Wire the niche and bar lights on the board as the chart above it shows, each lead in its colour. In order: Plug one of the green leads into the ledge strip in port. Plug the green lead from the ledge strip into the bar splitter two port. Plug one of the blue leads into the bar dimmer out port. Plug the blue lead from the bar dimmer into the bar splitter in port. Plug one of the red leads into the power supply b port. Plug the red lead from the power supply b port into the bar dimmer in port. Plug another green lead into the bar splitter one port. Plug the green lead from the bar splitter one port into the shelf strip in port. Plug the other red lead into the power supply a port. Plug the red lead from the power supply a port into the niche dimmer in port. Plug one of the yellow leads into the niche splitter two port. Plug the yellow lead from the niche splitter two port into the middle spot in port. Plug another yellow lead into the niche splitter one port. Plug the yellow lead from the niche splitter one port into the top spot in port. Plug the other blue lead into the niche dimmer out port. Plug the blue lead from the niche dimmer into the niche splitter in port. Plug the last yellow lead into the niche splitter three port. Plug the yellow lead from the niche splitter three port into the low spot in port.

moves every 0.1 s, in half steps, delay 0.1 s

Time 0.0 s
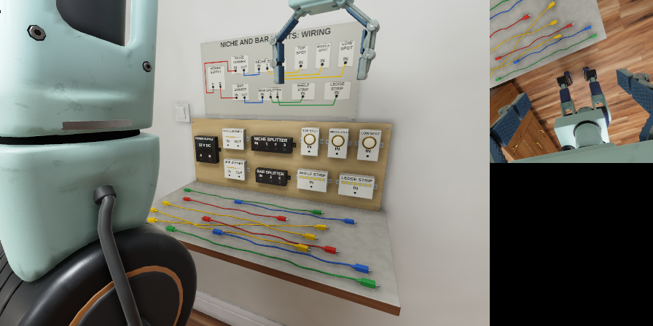C516 R534500365500600500583500444138e482447296

hold
B501502500
B505507500
B510515500
B515522500
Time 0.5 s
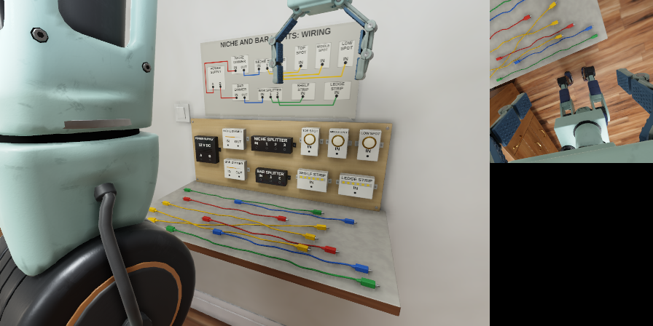C516 R533500367500600500583500444138e482447297

B519527500
B522531500
B523532500
B523533500
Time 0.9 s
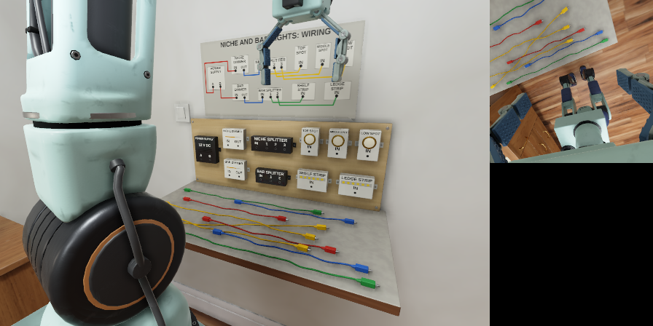C516 R528500381500600500583500444138e477447310

B521531500
B519528500
B516523500
B512517500
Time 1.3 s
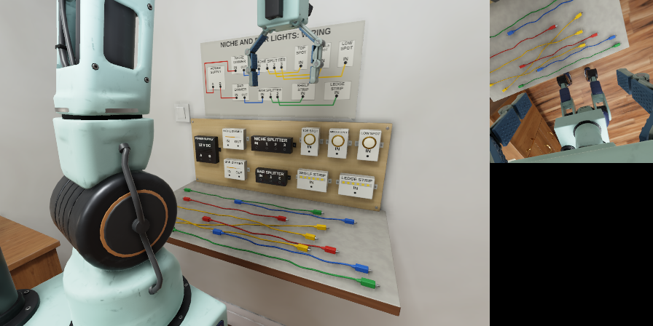C516 R522500396500600499583500444138e471447326

B506509500
hold
hold
hold
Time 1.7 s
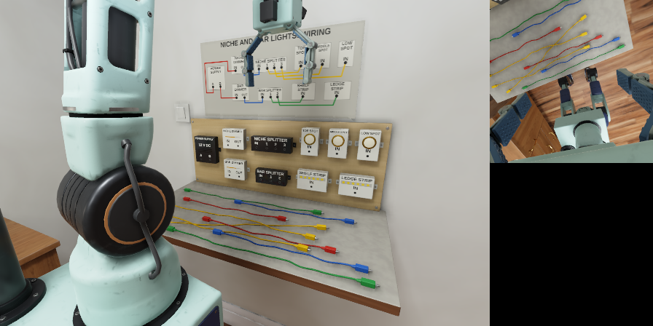C516 R520500400500600499583500444138e468447331

hold
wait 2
R500502500
R500514500e500514500
R500530500e500530500
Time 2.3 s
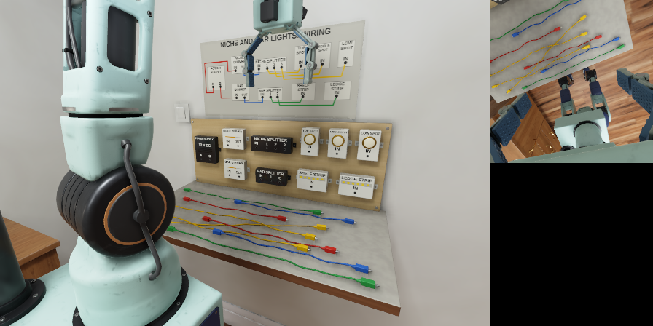C516 R521501400500600500583500444138e468447331

R500544500e500540500
R500552500e498542498
R500548500e498542498
R500542500e500542500
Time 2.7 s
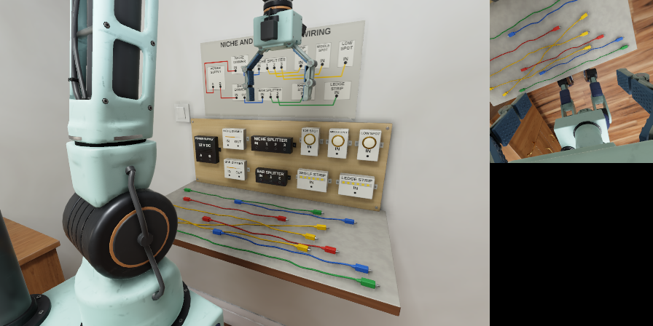C516 R520511400500600499583500444138e468454331

R500540500e500542500
R500540500e500542500
R500536500e500542500
R500522500e502536502
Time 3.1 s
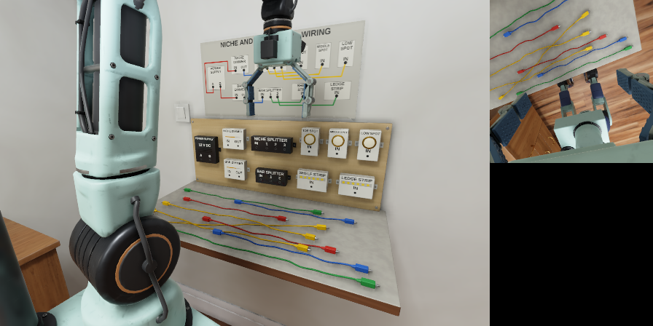C516 R520520400500600500583500444138e468463331

hold
hold
hold
hold
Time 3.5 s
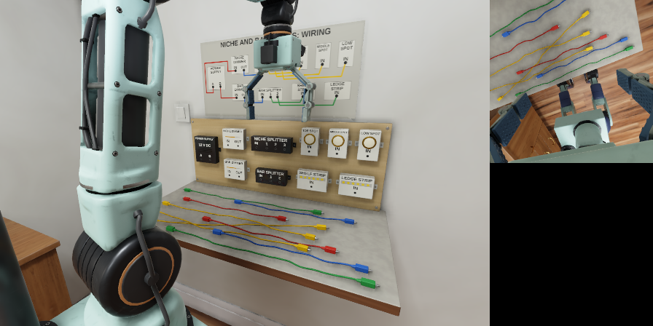C516 R521521400500600500583500444138e468468331

hold
R511526506502508498460
R525552513507516495460
R532570516509522493460
R534574517511528491460
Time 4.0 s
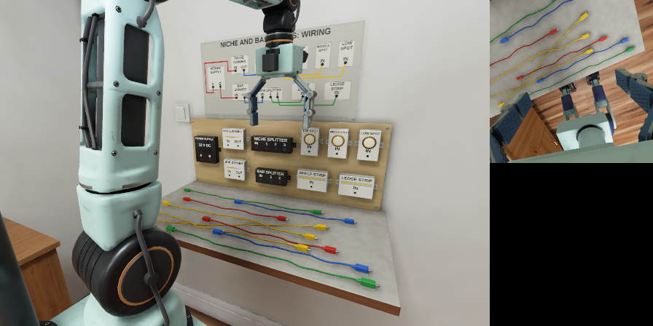C516 R523527401501600501580500440131e468468331

R534576517511530489460
R534572517512530487460
R532568516510532485460
R532568516510532485460
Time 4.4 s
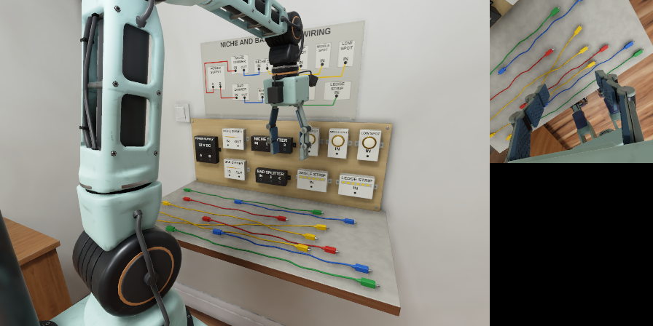C516 R530543405509599508565500424076e468468330

R532566516510530487467
R532566514510530485500
R532566514508532485500
R530564516506532485500
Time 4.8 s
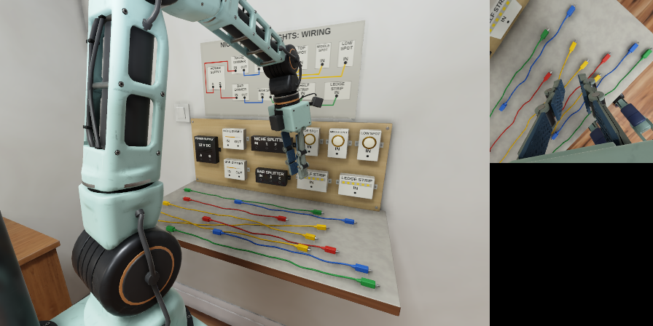C516 R537556407520597510548499412028e470468333

R532568516506532485500
R530568516506530485500
R530568514504530484500
R530570514502532484500
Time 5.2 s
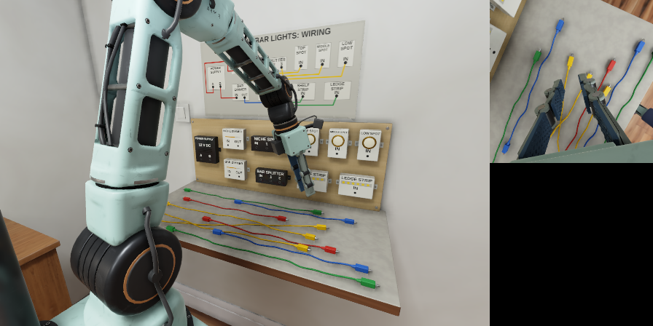C516 R544572411534594508523499403028e474470340

R530570516502530484500
R530568514502528484500
R525558511502524486500
R519546510499518490500
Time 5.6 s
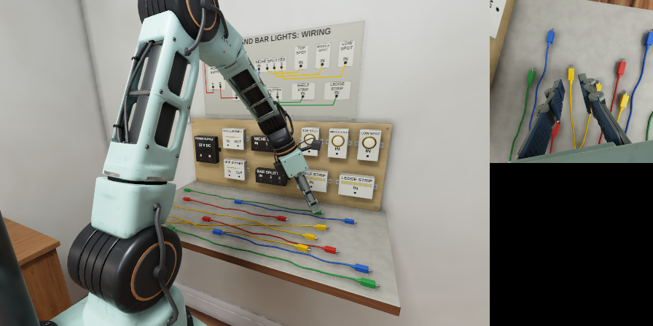C516 R551587414545589500501499400029e478475353

R509524505499508494500
hold
hold
hold
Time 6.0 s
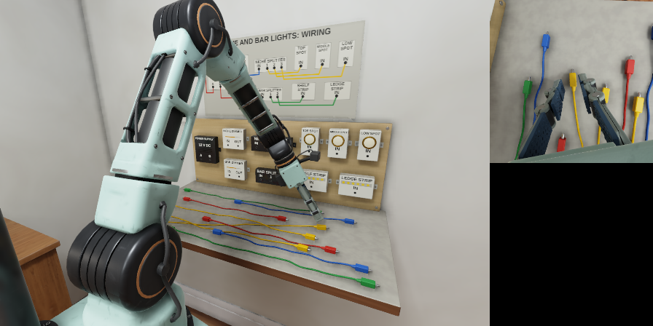C516 R553593415550587495493499400029e479479361

R506516499502502500500
R510532497
R512538498
R508532497
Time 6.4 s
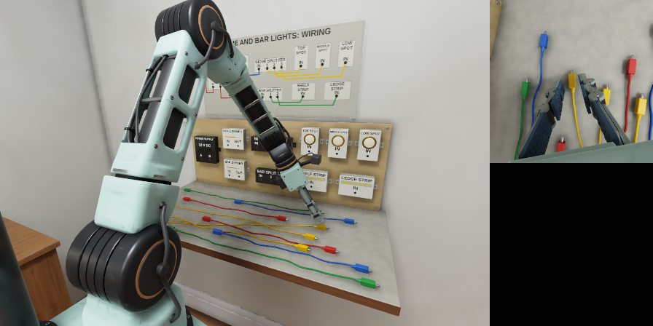C516 R554595415550587496492500400029e480480362

R506524499
R504516501
hold
hold
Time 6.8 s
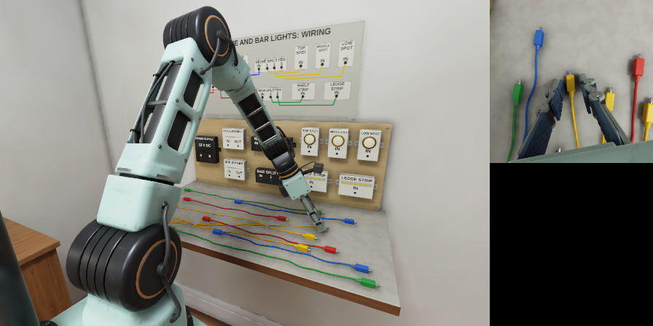C516 R556602414550587496492500400029e481482365

R500502500500500500472
hold
hold
hold
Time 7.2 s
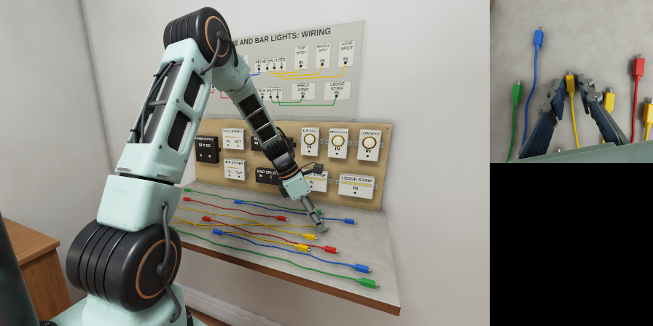C516 R556602414550587495492499400019e481482366

hold
hold
R504492499
R513478494
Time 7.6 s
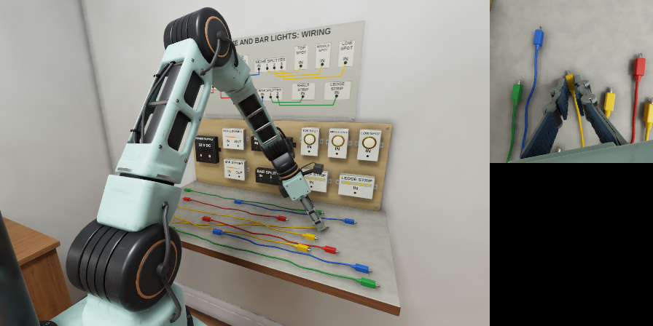C516 R556602414550587495492499400012e481482366

R530474486
R549482476
R567492468
R580496460
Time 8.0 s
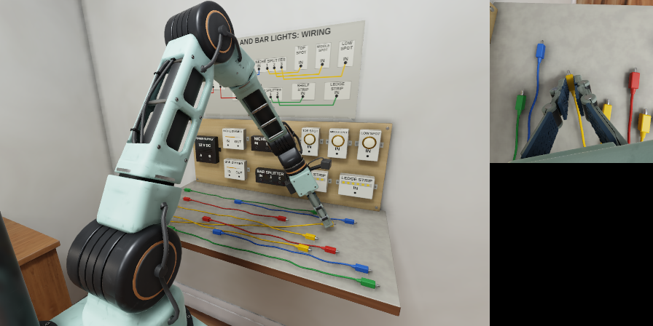C516 R562598411549587496492499400012e483481363

R580502462
R569510467
R551516476
R533522482
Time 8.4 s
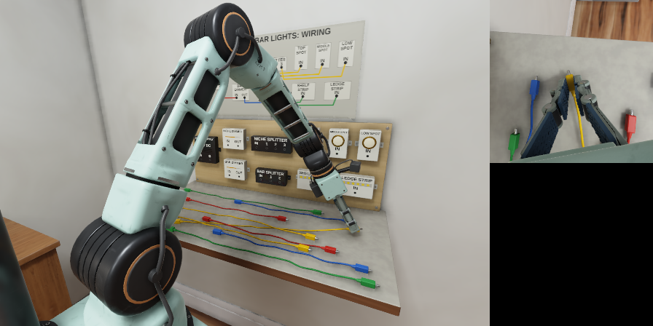C516 R578598404549587496492500400012e492483361

R515518492
R504510497
hold
hold
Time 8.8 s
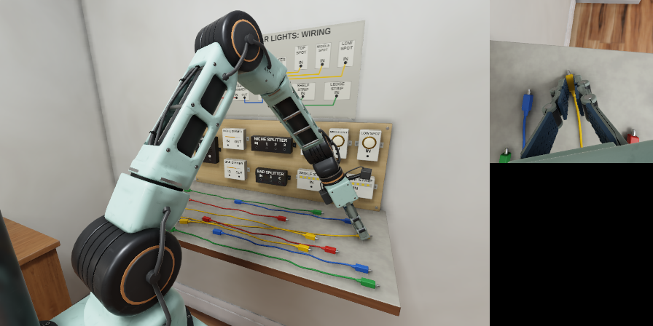C516 R583602401549587496492500400012e495485362

R500500502500500500510
hold
hold
hold
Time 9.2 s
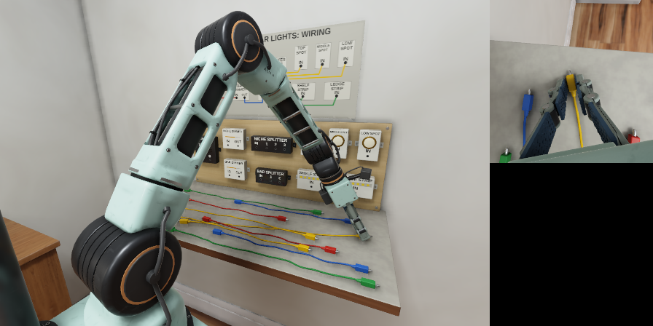C516 R583602401549587496492500400022e495485362

R498496502
R493476509500502500500
R485452522
R473440541500506500500
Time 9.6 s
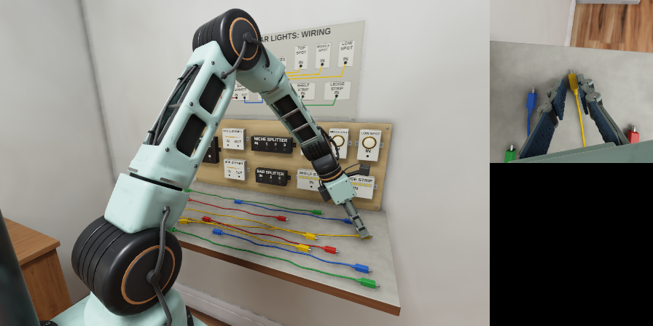C516 R582598403550587495491500400022e494484362

R462440558500508500507e480492501
R455452571500508500500
R450462578500510500500
R447482582498510500500
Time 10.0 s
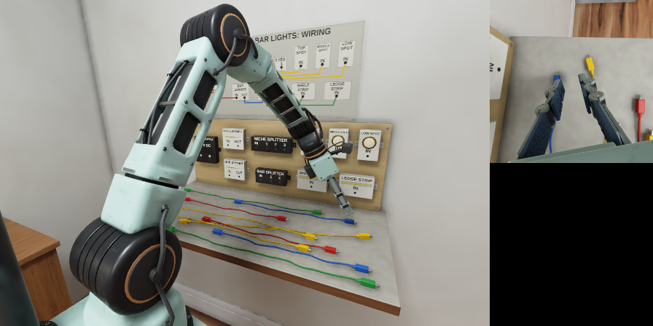C516 R573587416549587493486500401029e489482362

R447500584498508500500
R449516580500508500500
R454526573500506500500
R465534556500504500500
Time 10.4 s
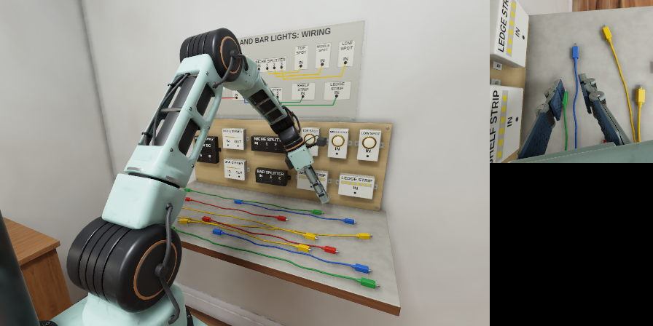C516 R562587433549587489479499402029e486488372

R477534537
R488520519502502500500
hold
hold
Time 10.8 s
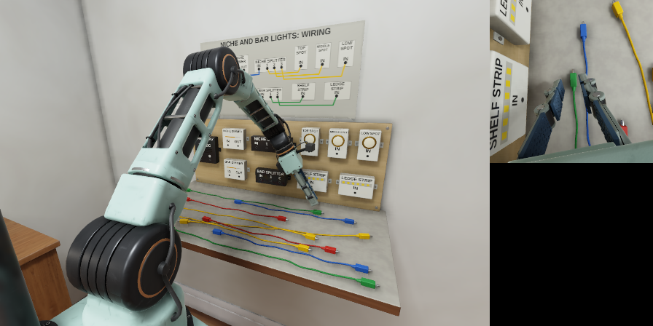C516 R558593440549587488477499403029e485494379

hold
R506514497
R513528494500498500500
R513536492
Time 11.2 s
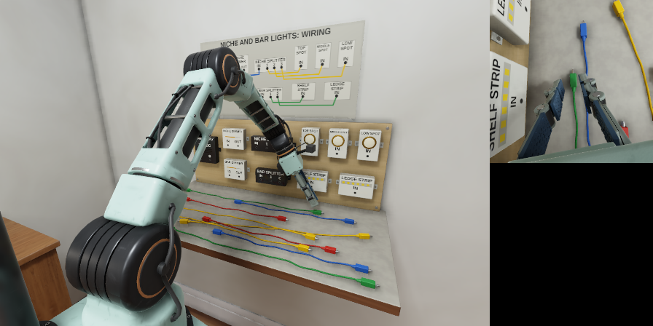C516 R558594440548587488477499403029e485494379

R511532495
R506524499
R504516499
hold
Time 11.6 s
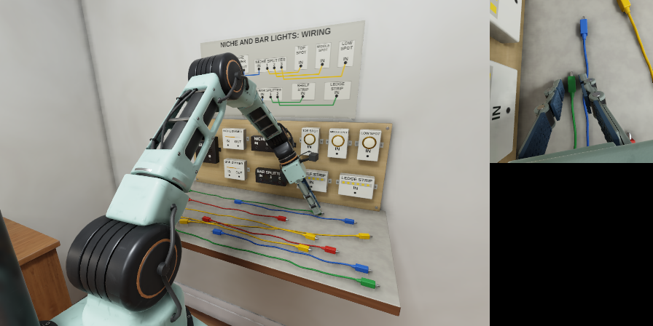C516 R560601439548587488478499402029e487497381

hold
R502502500500500500471
hold
hold
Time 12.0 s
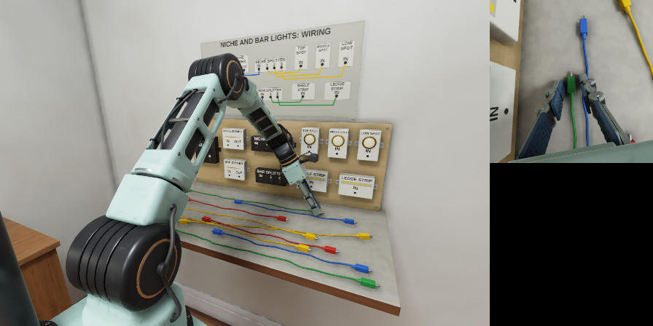C516 R560601439549587488478499402025e487497381

R500500502
hold
hold
hold
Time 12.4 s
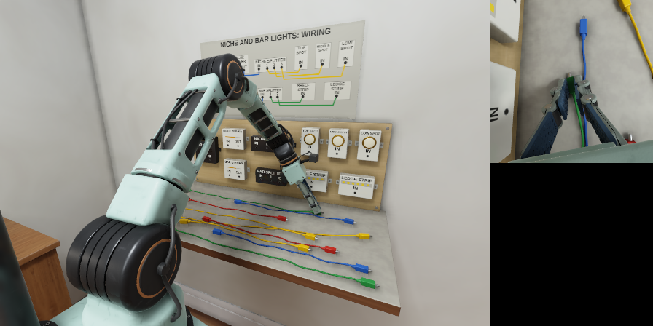C516 R561601439549587488478499402012e487497381

hold
R500480498500492500500
R501458496500484500500
R505446491500476500500
R509448489500470500500
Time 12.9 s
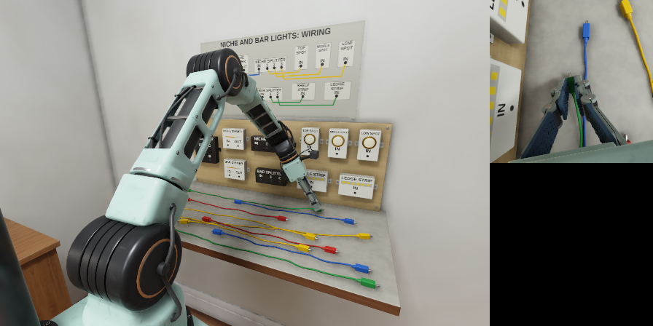C516 R561597439549587491484499401012e486494378

R514454488500466500500
R518460484500466500500
R520472482500466500500
R520478482500464498500
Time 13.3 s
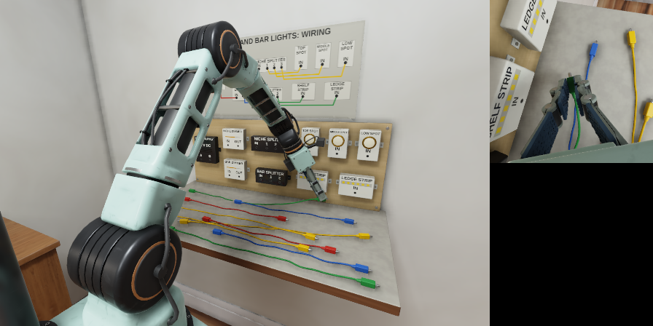C516 R563587436550587504508499400012e486485368

R523484481500464498500
R525490479500464500500
R527496481500464502500
R528496483500464500500
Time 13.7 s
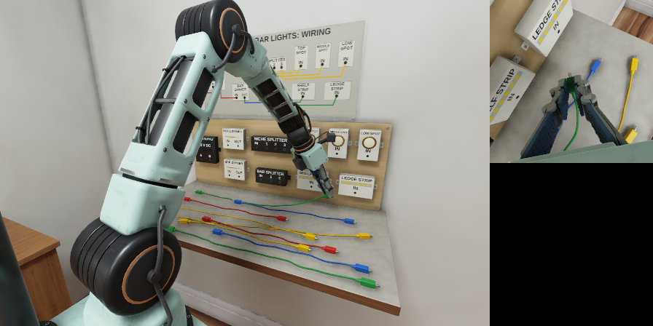C516 R568583432548586517535499406012e489480358

R528500485500464500500
R530502486500464500500
R532504488502464500500
R531506492502464500500e559514451
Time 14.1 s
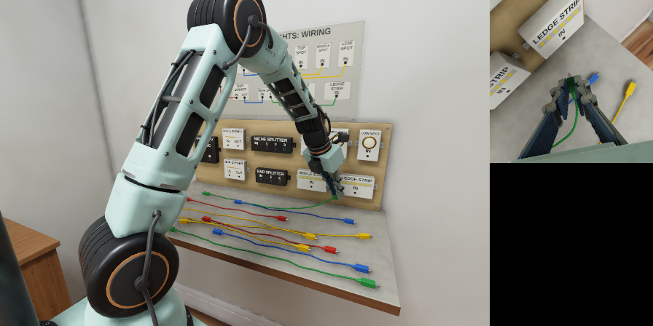C516 R574583428541586529558499419012e496480349

R533506496500462500500
R534504502500462500500
R533504508502464500500
R533506510502468500500
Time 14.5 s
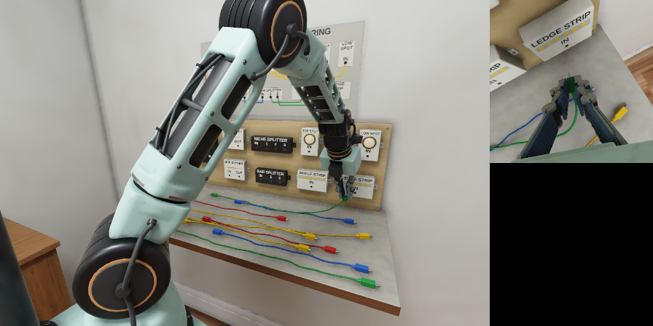C516 R580584427533586538576500435012e509484340

R526506514502474500500
R520504515502480498500
R513502510
hold
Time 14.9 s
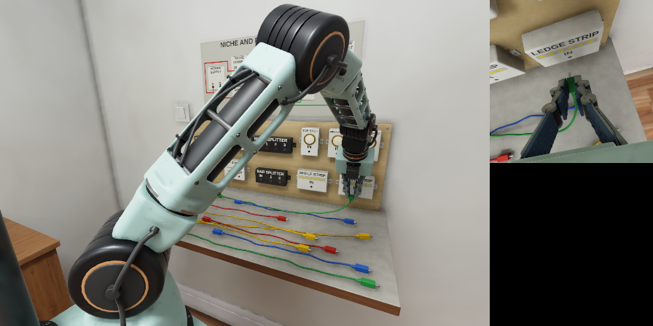C516 R587585430523586546589501455012e520491335

hold
hold
hold
hold
R511502509498498500500
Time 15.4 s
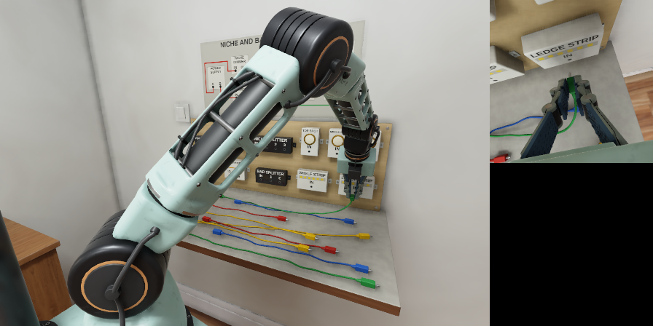C516 R588585431523586546589500455012e520492335

R524502517498496500500
R521502521
R514500518
R508498517
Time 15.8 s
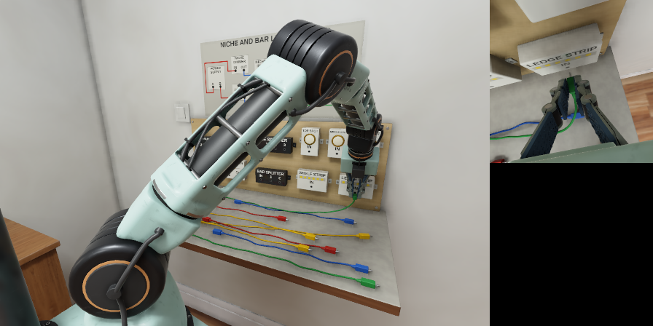C516 R591586434522586546590500457012e523495338

R508500515
R510500517
R512500520
R510500517
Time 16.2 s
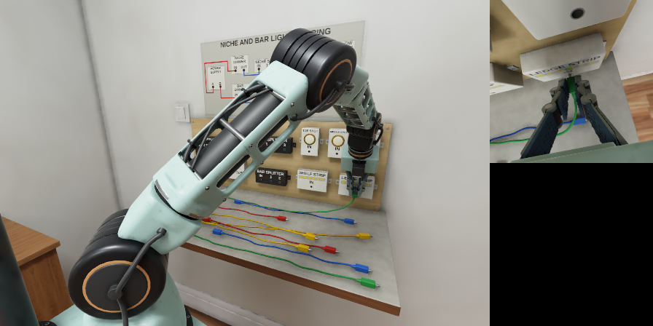C516 R592585436521587545590500457012e524497340

hold
R504500502
R499500494
R497500492
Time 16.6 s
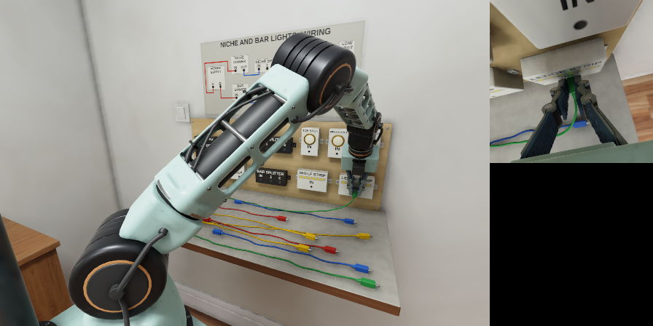C516 R593586438522586546590500457012e525498341

hold
hold
R499500494498500502513
hold
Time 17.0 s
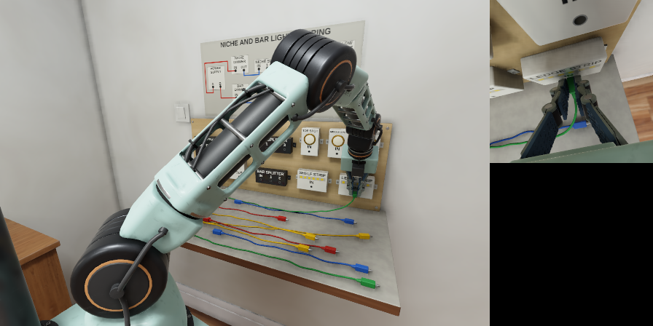C516 R593586438523586547590500457012e524497340

hold
hold
R496496499500498500500
R479480491500490500500
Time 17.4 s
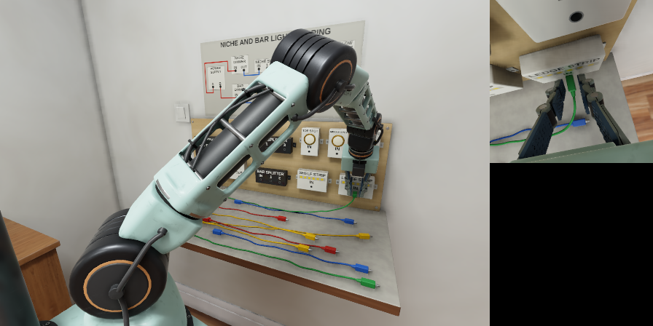C516 R593586437522586546590500457025e524497340

R458462484500482500500
R433456489500474500500
R415460499500466502504
R406470512500464502500
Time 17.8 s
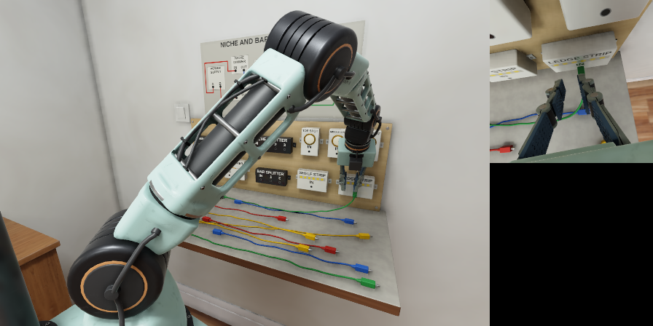C516 R584579434516586548595500468025e521492334

R398476521498462502500
R397486529498464502500e493492493
R399492533500468502500e496496499
R400498538500470502500e497498508
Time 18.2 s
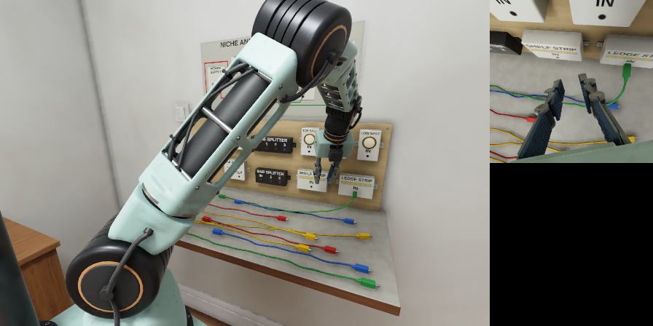C516 R563573439503586550600500495029e518488331

R398500541500470500500e496500518
R402504542500472500500e497502522
R402506542500472502500e500506528
R404510544498472502500e502510533
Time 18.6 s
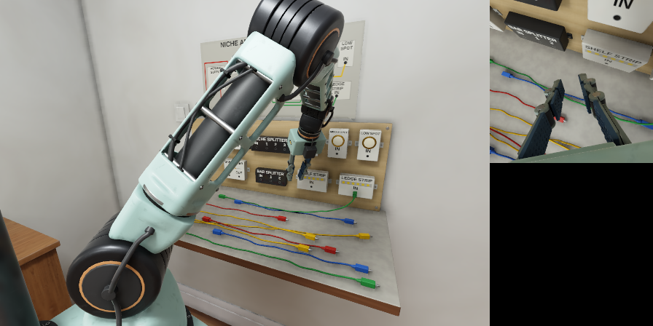C516 R541573447492586550599500517029e516488334

R404514544500472500500
R401516546500472500500
R406516544500472500500
R403520546500470500500
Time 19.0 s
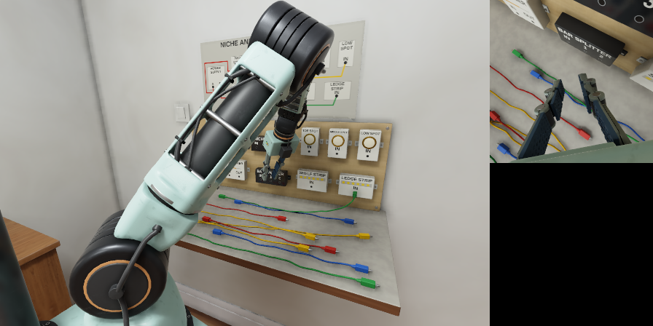C516 R520576457482587546593500537029e516490342

R408524543500470500500
R406530542500468500500
R408534543500468500500
R412540539500466502500
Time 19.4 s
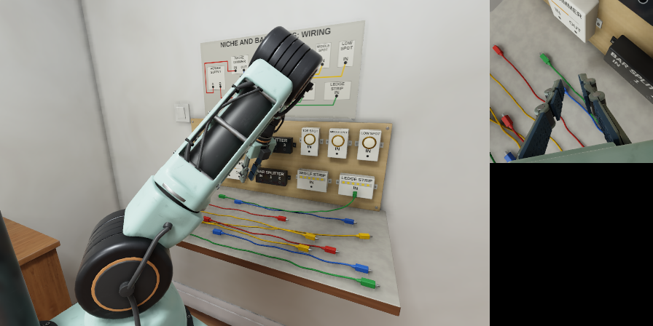C516 R500581466472587540582500557029e516496354

R421542534500466502500
R438542526500472500500
R459536517502480498500
R481520508502490500500
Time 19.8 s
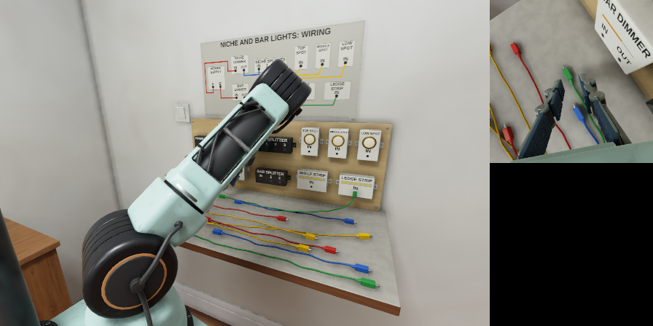C516 R483590474463587531566501575029e516505367

R496506501
hold
hold
R494516501
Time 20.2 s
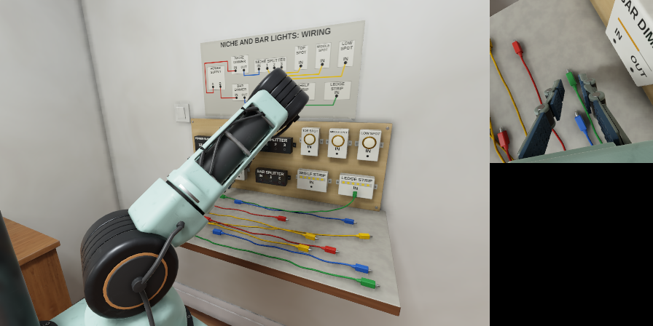C516 R480593475461587530562501578029e516507369

R487532504e507518511
R487538506e506522513
R491536505e502518512
R494526503
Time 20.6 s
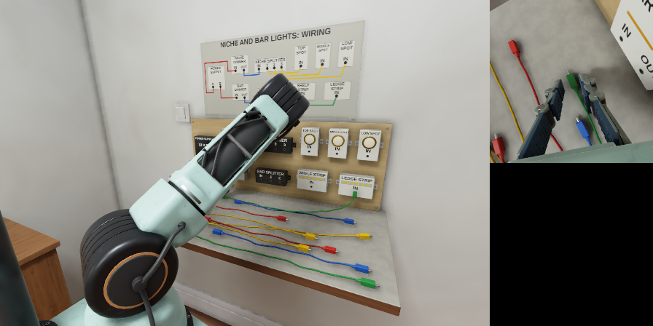C516 R478598475461587530562501578029e517510371

R498516504
R500506502
hold
R500500500500500500471
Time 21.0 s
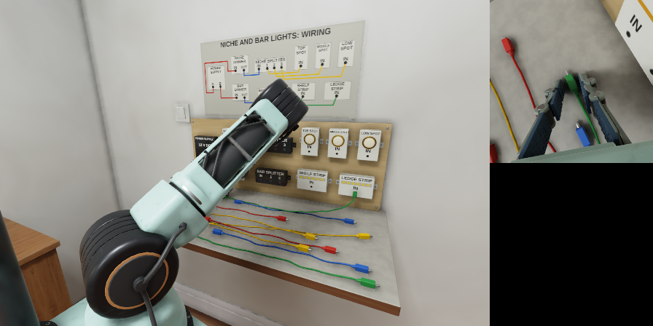C516 R477602476461587530563501578029e517512373

hold
hold
hold
hold
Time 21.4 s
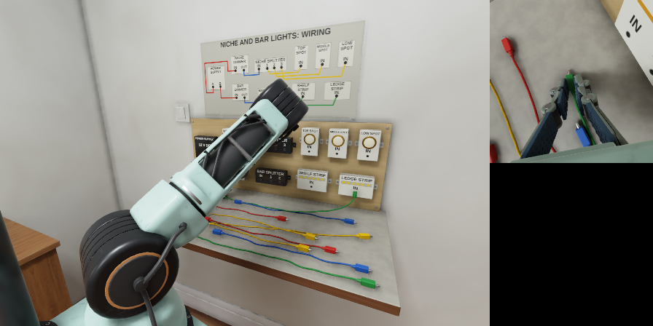C516 R477602476461587530563501578013e517512373

hold
R502496498
R509480493500508500500
R518462488500516500500
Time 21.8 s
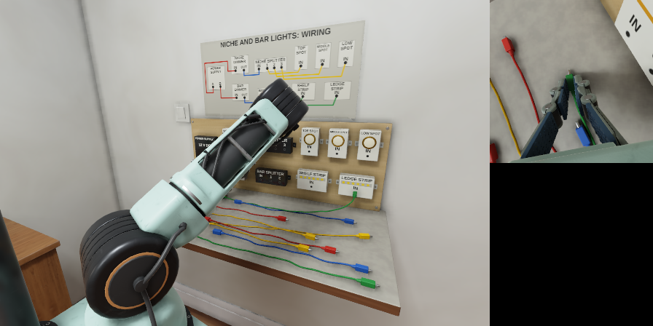C516 R478602476461587531563501578012e517512373

R528450483500524500500
R535448480500530502500
R539454477500534502500
R542462475500534500500
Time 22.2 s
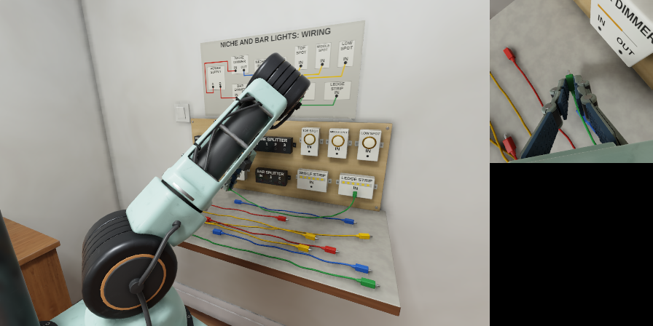C516 R484591472468587538577501563012e515502364

R542470475500536500500
R544476475500536500500
R546484474500536500500
R546490474500536500500
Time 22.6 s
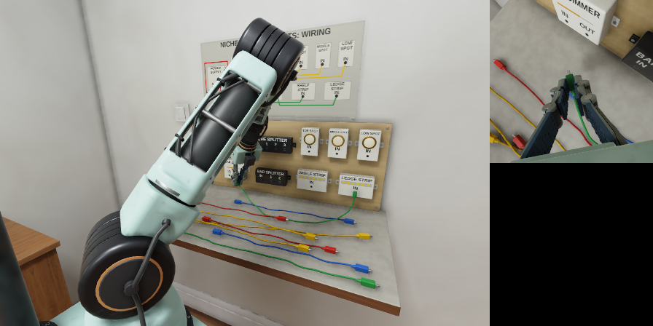C516 R493585467479586546591500541012e510491355

R548492474500536500500
R545496478500536500500
R547500480500536500500
R547502480500536498500
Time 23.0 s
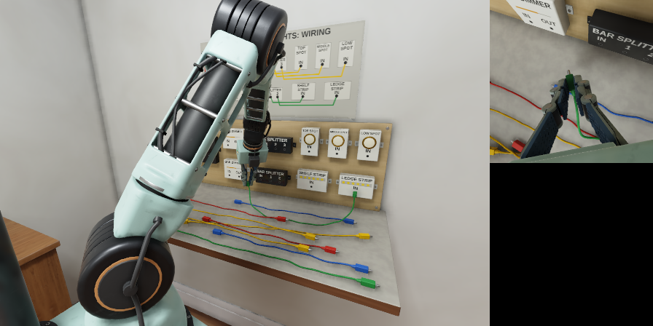C516 R504584461492586550599501514012e503483349

R548504484500538498500
R548504488500538498500
R547504494500536500500
R547504498500536500500
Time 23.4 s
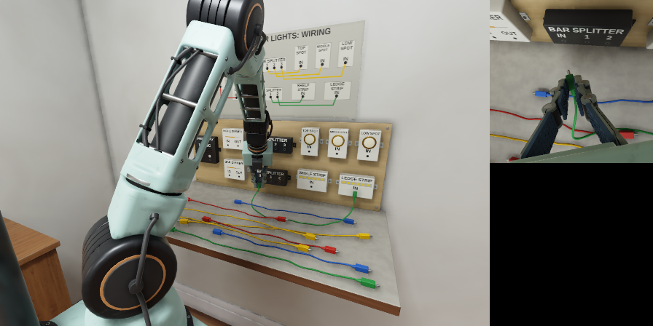C516 R514585458507586551599500486012e495479348

R544506504500536498500
R541506507500534498500
R535504513500526498500
R526504514500520498500
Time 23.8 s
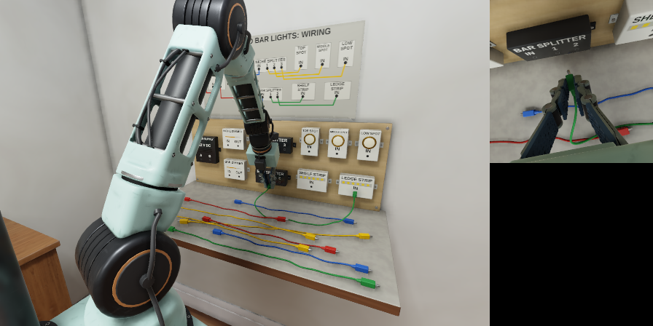C516 R523586459519586547592500462012e489478353

R513502508
R504500502
hold
R500502500500500500500
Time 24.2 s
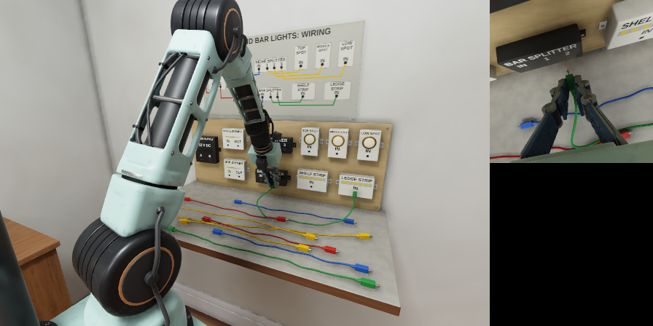C516 R526586461523586546590499456012e487479357

R502500502
R513502510502502500500
R522504519502504502500
R521504523
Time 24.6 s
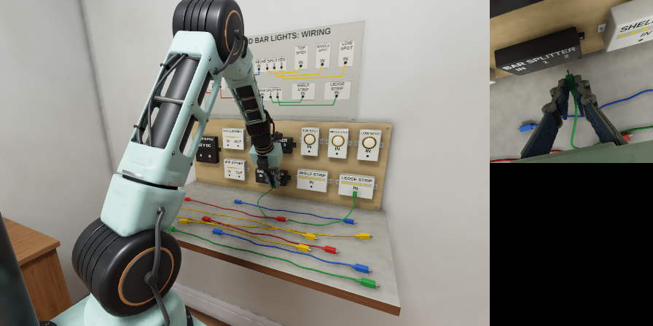C516 R528586462523585546589500455012e487480358

R514500520
R508498515
R508498517
R511502522
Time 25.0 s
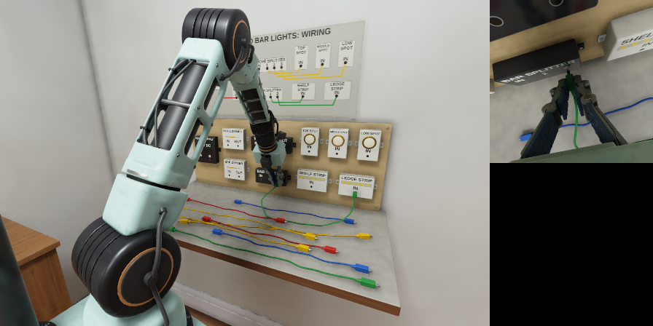C516 R530586465523586546589501454012e490482360

R511502524502500498500
hold
hold
R503502506
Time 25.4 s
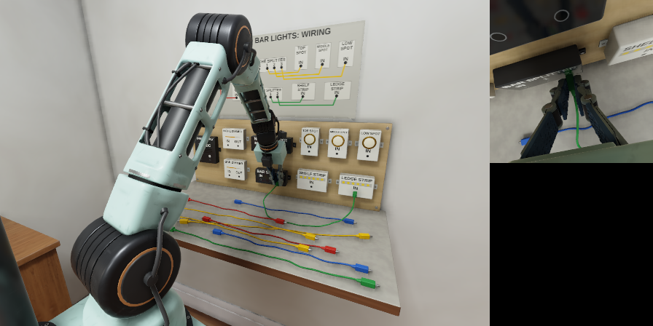C516 R531586467523586545589500454012e491484362

R500502500
R500502498
hold
hold
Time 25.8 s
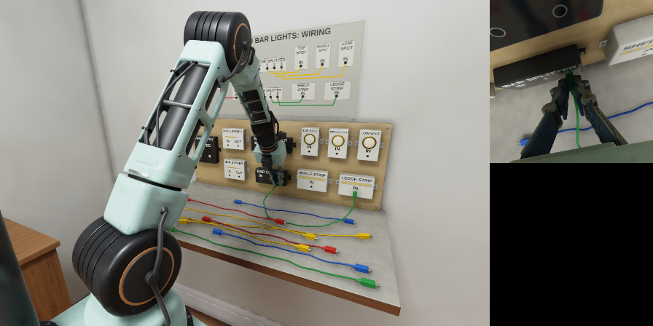C516 R531586467524585547589500454012e490483361

hold
R500502500500500500513
hold
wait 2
R496496498500498500500
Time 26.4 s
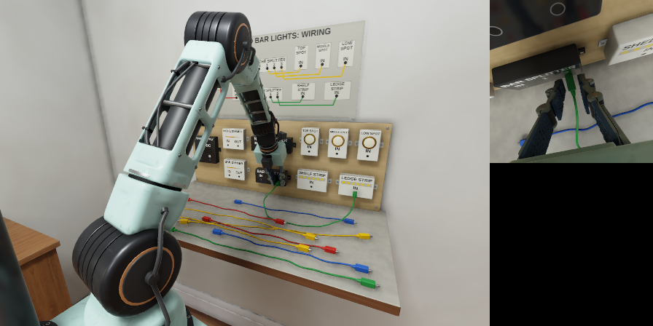C516 R531587467523585547589500454025e491483362

R488480486500490500500
R479464475498480500500
R473458472498470500500
R469466476500464502504
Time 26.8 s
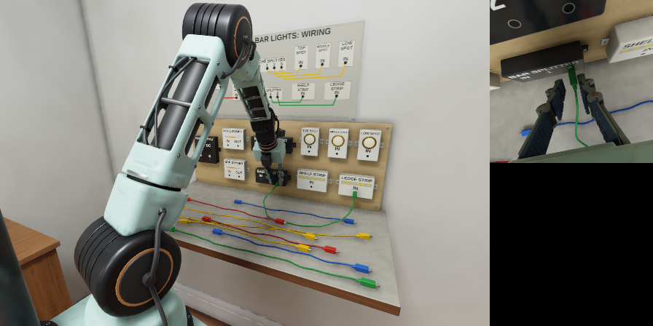C516 R529583464520585548592500461025e491481357

R468474482500462502500
R470480486498462502500
R469490492498462502500e542510473
R470496496500462502500e547516480
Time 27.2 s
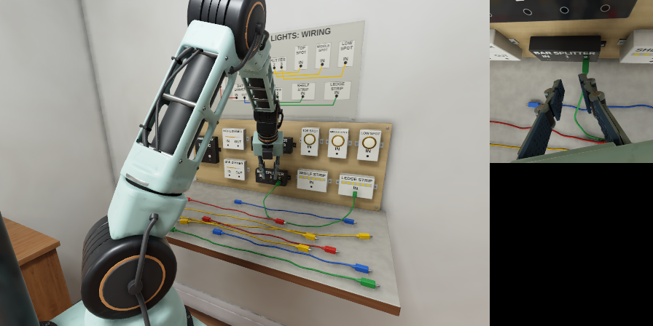C516 R522576460506586551599500487029e496479347

R472502498500462500500e546520488
R472506500500462500500
R471510502498462502500
R469514504498462502500
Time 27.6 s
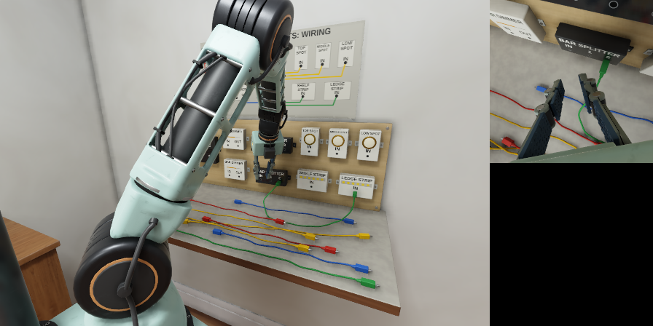C516 R515576459492586550599500516029e505483344

R469518506500464500500
R469520504500464500500
R471522504500462500500
R469526504500462500500
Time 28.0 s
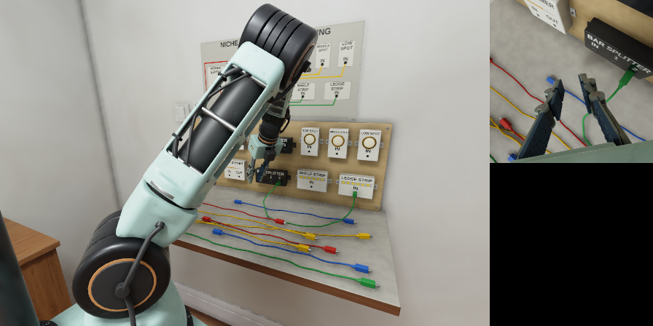C516 R509580460478586545591501542029e514490346

R469528504500464500500
R467530504498464500500
R469532502498464500500
R472534500500464500500
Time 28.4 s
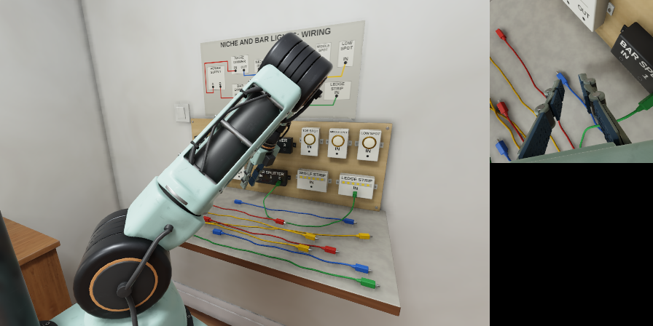C516 R503585461468587538577501563029e520498352

R476532499500472500500
R482526500500480500500
R490514499500488500500
R498504500
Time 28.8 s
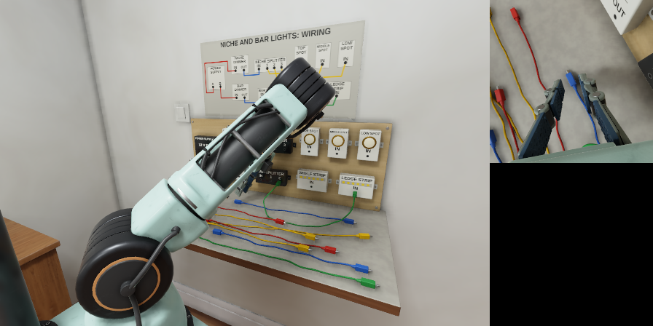C516 R497592461460587528559501581029e524506357

hold
hold
R496518501
R492534503
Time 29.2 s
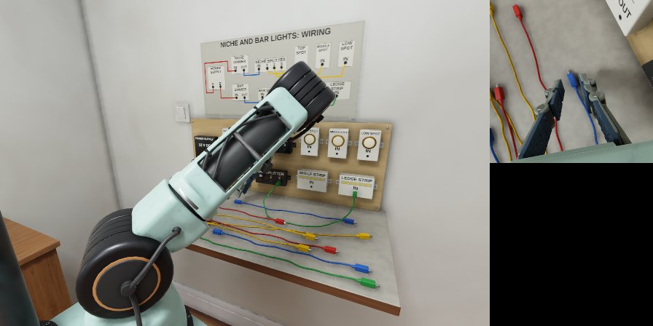C516 R496593461459587528558501582029e524506357

R489538505
R491534505
R496526503
R498516502
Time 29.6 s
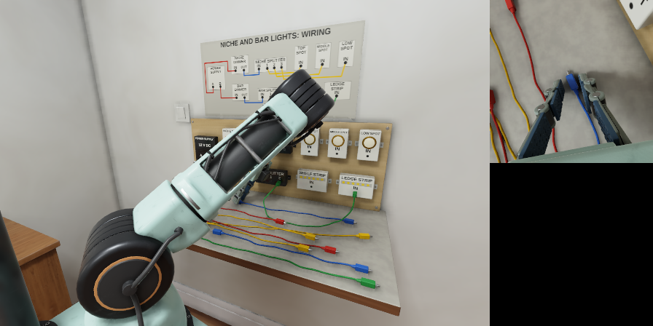C516 R494600462459587528558501582029e525509360

hold
hold
hold
R500502500500500500471
hold
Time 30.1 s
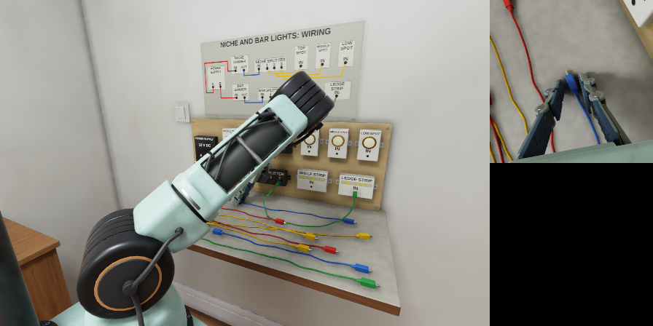C516 R494602462459587528558501582029e525510360

hold
R498502500
hold
hold
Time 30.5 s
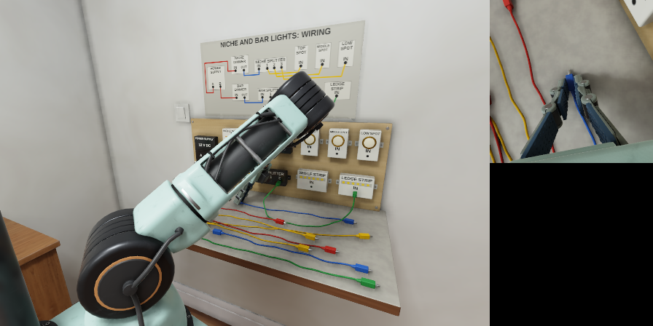C516 R494602462459587528558501582013e525510360

R498498502
R488480502500504500500
R473460505500508500500
R446448509500514500500
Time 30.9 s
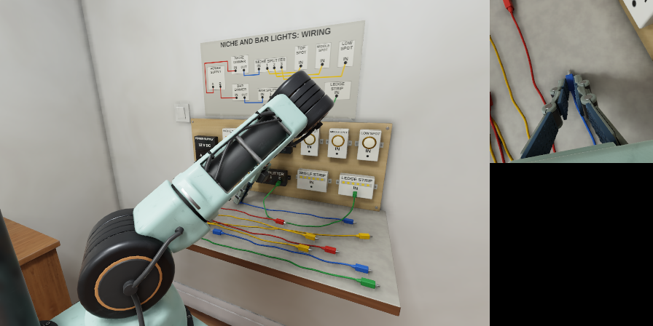C516 R493601462459587528558501581012e524509360

R421448516500518500500
R405456520500520500500
R399464519500520500500
R397472519502522500500
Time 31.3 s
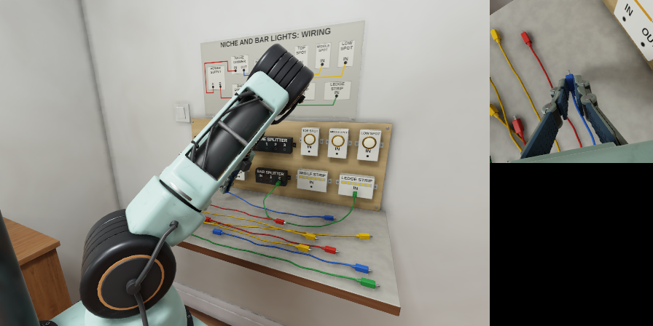C516 R480591465463587532567501574012e514498361

R393476520502524500500
R391480520500524500500
R395484519500524500500
R393488516502528500500
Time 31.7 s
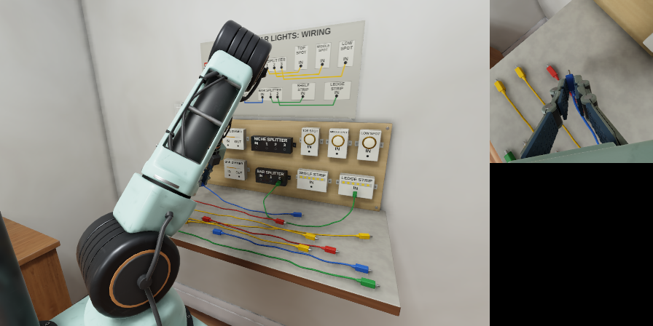C516 R455585470470587539580500560012e496488365

R393490516502532500500
R403492514502536500500
R422494510502538500500
R451498506502540500500
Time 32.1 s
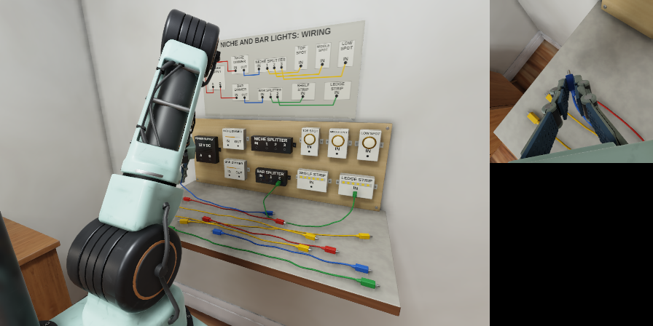C516 R433583473480587545591500540012e474482368

R481502504502540500500
R520506503502538500500e461494493
R552506501500538500500
R581506500500538500500
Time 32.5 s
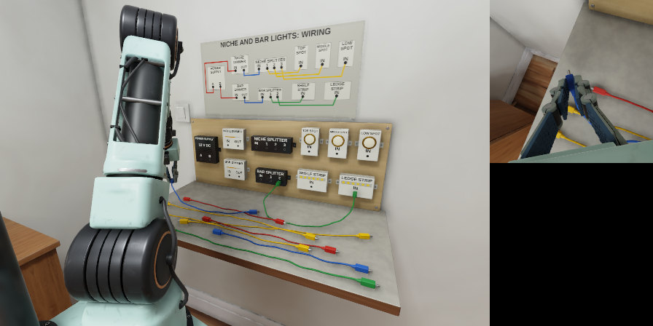C516 R428584474494586551599500512012e459480367

R600506503500536500500
R610506504500532500500
R616504507500530500500
R614502509500528498500
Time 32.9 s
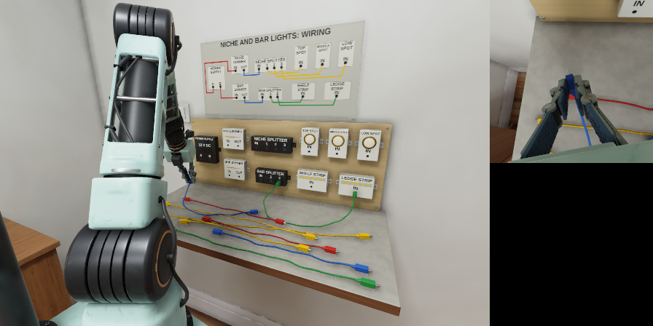C516 R448585475507586551599500486012e459479366

R614502511500526498500
R605504512500524498500
R603504515500524500500
R580504518502522500500
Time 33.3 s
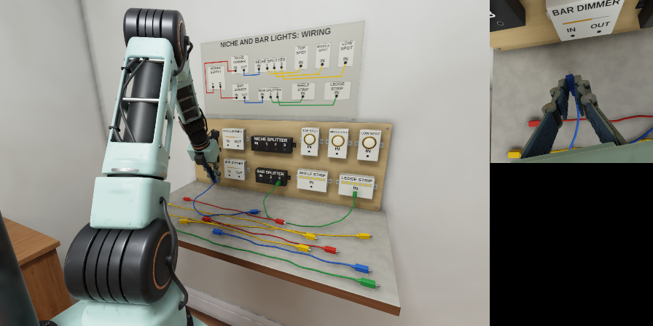C516 R473585477517586548594500467012e464480367

R558506520502518498500
R526504514
R507500505
R500498500500500500500
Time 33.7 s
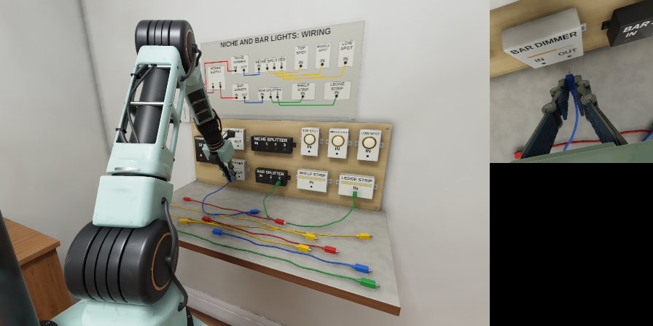C516 R485586481523586546590500456012e466483371

hold
hold
hold
R513502510
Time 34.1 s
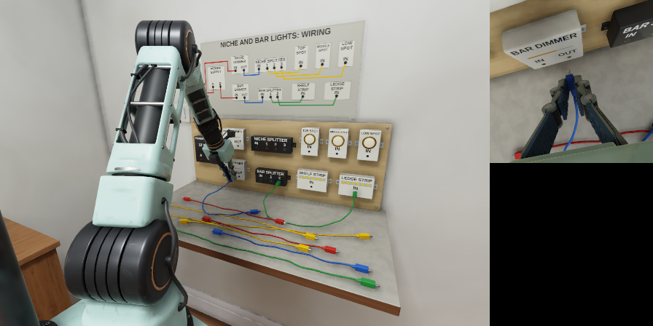C516 R485586481523586546590500455012e466483371

R524504519500502500500
R521504521
R512500520
R508498517
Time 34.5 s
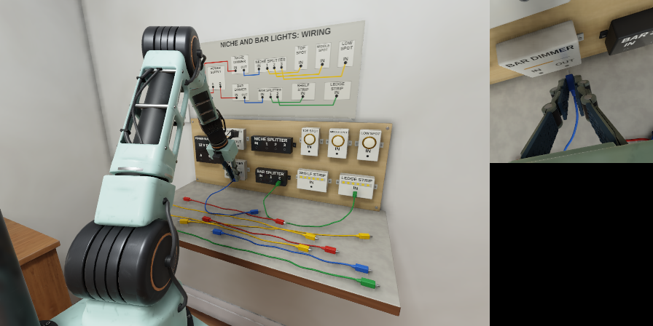C516 R489587484524586546589500455012e468485374

R508500517
R509502521
R511502524
hold
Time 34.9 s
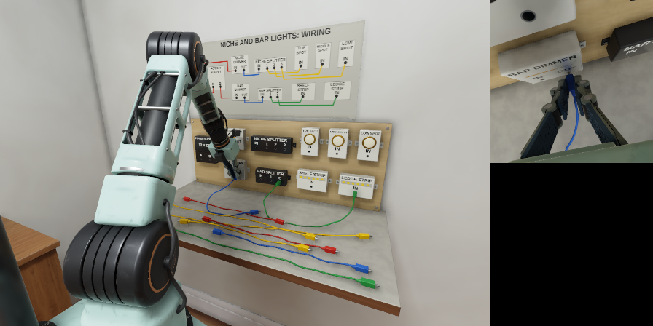C516 R490586486524586545589499454012e469487376

hold
R501502504
R498502498504500499500
R498502498
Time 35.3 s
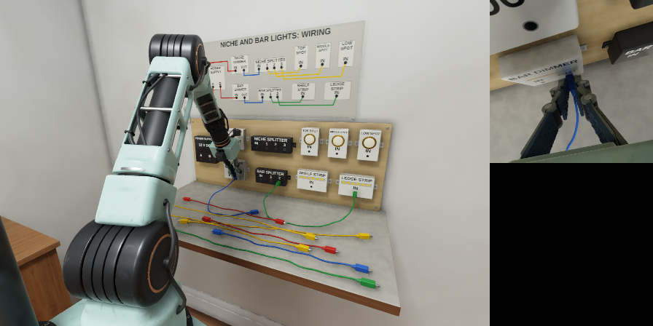C516 R491586487523586545589499455012e469487377

hold
hold
hold
R500502498500500500513
hold
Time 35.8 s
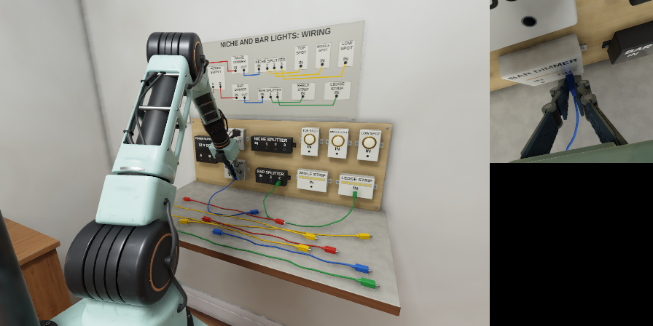C516 R491587487524585546589499455012e468487376

hold
hold
R498496498
R497480479500506500500
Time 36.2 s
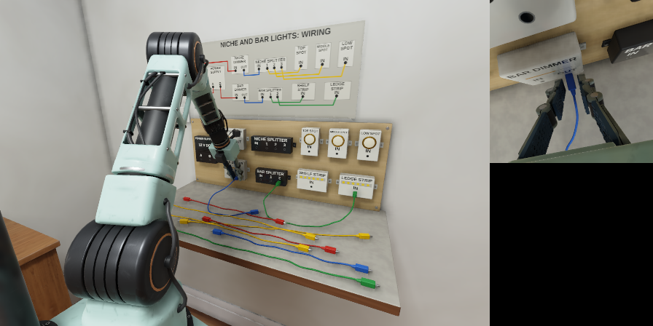C516 R490587487524585546589499455025e468487376

R495464457500514500500
R500458439500524500500
R507466432498532502504
R513480429498536502500
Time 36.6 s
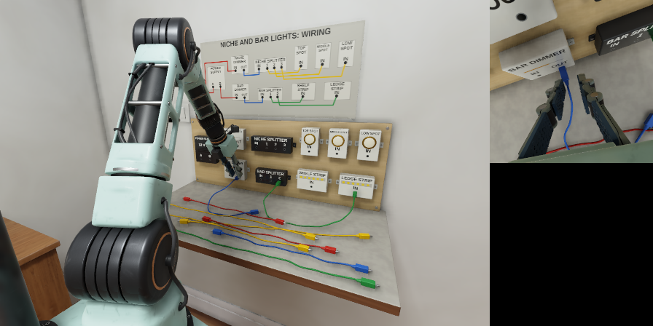C516 R490581479529585544584500446025e464481369

R519490428498536500500
R523502428498534500500
R528512427498536502500
R529524429498536502500
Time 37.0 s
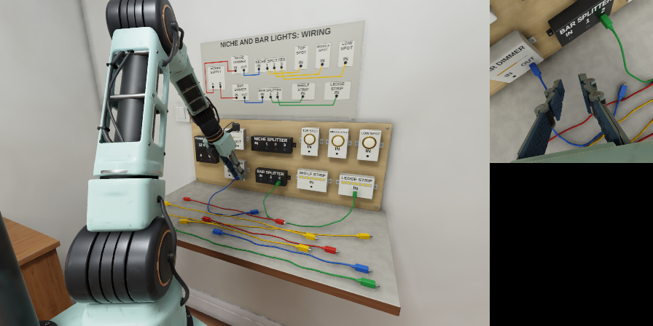C516 R493578465537586536570500428029e460476361

R529532431498536502500
R527544435498534500500
R524548443498532500500
R518548454498526502500
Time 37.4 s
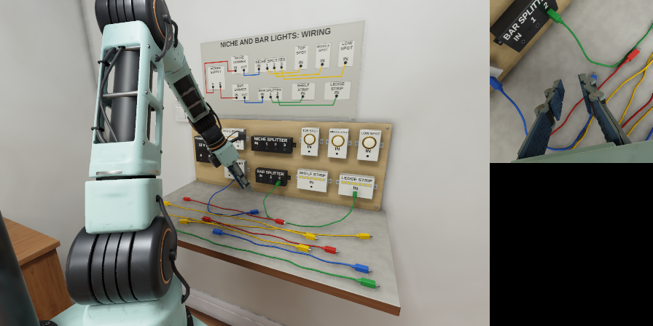C516 R500584448545586524546500411029e458475359

R512542467498518502500
R506524483498510500500
R501508494
hold
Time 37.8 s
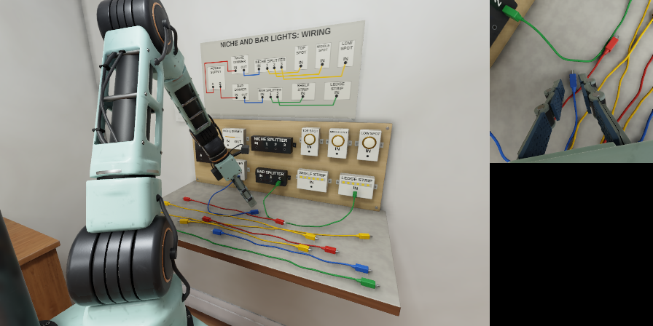C516 R503593441547587516533499405029e457477362

hold
R502514502
R506526503
R508534503
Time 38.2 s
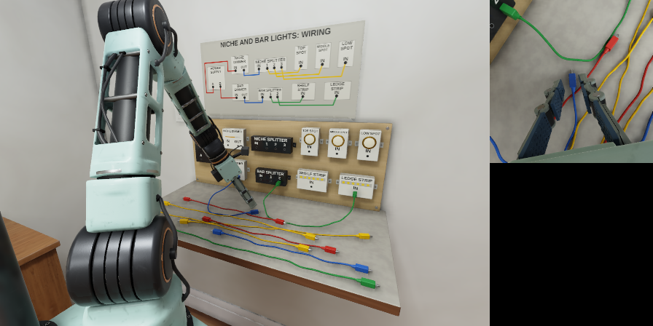C516 R503595441548587516533499405029e457477363

R506532501
R504524501
R504516501
hold
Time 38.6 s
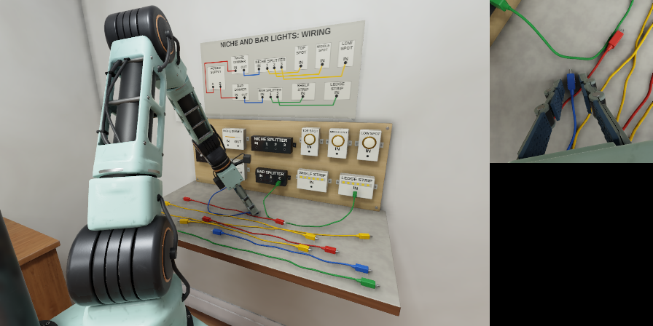C516 R504601441548587516533499405029e456480367

hold
hold
R500502500500500500471
hold
hold
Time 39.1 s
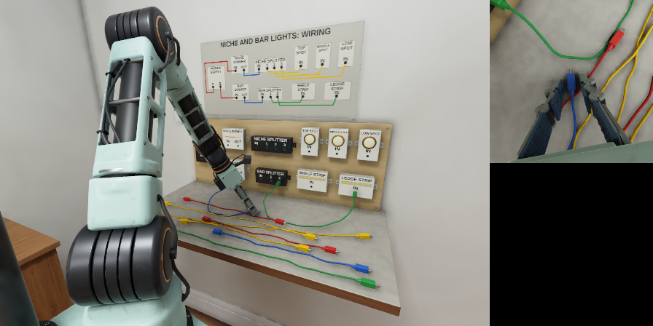C516 R504601441548587516533499405029e456480367

hold
hold
hold
hold
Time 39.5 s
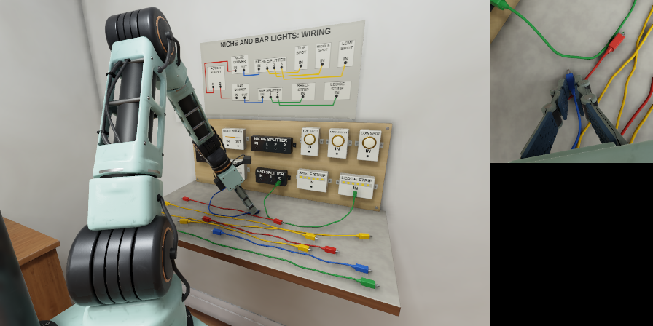C516 R504601441548587516533499405012e456480368

hold
R497478506500494502500
R494456511500488502500
R494444515500478502500
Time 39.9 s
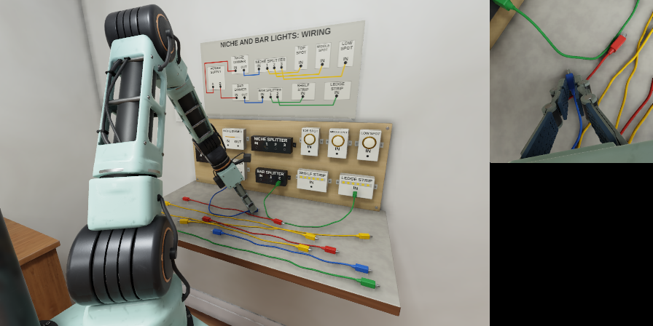C516 R504598442547587517536499407012e457480366

R493446521500470502500
R497454526500466502500
R498464532500464502500
R501476536500464502500
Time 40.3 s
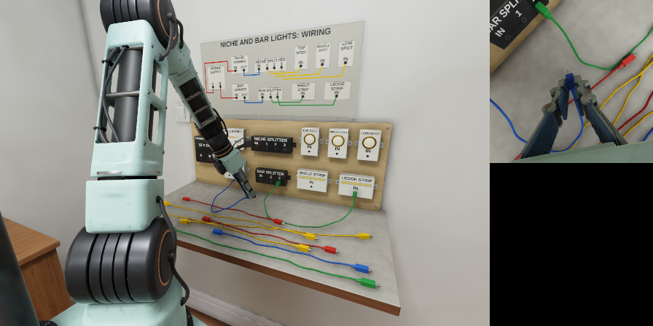C516 R503587447540588527556500417012e460475358

R505484543500464502500
R510492548500464502500
R513498554500464502500
R515500556500464502500
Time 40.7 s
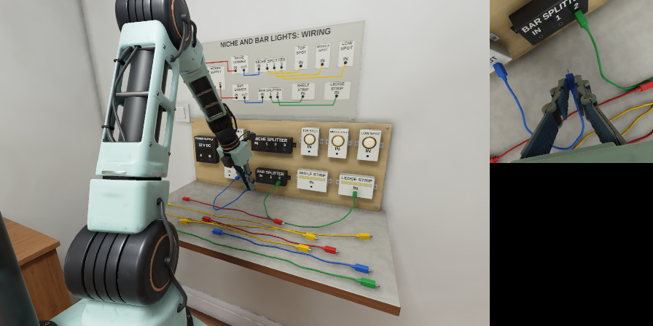C516 R504585455532588534573500432012e466475358

R517504559500466500500
R517506553500474500500
R515506542500480500500
R509502523
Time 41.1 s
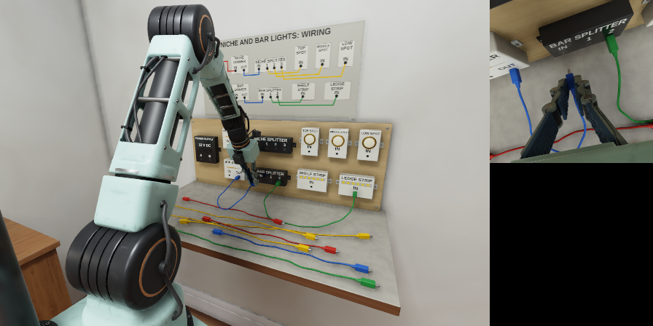C516 R508586468522589540588500453012e475480364

hold
hold
hold
hold
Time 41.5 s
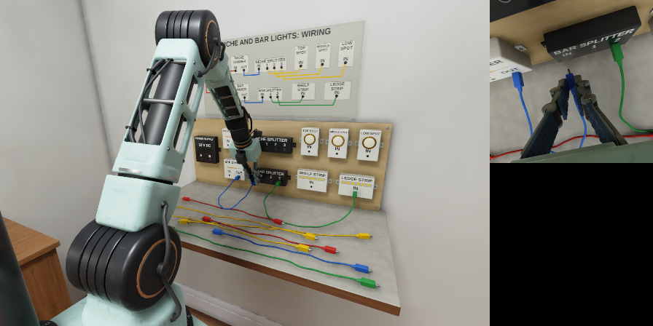C516 R508586470521589541589500455012e477481366

R508502503506500497500
R516502504511502493500
R513502506509502495500
R507500511
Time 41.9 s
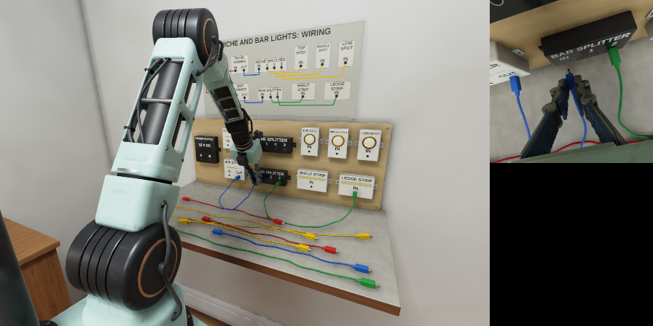C516 R510586470523587544589500455012e477481365

R508500515
R508500517
R508500515
R508500517
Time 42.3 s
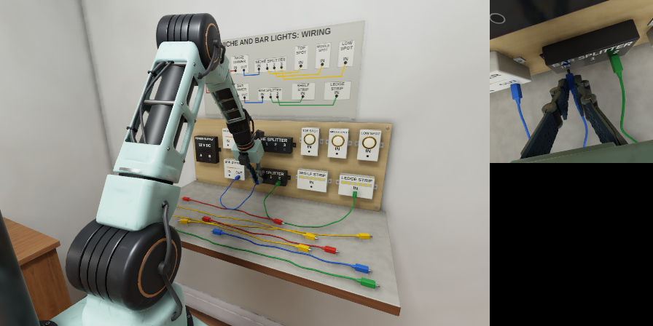C516 R512586473523586545589500454012e477482367

R511498524496500501500
R513500526494500503500e526520517
R511504522506500499500e509506505
R506508513519498492500e487492492
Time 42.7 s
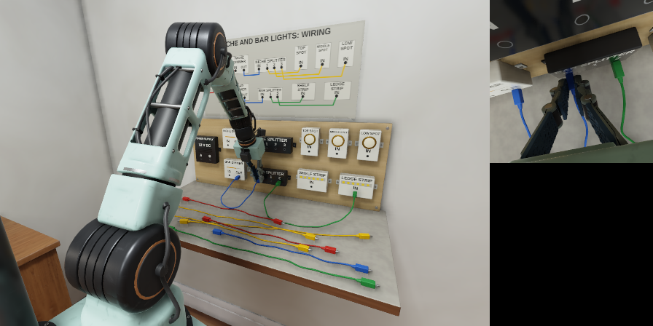C516 R513586476522589541589499454012e480485370

R506506513513500494500
R508502515498500502500
R505500509
R500502500
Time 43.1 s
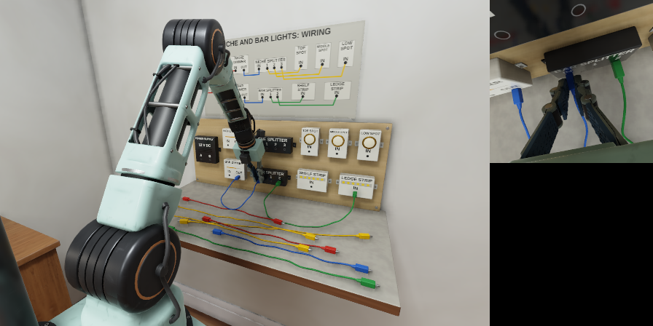C516 R513586475523587544589500455012e479484369

hold
R500502500
hold
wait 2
R500502500500500500513
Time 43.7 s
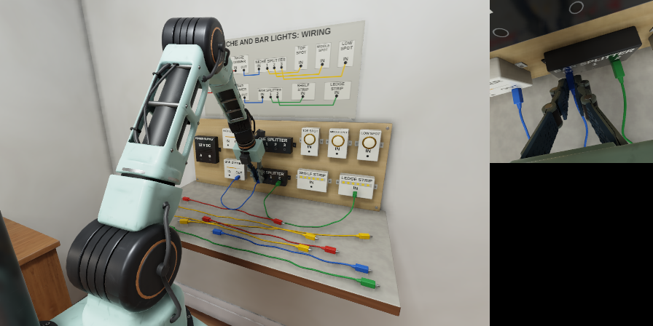C516 R513586475523586546589500455012e479483368

hold
hold
hold
R491488495500496500500
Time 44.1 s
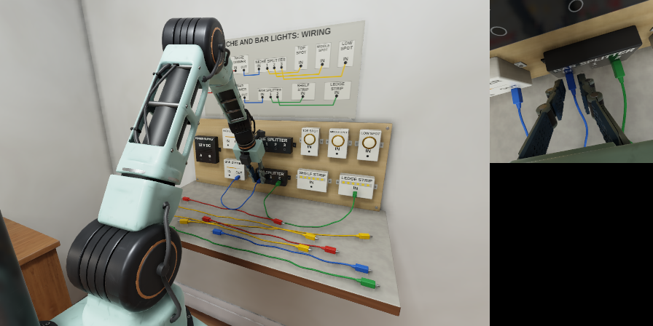C516 R513586475523586546589500455025e479483368

R476470483500486500500
R461458473500476500500
R451460474498468500500
R444468479498464500504
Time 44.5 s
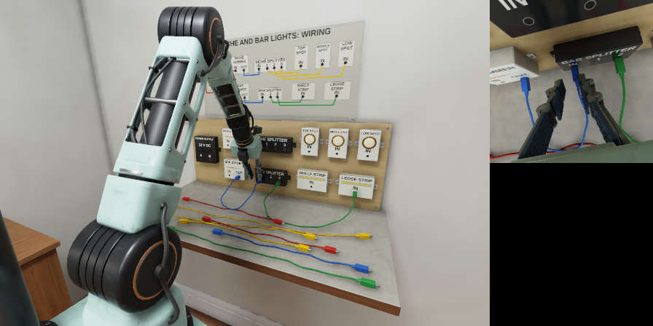C516 R508581472519586548593500464025e479480362

R442476484498462502500
R437484490500462502500
R434492496500464502500
R430498499498462502500
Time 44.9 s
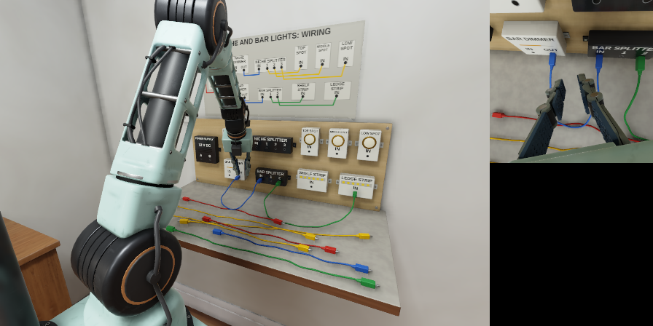C516 R496575469505586551600500490025e482477354

R427502501498462500500
R427508503500462500500
R427512505500462502500
R431516505498464502500
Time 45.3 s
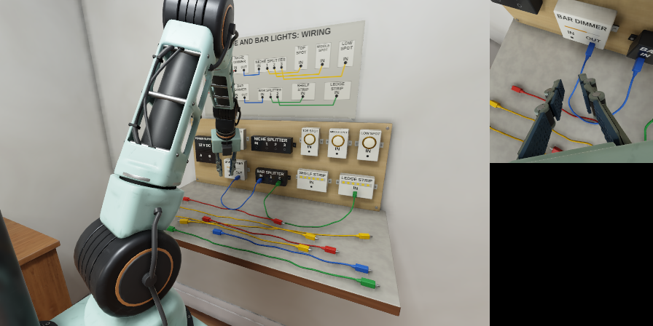C516 R480576469491586549598500519029e485477354

R429520505498464502500
R427522507500462500500
R433524505500464500500
R437528506500464500500
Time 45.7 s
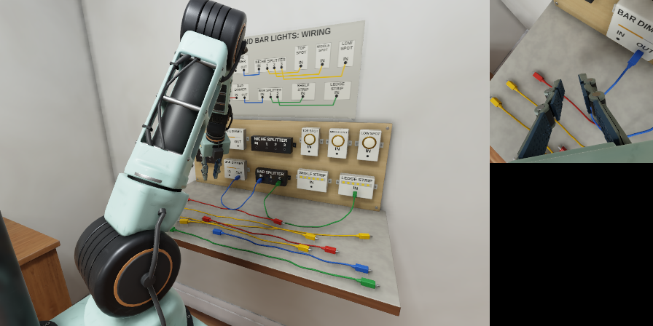C516 R464580470478587544589500545029e490482359

R437530506500462500500
R441534502500464502500
R447536501500466502500
R457536503500470500500
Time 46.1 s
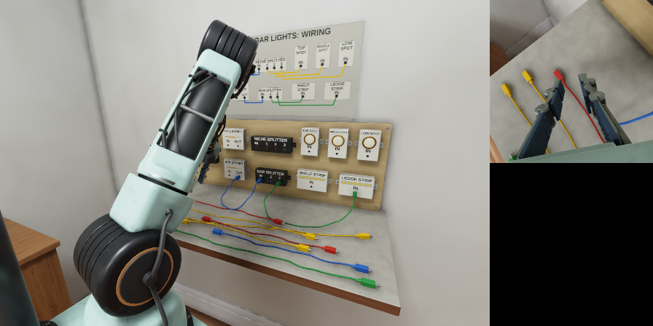C516 R451586471467587536574500568029e494489368

R467532502500474500500
R478524499500482500500
hold
hold
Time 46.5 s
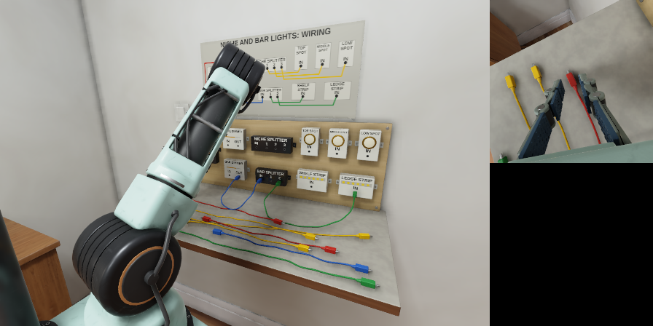C516 R443593471460587529560501580029e497496375

R500500500
hold
R498510502
R496524503
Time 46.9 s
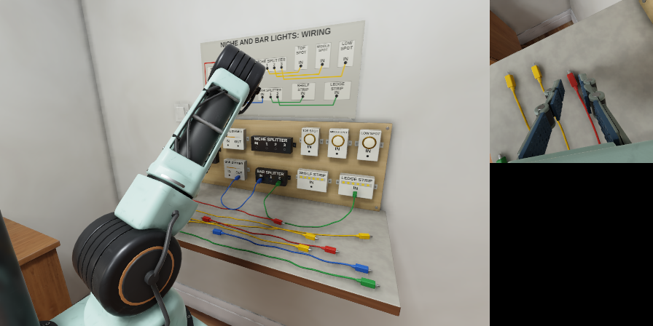C516 R443593471460587529559501581029e497496375

R491534505
R491536505502502502500
R496530503
R498522502500500500500
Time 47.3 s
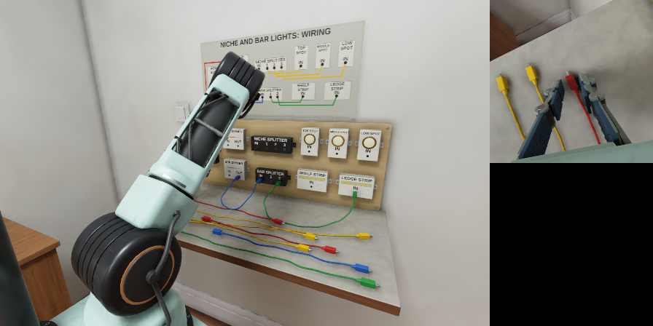C516 R441599472460587529560501580029e497499378

R498510502
R498504502
R500502500500500500471
hold
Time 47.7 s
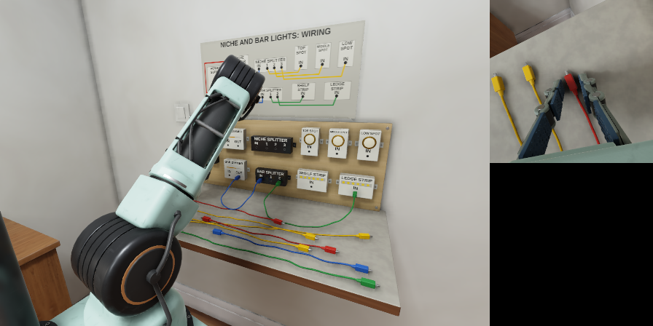C516 R441602472460587529560501580029e497500379

hold
hold
hold
hold
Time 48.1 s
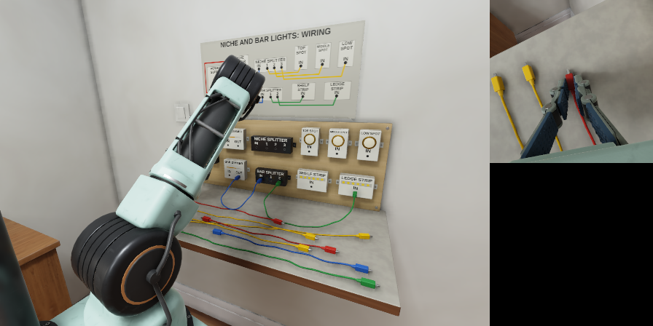C516 R441602472460587529560501580012e497500379

R500496500500502500500
R504478502500508500500
R509456505500514500500
R513440508500524500500
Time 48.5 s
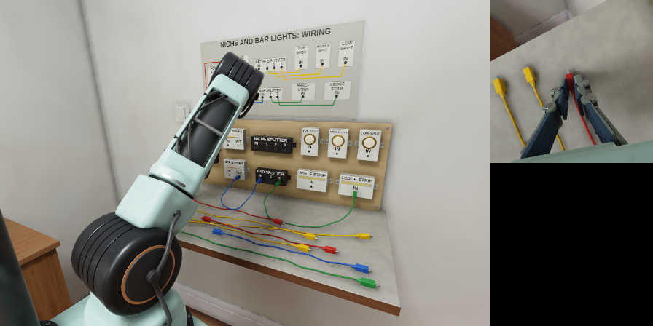C516 R442599473461587531563501578012e496499378

R513436512500532500500
R510442513502536500500
R510446515502538500500
R508456515500538500500
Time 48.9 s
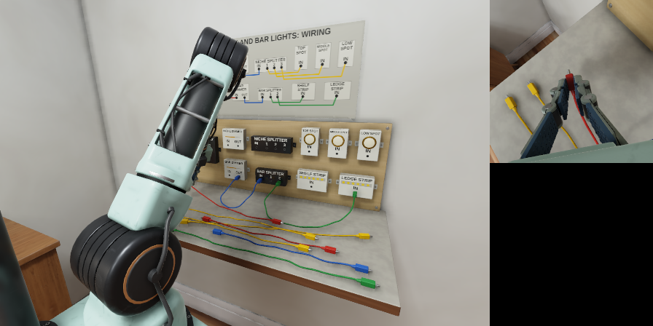C516 R445587475469586540579500561012e489489371

R508460515500538500500
R506468515500538500500
R506472517502538500500
R506476519502538498500
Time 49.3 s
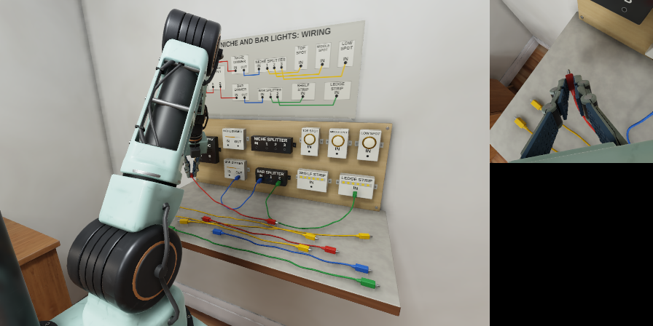C516 R446578478481586547593501535012e478482367

R506480519500536498500
R506484519500536500500
R505486523502538500500
R507488525502540498500
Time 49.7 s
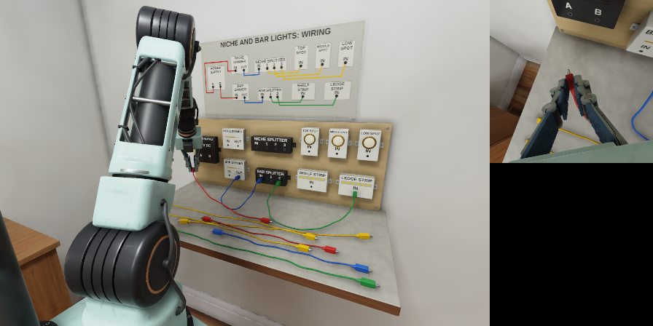C516 R448574483495586551600500509012e467480367

R509490525500538498500
R510490530502538500500
R512492532502538500500
R514492534502536498500
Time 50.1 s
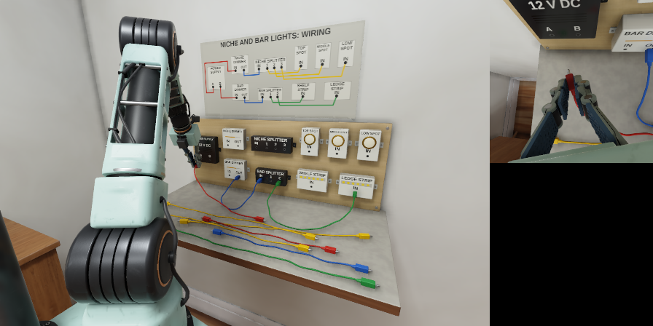C516 R450572489510586551598500480012e458482371

R514496534500534498500
R514498532500528500500
R511500528502520500500
R508500515502510498500
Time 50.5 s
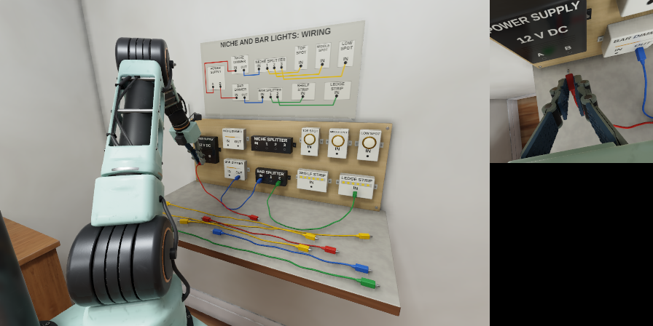C516 R453571496522586547591499458012e452488378

hold
hold
hold
hold
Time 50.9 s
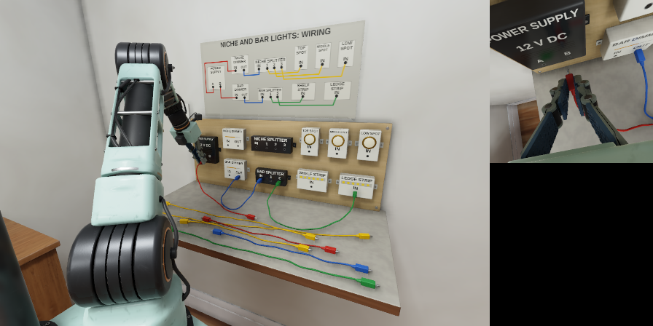C516 R453571497524585547590499456012e451490380

hold
hold
R513502510500500502500
R524504519
R521504523498500502500
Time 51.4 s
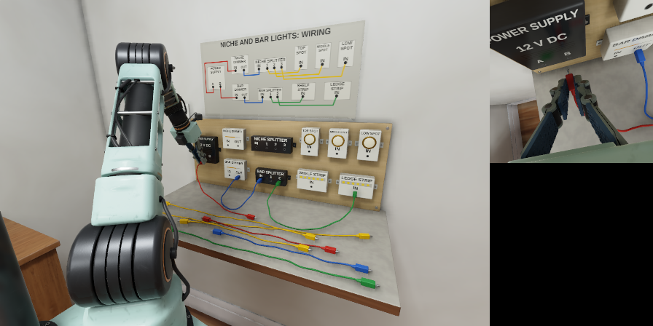C516 R454571497524585547590499456012e451491380

R510500519
R508498515
R508498517
R511498524498500502500
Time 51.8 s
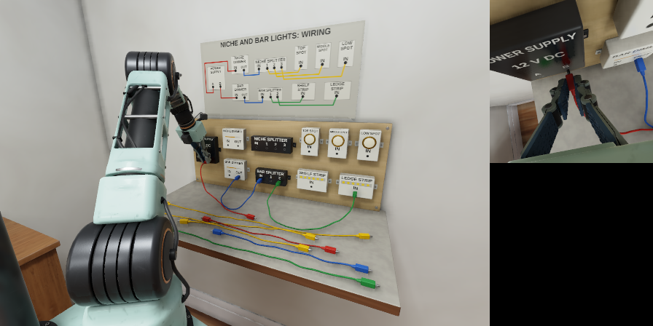C516 R457572501523586545590499456012e453494384

R511498526496500503500
R511502522506500499500
R506506513519500492500
R506504513515500494500
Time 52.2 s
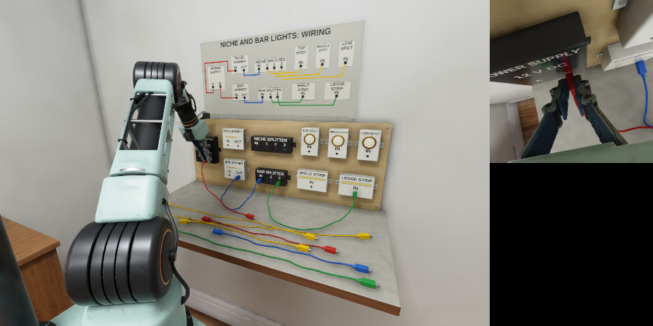C516 R458571503522588542589500455012e454497387

R506500515500498500500
R503500508
R500500500502500500500
hold
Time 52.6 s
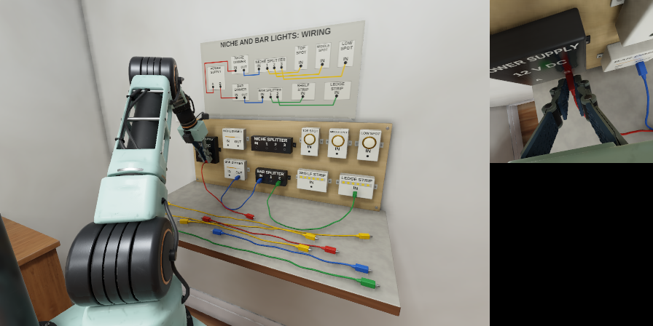C516 R458572503523586545589500455012e453496386

R500500500
hold
hold
R500500500500500500513
hold
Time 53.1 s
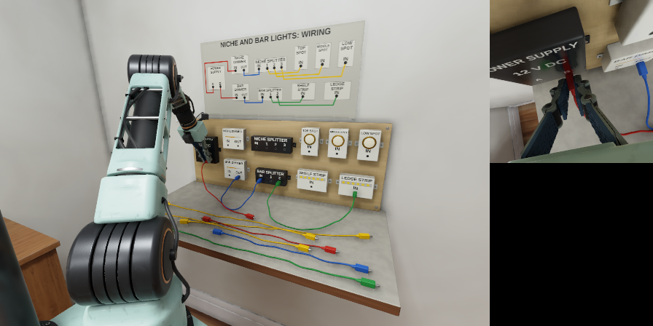C516 R458572503523586546589500455012e453495385

hold
hold
R499490490500506500500
R500474472500516500500e494480481
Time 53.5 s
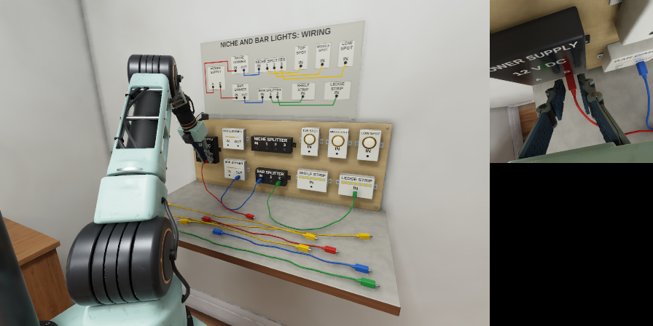C516 R458572503523586546589500455025e453495385

R502462454500526500500
R509464445500532500500
R518474442498536500504
R526482443498538500500
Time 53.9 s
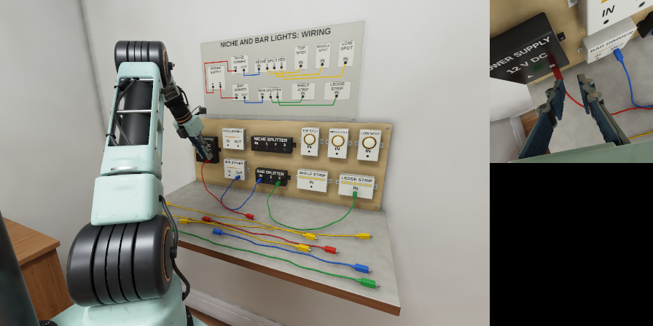C516 R459564493532586541578500438025e451489379

R532490442498538500500
R536500440498538500500
R538506438498538500500
R542512441498538500500
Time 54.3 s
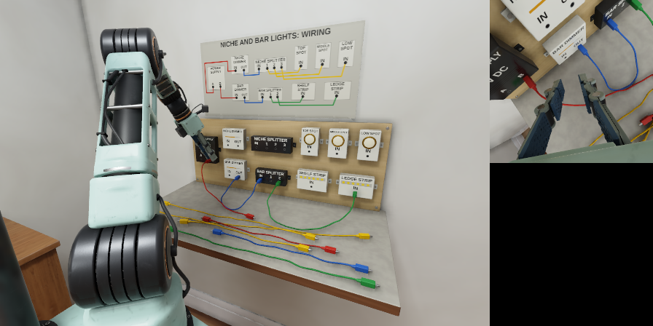C516 R466563480542586530558500419029e448485374

R546518441498538500500
R548524442498538500500
R548526442500538500500
R548528442500538500500
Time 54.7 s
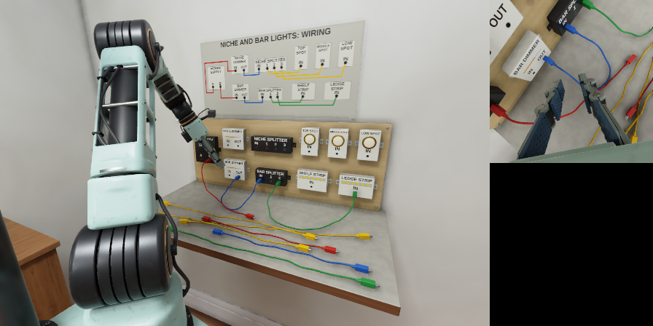C516 R476567467548586517533500406029e448483371

R545530445498536500500
R545534445498536502500
R545536445498538502500
R545536447500538500500
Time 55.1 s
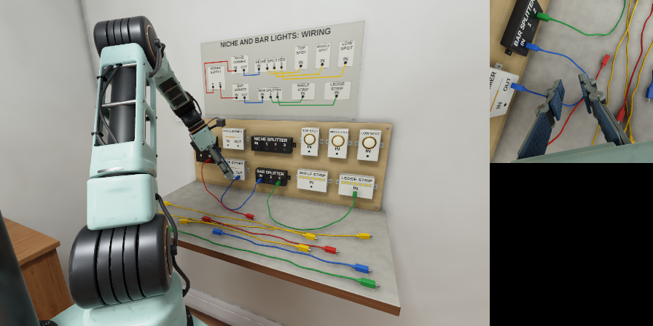C516 R486574455550586503506500400029e449482370

R543540449500538500500
R541540449500538500500
R538542453500536500500
R534544456500536500500
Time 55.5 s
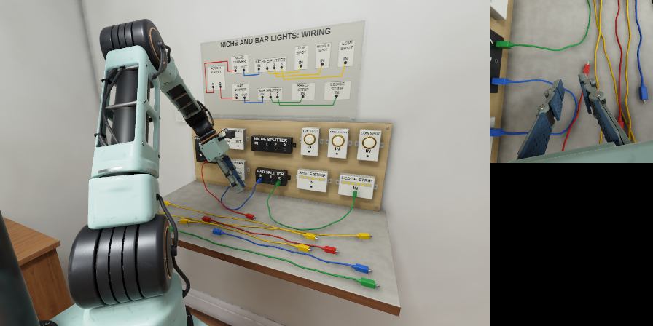C516 R495582444549586489478501403029e451483372

R527542463498532502500
R520536472498524502500
R512524483500516500500
R505510495
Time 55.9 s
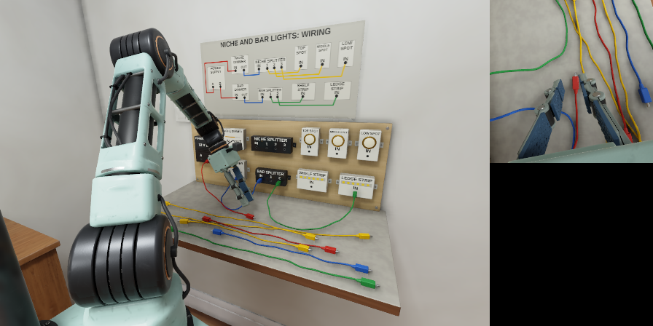C516 R501590436545586478457500410029e452486376

R500502500
R500500500500500500500
hold
R498510500
R496526499
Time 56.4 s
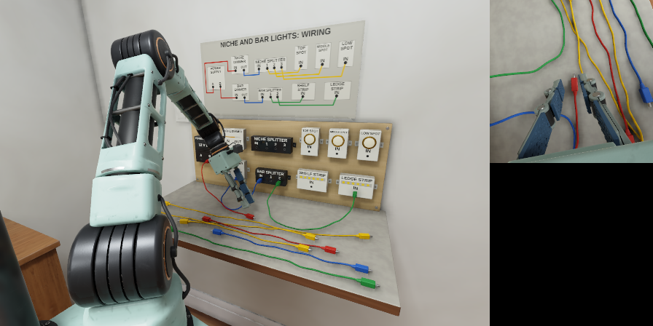C516 R501591436545586478456500410029e452487377

R496538499
R500538498
R504532499
R504522497
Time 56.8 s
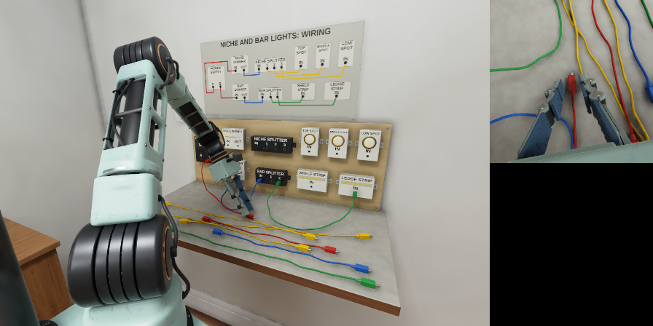C516 R501599436545586478456500410029e452489379

R502512498
hold
R502502500500500500471
hold
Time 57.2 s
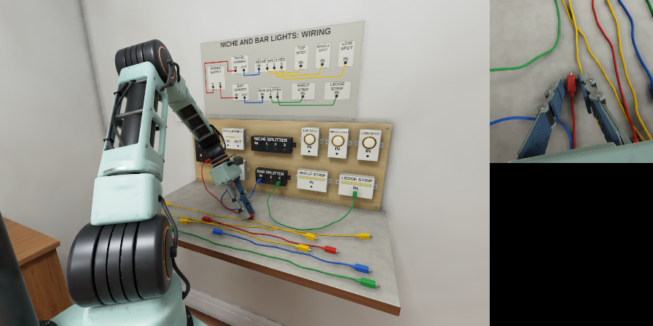C516 R501601435545586478456500410029e452490380

hold
hold
R500500500
hold
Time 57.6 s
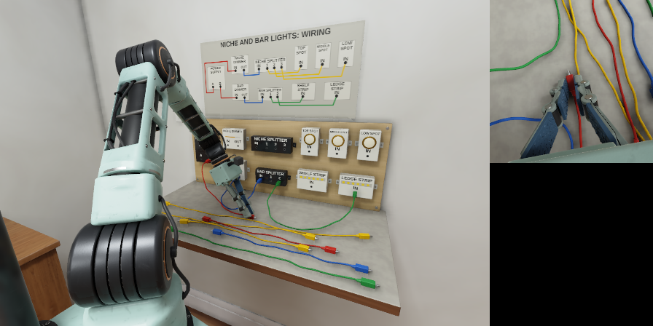C516 R501601435545586478456500410012e452490381

hold
hold
hold
R493480507500492500500
R484458516500482500500
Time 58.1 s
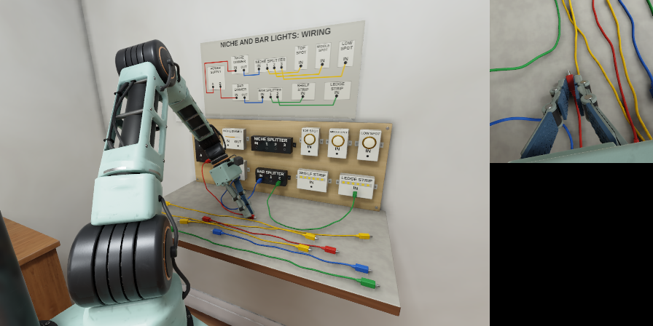C516 R501601435545586478456500410012e452490381

R477446525500474500500
R474448531498468500500
R474454533498464500500
R471458535500462500500
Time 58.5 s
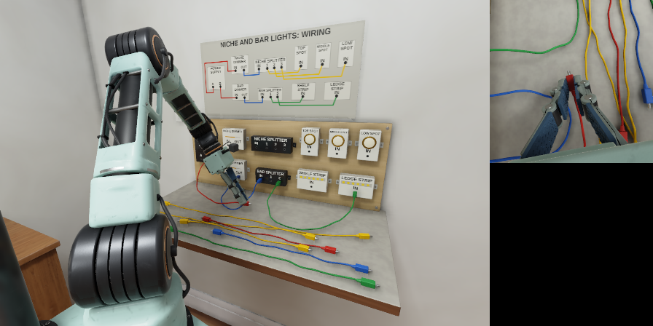C516 R496590441549586487476499403012e451486375

R469466534500462498500
R469472536500460498500
R471480537500460500500
R471484539500462500500
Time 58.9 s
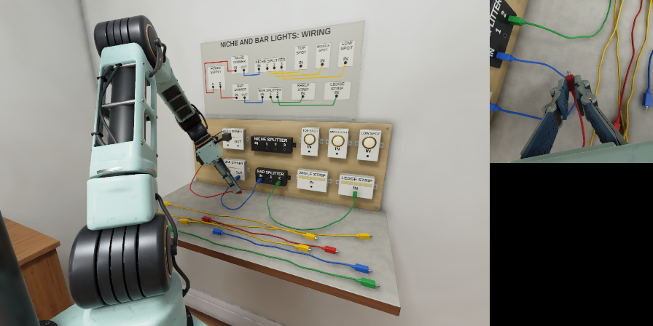C516 R490583449551586502505499400012e450482370

R473488539500462500500
R471492541502462500500
R475496541502462500500
R472500543500460500500
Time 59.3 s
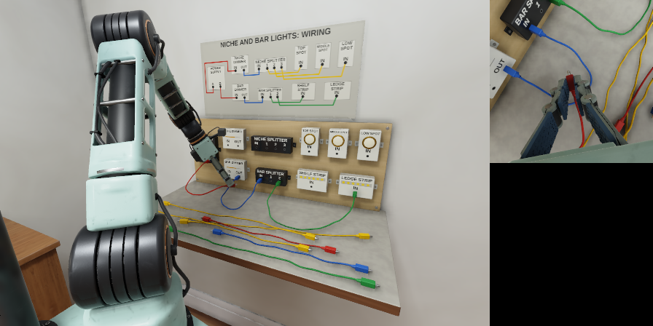C516 R484581457549586516533499406012e450481368

R474502543500462500500
R476504543502462500500
R480506546502462500500
R482508546502462500500
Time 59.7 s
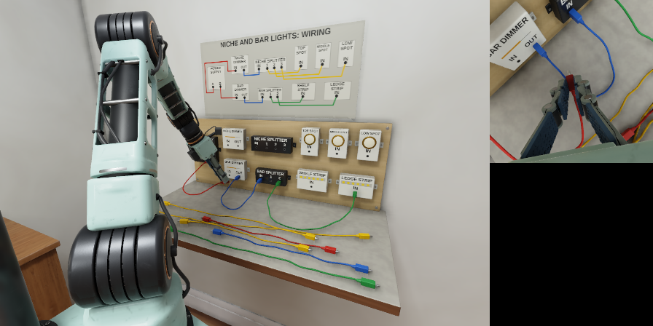C516 R478581467542586529559499419012e451481368

R484508548502462500500
R487510551502462500500
R491510551500462500500
R496510548500464500500
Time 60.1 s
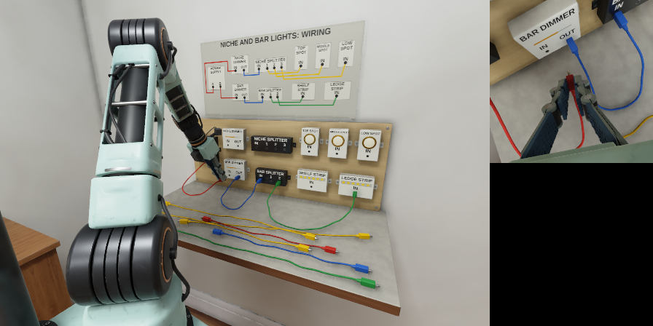C516 R475583478532586540579499439012e454482371

R499508542502472500500
R502508533502480500500
R502504518502488500500
hold
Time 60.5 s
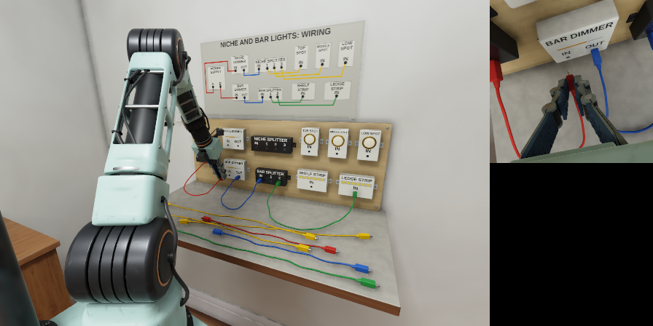C516 R475585486524586546589499455012e460485375

hold
hold
hold
R511502509
R520504517502502498500
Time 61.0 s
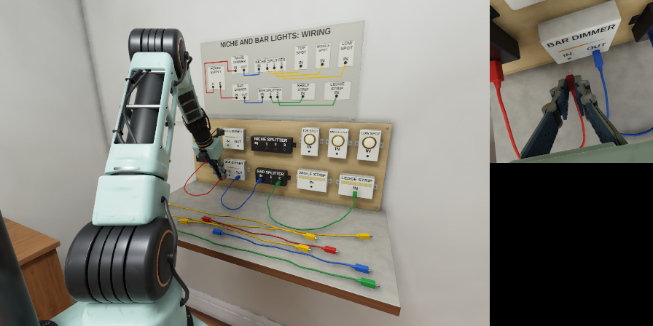C516 R475585486523585546590499456012e461485375

R520504519
R510500517
R508498517
R508500517
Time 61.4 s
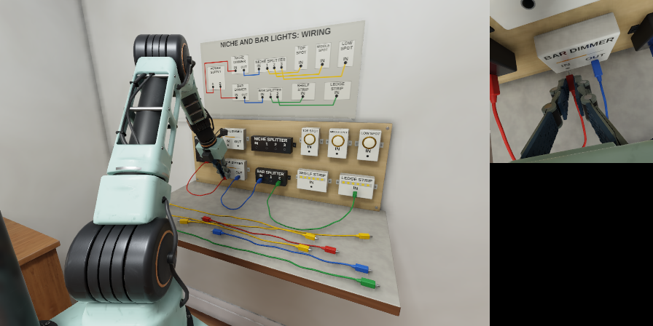C516 R478586489524585547589499455012e462488378

R510500519
R509500521
R510502519
hold
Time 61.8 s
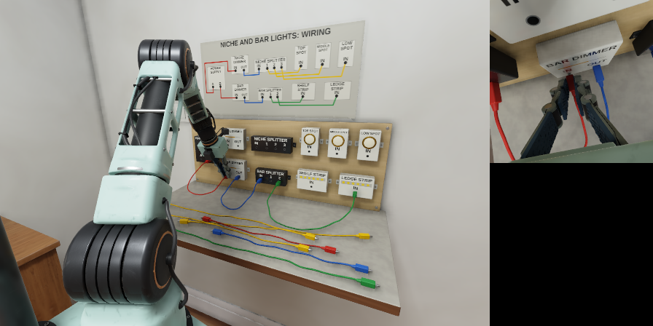C516 R479586492524586545589499455012e463489380

R501502504
R498502498
R497502496
hold
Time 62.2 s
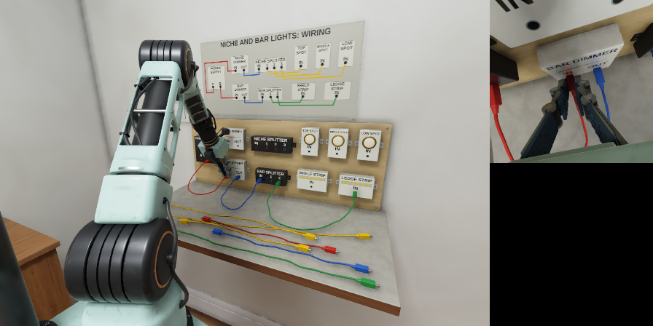C516 R480586492524585547589499455012e463489379

hold
R498500498500500500513
hold
R498500498
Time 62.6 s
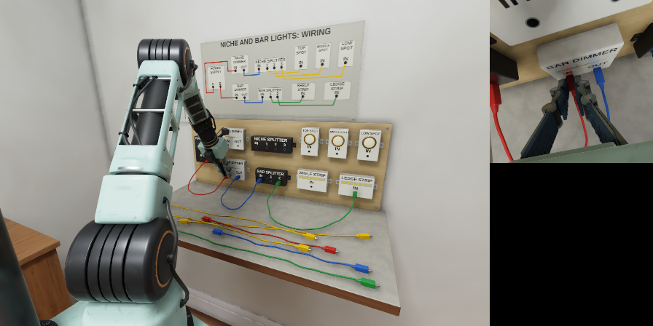C516 R480586492525584548589499455013e462489379

hold
R494492487498496502500
R484474468498486502500
R476460449500476500500
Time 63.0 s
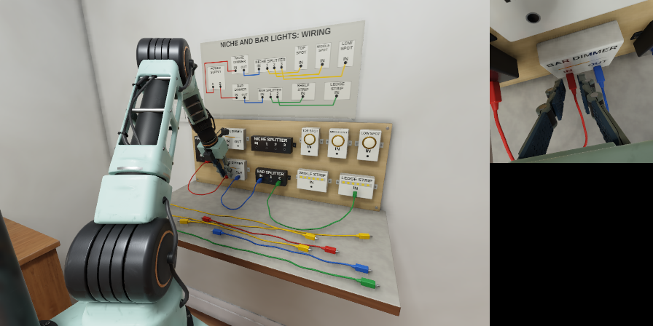C516 R479585491524585547590499456025e462488378

R470460436500468500500
R465470429498464500504
R467478429498464500500
R465486427498462502500
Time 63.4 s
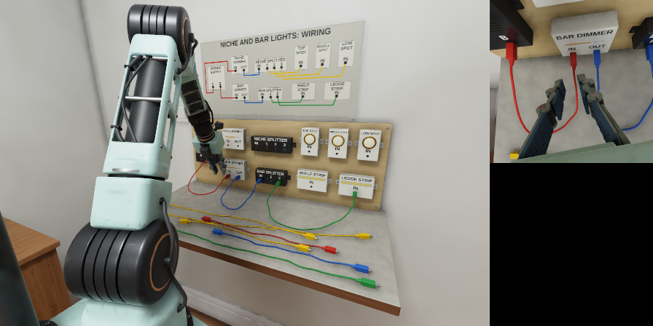C516 R473577478513585551597499477025e466478364

R465490425496462501500
R465496425496464501500
R463502425496464501500
R466506423498462500500
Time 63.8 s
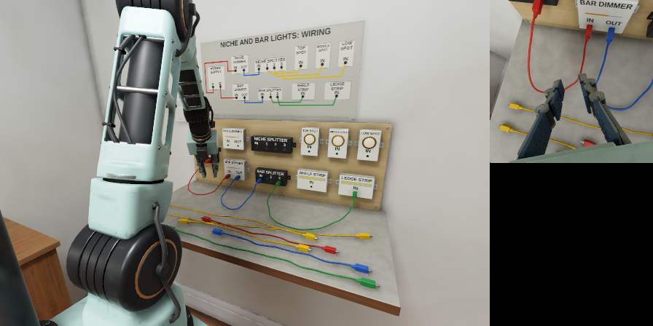C516 R465575462499585552600499504029e470472349

R466510421498462500500
R464516423498462502500
R463520425496462501500e503494462
R465522427496462501500
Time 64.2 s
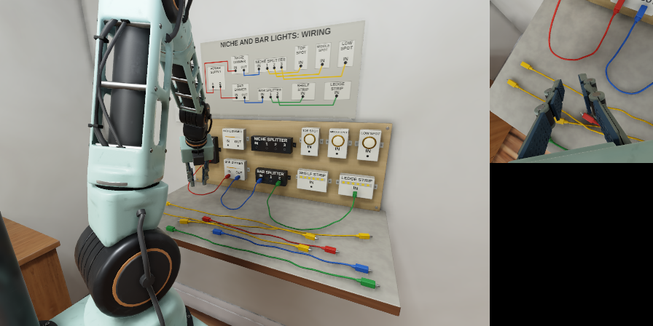C516 R458577445485586549595499531029e470469337

R469524427498462502500
R469528431498462502500
R470530434498462500500
R472532438498462500500
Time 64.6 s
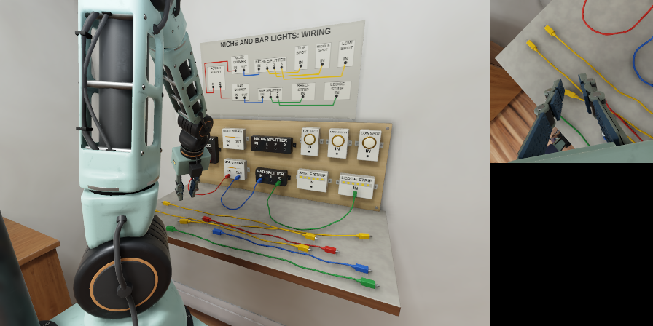C516 R451582430472586542583500556029e468468331

R473536442498464500500
R478538453498468500500
R484534466498474500500
R491524479498482500500
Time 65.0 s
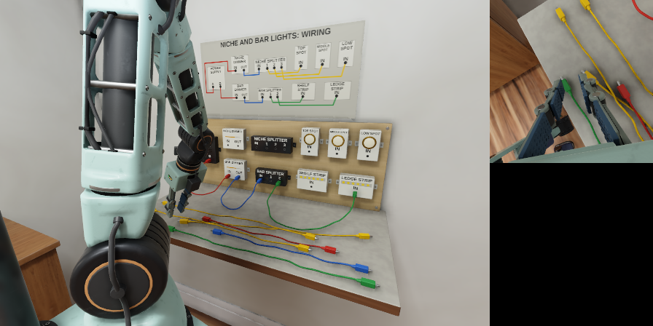C516 R445589418463587533566500575029e471468331

hold
R500502498
hold
hold
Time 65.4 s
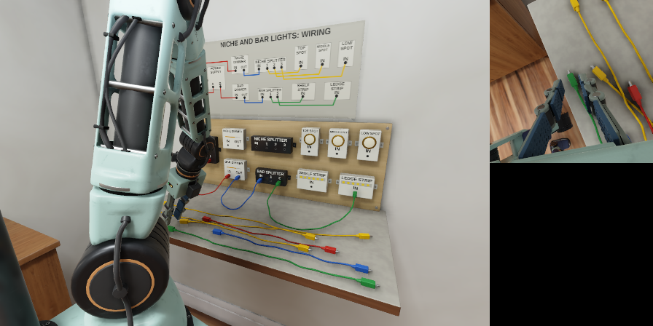C516 R444593415460587529560500580029e476469333

hold
R498516504
R493532505
R491538507
R491534505
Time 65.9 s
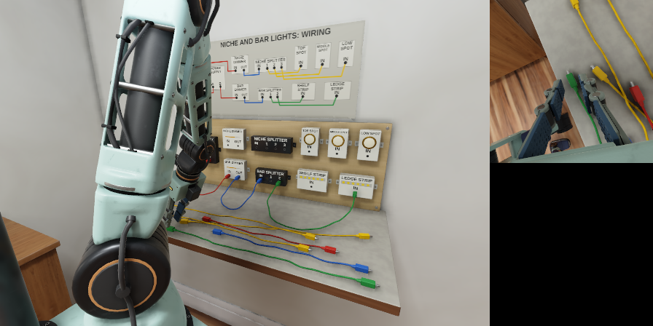C516 R443596416460587529560500580029e481471336

R494524503
R498514502
R500508500
hold
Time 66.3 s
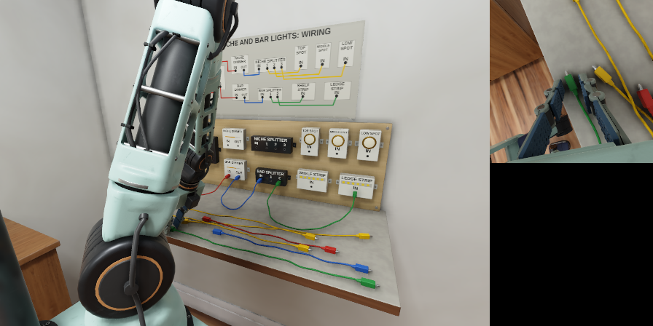C516 R442602416460587529560500580029e486473342

R500502500500500500490
R500502500500500500490
R500502500500500500490
R500502500500500500476
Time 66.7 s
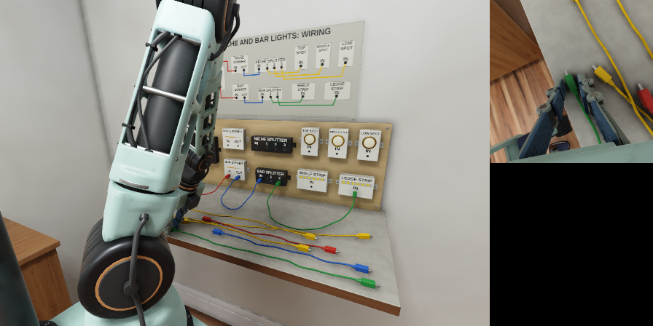C516 R442602416460587529560500580024e486473342

hold
hold
hold
hold
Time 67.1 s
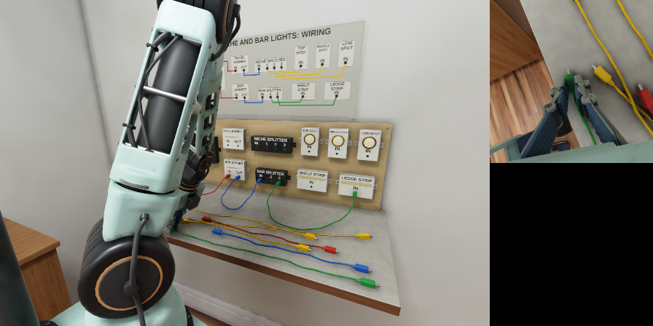C516 R442602416460587529560500580013e487474342

R506488501500504500500
R516468504500510500500
R531452508500518500500
R546444516500528502500
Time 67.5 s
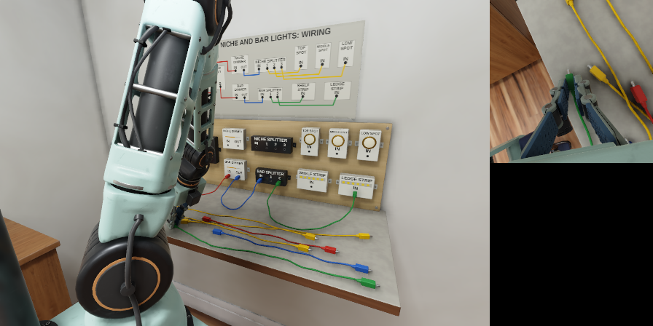C516 R444597417462587532564500577012e484472339

R558446522500534502500
R563454528500536500500
R568462533502538500500
R572468536502538500500
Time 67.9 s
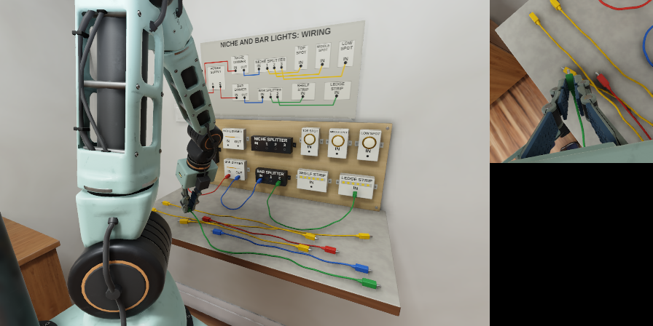C516 R457586422470587540581500558012e469467329

R574476536500538500500
R577482540500538500500
R579486542502538500500
R583488547502538498500
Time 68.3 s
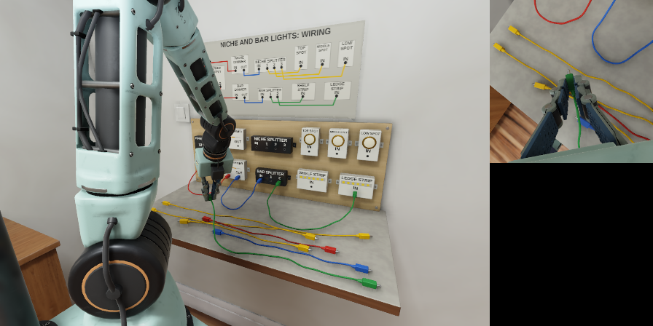C516 R473582430482586547594501533012e468467329

R580494549502538498500
R580498551502538498500
R580500553502540498500
R578504554500540500500
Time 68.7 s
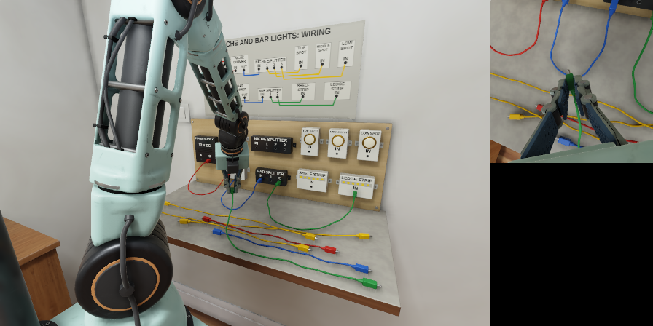C516 R491581441496586551600501506012e477469334

R575508556500540500500
R571510556502538498500
R565512557502538496500
R561514560502536498500
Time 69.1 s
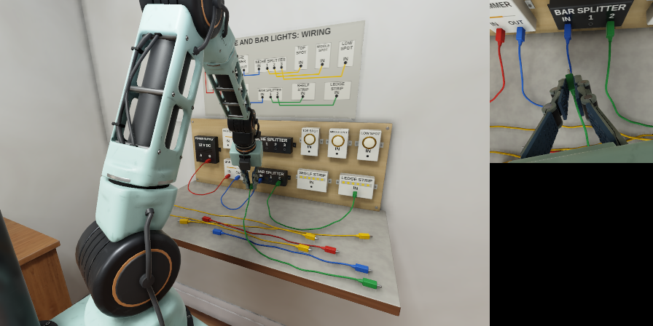C516 R507583453511586550597501477012e481473345

R551516557502532498500
R541514546500526498500
R524508529500516498500
R510502513
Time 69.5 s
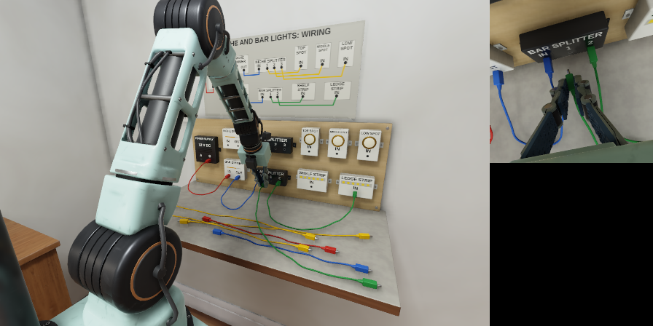C516 R517586464522586546590500457012e480478359

R504500502502502498500
hold
R498500500
hold
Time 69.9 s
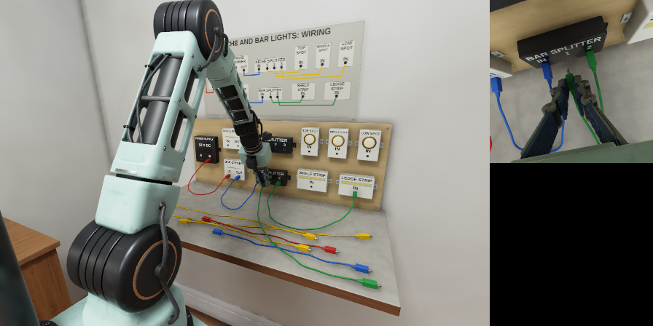C516 R518586465524585547590499456012e479479361

hold
R511502507
R522502515500500502500
R520502519
R512500518
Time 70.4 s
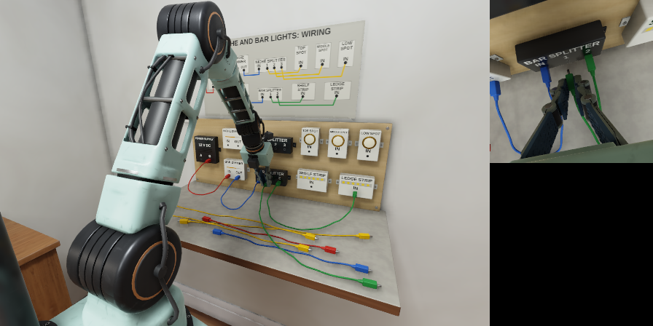C516 R520586466523586546590500456012e481480362

R508498517
R508500517
R508500519
R509500521
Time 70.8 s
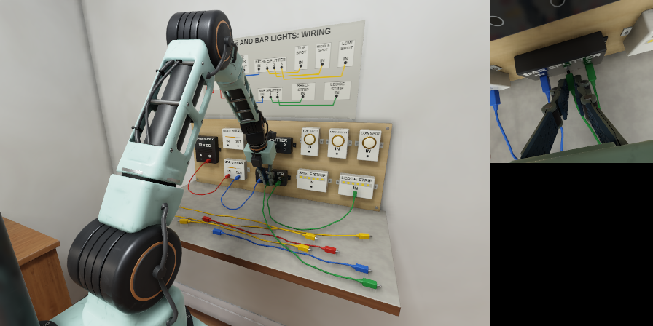C516 R522587469522586546590500456012e483482365

R508500519
hold
R500500502
R497500496
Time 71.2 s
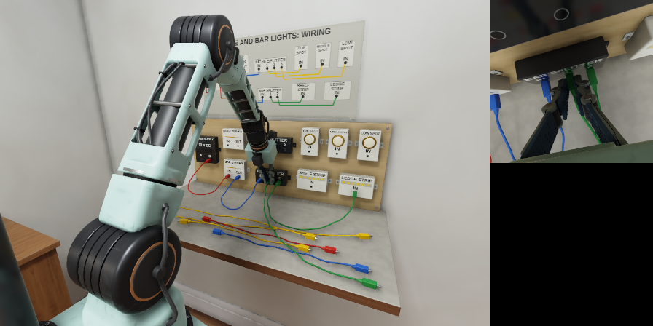C516 R523586471522586545590500456012e483483366

R497500496
R497500496
hold
hold
R497500496498500500513
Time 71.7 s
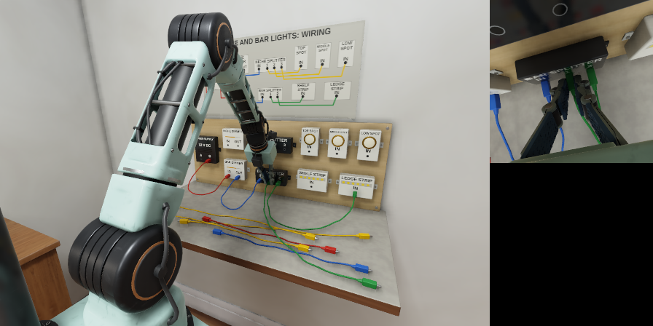C516 R523587471523585547590500456012e483482365

hold
hold
hold
hold
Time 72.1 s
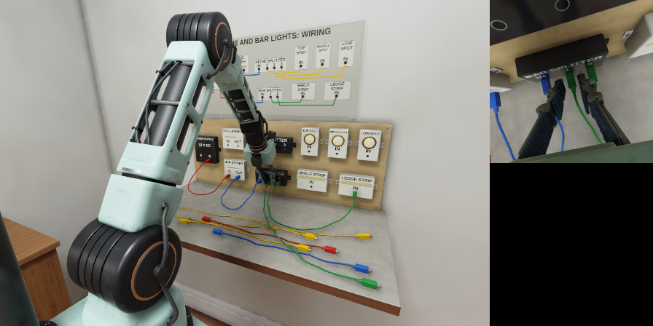C516 R522587470523586546590500456025e482482365

hold
R500490488500504500500
R500472466500512500500
R501456442500520500500
R508454420500530500500
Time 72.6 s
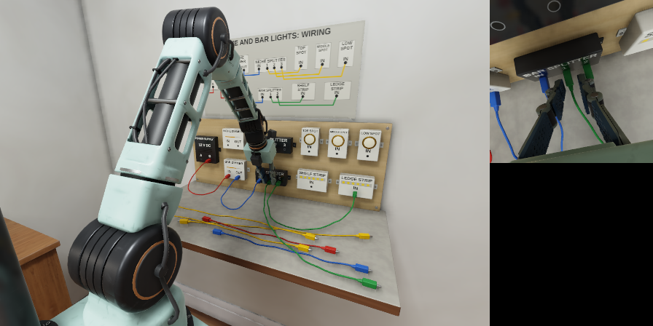C516 R523585468524586545589500454025e480480363

R518464410500534502504
R524472404498536502500
R531480401498536500500
R533486397498536500500
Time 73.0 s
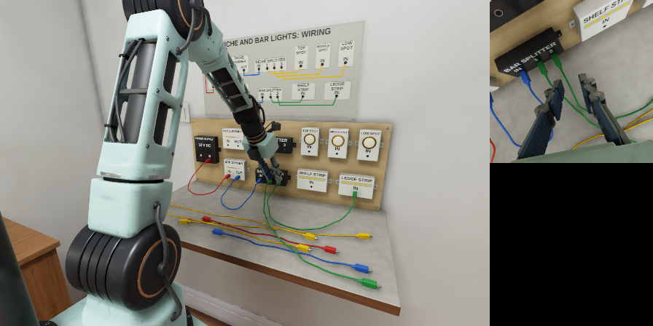C516 R525576451533586540576501435029e472473350

R537492398498534502500
R541498398498534502500
R541502400498534500500
R541504400498532500500
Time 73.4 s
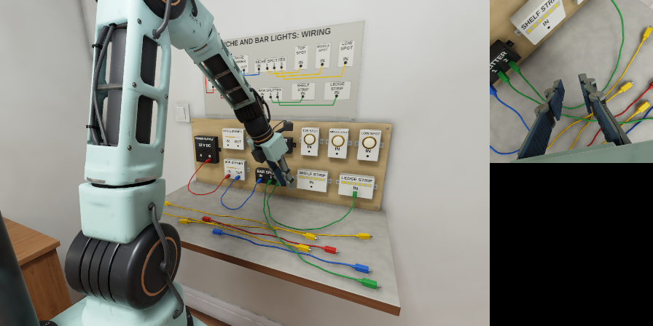C516 R533573427542586529555501416029e467469339

R541508402498532502500
R543512401498532502500
R543516401498532500500
R543518405498532500500
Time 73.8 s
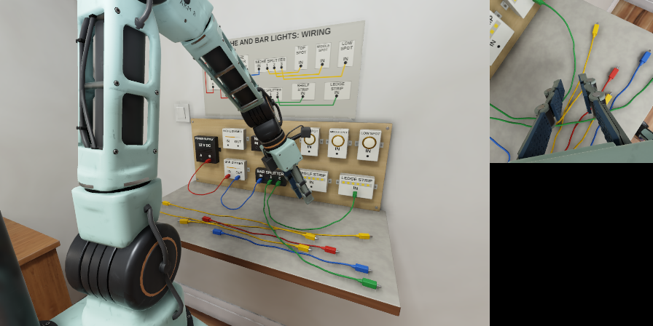C516 R542575405547586517533501406029e466467332

R541520404498532500500
R541524404498534500500
R540528406498534500500
R540532410498536502500
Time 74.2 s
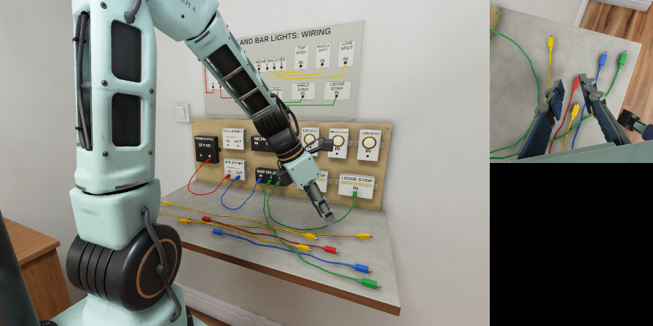C516 R551579384550586505510500400029e467467329

R535536414500536502500
R533540420500536500500
R527540435498532500500
R518536454498524500500
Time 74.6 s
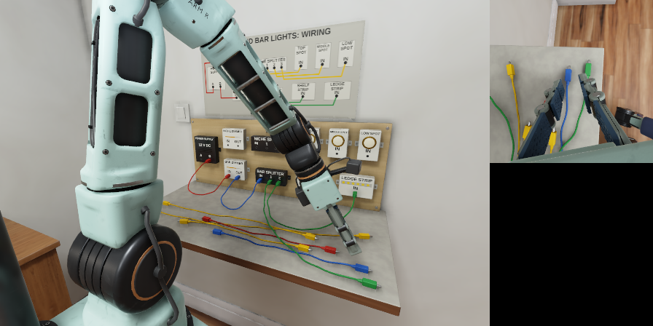C516 R559587365549587492483500401029e471468333

R510526471500516500500
hold
R500502498
hold
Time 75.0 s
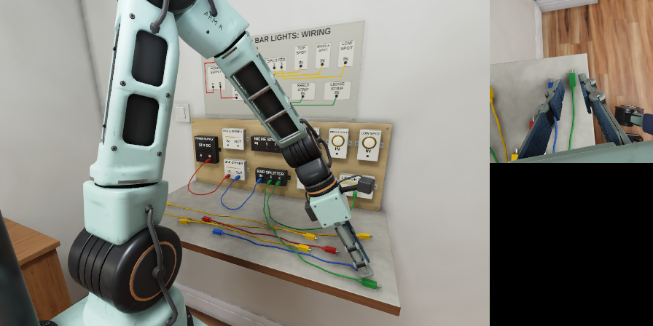C516 R562592358547587486471500404029e474469337

hold
R504516499498500500500
R508532497
R510540499
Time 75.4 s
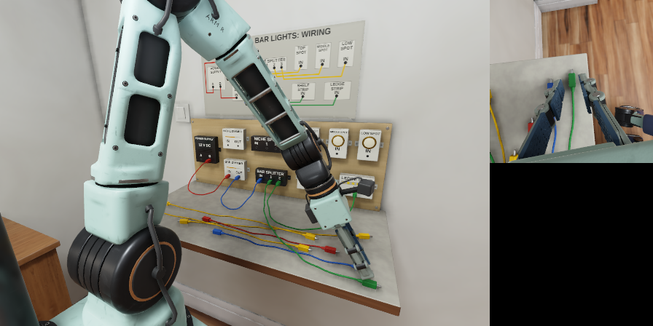C516 R562595358547587485471499404029e475470339

R508536497
R504526499500500498500
R502516500
R502506500
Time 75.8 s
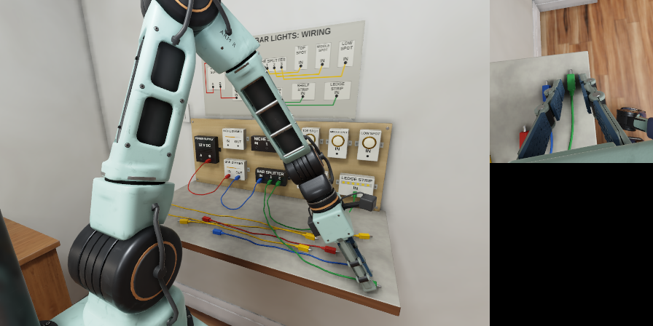C516 R564601358547587485471499404029e479473346

hold
hold
R502502500500500500490
R502502500500500500490
R502502500500500500490
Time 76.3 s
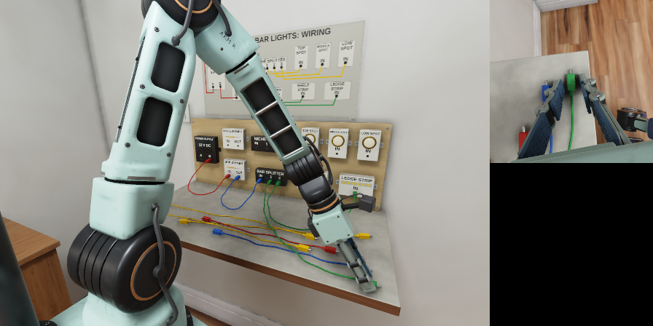C516 R564602358548586485471499404028e479473347

R500502500500500500480
hold
R500500500
hold
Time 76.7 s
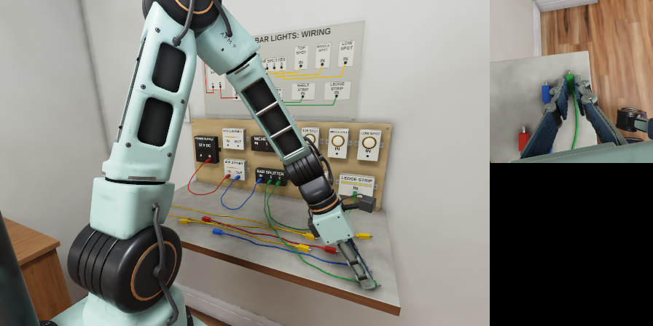C516 R564602358548586485471499404013e479473347

hold
R500496502500498500500
R494478511500492500500
R489458523500486500500
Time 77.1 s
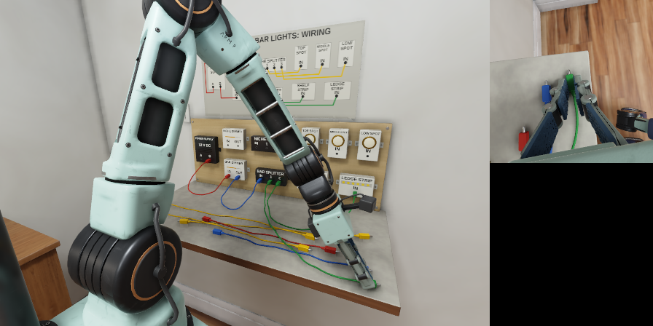C516 R564602358548587485471499404012e479473347

R485446538500476500500
R485446553500468500500
R484452562500464500500
R485462569500462500500
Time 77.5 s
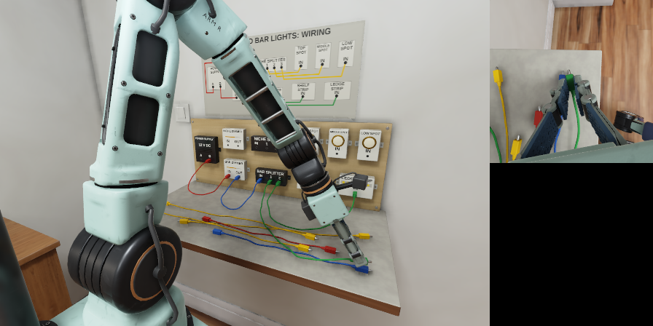C516 R561591366550586493488499401012e473469336

R484470575500460498500
R484478579500462498500
R485484585500462500500
R486490589500462500500
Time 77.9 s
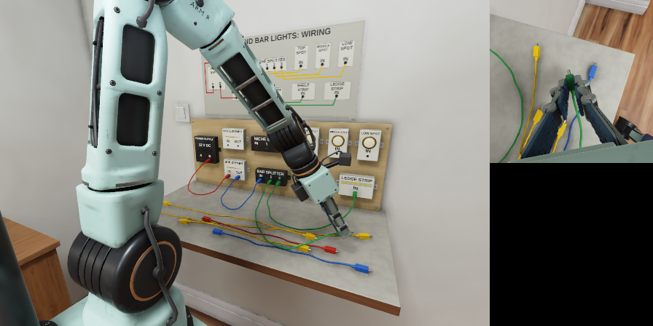C516 R558585381551586507516499401012e470468333

R486494589502462500500
R486498591502460500500
R488502591502462500500
R490504591502462500500
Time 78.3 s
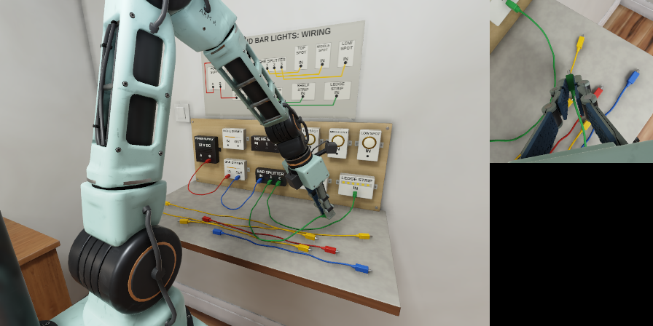C516 R555583398547586519540499408012e472469337

R492504592502462498500
R494504590502462498500
R496504594502460500500
R496506590502460500500
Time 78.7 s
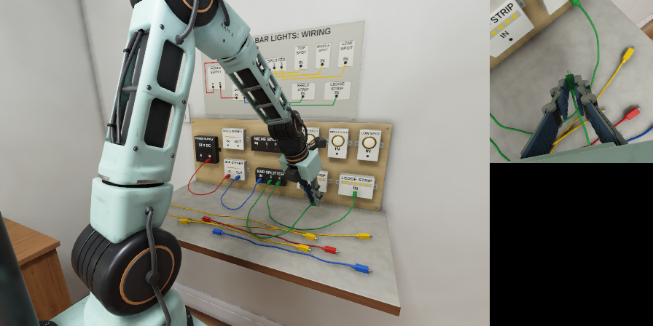C516 R553584421539586534567499426012e479472343

R501506587502462498500
R503506583502464498500
R505506567502472500500
R506506547502480500500
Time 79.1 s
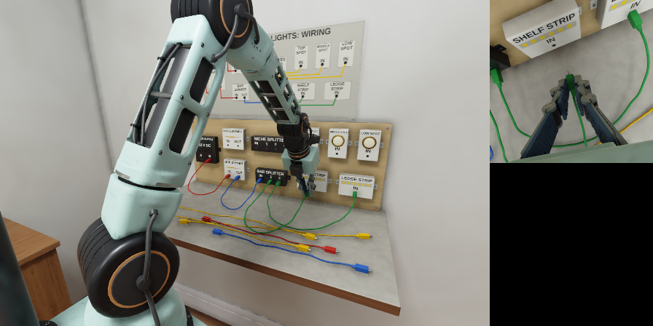C516 R553585440528586543585499447012e492477349

R505504527
hold
hold
hold
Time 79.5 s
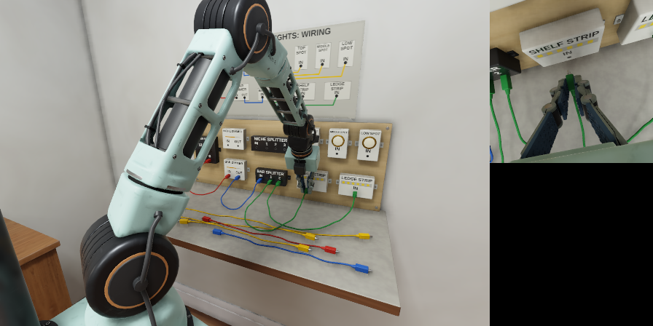C516 R554586447523586546589500455012e497481351

R500500498500498500500
hold
R505500505
R516502516498498502500
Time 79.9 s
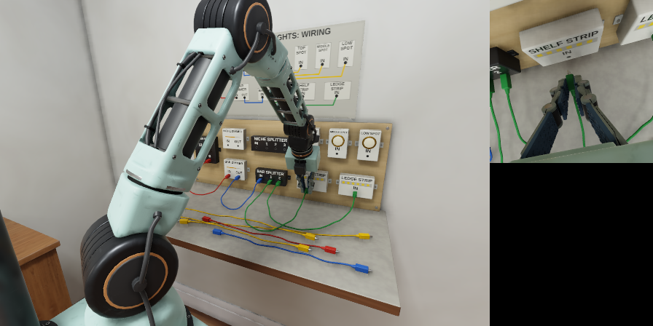C516 R554586446523585547590500456012e497481350

R521502521498496502500
R516502518
R510500515
R508500517
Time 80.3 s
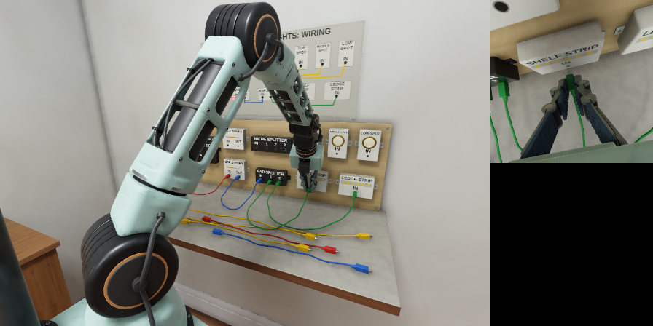C516 R557587450521586546591500458012e501484353

R510500517
R509500521
R509500521
hold
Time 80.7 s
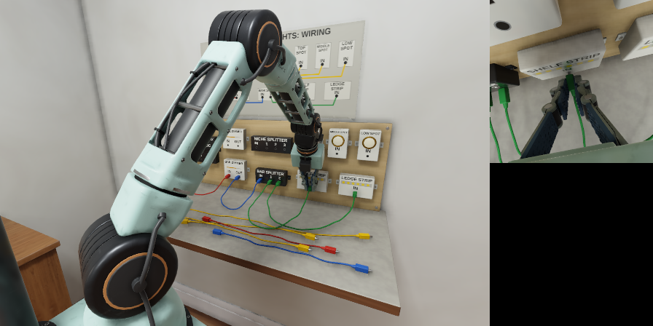C516 R559587452521587545591500458012e502485355

R503500508
R498500500
R497500496
R497500496
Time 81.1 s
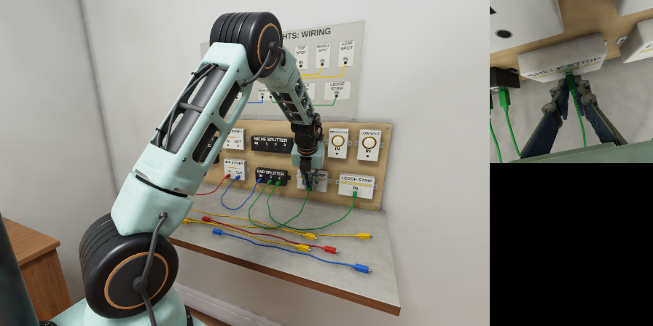C516 R559587453522586546590500457012e502485355

hold
hold
R497500496500500500513
hold
hold
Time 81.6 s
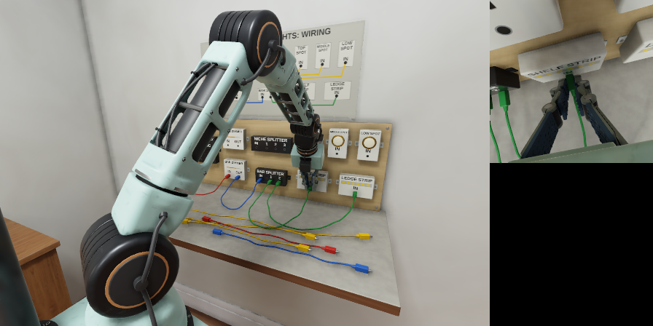C516 R559587453522586546590500457013e502485355

hold
R491490493498494500500
R473468476498486500500
R452456464500476502500e494472441
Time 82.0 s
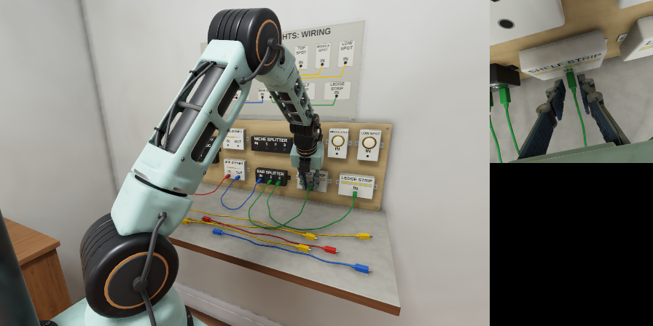C516 R558586452521586546591499459025e501484354

R434456461500468502500e493472432
R424466464500462500504
R415476469500460500500
R409484470498460502500
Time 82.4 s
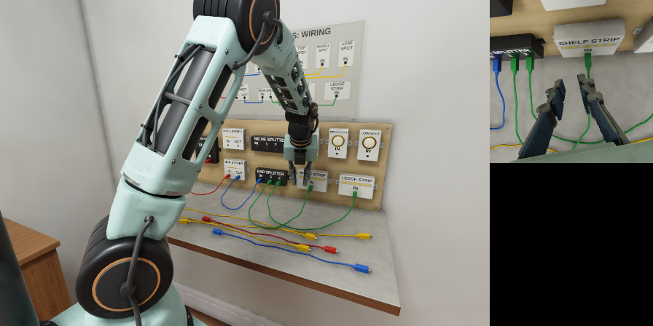C516 R545577444511586550598499480028e498478340

R401492473498460502500
R394498476498460502500
R392504478498460502500
R394510480500462502500
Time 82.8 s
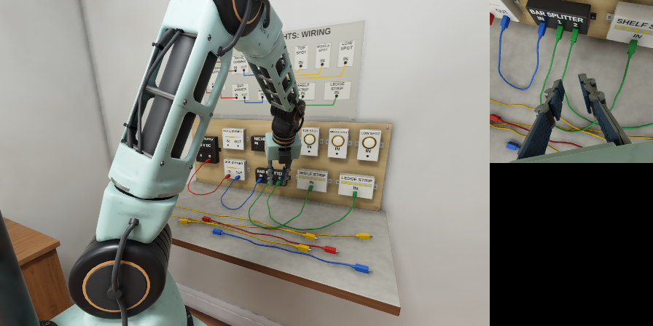C516 R524575438496586550600499509029e493474332

R394516480500462502500
R394520480498460502500
R397524483498460502500
R403528483500462502500
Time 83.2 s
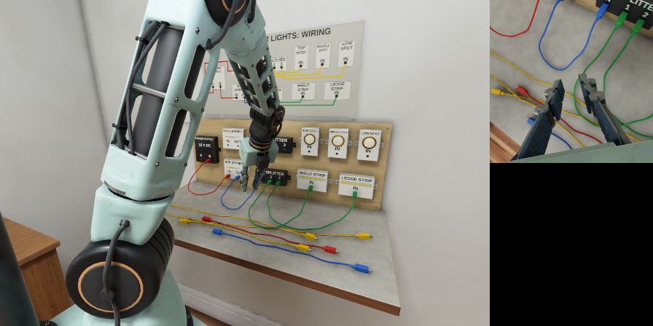C516 R501577434482587547593499537029e490472329

R410532482500462502500
R415536483498462502500
R423542486498462502500
R435542488500466500500
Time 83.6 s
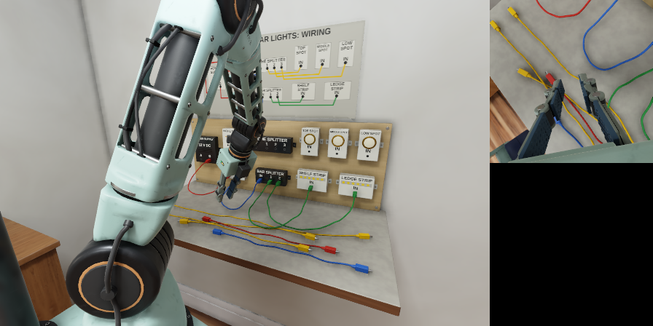C516 R481584431469587539579500561029e493474331

R455538490500474500500
R471528492500482500500
hold
R498502500500498500500
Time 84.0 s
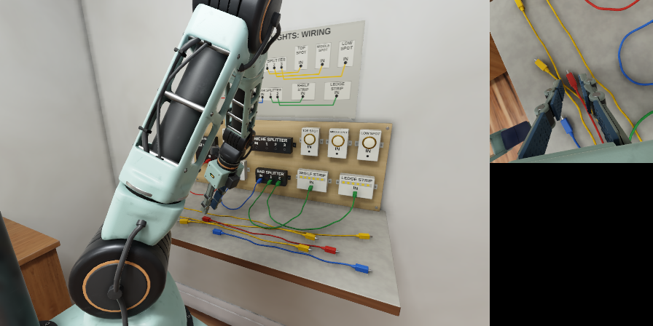C516 R470592428462587532565500576029e500478336

hold
hold
R496512503
R493526507500502502500
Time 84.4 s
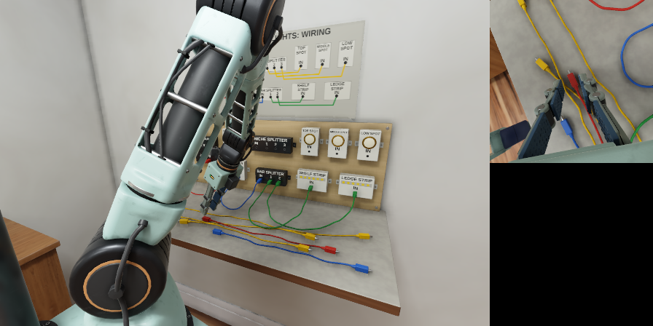C516 R470593428462587532564500577029e500478337

R491534509
R493532507
R496524503
R498516502
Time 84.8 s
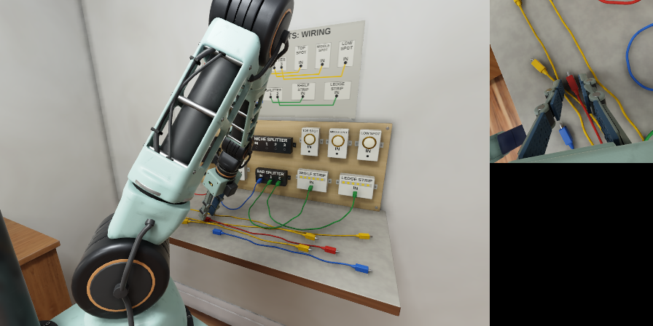C516 R468599430461587532565501576029e504481342

hold
hold
R500504502500500498471
hold
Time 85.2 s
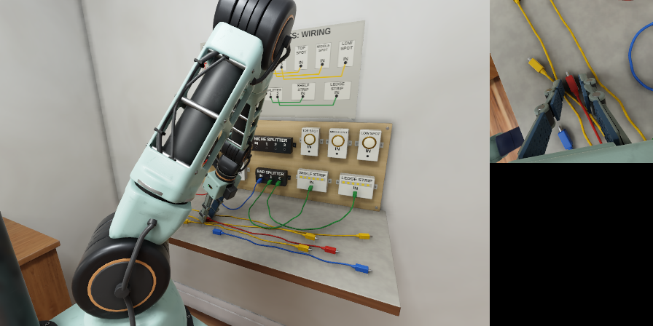C516 R468601430461586532565501576029e505482343

hold
R502502502
hold
hold
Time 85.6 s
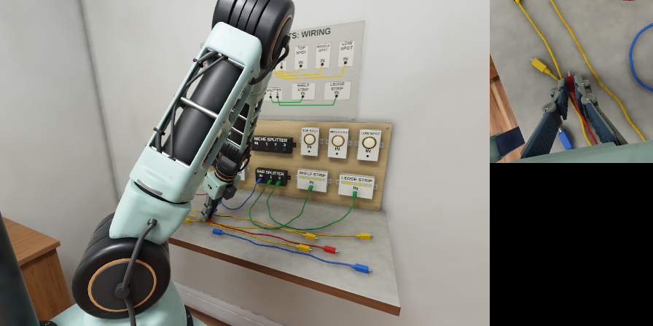C516 R467601430461587532564501576012e504482343

hold
hold
R501480506500508500500
R500456514500514500500
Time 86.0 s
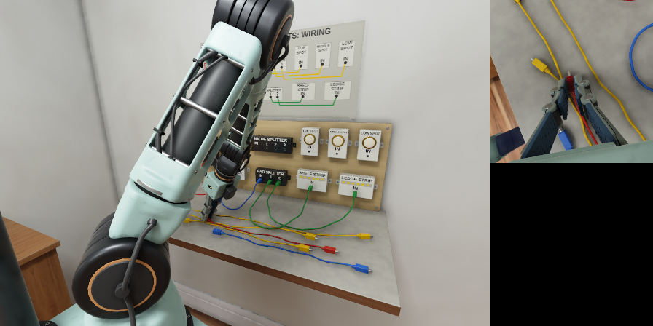C516 R467601430462587532565501576012e504482343

R493438525500524500500
R485434534500530500500
R478438544502534500500
R475444551502536500500
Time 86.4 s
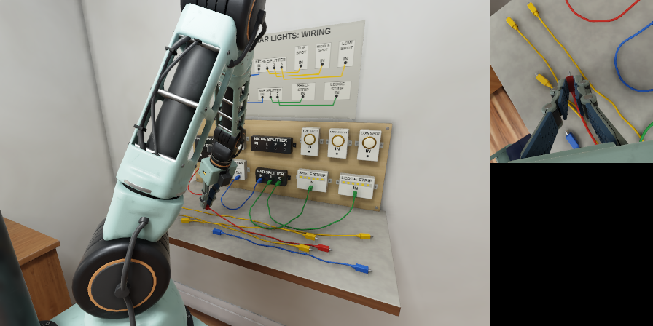C516 R466589435467587537576501565012e493475339

R472452557502536502500
R468456560502536502500
R465460566502536500500
R461462572502536498500
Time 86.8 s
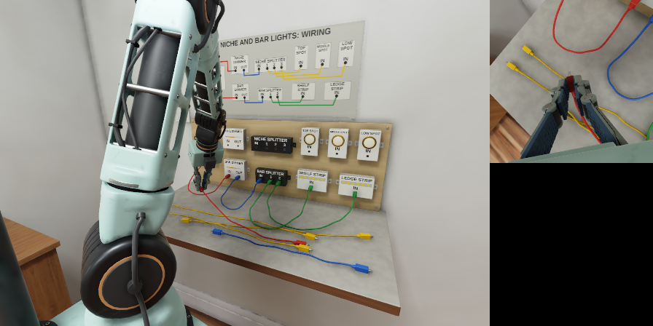C516 R461579447478586545591501542012e479471341

R460468574502538500500
R460474574502538500500
R462478576502536500500
R461482580502536500500
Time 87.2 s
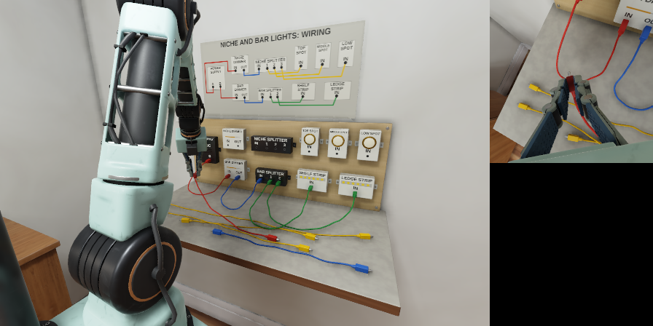C516 R452572463491586550599500516012e470472350

R467488580502538500500
R469492581502538498500
R476498580502536498500
R482500580502536500500
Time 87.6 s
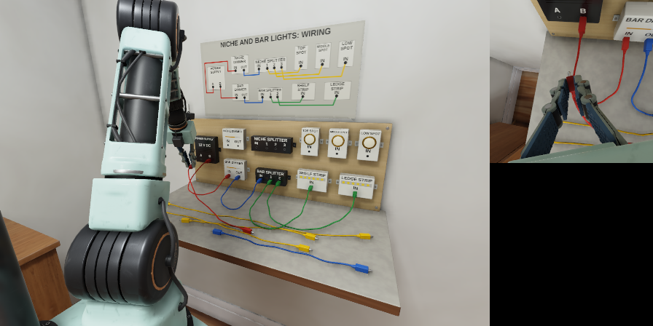C516 R446569478504586550600500492012e461478364

R490506577502536500500
R495508572502532498500
R498508560504526499500
R502508545504518501500
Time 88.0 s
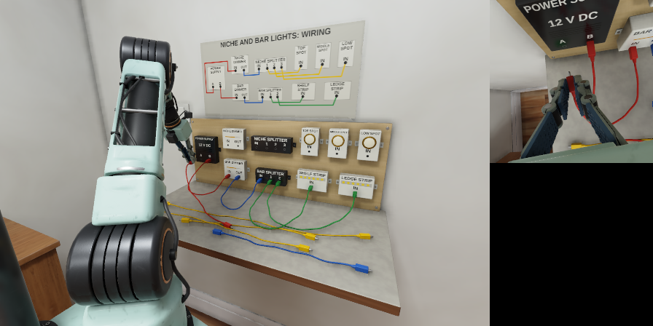C516 R442569497519586547593499464012e452491380

R505504523502510500500
hold
hold
hold
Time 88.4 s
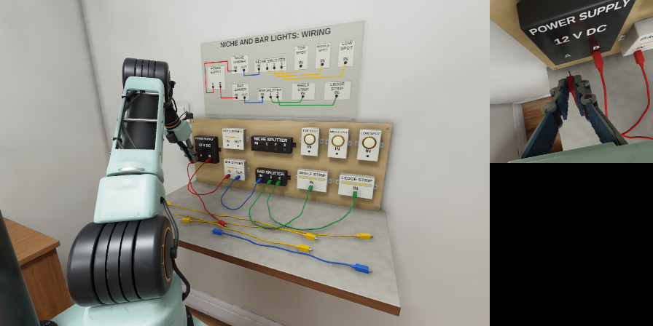C516 R443570503524585546589499455012e449497386

hold
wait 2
R511500509500502500500
R520500519
R520502521
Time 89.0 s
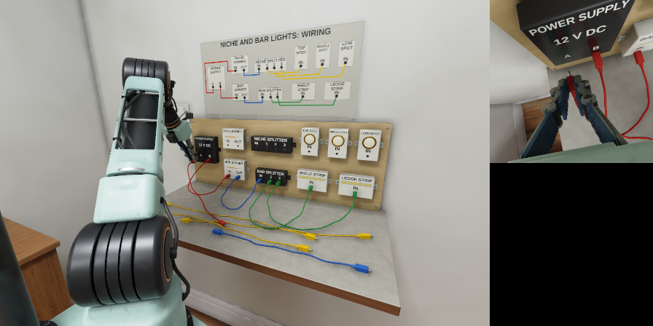C516 R443570503524585546589499455012e449497387

R512502518
R506500517
R508500517
R510500519
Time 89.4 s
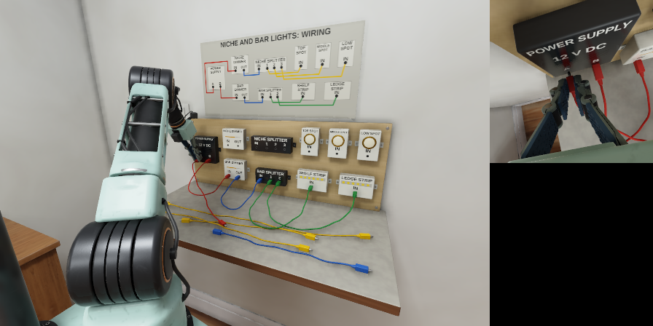C516 R446570507524586546589499455012e450501390

R511500522
R510500519
hold
R501500504
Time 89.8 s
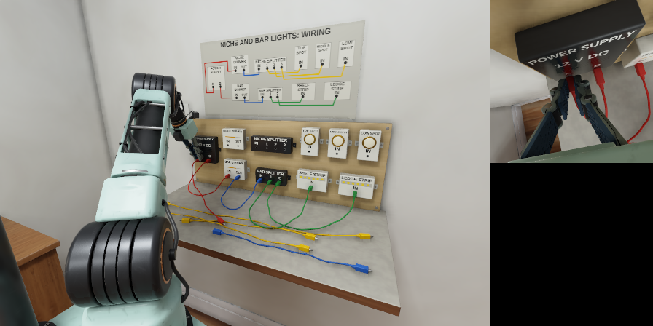C516 R447570509524586545589499455012e450504392

R499500496
R499500496
R499500496
hold
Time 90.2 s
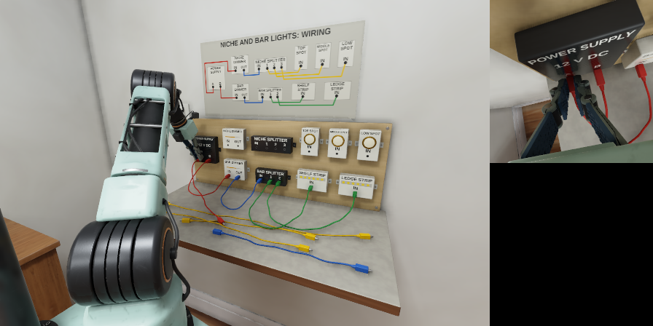C516 R447570509524585547589499455012e450502391

hold
R499500496498500500513
hold
hold
hold
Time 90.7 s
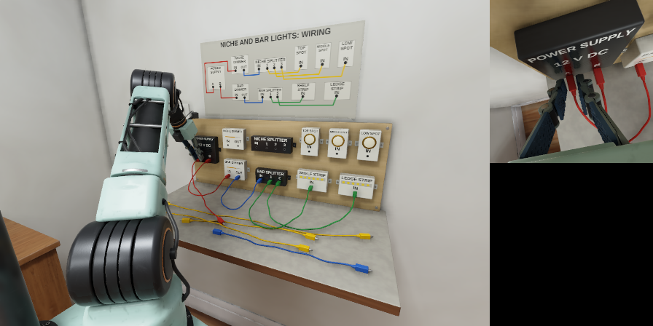C516 R447570508524585546589499455025e450502391

hold
hold
R499492492500506500500
R497478475500518500500
R497468459500526500500
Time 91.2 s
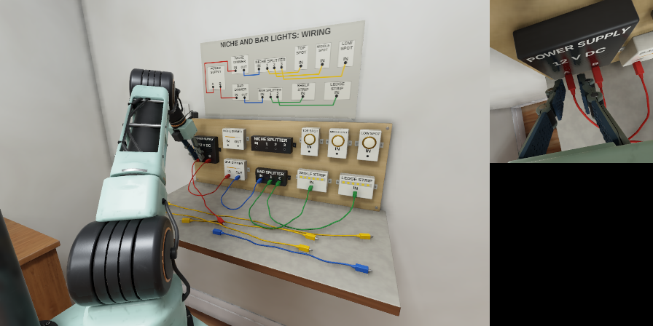C516 R447569507526586545588499452025e450502390

R498468449500534500500
R505476444500538500504
R509484443500538500500
R514490441498538500500
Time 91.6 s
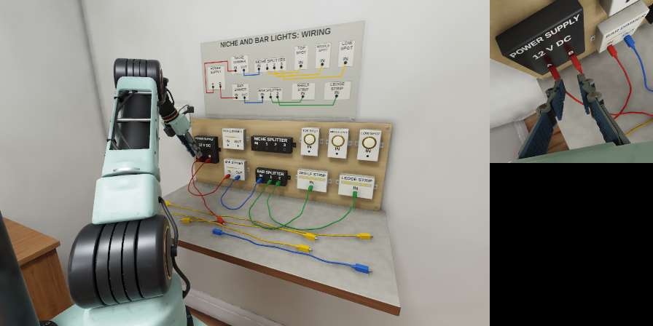C516 R447563496536585538573500432027e445497385

R517496444498538500500
R520504442498540500500
R522508440498540502500
R526512441498538502500
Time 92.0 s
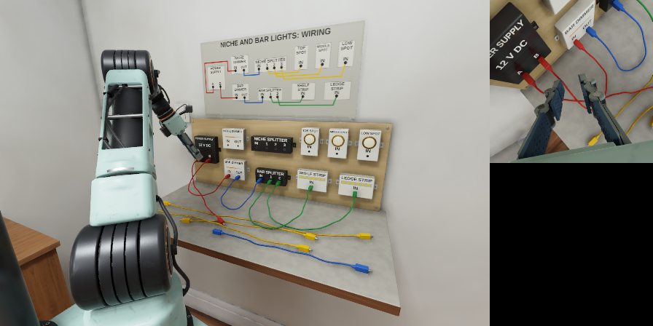C516 R451563484545586526550500414029e442493381

R526516443498538500500
R526522443498538500500e503492492
R528524443500538500500e507492493
R532524442500538500500
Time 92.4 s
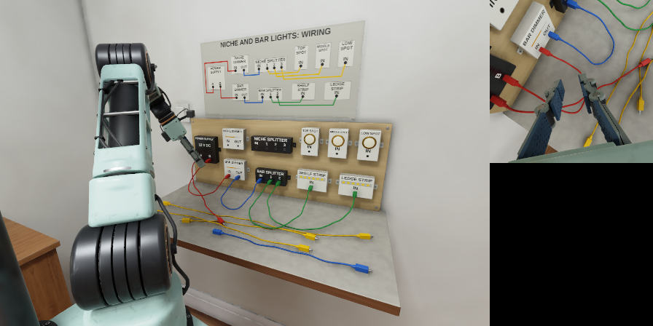C516 R457567471550586512524500403029e442490378

R528528443498538500500
R527528445498538500500
R529530443498540502500
R529530445500538502500
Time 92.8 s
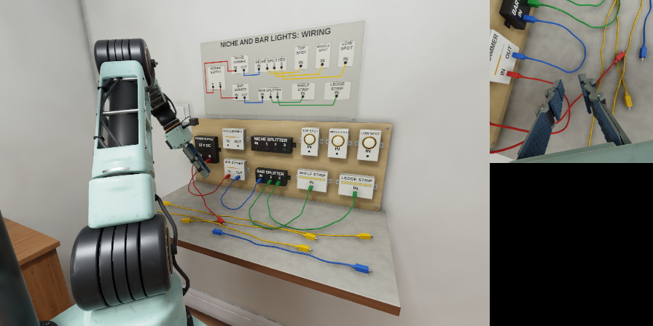C516 R463573459551586498496500400029e443489377

R527532445500538500500
R525532447500538500500
R525532449498538500500
R523532450498538502500
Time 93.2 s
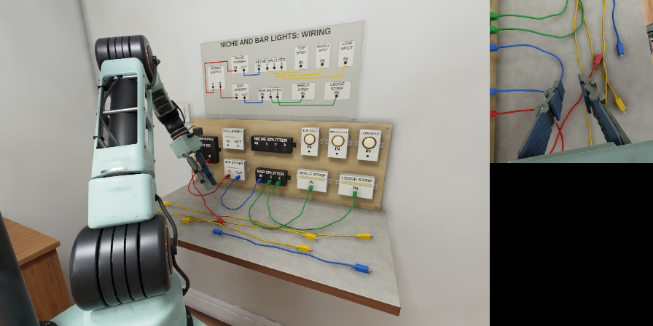C516 R469579447548586484468501405029e444488376

R523534450500538502500
R522534454500538500500
R520536456500536500500
R515536464500532500500
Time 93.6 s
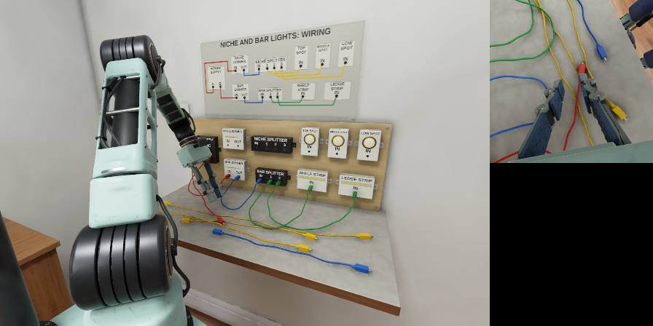C516 R474587436542586471442500418029e446488377

R510532473500526500500
R506522485500518500500
R503510492
hold
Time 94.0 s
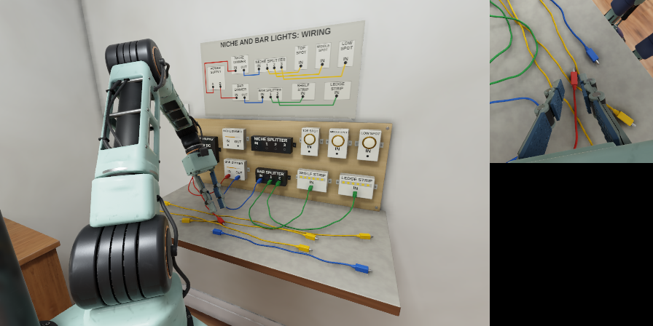C516 R476592431536586465429500429029e448490379

hold
hold
R502514496
R503526490500500502500
R506534489
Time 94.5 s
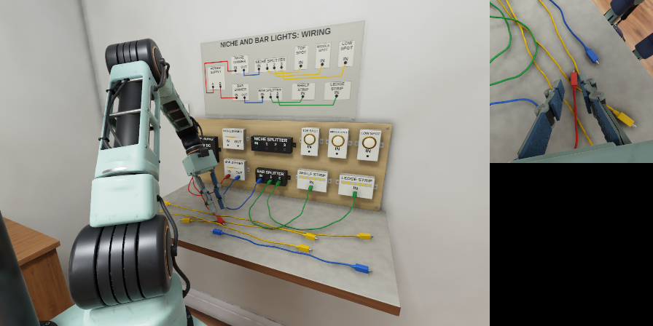C516 R476594431536586465430500429029e448490379

R505532493
R503526494
R502514498
R500506498
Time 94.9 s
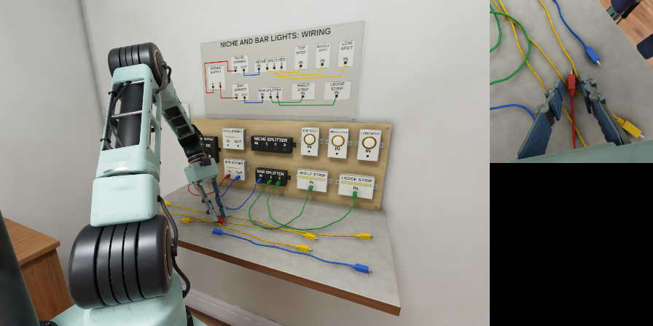C516 R477600429535586464430500429029e448491380

hold
hold
R500500500500498500471
hold
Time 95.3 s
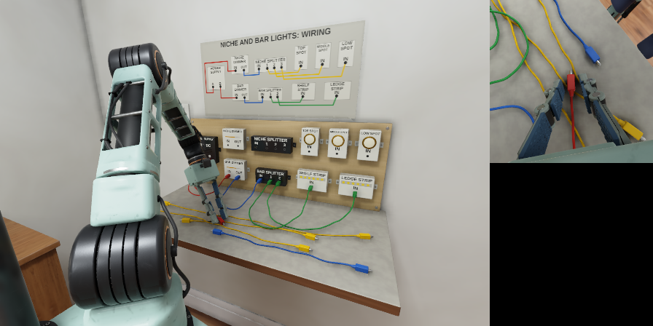C516 R477601429535587464429500429029e448491380

R500500500500500500500
hold
hold
hold
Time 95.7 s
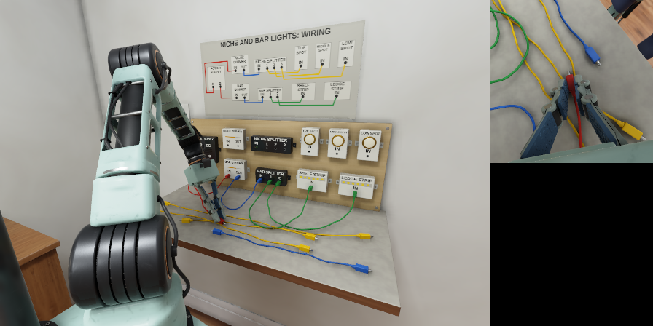C516 R477601429536587465430500429012e448491380

hold
hold
R497482508500492500500
R496460518498484500500
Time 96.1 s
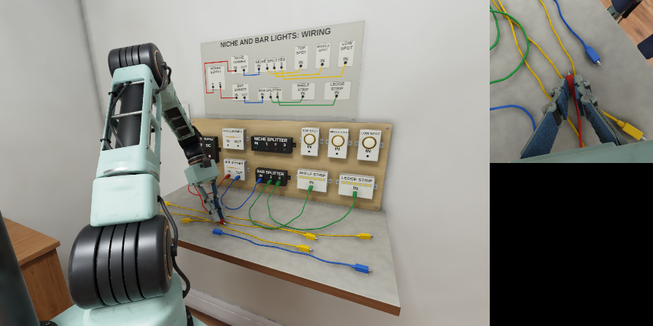C516 R477601429536586465430500428012e448491380

R493444525498474498500
R494442531498470498500
R494442533498466498500
R493444535498464498500
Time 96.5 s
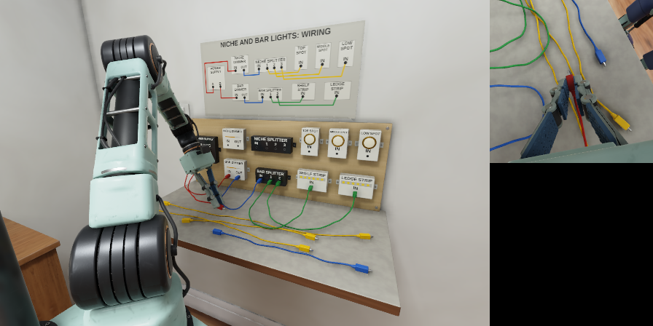C516 R476589435543586472446499416012e447488377

R494450533499464496500
R496452534501464496500
R498456534500464498500
R496460534498464498500
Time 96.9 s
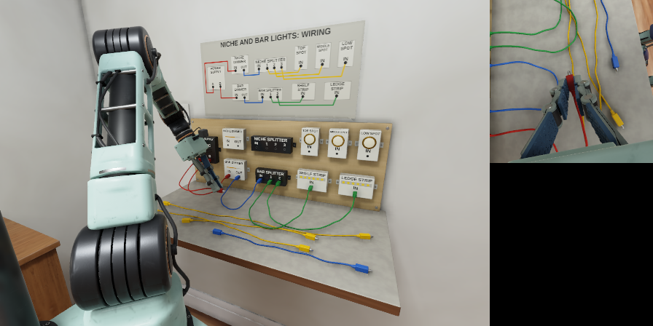C516 R475578442551585484471500404012e446485373

R495464536498464498500
R495464538500464498500
R497466536502464498500
R497470536501462496500
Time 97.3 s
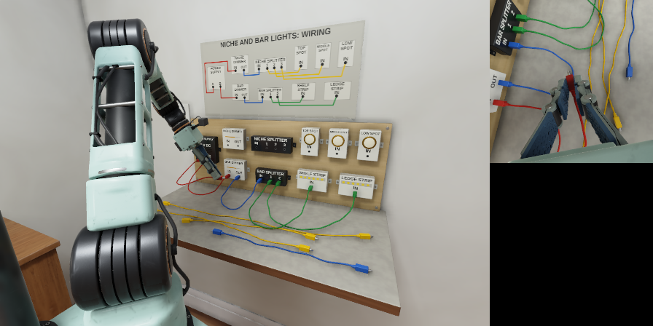C516 R474570450554584498497499400012e446483370

R498474534501464496500
R497474536500464498500
R499474536502464498500
R499476536502464498500
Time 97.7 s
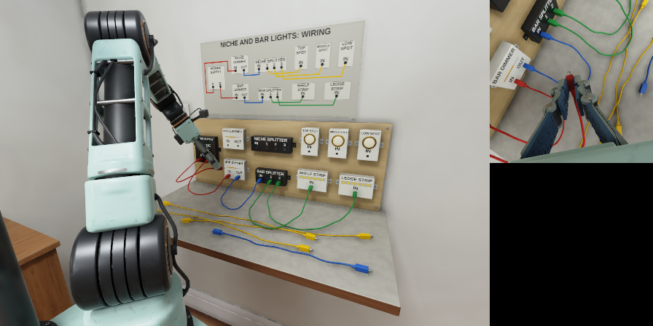C516 R473564458554583513525499403012e448480366

R499480536502464498500
R499480538502464498500
R499478538502464498500
R499480538502464498500
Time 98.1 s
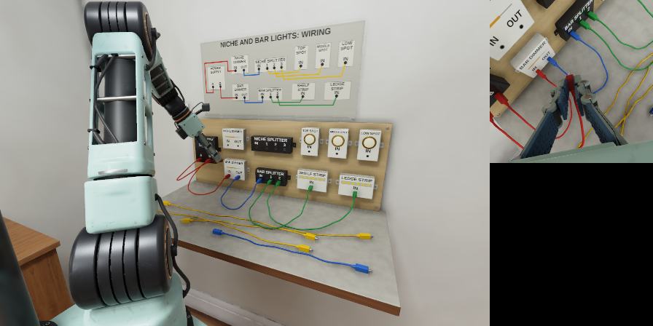C516 R473559466550582528550499413012e450478363

R501480538502464498500
R501480538502464498500
R501482540502462498500
R503484541502462498500
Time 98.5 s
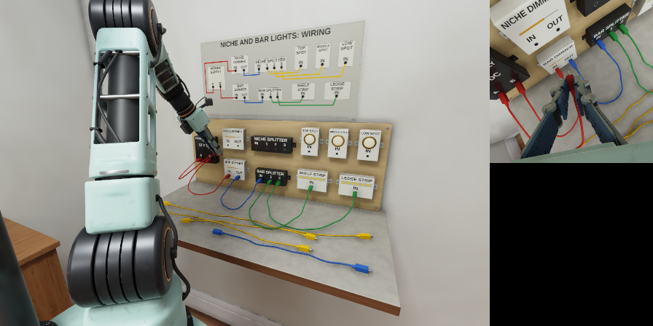C516 R473556473543581539569499427012e453477361

R505486541502464498500
R505488541502468500500
R506494535502474500500
R507498527502480500500
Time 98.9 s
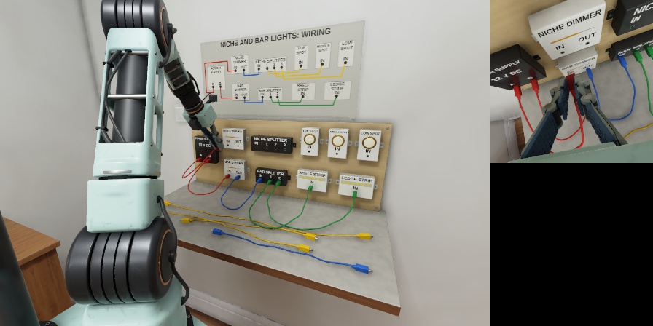C516 R474552483531580551586499450012e458477361

R504500513
hold
hold
hold
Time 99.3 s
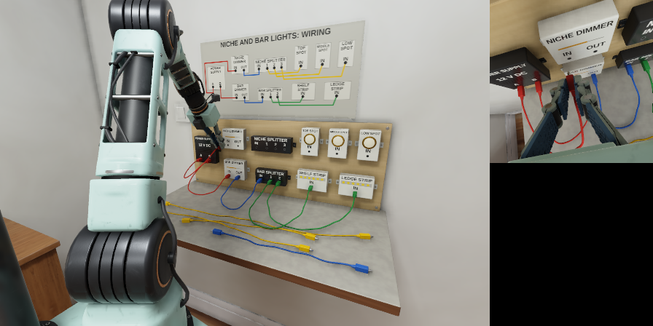C516 R475553486527580553590499455012e460477362

hold
R511502509504500499500
R522502519508500497500
R521502521
R514500520
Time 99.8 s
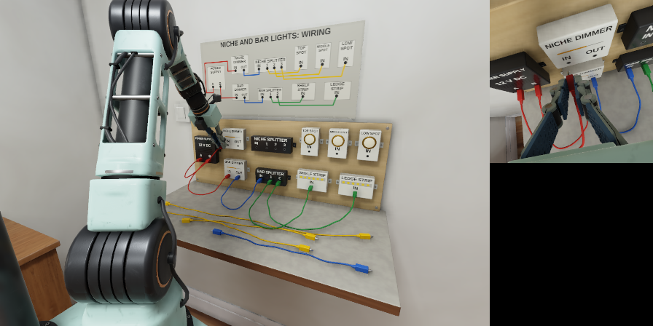C516 R477553488528578556589500455012e460478363

R508500517
R508500517
R510500519
R511500524
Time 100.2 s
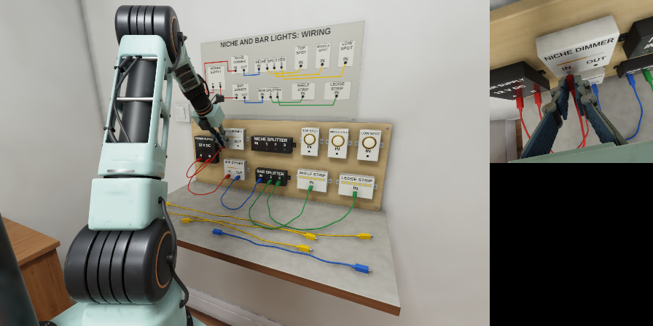C516 R479553491528578556589500455012e461479366

R509502521
R506502515504500499500
R501502504
R498502498
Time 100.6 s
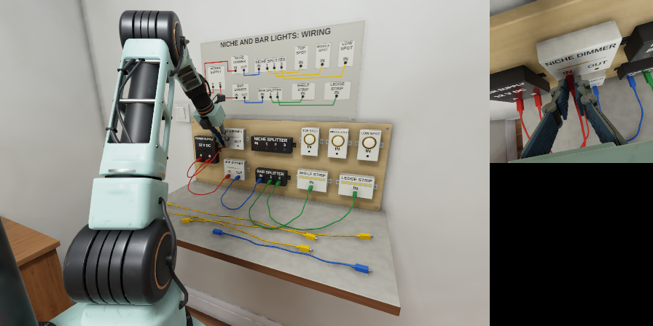C516 R480553492528579555589500455012e461480368

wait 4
R498500498
hold
hold
R498500498498500500513
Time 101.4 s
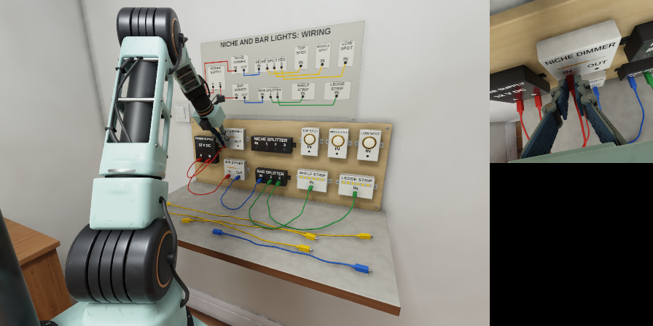C516 R480553492529577557589500455012e461480366

hold
R498500498
hold
R493492491500494500500
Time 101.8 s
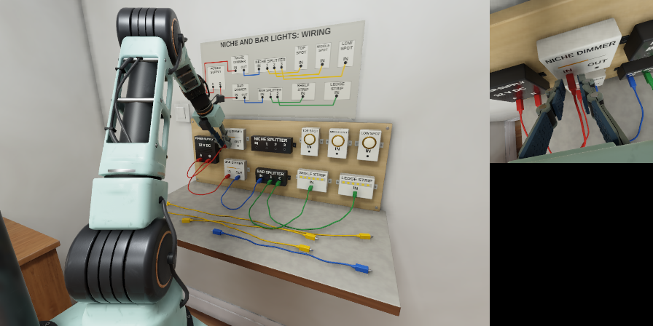C516 R479553492529578556589499455025e461480366

R481476475500486502500
R469466462498476502500
R461472459496468501500
R455486462496464501504
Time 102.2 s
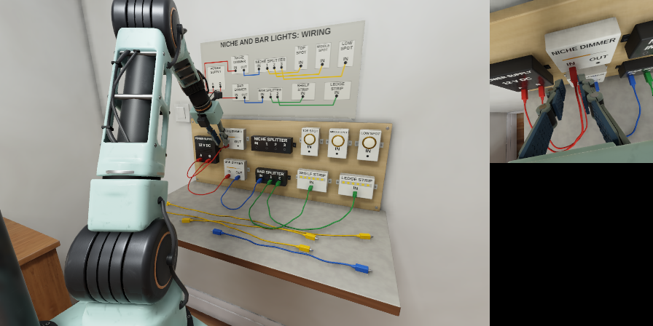C516 R476549487522578558593500464025e462476360

R452498464496464501500
R448510465494464501500
R448520469494464501500
R445530471494464501500
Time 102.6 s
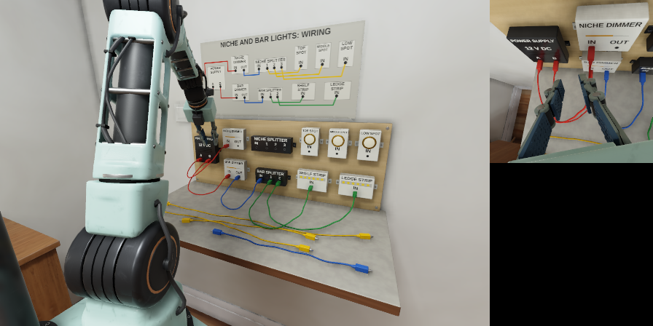C516 R465548479506580560600500490029e465473351

R445538471496464499500
R445544475496464499500
R443550474496462499500
R445552477494462499500
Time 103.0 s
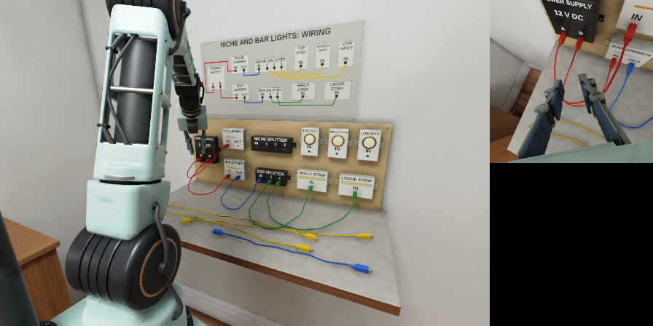C516 R453555473491582556599499517029e467472349

R447556477494464499500
R448560479496464499500
R450562481496464499500e536520535
R452564482496464499500
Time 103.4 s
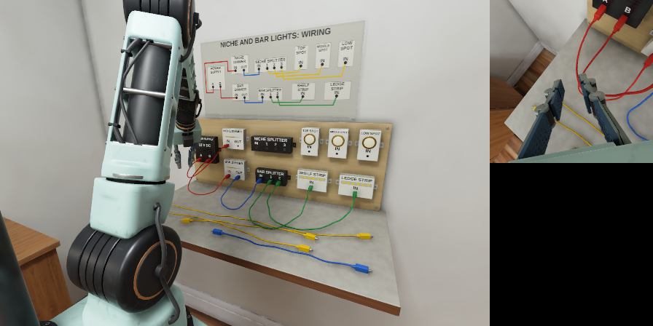C516 R441568468477584549590500544029e471474354

R456564484496464499500
R458566484496464498500
R460566485496464498500
R466562485496470498500
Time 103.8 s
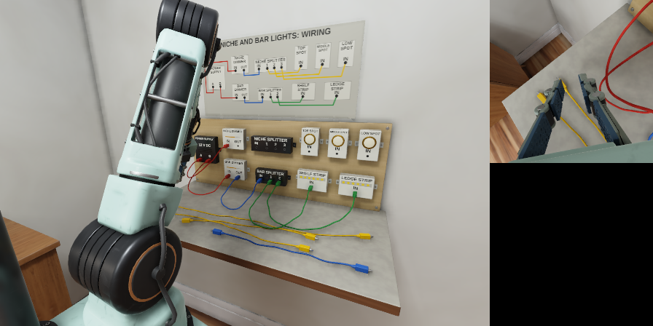C516 R432582464466586539575500566029e478480363

R475552489498476498500
R485534492500484500500
R494516497
hold
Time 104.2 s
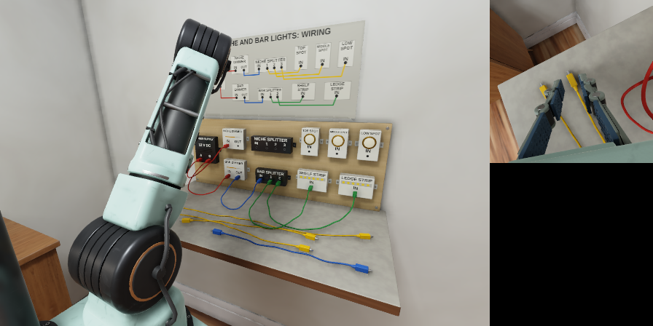C516 R426593462460587530561500579029e482486371

hold
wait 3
R502498500
hold
hold
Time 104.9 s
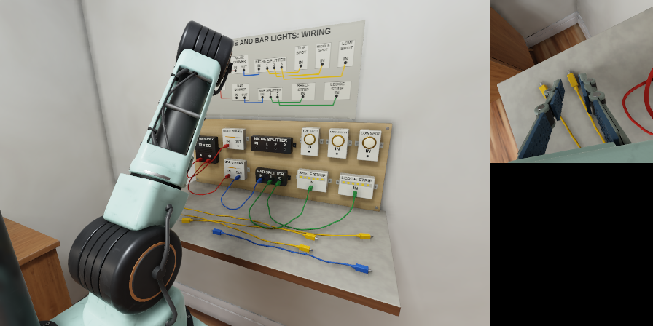C516 R426593462460587530561500579029e483486371

hold
R496516503
R491534505498500498500
R491540507
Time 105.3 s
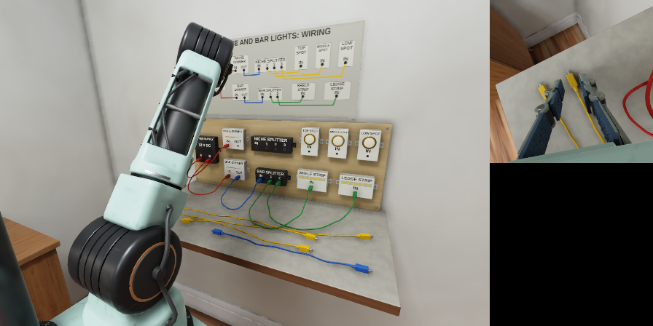C516 R425595462460587530561500579029e483487372

R493534507
R496526503
R496516501
R498506500
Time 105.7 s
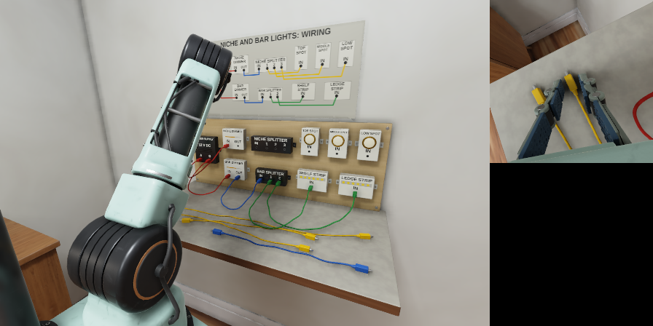C516 R424602463461587529561501579029e481490377

R500502500
hold
R500502500500500500490
R500502500500500500490
R500502500500500500490
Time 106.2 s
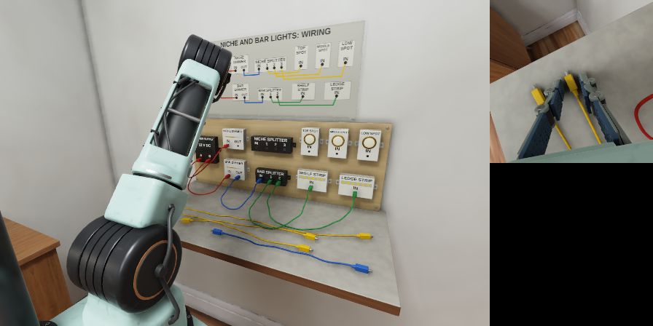C516 R423602463461587530561500579029e481491377

R500502500500500500480
hold
hold
hold
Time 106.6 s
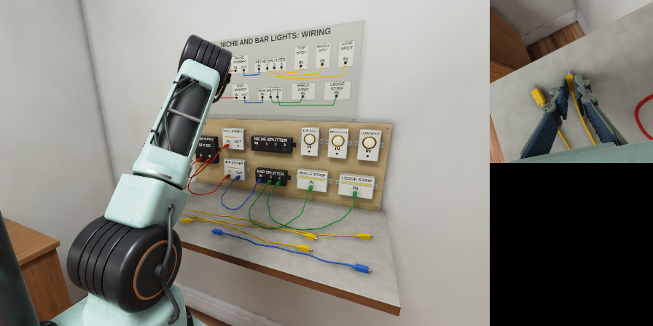C516 R424602463461587530561500579013e481491377

hold
R502496500
R513478496500504500500
R525456491500512500500
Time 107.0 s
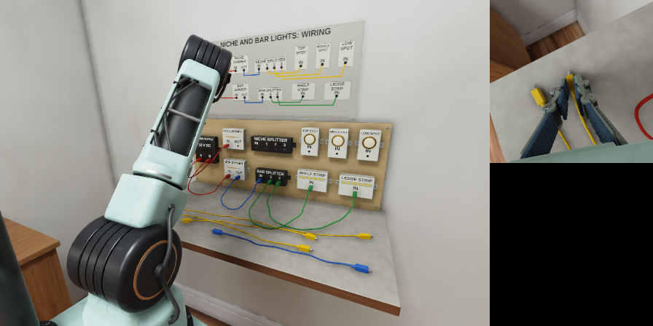C516 R424602463461587530561500579012e481491377

R543436481500522500500
R559428477500528500500
R570426473500534500500
R576428474500536502500
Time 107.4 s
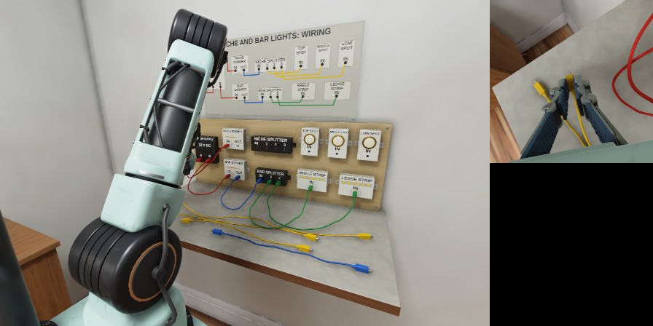C516 R433590460466587536572500569012e480481364

R584432475500538502500
R590438477500538500500
R593444482498538500500
R599446485498538500500
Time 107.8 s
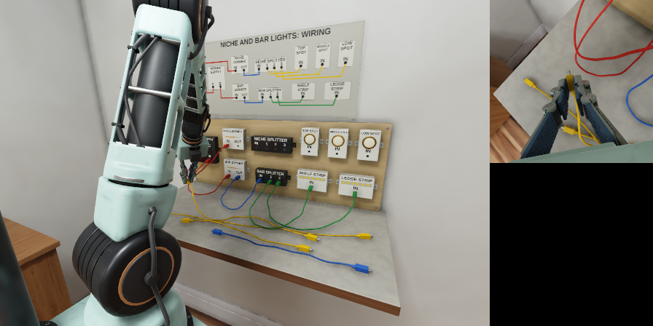C516 R450575454476586545588500547012e475472346

R600452489500536500500
R604456493500538500500
R607460500500538498500
R608464506500538498500
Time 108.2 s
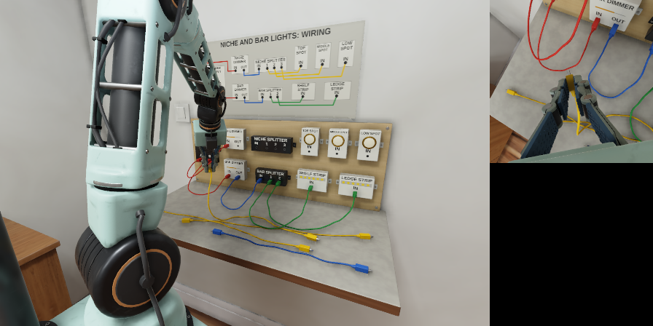C516 R472564451489586549598501520012e470469337

R608468510500538498500
R607470516500538498500
R602474519502538498500
R602476525502538500500
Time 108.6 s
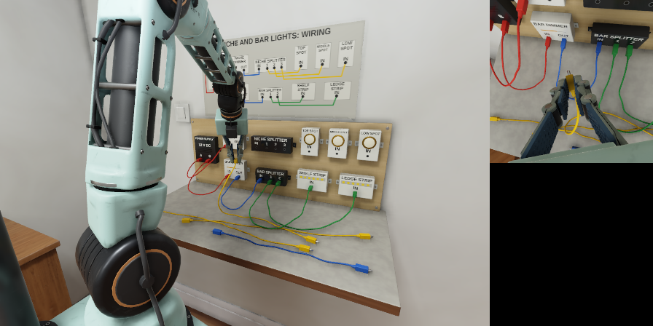C516 R495557453504586550600500492012e471469337

R593482528502536500500
R588486534500536498500
R567492531500528498500
R545496526502520498500
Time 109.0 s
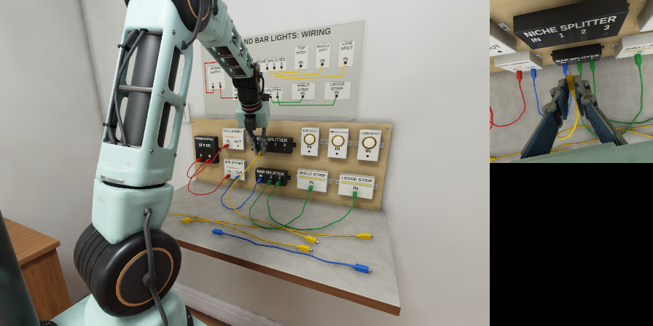C516 R516553459517586548594501465012e477472344

R523500513502512498500
hold
hold
R500500500
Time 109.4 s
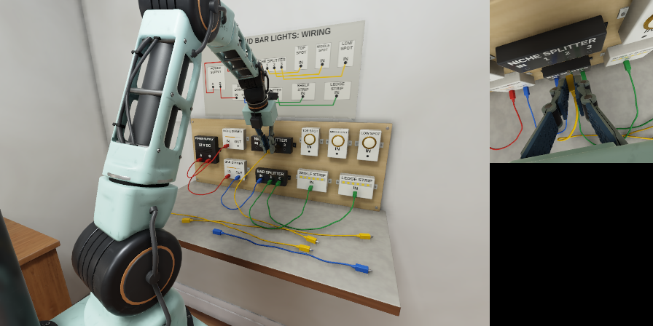C516 R522553463523586546590500456012e479474349

hold
hold
R513500510
R523502521500502500500
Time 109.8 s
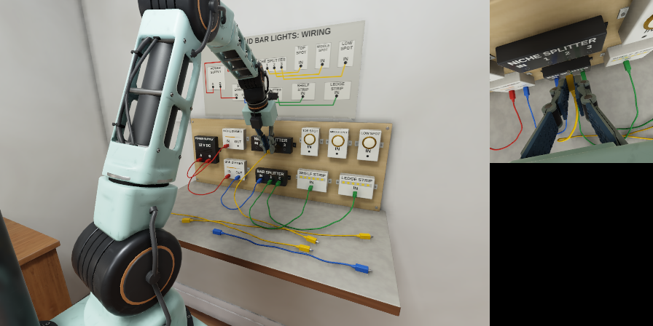C516 R522553463523586546590500456012e479474349

R523504523
R512502520
R506498515500500498500
R508500515
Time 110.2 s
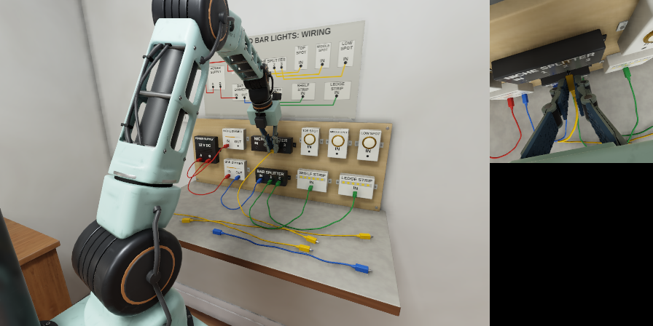C516 R526553467523586546589500455012e482476353

R509500521
R511500524
R509502521
R506502515
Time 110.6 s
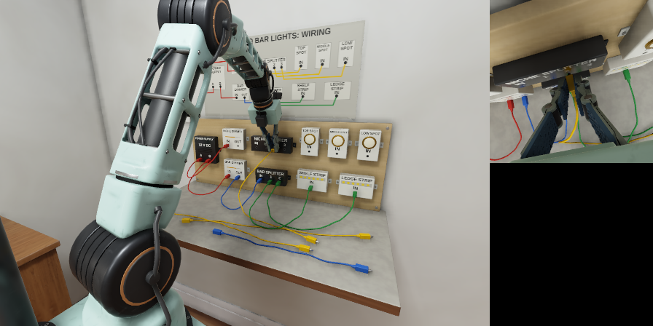C516 R527553469523587544589499455012e483478356

R501502504
R498502498
hold
hold
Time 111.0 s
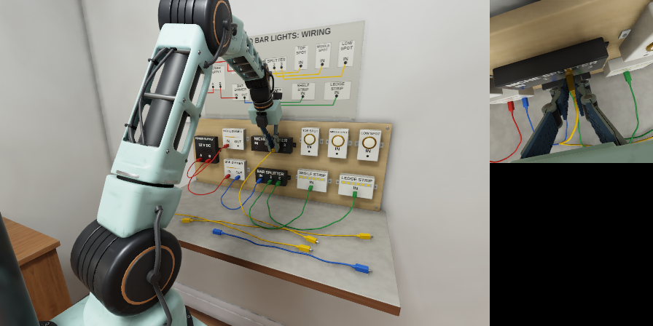C516 R527553469524586546589499455012e483477355

hold
hold
R498500498500500500513
hold
hold
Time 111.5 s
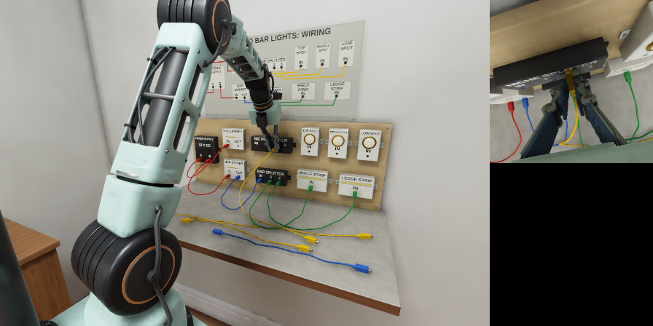C516 R527553469524586546589499455014e483477355

hold
R499492490500504500500
R494476471500514502500
R492466453500524502500
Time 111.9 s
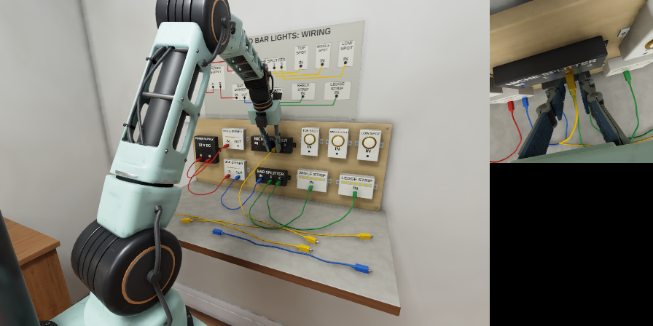C516 R527552468524586546589499454025e482476354

R495470443500530500500
R499484441500534500504
R506494440500536502500
R510506441498536502500
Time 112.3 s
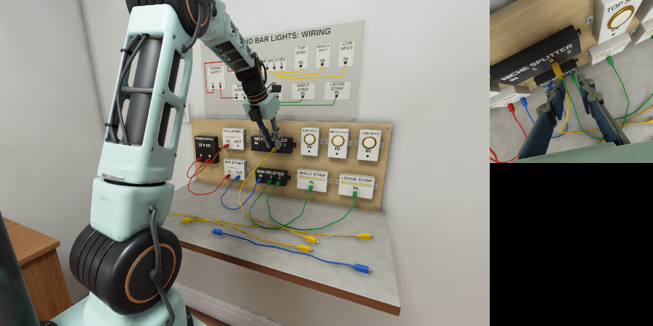C516 R526546457533585540577500436028e474472346

R512516439498536502500
R516524440500536500500
R518530438500536500500
R520536438498536502500
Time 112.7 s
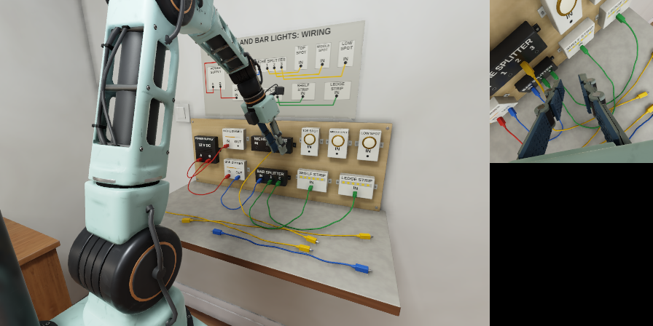C516 R528549444541586530557501418029e470470341

R520540440498536502500
R520544442500536502500
R522548440500536500500
R522552440500536500500
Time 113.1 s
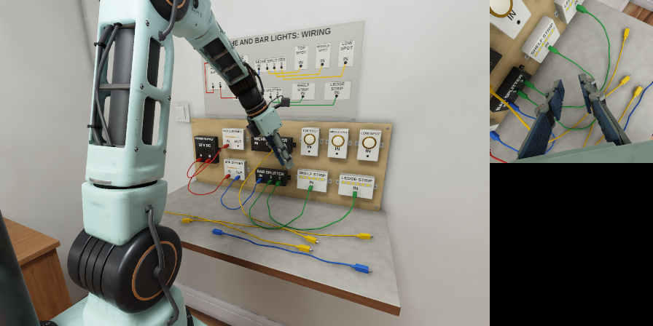C516 R533558431547586518533502406029e469469340

R522554442500536502500
R521554444500536502500
R521554444500536500500
R519556446500536500500
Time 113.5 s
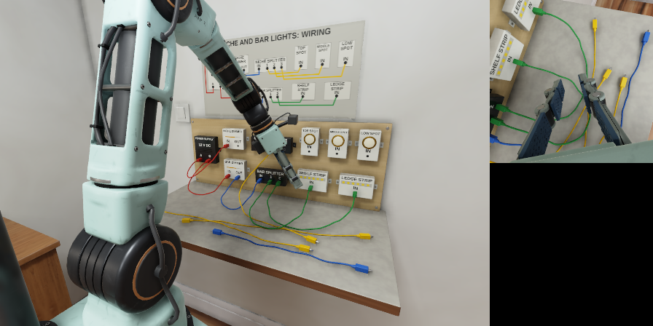C516 R537569418550586505507502400029e470470342

R519556446500536500500
R517558450500536500500
R516558454502536500500
R513552461502530500500
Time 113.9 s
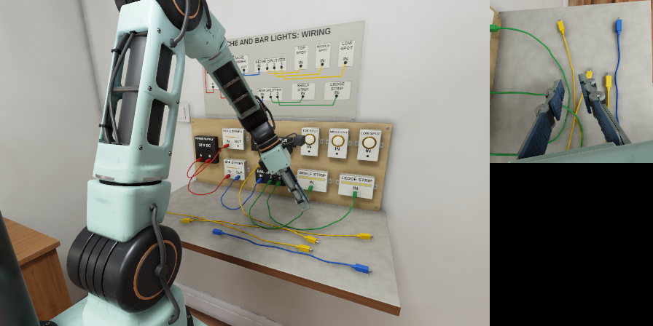C516 R541581406550586492480503402029e473472347

R508544469500524500500
R504530482500516500500
R501512492
R500502498
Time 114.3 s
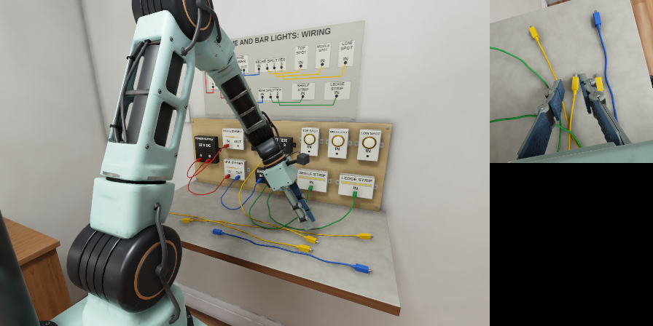C516 R543591400548586484462503407029e476474352

hold
hold
hold
R500518500500504500500
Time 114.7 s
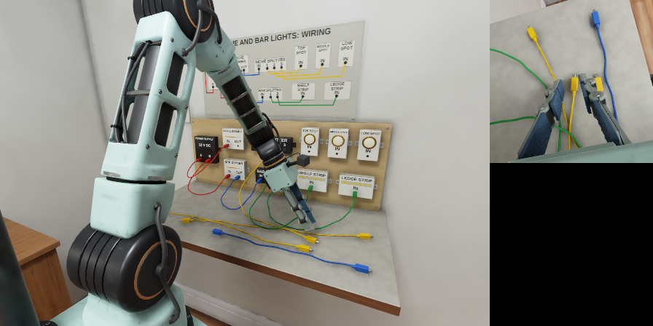C516 R543591399547586484462503408029e476474352

R502536500500508500500
R502544500
R500540500500502502500
R500530500
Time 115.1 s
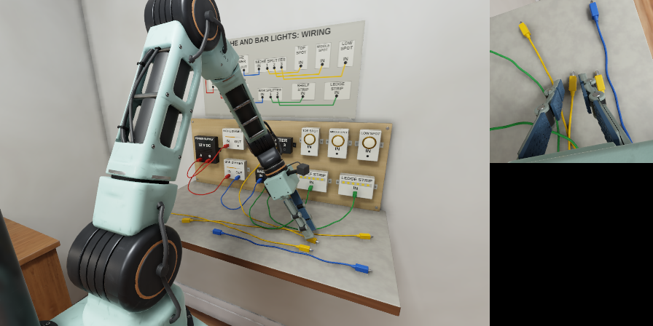C516 R544598399547587482458503409029e477476357

R502518500
R500508500
hold
hold
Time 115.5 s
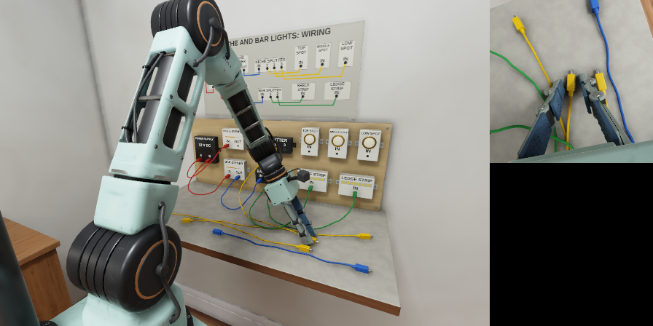C516 R544602399546587482458503409029e479478360

R500500500500500500471
hold
hold
hold
hold
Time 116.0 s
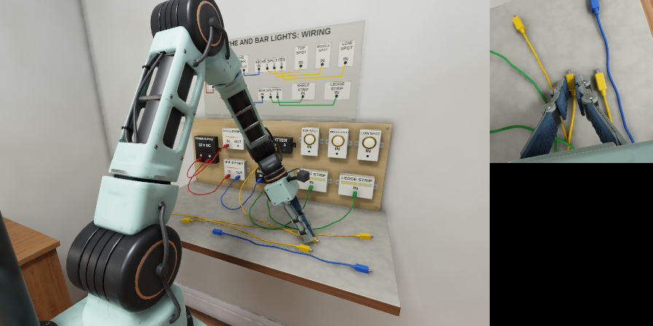C516 R544602399546587482458503409013e479478360

hold
R500496500
R503476504500494500500
R507454509500484500500
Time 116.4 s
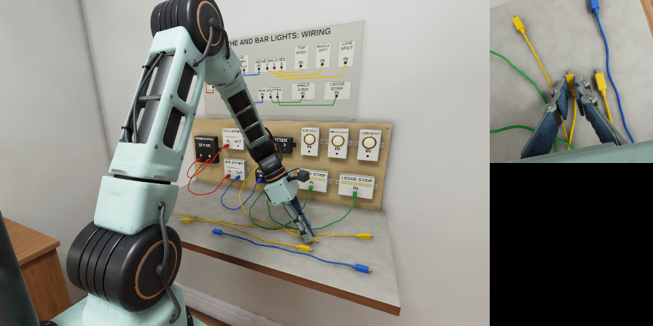C516 R544601399546587482458503409012e479478359

R512436514500474500500
R516430518498468500500
R517432522498464498500
R519438525500462498500
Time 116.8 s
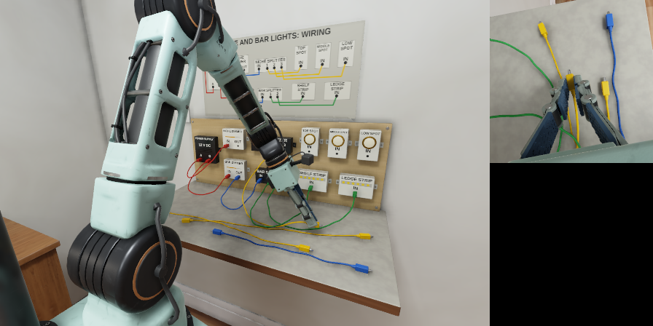C516 R546591402548587488472503404012e476474351

R521442525500462500500
R523444525498462500500
R523450527498462500500
R523454527500462498500
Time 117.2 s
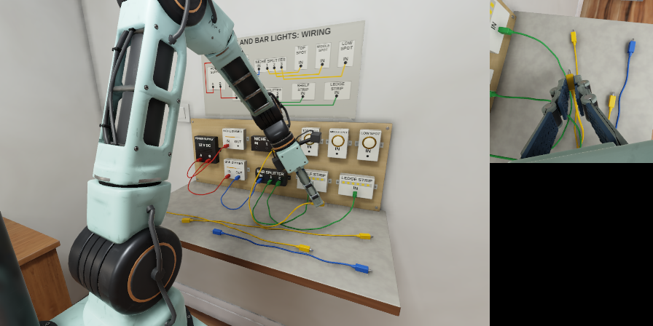C516 R551576408550587503503502400012e474471342

R525456527500462498500
R524458529500462498500
R524462533500462500500
R526464534500462500500
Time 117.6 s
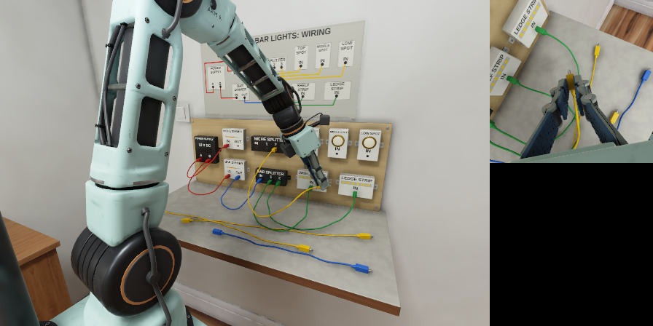C516 R556567414548586517531501405012e474470338

R526468534500462498500
R528470536500462498500
R526472536500462498500
R527472538500462498500
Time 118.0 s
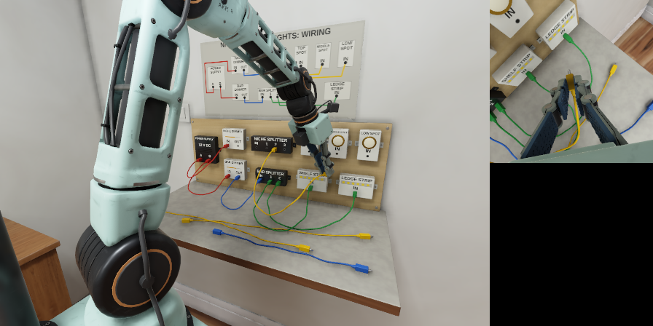C516 R561560421541586529556501417012e478470338

R527476538500462498500
R525480540500462498500e550514504
R527482542500462498500
R527486540500466498500
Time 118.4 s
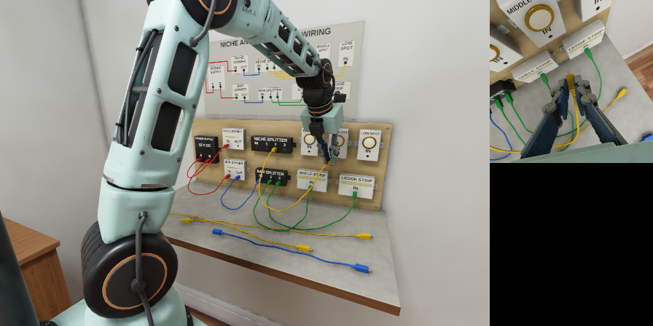C516 R567554430532586539577500436012e486473339

R519492537500472500500
R515498528502480500500
R508500513502488498500
R501500504
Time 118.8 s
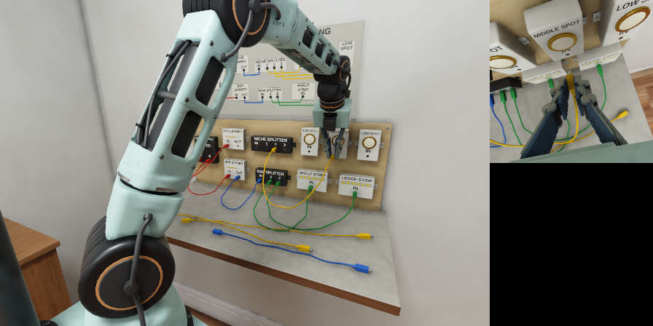C516 R571552437524586545588500453012e496477342

hold
hold
hold
hold
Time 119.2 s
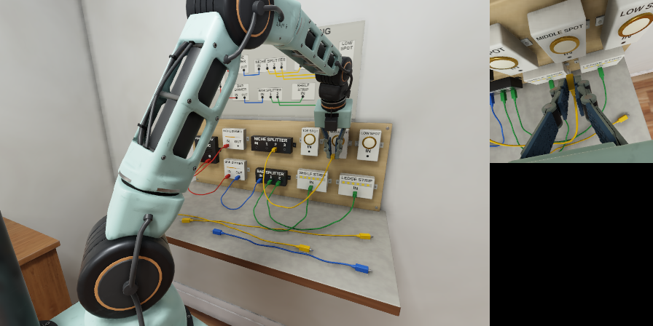C516 R572552438523586546590500456012e497477342

hold
R513502510
R524502519500500502500
R523504521
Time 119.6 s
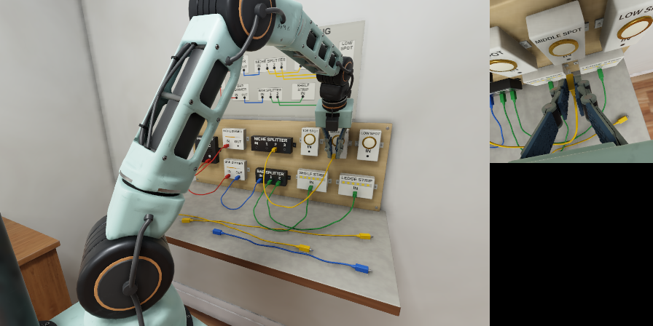C516 R574552439523586546590500456012e497478342

R514500518
R508498517
R508500517
R512502520
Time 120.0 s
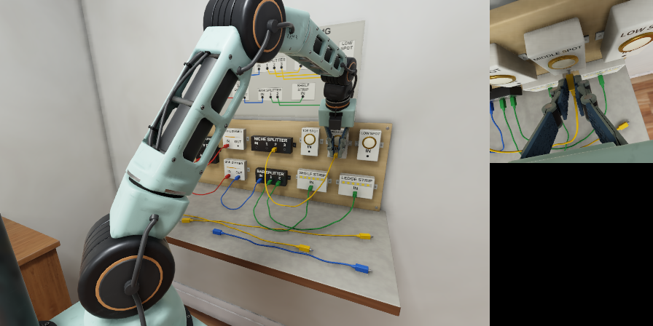C516 R576552443522586546590500456012e502481346

R513502522
R512502520
hold
R503502504
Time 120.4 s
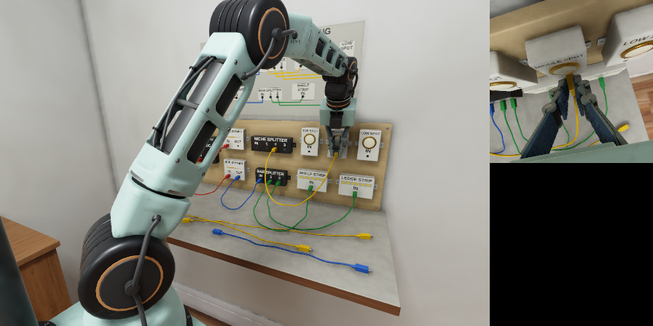C516 R577552444521587545590501456012e503483348

R500502498
R499502496
hold
hold
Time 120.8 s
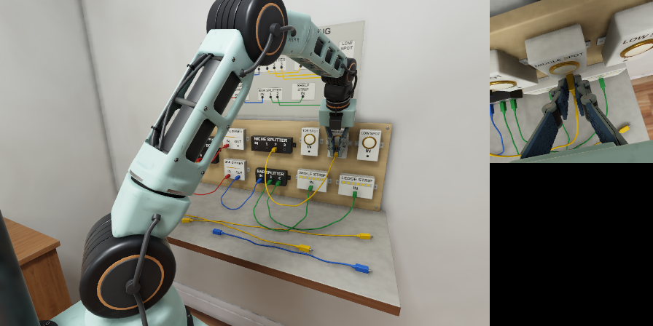C516 R577552444522586546590500456012e502482347

R500502498498500500513
hold
R500500498500500500500
hold
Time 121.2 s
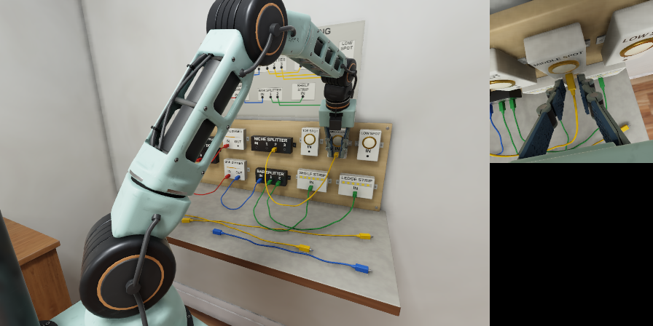C516 R577553444523586546590500456025e502482347

R496496498500498500500
R477480489500490500500
R452464478500482500500
R423462474500472500500
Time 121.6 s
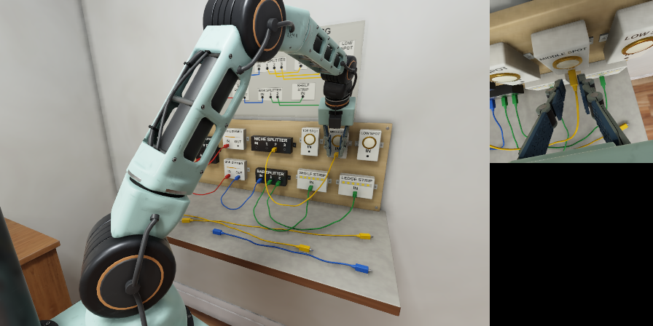C516 R574550442520586547592500461025e501481345

R402472477500466502504
R391486486498464502500
R390496492498466502500
R389506498498468502500
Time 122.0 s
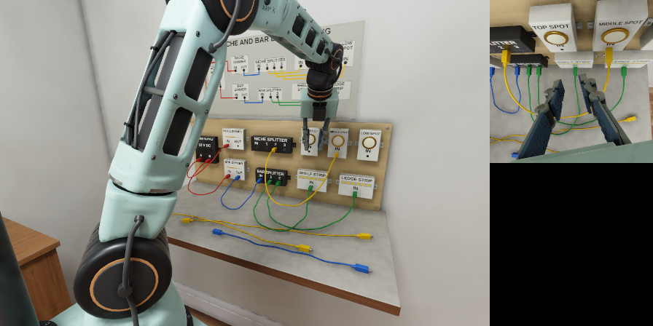C516 R553545438508586551599500484029e491474337

R389512502500470502500
R388518506500472502500
R390520506498474502500
R392524508498474502500
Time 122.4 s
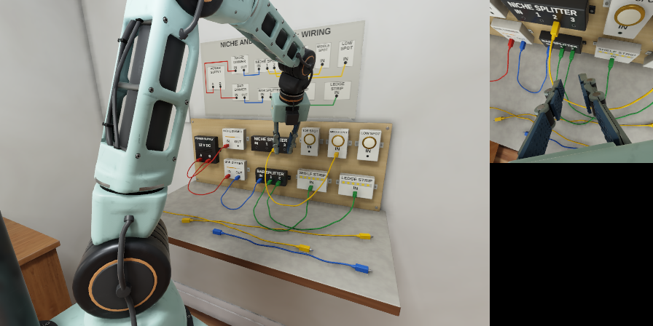C516 R529547439497586551600500505029e481470333

R392526508498474500500
R394530509500476500500
R390530510500476502500
R396532511498476502500
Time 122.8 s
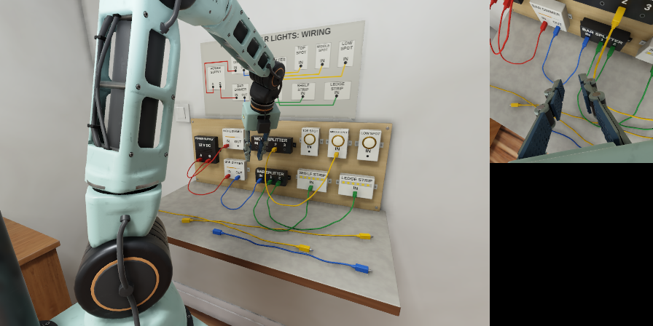C516 R505553440488586549597500523029e474468331

R394534510498474500500
R394536510500476500500
R396536511500476502500
R396538511500476502500
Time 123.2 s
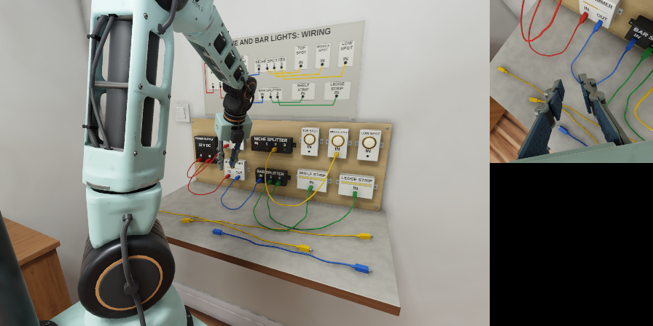C516 R482561443480587546591500541029e472468332

R396540511500476500500
R396540511500476500500
R396542511500474500500
R400542511500474500500
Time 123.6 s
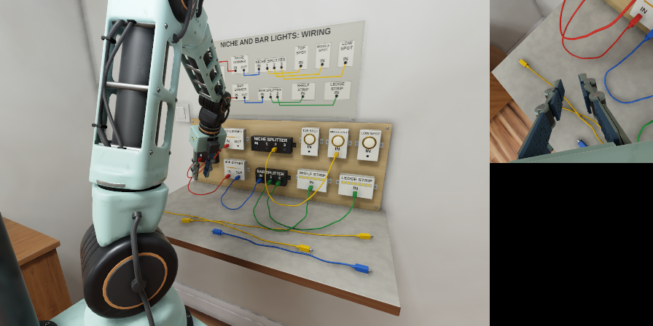C516 R459570445472587541582500557029e474469337

R400544509500472500500
R398548509500472502500
R400550509500472502500
R404552508500470500500
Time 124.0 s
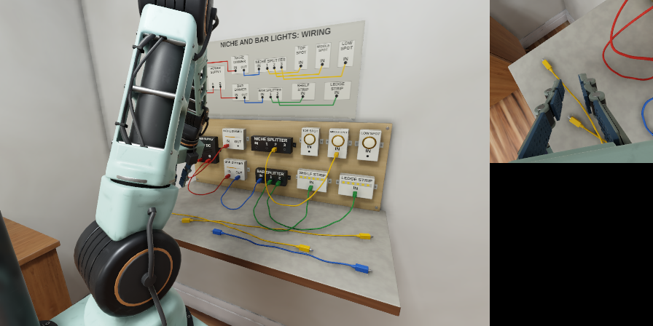C516 R438580447464587534569501572029e478473348

R410554507500470500500
R435548506502476500500
R455540502502482500500
R478522501500490500500
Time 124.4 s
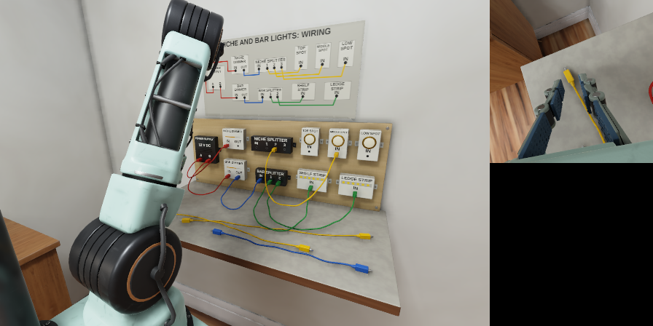C516 R421591449458587525553501585029e479480363

hold
hold
hold
R496516503502500502500
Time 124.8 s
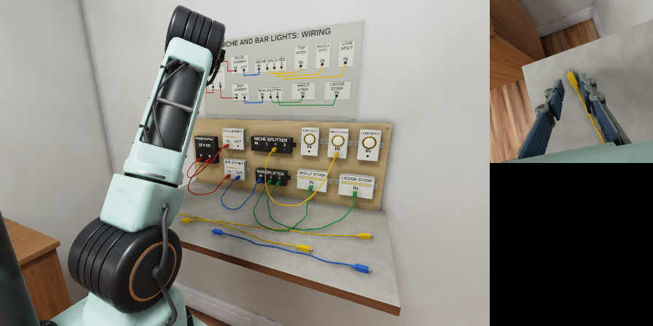C516 R419593449458587524550501586029e480482366

R491534505
R491540505
R493536505502500500500
R494524503
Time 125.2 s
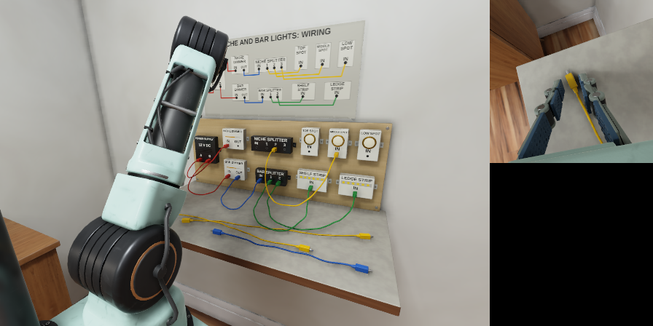C516 R417599450457587525550501586029e480485370

R496516501
hold
hold
R500502500500500500471
hold
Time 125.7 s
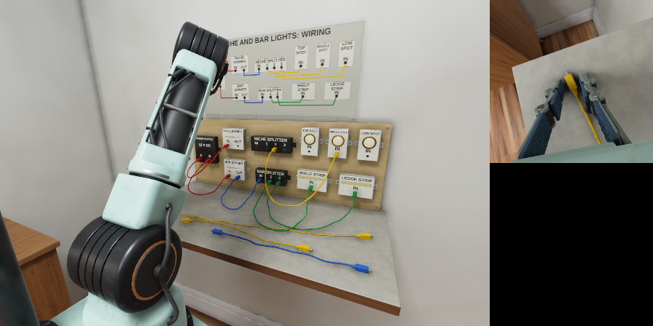C516 R416602450456586525550500586029e480486372

hold
hold
hold
hold
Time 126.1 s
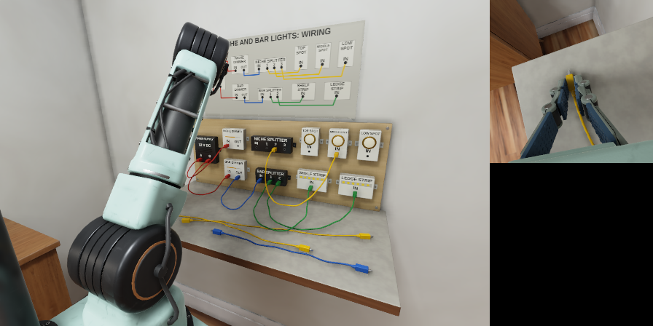C516 R417602450456586525550500586013e481487372

R502496500
R512480500500506500500
R526458499500514500500
R545440498500524500500
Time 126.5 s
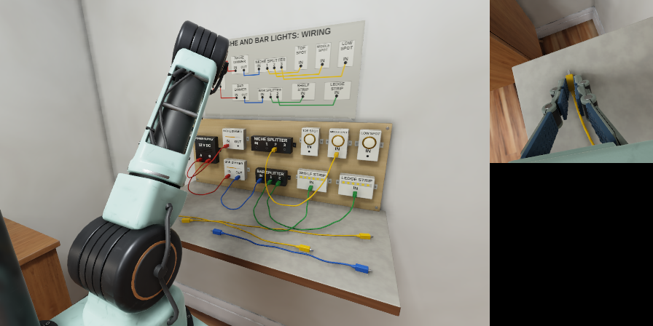C516 R418601450457586526552500586012e480485371

R559434499500530500500
R568432503500534500500
R572438503500536500500
R578442506500538500500
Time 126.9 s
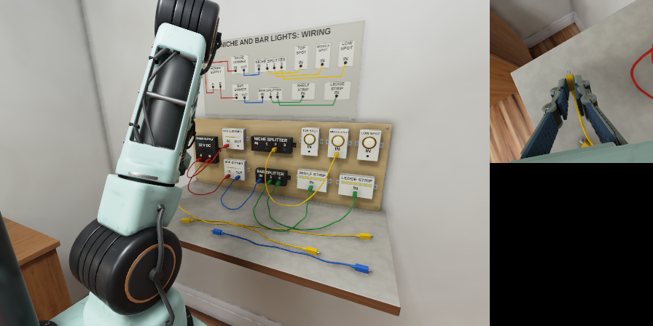C516 R429587450463586535569500573012e478477357

R582446507500538500500
R584450507500536500500
R588452505500536500500
R592454506500536500500
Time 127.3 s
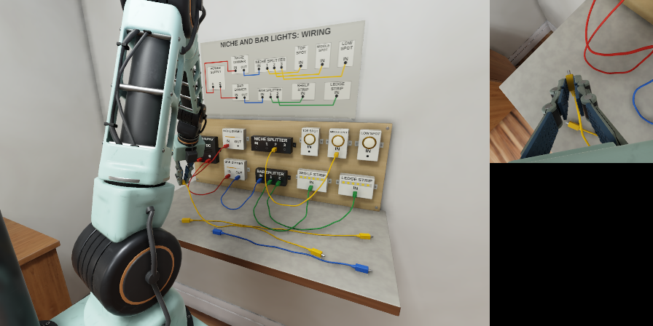C516 R447575451474586544586500551012e473471344

R595456510500538500500
R595460510500538500500
R593464512500536500500
R593466514500538498500
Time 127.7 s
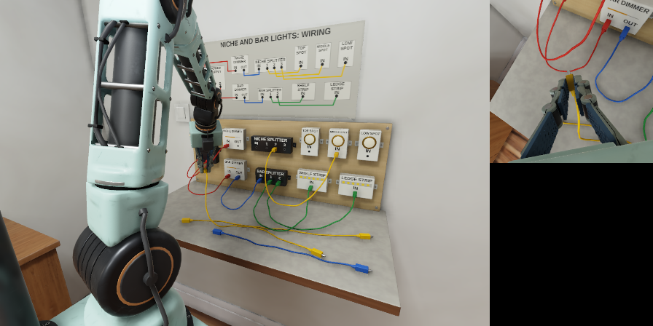C516 R467565453487586549597501525012e470469338

R593470516500538498500
R590470518502538498500
R590472520502536498500
R586474523500536498500
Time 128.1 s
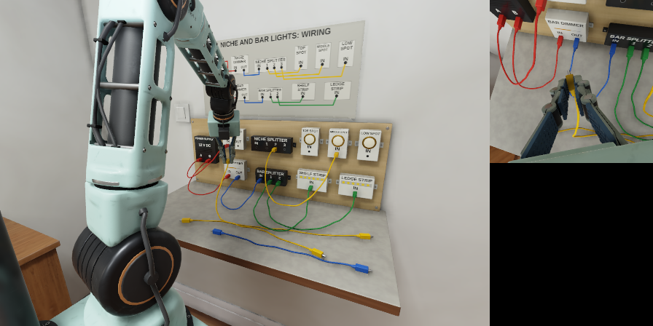C516 R487558456501586551600500497012e470469339

R583478527500538500500
R579482530502538498500
R571486531502534498500
R555492529502528498500
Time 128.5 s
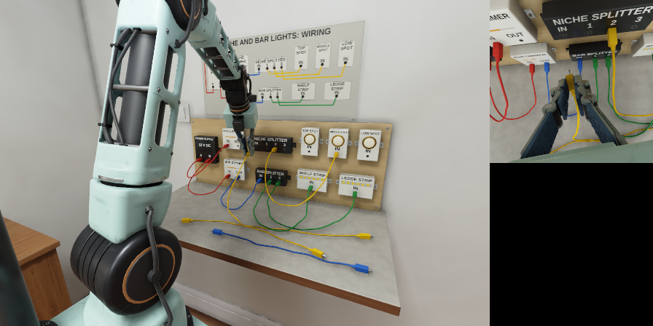C516 R505554462515586549595500470012e474471345

R539498525500520498500
R518500514500510498500
hold
hold
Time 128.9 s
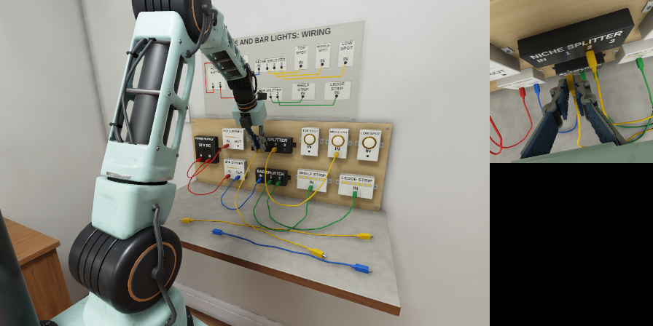C516 R514553467523585546590499456012e476474351

hold
R513500508500500502500
R522500517
R520502519
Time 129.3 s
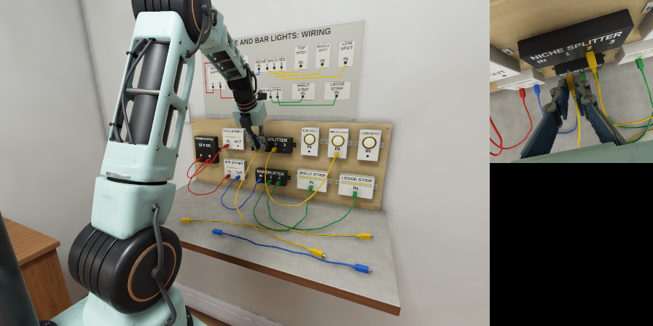C516 R515552467523585547590499456012e476474352

R512500518
R508498517500502500500
R508500517
R510498519
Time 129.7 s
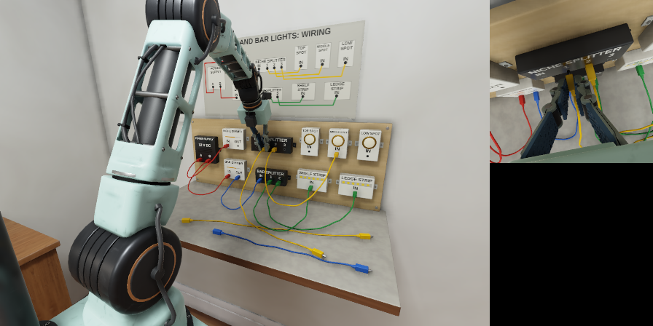C516 R518553471523586545589500455012e479476356

R511498522
hold
hold
R502500502
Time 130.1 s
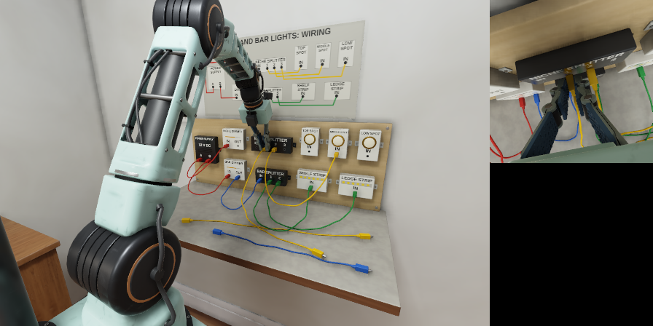C516 R519553473522587545589500455012e480478358

R499500496
hold
R499498496
R499498496
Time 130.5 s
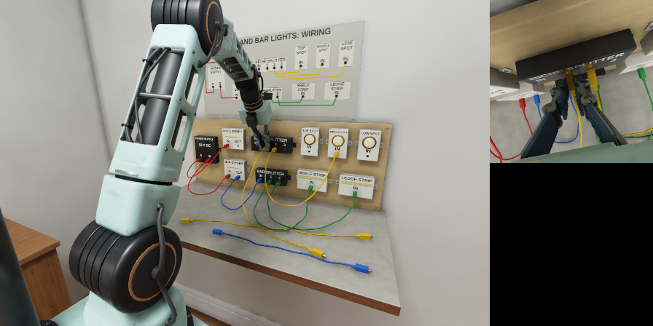C516 R519553473523586546589500455012e479477357

hold
R499498496500500500513
hold
hold
hold
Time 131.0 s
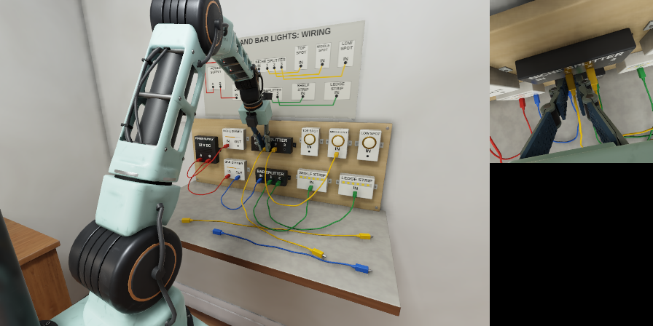C516 R519553473523586546589500455015e479477357

R498498498
R496484481500510500500
R495468461500520500500
R495466447500528500500
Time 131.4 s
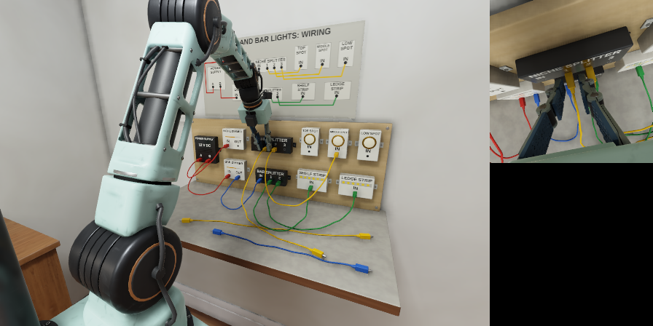C516 R519551471524586546588500453025e478476355

R500474437498532500504
R504486436498534500500
R510496435498536502500
R515508431498536502500
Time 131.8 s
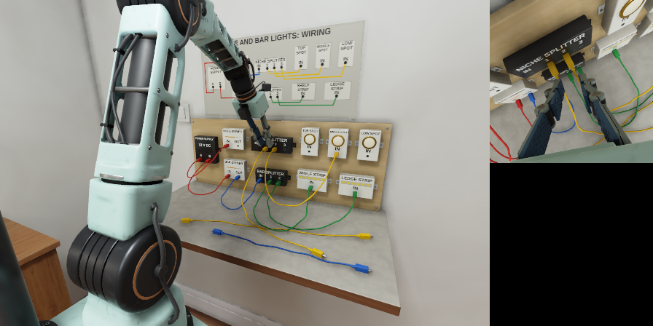C516 R518545458534586539575500434029e471472347

R517516430498536500500
R519524428498536500500
R521530428498536500500
R525536429498536500500
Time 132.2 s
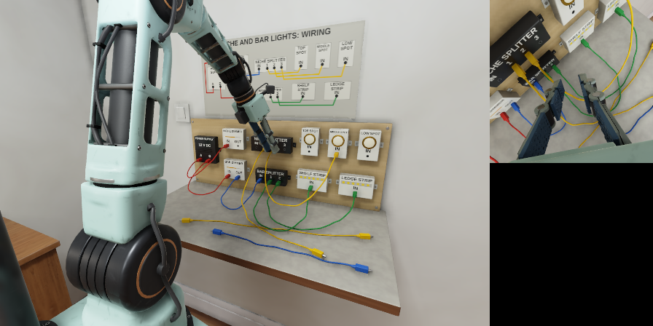C516 R522548443543586528555500416029e467469341

R525540431500536502500
R527544429500536502500
R527544429498536500500
R525548429498536500500
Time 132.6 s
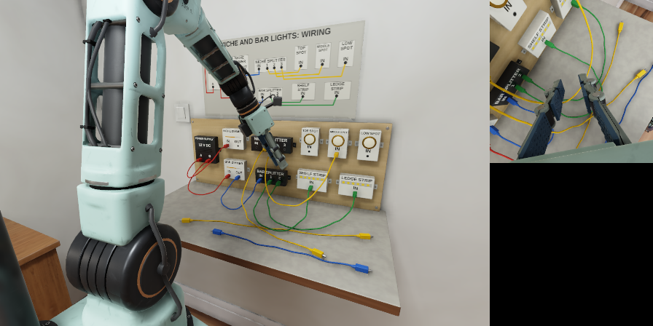C516 R527557428548586516531501405029e466468337

R525550431500536502500
R525550431500536502500
R527552431498536500500
R525552435498536500500
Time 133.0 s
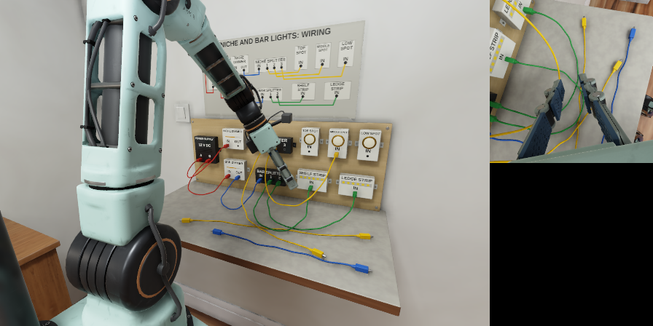C516 R533567412550586503504501400029e467468337

R522552436500536500500
R520552438500536502500
R520552442498534502500
R519554446498534500500
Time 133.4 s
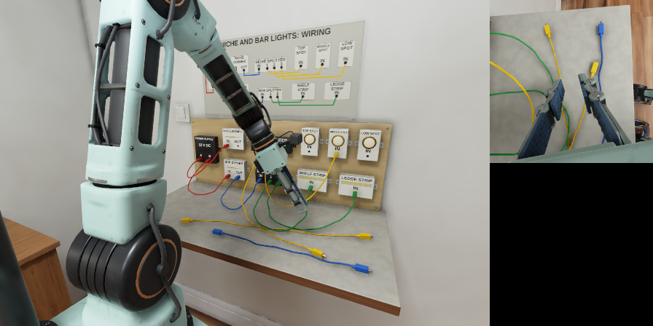C516 R538579398549587489477500403029e470470341

R517554450500532500500
R513546463500526500500
R508536473500520500500
R504520488500512500500
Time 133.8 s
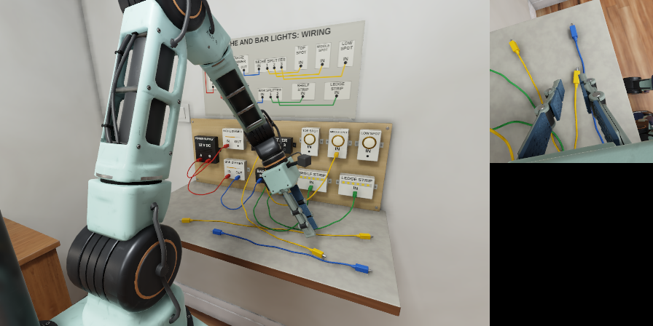C516 R541590388545586477455500411029e474472347

R501506496
hold
hold
R504512497500498500500
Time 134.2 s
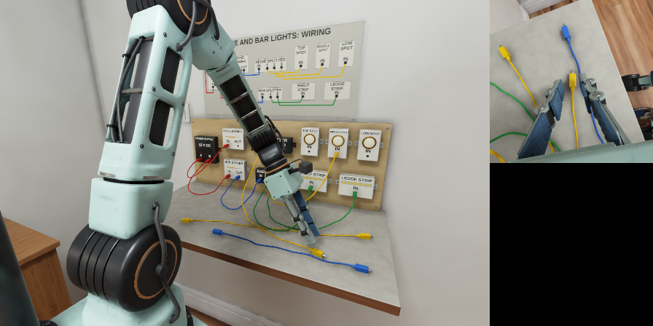C516 R542592386543586475450500413029e475473349

R509526495
R511534495e518510514
R509534495
R506526497
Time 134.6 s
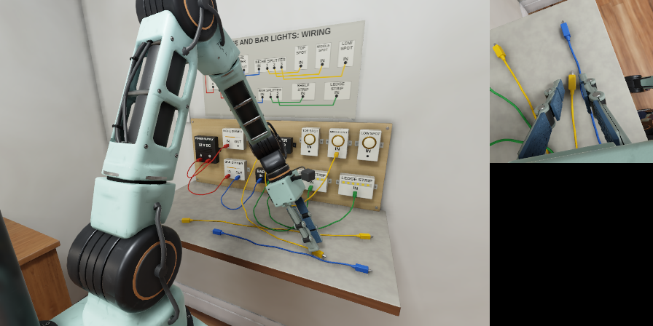C516 R544598385544586475451499413029e477474352

R502516498
hold
hold
hold
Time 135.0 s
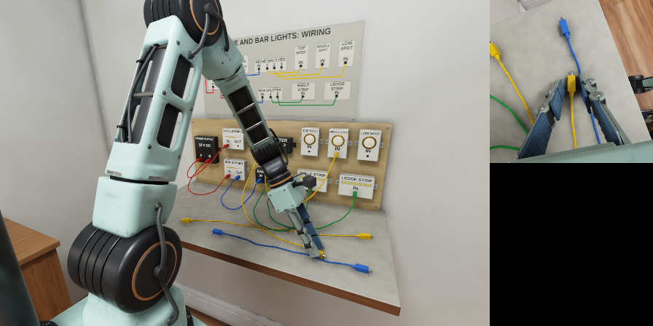C516 R544601385544586475451500413029e478475354

R500500500500498500471
hold
hold
hold
hold
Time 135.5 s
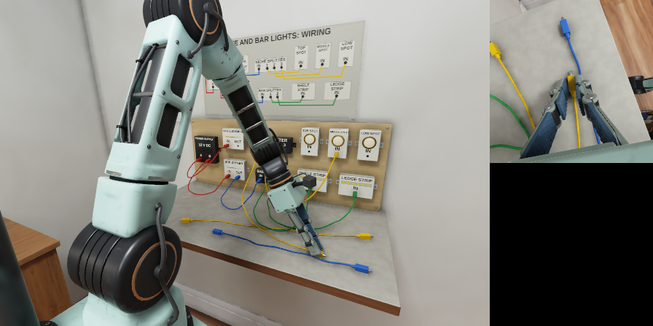C516 R544601385544586476452500412013e478475354

hold
hold
hold
R497478508500494500500
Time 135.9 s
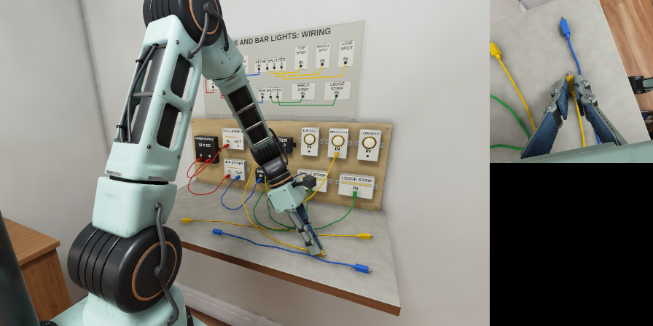C516 R544601385544586476452500412012e478475354

R496456518500486500500
R494440528500476500500
R495438536500468500500
R497438540500466500500
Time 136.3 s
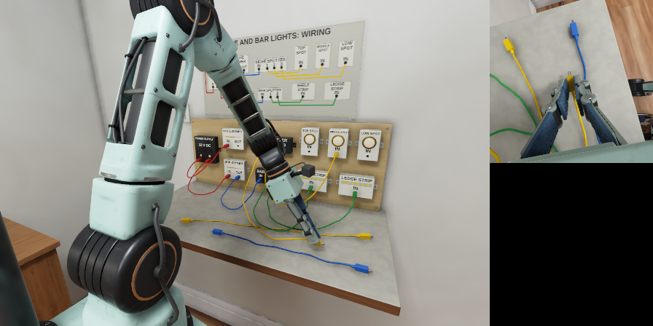C516 R543593388546587480461500408012e475473348

R499440540500466500500
R501444542500464500500
R500448544500464498500
R502452545500464498500
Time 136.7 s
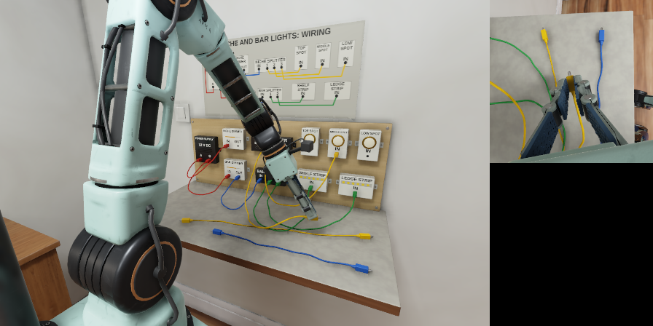C516 R543580397549587493487500401012e471470340

R502454547500464500500
R504458549500462500500
R506460549500464500500
R506464549500464500500
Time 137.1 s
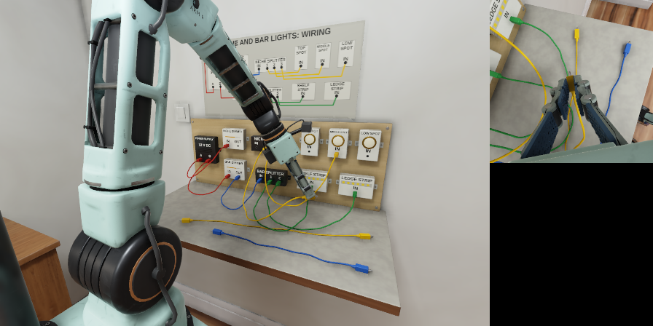C516 R543570407550586507514500401012e469468335

R506464551500462498500
R506468551502464498500
R506468551502464500500
R507472551500464500500
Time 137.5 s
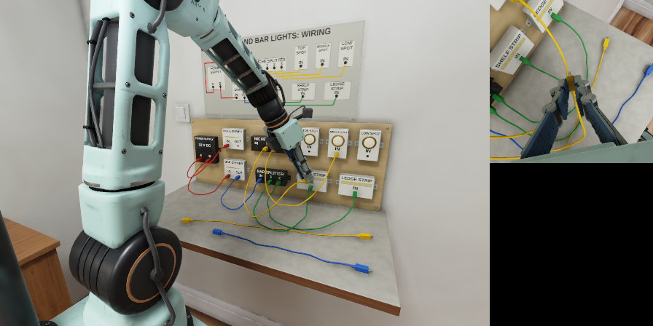C516 R545562418547586520540500409012e469468335

R509474554500462498500
R509476554502464498500
R509476554502464500500
R511478556500464500500
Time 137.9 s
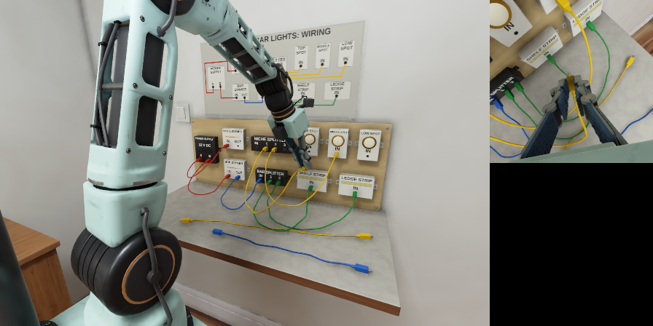C516 R546557430540586532563499423012e472469337

R511480556500462498500
R511482554502464498500
R514486550502468500500
R510494544502474500500
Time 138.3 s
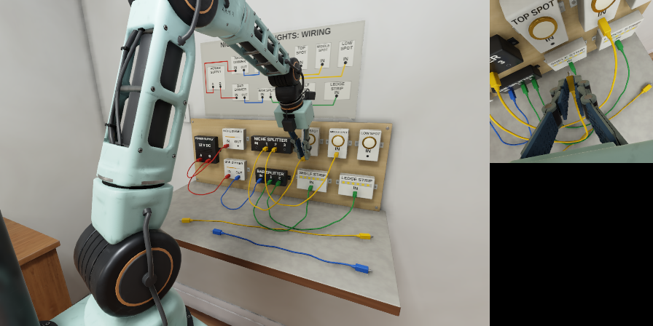C516 R549552442530586541582499442012e479472342

R508498533502480500500
R506498517502488498500
hold
hold
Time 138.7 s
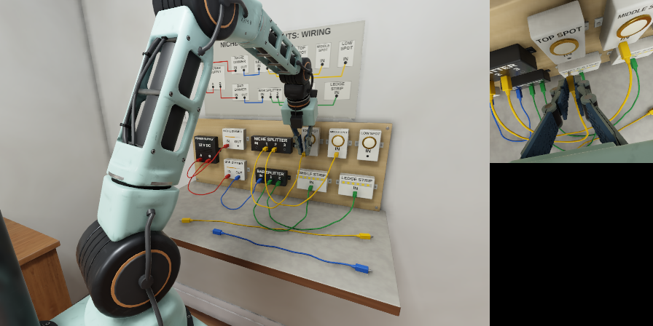C516 R551551449523586546590500456012e485474346

hold
R500500500
hold
hold
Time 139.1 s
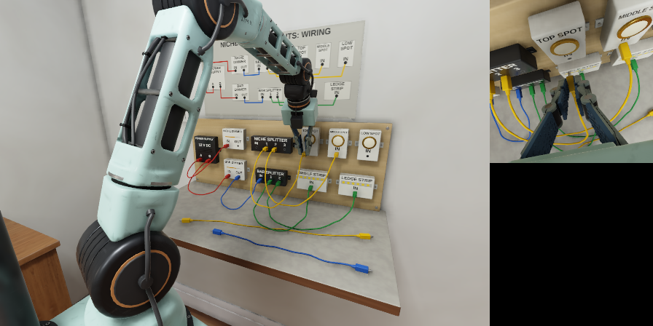C516 R551551449523585546590500456012e485474345

hold
hold
hold
R513502510
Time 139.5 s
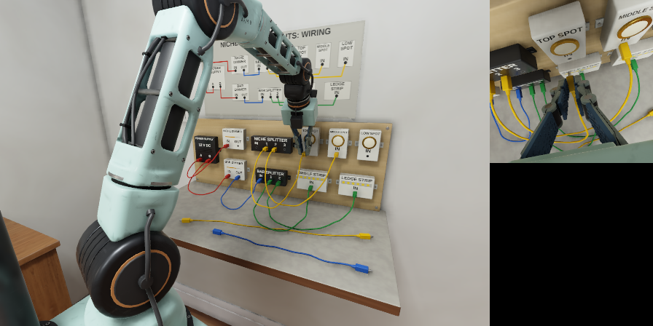C516 R551551449523586546590500456012e485474345

R522502519
R521502523
R512500520
R508500517
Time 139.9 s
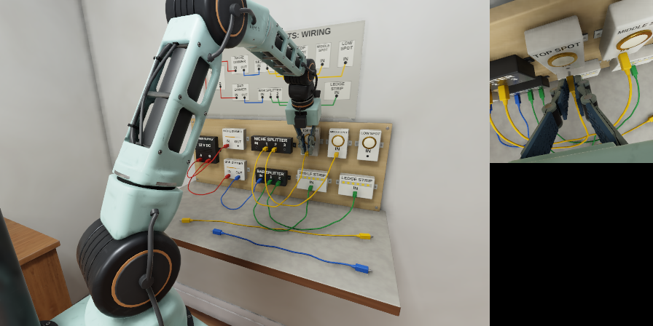C516 R555552452523586546590500456012e488476349

R508500517
R510500519
R511500522
R510500519
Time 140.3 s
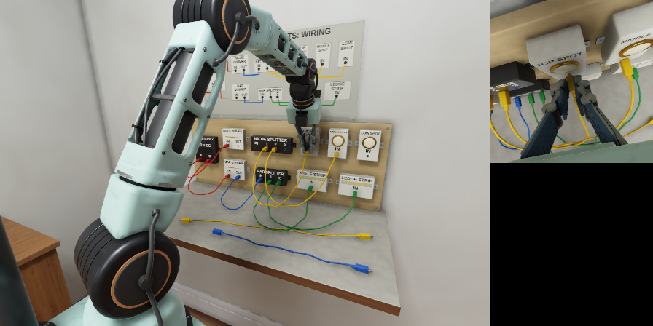C516 R555551454522586545590500456012e490478351

hold
R501500504
R498500498
R497500496
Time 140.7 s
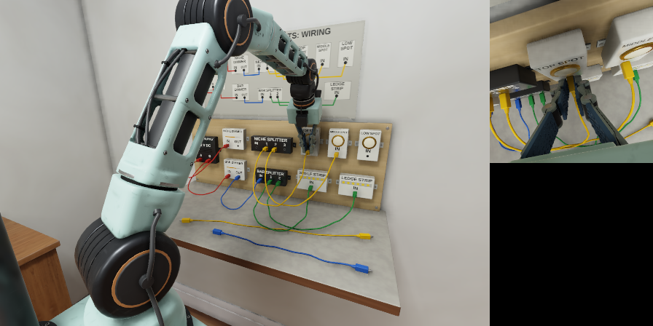C516 R556552455523586546590500456012e490478352

hold
hold
R498500498500500502513
hold
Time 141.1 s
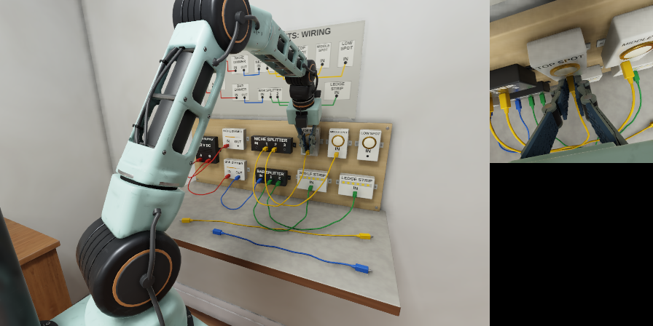C516 R556552455523585547590500456012e490478351

hold
hold
R497498496500498500500
R482484480500490500500
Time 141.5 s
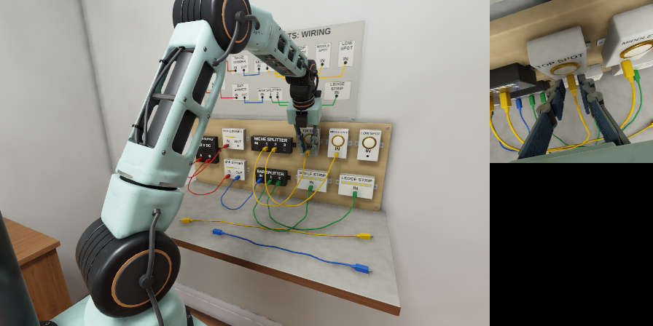C516 R556552455523586547590500456025e490478351

R467470461498482500500
R454472450498472500500
R442484448500464500504
R438498450500462502500
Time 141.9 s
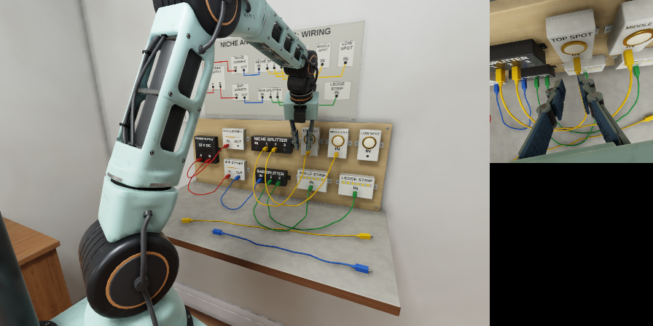C516 R548547447515586549596500471025e486474343

R434508451498462502500
R431520455498462502500
R429528457498462502500
R427534456498462502500
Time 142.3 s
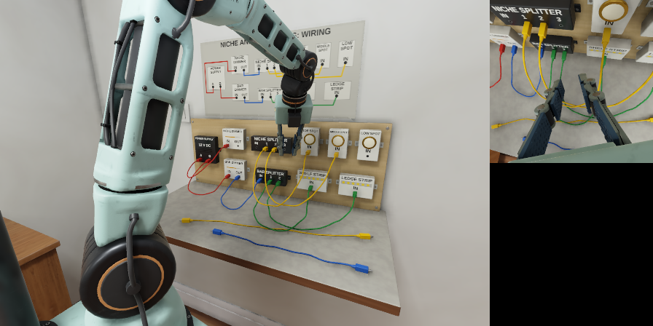C516 R533549436501586551600500498029e479470334

R425542458498462502500
R424548460498462500500
R424552460498462500500
R423558460498462502500
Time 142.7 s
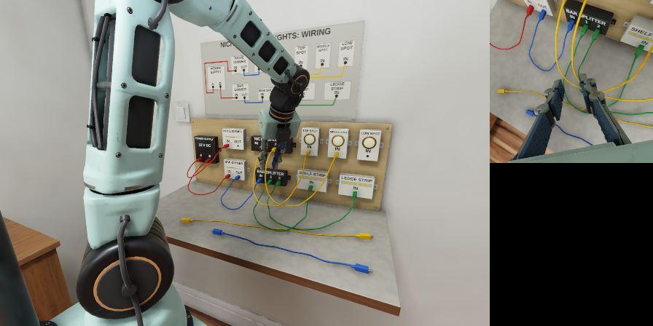C516 R517558427487586549596500526029e473468330

R426558462498464502500
R428560464498462500500
R430560465498462500500
R432564465498462500500
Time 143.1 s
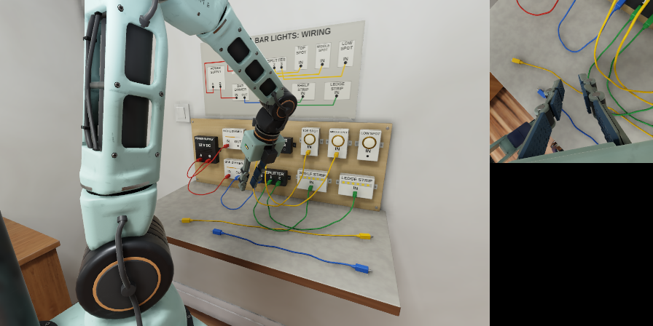C516 R501571419474586543585500552029e471468329

R436564466498462500500
R442564468498464500500
R447562471498466500500
R459552477498472500500
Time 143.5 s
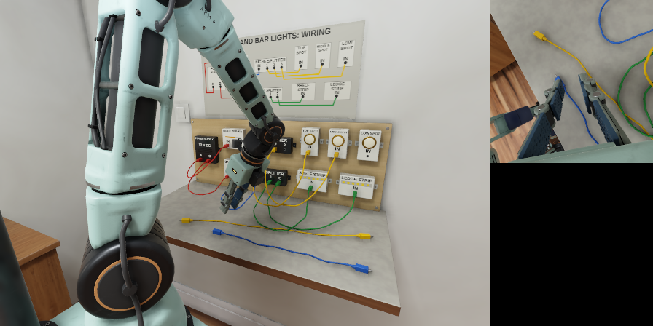C516 R487585412463587534568500573029e474468331

R472542482500478500500e535508513
R485524490500488500500
hold
hold
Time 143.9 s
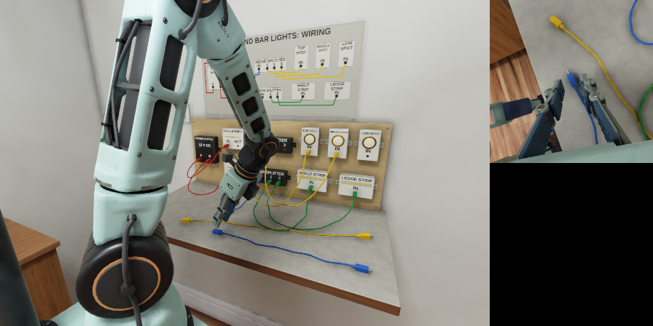C516 R482593409459587528557500582029e480470334

hold
R498518504500500502500
R491534505
R491540505
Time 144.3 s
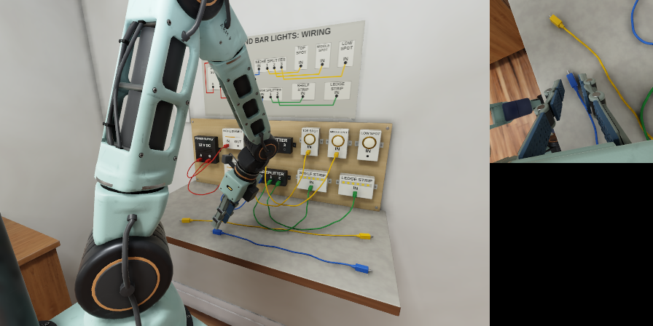C516 R481594409459587528557501582029e481470334

R492534503
R494526503
R498514502
R500506500
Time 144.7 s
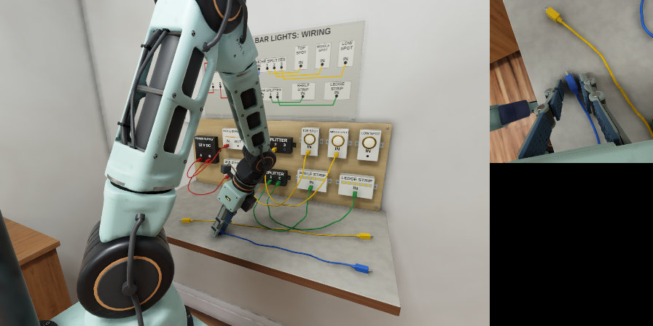C516 R480602410458587528557501582029e488473338

R500502500
hold
R500502500500500500471
hold
hold
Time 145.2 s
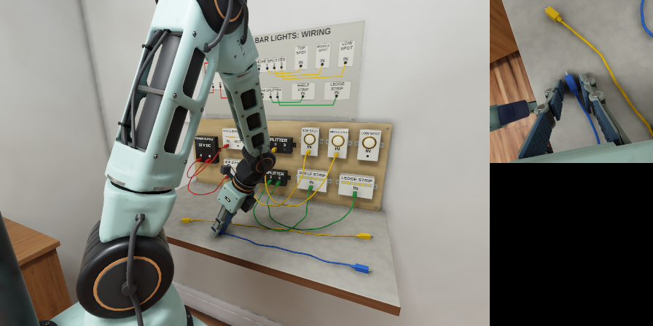C516 R480602410459587528557501582029e488473338

hold
hold
hold
R500496500
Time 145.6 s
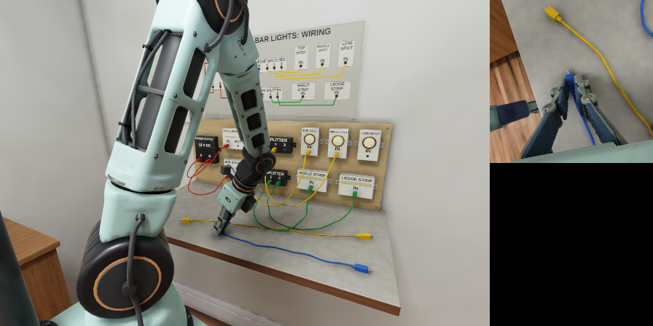C516 R480602410459587528557501582012e488473338

R503476506500506500500
R506454515500516500500
R509436525500526500500
R508428535500532502500
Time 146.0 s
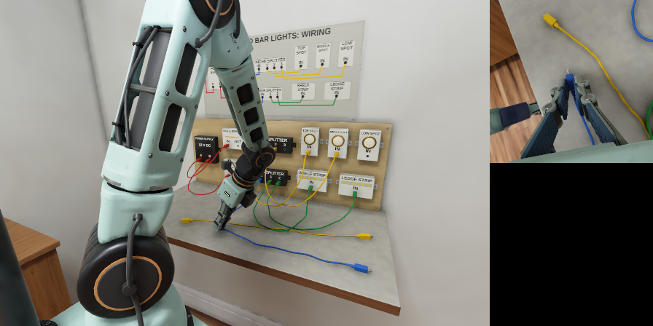C516 R480597412460587530562501579012e483471336

R506428545502536502500
R504434549502538500500
R503438555502538500500
R502442561502538500500
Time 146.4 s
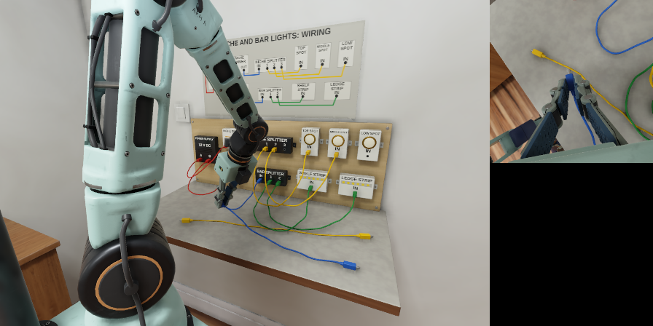C516 R482582421470587540580501560012e470468331

R499446566502538502500
R499448568502538500500
R501454569500538500500
R499456572500540500500
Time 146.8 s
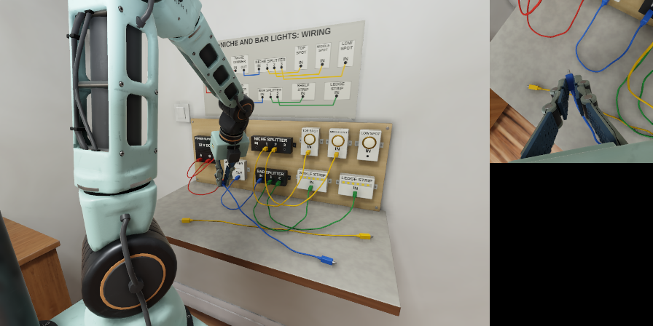C516 R482570434482586547594501535012e466467329

R498460576502540500500
R500460577504540501500
R502464577504540501500
R502468579502540500500
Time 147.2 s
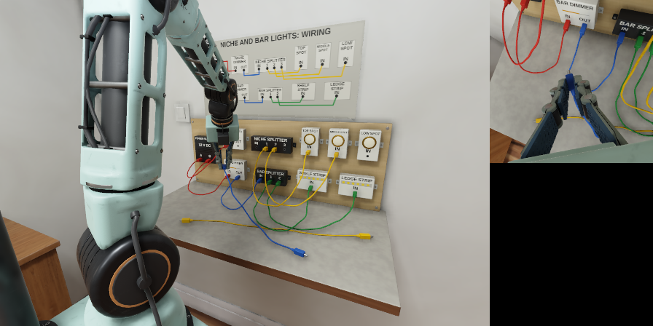C516 R482561450496586550600500507012e469468335

R504472579502540500500
R508476576502538500500
R511480574502538498500
R511484570502536498500
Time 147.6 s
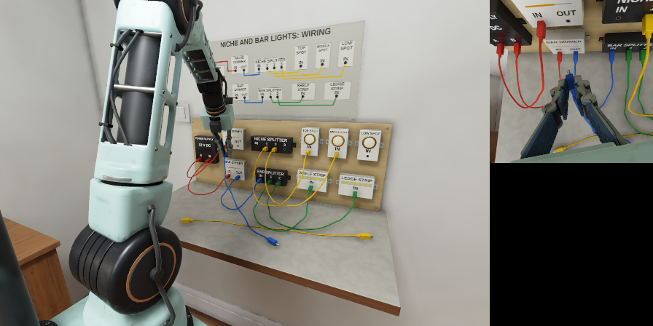C516 R483555465509586550598500481012e472472348

R511492558502530498500
R511496542502522500500
R505500523
hold
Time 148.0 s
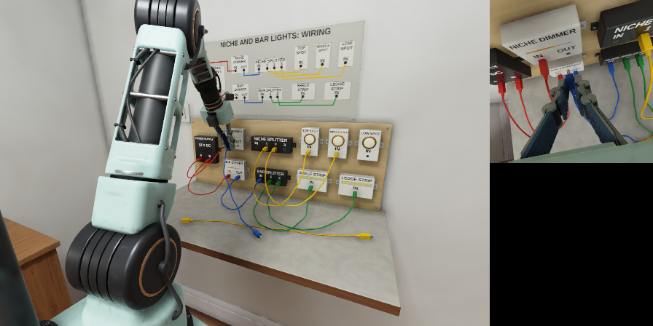C516 R485553480522586546590500457012e471477361

R500498500
hold
hold
R511502507500502500500
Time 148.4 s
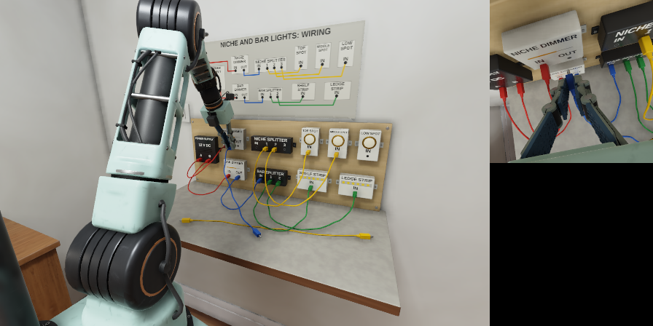C516 R486552481523586546590500456012e471478362

R522502517500504500500
R520502519
R512500518
R508500517502500498500
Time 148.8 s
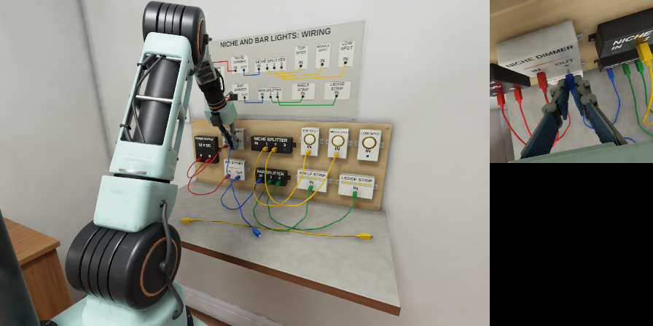C516 R489553484523586546589500455012e472479364

R508500517
R510500519
R511500522
R512500520
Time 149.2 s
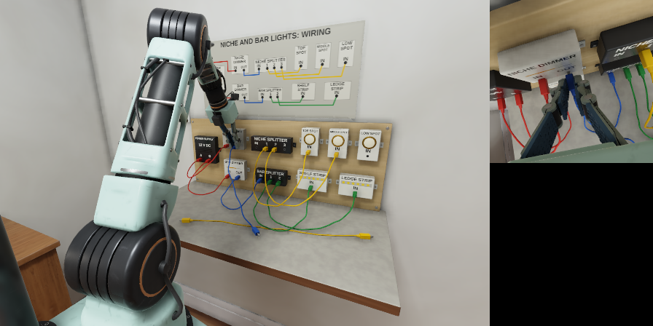C516 R490553486524586545589499454012e473481367

hold
R503500504
R500500498
R499500496
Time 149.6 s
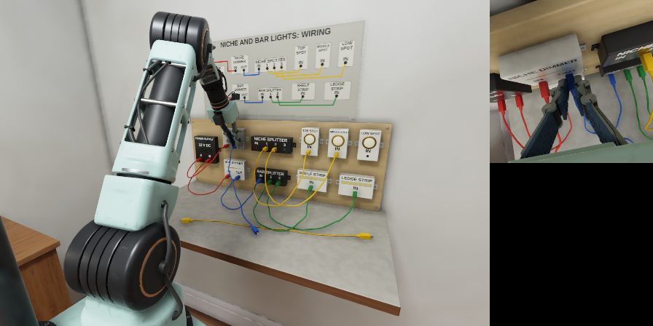C516 R491553487524586545589500455012e473482368

hold
hold
hold
hold
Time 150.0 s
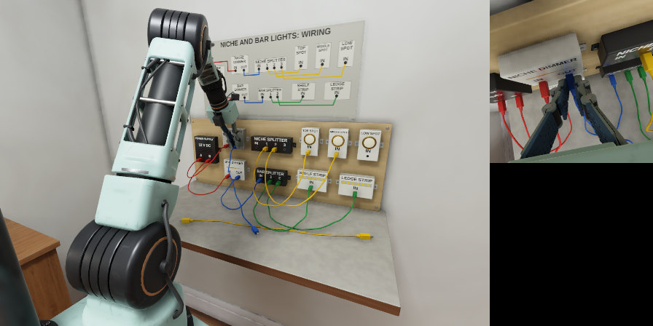C516 R490553487524585547589500455012e473481367

hold
hold
hold
R500500498500500500513
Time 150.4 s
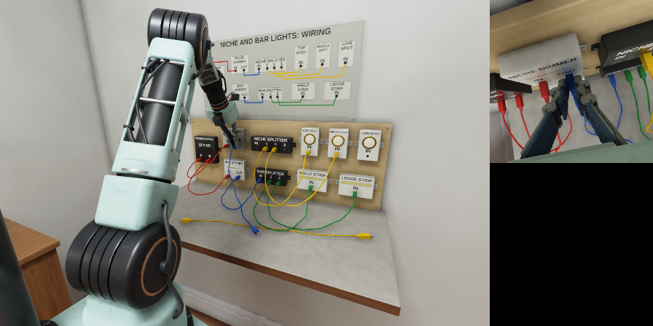C516 R490553487524585547589500455012e473481367

R500500498498500500500
hold
hold
hold
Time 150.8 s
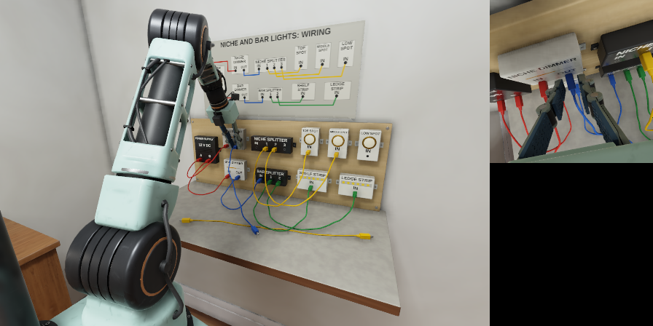C516 R491553487524585546589499455025e473481367

R497490490500508500500
R495476475500518500500
R493468463502526500500
R493470457500534502504
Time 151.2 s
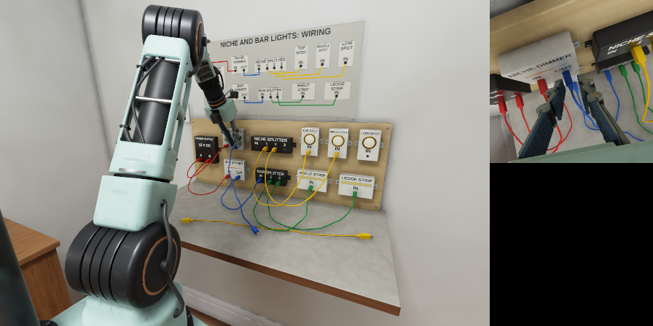C516 R490550483528585544585500447025e471480366

R498480453500538502500
R502488454500538500500
R504498452498538500500
R506506452498538502500
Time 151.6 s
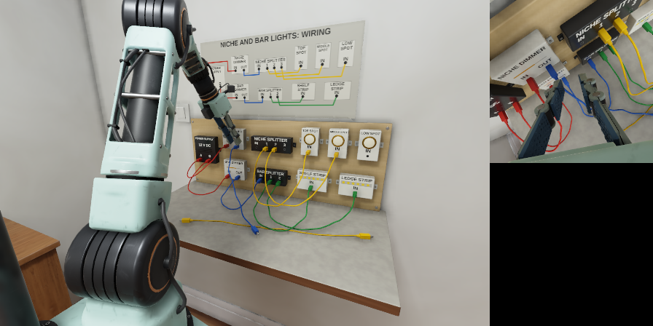C516 R489546475537585537570501428029e466477361

R508514453500538502500
R510518451500538500500
R511524449500538500500
R512528451500538500500
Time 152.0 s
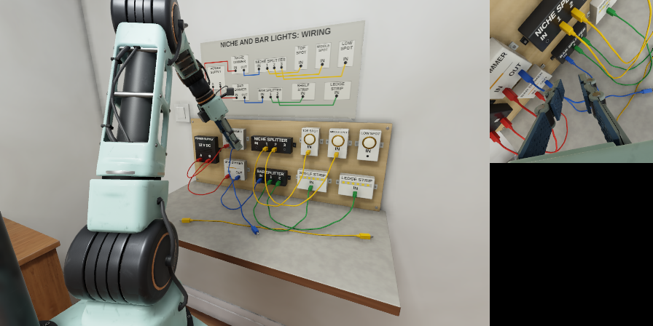C516 R491549463546586524544501410029e463476359

R514530451500538500500
R514534451498538502500
R514536451498538502500
R516538452500538500500
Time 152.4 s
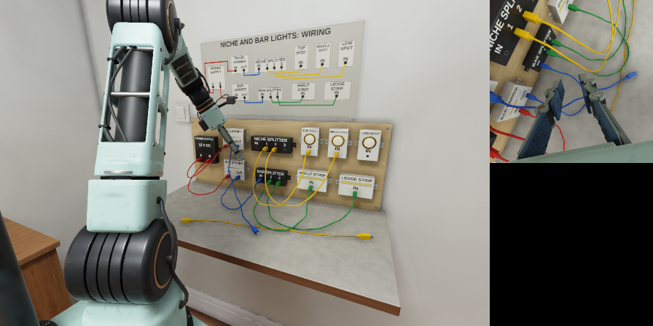C516 R494556452550586510516502401029e462475359

R514540451500536500500
R514540451500538500500
R514540453500538502500
R514542451500538502500
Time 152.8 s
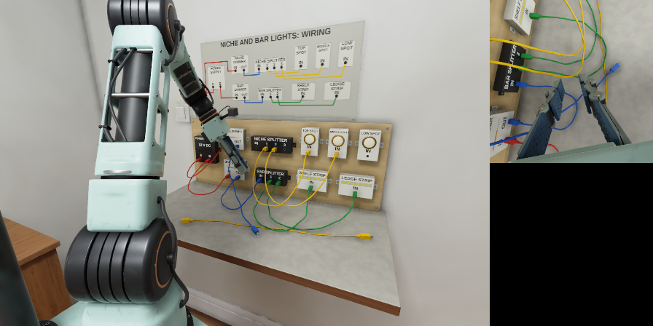C516 R498564441551586496488502401029e461476360

R514542451500538500500
R512540453500536500500
R512542455500536500500
R514542455502538500500
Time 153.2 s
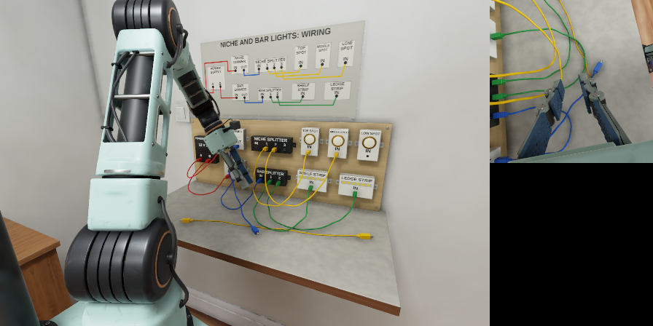C516 R501573431548586482461503408029e462477362

R512542455502538500500
R510540455500538500500
R510544457500538500500
R511544461500536502500
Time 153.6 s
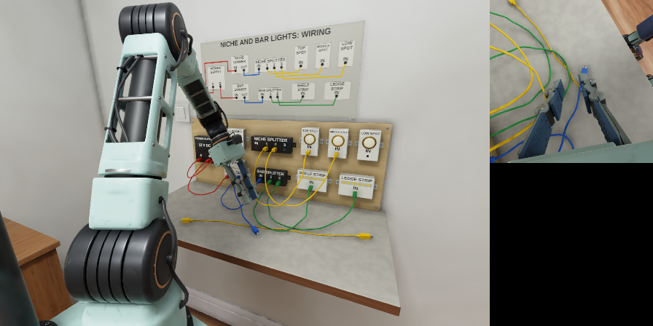C516 R503582421541586470436504423029e463479365

R508540469500530502500
R505534476500526500500e514510514
R502522486502516500500
R501508494500506500500
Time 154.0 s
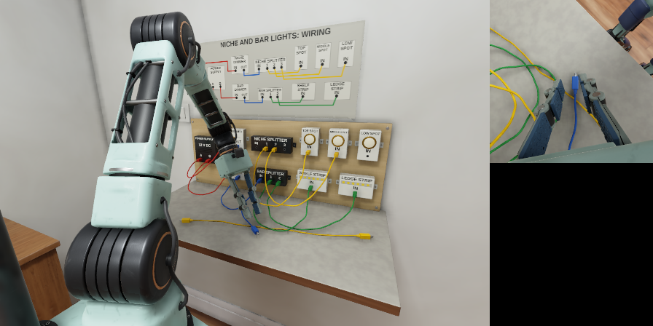C516 R504590415534586462421504438029e466481369

R500500498
hold
R500500500500500500497
R500512498
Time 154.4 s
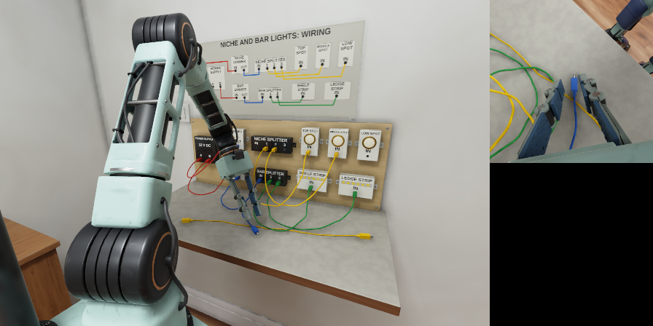C516 R505591414533586462421504439029e466482369

R499530496502498500500
R499542496
R498542498
R500534500
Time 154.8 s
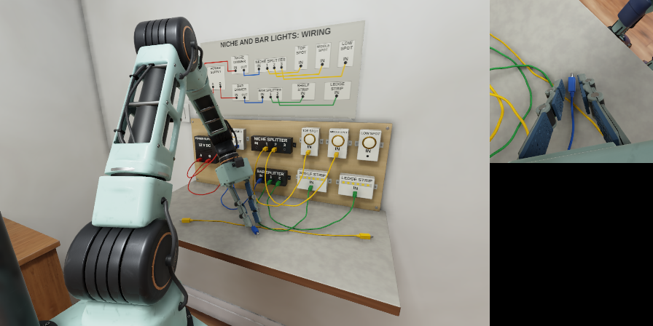C516 R504597414534586463421504439026e466483371

R500522500
R500512500
hold
R500502502500500500474
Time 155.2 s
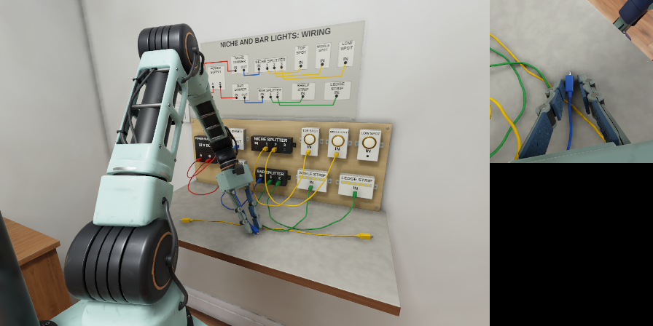C516 R504602414534586462421504439026e466485374

hold
hold
R502500500
hold
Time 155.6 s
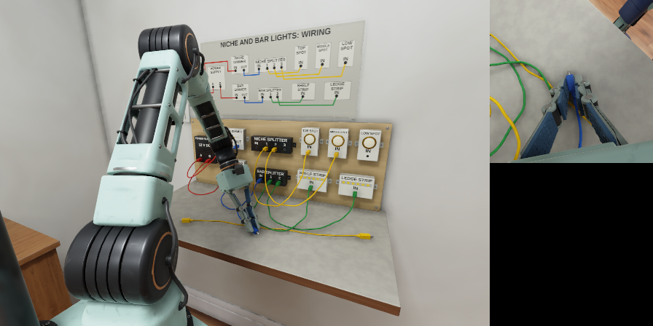C516 R504602414534586462421504439013e466485374

hold
hold
R500486502500496500500
R497466508500488500500
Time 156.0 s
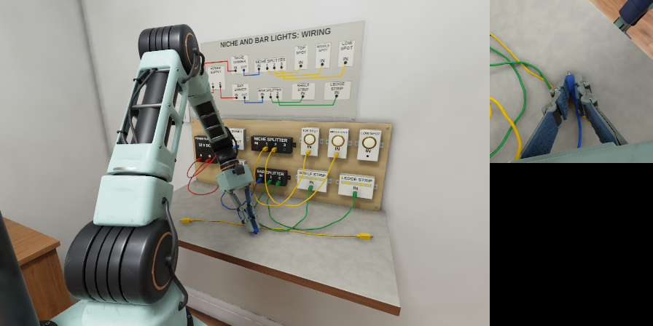C516 R504602414534586462421504439012e466485374

R496450514500478500500
R497440522498470500500
R497438526498466500500
R494442528498466500500
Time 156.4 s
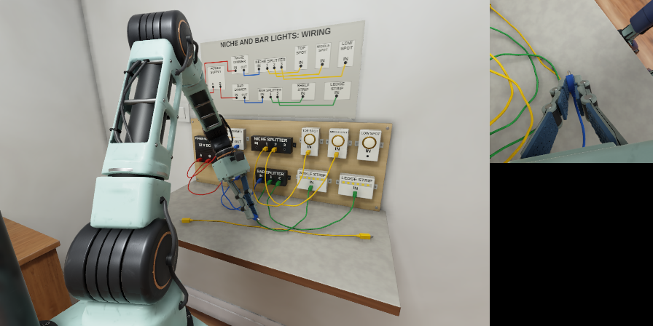C516 R504592417539586468431504428012e465481368

R494446529498464500500
R494450529500464500500
R492452529500464500500
R492454531500464500500
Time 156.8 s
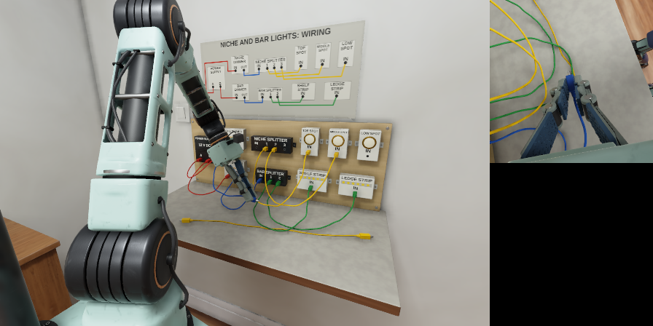C516 R503579424546586480456503410012e463477362

R494458531498464500500
R494462531498464498500
R492464531500464498500
R492468531500464500500
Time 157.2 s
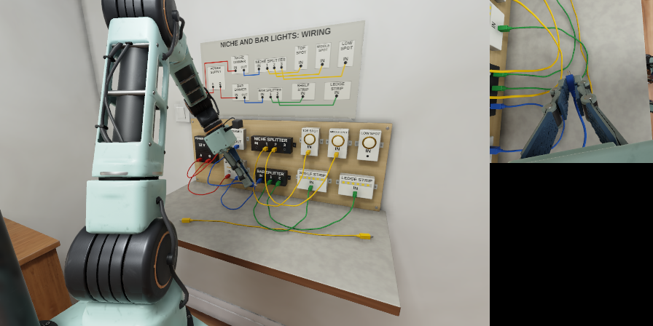C516 R501570431551586492482502402012e462474356

R494470531500464500500
R494472533500464500500
R494474533500464500500
R496476534500464500500
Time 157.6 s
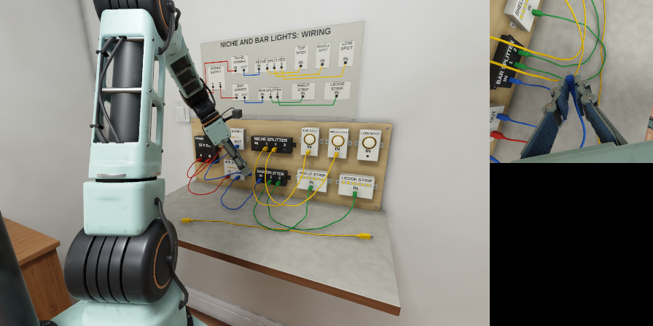C516 R499563438551586506509502400012e462472352

R495478536500464500500
R495478536500464498500
R499480536500464498500
R501482536500464500500
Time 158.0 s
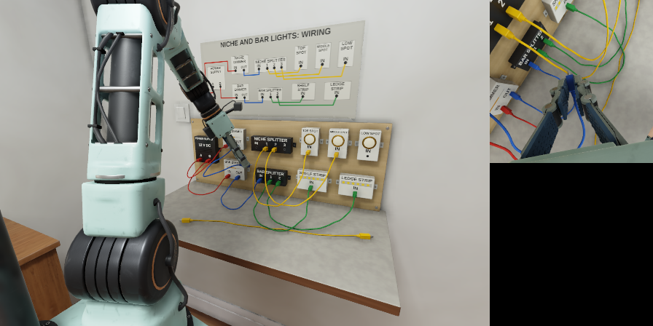C516 R499559445548586519535501406012e462471349

R503484539500464500500
R503484539500464500500
R507484541500464498500
R509486543502464500500
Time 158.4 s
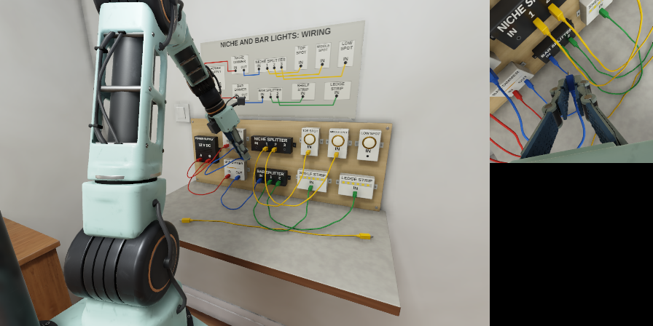C516 R499555454541586530559500419012e464471348

R510488544502464500500
R512490544500464498500
R512492544500464498500
R512494544500466500500
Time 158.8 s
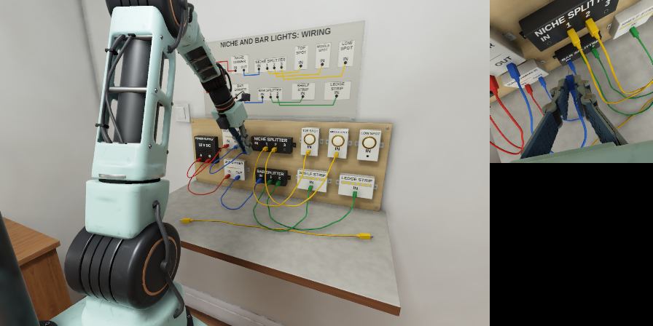C516 R502553463532586540579500438012e467472350

R513496538502470500500
R510500530502478500500
R508500519502486500500
hold
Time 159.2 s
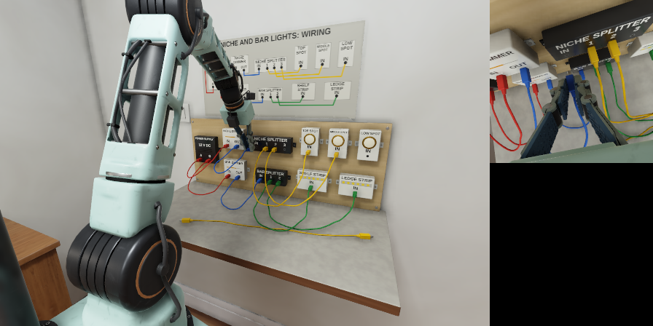C516 R504552471523586546589500455012e472474353

hold
hold
hold
R507506505507500493500
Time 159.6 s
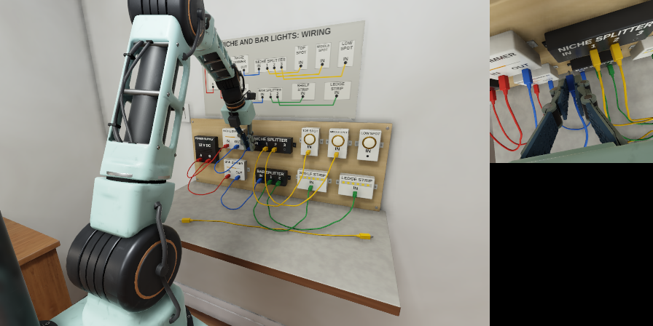C516 R504552471523585547590501456012e473474354

R515508510515502490500
R513506510513502494500
R507500511
R506500515
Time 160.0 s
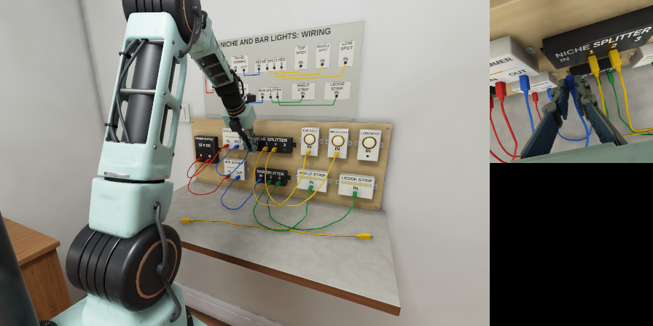C516 R507553473527580553589500455012e472473352

R508500517
R508500515
R508500515
R509500521496500501500
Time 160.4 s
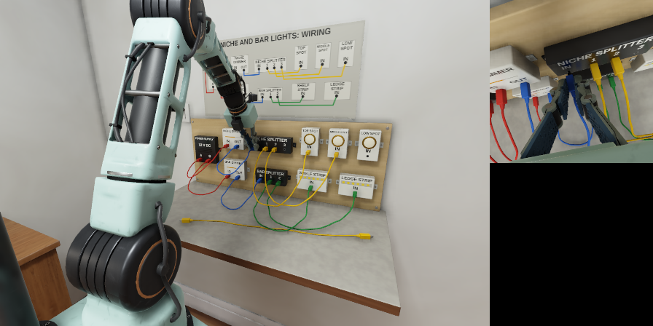C516 R508553476527581553589499455012e473475355

R511500524494500503500
R510504519504498497500
R506508515517498492500
R505504511511500495500
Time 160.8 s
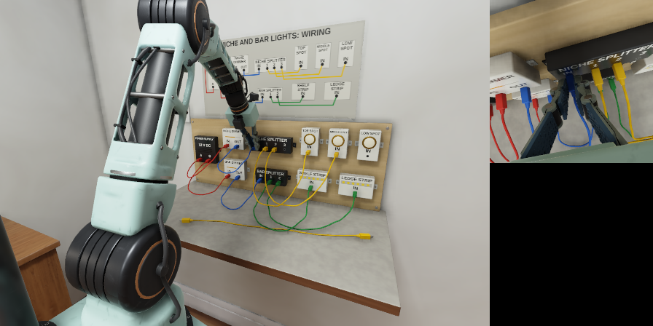C516 R509553478527580553590499455012e474476358

R505500511498500502500
R501500504496500503500
R497502496
hold
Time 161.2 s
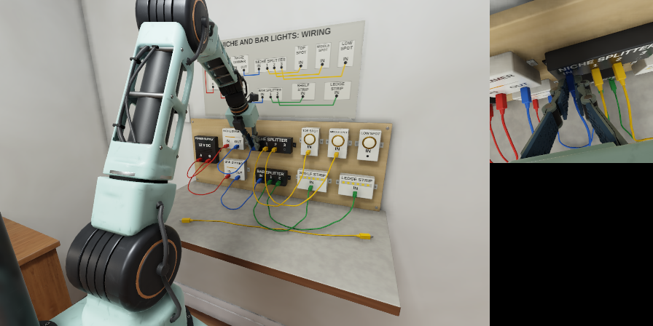C516 R509553478527581553589499455012e474476357

R497502496
hold
hold
R497502496498500500513
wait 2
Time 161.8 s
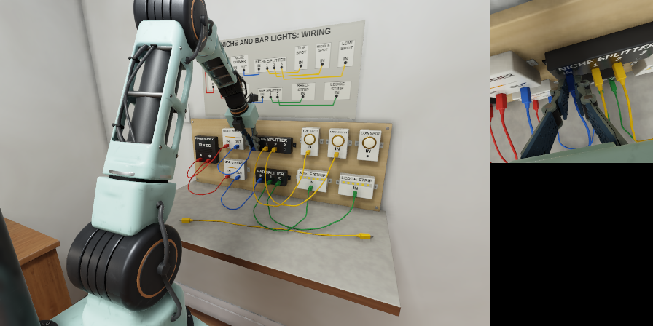C516 R509553478527580553589499455013e473475357

hold
hold
hold
R495490491500494502500
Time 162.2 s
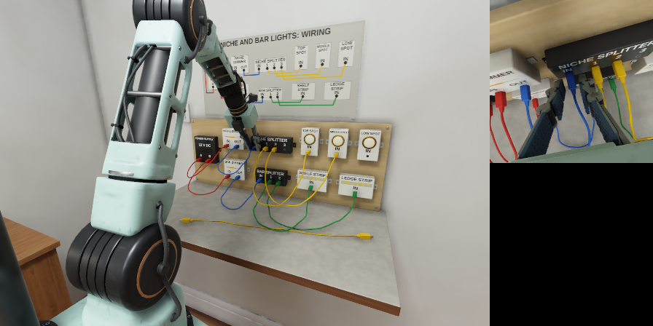C516 R509553477527580553589499455025e473475356

R483474478500484502500
R472466464498474500500
R463470459498468500500
R461480459496464501504
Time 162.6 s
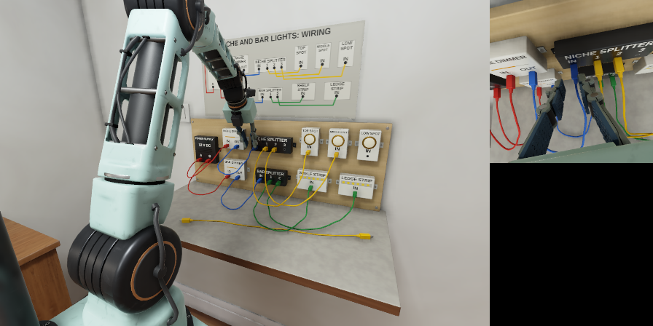C516 R504548472520581555595499468025e473473350

R459490456496462501500
R457502458496460501500
R457512460496462501500
R457520460496462501500
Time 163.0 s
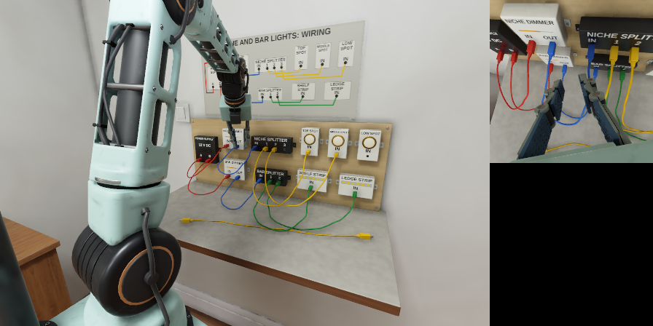C516 R495547463503582557600499496029e472470340

R455526460498462500500
R455532462498460500500
R455538462496460499500
R456542462496462499500
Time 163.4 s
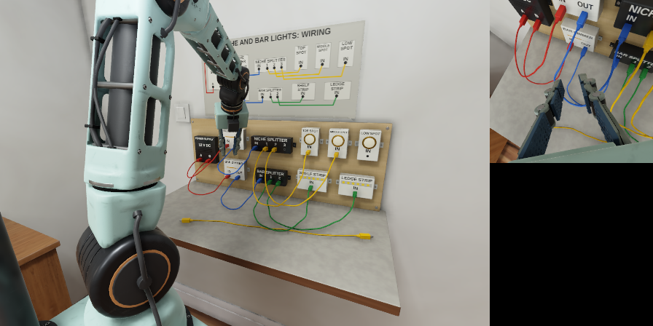C516 R485553454487583554597499524029e471469336

R456544464496464499500
R454546464496462499500e518504502
R456548464496462499500
R456550464496462499500
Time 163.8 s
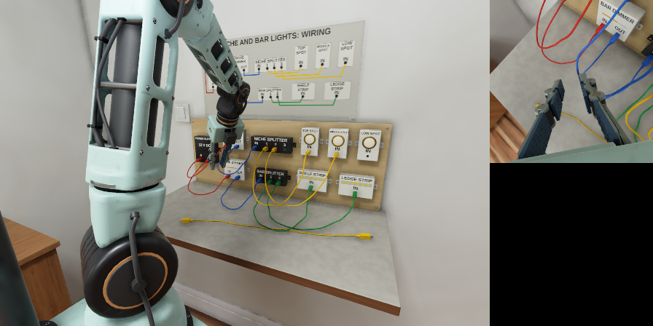C516 R476562446474584547586499550029e472469335

R456550466498462500500
R458552466498462500500
R460552467496462498500
R460552469496462498500
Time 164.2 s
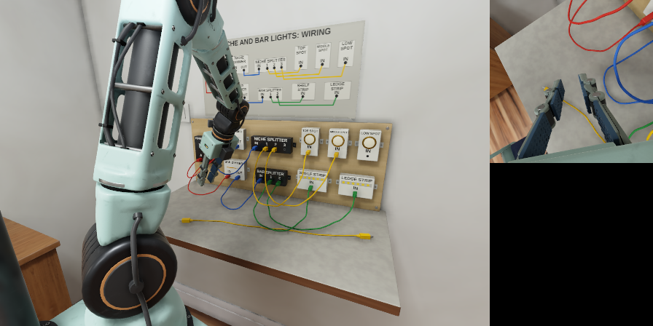C516 R467572440463585538571500570029e477470338

R462554469498462498500
R465554471498462498500
R465554473498464498500
R471550476498468498500
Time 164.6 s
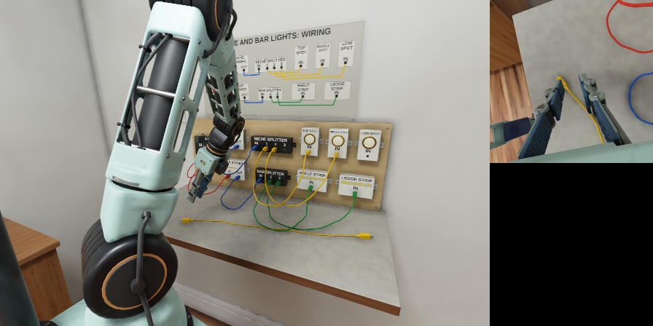C516 R458585433455586523545500589029e484473344

R478542481500476498500
R487528488500484500500
hold
hold
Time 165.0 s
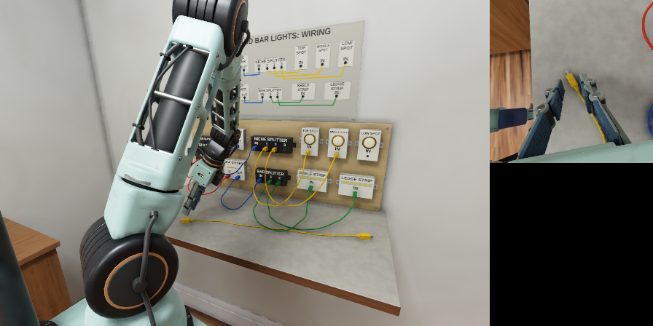C516 R454593429453587515531500595029e489477349

hold
hold
R496516501500498500500
R492532503498496500500
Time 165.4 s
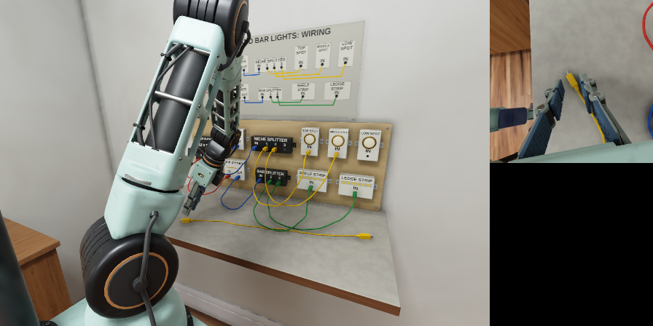C516 R454593429453587515530500595029e490477350

R492538503
R492534503500498500500
R494524501
R496516501
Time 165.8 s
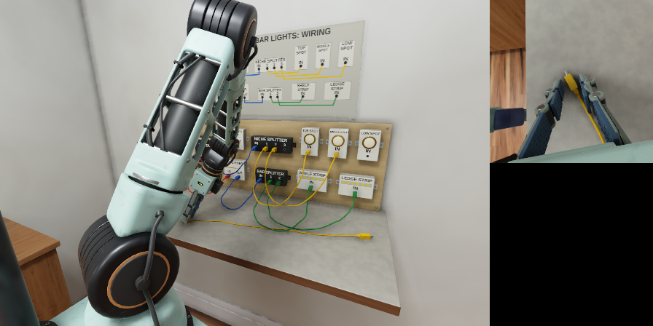C516 R452601430452587513528501596029e493481355

hold
R500502500
R500502500500500500471
hold
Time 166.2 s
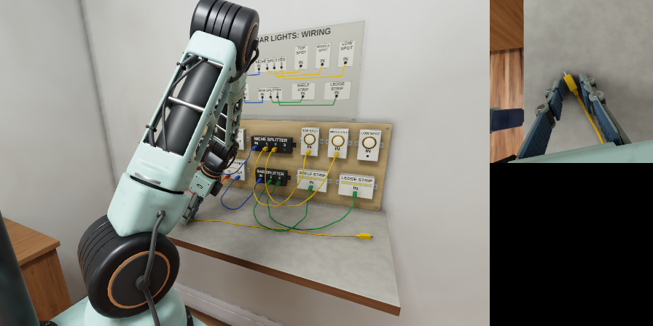C516 R452602430452587513528500596029e494482356

hold
hold
hold
hold
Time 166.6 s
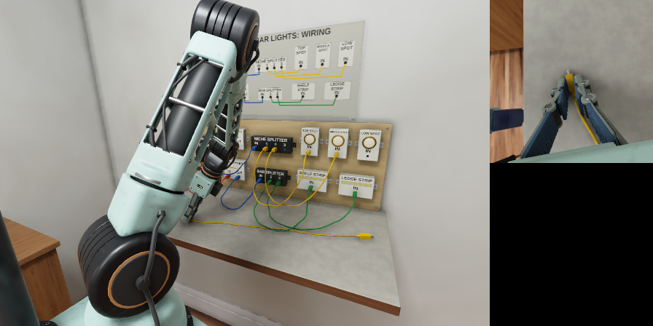C516 R452602430452587514528500596012e494482356

R502498498500502500500
R510480499500508500500
R520458503500514500500
R532442504500522500500
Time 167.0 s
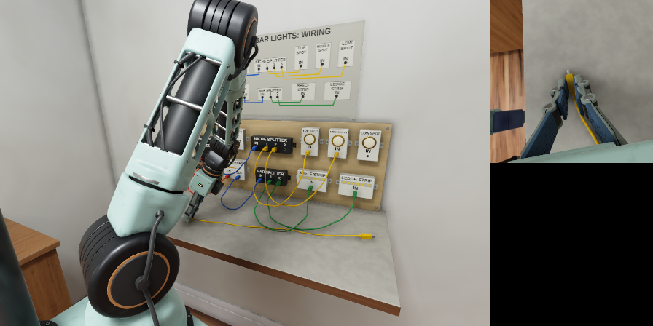C516 R453599430453587516532500595012e493481354

R543436508500530500500
R549434508500536502500
R551438509500536502500
R553442511500536500500
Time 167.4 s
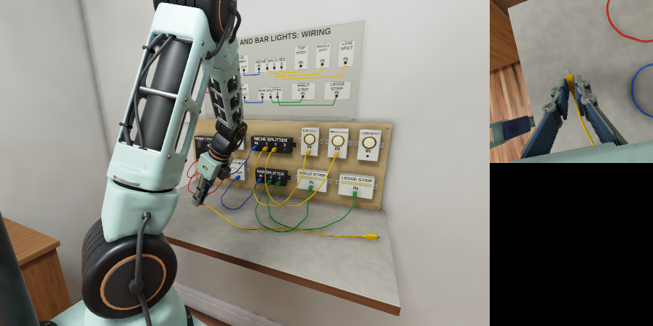C516 R463585431457587526553500585012e486474344

R553446511500534500500
R555450511500534500500
R559450512500536500500
R557452511500536500500
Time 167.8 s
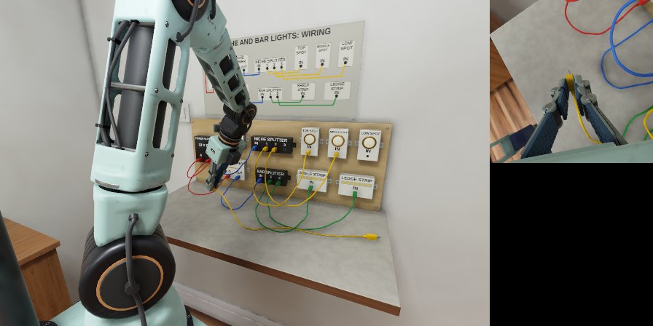C516 R475574434466587537574500568012e477470336

R561454512500536500500
R563456514502536500500
R565458514502536500500
R563460514500536500500
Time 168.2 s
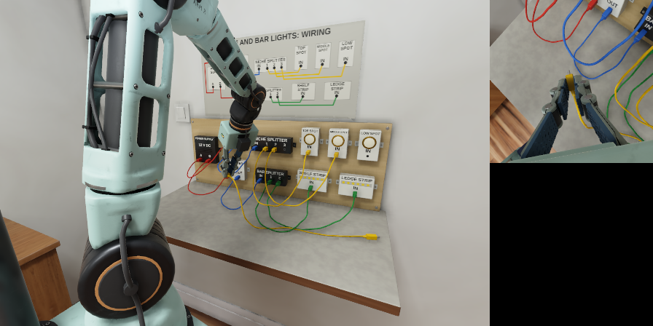C516 R488564436477586545589501545012e471468332

R562462516500536500500
R562464518500536500500
R564466520502538498500
R562470522502538498500
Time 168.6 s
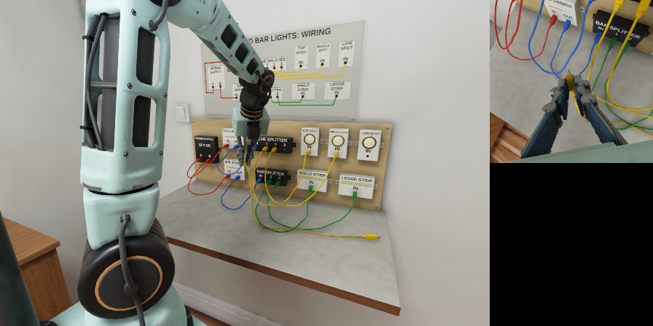C516 R502555440489586549598501519012e471468331

R560476522500536500500
R561480526500536500500
R557486529502536498500
R554492533502536498500
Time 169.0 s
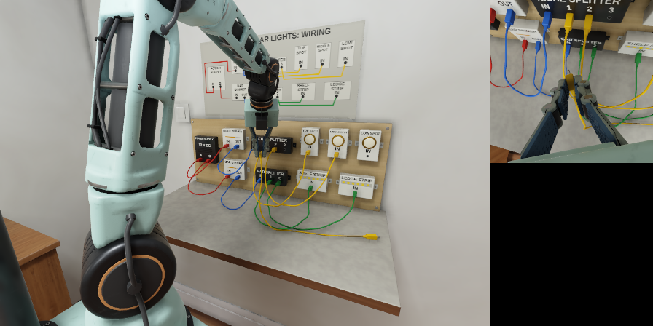C516 R515551445503586550600501492012e473469333

R550498537500536500500
R549506543500536500500
R543510544502534498500
R533510541502526498500
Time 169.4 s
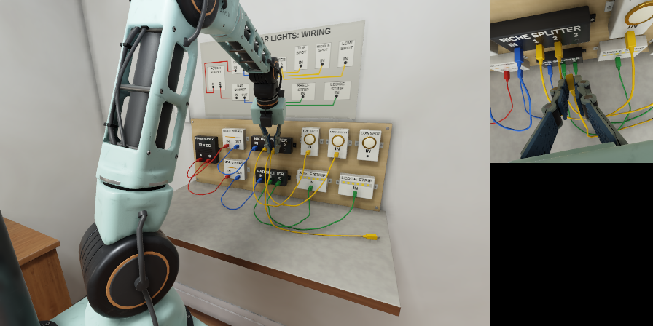C516 R526551453516586548594501467012e479471340

R522508531502518498500
R512506518500510498500
hold
hold
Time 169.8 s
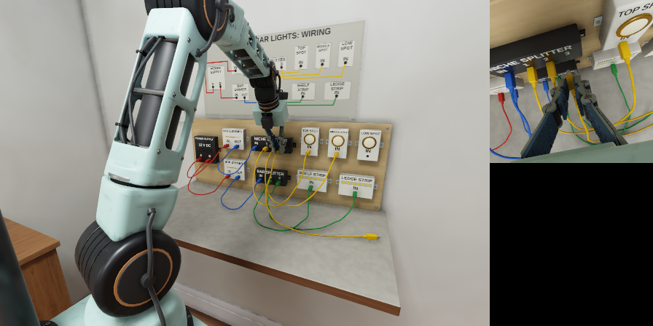C516 R530553459523586546590500456012e482474347

hold
hold
R513502508502502500500
R524502517
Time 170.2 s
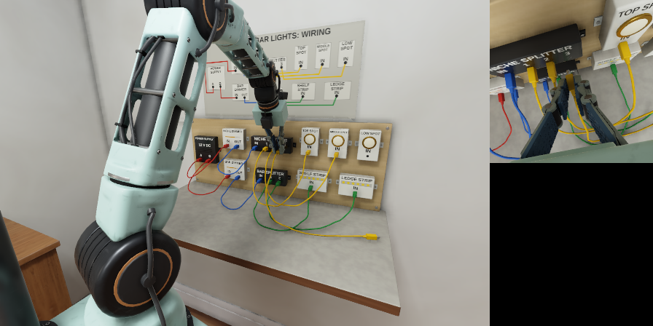C516 R530552459523586546590500456012e482474347

R522502519
R512500516
R506498517502502500500
R508500517
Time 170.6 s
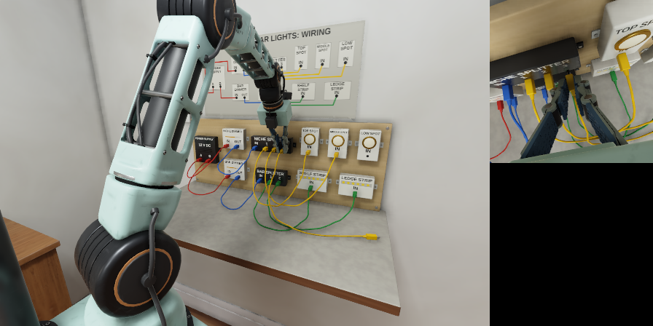C516 R534553463523586546589500455012e485476350

R510500519
R511500522
R510500519
hold
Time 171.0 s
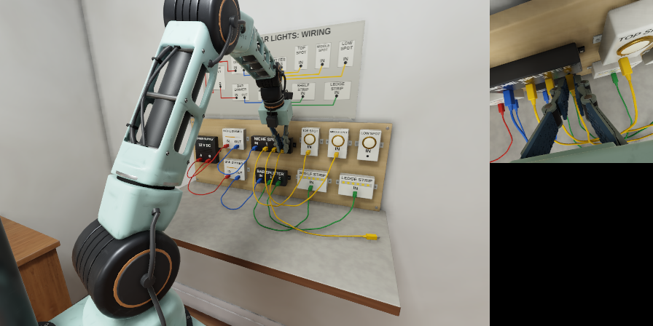C516 R535553464523586545589501454012e486477353

R501500504
R499500496
hold
R499500496
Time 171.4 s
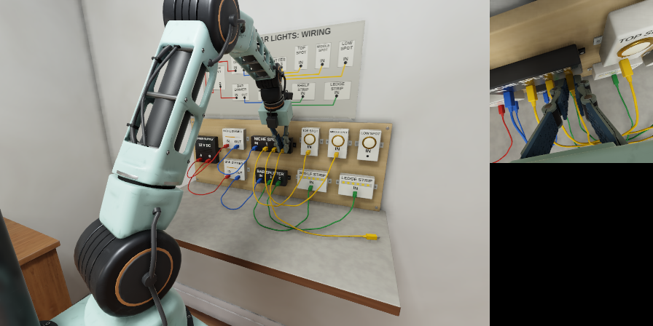C516 R535553465523585547589501454012e486477352

hold
hold
R499500496498500500513
hold
hold
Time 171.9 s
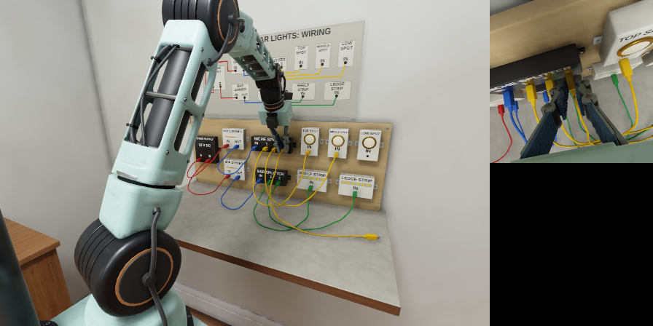C516 R535553465524585546589500454018e486477352

hold
R500490488500504500500
R503474464500510500500
R510464439500520500500
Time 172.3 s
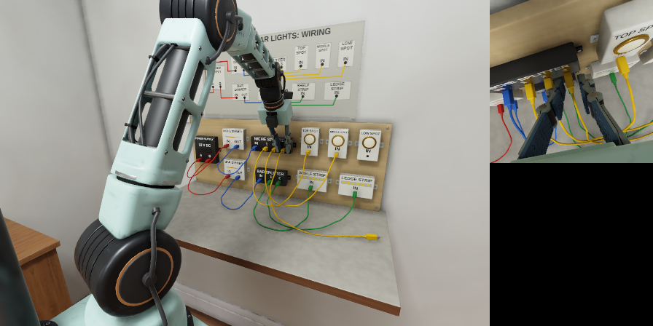C516 R535551463525585546588500452025e485476351

R520470420500530500500
R534484412498534502504
R542498411498534502500
R552514410498536502500
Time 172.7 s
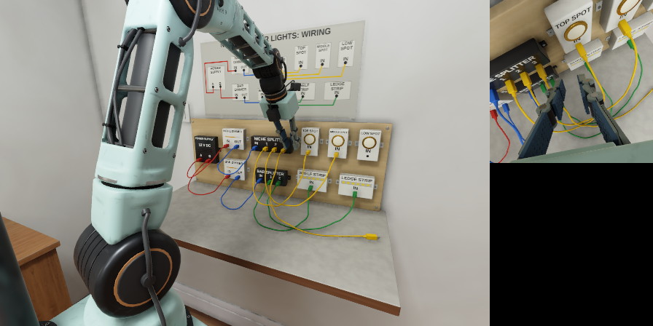C516 R540546445533586539576501435027e477471342

R558526413498534500500
R559536419498532500500
R560546423498530502500
R559550431500530502500
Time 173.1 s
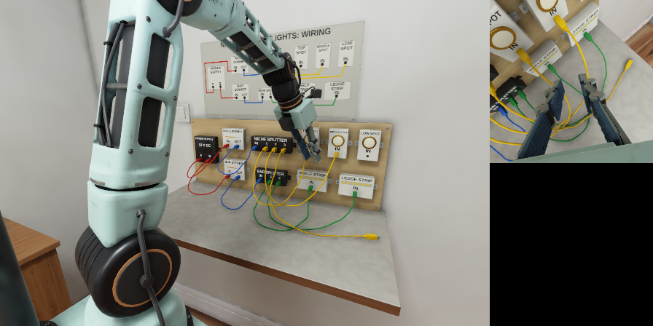C516 R553552427542586530557501418029e474469336

R563556434498530500500
R563560437498528500500
R562566443500528500500
R561570451500530500500
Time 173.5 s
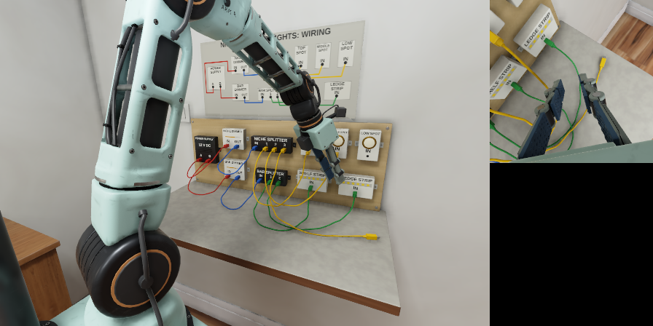C516 R566565412546586520538500408029e478470338

R560576457498532500500
R557578465498530500500
R554582469500530500500
R545574476500526500500
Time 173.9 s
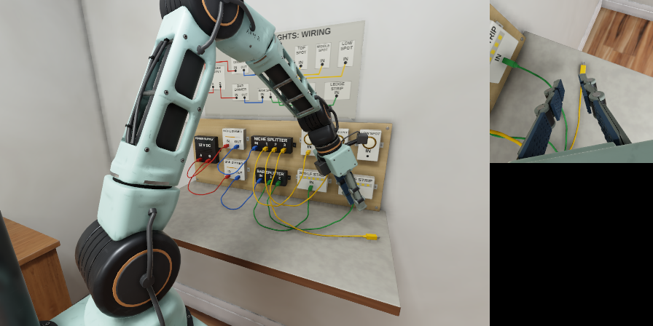C516 R579581403549587508516500401029e486475346

R533562482500520500500e536528535
R517538490500512500500
R509516495500506498500
hold
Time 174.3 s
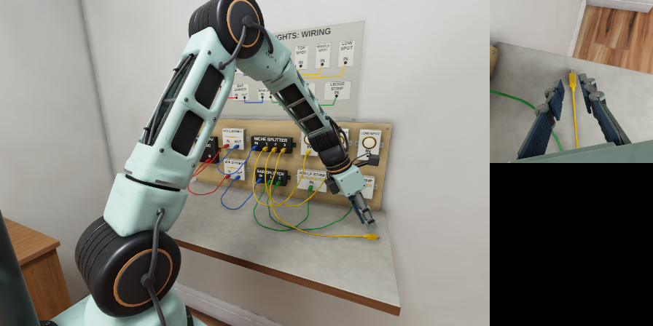C516 R585593400549587501503500400029e494481354

hold
hold
R502514500
R506530499500500502500
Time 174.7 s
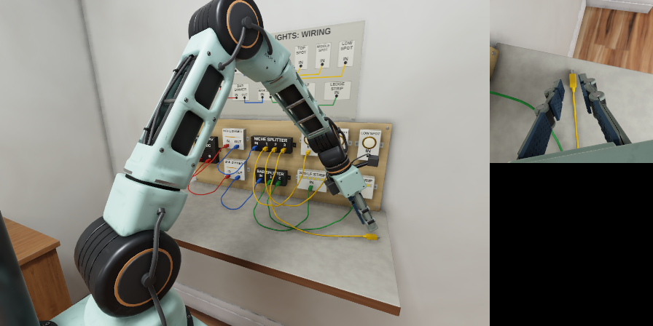C516 R585593400550586501503500400029e494481354

R508540499
R508536501
R506526501
R504514501
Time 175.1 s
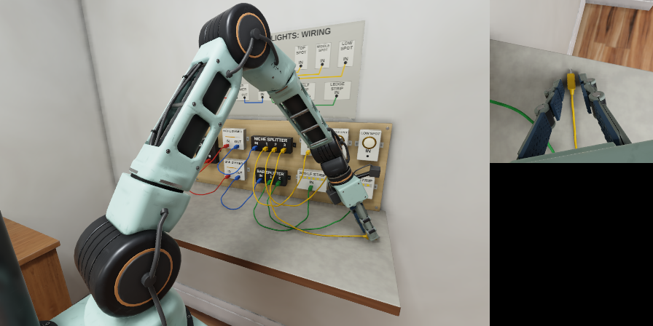C516 R587601400549587501503500400029e497484358

R502506500
hold
hold
R500500500500498500471
hold
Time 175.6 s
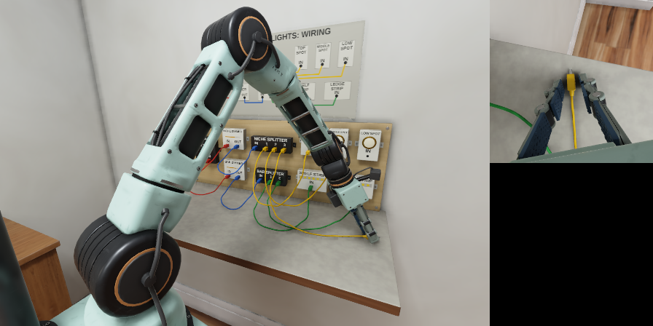C516 R587602400549587501503500400029e498485359

hold
hold
hold
hold
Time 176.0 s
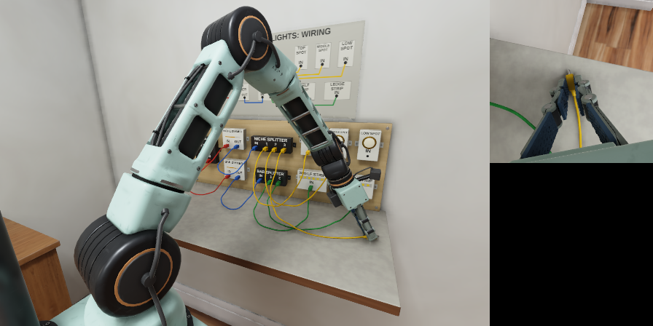C516 R587602400549587502503500400013e498485358

R498488502500498500500
R496466503500492500500
R493442509500482500500
R494424515500472500500
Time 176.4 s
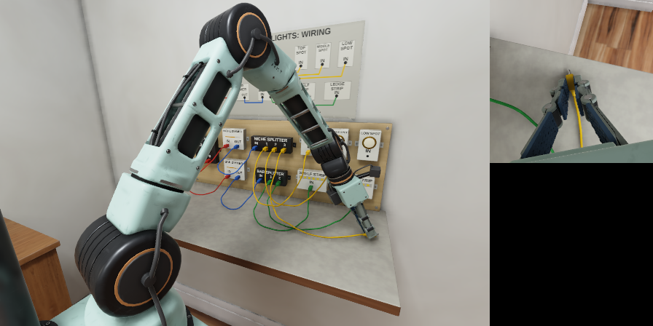C516 R587600400549587502505500400012e497483356

R496418518500466500500
R500422518500464500500
R501424520500462498500
R503430523500464500500
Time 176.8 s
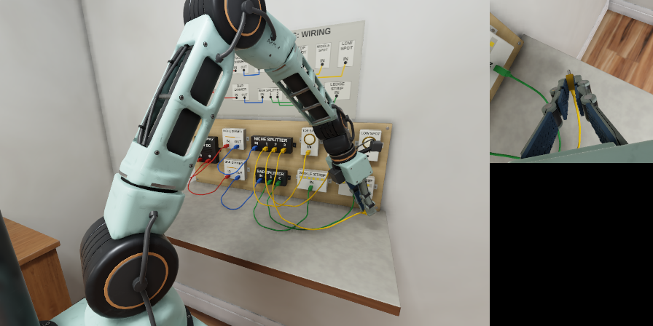C516 R586582404548587514529500404012e494477345

R505432525500464500500
R507438525502462500500
R509442527502462498500
R510448530500462500500
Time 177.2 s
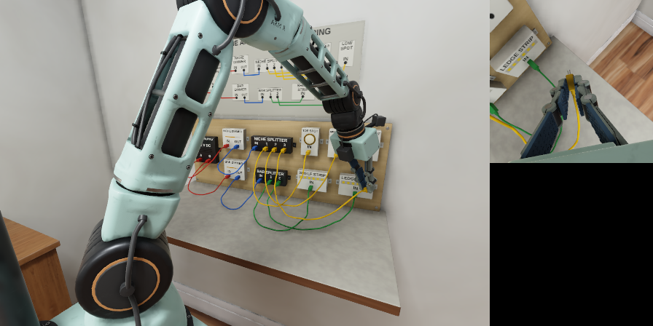C516 R587567409542587527554500416012e495475336

R512452536500462500500
R515458540502462500500
R517466542502464498500e549524492
R518472547502464498500
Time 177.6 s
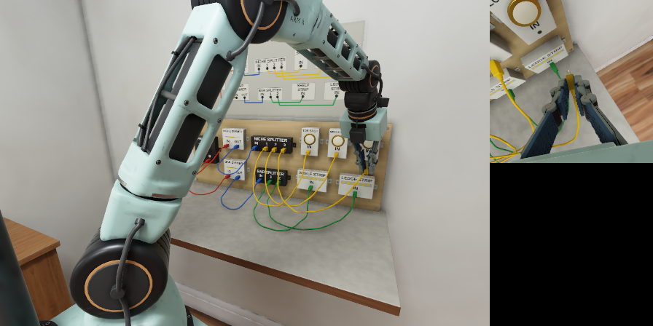C516 R589557416533586538575500434012e501478334

R518482545502468500500
R515490540502476500500
R511498526502486498500
hold
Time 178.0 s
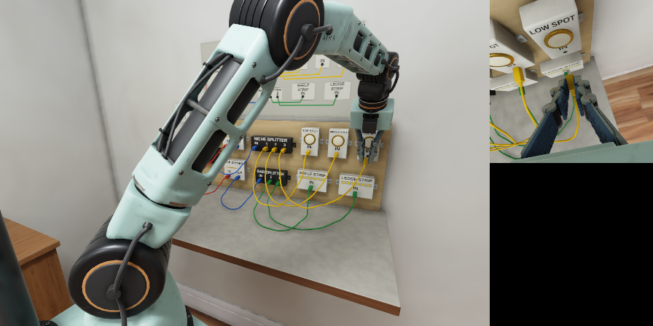C516 R593553426523586545588501453012e512485335

R500500502
R500500500500500500500
hold
hold
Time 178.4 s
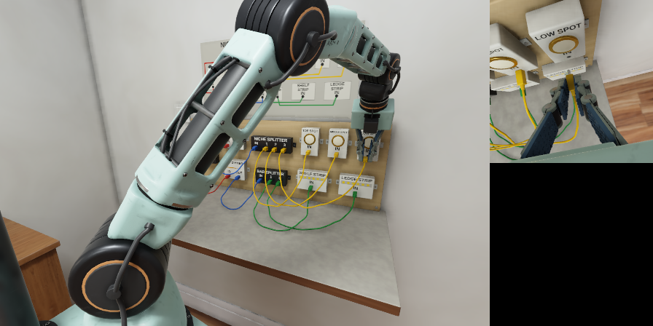C516 R593552427523586546590500456012e513485335

R513502512
R523502523500498500500
R521504523
R514500520
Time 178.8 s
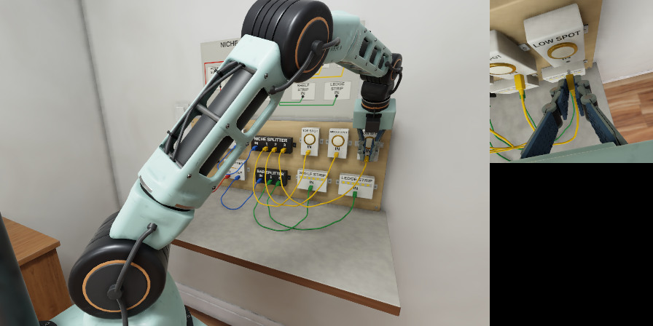C516 R596553430522586546590500456012e516488337

R508498517
R508500517500500498500
R512500520
R513502524
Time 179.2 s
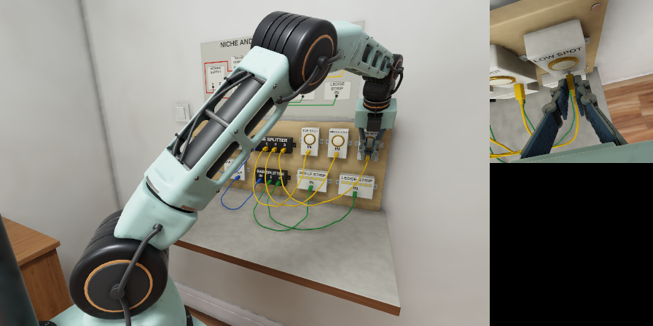C516 R598553433522586546590500457012e518491341

R511502522
R506502513
R503502506
R500502500
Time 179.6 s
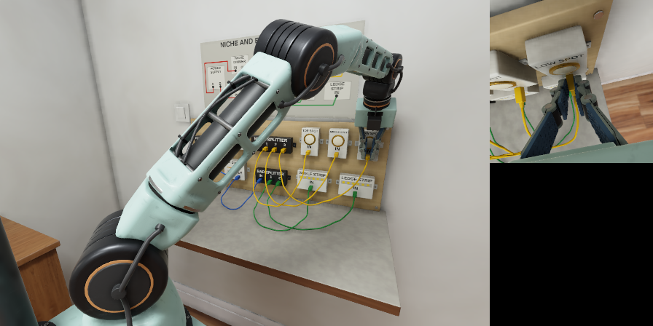C516 R598553434521587545590500457012e519493343

R500502498
hold
hold
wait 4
R500502498500500500513
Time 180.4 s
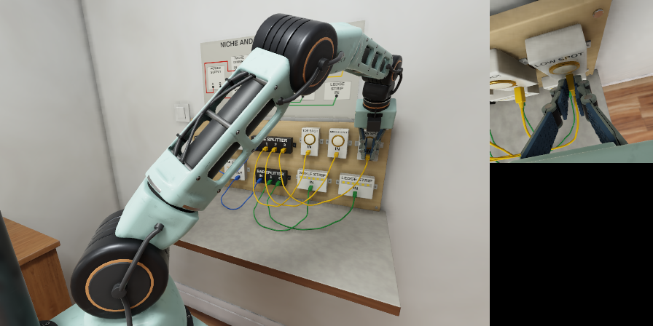C516 R598553434522586547590500457012e518491341

hold
hold
hold
hold
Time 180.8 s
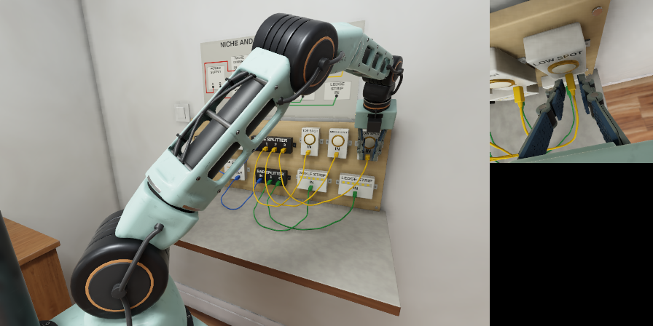C516 R598553433522586547590500457025e518491341

hold
R493490495498500502500
R476472483496500501500
R455456472494500503500
R438448466489502505500
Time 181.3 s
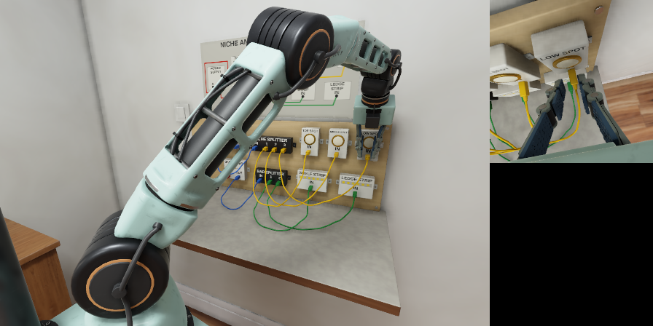C516 R595549431522587545590500457025e516489340

R426452466485502508500
R415458471483500510500
R411464472483500510540
R407466472481500510540
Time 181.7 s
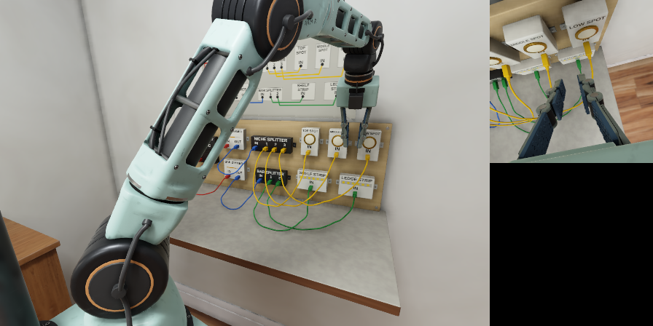C516 R581540425518591537590500456025e505481337

R407468470481500510540
R407470468481500510538
R412474462483500510500
R419474459485500510500
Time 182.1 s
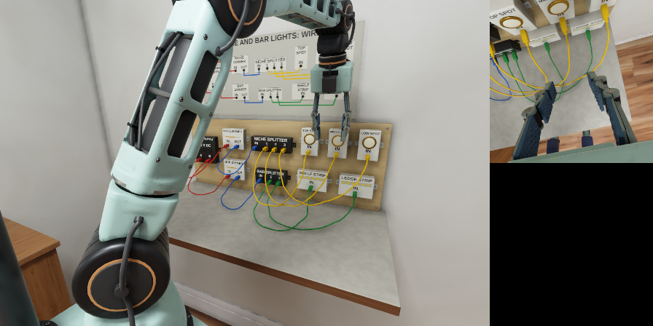C516 R559532417512597523590499455065e494475336

R431476457487500508500
R451482461489500507500
R469488472
R488496486
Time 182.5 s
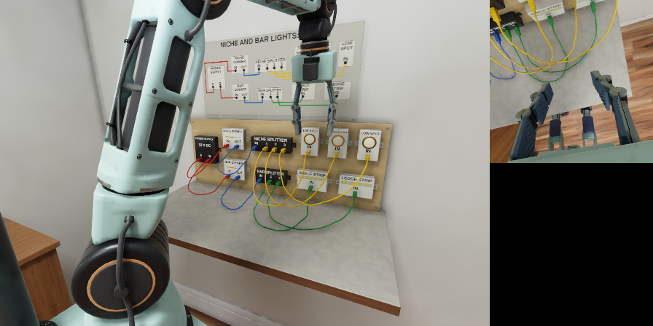C516 R546527409508599515589499455070e484471333

hold
hold
hold
hold
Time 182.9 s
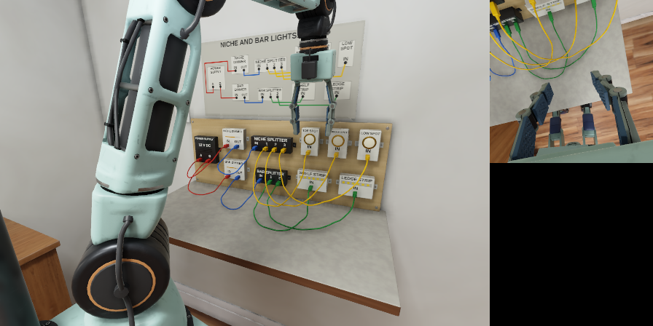C516 R545527408507599515589500455070e482470332

hold
R498498502
hold
hold
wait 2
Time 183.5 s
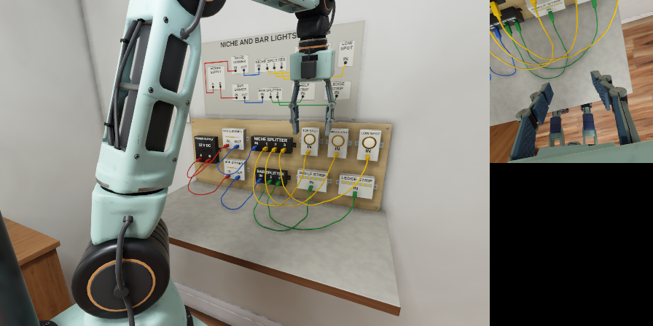C516 R545527408507599515589500455070e482470332

hold
hold
hold
hold
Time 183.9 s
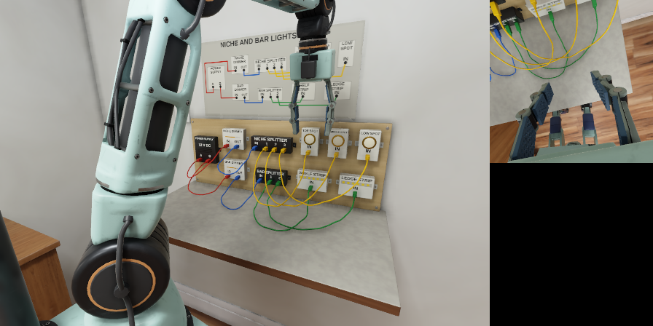C516 R545527408507599515589500455070e482470332

hold
hold
hold
hold
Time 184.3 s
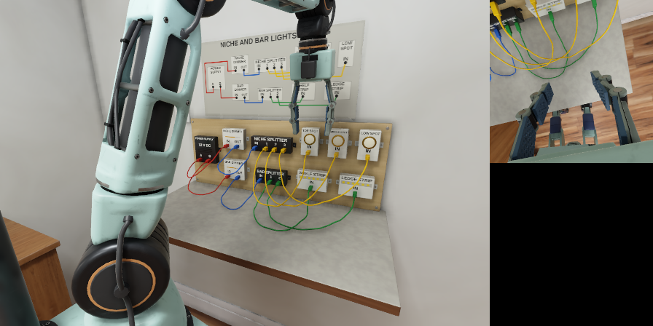C516 R545527408507599515589500455070e482470332

done
